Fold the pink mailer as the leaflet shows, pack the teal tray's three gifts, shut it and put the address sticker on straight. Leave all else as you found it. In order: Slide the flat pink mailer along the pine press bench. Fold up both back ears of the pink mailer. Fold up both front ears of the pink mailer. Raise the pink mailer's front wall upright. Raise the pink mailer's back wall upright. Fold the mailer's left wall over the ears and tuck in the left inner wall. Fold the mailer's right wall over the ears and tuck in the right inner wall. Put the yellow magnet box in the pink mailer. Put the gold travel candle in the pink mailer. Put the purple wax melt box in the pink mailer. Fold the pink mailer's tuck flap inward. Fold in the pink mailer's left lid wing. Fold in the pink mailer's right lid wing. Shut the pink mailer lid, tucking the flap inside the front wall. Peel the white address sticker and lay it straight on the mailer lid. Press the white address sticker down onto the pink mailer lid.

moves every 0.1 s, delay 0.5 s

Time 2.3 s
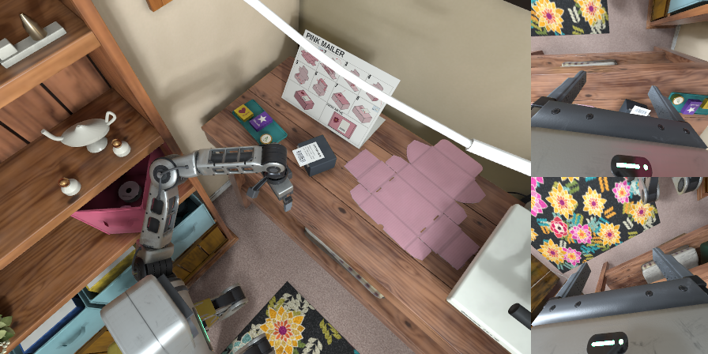C563 R521719196500600500450500587110e482683139 L494719345500600500450500587110e423678346

hold
R499497502502498497500
R498492505506495492500
R497489507509494489500
R497488508510493488500
R497488508510493487500
R496488508509493487500
R497489508509493488500
R497489508509493488500
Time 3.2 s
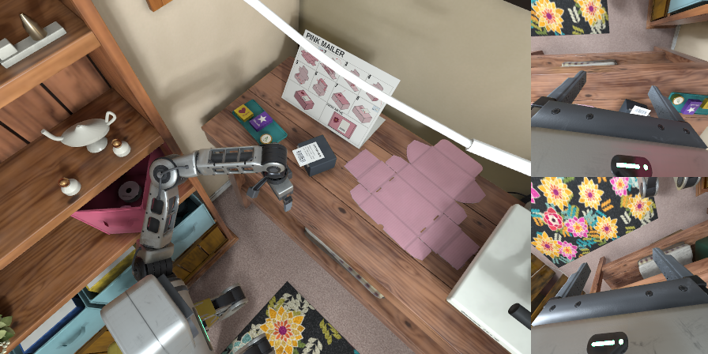C563 R521716198509599508445498584110e480687135 L494719345500600500450500587110e423678346

R497489508510493488500
R497488508510493488500
R497488508509493488500
R497488508509493488500
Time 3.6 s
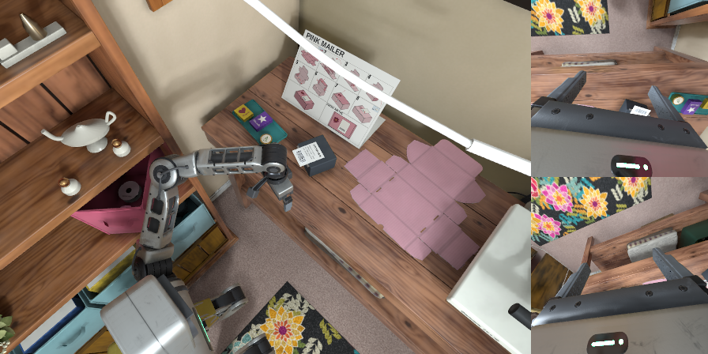C563 R519711201525594524436497577110e480696131 L494719345500600500450500587110e423678346

R497489508509493488500
R497489507509493488500
R497489507509493489500
R498490507509494490500
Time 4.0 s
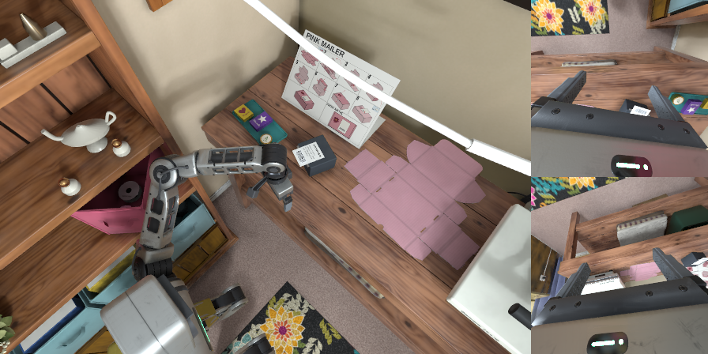C563 R518706204538583541428499570110e485707129 L494719345500600500450500587110e423678346

R498493505506495492500e527520516
R499496503503497495500e517511510
Re506504504
R500499501501500500500
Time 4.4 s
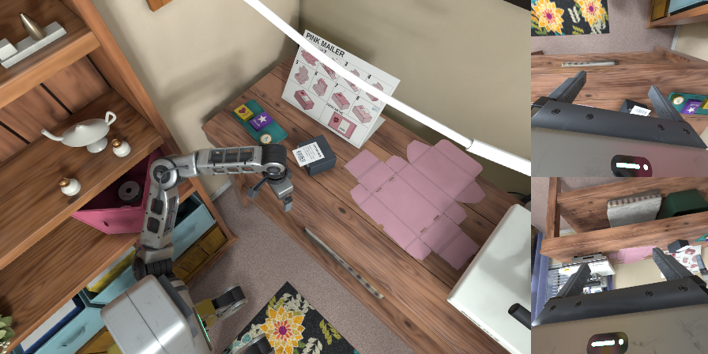C563 R516701207546569556421502562110e496719132 L494719345500600500450500587110e423678346

hold
R500500500500500500500
hold
R500498500 L500498500
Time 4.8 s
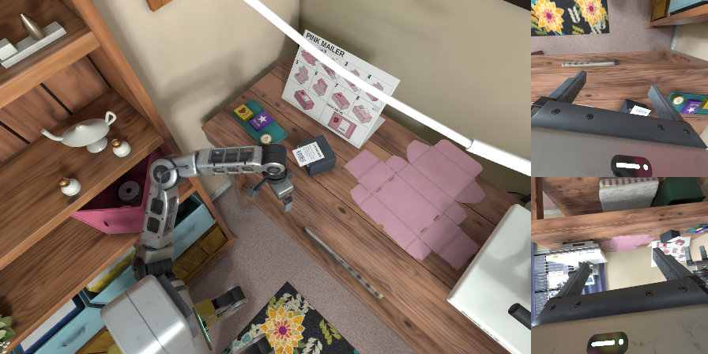C563 R516699209548561563419505558110e504725137 L494719345500600500450500587110e423678346

R500493500e500494500 L500493500e500493500
R500487499e503488502 L500486500e500486500
R500481500e501481500 L500480500e500480500
R500475501e493473495 L500476500e500478499
R500473500e490471493 L500474500e501477499
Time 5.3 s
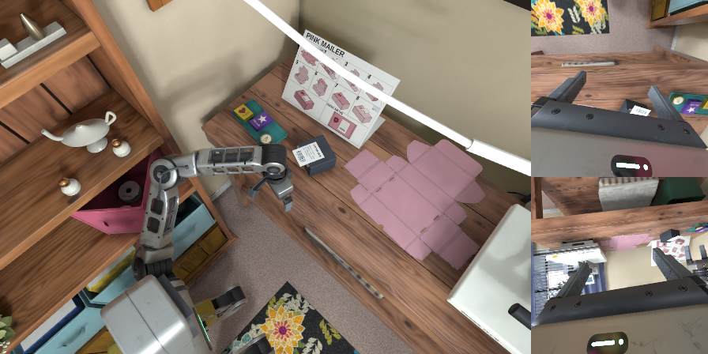C563 R516699209548561563419505558110e503725137 L494719345500600500450500587110e424677346

R499475500e494474496 L500475500e501478499
R500480500e501480501 L500480500e500480500
R500480500e501481501 L500481500e500480500
R500480500e500480500 L500480500e500480500
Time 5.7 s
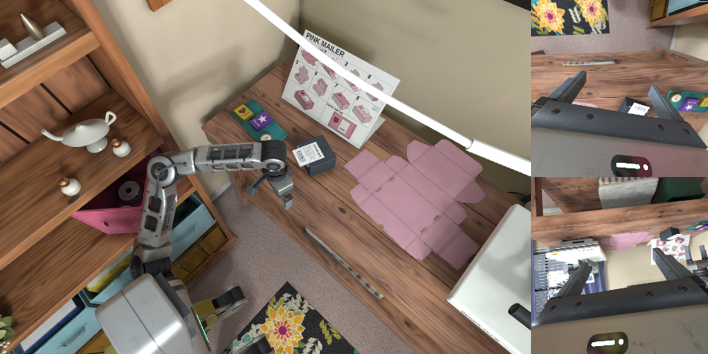C563 R516692209548561563419504558110e502716136 L494712345500600500450500587110e424670346

R500479500e499479500 L500479500e500480500
R500480500e500480500 L500480500e500480500
R500481500e501482501 L500481500e500480501
R500480500e501480501 L500480500e500479501
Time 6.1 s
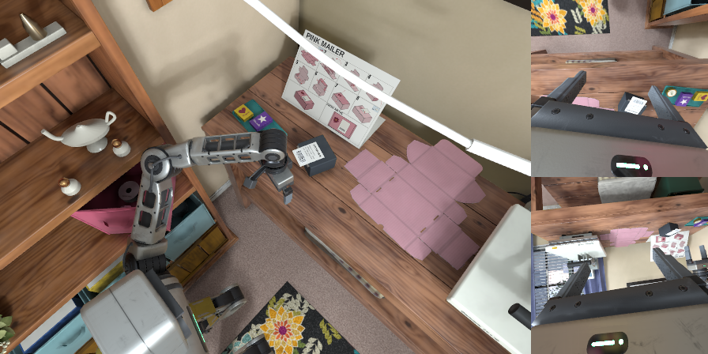C563 R516682209548561563419505558110e501706135 L494702345500600500450500587110e424661346

R500478501e501479501 L500479500e500478500
R500479501e502480501 L500479500e500479500
R500483500e508486506 L500483500e499480501
R500490500e512493509 L500490500e499485502
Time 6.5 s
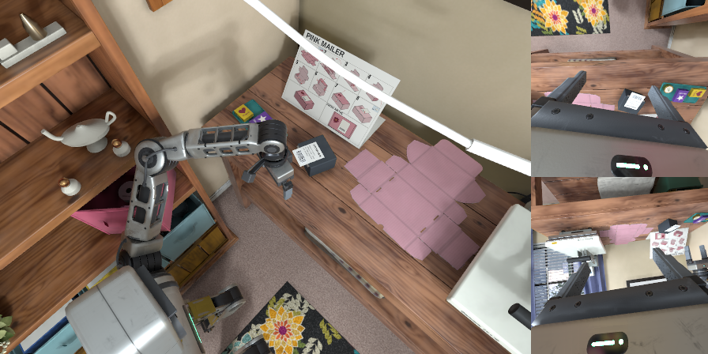C563 R516673209548561563419505558110e500698135 L494693345500600500450500587110e424652346

Re508498505
hold
L500499500
hold
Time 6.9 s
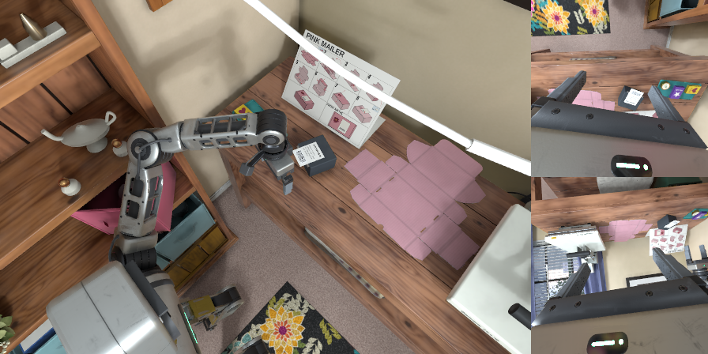C563 R516664209548561563419505558110e502689136 L494684345500600500450500587110e424643346

hold
B501500500
B508500500
B520500500
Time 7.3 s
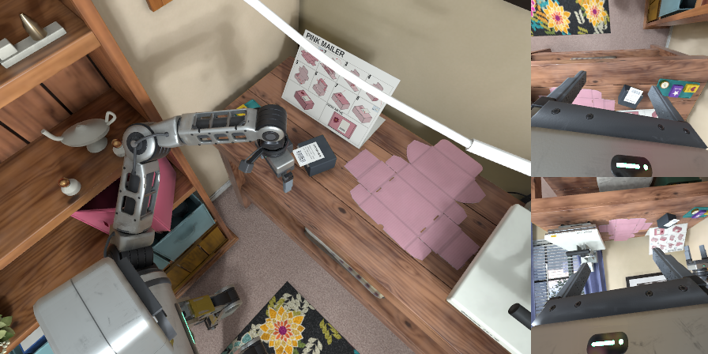C563 R516663209548561563419505558110e504689138 L494683345500600500450500587110e423642346

B533500501
B544500501
L501501501 B552500501
R501500500 B559500501
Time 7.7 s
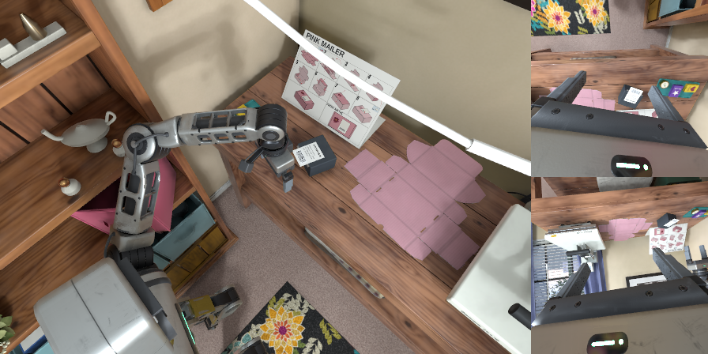C563 R516662209548561563419505558110e505689138 L495682346500600500450500587110e424642347

B564500502
B566500502
B565500501
B561500501
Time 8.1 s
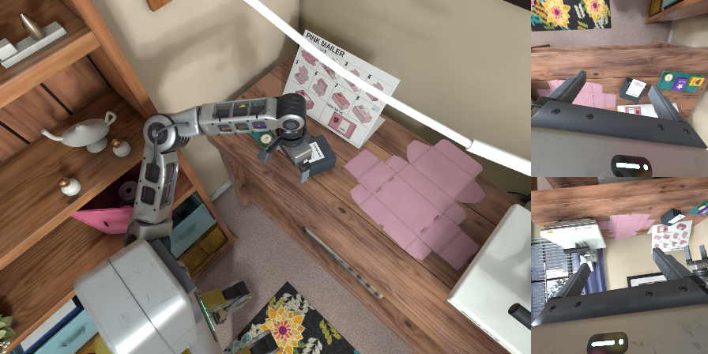C563 R531663218548561563419505558110e520689147 L510682355500600500450500587110e439642355

B555500501
B548500501
B538500501
B526500501
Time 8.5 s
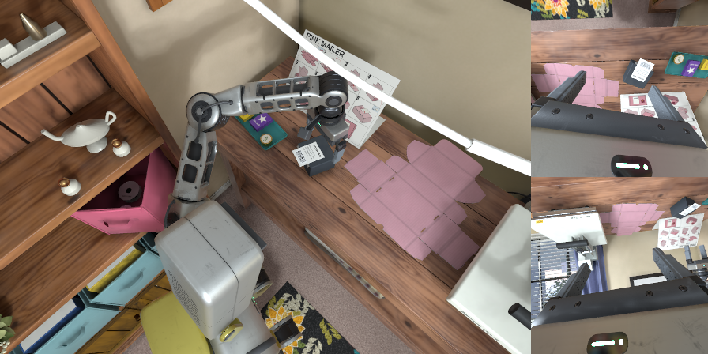C563 R556663233548561563418504557110e544689161 L534683369500600500449500586110e463642369

B514500500
B504500505
B499500518
B499500536
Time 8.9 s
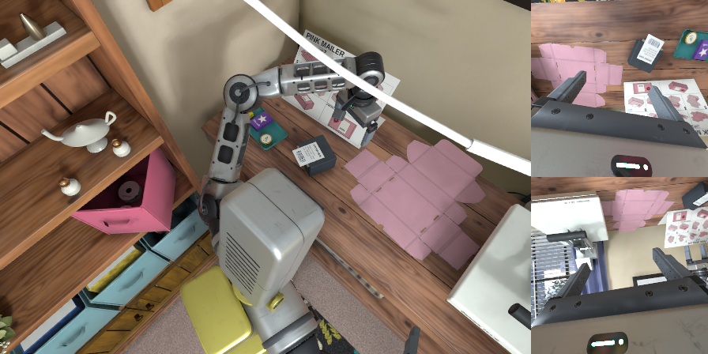C563 R574663244547561563418504557110e563689172 L552683380500600500449500586110e481642380

R500500502 L499500501 B500500551
B501500560
L499500501 B501500559
B500500550
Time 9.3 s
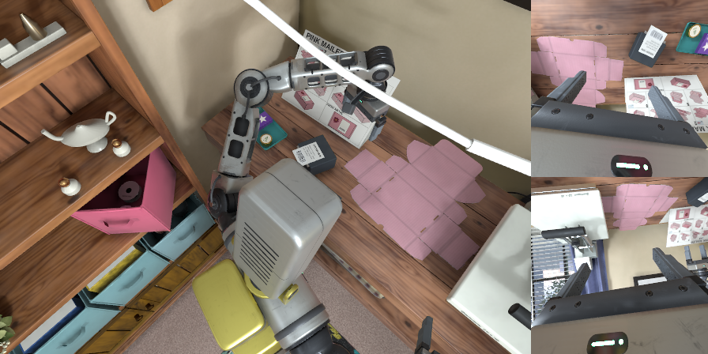C563 R577663247546561564417504555110e568689176 L552683383500600500447500585110e481642382

B500500535
B500500517
R500500498 L502500499
hold
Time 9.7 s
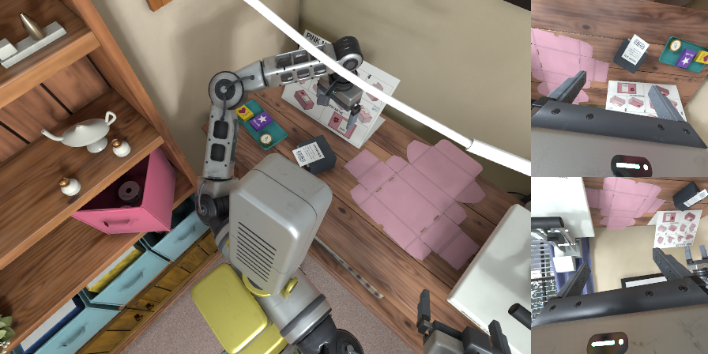C563 R580663264535561571409505541110e582689191 L533683394500600500434500575110e463642381

hold
hold
hold
R511503507502504506497 L515516492500501498488
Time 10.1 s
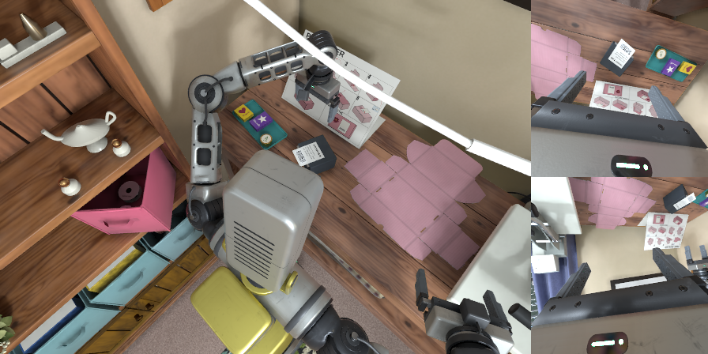C563 R581663271530561573406505535110e588689198 L525683397500600500429500571110e456642379

R522506513504508511494 L530532485500501496476
R529509517504510514500 L537541482499501496500
R529510516504512513495 L536540482499501496487e523510501
R529512516504513512500 L535539481500502495500e524509500
R531516517503513511494 L535539481500502495488e525511499
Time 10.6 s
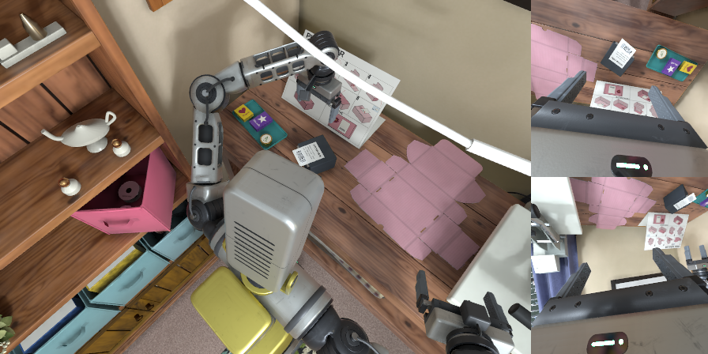C563 R581663271530561573407504536108e588689199 L526683397500600500429500571105e458642380

R533521520502513511500 L536539482499501495500
R532525521502514510489 L536539483499501495488
R527531524502514508500 L536538482500501495500
R520537527501513507482 L535539482500501495488
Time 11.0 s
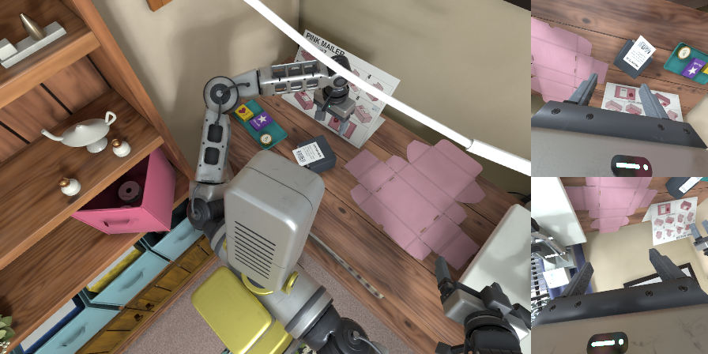C563 R592667278530563571415484550099e589692200 L541700389506600499431505572073e467647381

R504540527501510506500 L535539482500501495500e530519492
R490539523501507506477 L535538483499502495487e531520489
R486531512504506507500 L532534484500502496500e528521489
R489521502507505509500e487500480 L528530485500501496500e524520490
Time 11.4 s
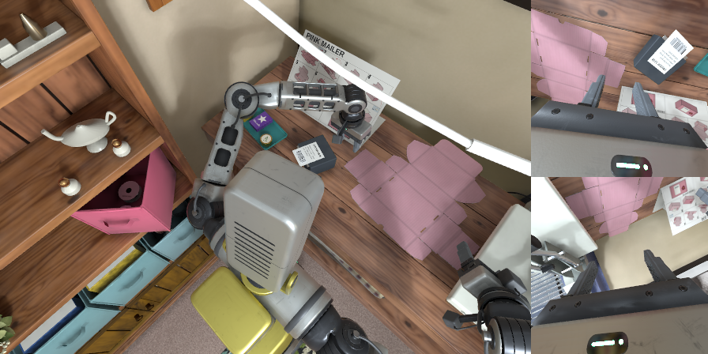C563 R606676287533567567430470565082e590694202 L557717382513599499433510574049e480654380

R496516500507504510486 L527529485500501496488
R511520508506502512500 L531534484500501496500
R524526518505500513492 L535538484500501495488
R527532525501498511500 L536540482499501495500
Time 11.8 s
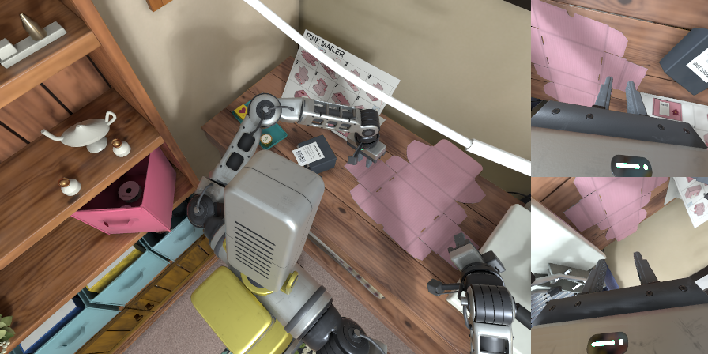C563 R606693297535569563443462573041e591699204 L572733375519598498435514575024e493663377

R523535530497496508495 L530533485499501496500
R518538533494494506500 L516518492
R513540532492494505496
R509541531490494504500
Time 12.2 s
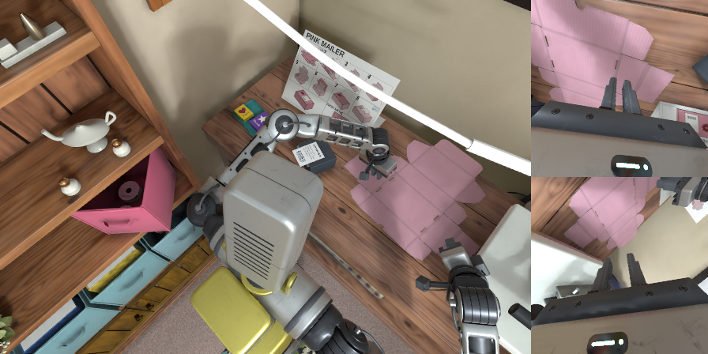C563 R607701300527568568454447572019e589703202 L585747369524597498437517576000e504675371

R507543529488493503500
R505545528487493501500
R503546526486493500496
R501546523486493499500
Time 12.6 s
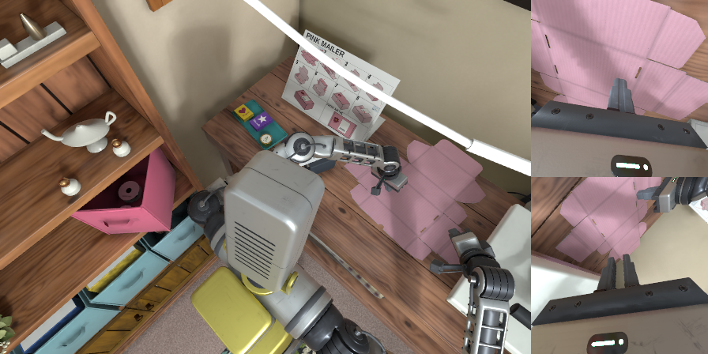C563 R616717313514575565456446572010e594713219 L595758364528596497439521576000e510685365

R501544520486493499495e498509535
R500539516486493498500
R499532512488494498500
R499520507493496498500
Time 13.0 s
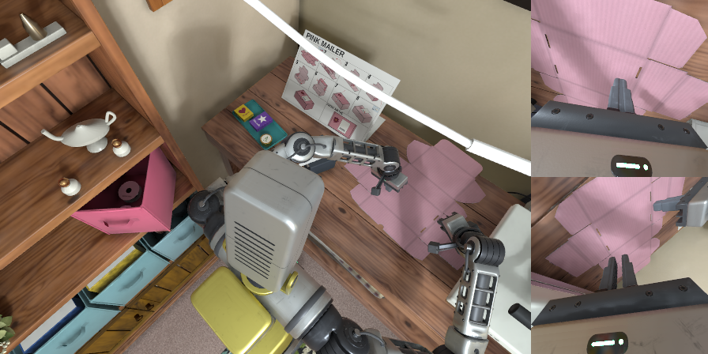C563 R618736325506585552451457576002e596718236 L595758364529596497439521576000e510684365

R500511503497498499500
hold
hold
R500499500500500500500
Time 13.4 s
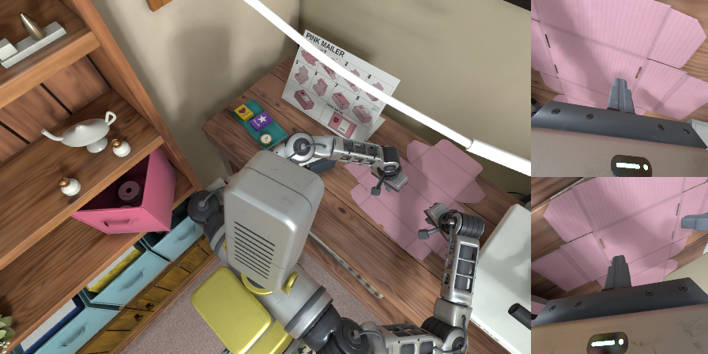C563 R618754333503594533441475577000e595721250 L595758364529596497439521576000e510684365

hold
R500504500 L500504500
R499514501 L500514501
R499523502 L500523501
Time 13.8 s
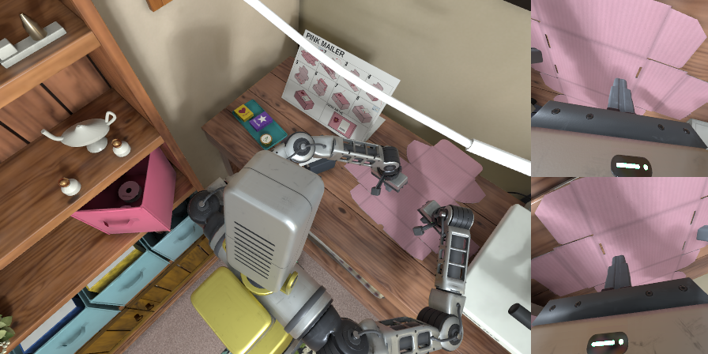C563 R618758334504596529439479576000e594721252 L595758364529596497439521576000e510684365

R499525502 L500525501e503514495
R500522500 L500521501
R500516500 L500516500
R498511498 L497512498
R494507495 L493507495
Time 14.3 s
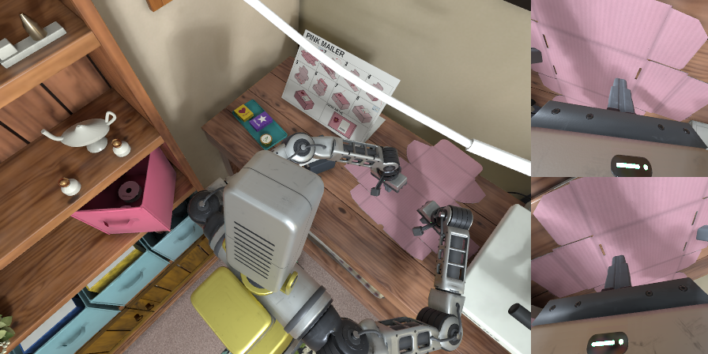C563 R618762335504596529439479576000e593723252 L595762364529596497439521576000e510688364

R490507491 L488507490500500501500
R487507488498499501500e497508488 L485508486
R485508486 L483508484499499502500e493495510
R483508485 L481508481499499502500
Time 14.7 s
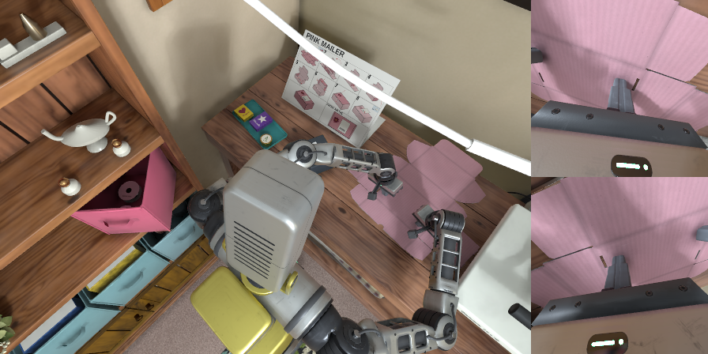C563 R618769335504596529439479576000e592724251 L595769365529596497439521576000e511691363

R480508483499499502500 L478507478499499502500
R478508480499498502500 L474508476499499502500
R476508479498497502500 L472509475498498502500e492492509
R475508479 L471509476498498502500e493494508
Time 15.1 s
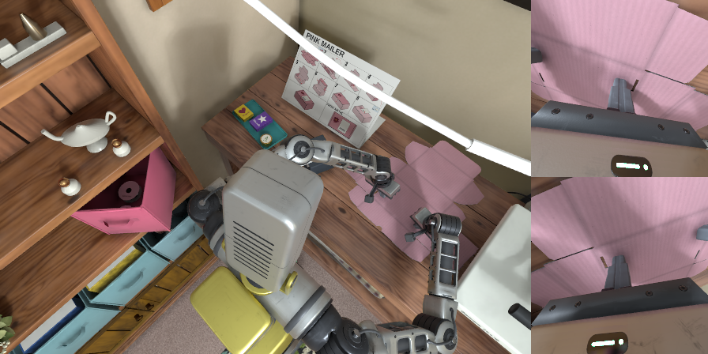C563 R615769332505595530438479576000e592726246 L591769362530595498439521576000e508687367

R474508480498498502500 L470509477498498503500e493497508
R473508481498497502500 L470509477499498502500e495498506
R472508482498496502500 L469508478499497502500
R471508484498496502500 L468508480498497502500
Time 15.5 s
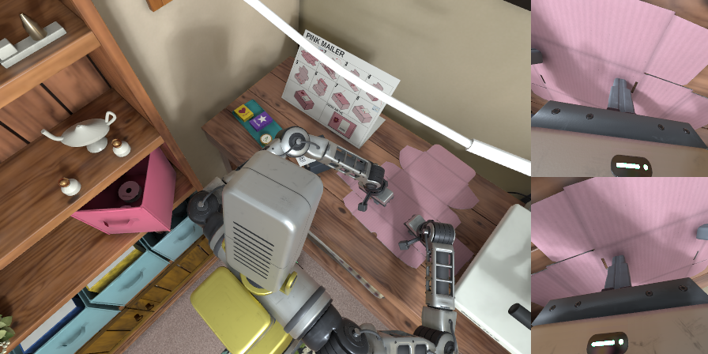C563 R608769325504595531437479575000e591727238 L583769354531595499437521575000e505681371

R472508488499496502500 L469509485498496503500
R475508495499496502500 L473508492498496503500e493503508
R480508500498496502500 L477508496499497503500e491508511
R485508501498497503500 L484508499499498502500
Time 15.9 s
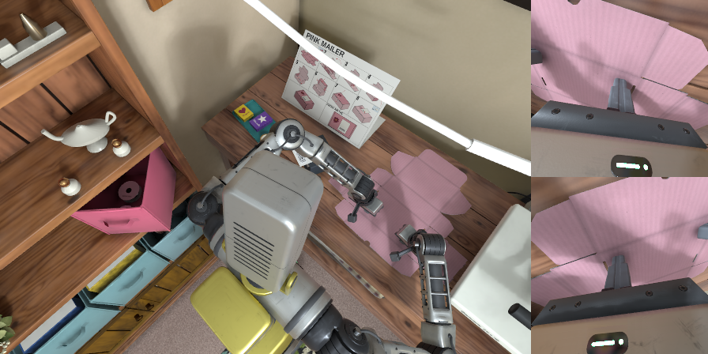C563 R599769318504595530434479572000e590727229 L573769346531595500435521573000e502677373

R489507501 L489508499
hold
hold
hold
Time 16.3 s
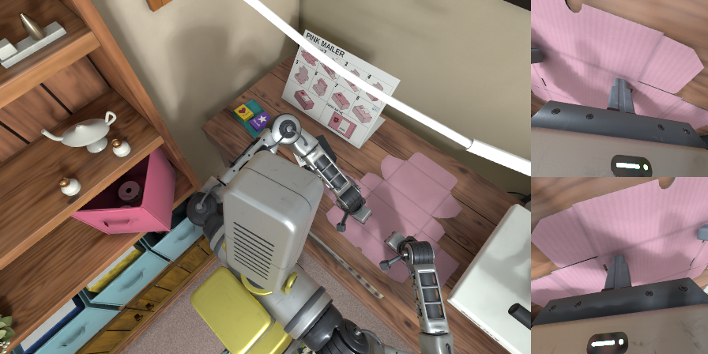C563 R590769314503595530430480569000e589727226 L564769341531595501431522569000e499675376

R490507498500499502500 L489507496500499502500
R484507495500498502500 L482507492500498502500
R480507492499497502500 L477507488499498502500
R479505491498497502500 L477506487499498503500
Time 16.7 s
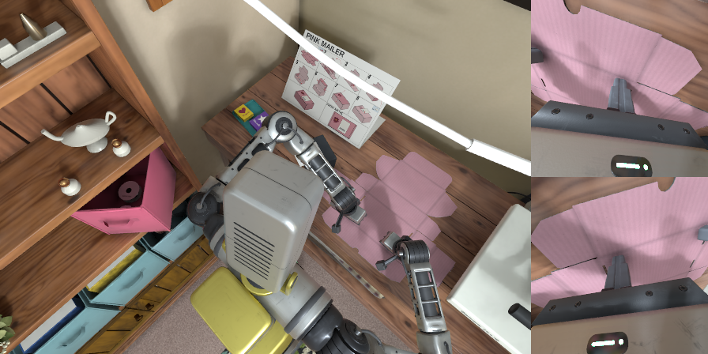C563 R588769314501596529429480568000e589727227 L561769341531595501430522568000e498676377

R486495493 L484496492499498503500
R497485497499499501500 L493485501e494486501
R520480503499500499500 L503480519501500502500
R536485505497501498500 L508485534503501503500
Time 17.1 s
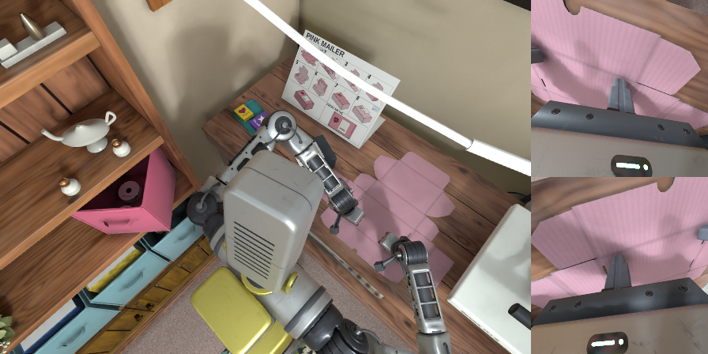C563 R585769313501595530428480567000e589727225 L558769339531595502429522567000e497675378

R545492506496501497500 L511492544504501504500
R548495506496501496500 L511495546504501504500
R549496505496501495500 L510496546504501504500
R548496506496501495500 L511496546504501504500e495504505
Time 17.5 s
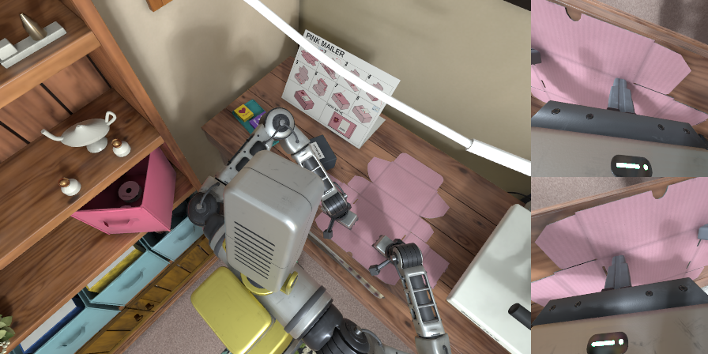C563 R582765311500596529427480565000e590725226 L553765338529596502427520566000e494670378

R548496506496501496500 L511496547504501504500e498504503
R547496506496501496500e505495522 L511496546504501504500e500505502
R544496505496501496500 L510497543504500504500
R539497504497500496500 L509497537504500503500
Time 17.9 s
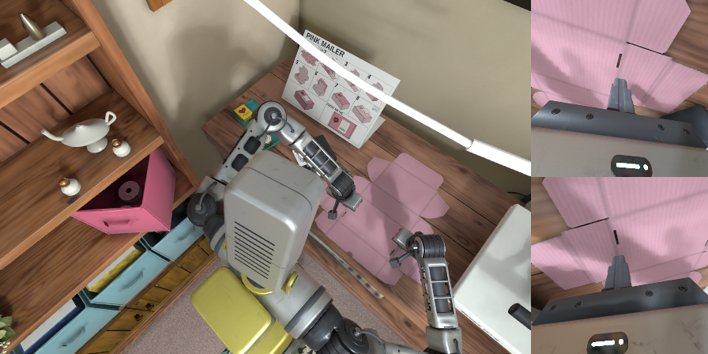C563 R599762314504597524427486567000e593723230 L556762354524597507427513567000e490670381

R527498503498500497500 L506498525503501502500
R515499502 L503498514
R506499501 L501500506
hold
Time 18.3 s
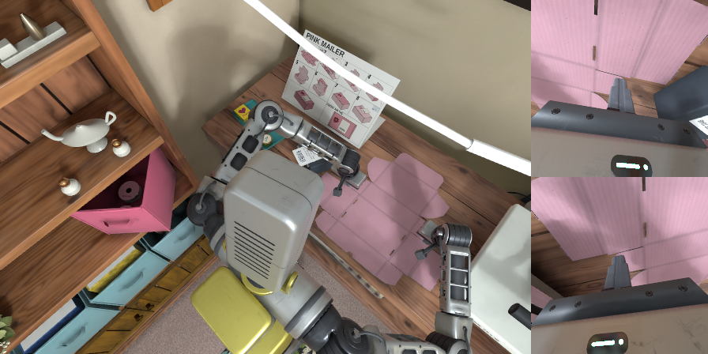C563 R622760318511598517428496569000e596719241 L560760376517598512427504569000e489673383

hold
hold
hold
R498511500 L500510499
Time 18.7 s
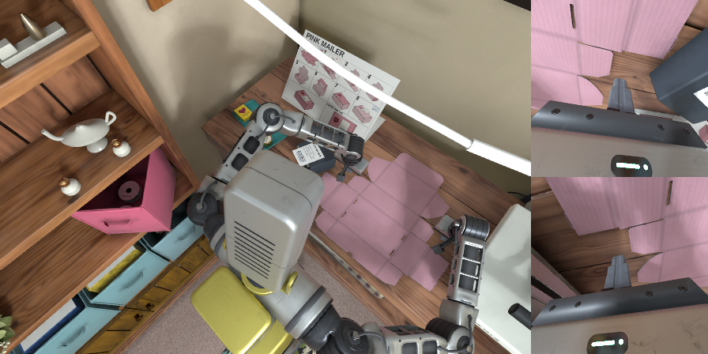C563 R632759319514598515428500569000e597717245 L562759386515598515428500569000e489675383

R496521501 L499521498
R495525502 L499525497500500501500
R496522502499500499500 L500521497e504518500
R497517502 L501516498501500501500
R497512502499500499500 L501512498
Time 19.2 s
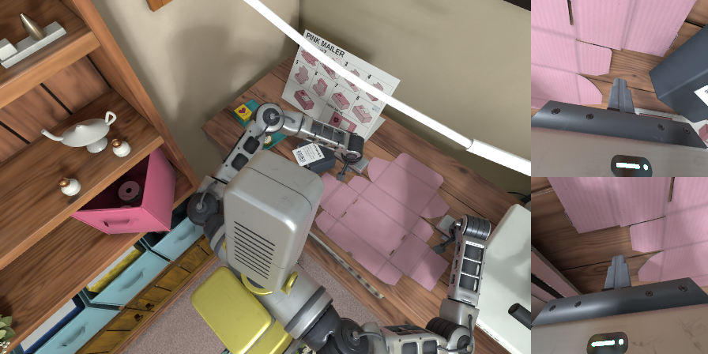C563 R632759319514598515428500569000e596717245 L562759386515598515428500569000e489675383

R496506503 L504506496501500500500
R494503505 L506503494
R492503508 L508503491
R492503509 L510504490
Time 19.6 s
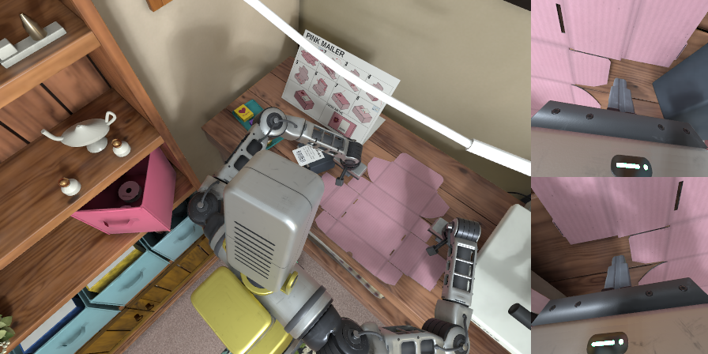C563 R630769320515598514427501569000e595721245 L562769385514598515428500569000e491682383

R492503508 L508503492
R495502506 L507502493
R497496504505500505500 L506496494495500495500
R496489504509500508500 L505490493491500491500
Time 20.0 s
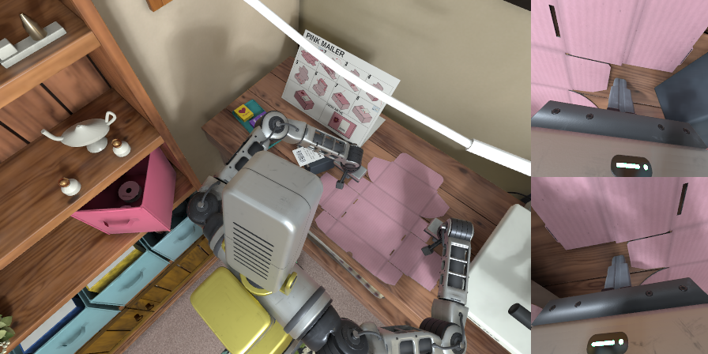C563 R629770321517598513428503569000e595721246 L563770384512598517428497569000e493683382

R494483506512499511500 L506483493488500489500
R492482509513499513500 L507481491487501487500
R490484511514499514500 L510483489486501486500
R487485514514499513500e497505498 L512485486486501486500
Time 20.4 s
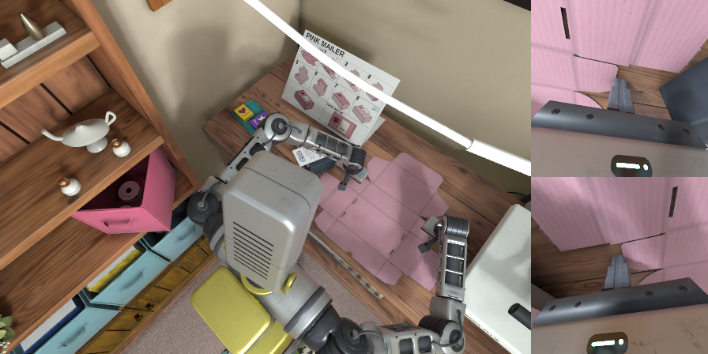C563 R628770322516598513428503569000e595721246 L564770383512598517428497569000e493683382

R484487517513499513500 L516486483487500487500
R482491519511500511500 L518489482489500489500
R481493519507500507500 L519492481493500493500e506503497
R480498520 L519498480
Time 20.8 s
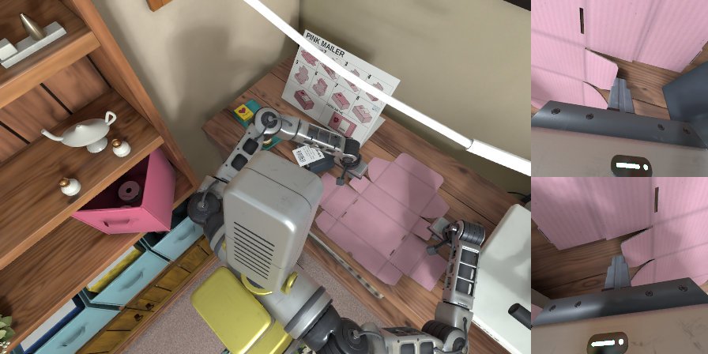C563 R627763323501596528430481568000e595720243 L566764382528596502429519568000e483683388

R481506519500500499500 L519506480500500500500
R483514518498500498500 L517515482501500502500
R486521514 L514521486501500502500
R489523512 L511524489501500501500
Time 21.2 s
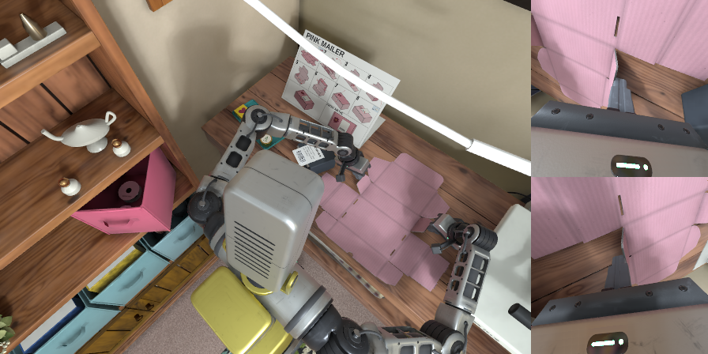C563 R620758329485589543434458563000e594723244 L572758375544589487434542563000e481686389

R492522508 L508522492
R495515505 L505515495
R501496499500500499500 L499496501
R506482493 L494481506500500501500e493484507
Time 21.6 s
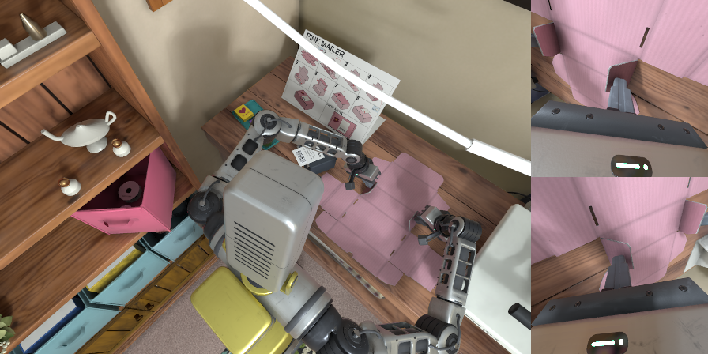C563 R612762337485589542434459563000e592726249 L580761367543589487434541563000e490689384

R517472484497500498500 L485472516503500503500e486476510
R522472475494500496500e509484493 L476472523505501505500e482475511
R521477467490499494500 L467478522506501509500
R514483460487499493500 L460483516507501513500
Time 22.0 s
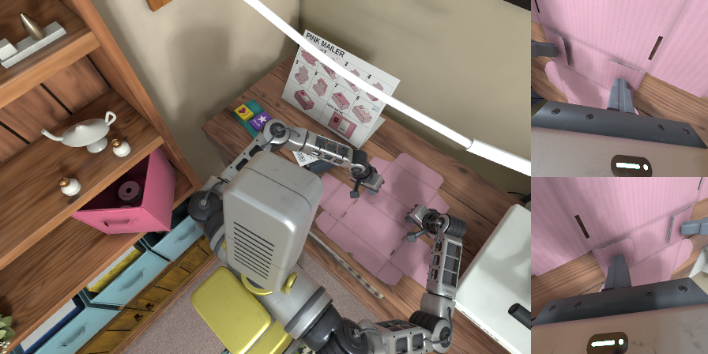C563 R609768340486589543434460563000e591727250 L583768365543589488434540563000e493692382

R500489454487499494500 L454489501506501513500
R487495450489499495500 L450495487505501512500e483477505
R479500449490499496500 L449499479504501510500e485478503
R475502451491499496500 L450501476504501509500
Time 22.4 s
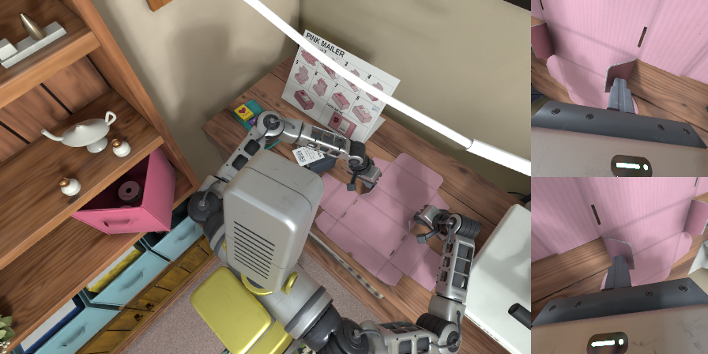C563 R616758332490592537432466565000e595721246 L575758372538592492432534565000e486682386

R471506454493500496500 L453506473505500507500
R469510458495500496500 L456510470505500506500
R470511462496500497500 L461511471504500504500e502491496
R473510467497500497500 L466510475504500503500
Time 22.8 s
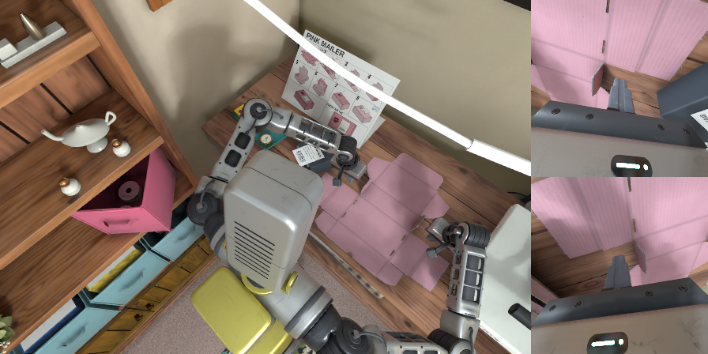C563 R616753312498598521429485568000e596717232 L555754370521598499429516568000e479672388

R481507477498500498500 L477506482503500502500
R489504487499500499500 L487504489
R496502495499500500500 L495502496500500501500
hold
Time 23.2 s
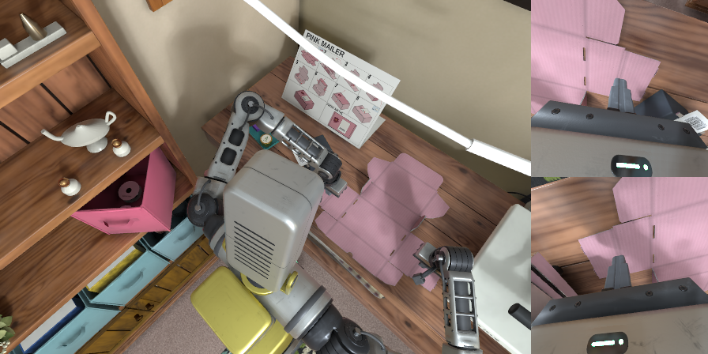C563 R604756293505599512428496569000e592712214 L536756357511599505428504569000e476667388

hold
R500511500 L501510498
R499521500 L501521496
R498524501 L501525495
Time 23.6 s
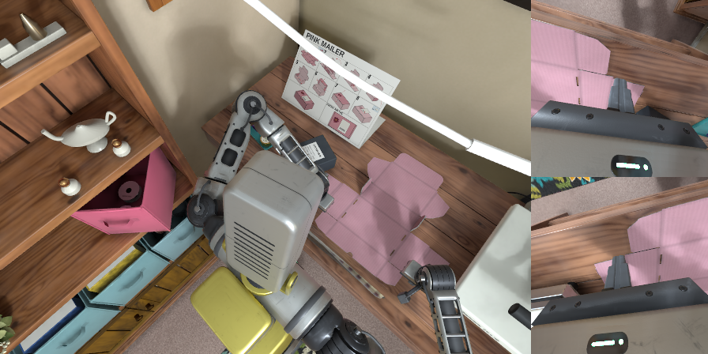C563 R598759284508599509428500569000e590708207 L528759351509599509428501569000e477666387

R497521501500499499500 L501521496501499500500
R497517501 L501516497501499501500
R498512502499500499500 L502511497501500501500
R497506504 L504506496e509502495
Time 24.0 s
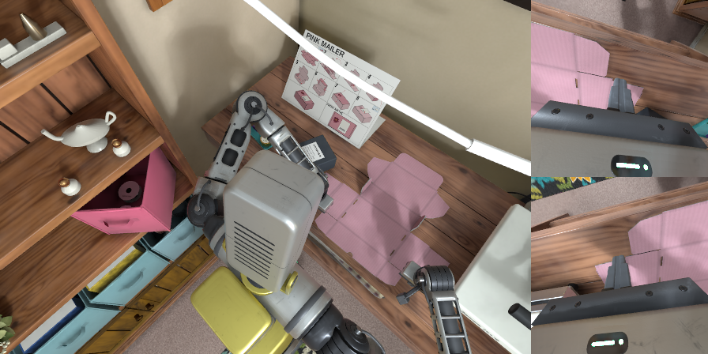C563 R597760284508599509428500569000e590709207 L528760350509599509428500569000e478667387

R495503506 L506503494
R492503508 L508503491
R492503508 L509504491
R493503507 L508503493
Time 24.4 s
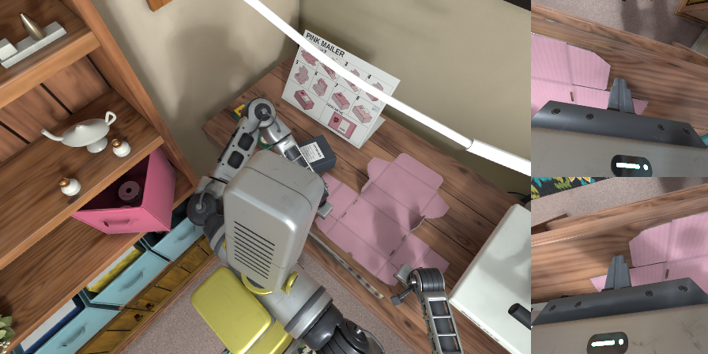C563 R596770284509599509427501568000e589713208 L528770348507599510427499568000e484674386

R495502505 L507502494498500498500
R496496505505500505500 L506496496495500495500
R496490505509499509500 L506490495491500491500
R494484506512499511500 L507483494488501488500
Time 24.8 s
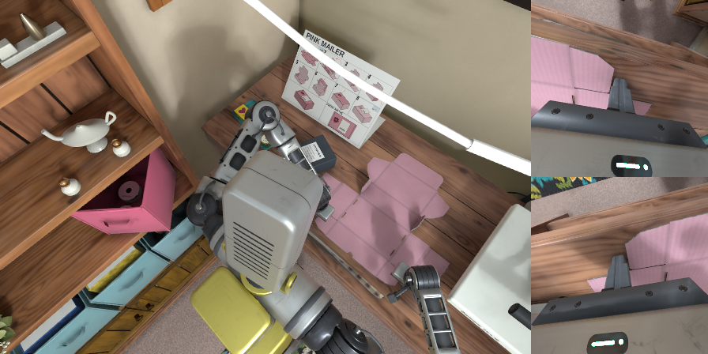C563 R595770285510599507427503569000e589715210 L530770347506599511427497569000e487674384

R491482507513500513500 L508480492487501487500
R488483510514500514500 L510482490486500486500e469500514
R486485513514499514500 L513484487486500486500e473504512
R483487517513499513500 L516486484486500487500e482507508
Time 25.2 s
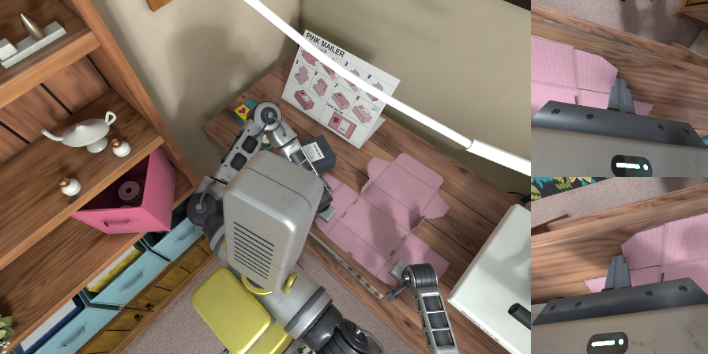C563 R594769286507599510428498569000e589713208 L531770346509599508427501568000e484674386

R483489518511500511500 L518488483489500489500
R482492519507500507500 L519492481493500493500
R480498520 L520498480
R481506520500500500500 L519507480500500500500
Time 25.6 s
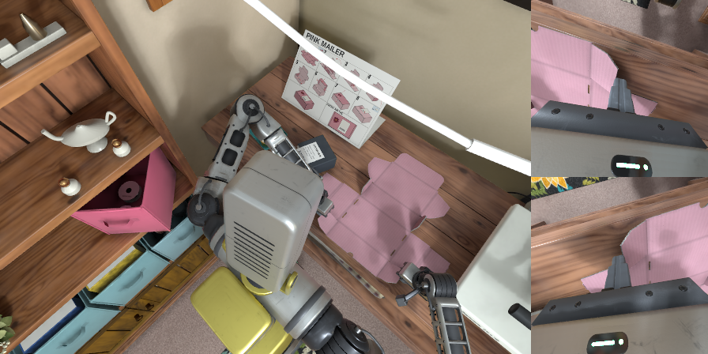C563 R592762288491596526430475567000e588706202 L533762344527596492429525566000e471674391

R483514517499500498500 L517514483502500501500
R486520514 L514520486e527512488
R488524511499500500500 L512523489
R492522508 L508522492
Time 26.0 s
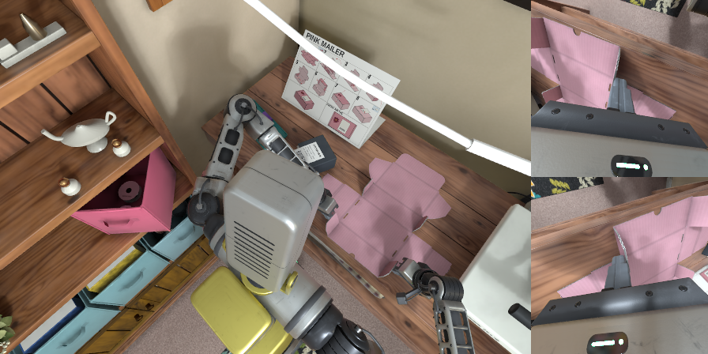C563 R585758295478590537434458562000e588707203 L540758338539590480434542562000e471676392

R495515505 L505515495
R501496499500500499500 L499496501500500501500
R506482494 L494481507500500501500
R515473490498500498500 L489472515503500502500
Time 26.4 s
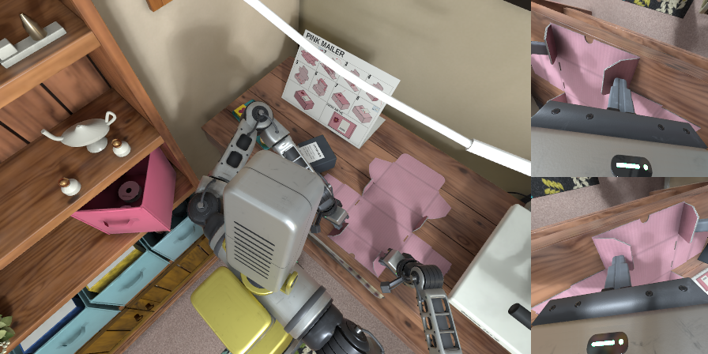C563 R577764302479590537433459562000e588718211 L548764330538591481434541563000e485682387

R520472488496500495500 L488472520505500504500e484469504
R524475497494501492500 L498476524508500506500
R524481508492501491500 L509482523509499507500
R516496521494500492500 L520495515508499506500
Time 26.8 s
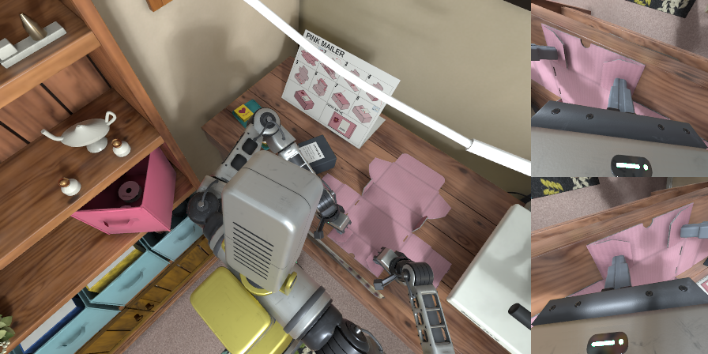C563 R576766303479591536433460563000e589717211 L549766329537591481433540563000e484682387

R508511528496500495500 L527510508505500504500
R503520527498501497500 L528518502503500502500
R503525524498501498500 L524523500502500502500
R504523515498500498500 L515521499502500502500
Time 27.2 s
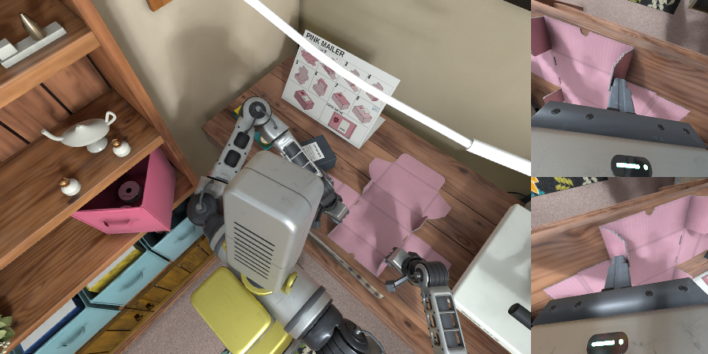C563 R583756300486594532431468565000e591714211 L545757337532594488431532565000e481672387

R501512510 L510509500
L503501500
hold
hold
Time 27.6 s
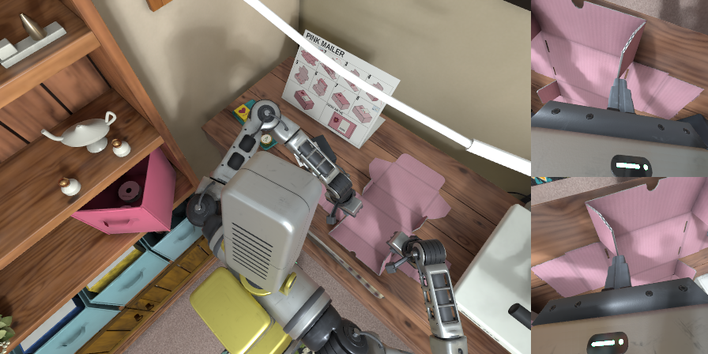C563 R587757312494596527429477567000e593721229 L557757342527596496429523567000e491674381

hold
hold
R501502500 L501502500
R504512499 L505512499e506504496
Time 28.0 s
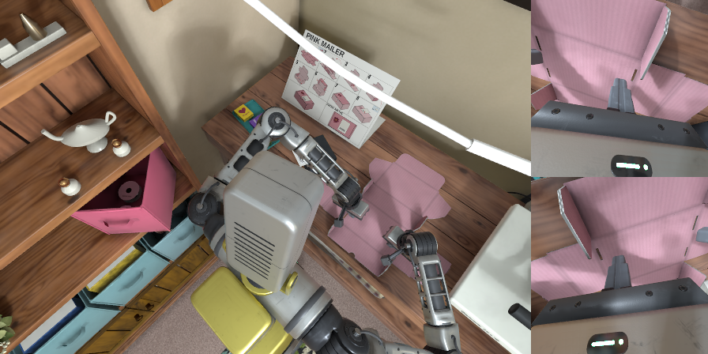C563 R587762316495597525429479567000e593723231 L560762341526597497429521567000e494676380

R508522497 L508522497
R507523497 L506523498
R502516500 L501516499
R495508504500497499500 L492508500500497500500
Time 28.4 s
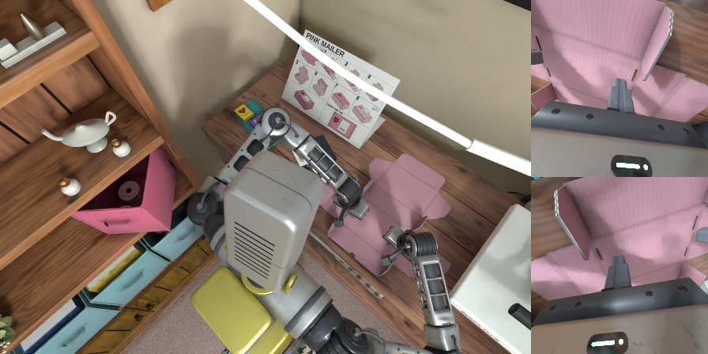C563 R588762315495597525429479567000e593723231 L560762341526597497429521567000e494676380

R492507508500494500500e497508508 L485507500500494501500
R489507512500491501500 L478507498500491502500
R489506513500490501500 L477506496499489502500
R492499510500492501500 L483500496499493502500
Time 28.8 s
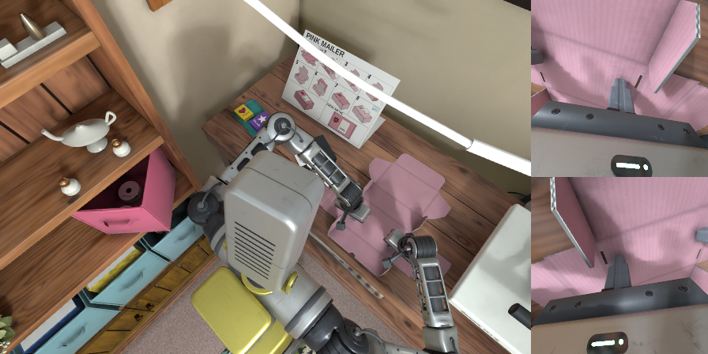C563 R590769315495597525429479567000e592724229 L563769341526597497429521567000e497680378

R496489505 L491493498
R502474497 L497492499
R507461489501501500510
R507461484500504501507
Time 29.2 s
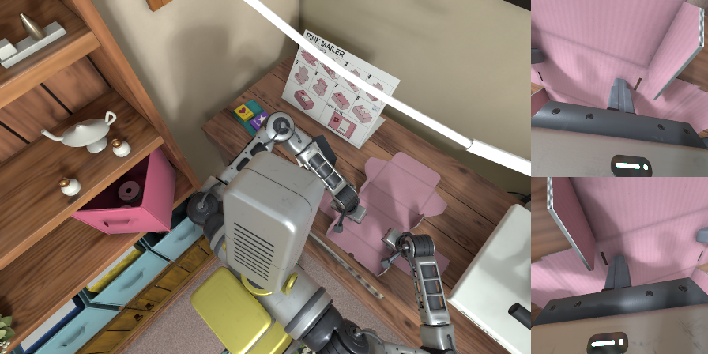C563 R588769317494597524423480560000e591726233 L558769340527596501423522560000e495679380

R505467483499508502500
R502479484498512503504
R499491485497516504515
R498497486496518504500
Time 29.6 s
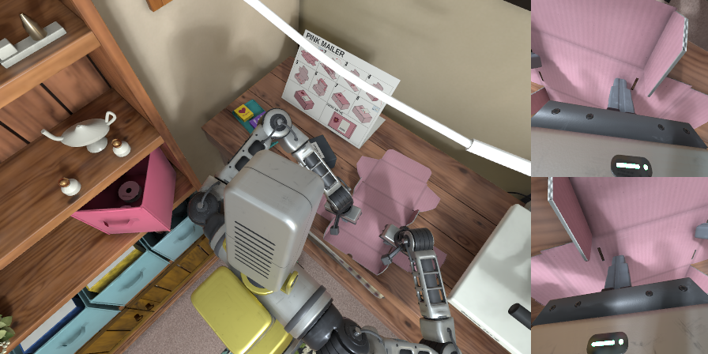C563 R587762317493597524420480556003e593722233 L555767339526597501420521557000e494677380

R498498486496518503507
R497498486497517503500
R497499486497517504508
R497499487497518504500
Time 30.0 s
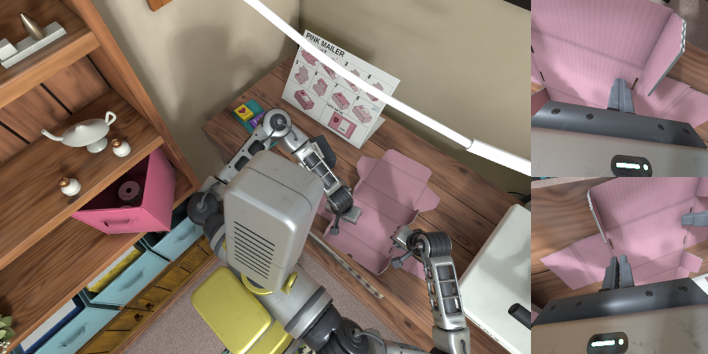C563 R589750310493597523429479567019e595718228 L555767339526597501420521557000e494677380

R498499488497518504507
R497499491497517504500
R497500495496517504508
R497501498496518504500
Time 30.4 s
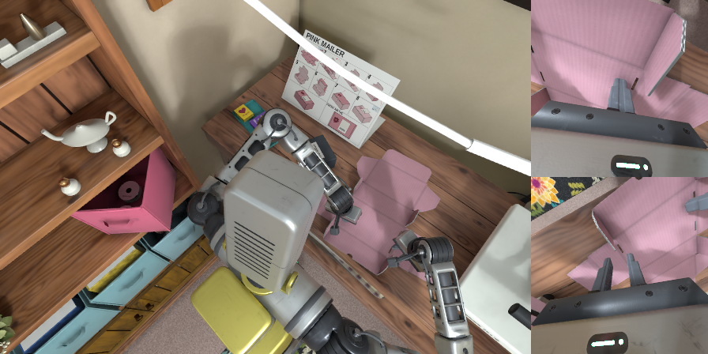C563 R588749304494598520450480584034e594716224 L555767339526597501420521557000e494677380

R497501499497518503507
R496501499497518503500
R496501499497517504508 L501499500500500500520
R497502499497517504500e499506504 L507499501500500503500
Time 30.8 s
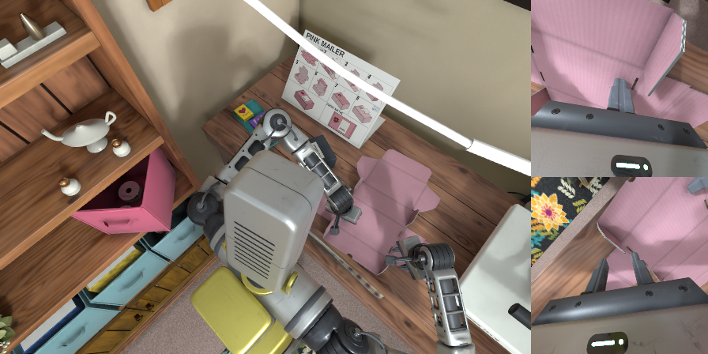C563 R587749300493598518472481594041e594715221 L555767339526597501420521557000e494677380

R497502499497518504507 L513498500500500507540
R497501499497518504500e501499502 L516498499500500509500
R496501499497517503508e502494501 L516497499500501509520
R497501500497517503500e502495501 L516497500500501509500
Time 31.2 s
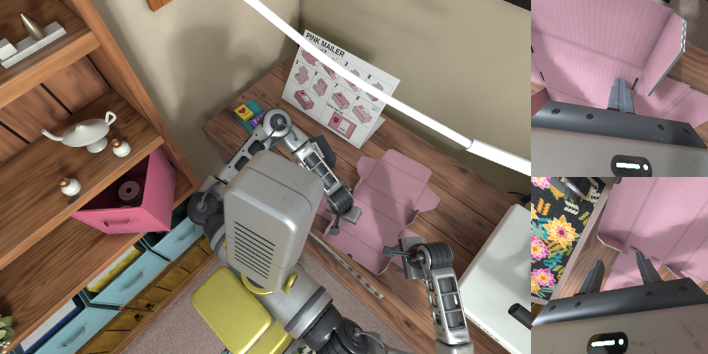C563 R586749299492599514502486599064e594716223 L555767339526597501420521557000e494677380

R497502500497518504507 L516497500500500509520
R497502499497517504500 L515497500500500508500
R497501499497514503500 L512498499500501506500
R498500500498509502500 L508499499500501504500
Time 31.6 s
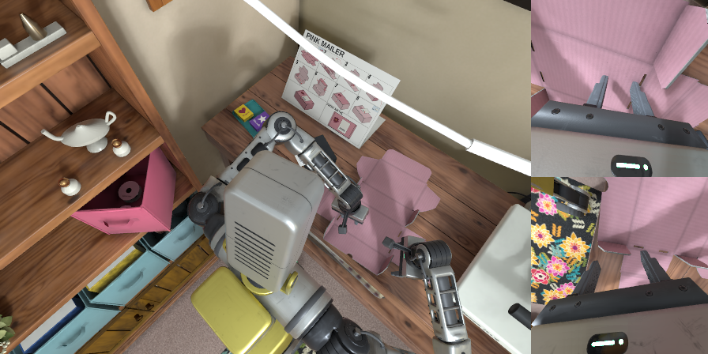C563 R584750299490599511528492596079e594717224 L560766339516599500419513557055e500679376

R499500500499505501500 L505499500500500503500
hold
hold
R500500500500500500500 L500500500
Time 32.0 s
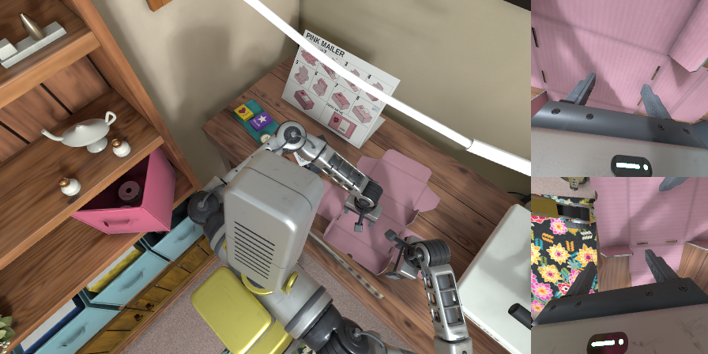C563 R583750299488599510549497587086e594717224 L566765340504600500418504557080e505681371

hold
R500502500 L500502500
R499508500500501500500 L500508500501502500500
R498515500 L499515501500503500500e502506498
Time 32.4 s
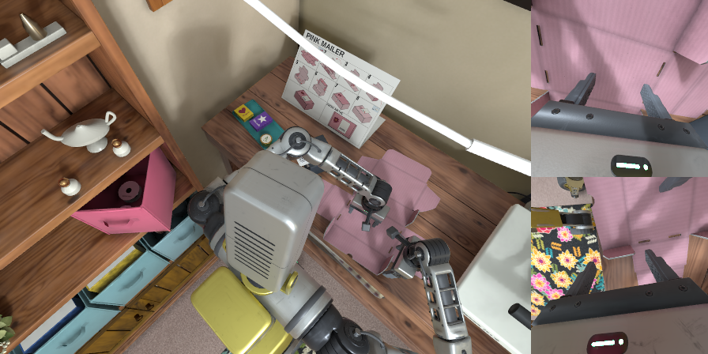C563 R583750298487599509557500582086e594717225 L568764339500600499418500558080e508683368

R498519501500502500500 L499516501500503500500
R498519501 L499514500
R498519501500502500500 L500511499
R499519501 L500512500
R502514504 L500513500
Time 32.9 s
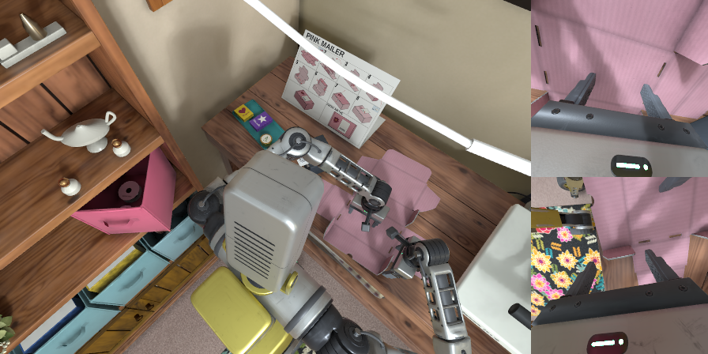C563 R582752298487599509558500581086e594718224 L568766339500600500419500559080e508685367

R506508507
R506503506
R504500504
R505494505
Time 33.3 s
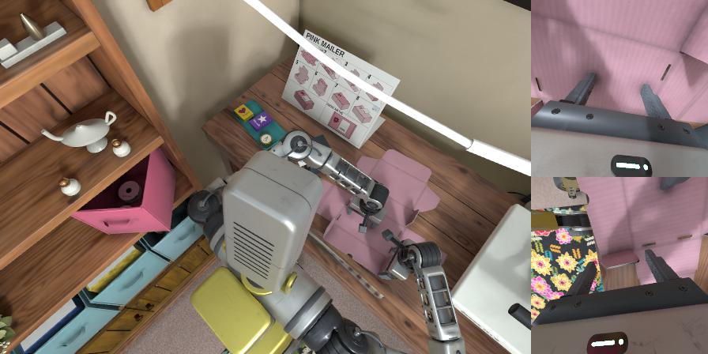C563 R581760299488599509560500580086e592721223 L568770340500600500420500560080e508686367

R506490507
R509487510
R510487511
R511488513
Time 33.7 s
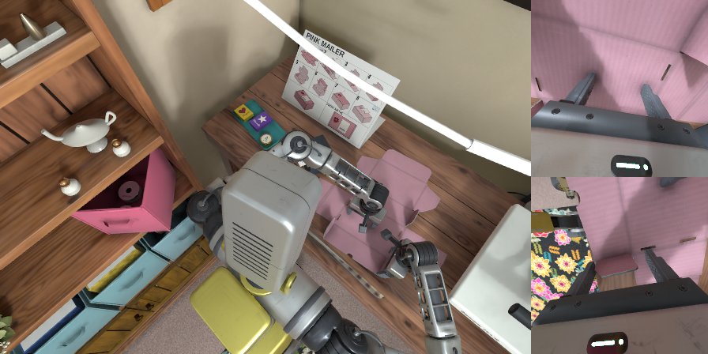C563 R582763300487599509560501580086e592722225 L568770340500600500420500560080e508686367

R512489514
R513491515
R514493516 L498513499
R514496517
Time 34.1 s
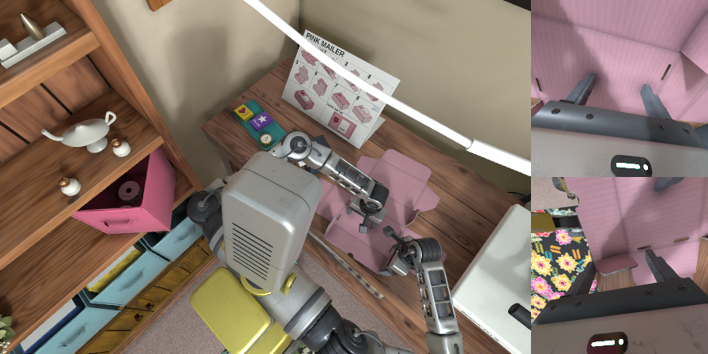C563 R584759303487599508560501580087e593721229 L568770340500600500420500560080e508686367

R514498517e504495512
R515500517e505491510
R515503517502501499494e503495510
R516505518e502497512
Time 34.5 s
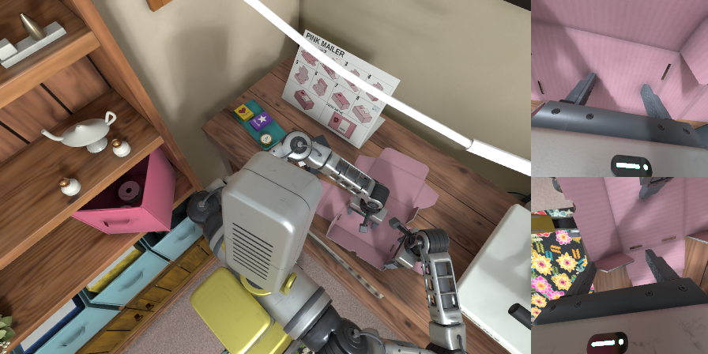C563 R588754307487599508560502580087e595720235 L569770340500600500420500560080e509686367

R516507518502500498492e501499513
R514509515e499502510
R511510511 L498511499499501501488
R507509506 L498504499
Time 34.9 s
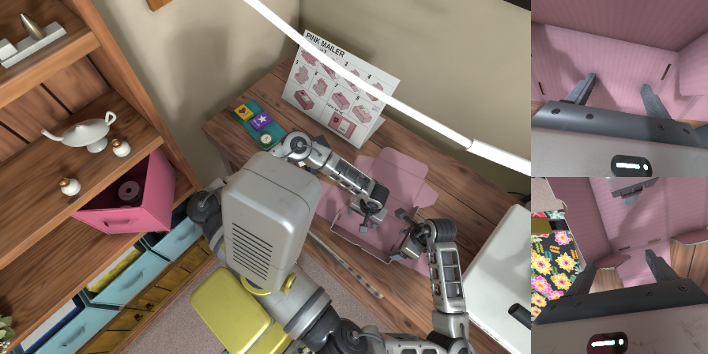C563 R592752313486599508560502580087e597717241 L569770340501600501420500560080e509686367

L496495499500501500468
L483484500
L473473502500500500497
L474465499e482468515
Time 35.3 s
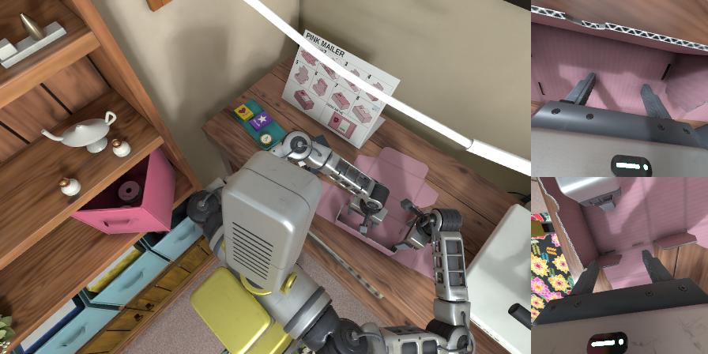C563 R597752320487599509561501579076e597717246 L569770340500600501420500560080e509686367

L483460492500500500515
L494464483
L502473476500500501525
L509486470
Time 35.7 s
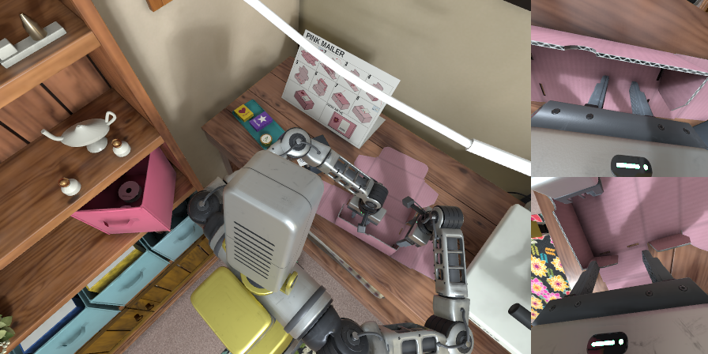C563 R598753321487599509561501579076e597717247 L564765340500600501421500561036e504680372

L513497470
L511508478499500500500
L507515489
L504519496
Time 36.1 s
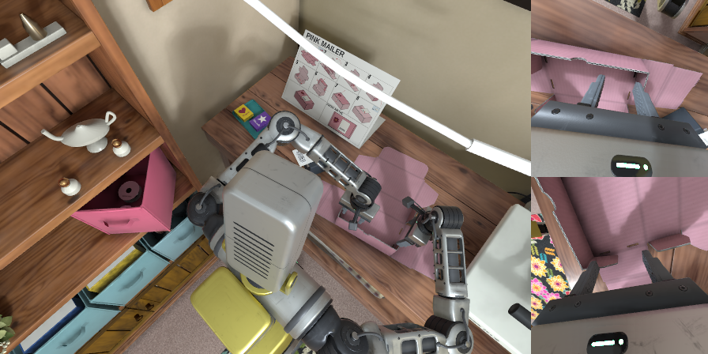C563 R598753321487599509561501579076e597717247 L558750335501600501421500561066e502670371

L503518498500500500503
L502515499
hold
hold
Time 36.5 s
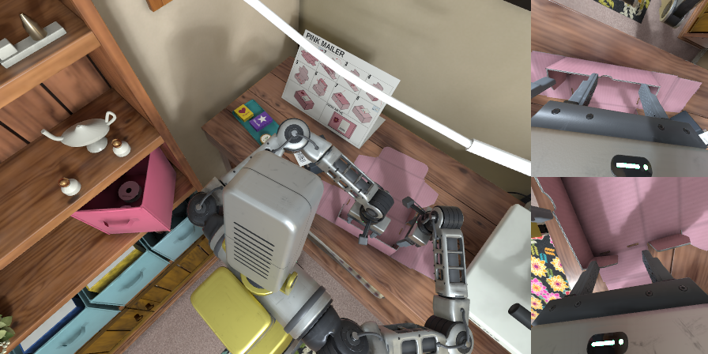C563 R598753321487599509561501579076e597717247 L562750324500600500421500561073e508673365

hold
hold
R504496503 L500515498e502503498
R508487509501499499505 L499515496
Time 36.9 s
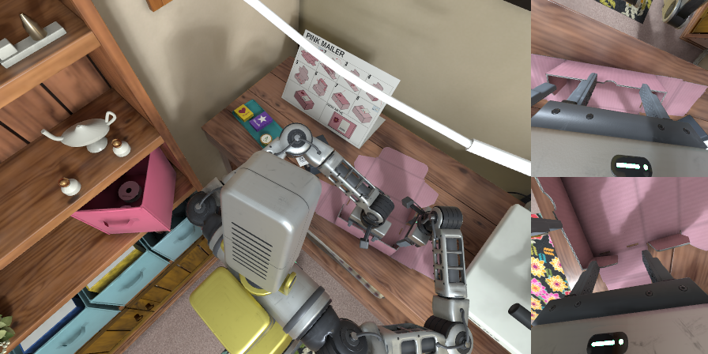C563 R598753321488599509561500579076e597717247 L563752324500600500420500561076e509674364

R516487522504499497500
R523496532506499496504 L500515498
R528502537506498496500
R527504536506498496500
R521510527504499497500
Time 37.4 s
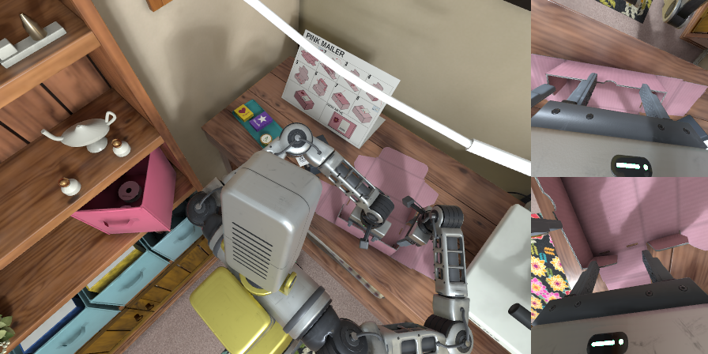C563 R599750323488599510560499580081e597715249 L563752323500600501420500561076e509673364

R513519517502499498500
R507525508
R503528502500500500500
R502529500
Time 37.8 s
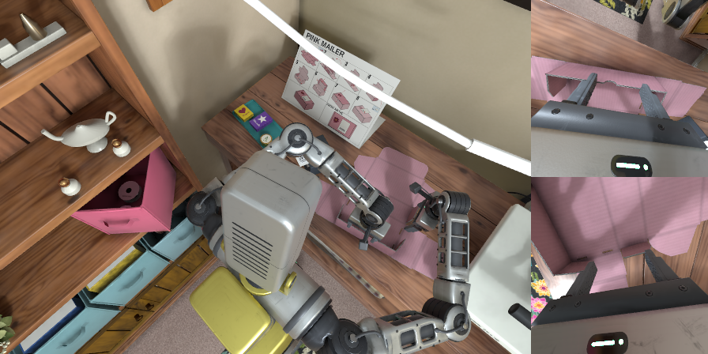C563 R609749337493598518558490581085e596713260 L562752323500600501420500561076e509672364

R501527500
R498519497
R496509493
R497503494
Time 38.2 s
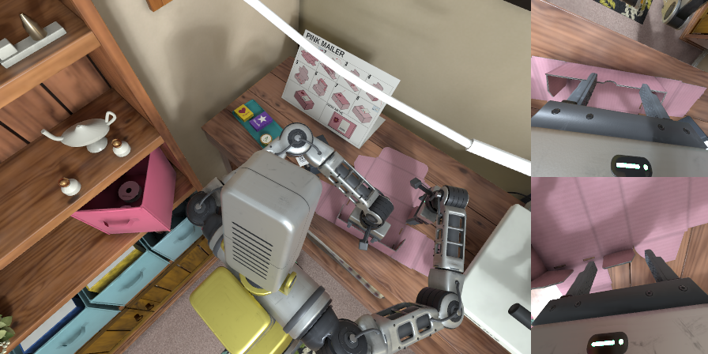C563 R612757342495598519557487581085e595714263 L562752323500600500420500561076e509673364

R499500496499500501500
R498497495
R497493493498500502500
R495489491497499503500
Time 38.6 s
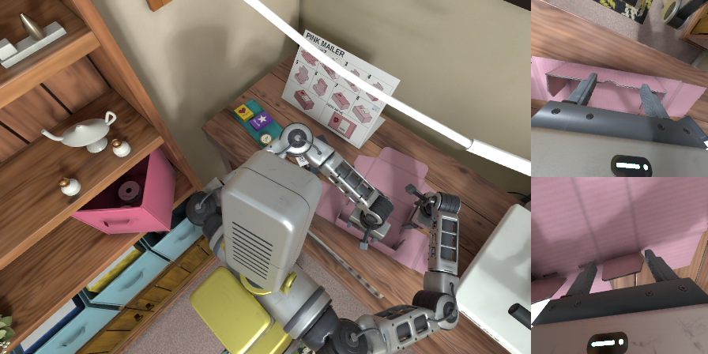C563 R611766340495598519557487581085e593718261 L562752323500600500420500561076e509673364

R494488489495499503500
R493489487494499504500
R492491485494499505500
R490493484493499505500
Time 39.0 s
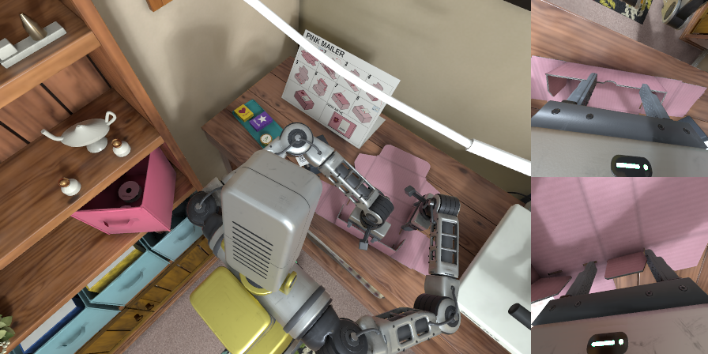C563 R610763339495598519557487581086e594718260 L563752323500600500420500561076e509672364

R490494484493499505500
R489496483493499506500
R490498482492499506500
R489500482492499505500
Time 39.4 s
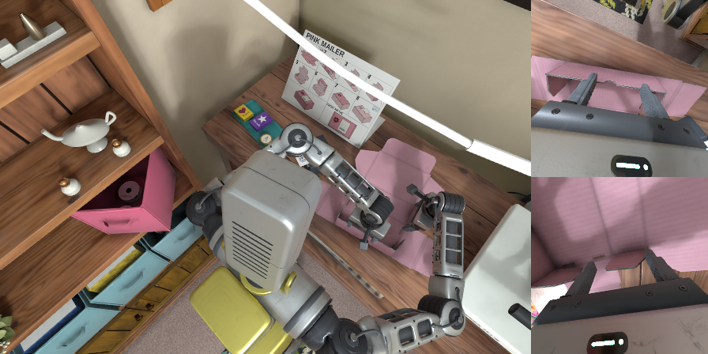C563 R608757336491598515557492582086e595715258 L563752323500600500420500561076e509672364

R489502482493499505500e503496493
R489505481494499505500
R490508482
R491513485499501500500
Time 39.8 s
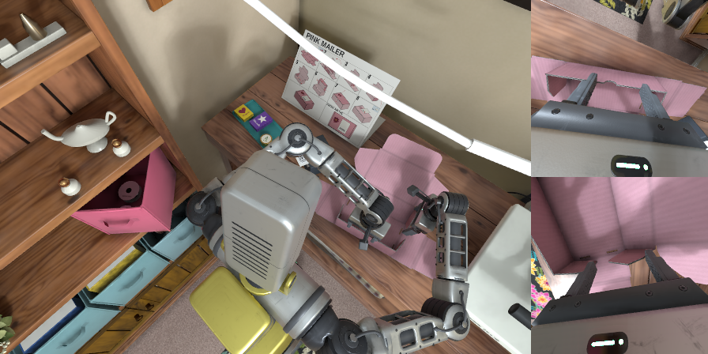C563 R604752330487599509556500583086e596714257 L562752323500600501420500561076e509673364

R493516489502502498500
R496516492502501499500
R499515495500501500500
hold
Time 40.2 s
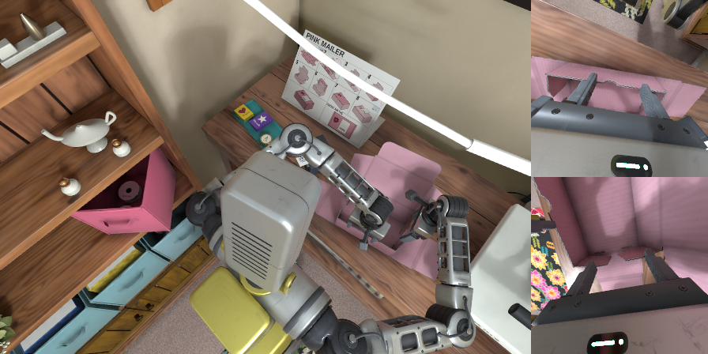C563 R600751324484599504555505584085e598713252 L562752323500600501420500561076e509673364

hold
L495496509500497500496
L487481520500495500482
L478478532500496498500
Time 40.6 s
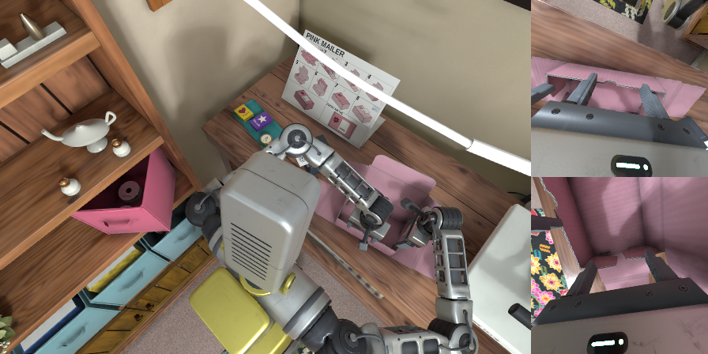C563 R598752321488599511556498583085e598714245 L562752322500600500420500561076e509673364

R499514498498500501494 L471488540501498498486e465483532
R498514496 L469497544502499498500e461487532
R498513495 L469500544502500498486e459491530
R498513495 L468501544502500498500e456494528
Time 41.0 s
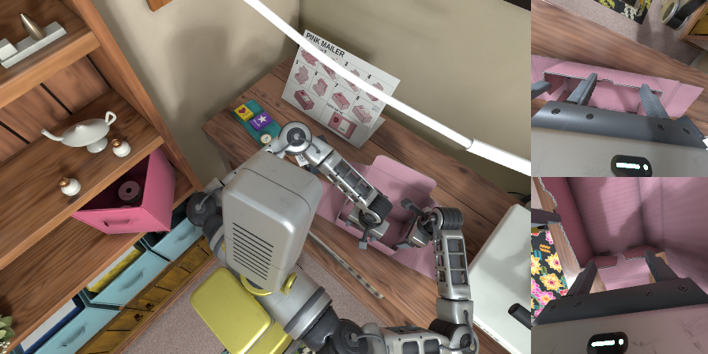C563 R598752321488599511556498583085e598714245 L560749326500600501418500558058e506670367

L467501544502500498486e454497526
L468501544502500498500e452499523
L469503544502500498492e452501519
L471512542503500498500
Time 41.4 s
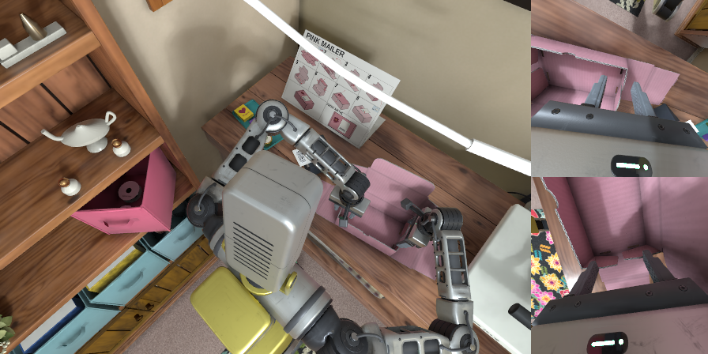C563 R598752321487599510556499583079e598714245 L546745343504600503417502556030e489664380

L474522539503500498495
L479530533503500498500
L485531526503500498500e479525509
L491523517e487520506
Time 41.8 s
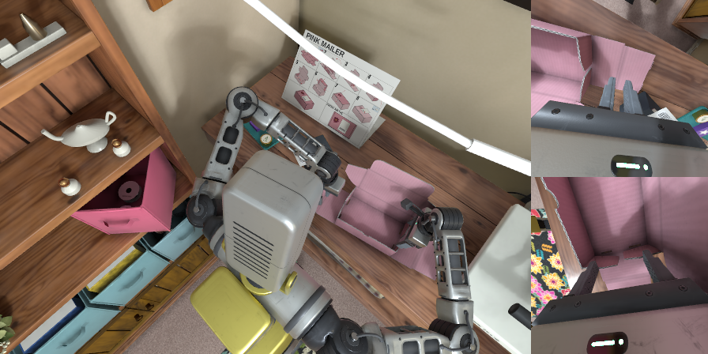C563 R597752320487599509556500583079e598714245 L531746362508600506417503556005e468664389

L495514510e493512503
hold
L500502501
hold
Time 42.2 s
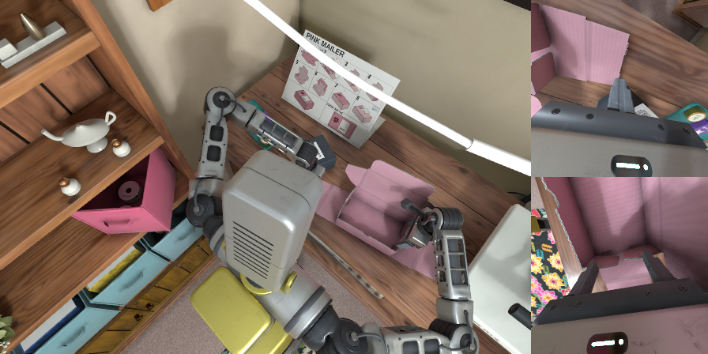C563 R597752320487599509556500583079e598714245 L521757375511599510418504557000e454672394

hold
hold
L502500500
L503500500
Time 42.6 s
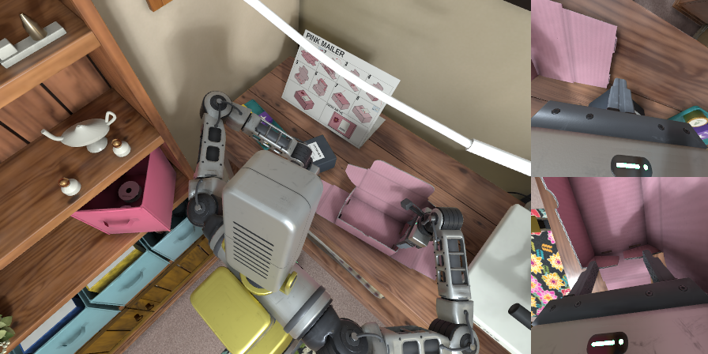C563 R597752320487599509556500583079e598714245 L519760378512599510418504557000e452675395

hold
L501501500
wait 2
L501514502502500501500
L502527503503501503500e511521502
L502528502502501503500
L503520500501500502500
L505510497
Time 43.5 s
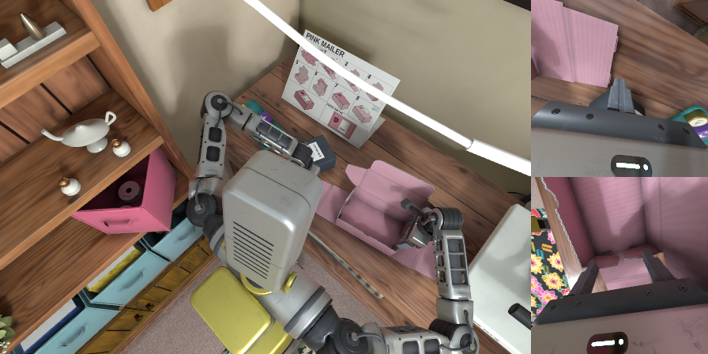C563 R597752320487599509556500583079e598714245 L520760378512599511418504557000e453675395

L507503495501500501500
L509503493
L510502493499500499500
L508497494496500495500
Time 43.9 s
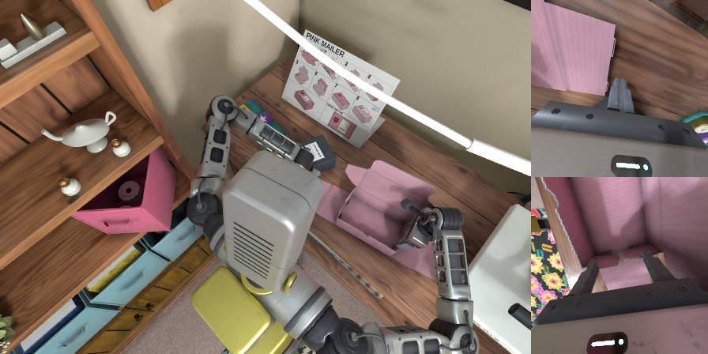C563 R597752320487599509556500583079e598714245 L520769379509599513418500557000e457682395

L507491496493500490500
L507485495490501487500
L507483495489501486500
L508484493489501485500
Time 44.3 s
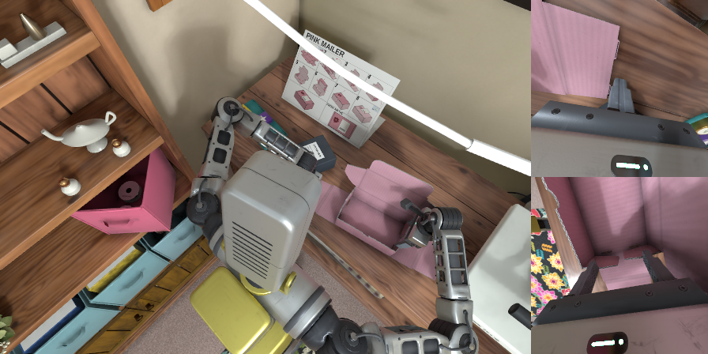C563 R597752320487599509556500583078e598714245 L522770378507599515418497557000e461682395

L509486493489501485500
L512486491489501486500
L515487489491501488500
L518491486e506499500
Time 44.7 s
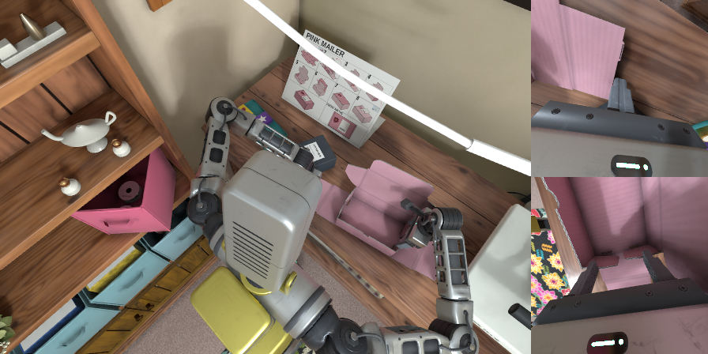C563 R597752320487599509556500583079e598714245 L523766377519598506418513556000e449682396

L519496485500500499500e521496501
L520495485506499503500e531491501
L519491486510498505500e539487498
L519484486512498505500e539483496
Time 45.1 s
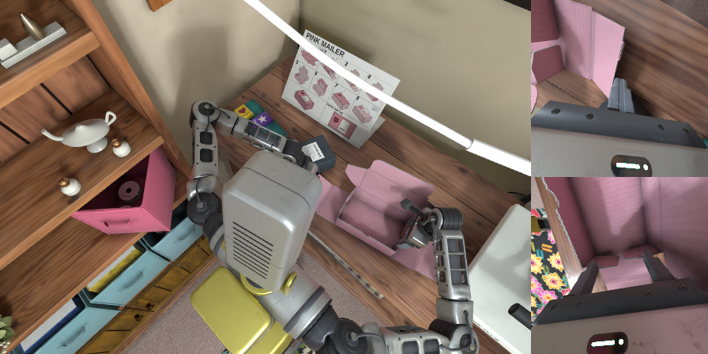C563 R597752320487599509556500583079e598714245 L526760375539592492424537553000e440684395

L518480486512498504500e537481493
L521478484512499502500
L521481484513499503515
L522484483514499504500
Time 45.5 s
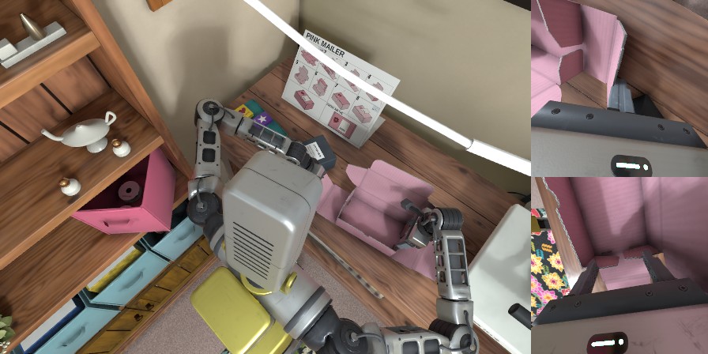C563 R598752320487599509556500583079e598714245 L534757369539592496423535554000e452681396

L523487482515499504526
L524492482515499502500
L524498482514499501526e544492471
L522509484511500499500e537501475
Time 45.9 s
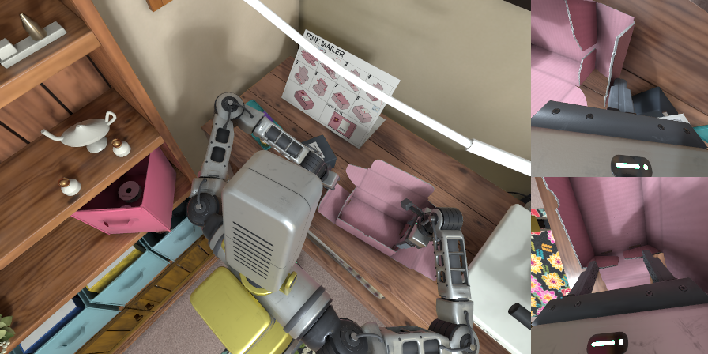C563 R597752320487599509556500583078e598714245 L542749364533594513420520556000e468673392

L518517487507500498500e529508480
L510519493504500499500
L504517497
L502516499
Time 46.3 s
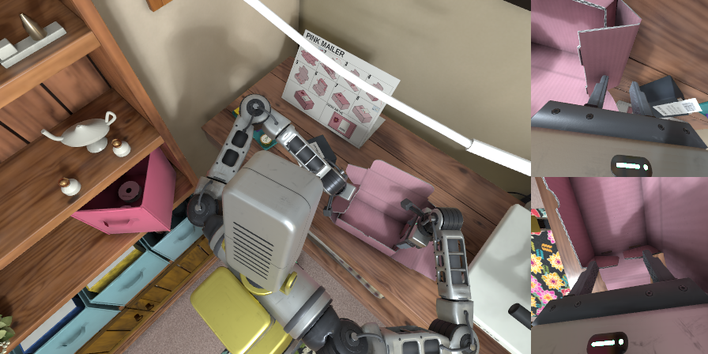C563 R597752320487599509556500583079e598714245 L551745357528590534418504557054e489668382

L502515498499501500494
L503514498
L503515498500500501490
L503518499500500501500
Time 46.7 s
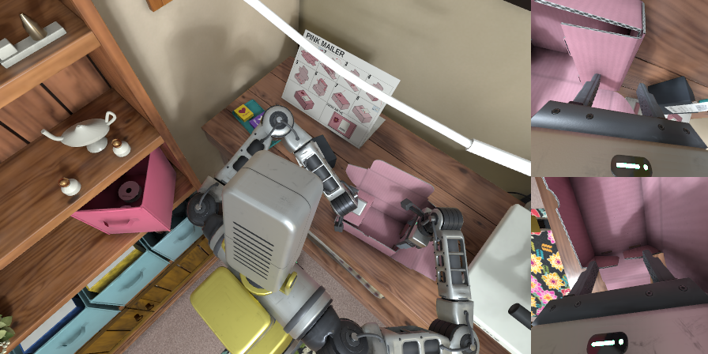C563 R597752320487599509556500583079e598714245 L557750353529585543418500557065e498672376

L502520500500500500495
L500518502e503507498
L497515503500500501496e500505501
L496508504e497503504
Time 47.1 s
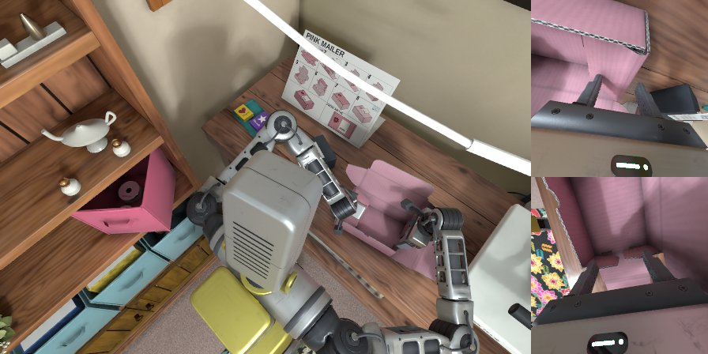C563 R597752320487599509556500583079e598714245 L558756352530585542418500557052e499676376

R498513498499500500495 L494503505500500501481e496500504
L496501504
R498512499499500500494 L497501504500500501490
R498512499 L498499505501499501490
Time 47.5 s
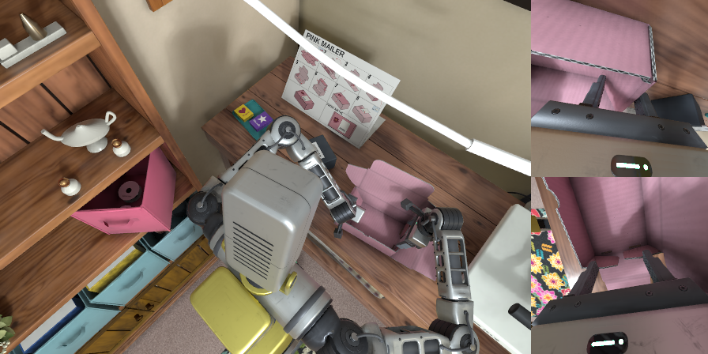C563 R598752320487599509556500583079e598714245 L558763352530585542418500557043e501680375

R497511500 L498499504502500502490
L499499504502500502490
L499499503502500502490
L499500503503500502490
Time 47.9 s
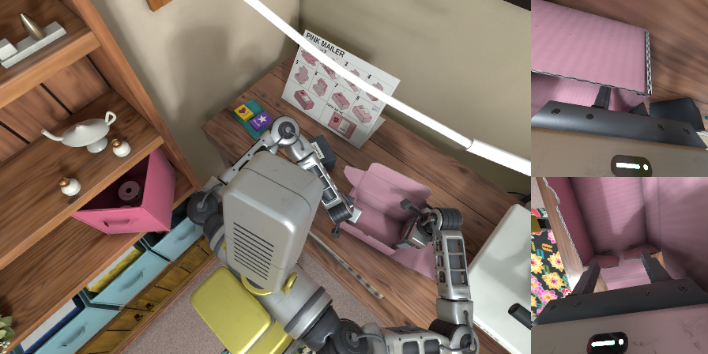C563 R597753320487599509556500583068e598714245 L557764352531586541418501558024e499680376

hold
hold
L500500503
hold
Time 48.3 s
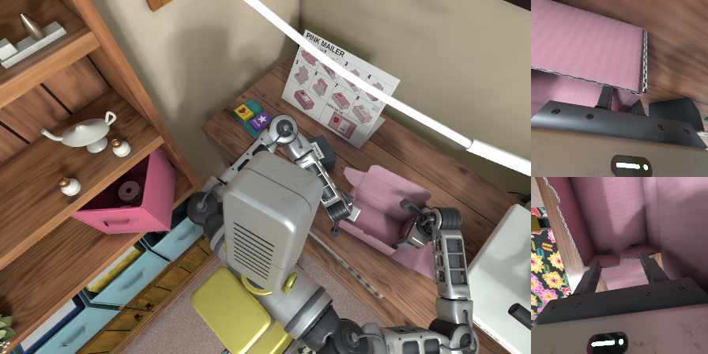C563 R597753320487599508556500583068e598714245 L557764353531586540418503557019e498680377

hold
L500502502
L500509502
L500518502
L500522502
L500527502
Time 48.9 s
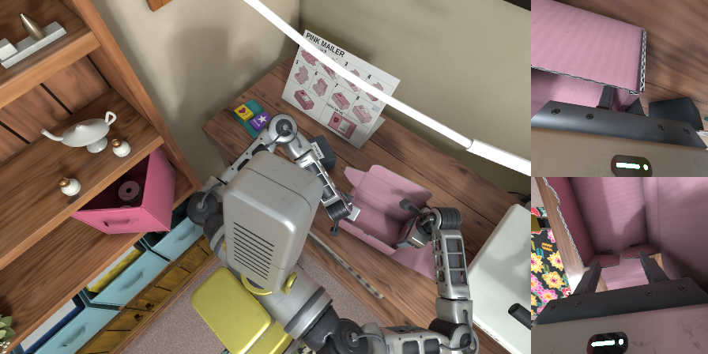C563 R597753320488599508556500583068e598714245 L557763353531586540418503558017e498679377

L500530502
L500532502
R503503502 L503503502499500501500
hold
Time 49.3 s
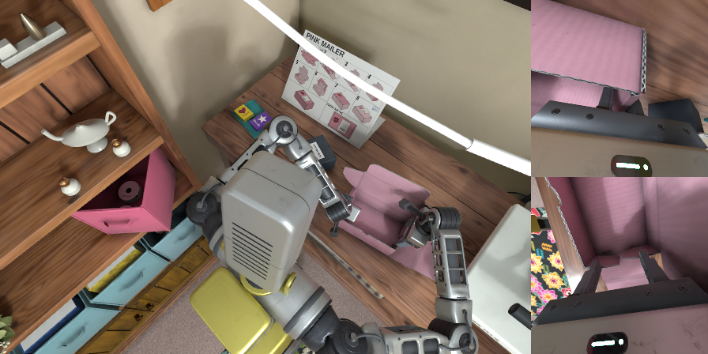C563 R597753320488599509556500583068e598714246 L556764353532585542418503557017e499681377

hold
hold
R500504500500500500500
R500507499 L500500499500500502492
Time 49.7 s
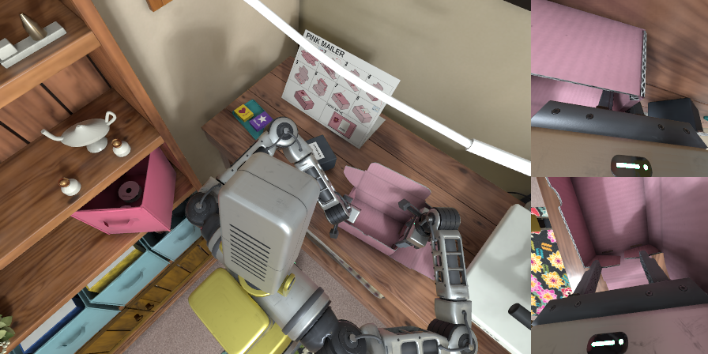C563 R596753320487599508556501583068e598714246 L556764353533584543418503557017e499682377

R498513498 L498495499500500504500
R498516497 L498493498500500505500
R497517498 L500496497
hold
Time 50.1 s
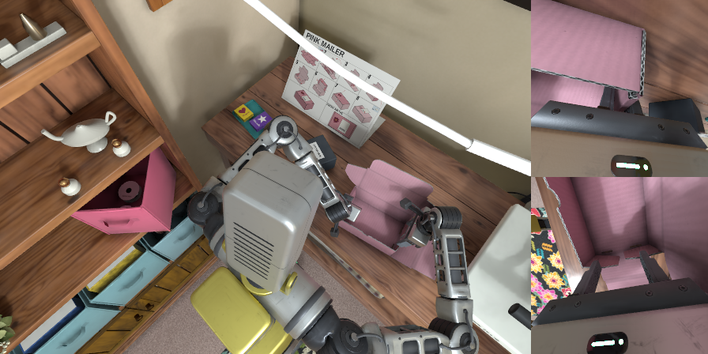C563 R597752321487599509556500583069e598714246 L557764353533584542418503557015e499682377

L501500497498501501497
hold
hold
L500507497
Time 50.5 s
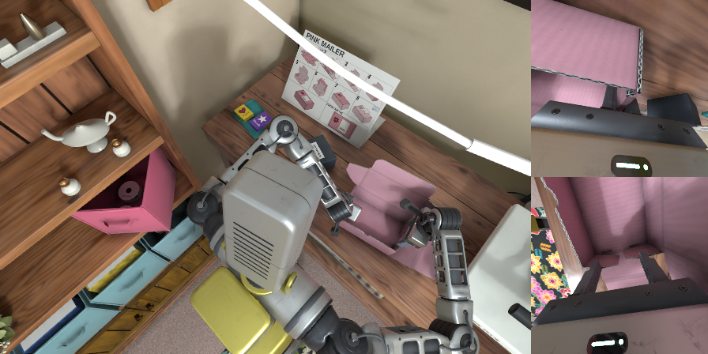C563 R597752320488599509556499583068e598714245 L556762354529585544418499557010e499680376

L500514498e501506500
L500519498e504509497
L500520498
L500522498
hold
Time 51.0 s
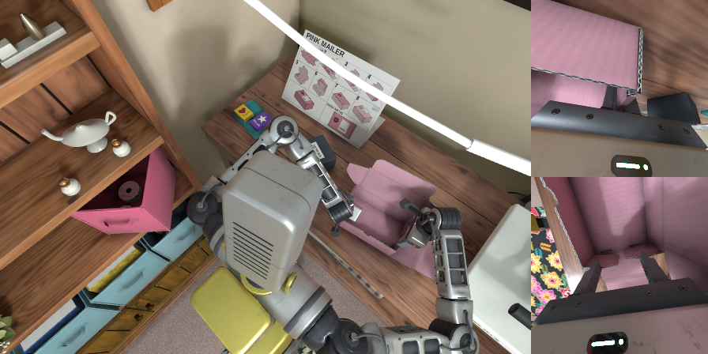C563 R597752321488599509556499583068e598714245 L556763354529585544418498557010e499681376

hold
hold
R499500497 L501513498
R499485497 L499507499499500501500
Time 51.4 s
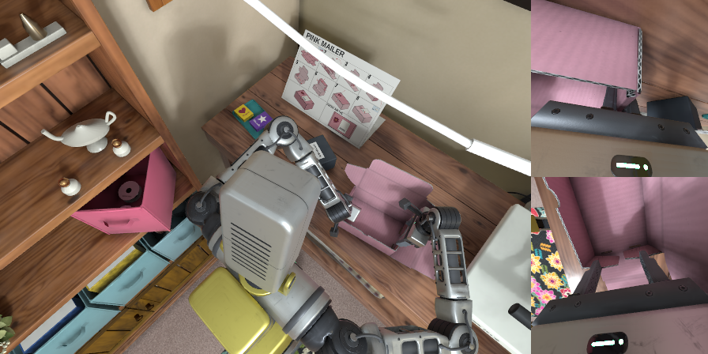C563 R597752321488599509556499583068e598714246 L556765354529585544418499557009e499681376

R500483499 L493505505
R500490500501499500495 L486504512
R502498500501493499500 L478504520499500502500
R503499501501486498492 L475504525e477494518
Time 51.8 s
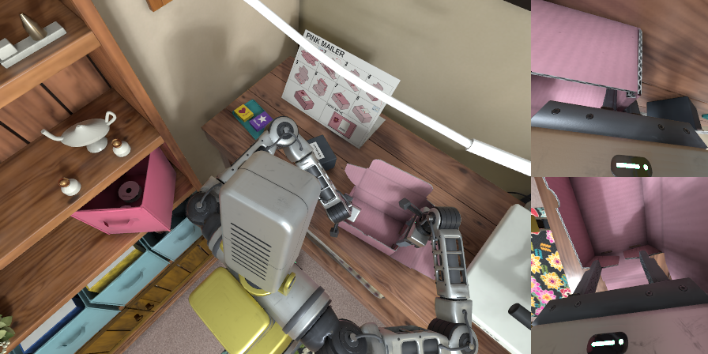C563 R596752320487599508556500583069e598714246 L556765354529585544418499557009e499681376

R503500500501483497500 L473504526e474493518
R503500499501482496495 L474504525e474495517
R504500498500482496500 L479504520499500502500e478497513
R505500498501483497495 L484504515e482497510
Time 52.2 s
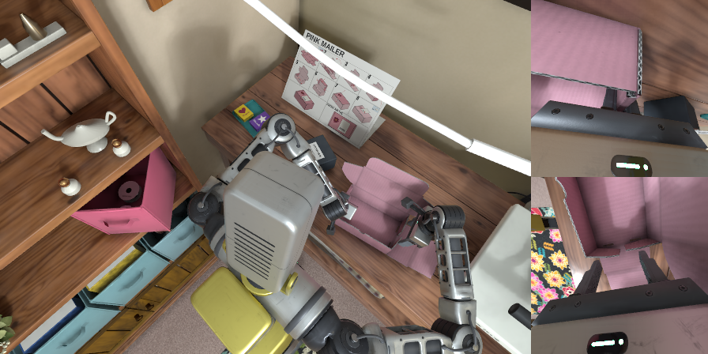C563 R597748320487599508552499585064e598712245 L551765358530585543418499557009e494680380

R504501498501483497500 L490504509e489499506
R504500499501482497495 Le497500502
R504500499501482497500 L497504502
R504500499501483497495 L498505501
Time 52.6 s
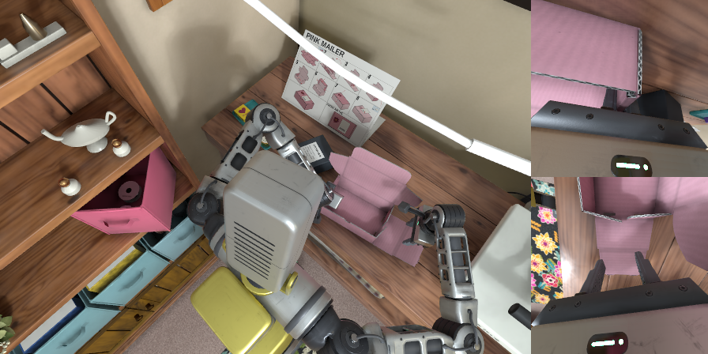C563 R598747319491599507528496596053e599710246 L541765367530585543419500558009e484678387

R503500499501483497500 L498508501
R503500499500482497495 L498511501
R504501499500482497500
R505501499501483497495
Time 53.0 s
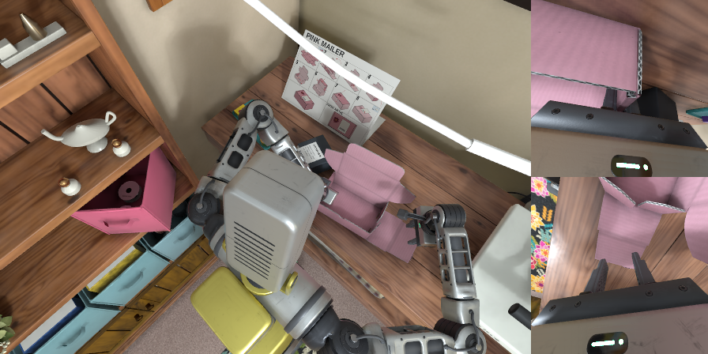C563 R600747319493600507502494600043e599709245 L539765369530585543419499558009e481677388

R504500499501483496500
R504500500501482496495
R504500500501482497500
R504500499501483497495
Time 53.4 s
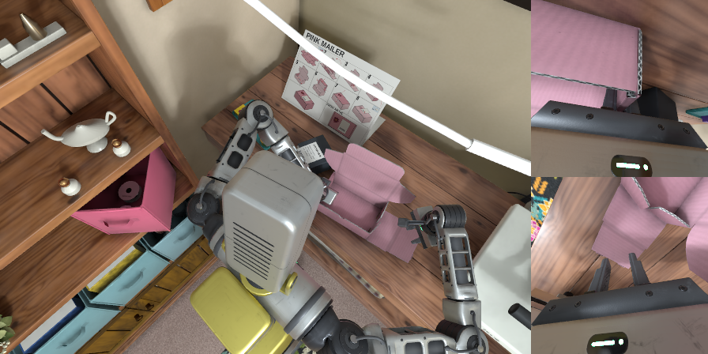C563 R601747318496600506476493597033e599708245 L539765369530585543419499558009e481677388

R504500499501483497500
R504501500500482497495
R504501500500482497500
R506503499501483497495
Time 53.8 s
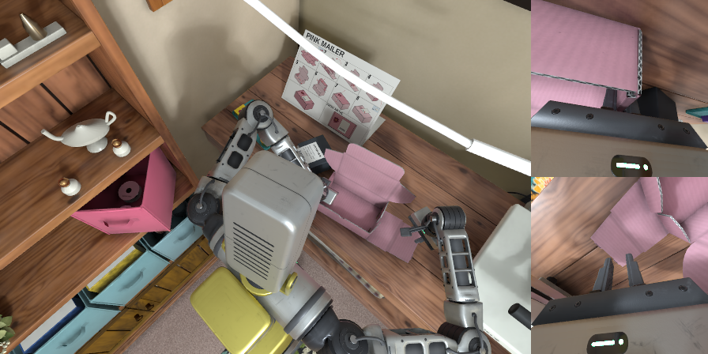C563 R603747317499600507454493589023e600708243 L539765369530585543419499558009e481677388

R514512497502485497500
R522523495502488496493
R526530494502493497500
R526530494502497498500
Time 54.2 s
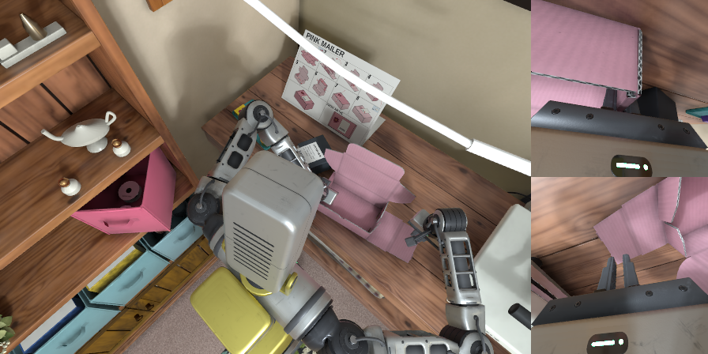C563 R604746317502600509430495571013e600706242 L539765369530585543419499558009e481677388

R520523495502500498500
R511514498
R505506500
hold
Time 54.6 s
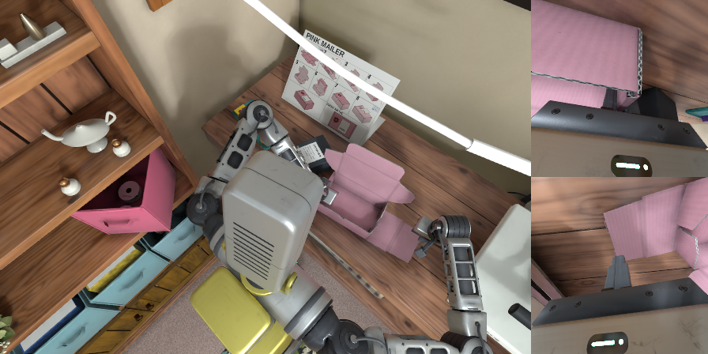C563 R612754315505599513418497558000e599708237 L539765369530585543419499558009e481677388

hold
hold
hold
hold
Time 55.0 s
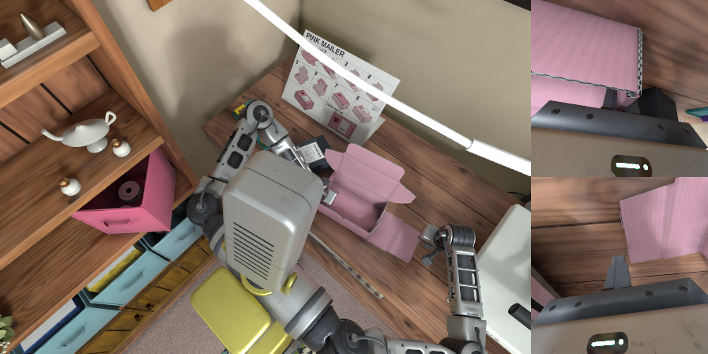C563 R618761314506599515418497558000e599710236 L539765369530585543419499558009e481677388

R501501502
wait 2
R500501501
hold
R490501504501500499500
R471501511502500498500
R457501515502500497500
R452501517502501496500
R452502517503501496500
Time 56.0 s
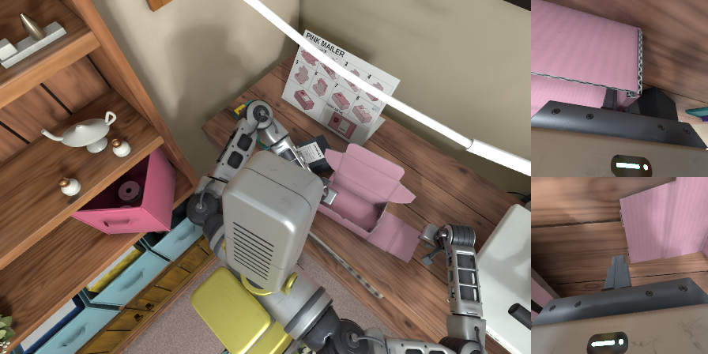C563 R618761314507599515418497558000e599710236 L539765369530585543419499558009e481677388

R452502516503500497500
R457501514502500498500
R466500512
R474501513
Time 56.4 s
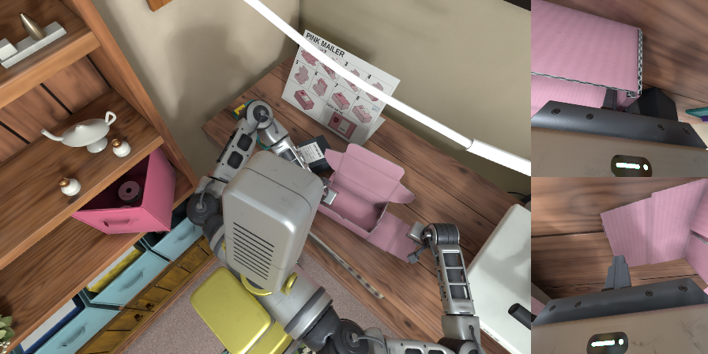C563 R604761318510598517418498558000e598712237 L539765369530585543419499558009e481677388

R481501519500500500500e495510525
R483501521
R481501518
hold
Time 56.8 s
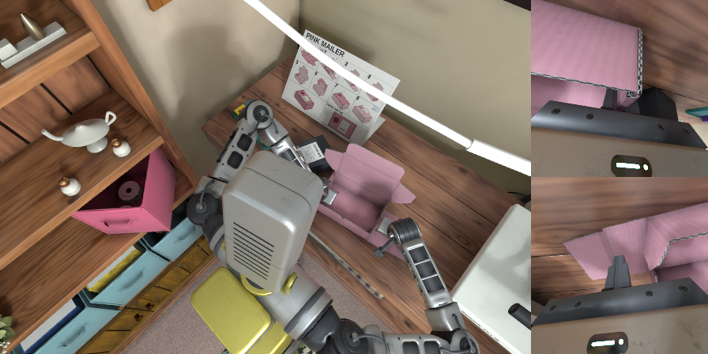C563 R585761323515597521419500558000e597716244 L539765369530585543419499558009e481677388

R504500499
R517501488
R521501481
R525501480
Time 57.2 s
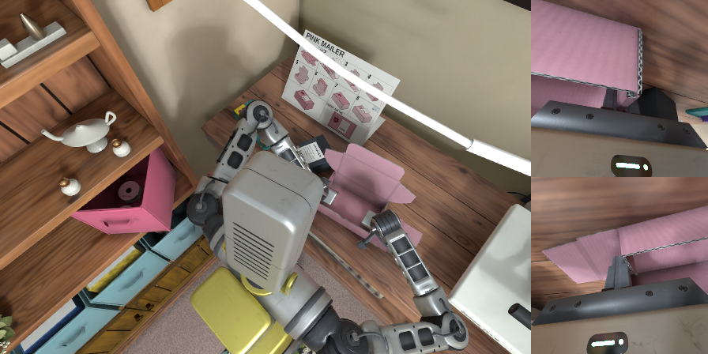C563 R576761330515597521419500559000e595719254 L539765369530585543419499558009e481677388

R534501482499500501500
R540502484498500502500
R543502485498500503500
R543502485498500503500
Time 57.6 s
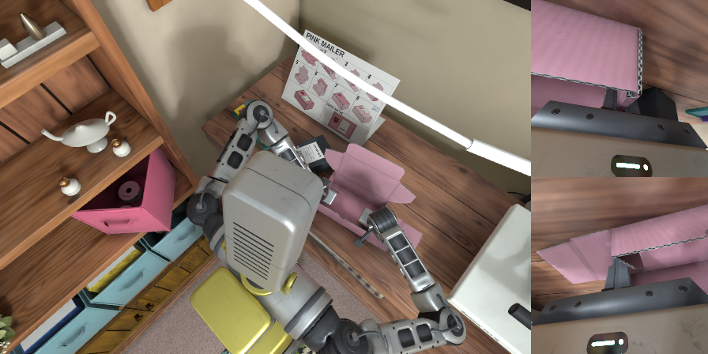C563 R578761328515597521419500558000e596718249 L539765369530585543419499558009e481677388

R543503485497500504500
R542502486497500504500
R538502487498500503500
R529502489498500502500
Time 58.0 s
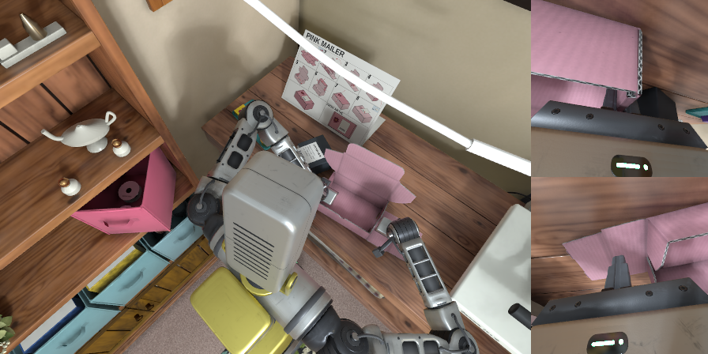C563 R593762321513597520419499558000e598714238 L539765369530585543419499558009e481677388

R519502493
R510501498
hold
hold
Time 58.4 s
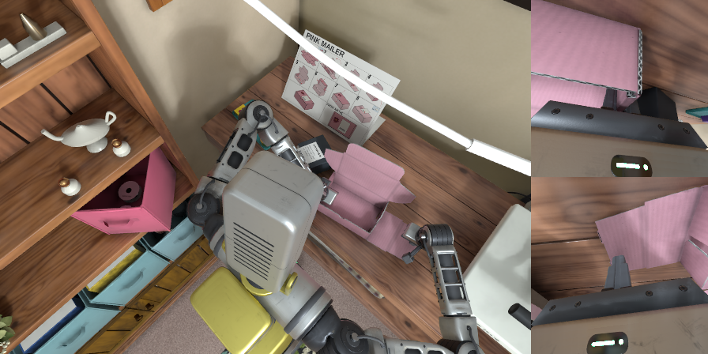C563 R611762315508598516419497558000e598711234 L539765369530585543419499558009e481677388

hold
R501512501499500499500
R502522501498499497500
R501522502497499497500
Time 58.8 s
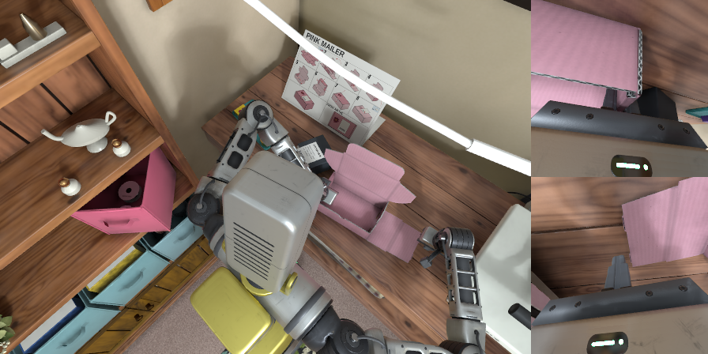C563 R618763312506599515419496558000e599710234 L539765369530585543419499558009e481677388

R499515502
R497508504499500499500
R495503505
R492503507
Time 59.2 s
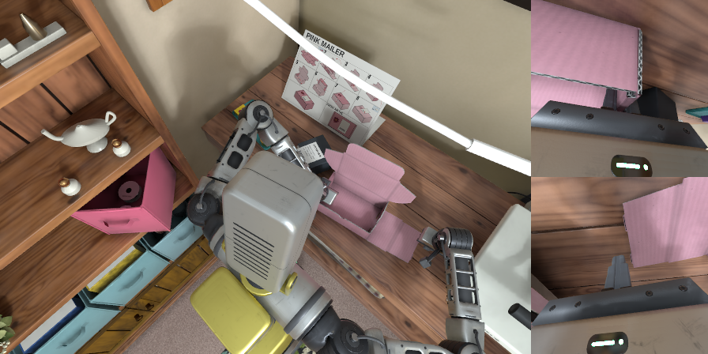C563 R618767313508599514418499558000e598712235 L539765369530585543419499558009e481677388

R490502508501500502500
R492497506504500505500
R496491504507500509500
R498486503509500512500
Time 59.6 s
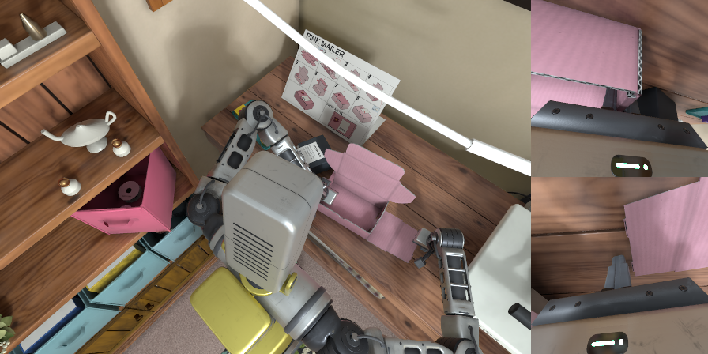C563 R617770313511599512418502558000e598713236 L539765369530585543419499558009e481677388

R496485504510500514500
R495486506510500514500
R493486507510500514500
R490486509511500514500
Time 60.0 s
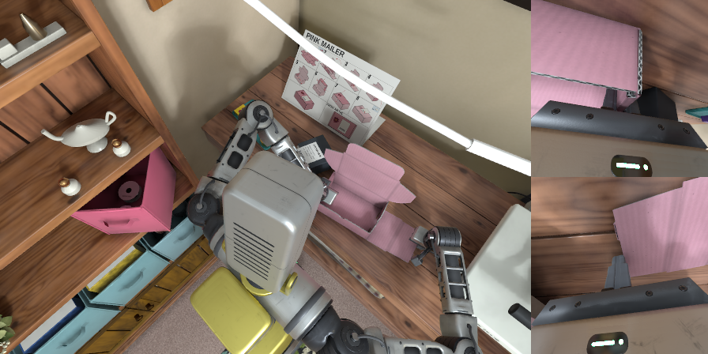C563 R615768315505599516419494558000e598713235 L539765369530585543419499558009e481677388

R486488512510500512500
R483493514
R481497516501500500500
R478499518498500494500
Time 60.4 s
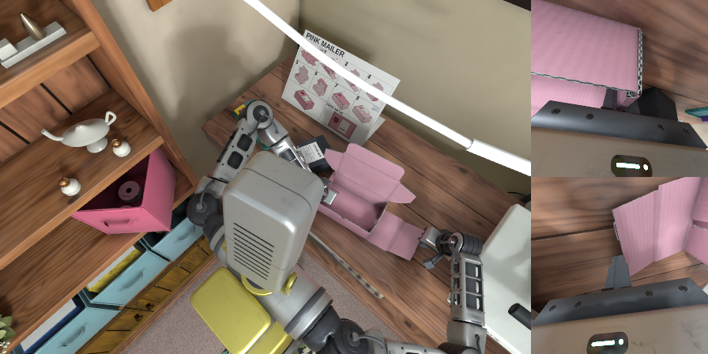C563 R614762316486595529422471556000e598712232 L539765369530585543419499558009e481677388

R477499519497501490500
R477495519498502489500 L498511501
R480490517498502489500
R482482515499502487500
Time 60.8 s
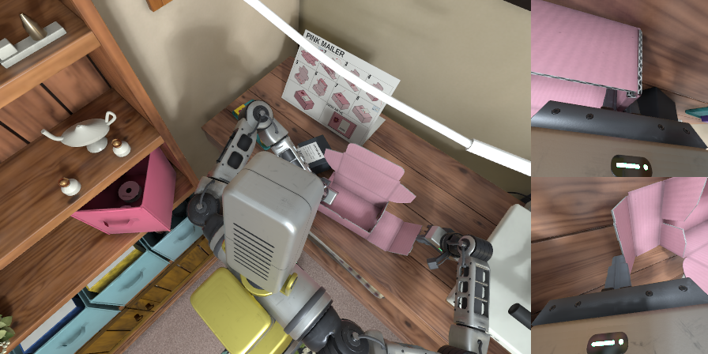C563 R609756319478590537425460553000e598712231 L539765369530585543419499558009e481677388

R481481515500502486515
R479484516500502486500
R479487517500501485532
R477493518501501486500
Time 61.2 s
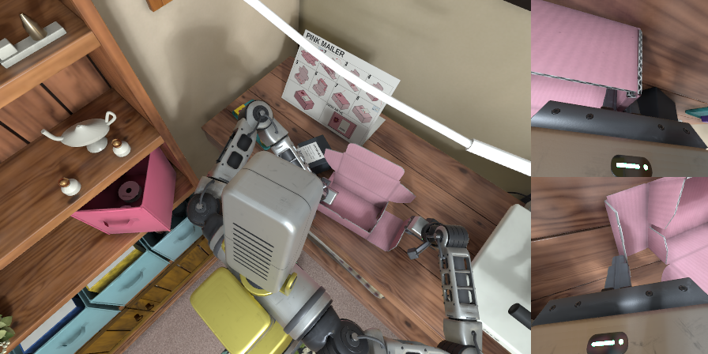C563 R600752326494593535421474555000e598711235 L539765369530585543419499558009e481677388

R477500518503501487526
R479510516504500490500
R483517513504500494500
R490519508503500497500
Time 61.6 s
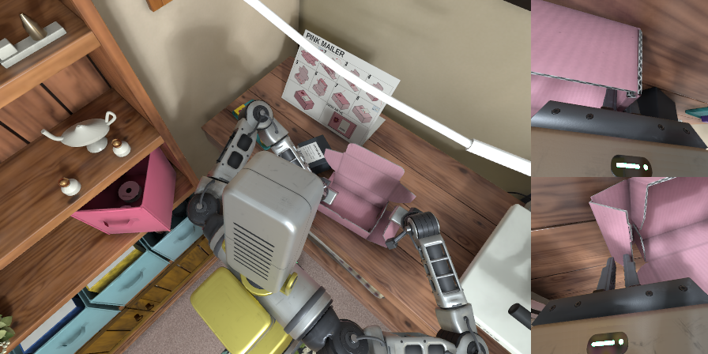C563 R591745332515592536419491557038e599710244 L539765369530585543419499558009e481677388

R497517504
R499515502
R499515502499499501494e496509500
R498515503
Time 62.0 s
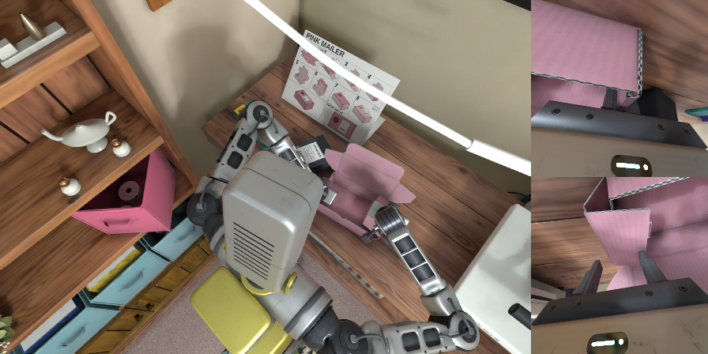C563 R582748338529586541419500558064e597713252 L539765369530585543419499558009e481677388

R499518501498500500494
R499525501
R502532499497501501492
R507531495
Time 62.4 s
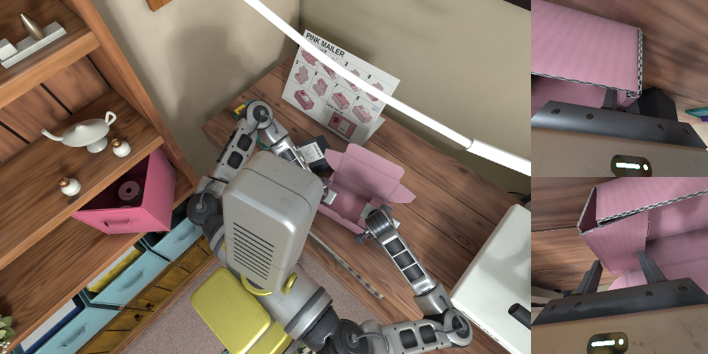C563 R580753339530585543418499557058e596717252 L539765369530585543419499558009e481677388

R506517498499500500496
R506507497 L498511501
R507503496
R506502496
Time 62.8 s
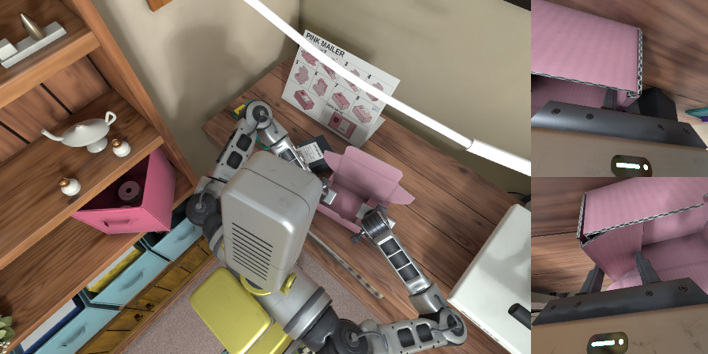C563 R579760340529585543418499558047e595720252 L539765369530585543419499558009e481677388

hold
R504500498499501499480
R504500498
R507499497499501499500
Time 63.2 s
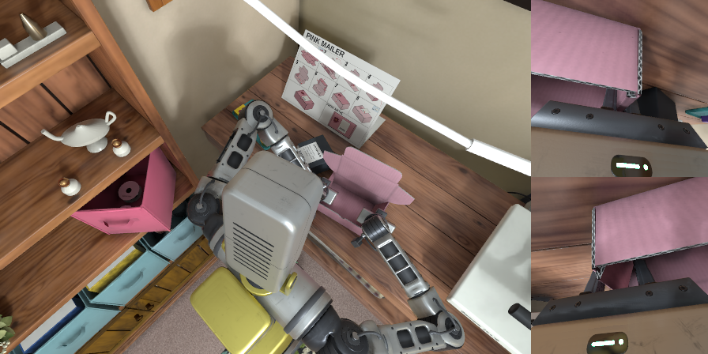C563 R581764339529585543418499557044e594721250 L539765369530585543419499558009e481677388

hold
R506498498499501499490
R506497498499501499490
R505495499499501499490
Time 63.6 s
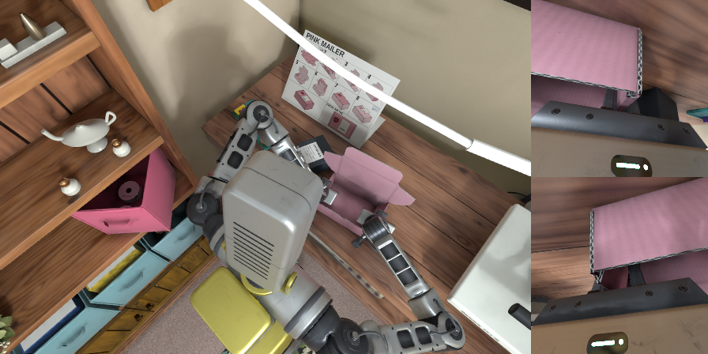C563 R580764339529585543418498557026e594721249 L540765369530585543419500558009e481677388

R504494499499501499490
R504494499499501500491
R503496500500500500500
hold
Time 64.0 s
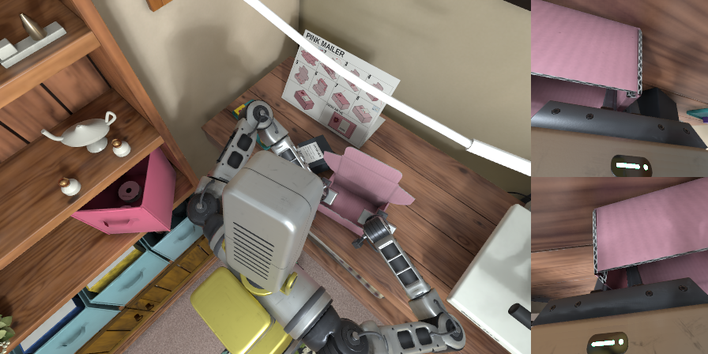C563 R581764338529586543418499557019e594721249 L540765369531585542419500558009e481678388

R502497500
hold
R501496501500500501490
R501496501
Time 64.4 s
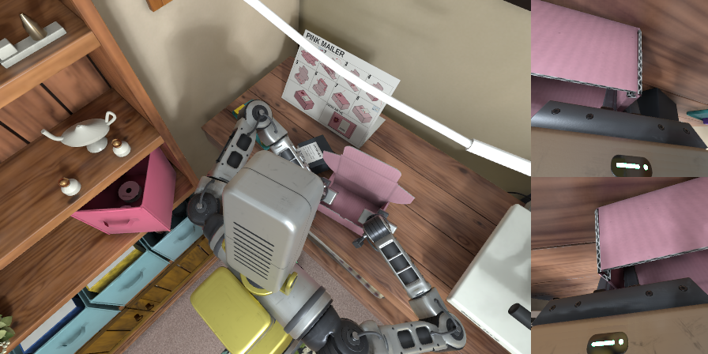C563 R581763338530586542418500558013e595720250 L539765369531585542419501558009e480678388

R501495501501500502497
R500496501
hold
R500496501
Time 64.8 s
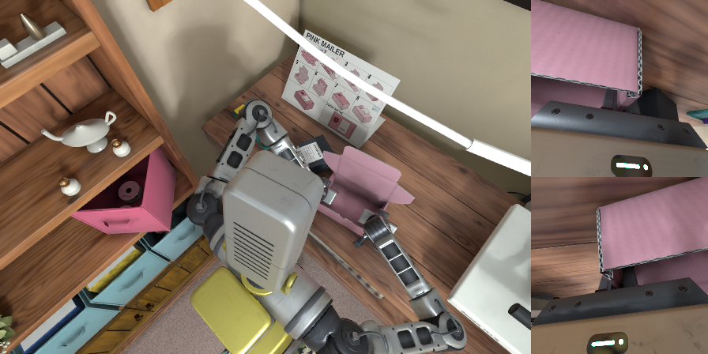C563 R582764338531586541418501558009e595720250 L539765369531585542419501558009e480678389

hold
hold
hold
R500503501
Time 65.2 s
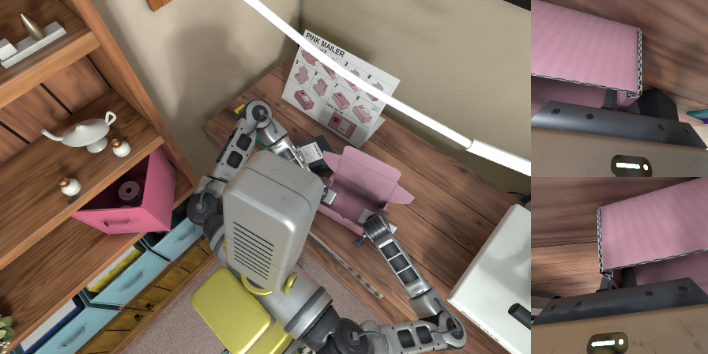C563 R582763338531586541419502558009e595720250 L539765369531585542419501558009e480678389

R500510501
R500516501 L496511502500499503500
R499518502
R499519502 L496511503
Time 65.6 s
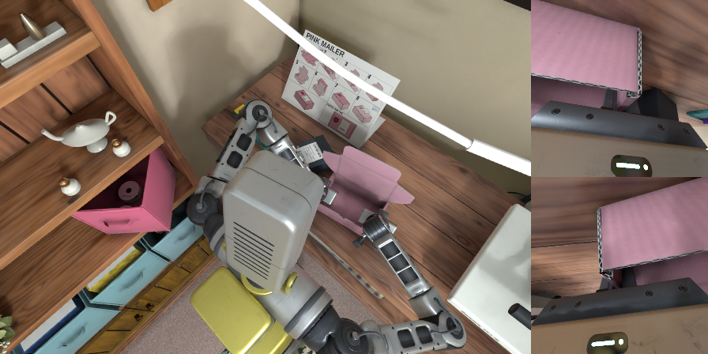C563 R582763338532586541419502558009e595720250 L539765369531585542419501558009e480678389

hold
hold
hold
R500523501
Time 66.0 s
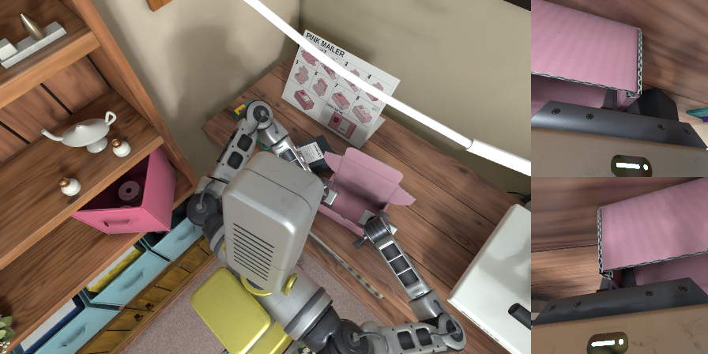C563 R582765338530586542419500558008e594721249 L540765369530585543419500558009e481678388

R501526501
R501527500 L496511503
hold
hold
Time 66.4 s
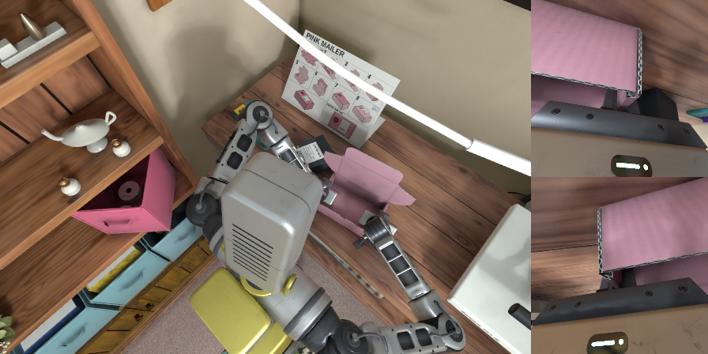C563 R582765338530585542419500558008e594721249 L540765369530585543419500558009e481678388

R501516500
R500506500499499501504
R500503500
R500502501
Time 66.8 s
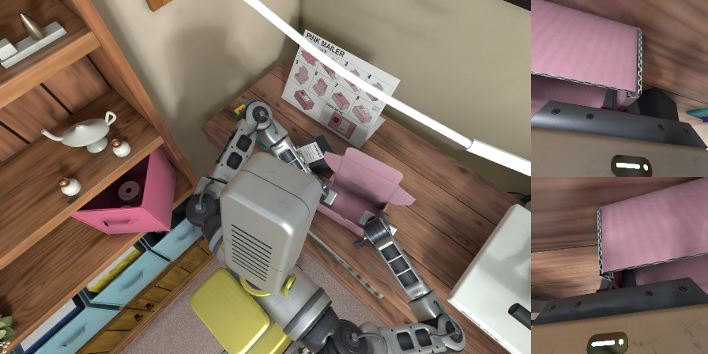C563 R582765338530585543419500558009e594721249 L540765369530585543419500558009e481678388

hold
hold
hold
R501501501500501500497
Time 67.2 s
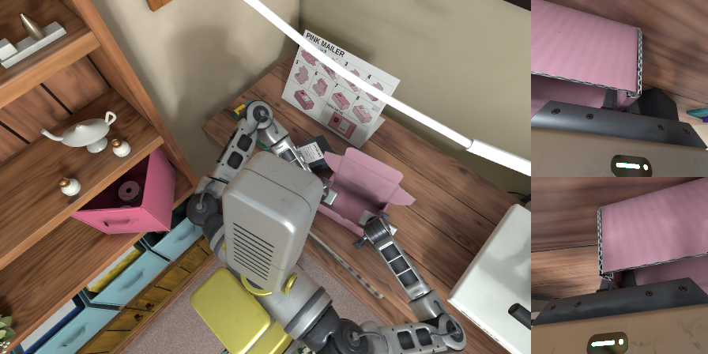C563 R582766338530585543418500557013e595721249 L540765369530585543419500558009e481678388

hold
hold
R501501501500500500497
hold
hold
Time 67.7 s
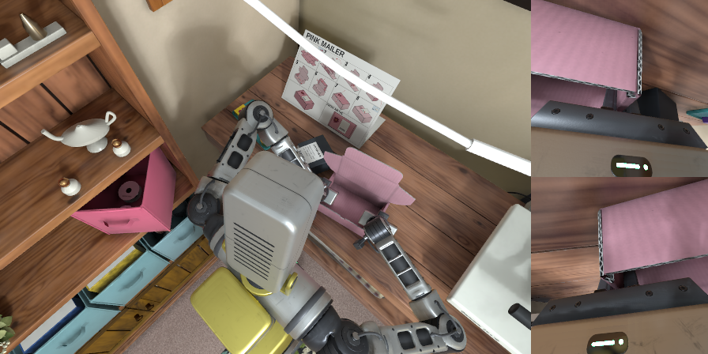C563 R582766338529586543418500557013e595721249 L540765369531585542419500558009e481678388

hold
hold
hold
hold
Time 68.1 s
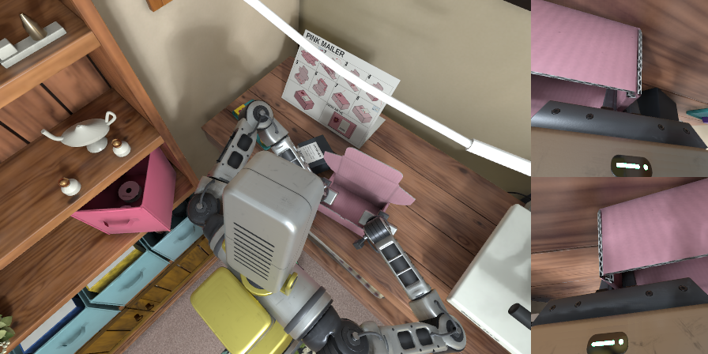C563 R582766338530586542418500558009e595721249 L540765369530585543419500558009e481678388

R501500501500500501505
hold
hold
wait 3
R500501500500500500496
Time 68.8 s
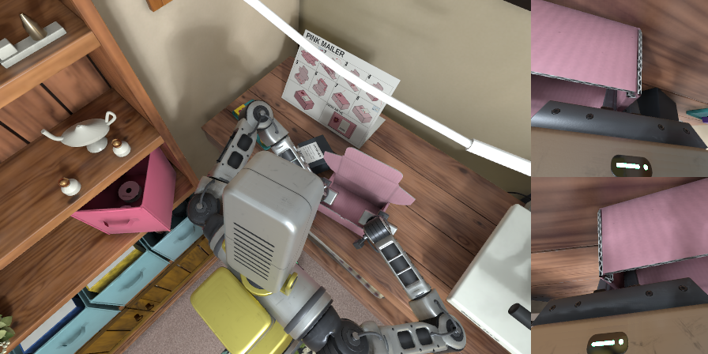C563 R582765338530586542418500558014e595721249 L540765369531585543419500558009e481678388

hold
hold
hold
R501502500
R501504500
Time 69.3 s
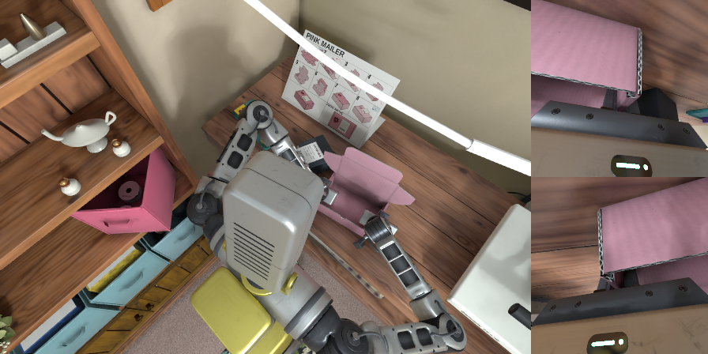C563 R582765338529586542418499558011e595721249 L540765369531585542419500558009e481678388

R501506500
R501509500
R501512500
R500515500
R500518500
R500520500
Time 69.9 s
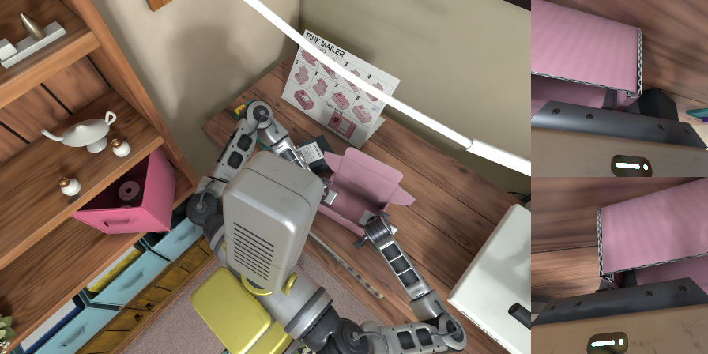C563 R582766338529586543418499558010e595721248 L540765369530585543419500558009e481678388

R500519500
hold
hold
hold
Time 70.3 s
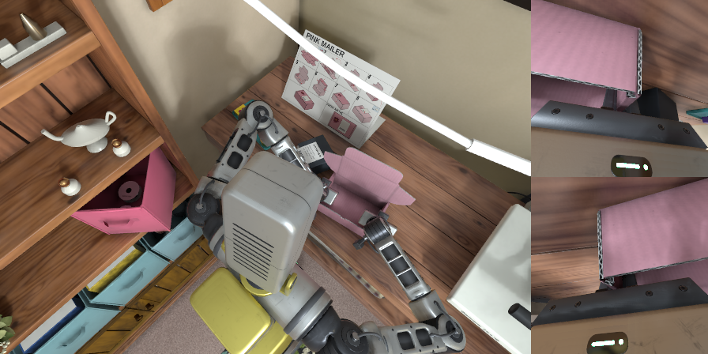C563 R582767338530585543419499558010e594721249 L540765369530585543419500558009e481678388

R501502502500500500500 L501502502500500500500
hold
R502501503
hold
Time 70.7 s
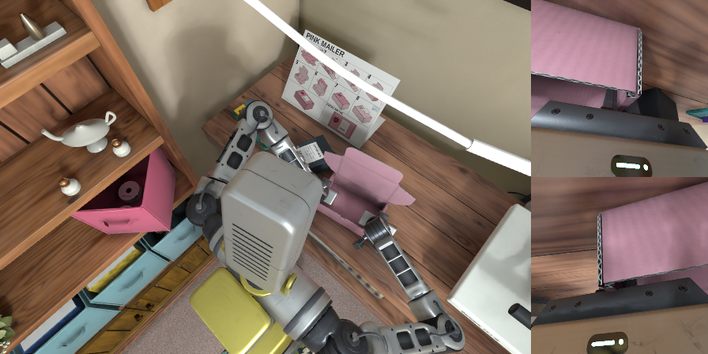C563 R582767338529586542419499558010e594721249 L540765369530585543419500558009e481678388

hold
R500500500500500500500 L500500500
hold
hold
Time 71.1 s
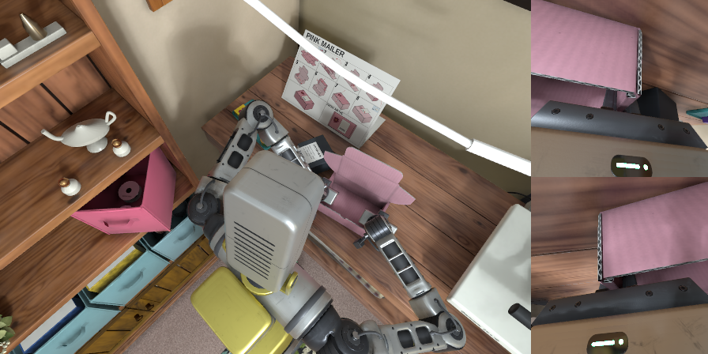C563 R582767338528587541419499558010e595721249 L540765369530585543419500558009e481678388

hold
L500501500
R500501500500500500516 L500501500500500500517
hold
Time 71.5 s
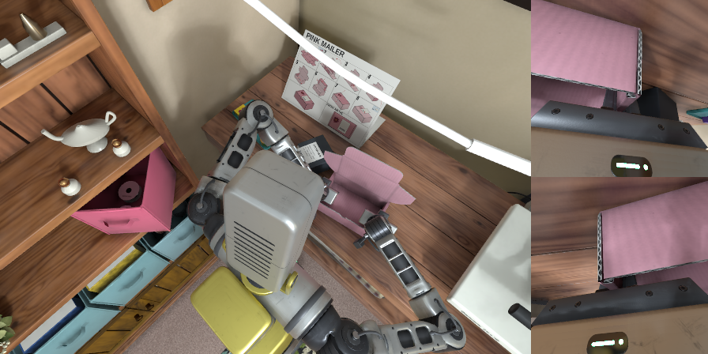C563 R582767338528587541419499558010e595721249 L540765369530585543419500558009e481678388

hold
hold
hold
hold
R500493499499500501503 L500494499497500502500
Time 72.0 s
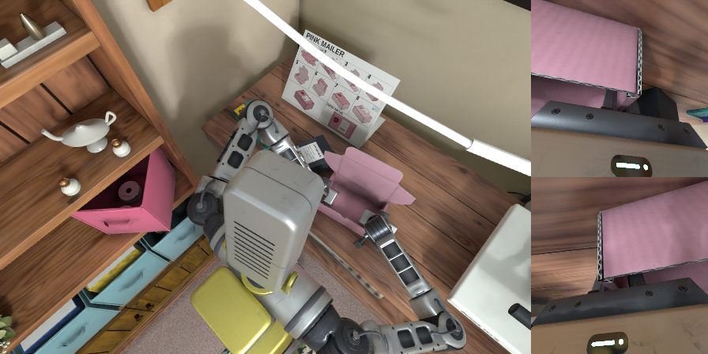C563 R582767338528587540419499558026e595721249 L540765369530585543418500558026e481678388

R499480497495500503500 L499483497493500506503
R498468496492500505500 L498473495490500508504
R497464496490500507500 L498469495489500508500
R497465496489500508500 L498468496489500508500
R497466497489500508500 L497467496489500509500e487482500
R502474491492500507494 L488472504488501509505e479487503
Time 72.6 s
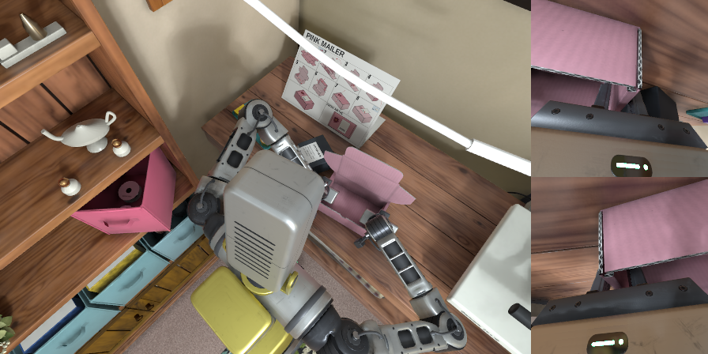C563 R582763337527589538419500558029e595719250 L540762369527588539419500558029e479675389

R509486480497500506500 L473483519488502509500
R514494472500500506489 L462492530488502510505
R515496469501500505500 L459495533488503511500
R516497470501500505493 L461496535489503510505
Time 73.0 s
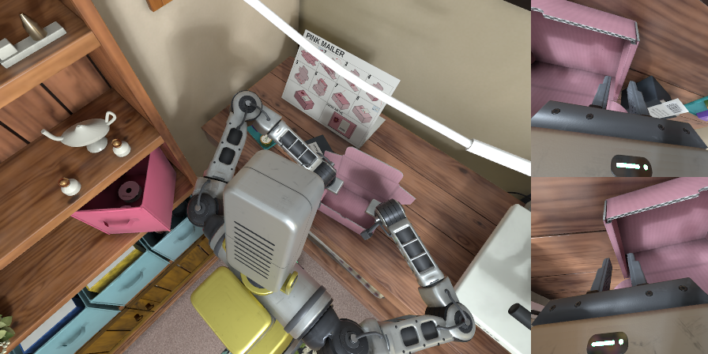C563 R581748336517596524418500558029e598710257 L539748367516596523419500558030e473667389

R516497470501500505500 L465497539490503508500e466507504
R515496470501500505493 L470498544492503507504
R515496469501500505500 L477498547495504506500
R512497477500499504500 L480499549496504504505
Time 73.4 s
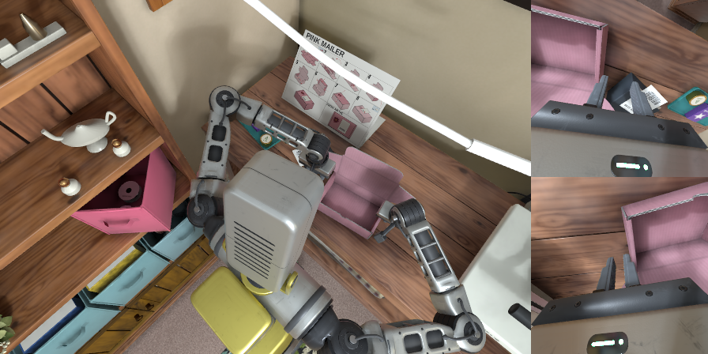C563 R586743326509597521419495558015e600708246 L524742377504600505421500561040e456668393

R506499489 L482499550497503503500
R502500498500500501500 L480501551498503503505e498505501
L478502550500503502500e496503500
L475502548501503501505e494504500
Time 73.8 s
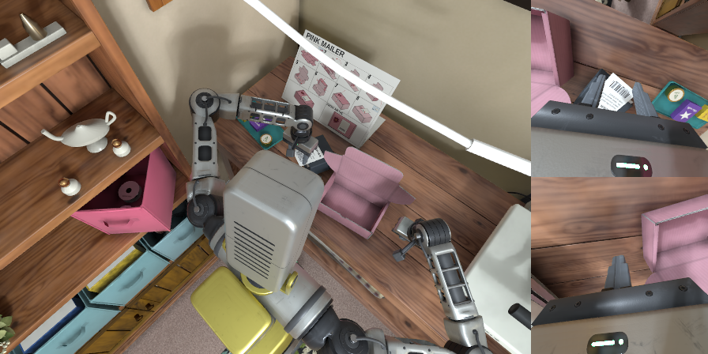C563 R593742313502597523419488558000e599705230 L511741394494600492423500564049e444671394

L474503547501503499500e495505501
L473504547502504499504
L473504547502504499500
L472504545502503498505
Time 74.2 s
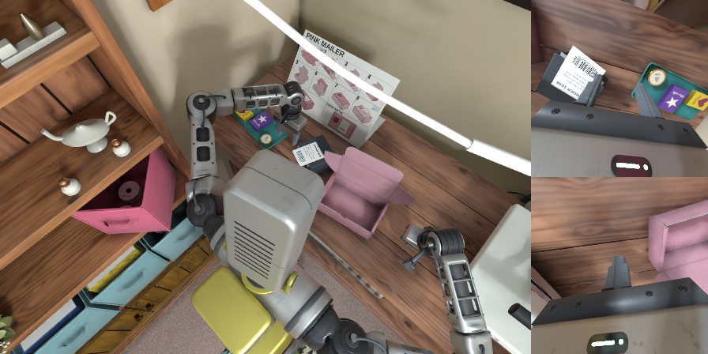C563 R595741310499597523419486557000e599704227 L502741415490599488426501568059e441674394

L471506544503503497500
L467509541505503496505
L464512537506503495500e488506499
L462515534506503493505
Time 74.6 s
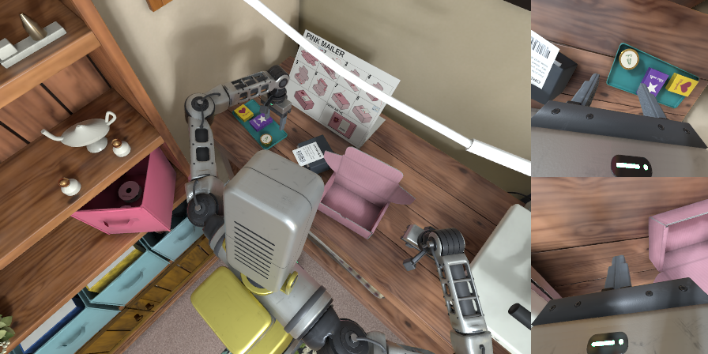C563 R595741310499597523419486557000e599704227 L489742435491599490430500571068e440677394

L462516533507503492500
L466520529506503493500
L474525521505502495500
R500500500 L484524513503501497500
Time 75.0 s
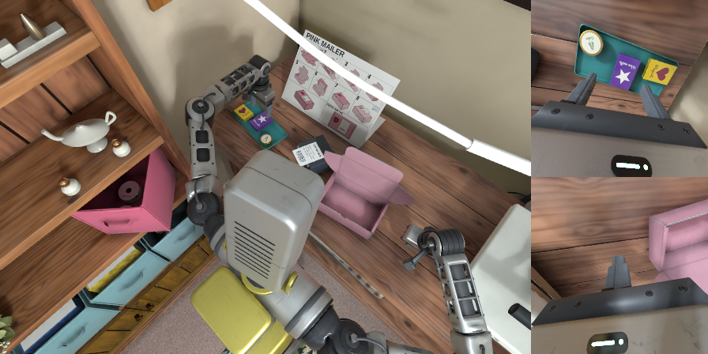C563 R595741310499597523419486557000e599704227 L475746452496600496433500574078e437681395

L491516508502501498500
L496508504501501499503
L499503501501500500500
hold
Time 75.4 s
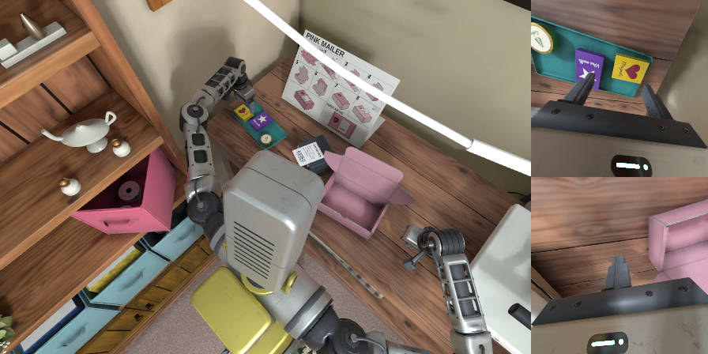C563 R595741310499597523419486557000e599704227 L460755463506600504436501577083e433686394

hold
hold
hold
hold
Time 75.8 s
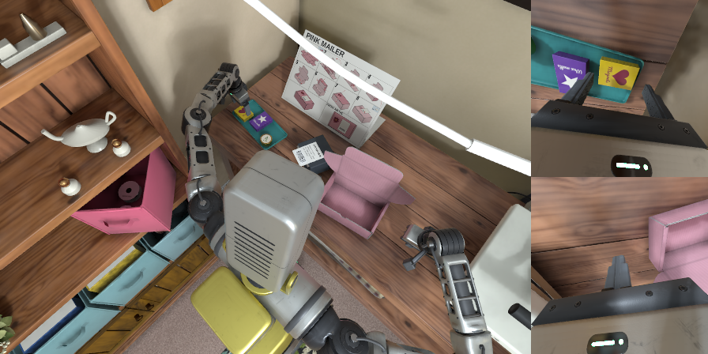C563 R595741310499597523419486557000e599704227 L457759465508599506436500577086e433689394

hold
hold
R500500499 L499499501
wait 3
L500512497500500500497
L499522495500499500496
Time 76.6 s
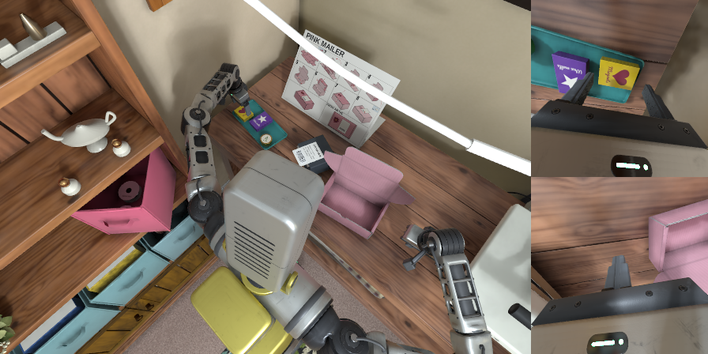C563 R595741310499597523419486557000e599704227 L457759465508599507436500577086e433689394

L498522497500499500497
L499514499
L500507500
hold
L500501500
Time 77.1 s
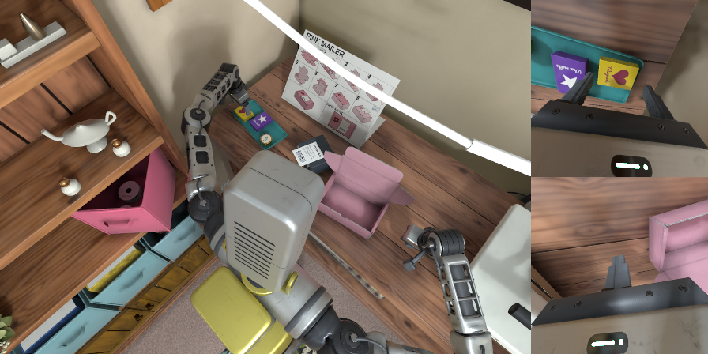C563 R595741310499597523419486557000e599704227 L457762465508600506436500577082e433691394

L500501500500500500497
hold
L500501500499500500497
hold
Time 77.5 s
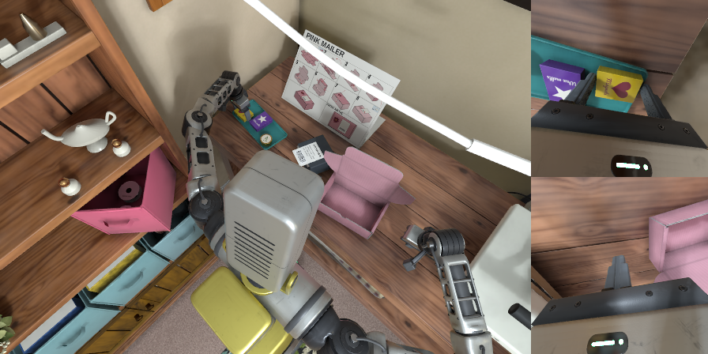C563 R595741310499597523419486557000e599704227 L457767464508599507436500576080e433693394

L500501500500500500497
hold
L500499500
L500491500
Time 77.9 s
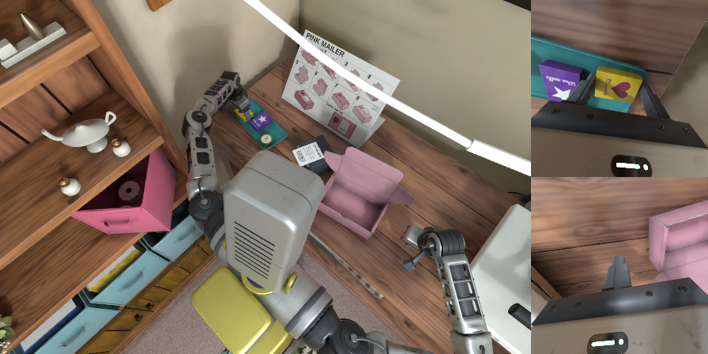C563 R595741310499597523419486557000e599704227 L457767464507599507436500576074e433693394

L501481500
L501474500e494486500
L500474500e495486498
L499481500e497489499
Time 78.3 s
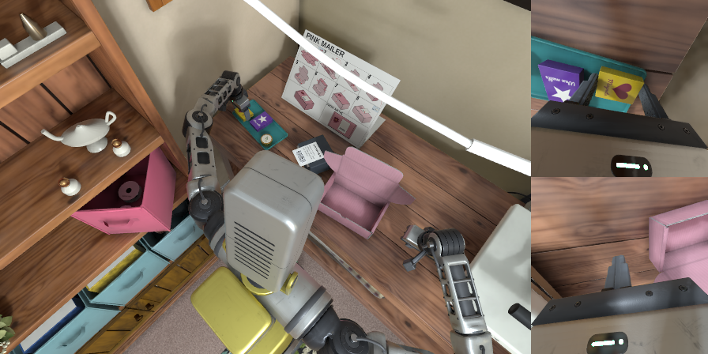C563 R595741310499597523419486557000e599704227 L457767464507600507436500576072e433693394

L500489500e499495500
hold
L500499500
hold
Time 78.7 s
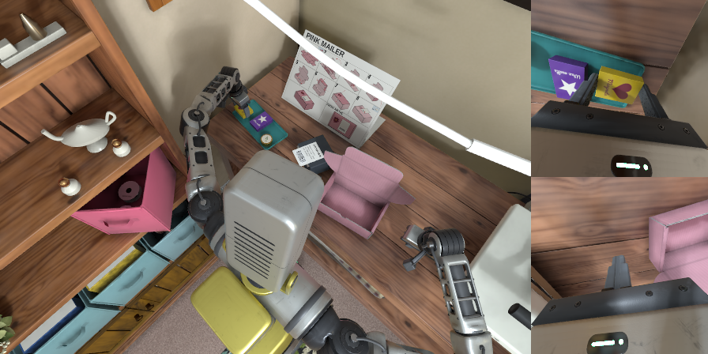C563 R595741310499597523419486557000e599704227 L457759464507600507436500576072e431688394

hold
L516492488497499503500
L531485476495498505500
L539481471494498507500
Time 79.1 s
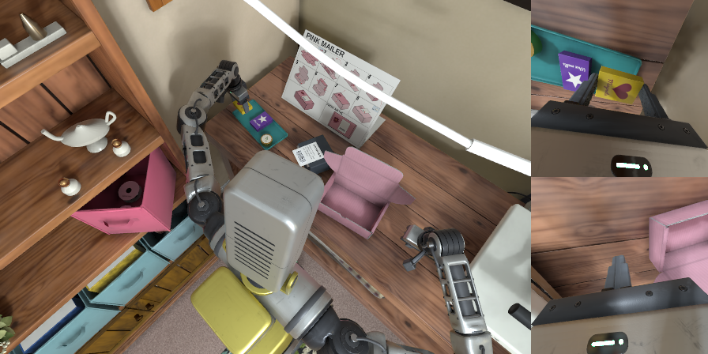C563 R595741310499597523419486557000e599704227 L457755464507600506436500576072e431686394

L537483471494498507500
L537484470494498507500e519488502
L536485467495497506500e518486502
L534488461496497504500
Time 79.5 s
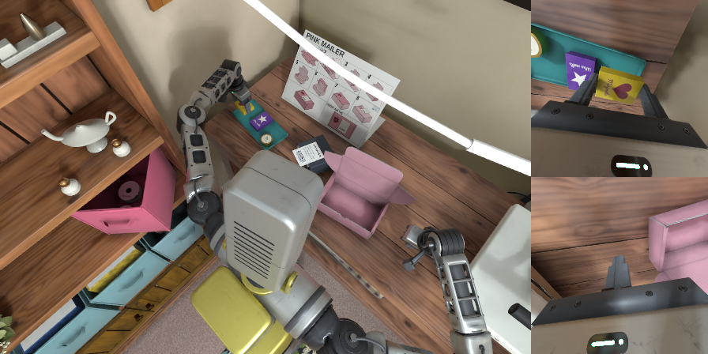C563 R595741310499597523419486557000e599704227 L464752460504600503435500576072e431684394

L531493456497497503500
L529495454497497502500
L528496453498498501500
L528496452498498501500e504492499
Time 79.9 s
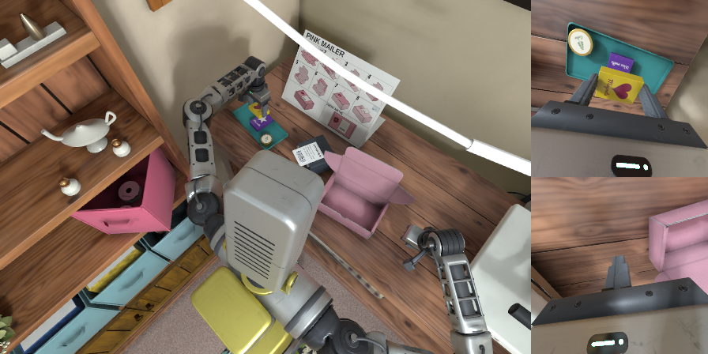C563 R595741310499597523419486557000e599704227 L480745447494600495432500573072e438679395

L527497452498497501500e508490499
L526498451499497500500
L523499450501497499500
L520500450502497497500
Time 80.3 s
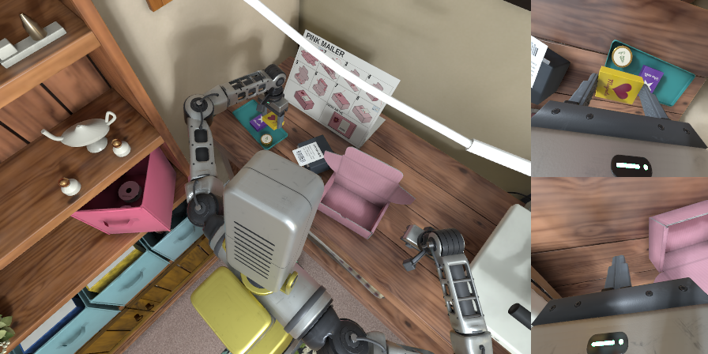C563 R595741310499597523419486557000e599704227 L493743428491599491429500570072e439677394

L519501450503497496500
L520501450503497496500e510492499
L523501451504497496500e519490498
L530502457504497496500e530490497
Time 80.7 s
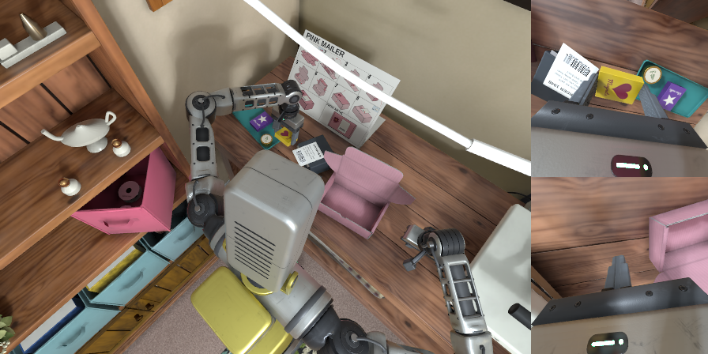C563 R595741310499597523419486557000e599704227 L505742408490599490426500568072e442673394

L539502464503496497500
L545502469503495497500
L547504470504496496500
L547504471504496496500
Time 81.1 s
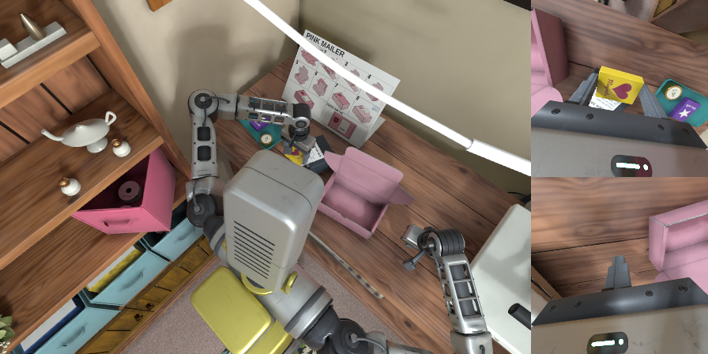C563 R595741310499597523419486557000e599704227 L514742387496600496423500564072e446670394

L546504473504496496500e548498482
L545508474504496496500e546499479
L539515477504496497500
L524527485502498498500
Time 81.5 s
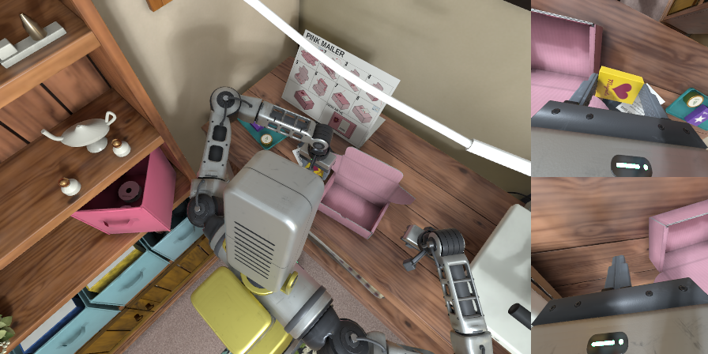C563 R595741310499597523419486557000e599704227 L533743373501600502420500560072e466668391

L510535495
L502537500500500499500
L500533501
L500526500
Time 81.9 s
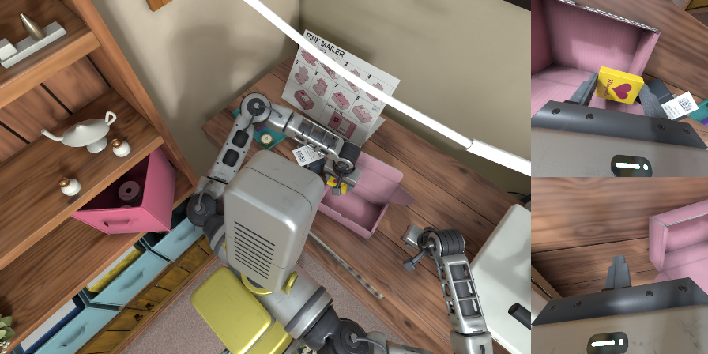C563 R595741310499597523419486557000e599704227 L552747362505600508416500555072e486669384

L500518500500500500509
L499509500
Le501498499
hold
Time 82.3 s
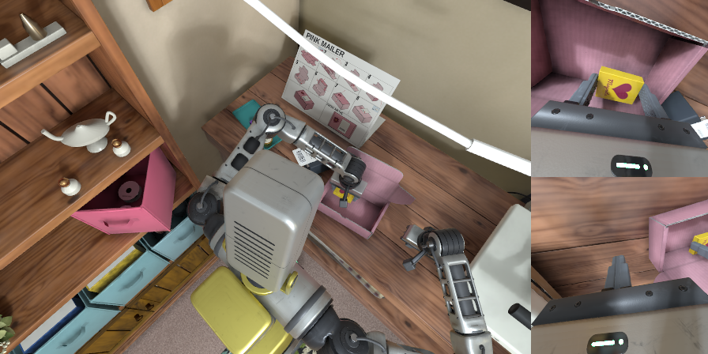C563 R595741310499597523419486557000e599704227 L554762361506599509416500554072e491678383

hold
hold
L500478501
L499456501
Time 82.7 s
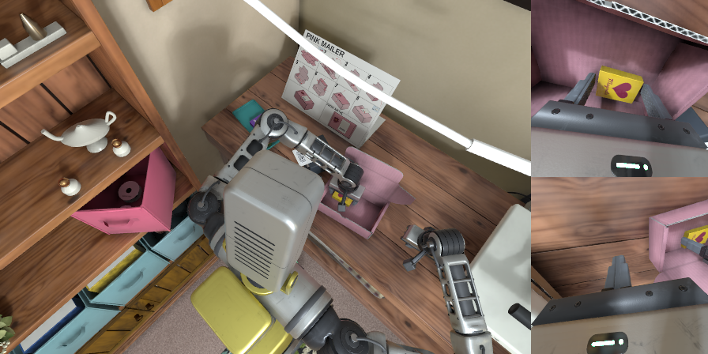C563 R595741310499597523419486557000e599704227 L554767361506599509416500554081e492680382

L494448504500501500500
L485455508499503501500e477474508
L472471517497506502500e467482514
L461486524496508503500
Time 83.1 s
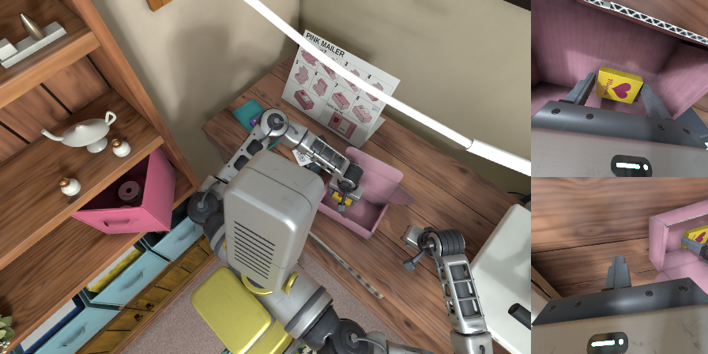C563 R595741310499597523419486557000e599704227 L554764361505599508416500554081e491678382

L455495527496509504500
L454497527496510504497
L454497527496510505500
L455497528496509505500e454502509
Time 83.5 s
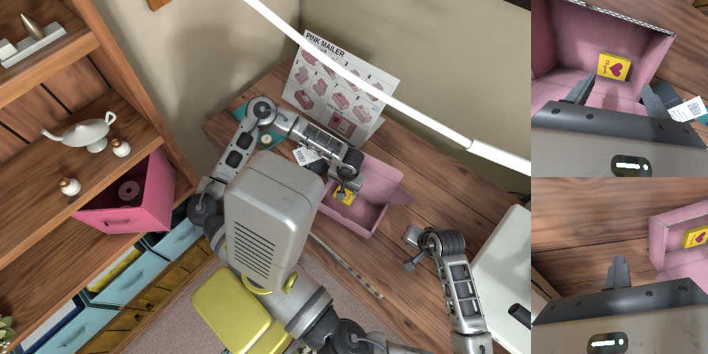C563 R595741310499597523419486557000e599704227 L548745365505600507419500558081e481668386

L458497532497509504500e458502505
L463497537497509504500e463505503
L471498543497509505500e474507502
L478499548497508505500e486506501
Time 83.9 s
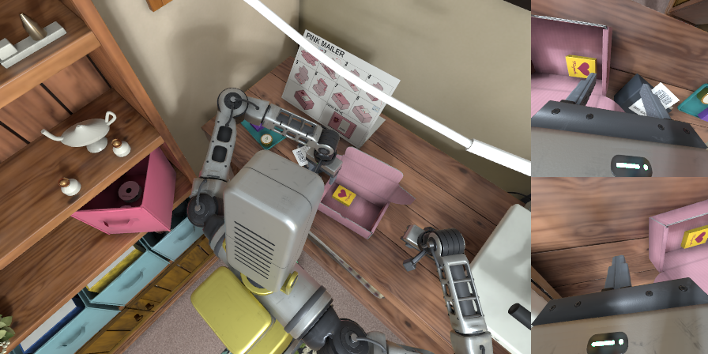C563 R595741310499597523419486557000e599704227 L528743376500600500428500569078e460670393

L482500550497508505500e494506501
L481501549498508504497e496505501
L476505546498508504500e494507501
L469509541499508503500e488506500
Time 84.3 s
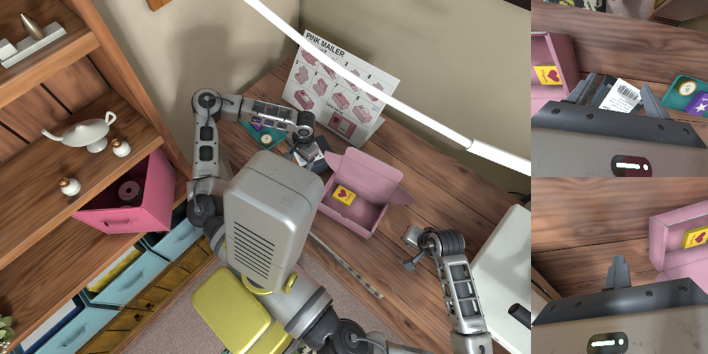C563 R595741310499597523419486557000e599704227 L512742391494600495437500578078e444671394

L464514536499508503500
L463517532500508502500
L469524524500506502500
L479528516500504501500
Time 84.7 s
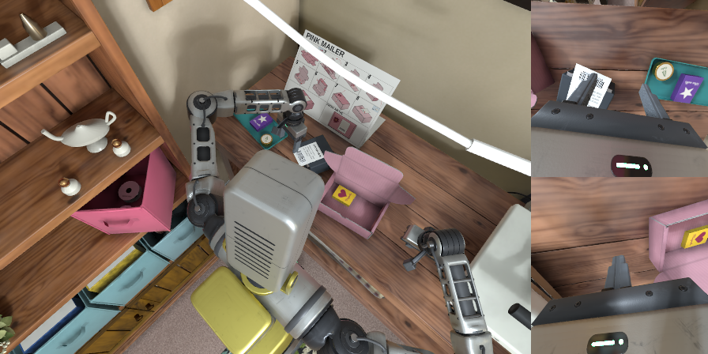C563 R595741310499597523419486557000e599704227 L502743411488599491447501585075e441674394

L488521509500503500500
L494512505
hold
L500501501
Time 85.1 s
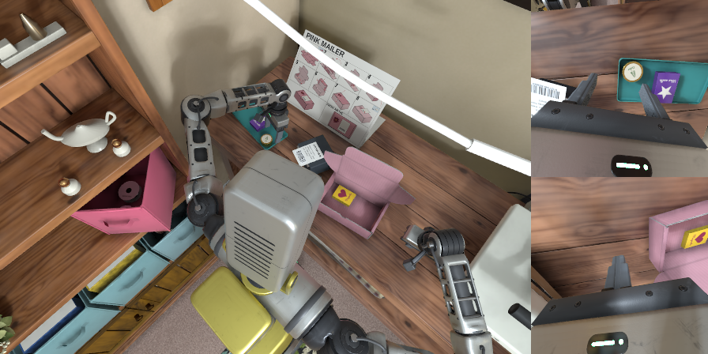C563 R595741310499597523419486557000e599704227 L487750424484598491456501590075e435678394

hold
hold
L499514501500500501497
L498526502
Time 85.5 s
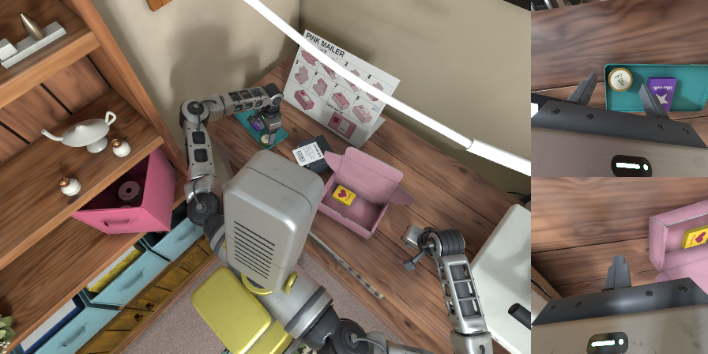C563 R595741310499597523419486557000e599704227 L483757426483598492458501591075e434681394

L498526501500500500497
L500517501e505503501
L500508500500500500497
hold
L500500500500500500497
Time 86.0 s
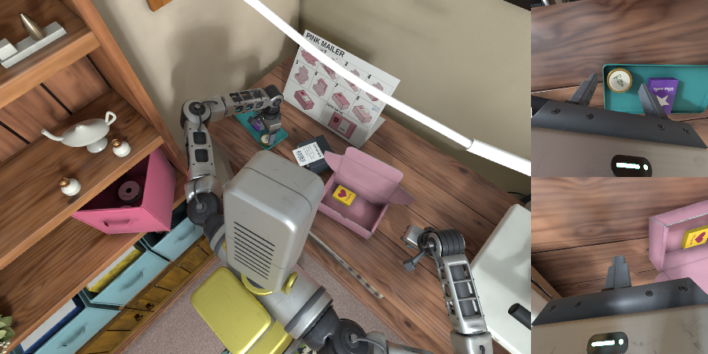C563 R595741310499597523419486557000e599704227 L483762427482598491458500591072e436683395

hold
L500500500500500500497
hold
L500500500500500500497
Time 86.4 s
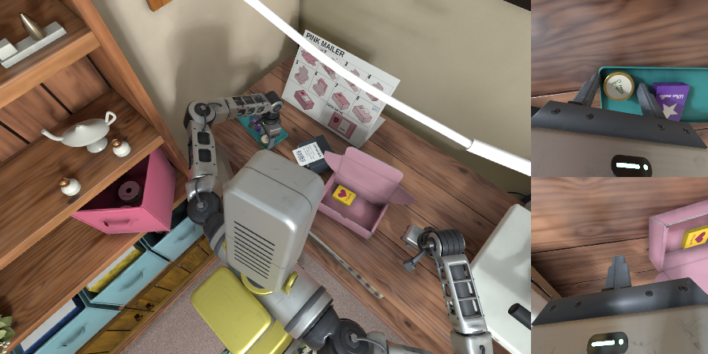C563 R595741310499597523419486557000e599704227 L483767427483598491458500591066e437684395

hold
L500500500500500500497
hold
L500500500500500500497
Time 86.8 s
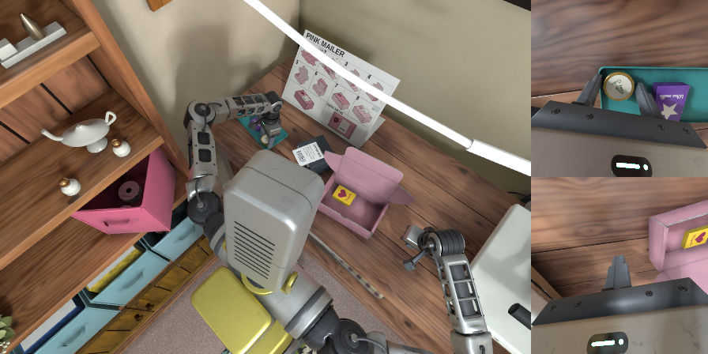C563 R595741310499597523419486557000e599704227 L483767427483598492458500591060e437684395

hold
L500500500500500500497
hold
hold
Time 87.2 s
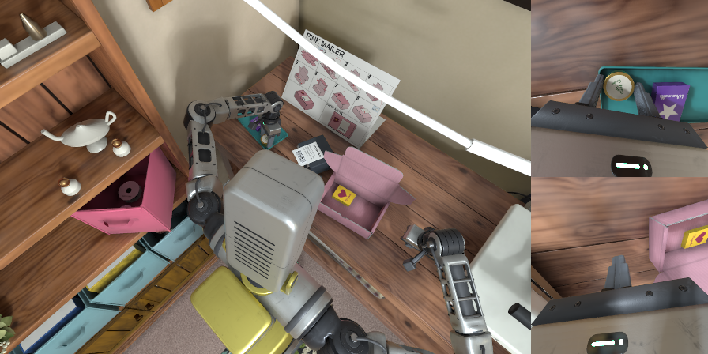C563 R595741310499597523419486557000e599704227 L483767427483598492458500591054e437684395

L500498500
L500490500
L500481500
L500475500
L500473500
L500480500
L500489500
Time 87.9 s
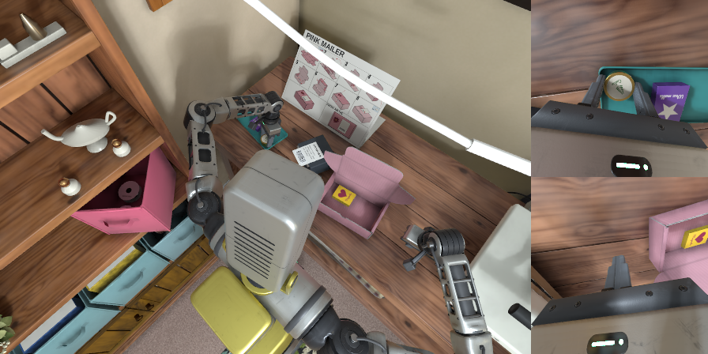C563 R595741310499597523419486557000e599704227 L483766427483598491458501591050e437683395

L500495500
hold
hold
hold
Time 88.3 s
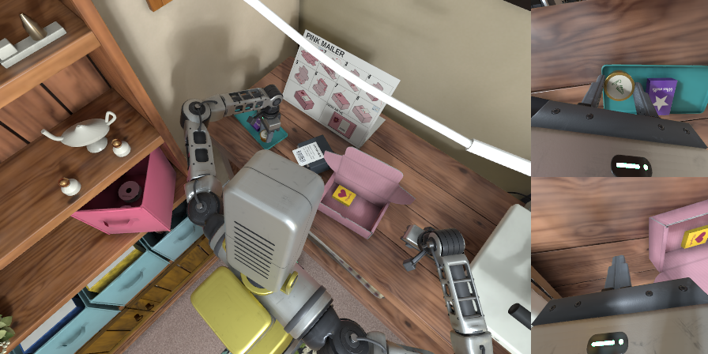C563 R595741310499597523419486557000e599704227 L483756427483598492458500591050e434680394

L510483492501498499500
L522468483501496499500
L533468475501494499500e514485500
L539480469500493498500e519485500
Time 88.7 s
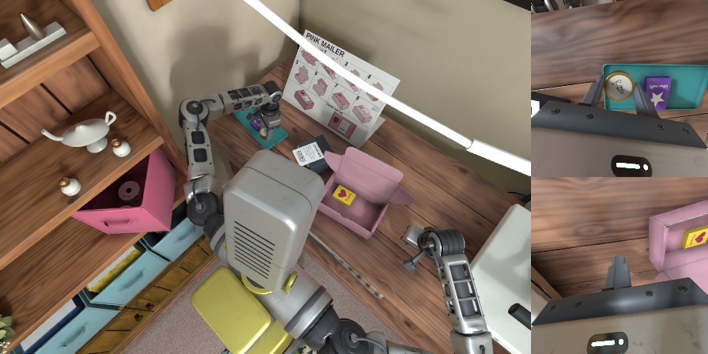C563 R595741310499597523419486557000e599704227 L483754427483598492458500591050e434680394

L539489463501492497500
L535494458502492497500
L528497452502492496500
L522500449502492496500
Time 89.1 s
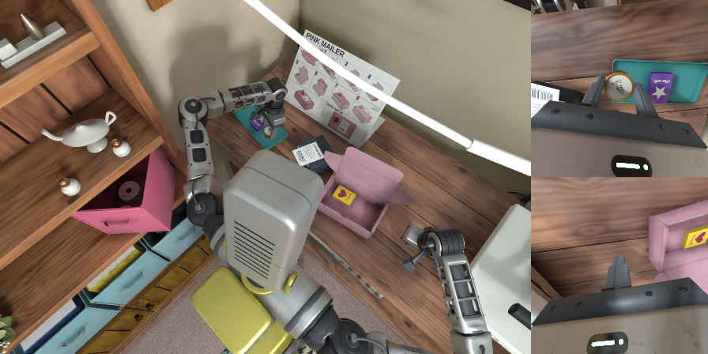C563 R595741310499597523419486557000e599704227 L491744421484598492453500589050e436676394

L519501448502492496500e508493499
L520501448502492496500e515490498
L525501451501491498500
L531502454499491500500
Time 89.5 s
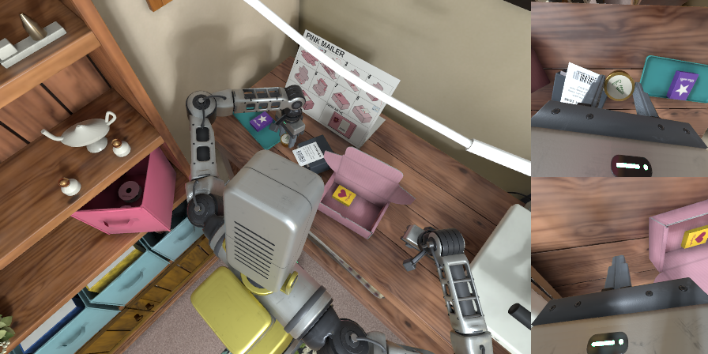C563 R595741310499597523419486557000e599704227 L506741404490599493444500583050e443673394

L535503456497491502500
L537504457496491503500e550498490
L538504458496492503500e550498486
L538504459496492503500
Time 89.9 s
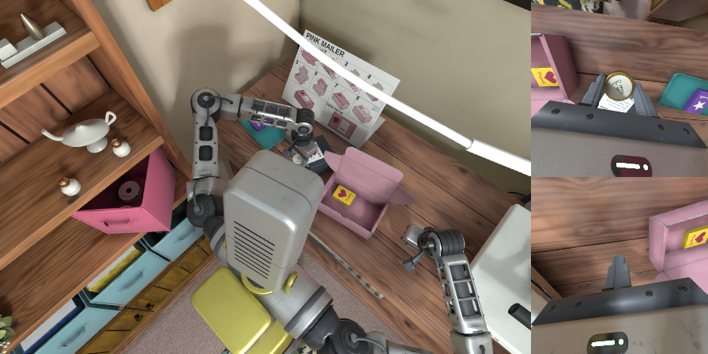C563 R595741310499597523419486557000e599704227 L516742382495600496434500575050e450670394

L536507460496492503500
L532513464496492503500
L521525477
L509536490499498500500e516519494
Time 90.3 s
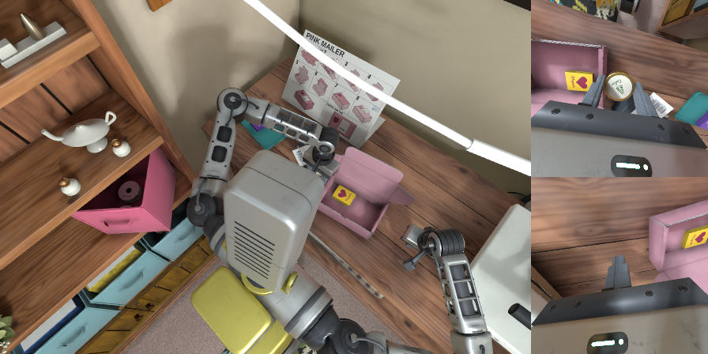C563 R595741310499597523419486557000e599704227 L532744365492599490425500566050e471669390

L501538498e510518497
L500534500e507517498
L500526501e504514499
L500518501500500500509
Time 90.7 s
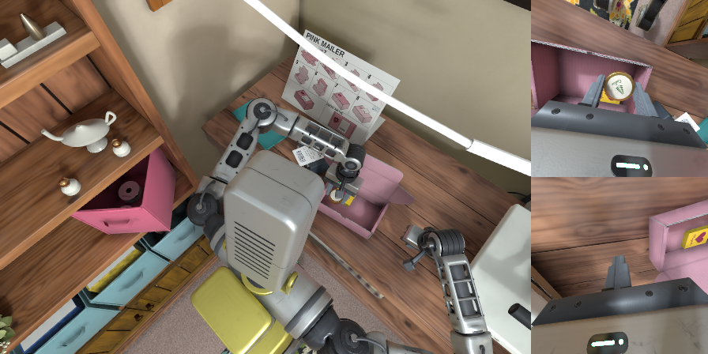C563 R595741310499597523419486557000e599704227 L546750350489598484419500558050e488674384

L499509500
hold
hold
hold
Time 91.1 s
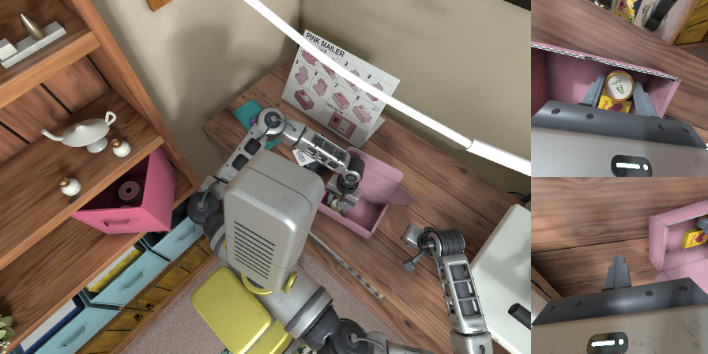C563 R595741310499597523419486557000e599704227 L546764350489598484418500558050e491681383

hold
L500478500
L499456501
L495448506501501499500e485470505
L488456514501501499500e480472507
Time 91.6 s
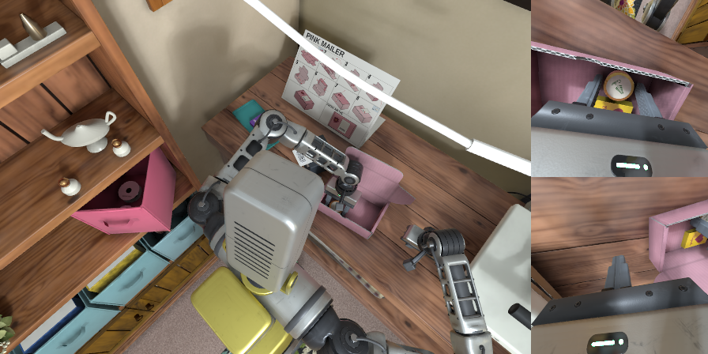C563 R595741310499597523419486557000e599704227 L546767350489598484418500558059e491683383

L478472525502502498500
L469487534503503498503
L465495539503504498500
L464496540504504497500
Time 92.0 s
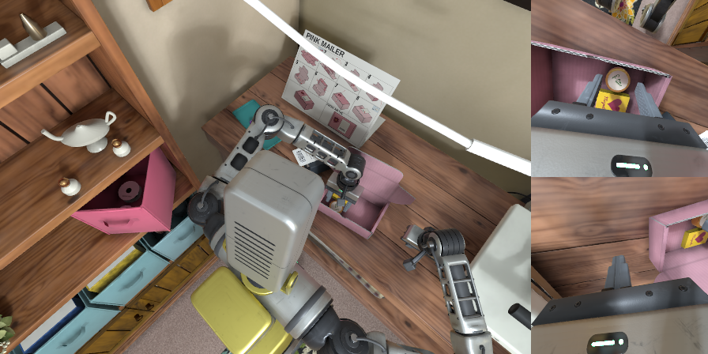C563 R595741310499597523419486557000e599704227 L545752351490598485419500558059e487675384

L464497540504504497500e451497512
L465497540503504498503e454498508
L468497542503504499500e458501505
L471498544502503500500e463504503
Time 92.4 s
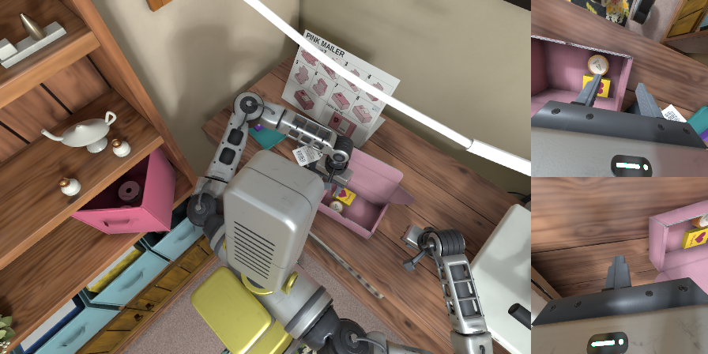C563 R595741310499597523419486557000e599704227 L533744364492599489421501561062e471670390

L475498547499503501500
L479498549497503503500
L482499549497504504500
L482500549498504504504
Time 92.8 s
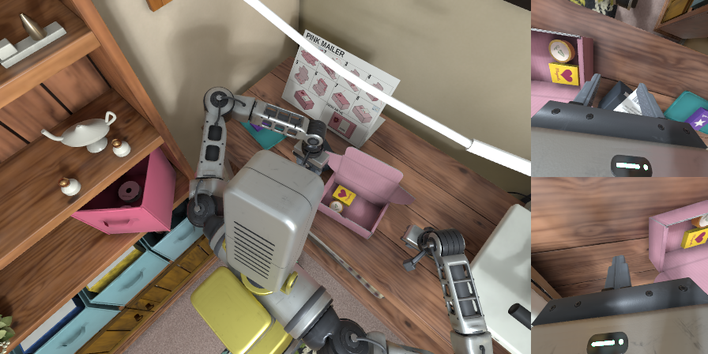C563 R595741310499597523419486557000e599704227 L518743380496600494425501566065e451669394

L480503549499504502500e497504501
L478506548500503501500
L476509547501503499500
L475511545502504498500
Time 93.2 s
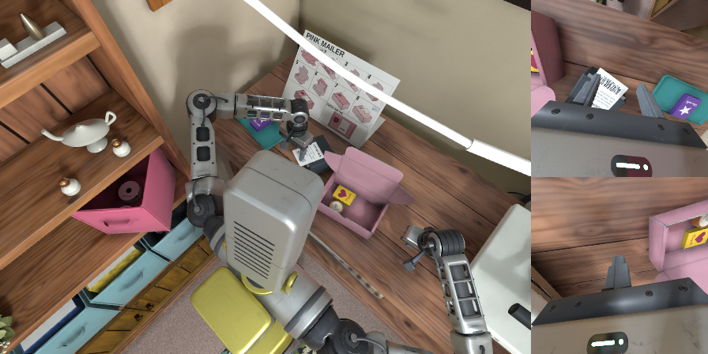C563 R595741310499597523419486557000e599704227 L509742398493599492428501569065e443672394

L474511545503504497500
L474512545503504498504e496507500
L474512545502504498500e501506500
L476513543502504497500
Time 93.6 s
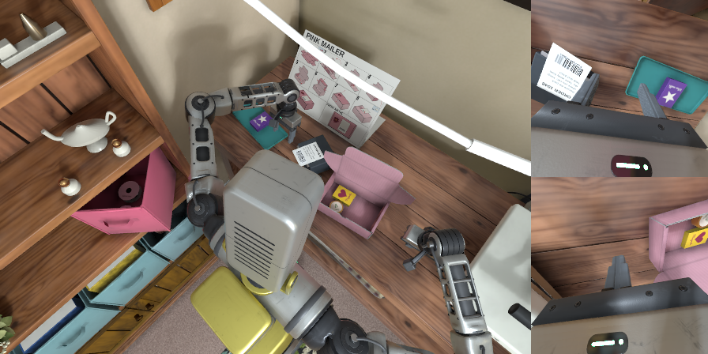C563 R595741310499597523419486557000e599704227 L498744421491599490432501573069e440676394

L479519535502503498500
L485524525502502499500
L493519514
L497511507
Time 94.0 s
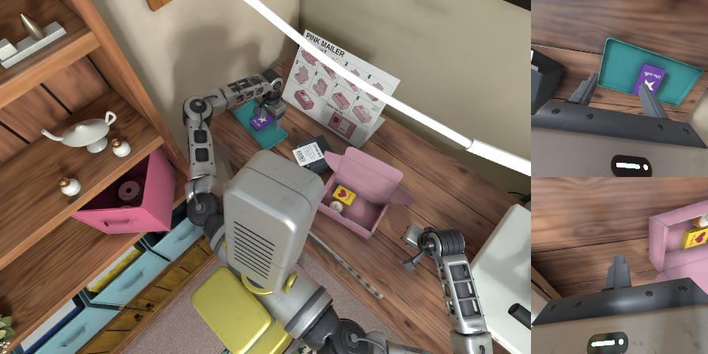C563 R595741310499597523419486557000e599704227 L486749440494600494436501577073e438679395

L498505503501500500500
hold
L500500500
hold
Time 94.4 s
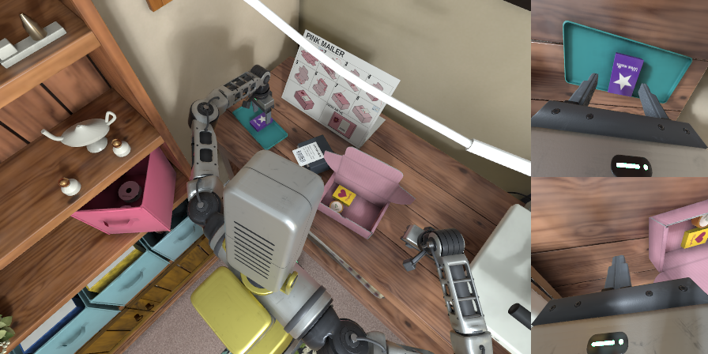C563 R595741310499597523419486557000e599704227 L479757451496600496439501579073e441685395

L500502500500500500497
L499514501500500500496
L499525501500500500497
L500524501
L501517501500500499497
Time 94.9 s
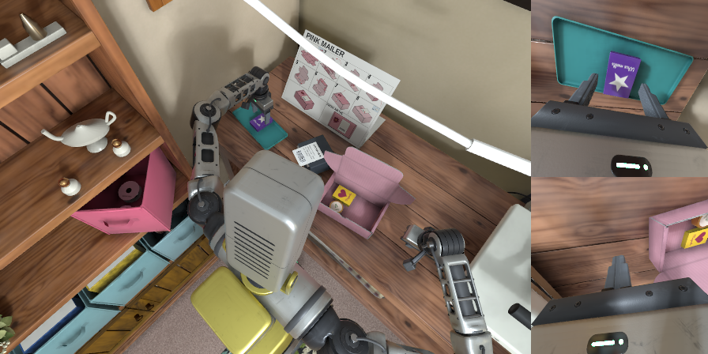C563 R595741310499597523419486557000e599704227 L478759452496600497439500579073e441686395

L500508500
hold
hold
L500500500500500500497
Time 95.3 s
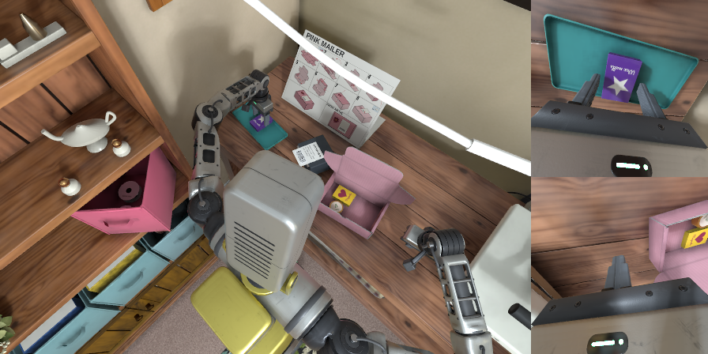C563 R595741310499597523419486557000e599704227 L478766452496600497439500579067e443690396

L500500500500500500496
L500500500500500500497
hold
L500500500500500500497
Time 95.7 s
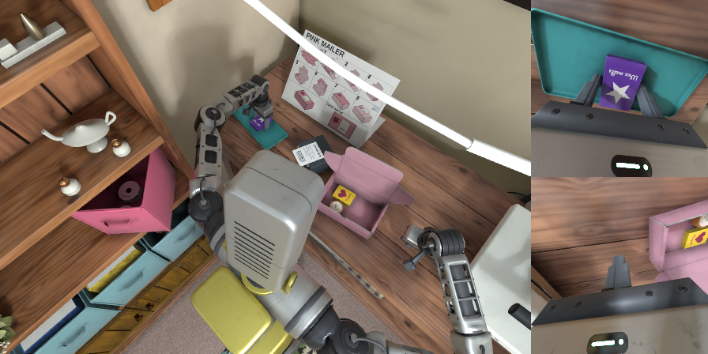C563 R595741310499597523419486557000e599704227 L478769452497600497439501579064e444691396

hold
L500500500500500500497
hold
L500499500
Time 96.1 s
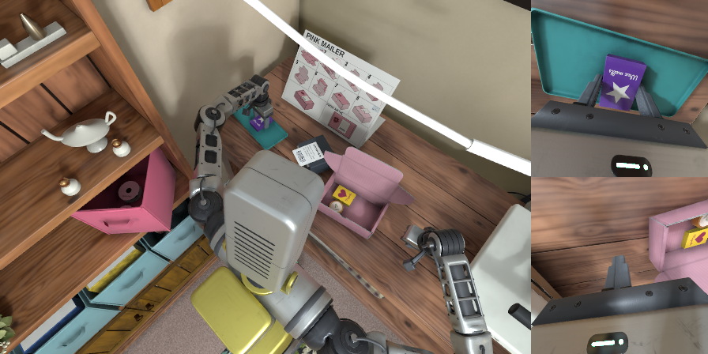C563 R595741310499597523419486557000e599704227 L478769452497600497439501579058e444691396

L500490500500500500496
L500481500500500500508
Re500500501 L500474500e496485500
L500473500
L500480500
L500489500
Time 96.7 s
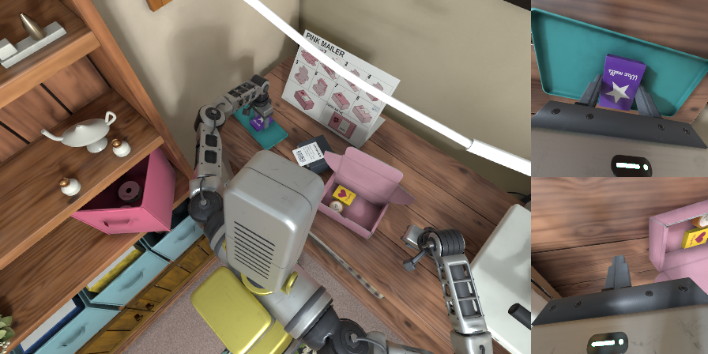C563 R595741310499597523419486557000e599704227 L478769452496600497439500579055e444691396

hold
hold
L500500500
hold
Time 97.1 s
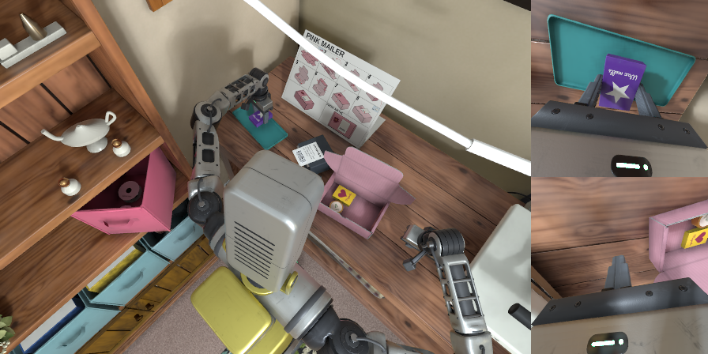C563 R595741310499597523419486557000e599704227 L478758452497600497439500579055e441685395

L501497498
L508486487499500501500
L515475474499499502500
L521473464499497502500
L524479458498497503500e496485498
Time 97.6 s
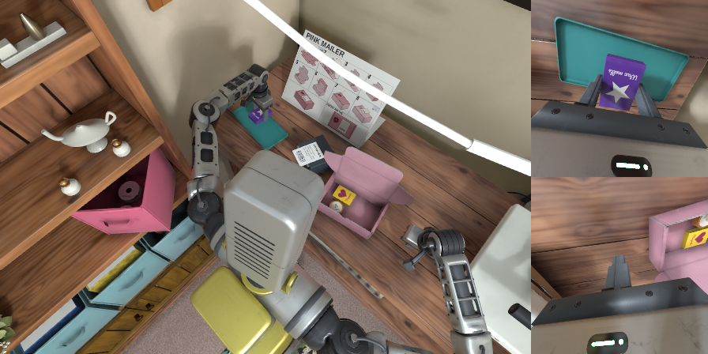C563 R595741310499597523419486557000e599704227 L478756452496600497439500579055e441684395

L526487455497497503500e502488499
L528493454497497503500e506490499
L528495453497497502500
L527496453497497502500
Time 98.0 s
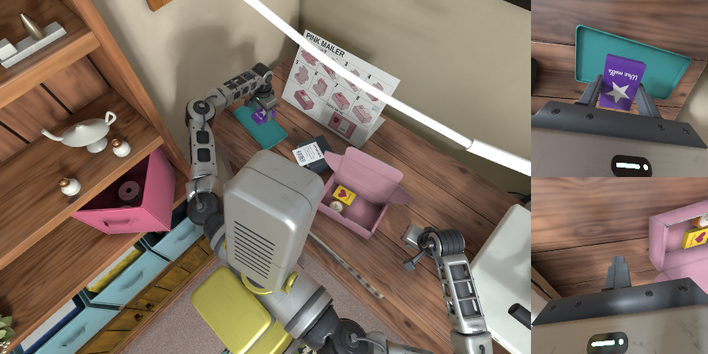C563 R595741310499597523419486557000e599704227 L484748443495600496437500578055e437680394

L526496452499497501500
L523498451500497500500
L521499450502497498500e506492499
L519501450502496496500e506490498
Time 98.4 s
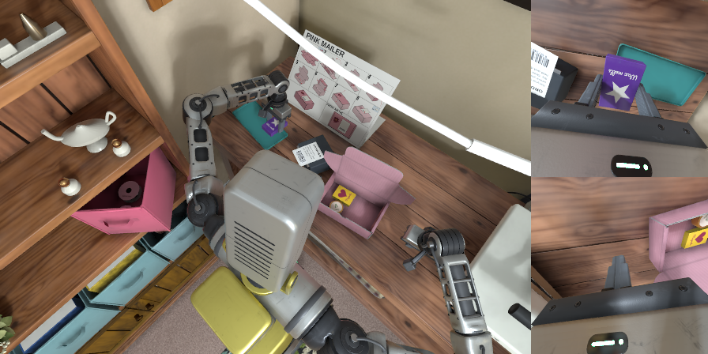C563 R595741310499597523419486557000e599704227 L496744424491599492434500575055e439675394

L519501449503496496500e509493499
L520501450503497496500e516495499
L527501455502497497500e528494498
L534502460500497499500e540494496
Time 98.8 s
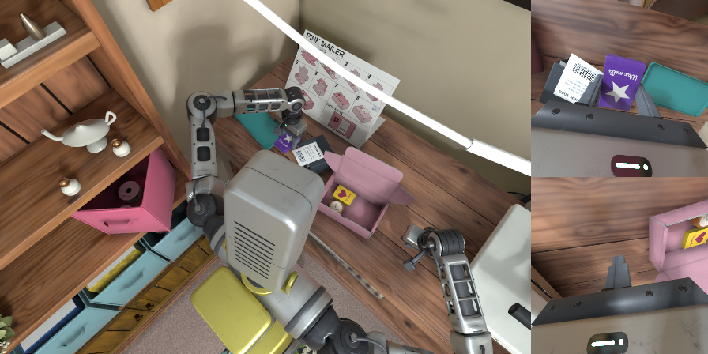C563 R595741310499597523419486557000e599704227 L507743403491599492431499572055e443673394

L540502462499497500500e548495493
L542502464500496499500
L542502466500496499500
L542502466500497500500
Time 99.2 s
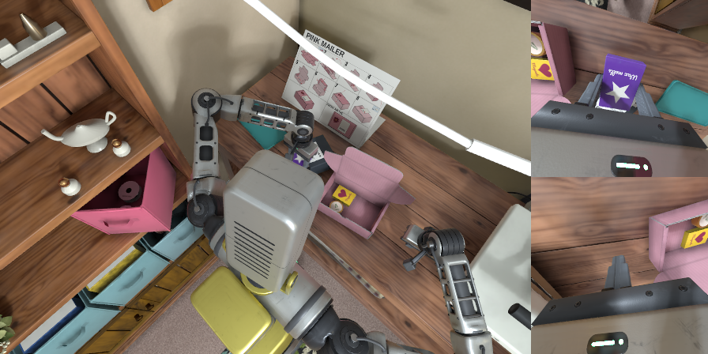C563 R595741310499597523419486557000e599704227 L515744385496600496428500569055e446671394

L542502466500497500500e547500479
L542502466500497499500
L542502466500497499500
L541503466500497500500
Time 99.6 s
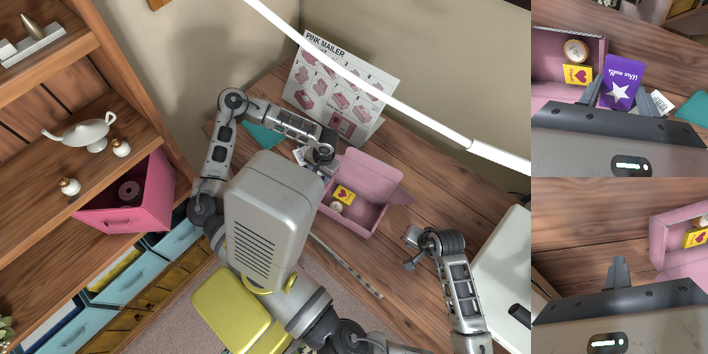C563 R595741310499597523419486557000e599704227 L535745368497600496424500564055e471669390

L539507468500497500500
L534515472500497499500e532514472
L521526483e521516481
L509535494e511519491
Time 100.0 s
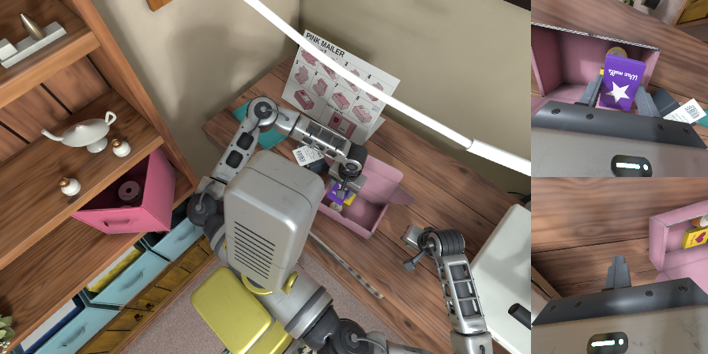C563 R595741310499597523419486557000e599704227 L553746354497600496421500561055e491671381

L502537500e505520497
L500533501e504519498
L499525501e502514499
L499517500500500500510
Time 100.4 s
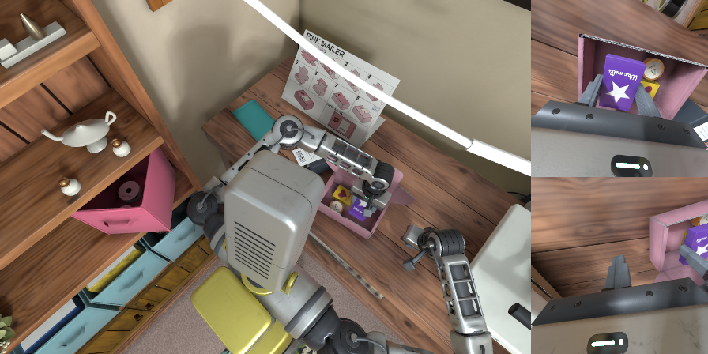C563 R595741310499597523419486557000e599704227 L567752342497600496418500558055e505677370

L500509500500500500509
hold
hold
hold
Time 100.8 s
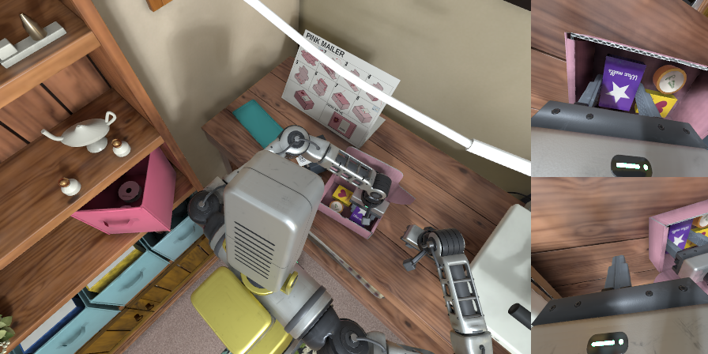C563 R595741310499597523419486557000e599704227 L568766342497600496418500558055e507685369

hold
R495501506499500501500 L500479500
R489503511 L500457500
R486504514499500501500 L498448501e492469505
R487504513499500502500 L496450502501500499490e491468504
R487504514499499502500 L491451505503500498500e485466507
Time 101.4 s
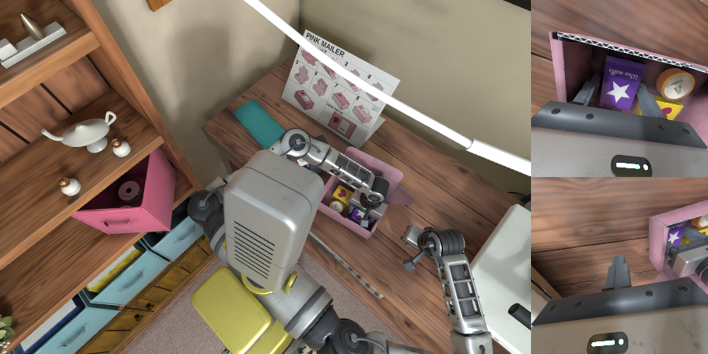C563 R595741310499597523419486557000e599704227 L568769342497600496418500558064e507686369

R487504514499499502500 L484453509505500496488e479465510
R486504514 L480455511507500495500
R487504513499500502500 L478457513508500495488
R487503513 L479456514508500495500
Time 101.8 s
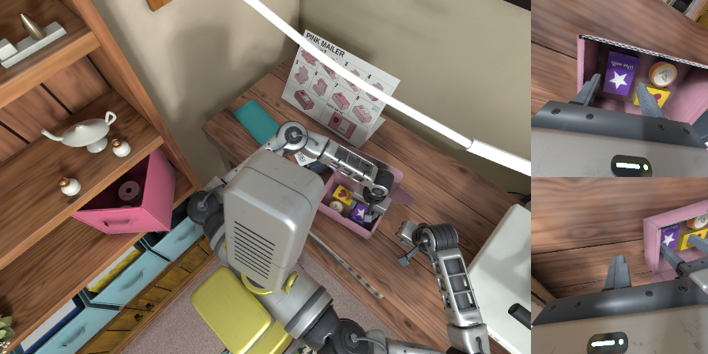C563 R590743314498598521419486557000e600706233 L567752343498600496418500558063e504674371

R487503514499500502500 L483456516507500495487
R487504514499499502500 L492456519505500497500e478478502
R488505513 L503457522502500498490e486483498
R490510511499500501500 L511458524
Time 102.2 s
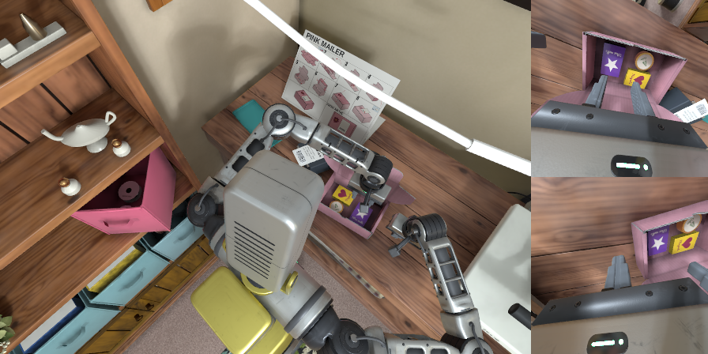C563 R585744320495598520419484557000e600708241 L560732346504600505419500558031e493660375

R492514509499500501500 L514461526500500500495
R495514505 L518475527
R498512501 L521490526
R500509500 L517499519
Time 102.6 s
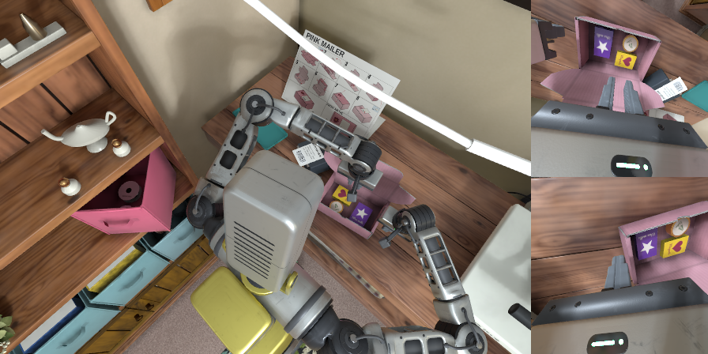C563 R579746325492598518419483557000e599710248 L555713354510599514419500558005e483650376

R500506500 L510500511501500500500
L504500505
hold
hold
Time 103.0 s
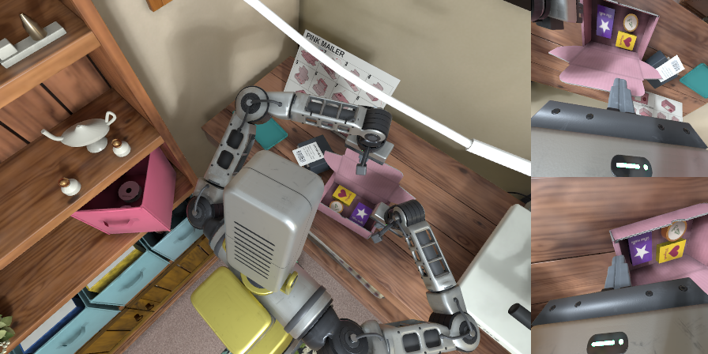C563 R576751328491598517419483557000e598712250 L561699365510599513418501558000e486650374

hold
hold
L501501501
L502501501
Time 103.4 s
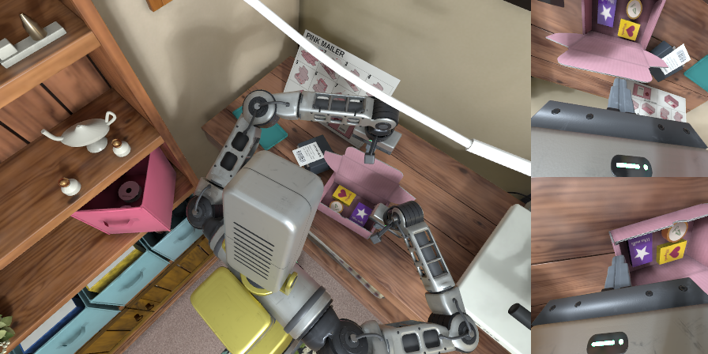C563 R576751328491598518419483557000e598712250 L564699369510598514418500558000e488651373

hold
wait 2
L500504500
L500508500
L501510501
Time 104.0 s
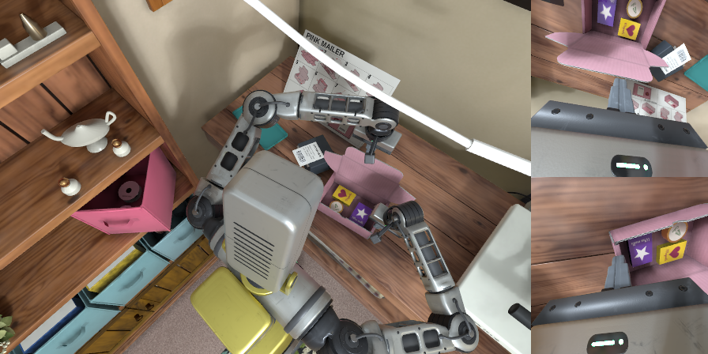C563 R576751328491598518419482557000e598712250 L565699369510598514418500558000e488651373

L500510500
L496508495e497497501
L492506489
R501507500 L490508487
L490511487
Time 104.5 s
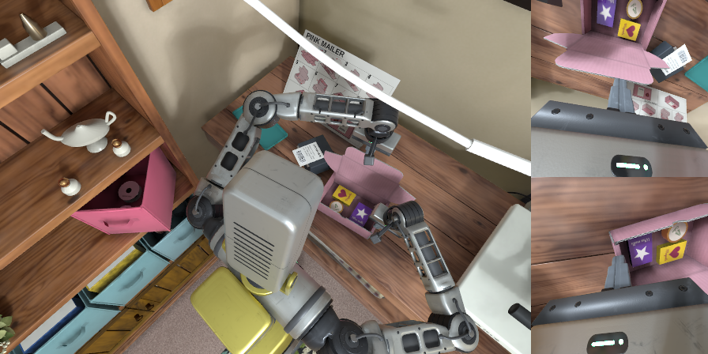C563 R576751328491598518419482557000e598712250 L564702369510598514419500558000e488652374

L490515487
L491519488
L492525490
L493530491
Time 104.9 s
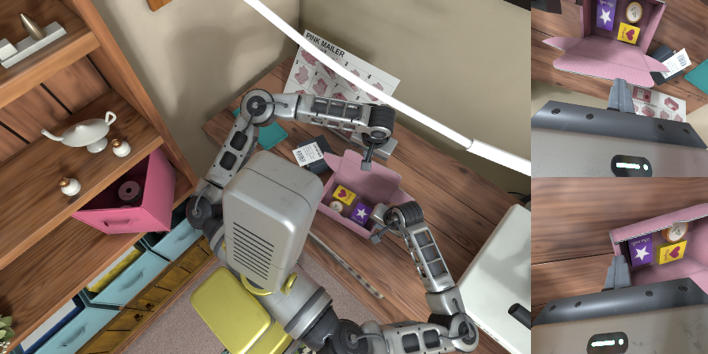C563 R576751328491598518419482557000e598712250 L562703365511598515418501558000e486651375

L494531492
L495529494e502506503
L498530498e503507502
L501530501
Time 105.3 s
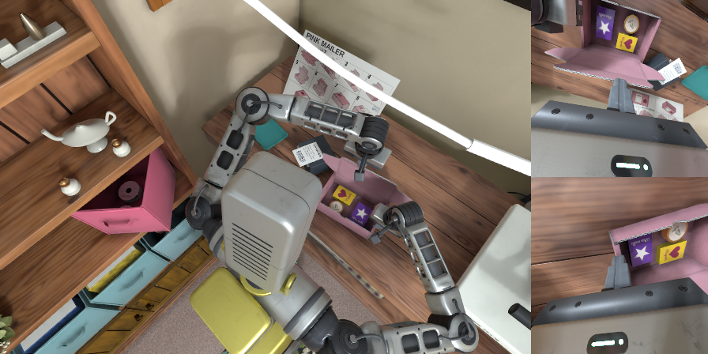C563 R576751328491598518419482557000e598712250 L557707359511598515418501558000e484651376

L505529506
L506523508
L501503501
L494481492
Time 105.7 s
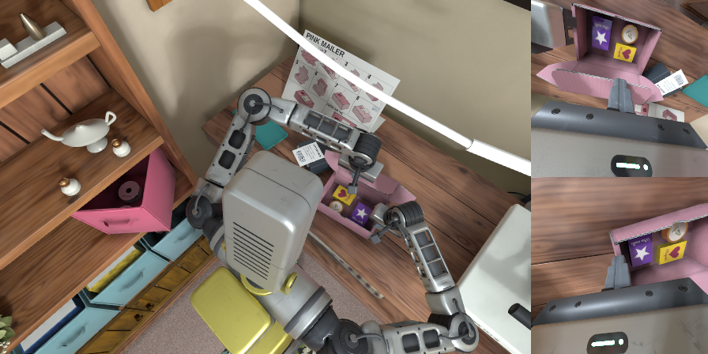C563 R576751328491598518419482557000e598712250 L555717356511598514418500558000e484653377

L492467490
L492465494e490481495
L483470503
L471477512
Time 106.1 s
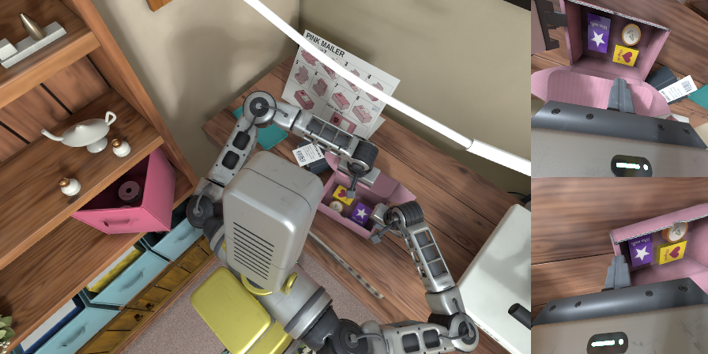C563 R576751328491598517419482557000e598713250 L556726358510598514418500558000e486657378

L461488521
L457499526499499500500
L463513531497498498500e452512522
L473523534495497495500
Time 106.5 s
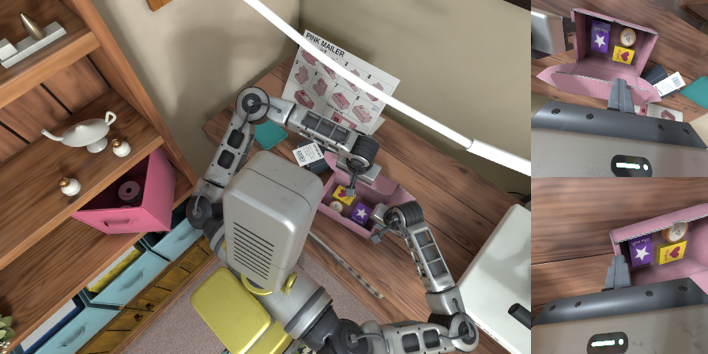C563 R576751328491598518419482557000e598712250 L551712355510598515418500558000e481650377

L481530536494496493500
L486533537494496493500
L490532537494496493500
L496529536494497493500
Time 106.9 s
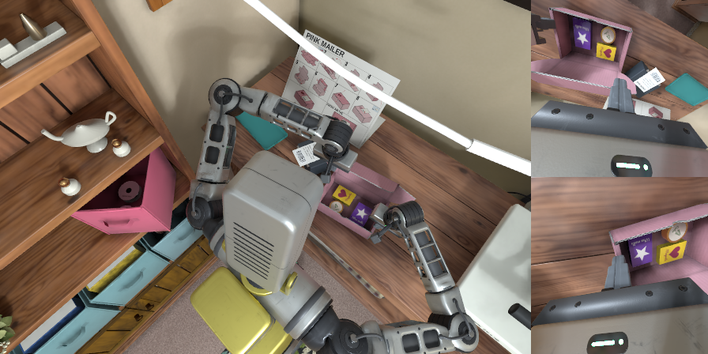C563 R576751328491598518419482557000e598712250 L534711365512598513418503557000e461652385

L510521534496498495500
L522511529e514504502
L522504514
L514501501
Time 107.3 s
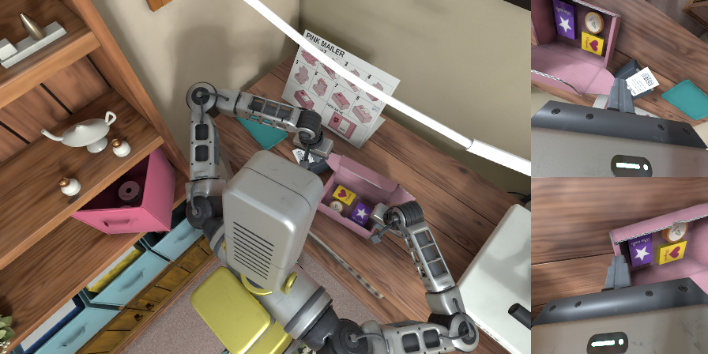C563 R576751328491598517419482557000e598712250 L527724380522597505416517551000e444664392

L509501495
L507501494
L501501488
L496501480
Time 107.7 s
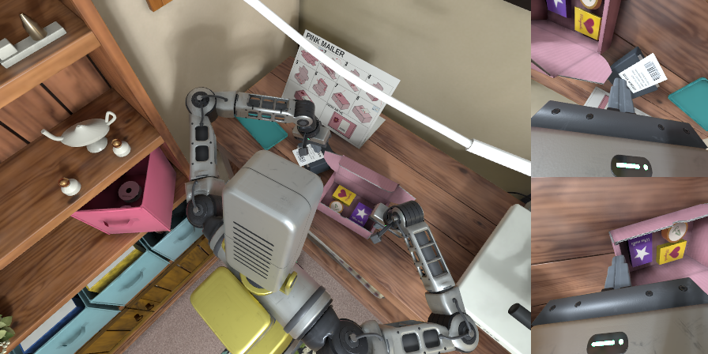C563 R576751328491598517419482557000e598712250 L532730391527596502416522549000e446668393

L496501476499500499500
L498500475498500498500
L501500475496500495500
L504501475494500493500
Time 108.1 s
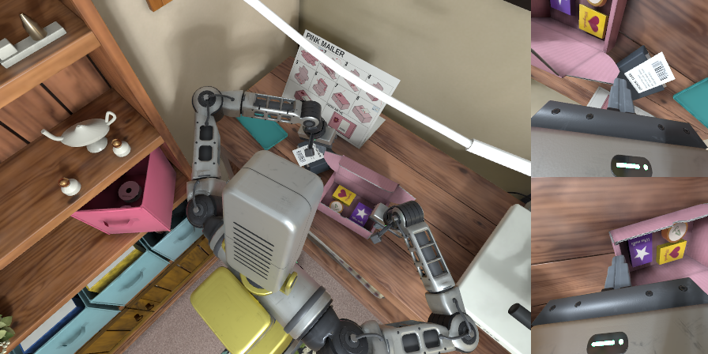C563 R576751328491598517419482557000e598712250 L534730388526596503416522549000e449668393

L508502477493500491500e495504501
L512501479493500490500e497504501
L515501481492500490500e500506501
L517501483493500491500
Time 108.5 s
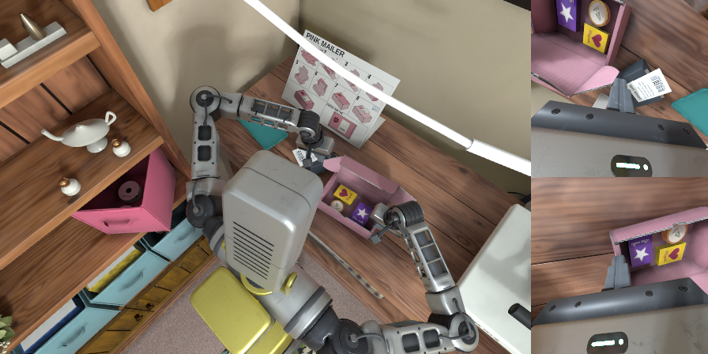C563 R576751328491598517419482557000e598712250 L533730378530595501416526548000e447668393

L519501487495501494500
L522501490
L524501496
L520501500
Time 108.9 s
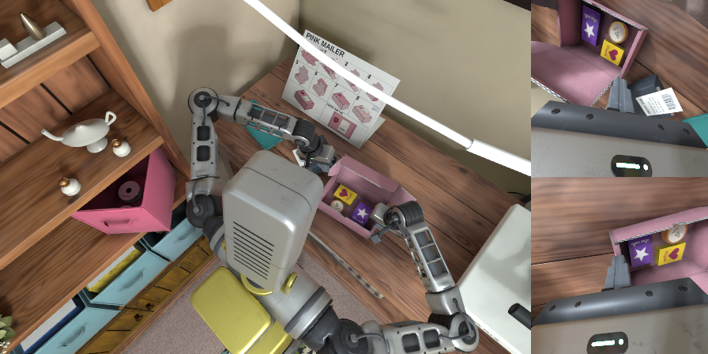C563 R576751328491598518419482557000e598712250 L537730370541591493420540545000e446669393

L497501504
L474500507501500502500
L466499514505499506500
R500505500 L470499518508500510500e484491498
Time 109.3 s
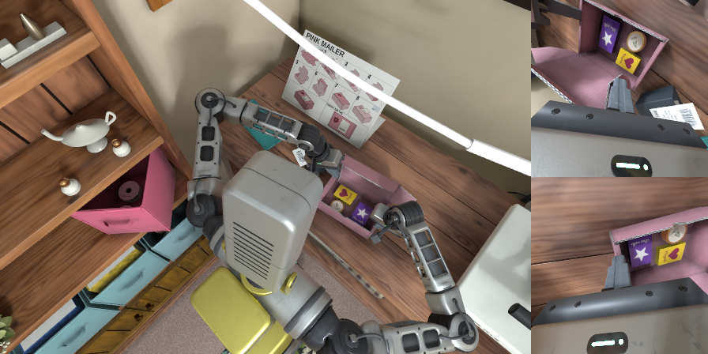C563 R576751328491598518419482557000e598712250 L547730365548587488424548544000e453671394

R500497500503501497500 L476502510509502511500e495488497
R502488500506502495500 L479505498509504510500
R508475500506502496500 L481507490509505510500
R515468500503502499500 L483510488508505509500
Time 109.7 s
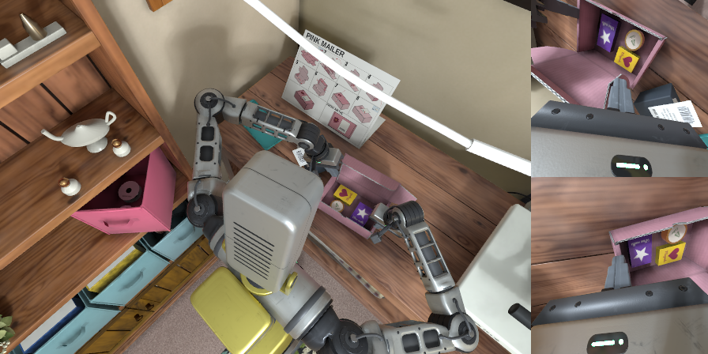C563 R576751328491598517419483557000e598712250 L540730368544589490422544544000e447671394

R525472500501502501500 L492518487505503506500
R533478500500503502500 L501525487503502503500
R538481499500503502500 L508528486
R538482500501503502500 L510528486e525507499
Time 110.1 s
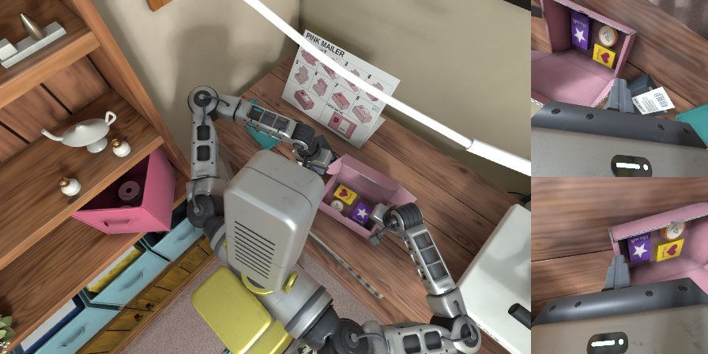C563 R577746328496597524420483557000e599710248 L530732369530595500419525553000e447666393

R537482503501503502500 L509526488e523507498
R535484507501503501500 L507523491
R527491517 L504517496
R518499524500501500500 L501512498
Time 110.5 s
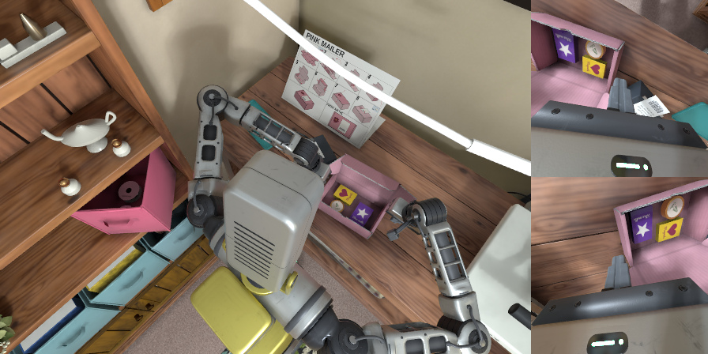C563 R590736329494597524423480560000e600705247 L530741363524597504420517557000e455667393

R510502521 L500507500
R505501512 L499507500
R502501505
hold
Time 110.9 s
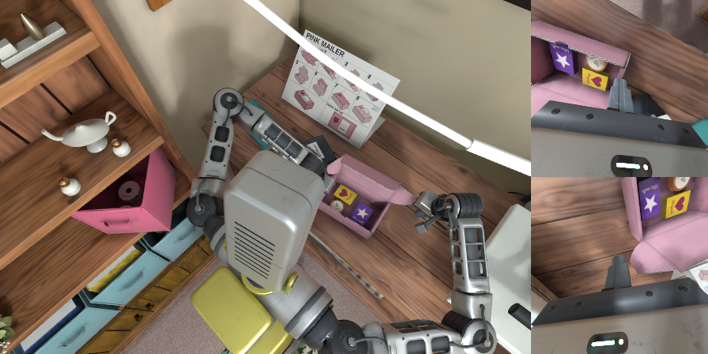C563 R604729333493596526425478563000e601701251 L533751359524597504420518557000e463671393

hold
hold
R496501504500502500500
R491502505500503500500
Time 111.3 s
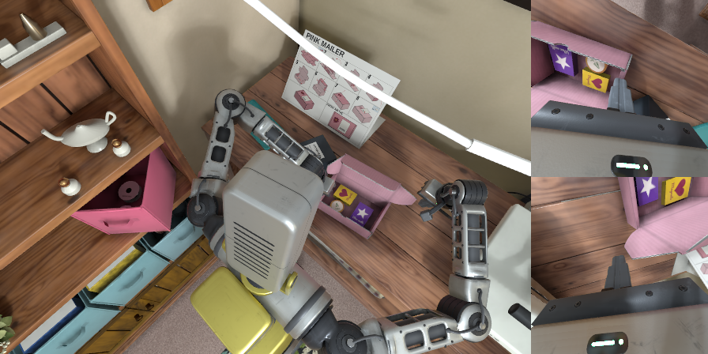C563 R607730339493596526426478563000e600700257 L533751359525597504420518557000e463671393

R486502499500502500500
R483501491500501500500
R479501490500500501500
R477501492501500502500
R475501495503500505500
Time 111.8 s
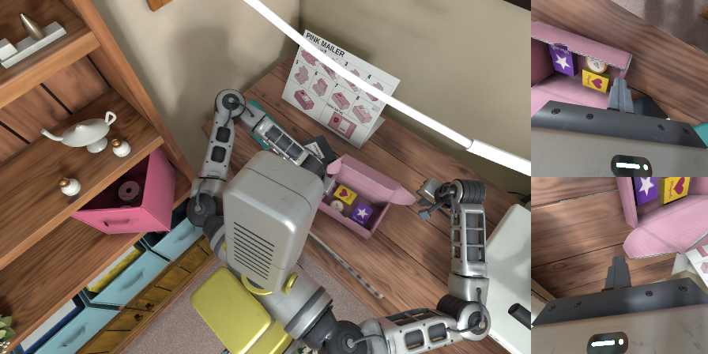C563 R605730340494596526427478565000e600701258 L533751359525597504420518557000e463671393

R475501498506500508500
R475501503507499510500
R477501506508499510500
R478502510508500510500
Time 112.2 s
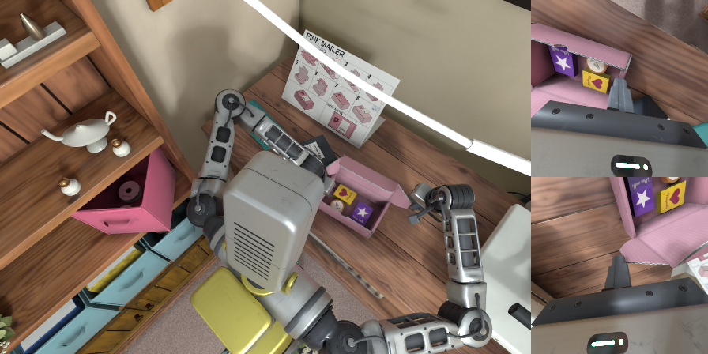C563 R597730336494596527428478566000e600702253 L533751359525597504420518557000e463671393

R480502513507500509500
R483502517505500506500
R486502520502500503500
R491502522
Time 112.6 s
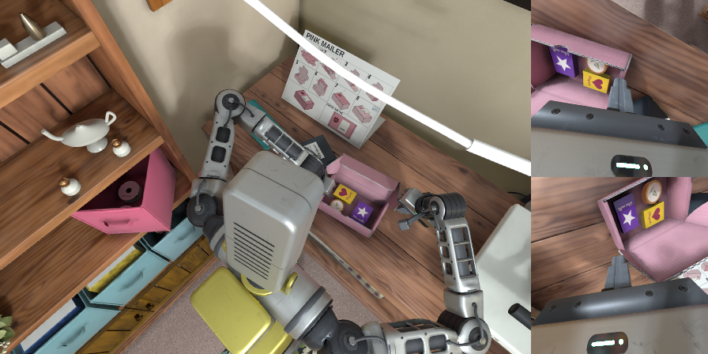C563 R587730335482592535431463563000e600706249 L533751359525597504420518557000e463671393

R496501519
R504500498
R513499476499500498500
R522499470495500494500
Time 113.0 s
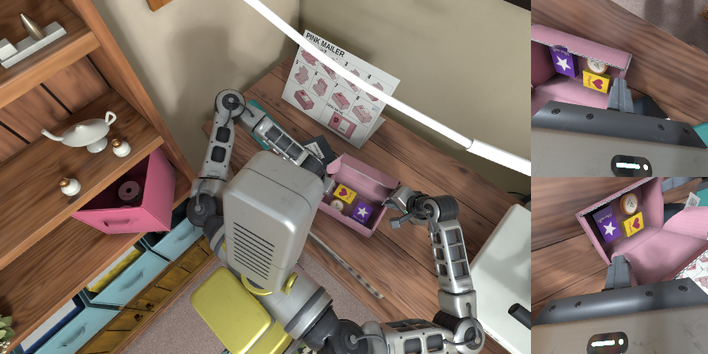C563 R579731341474587541435452560000e599709252 L533751359525597505420518557000e463671393

R526498476492500491500 L499504501
R522498486492500492500 L499491505500502501500
R516499492493500496500 L498475511500503501500
R513499496494500498500 L492465516
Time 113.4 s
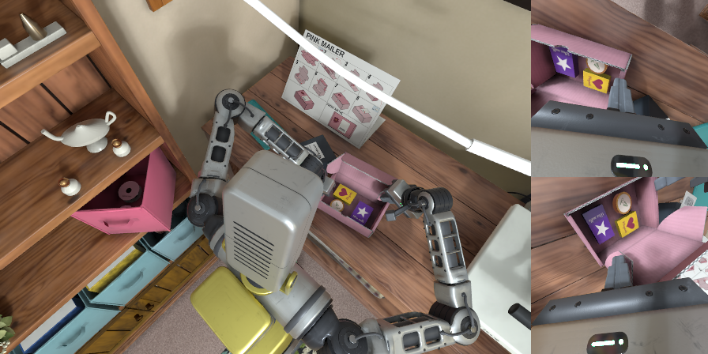C563 R580731341475588541435453560000e599709252 L533751359525597504420518557000e463671393

R512498499494501498500 L486466520499501500500e466487501
R510497505495501498500 L493471525497498499500
R509497511497500499500 L504475530494495499500
R507498515 L516480531492494498500
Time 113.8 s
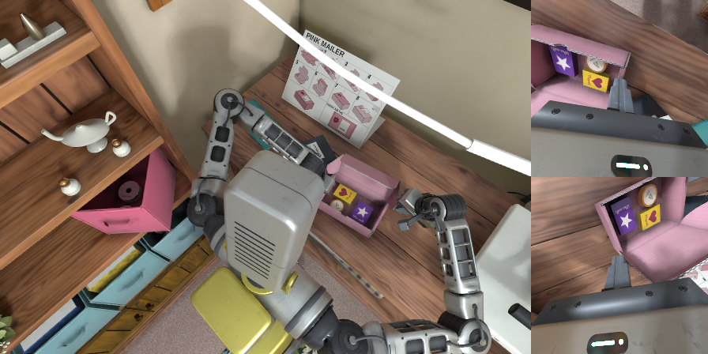C563 R590730334484594531431467564000e600705250 L533746361524597504421517559000e460669393

R505499516 L523484529492494498500
R503498515 L528490523495496499500
R503499513 L529494517
R502499509 L522497510e520496497
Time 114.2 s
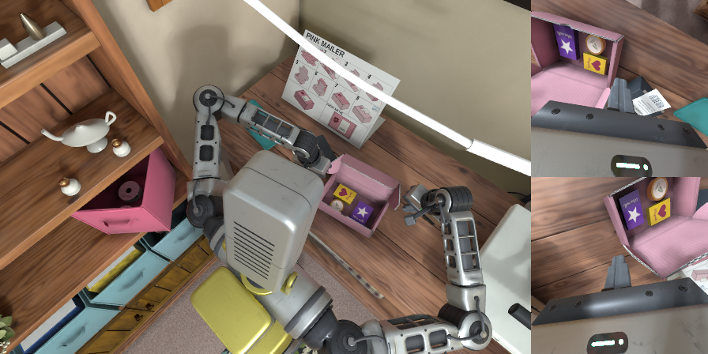C563 R594729336486596525431473567000e600702255 L530733371525597500420521555000e448666393

R501499505 L512498505
L504499502
hold
R500501500
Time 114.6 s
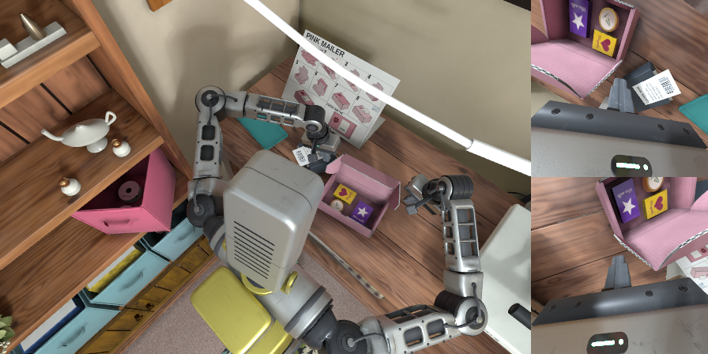C563 R596728342486596525431473567000e599700261 L540728382527596494417527549000e454668393

L500500500
hold
hold
R498500506500499500500 L504500497500498500500
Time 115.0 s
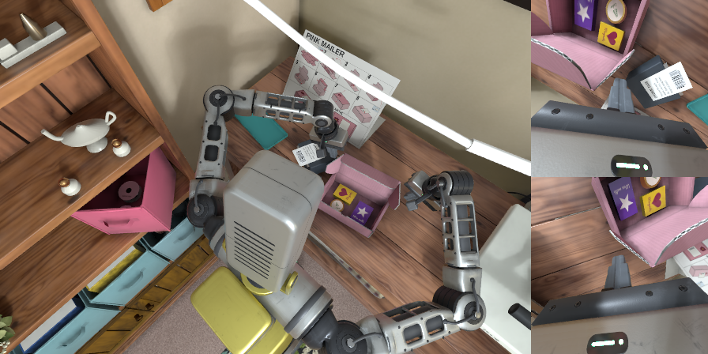C563 R596728344486596525430473567000e599700262 L543728383528596494417527549000e457667392

R496500512500497500500 L507500494500496500500
R493500513 L509500493
R490500511 L509500493
R489500509 L509500493
R488500509500499500500 L508500493
R491501506 L505501495
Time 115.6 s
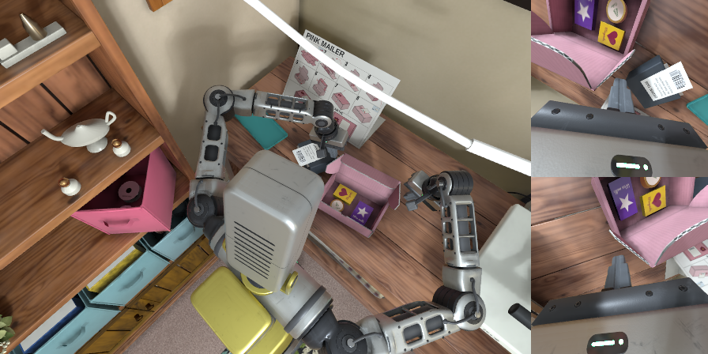C563 R595728345486596525430473566000e598700265 L545728383528596495416527547000e458666392

R493501502501499500500 L502501495
R490502497504499498500e501510491 L498503491502500497500
R487504492508499496500 L495504486506501494500
R483507488510499494500 L491507482509501492500
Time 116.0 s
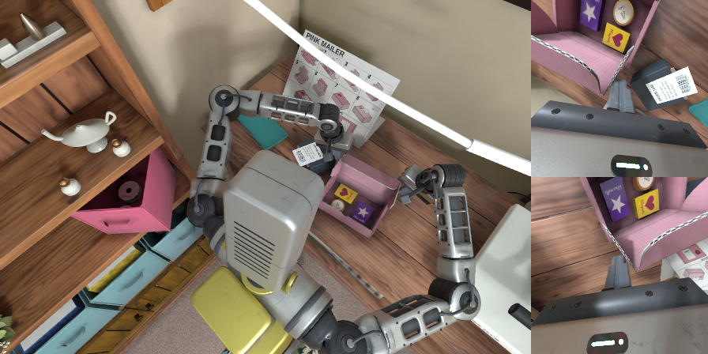C563 R591728349486596524429473565000e597699268 L548728380527596495415526546000e462666391

R482509487512499493500 L490509480510501491500
R482513486513499493500 L490513480511501490500
R482516486513498493500 L490516480511501490500e497496499
R483519487512498492500 L490519480511501490500
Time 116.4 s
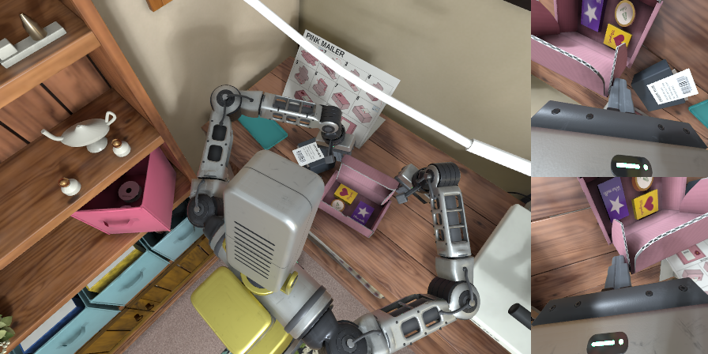C563 R590728348490596527428474564000e598702264 L547728378529596499415526546000e460664391

R484521488512499492500 L492521482511502490500
R485523490513499492500 L493522484511502490500
R487523492513498492500 L495523486511502491500
R488522494512498493500 L497522488511501491500e525519501
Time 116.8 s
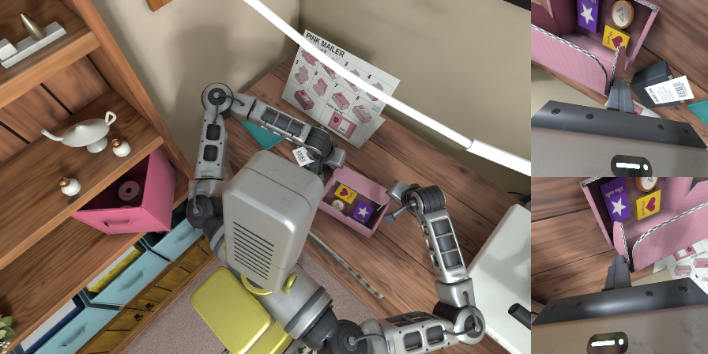C563 R585730341502590544425472560000e599707250 L542730372541590516419528551000e456662391

R489520496511498494500 L498519490509502491500e523519499
R491514498508498496500 L500513492506502493500
R492508500504498498500 L501507494503502496500
R494504501502498500500
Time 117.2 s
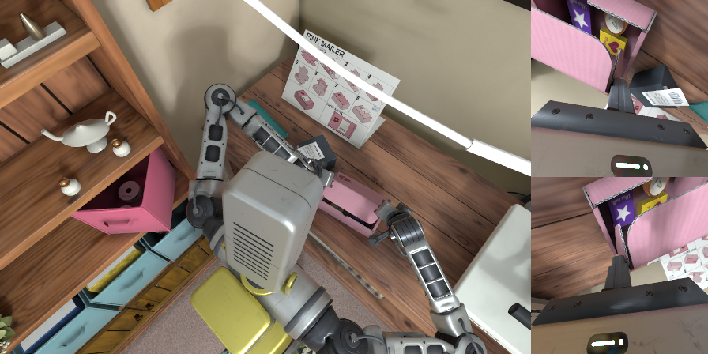C563 R580738335513579560421472555000e598713235 L538738365552579532423528557000e461666392

L503502496
hold
hold
R498501500 L501500499
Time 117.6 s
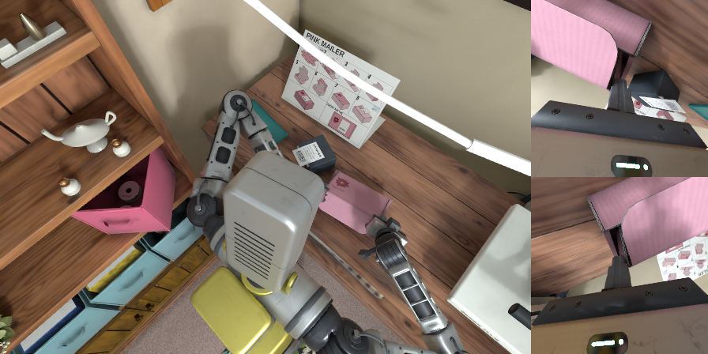C563 R579744332520569569418473551000e595717228 L536745362559569542425528560000e468672392

R502500497 L498499502e487507505
R505499495 L495498504e483508506
R508496495 L494498506e483507505
R515481497 L494496505498501503500
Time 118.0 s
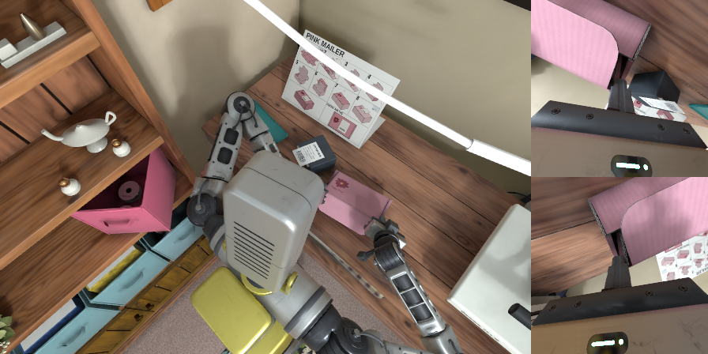C563 R578745332520568570418473550000e595717228 L536745362560568542425528560000e469673392

R520467500499501500500 L493494503496500506500
R519463504498506503500 L493492502495500507500
R515469508496510506500 L494492502495500507500
R508480510494512508500 L494492502495500507500
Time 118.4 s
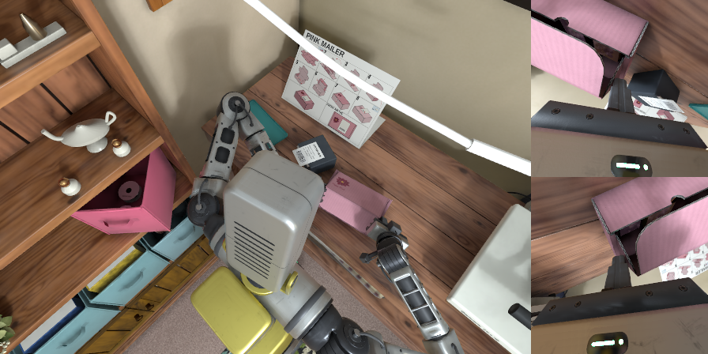C563 R580744331519568571417472549000e595715225 L534744364560568541426528561000e463675394

R503489510493513509500 L494492502495499507500
R501492510493514509500 L494490501495499507500
R501493510494515508500 L494487501496500507500
R501494510494515508500 L495484500496500506500e490484496
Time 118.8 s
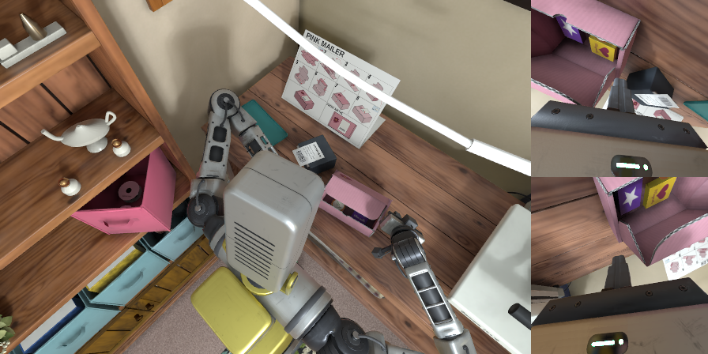C563 R588730332521571567423470556000e598709229 L531741365554576536424526560000e457670393

R501494510493514509500 L496481499496500506500e492484495
R500493509493514509500 L498479499496500505500e492485495
R500493509494514508500 L499478498497501504500
R500493510494514508500 L499477497498501503500
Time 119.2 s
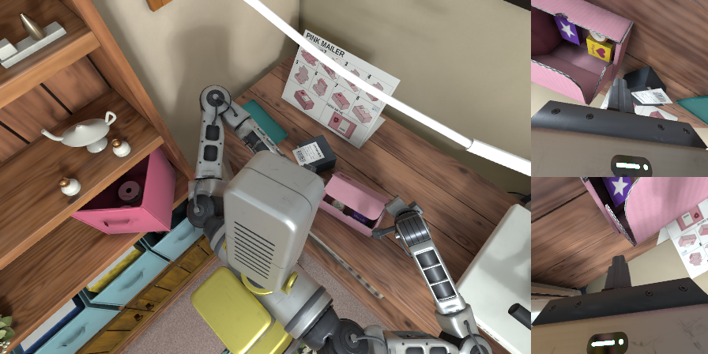C563 R589726337524581554440468573000e600708244 L529737365546584530421522558000e452665392

R501494510493514509500e498485525 L500478498498500503500
R500494510493514509500e498481523 L501478498498500503500
R500493510494514508500e498478520 L502478496499501502500
R500493510494514508500e497477519 L505480494500501502500
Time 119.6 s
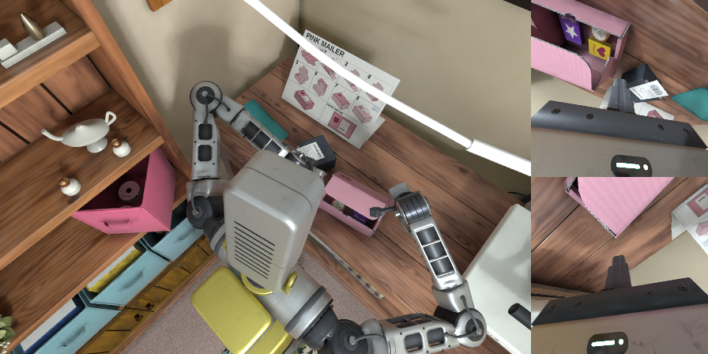C563 R589723341523588541461470587000e599705257 L528728364540588525420520557000e449659390

R499494510494514508500e495480520 L510483492500500503500
R497498511494514508500e494482519 L514489490
R494501513494515508500e493482520 L517494488501500502500
R491503514495515507500 L518498487502500501500
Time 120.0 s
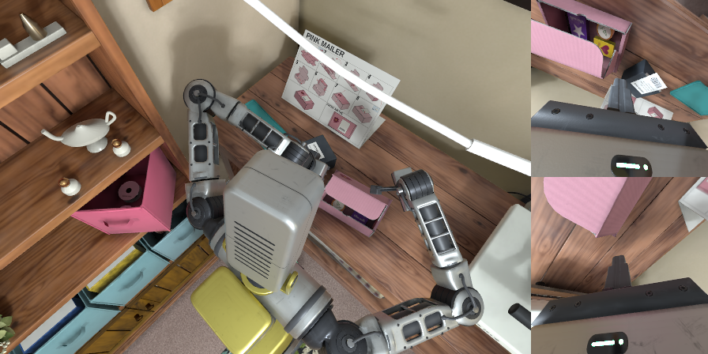C563 R589721345518595527484476596000e598697267 L528718363537590523420518557000e448655388

R488505515495516506500 L519500487503500501500
R486507516495516505500 L519501488
R485507516495516505500e487485520 L519501488502500501500
R485508516495516505500e486486521 L519502487
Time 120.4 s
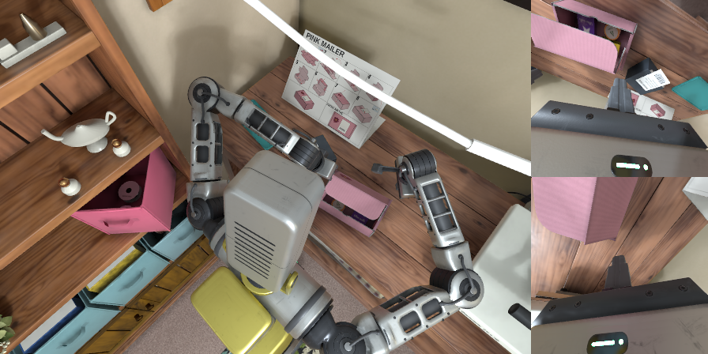C563 R587719350512598514507485599000e595689275 L533713359533591523419515557000e455650385

R486508516496516505500e484497523 L519503486501500500500
R485511516495516505500 L518504486501500500500e522497487
R486513516495515505500 L518503487
R487522513497511503500 L517503488
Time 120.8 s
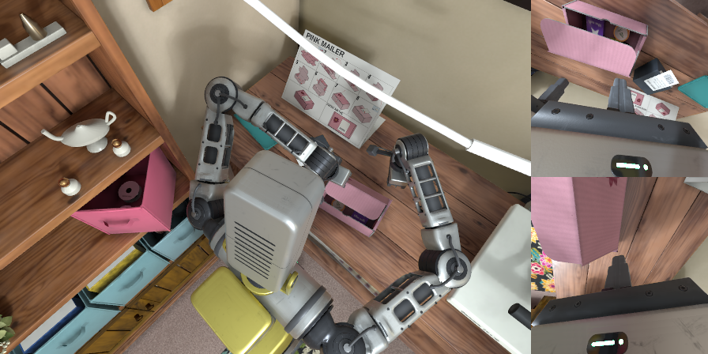C563 R581722356505600504531495595000e589686285 L542713354532591526419512557000e467647381

R489530510499506502500 L514504489
R493524507500503501500 L510502492
R496513504 L505501496
R498505502
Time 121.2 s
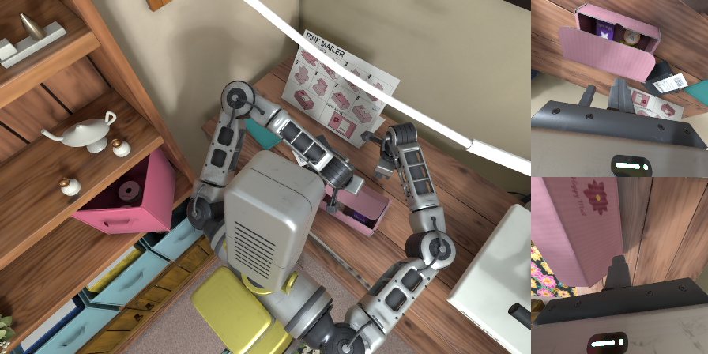C563 R575726363498600496553505585000e581685295 L550714348531591528419510557000e478646376

R500502500500500500500 L501500500
hold
L500500500
hold
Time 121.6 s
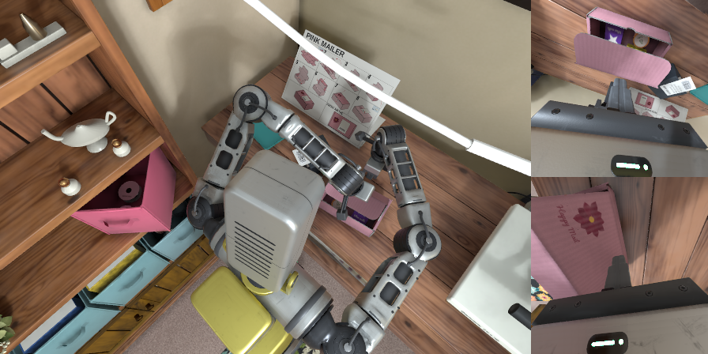C563 R571736366496600494558507581000e578690298 L554716345531591528419510557000e483647374

hold
hold
L499500500
hold
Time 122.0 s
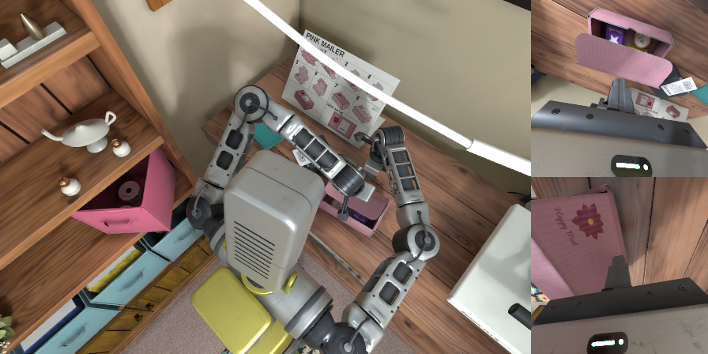C563 R571736366496600494558507581000e578690298 L554716345531591528419511558000e483647374

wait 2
R497502497 L499507498501500499500
R494505493 L497515496503500498500
R493507491 L496519495504499497500
R494506491 L496518495504499497500
R493506492 L496518495504499497500e509500493
R494506492 L497519496504499497500e510500492
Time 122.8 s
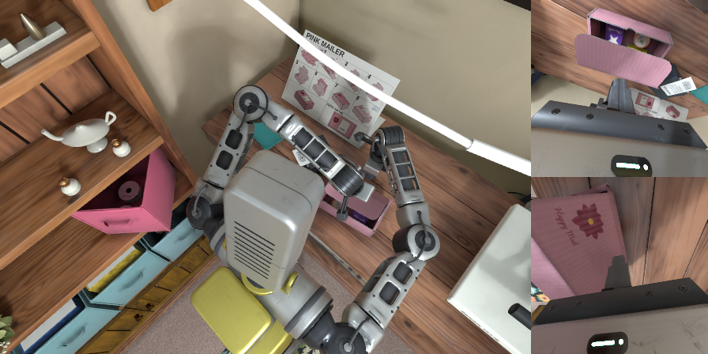C563 R571736365496600494558507581000e579690297 L554716345532590528419511558000e483647374

R496504495 L499520498505499496500
R498502497 L501521501506499495500
R498502499 L504521504509499494500
R499502498 L506519506511499492500
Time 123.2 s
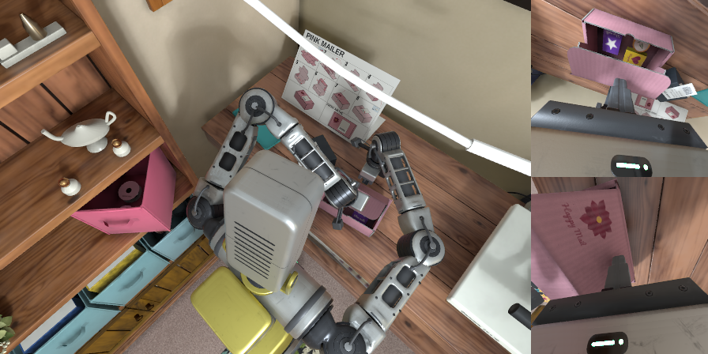C563 R568739362496600495558507581000e582693294 L552724343535587534419511557000e487647371

R498504497 L506518507511499492500
R497505496 L506518507511498492500
R497507496 L504517504510498492500
R496508495 L501515501508499494500
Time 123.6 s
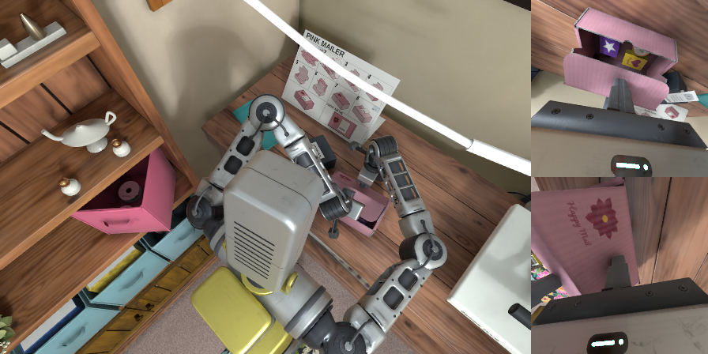C563 R567740360496600495558507581000e583694293 L553733343540581543419510557000e494649367

R496509495 L498515498e513523498
R496509495 L496515497502499499500e509528508
R497509496 L495514496e506528510
R498508497 L495512495e504525509
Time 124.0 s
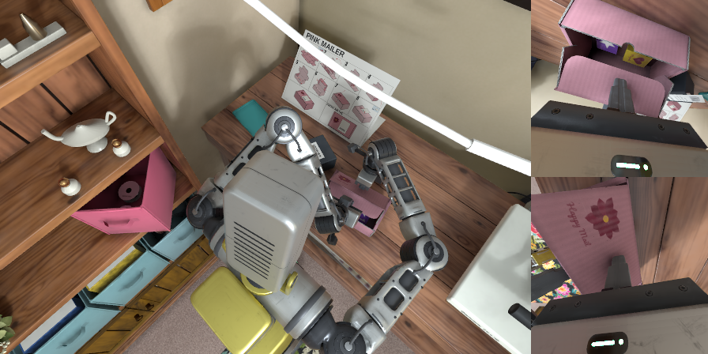C563 R566742359496600495558506581000e584695292 L555740345548568556419511557000e503655361

R499506498 L497508496500500500500e502519508
R499504499 L499504499e500513506
Le499506504
hold
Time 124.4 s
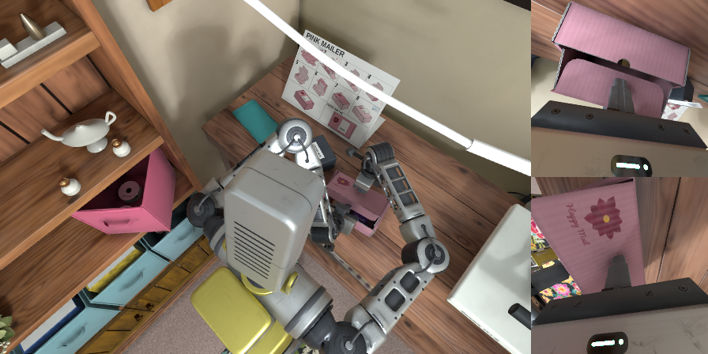C563 R565744357496600495558506581000e585696290 L553747343550564559419511557000e507665362

R500502500
hold
R500503500 L499500501
R500507499 L494499494
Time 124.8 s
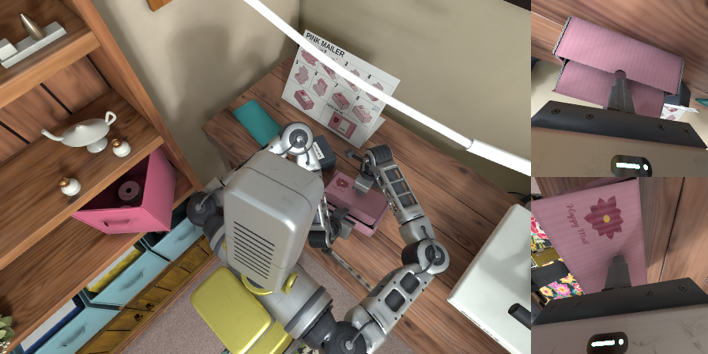C563 R564746357496600495558507581000e585697290 L552749341550564558419511557000e508671364

R499511498 L489497487
R500514498 L484494489497501502500
R500515499 L481492496494501505500
R501514500 L480490504492501507500
R501511500 L480489507490501508500
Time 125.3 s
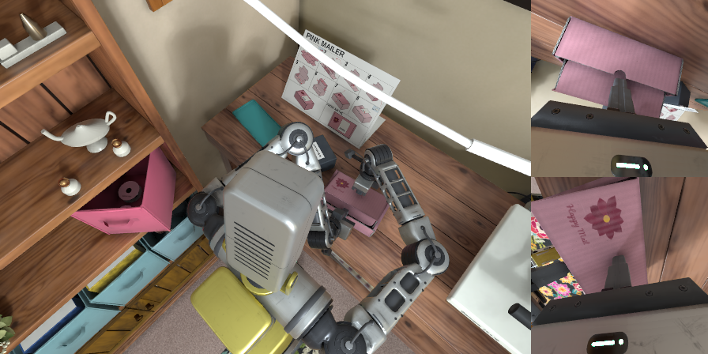C563 R564746356496600494558507581000e585697290 L551749340550564558419511557000e508671364

R502509500 L481490507490501507500e472485525
R502509500 L483491506492501506500
L489494505495501505500
R502510500 L495497504497501503500
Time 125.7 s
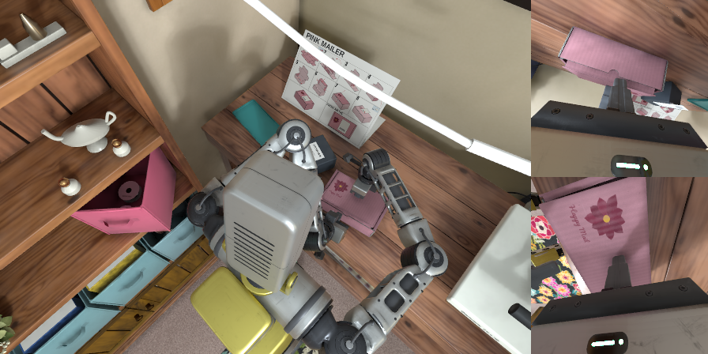C563 R564751355496600494558507581000e585700289 L543746337547571553419511558000e504669368

L498499502
L500500501499500501500
hold
hold
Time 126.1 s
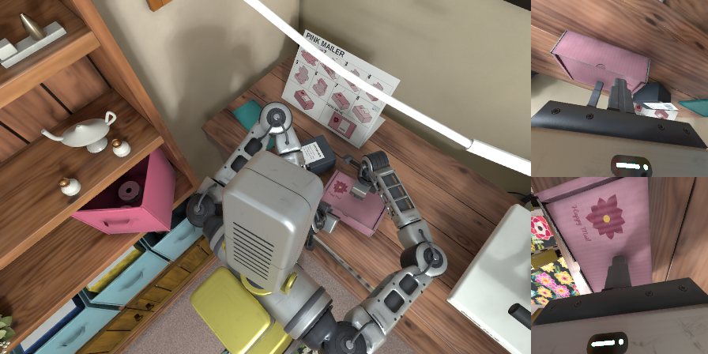C563 R564752355496600495558506581000e585700289 L536742339541580543419511558000e494664376

hold
hold
L501501501
L502501501
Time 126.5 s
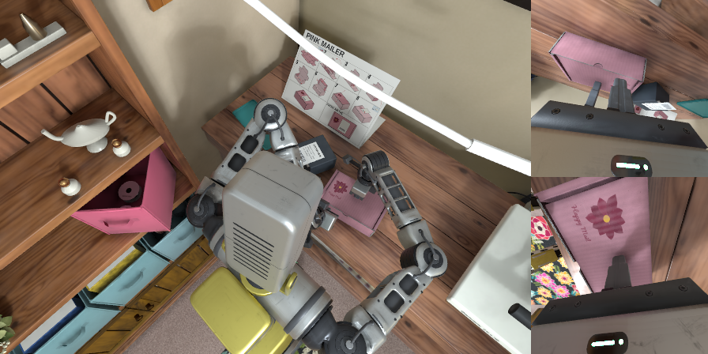C563 R564752355496600495558506581000e585700289 L535741340540582541419511558000e492664378

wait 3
R501500500 L502488502500507502500
R501490500 L504475504500514505510
R501481500 L504468504500517506507
R501474502501501500510 L504468503501517506500
R506468509507502500507 L504469503501517505500
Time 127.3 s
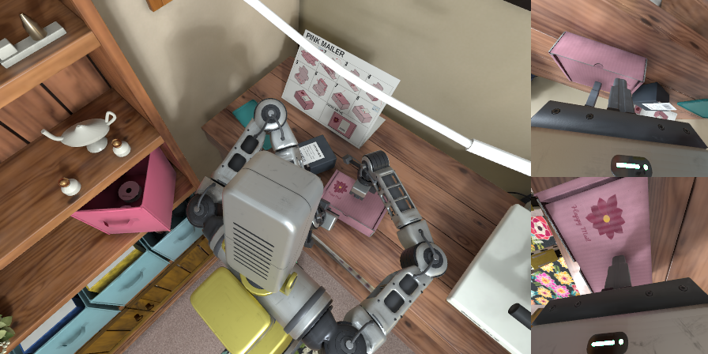C563 R564752355496600495558506581000e585700289 L536742340540582541419511558000e492664377

R511462517513504500510 L504470503500517505505e472486506
R513458520516504501500 L504470503500517506500
R512457521517504501505 L504469503501517506500
R512458521518505500500 L504469504501517506500
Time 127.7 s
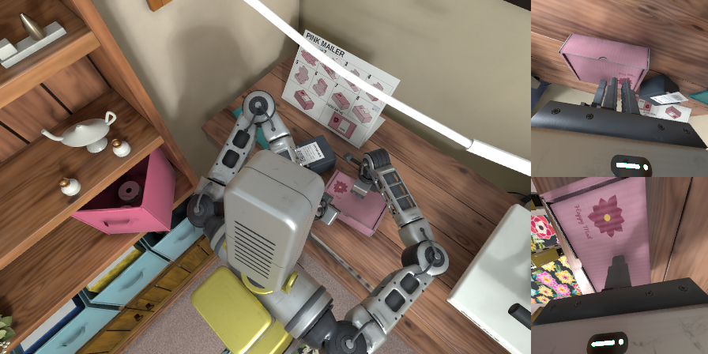C563 R564747355496600495558507581000e585697289 L537731341542584533431506572004e481656381

R512459521518505500505 L504470504501517506507
R513458520517505501500 L504470503500517506500
R512461519516504501500 L505470503500517506500
R507475512510502500500 L505470503501517506500
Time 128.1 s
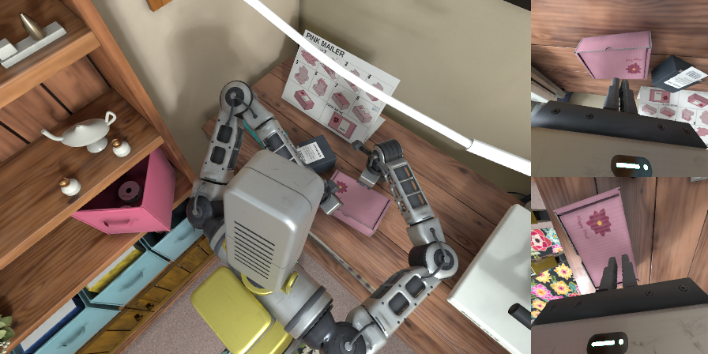C563 R568730363495599513562493578015e588690286 L539718342542588523451501587004e470652383

R503492505504501500500 L504470503501517506503
R501500501 L504470503501517505500
L504470504500517505500e503495496
Re499505502 L503472503500516505500
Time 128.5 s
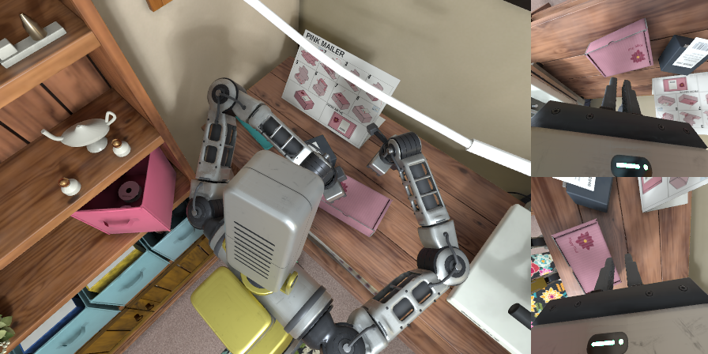C563 R573712371495592538568475569020e590685284 L540705344539591513474497597011e465651384

L503476502501514505500
L502484502501509503500
L502491501500505502503
L501496501
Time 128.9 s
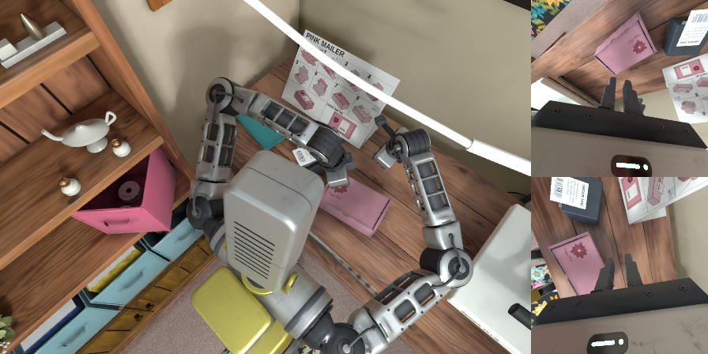C563 R574708374495590544569471566020e590685283 L542692345533594504499496600014e465650383

hold
hold
hold
hold
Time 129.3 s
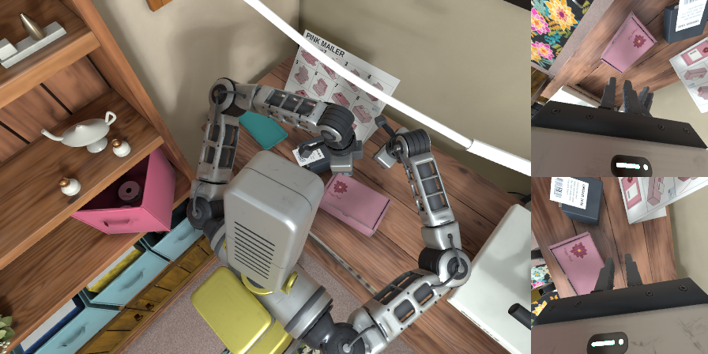C563 R574708374495590544569471566020e590686284 L543683346528596499517496599015e468649382

hold
hold
hold
L499500499
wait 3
B496500500
B484500501
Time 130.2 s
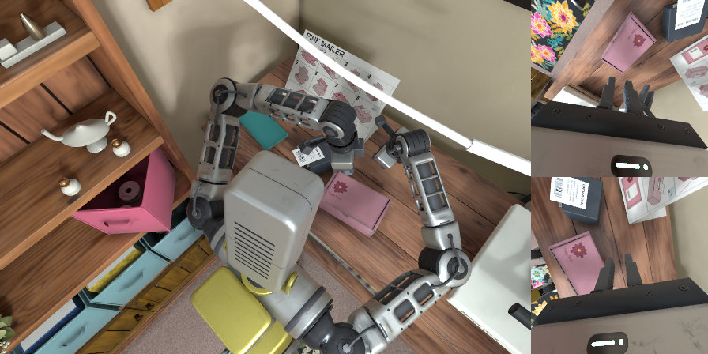C563 R574708374495590544569471567020e590686284 L543682346527596499518496598017e468649382

R499499499 B471500501
B467500501
B475500500
hold
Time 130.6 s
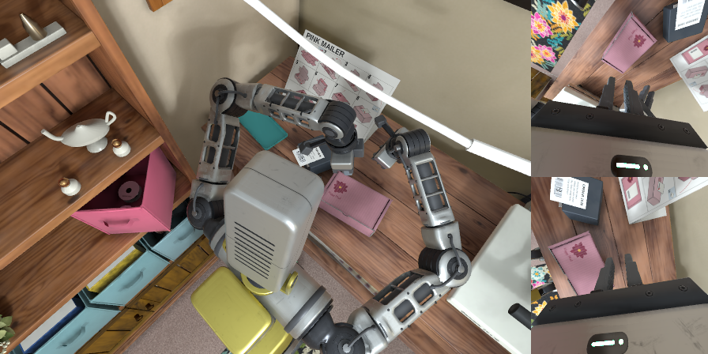C563 R574708373495590544569471567020e590686283 L543682346527596499518496598017e468649381

L502501503500500500500
L501501502
hold
hold
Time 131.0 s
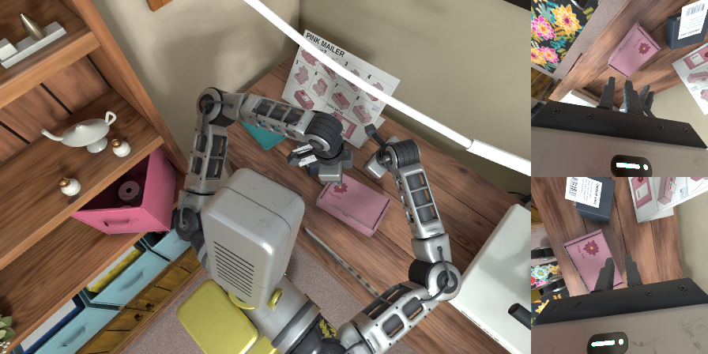C563 R565708365495590544568471567020e581686275 L533682337527596499518496598017e459649373

hold
hold
hold
hold
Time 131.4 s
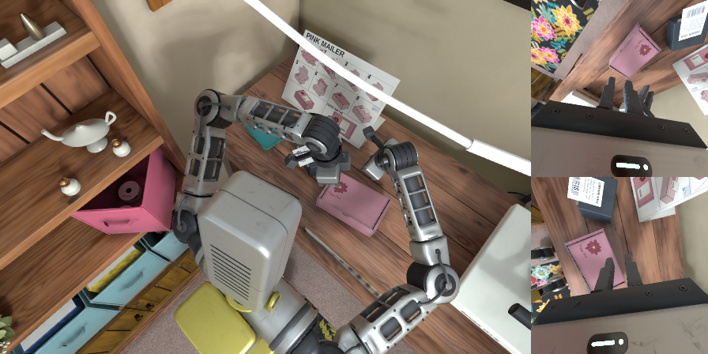C563 R565708365495590544569471567020e581686275 L534682338527596499518496598017e459649373

R500503500 L500503500
R500509500e500509500 L500509500e500509500
R500517500e500517500 L500517500e500517500
R501523500e500522500 L500523500e500522500
R500525500e500523499 L500525500e500523501
R500525500e501524499 L500525500e500523501
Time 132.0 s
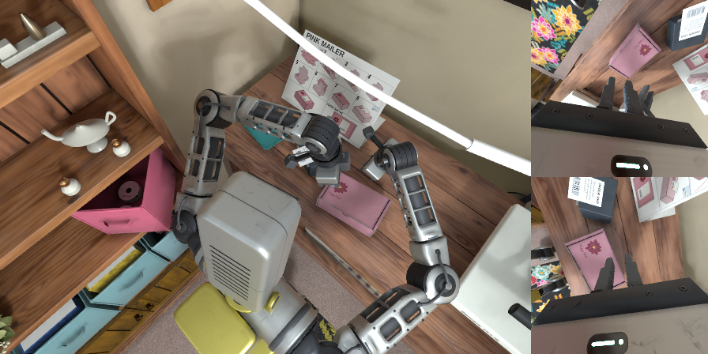C563 R565708365495590544569471567020e581686275 L534682337527596499518496598017e459649373

R500522500e500522500 L500522500e500522500
R500521500e500522500 L500522500e500522500
R500520500e500521500 L500520500e500521500
R500521500e500521500 L500521500e500521500
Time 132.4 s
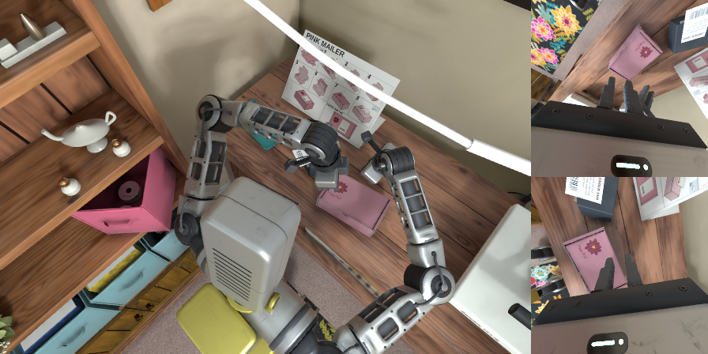C563 R565716365495590544569471567020e581695275 L534690337527596499518496598017e459657373

R500521500e500521500 L500521500e500521500
R500521500e500521500 L500521500e500521500
R500519500e500520500 L500519500e500520500
R500515500e500517501 L500515500e500518499
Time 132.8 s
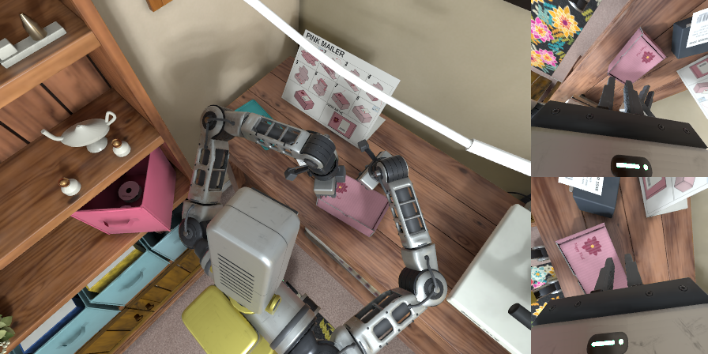C563 R565726365495590544569471567020e581704275 L534700337527596499518496598017e459667373

R500508500e499511501 L500508500e500512498
L500502500
R500500500
hold
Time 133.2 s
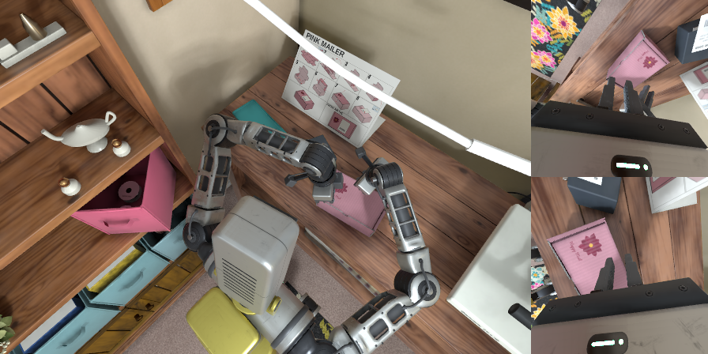C563 R565735365495590544569471567020e581713275 L534709337527596499518496598017e459676373

hold
R500502501501501501503 L501499501500501500500
R499504505505503503500 L504491503500506502500
R498507509510505506504 L508482505500512504503
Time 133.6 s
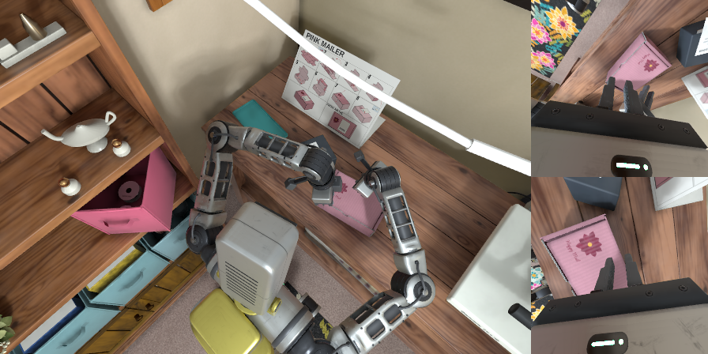C563 R565738365495590544569471567020e581716275 L534712337527596499518496598017e459678373

R494508511514507507500 L510477507501514505500
R488507511515507506503 L510476508501514505500
R481505510515507504500 L510476508501515504500
R477503510515507503504 L510477508501515504503
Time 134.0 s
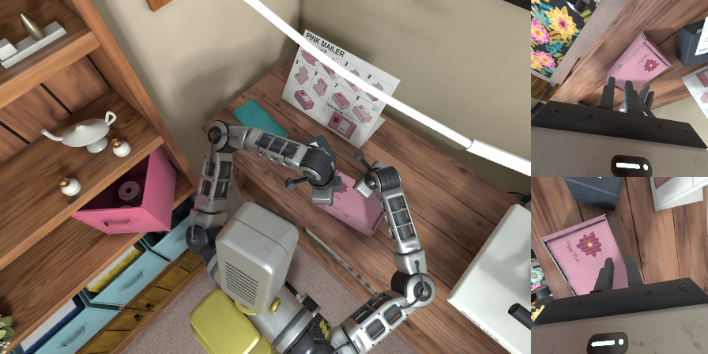C563 R565738365495589545570471566023e582717275 L534711338527596499519496598017e460678373

R472502509515507502500 L510477507501515505500
R468500509515507500504 L509478506501513505500e517487478
R462499510515507498500 L505486504501508503500
R458498511515507496505
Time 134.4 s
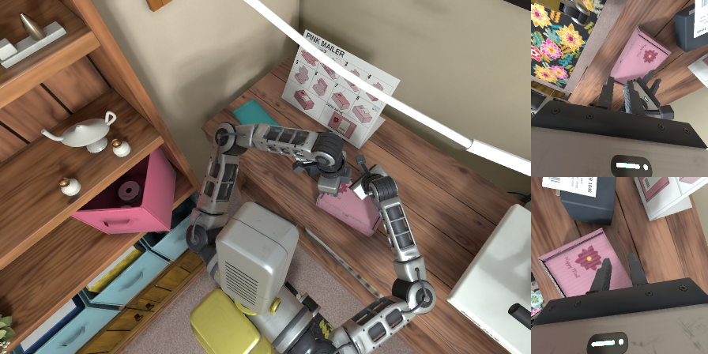C563 R561741370492578562578466552030e584726270 L538701341520598494539498592020e467677368

R454496513513507494500 L500500501
R454494514510507491504 L501500500500500499500
R456493515506506487500 L500500500
R460493516502504485503
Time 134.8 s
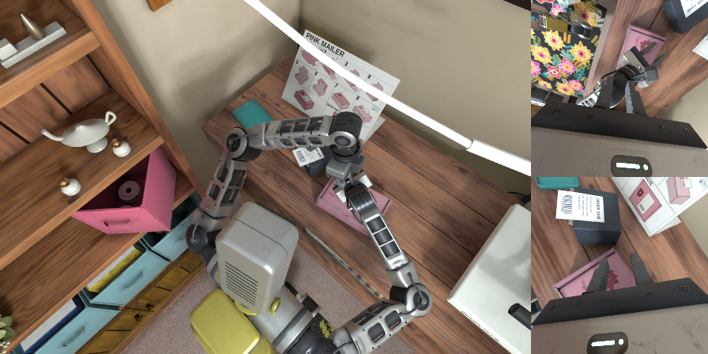C563 R549742373498562578584458535038e582732271 L542692344511599492557500582023e474673361

R468494516497503485500e469475535
R476495515493502485503e472466529
R484496512492501486500e476463522
R489497510492501489500e480466515 Le500500500
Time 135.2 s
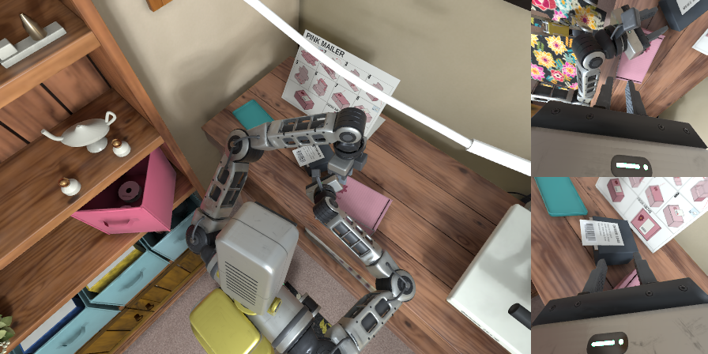C563 R529740378512547587581445519047e571734285 L542691344511599492558500582023e474673361

R494498507494501493500e487478508
R497499504497500496500
R499500501
hold
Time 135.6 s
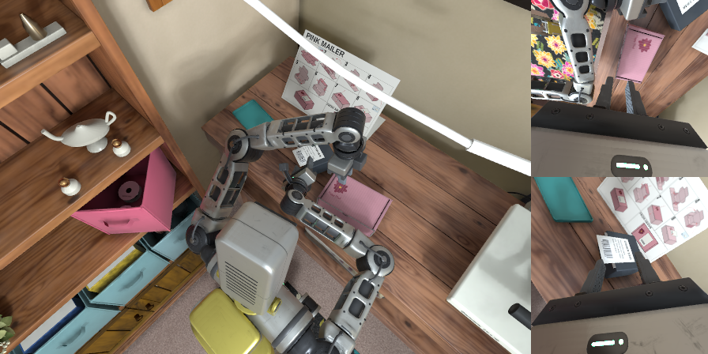C563 R516737384526547585568429519053e559721297 L542692344511599492558500582023e474673361

R500500500500500500500
hold
R500502501
R501509505
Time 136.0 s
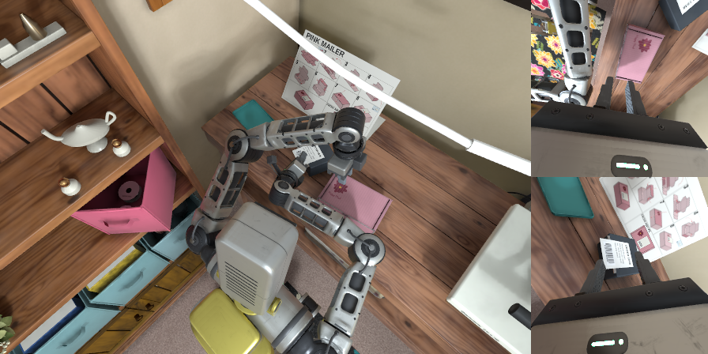C563 R514737387531549581560424523053e555715300 L542692344512599492558500582023e474673361

R503517510e498500501
R504520512e498498501
R504519512e495501503
R504517512
R505514512
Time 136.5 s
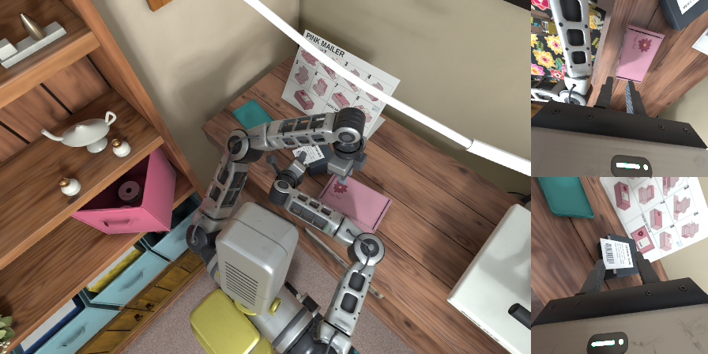C563 R514738388531549581560424523053e554716300 L542692344512599492558500582023e474673361

R505509511
R504507510500499500482
R501503506
R498499501500500500470
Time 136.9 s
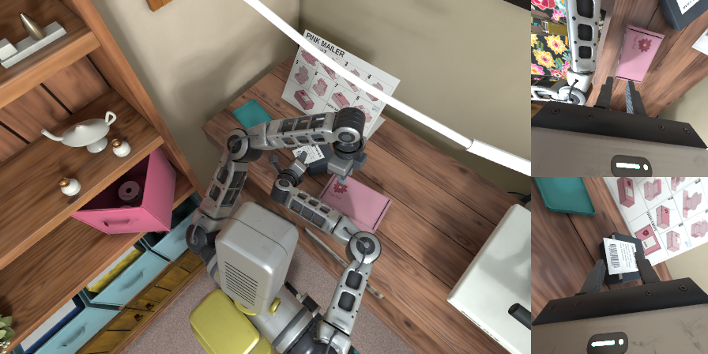C563 R515746393531549581560424523053e552717301 L542692344511599492558500582023e474673361

R497497500
R500498500
R499499500
R499500500500500500483
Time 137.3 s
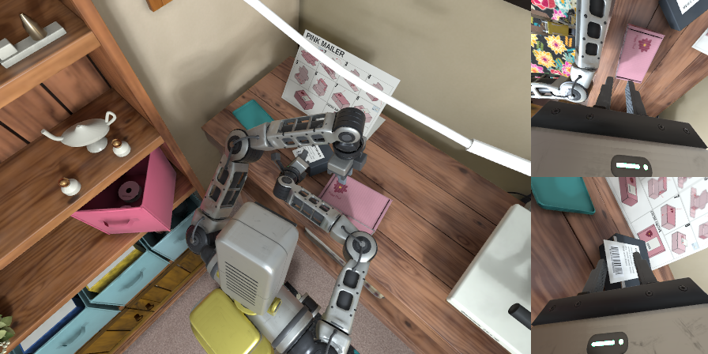C563 R517750397531549581560424524036e551719301 L542692344512599492558500582023e474673361

hold
hold
hold
R499500500
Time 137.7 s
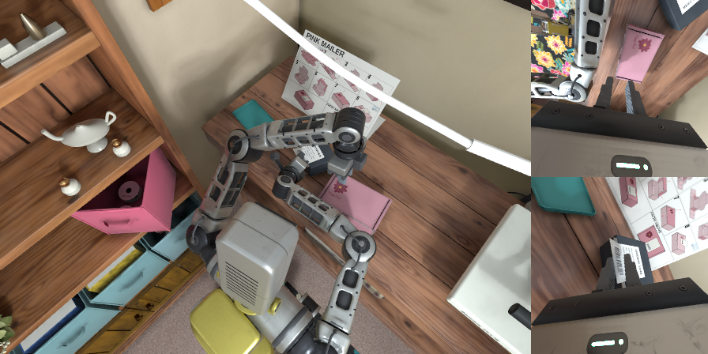C563 R516749397531549581560424524017e551718302 L542692344512599492558500582023e474673361

R501494500
R503485501
R505477502
R507474503
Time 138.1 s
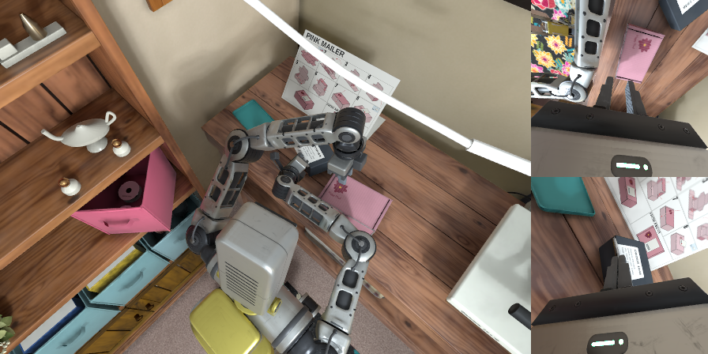C563 R516748397531549581560423523000e550718302 L542692344512599492558500582023e474673361

R507474502
R506477502
R505484502
R503491501
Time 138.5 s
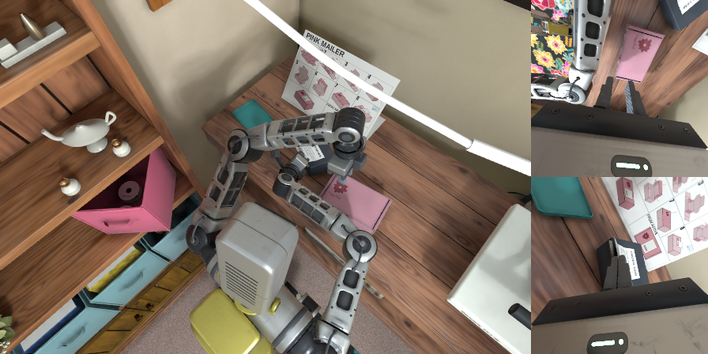C563 R517743397531549581560424524000e551715301 L542692344512599492558500582023e474673361

R501496500
hold
hold
hold
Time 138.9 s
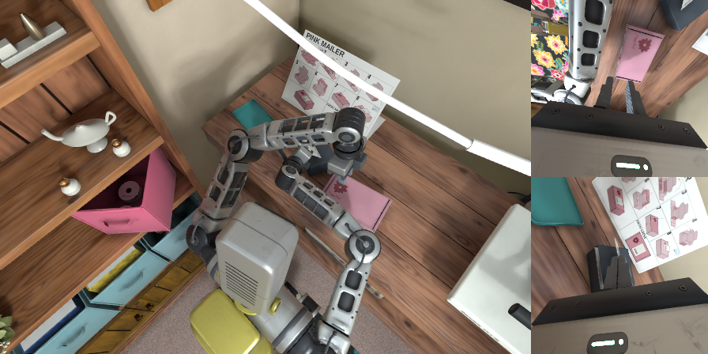C563 R520733398531549581560424524000e552711301 L542692344512599492558500582023e474673361

R514498484502495497500
R528496467504490494500
R536497457505488493500
R533498457504487493500
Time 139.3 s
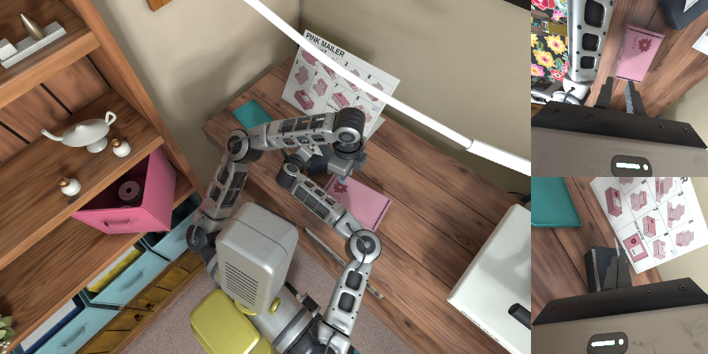C563 R520732398531549581560424524000e552710301 L542692344512599492558500582023e474673361

R532499457504487493500
R532499457504488492500
R532501456504488492500
R531502456503487493500e529503431 L502503501
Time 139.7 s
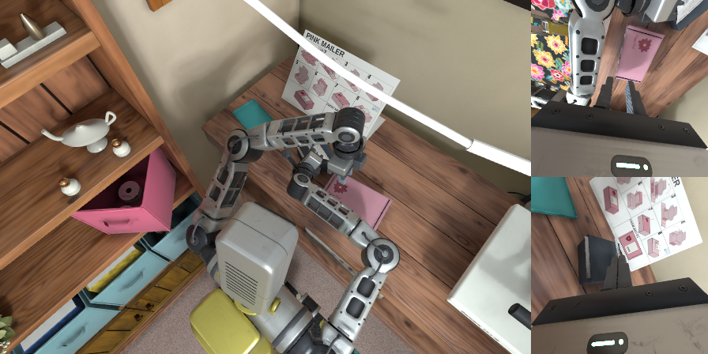C563 R530731388524543587552419526000e568710290 L542692344512599492558500582023e474673361

R531503455502487495500e521502429 L509518508
R530504456502487496500e513499428 L517535516
R529508456500486498500 L521544521
R526507458499486500500 L522545520
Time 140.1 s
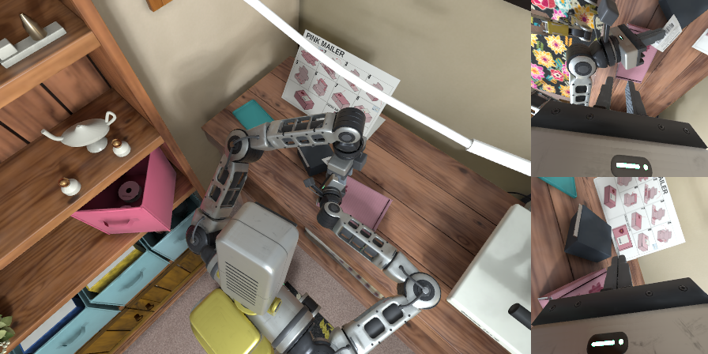C563 R544730370512535593538412528000e586713266 L542692344512599492558500582023e474673361

R516502473500491501500 L521543519
R506500491 L521543520e511519505
L520540519e510517502
L517535516
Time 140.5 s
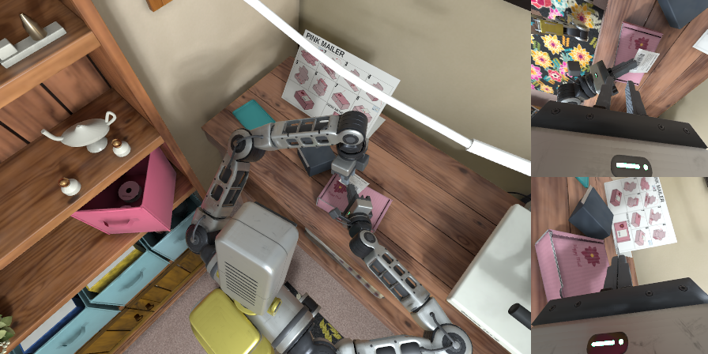C563 R557733351496533594526409533000e593712236 L548704350511599492558500582023e477679365

L511524511
L506513506
L503505502
hold
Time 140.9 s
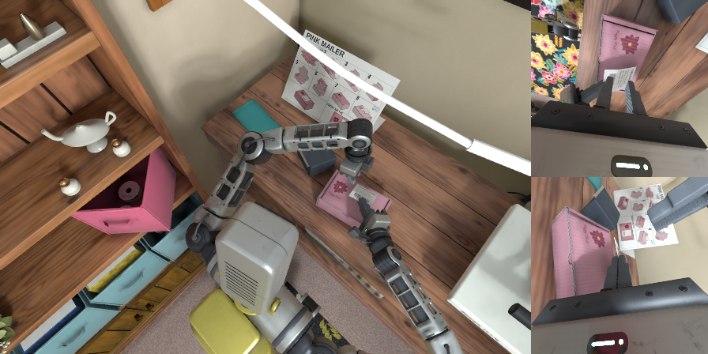C563 R562733345488532594525409534000e593710225 L557722359511599492558500582023e481688367

hold
hold
hold
hold
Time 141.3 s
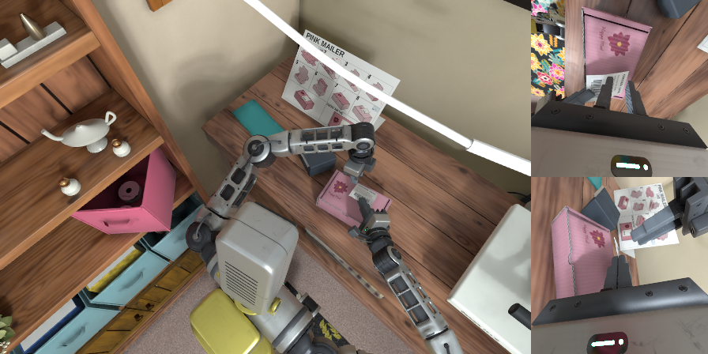C563 R562733345488533594525409535000e593710225 L560729362511599492558500582023e483692368

L500499500
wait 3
R500510501 L503507498
R501519501 L505513496
R500522499 L507517495
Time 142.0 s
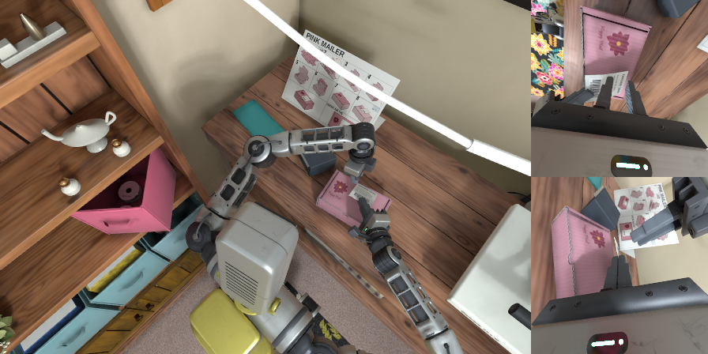C563 R562733345488533594525409535000e593710225 L560729362512599492558500582023e483692367

R499518497 L506516495
R497516496 L506516495
R497515496 L507516495
R497515496 L507517495
R497514497 L507516495
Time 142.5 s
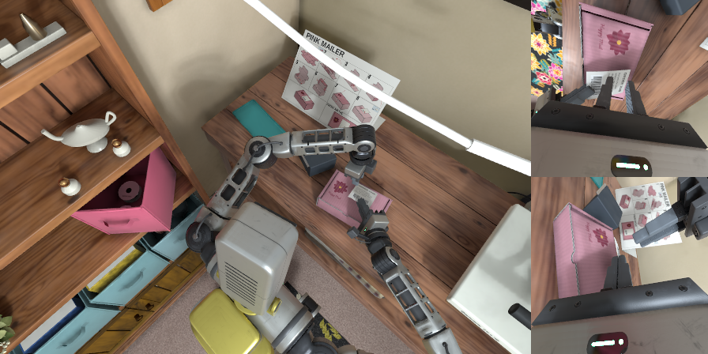C563 R562738345488533594525409535000e593715226 L561732361512599492558500582023e485694367

R498508498 L507517492e506505497
L507517488e506504496
R500500500 L505516489
L503515493
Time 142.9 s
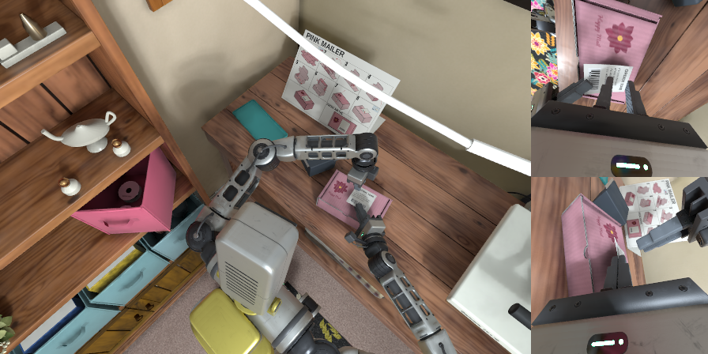C563 R561745343488533594525409535000e593719225 L564739359511599492558500582023e487696367

L502513497
L501511499
L500509500
R500499500501499500513 L500511500
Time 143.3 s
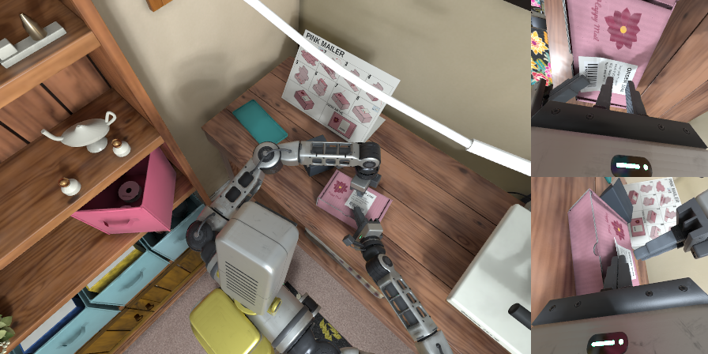C563 R560748342488532594525409534000e593723224 L567747355511599492558500582023e490700366

L500511500
hold
R500501500
R501500499
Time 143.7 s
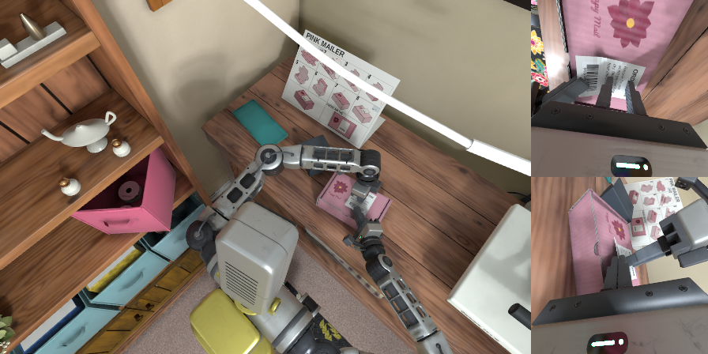C563 R560749342488533594525410535000e593723224 L568751354512599492558500582023e490702366

R501497494 L500511501502500499500
R502492488 L500511500503500498500
R503490481 L500511501504500498500
R504490475499500500503 L500511501504500498500
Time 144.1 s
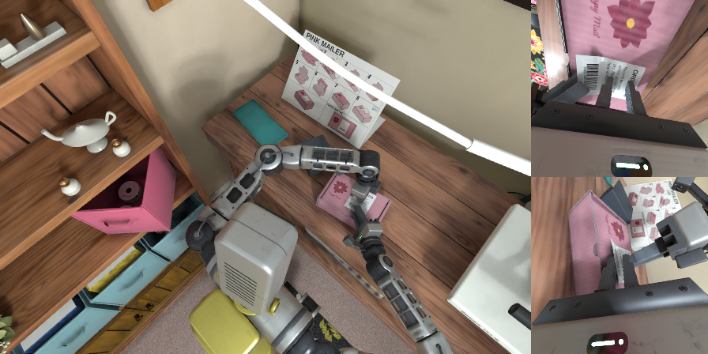C563 R560748342487532594524409534013e593723224 L568751354512599492558500582023e490702366

R504489473 L500511501503500498500
R503489475 L500509501
R502494484 L500499501
R501498495 L499489499
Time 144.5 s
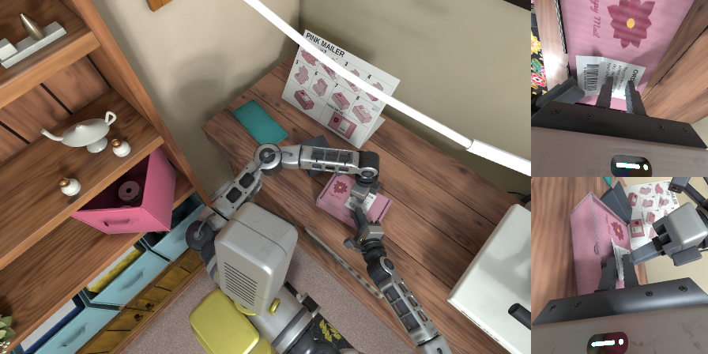C563 R560746339488532594524409534013e592720218 L568751354514599495558496582023e489701367

L494484491e495487500
L487490483
L487502484
L491510489
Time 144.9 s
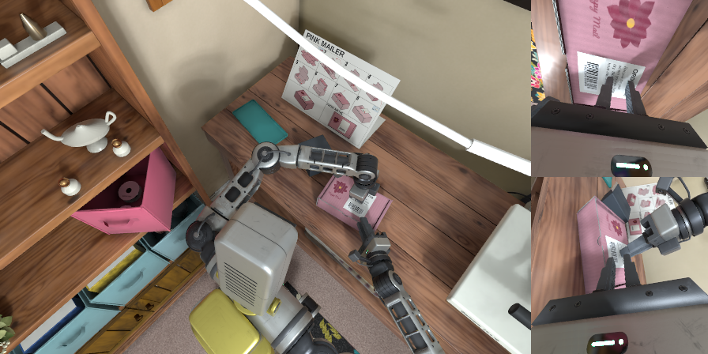C563 R562741328488532594524409535016e589716207 L568751353516599498558492581023e488701367

L496513494
L499513498
L500511500
L500509500
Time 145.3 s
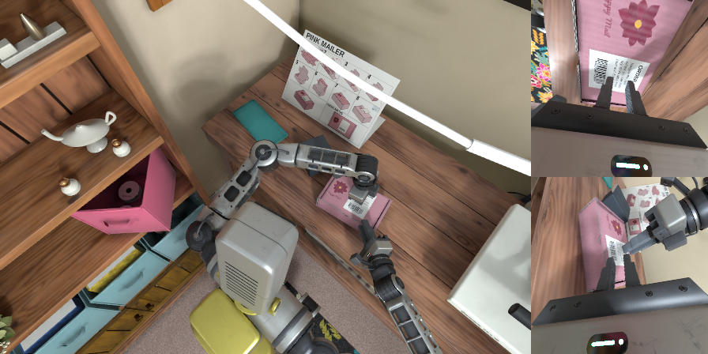C563 R562741327488533594524409535016e589715207 L565747349516599498558492581023e486697368

hold
hold
hold
hold
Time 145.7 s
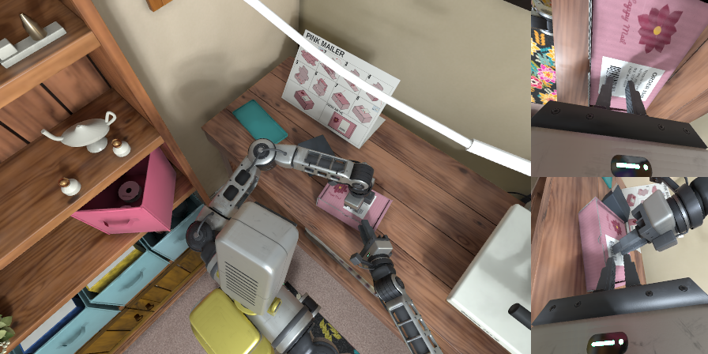C563 R562741327488533594524409535016e589715207 L563752347516599498558492581023e485699369

hold
R502501500
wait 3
R501490495500500500509 L499492501
R502479489500501500517 L497475503500500501509e495486498
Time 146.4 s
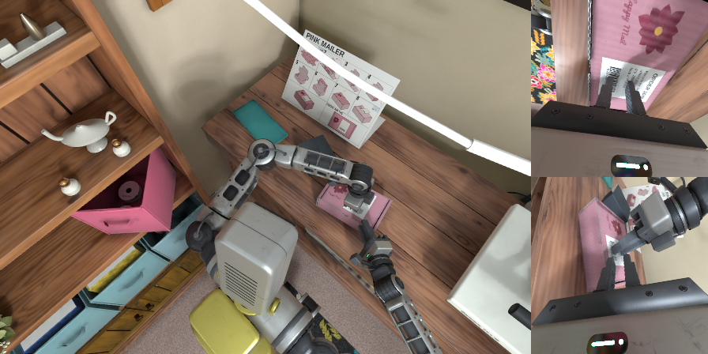C563 R562741327487533594524409535016e589715207 L563752347517599498557492581023e485699369

R501474486 L491462508e490480500
R501475486500500500508 L484462512501500500518
R501475487 L481466515
R501475487500500500509 L479468516500500500527
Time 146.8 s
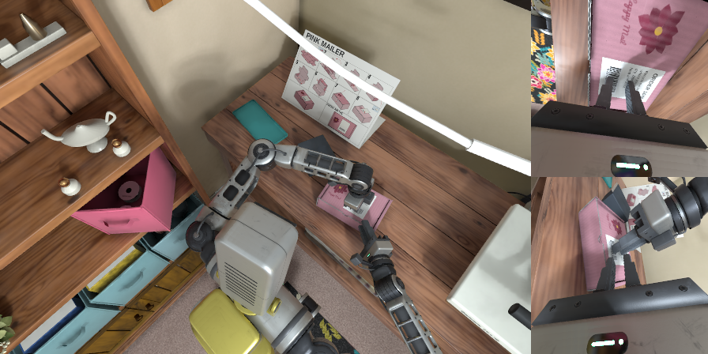C563 R562741327487533594524410535016e588715206 L563752347516599498557492581023e485699369

R501477488 L480471515
R501480489 L482475513
R501486492 L488483509
R500493496 L493490505
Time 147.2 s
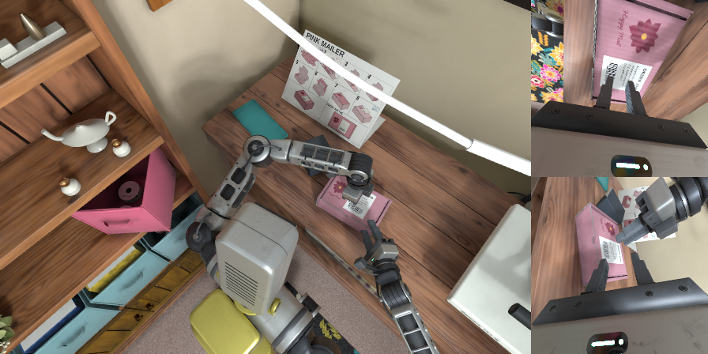C563 R563730321488533594524409535041e584711198 L558737350516599499558492581038e479692370

R501497499
hold
hold
hold
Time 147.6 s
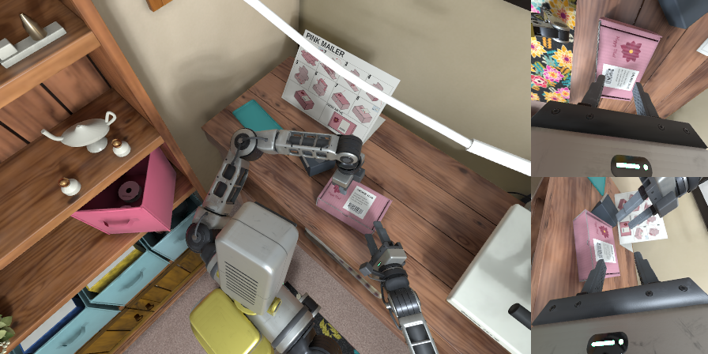C563 R564721316488533594524409535050e581711194 L550725356516599498557492581050e473688373

L500500500
hold
hold
hold
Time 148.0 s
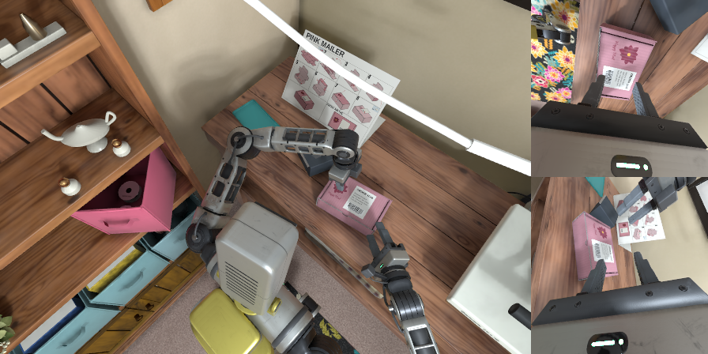C563 R564719316488533594524409535050e581711193 L549724357516599498558492581050e472688373

hold
hold
hold
hold
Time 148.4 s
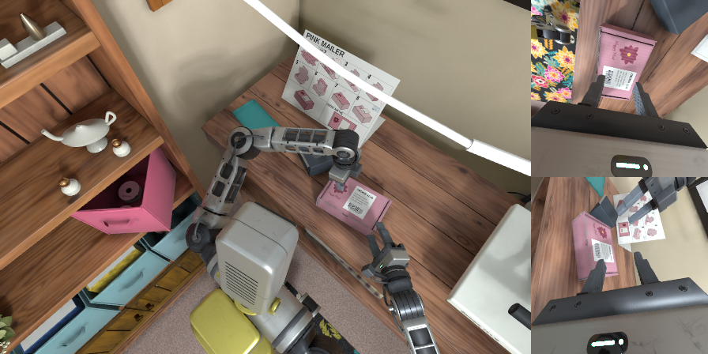C563 R564719316488533594525409535050e581711193 L549724357516599498557492581050e472688373

hold
hold
hold
hold
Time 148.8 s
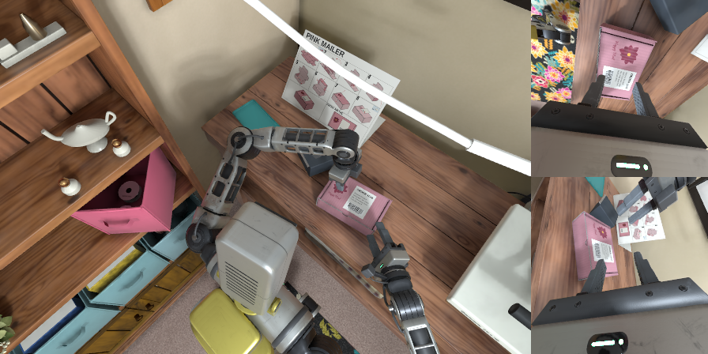C563 R564719316488533594525409535050e581711193 L549724357516599498557492581050e472688373

done
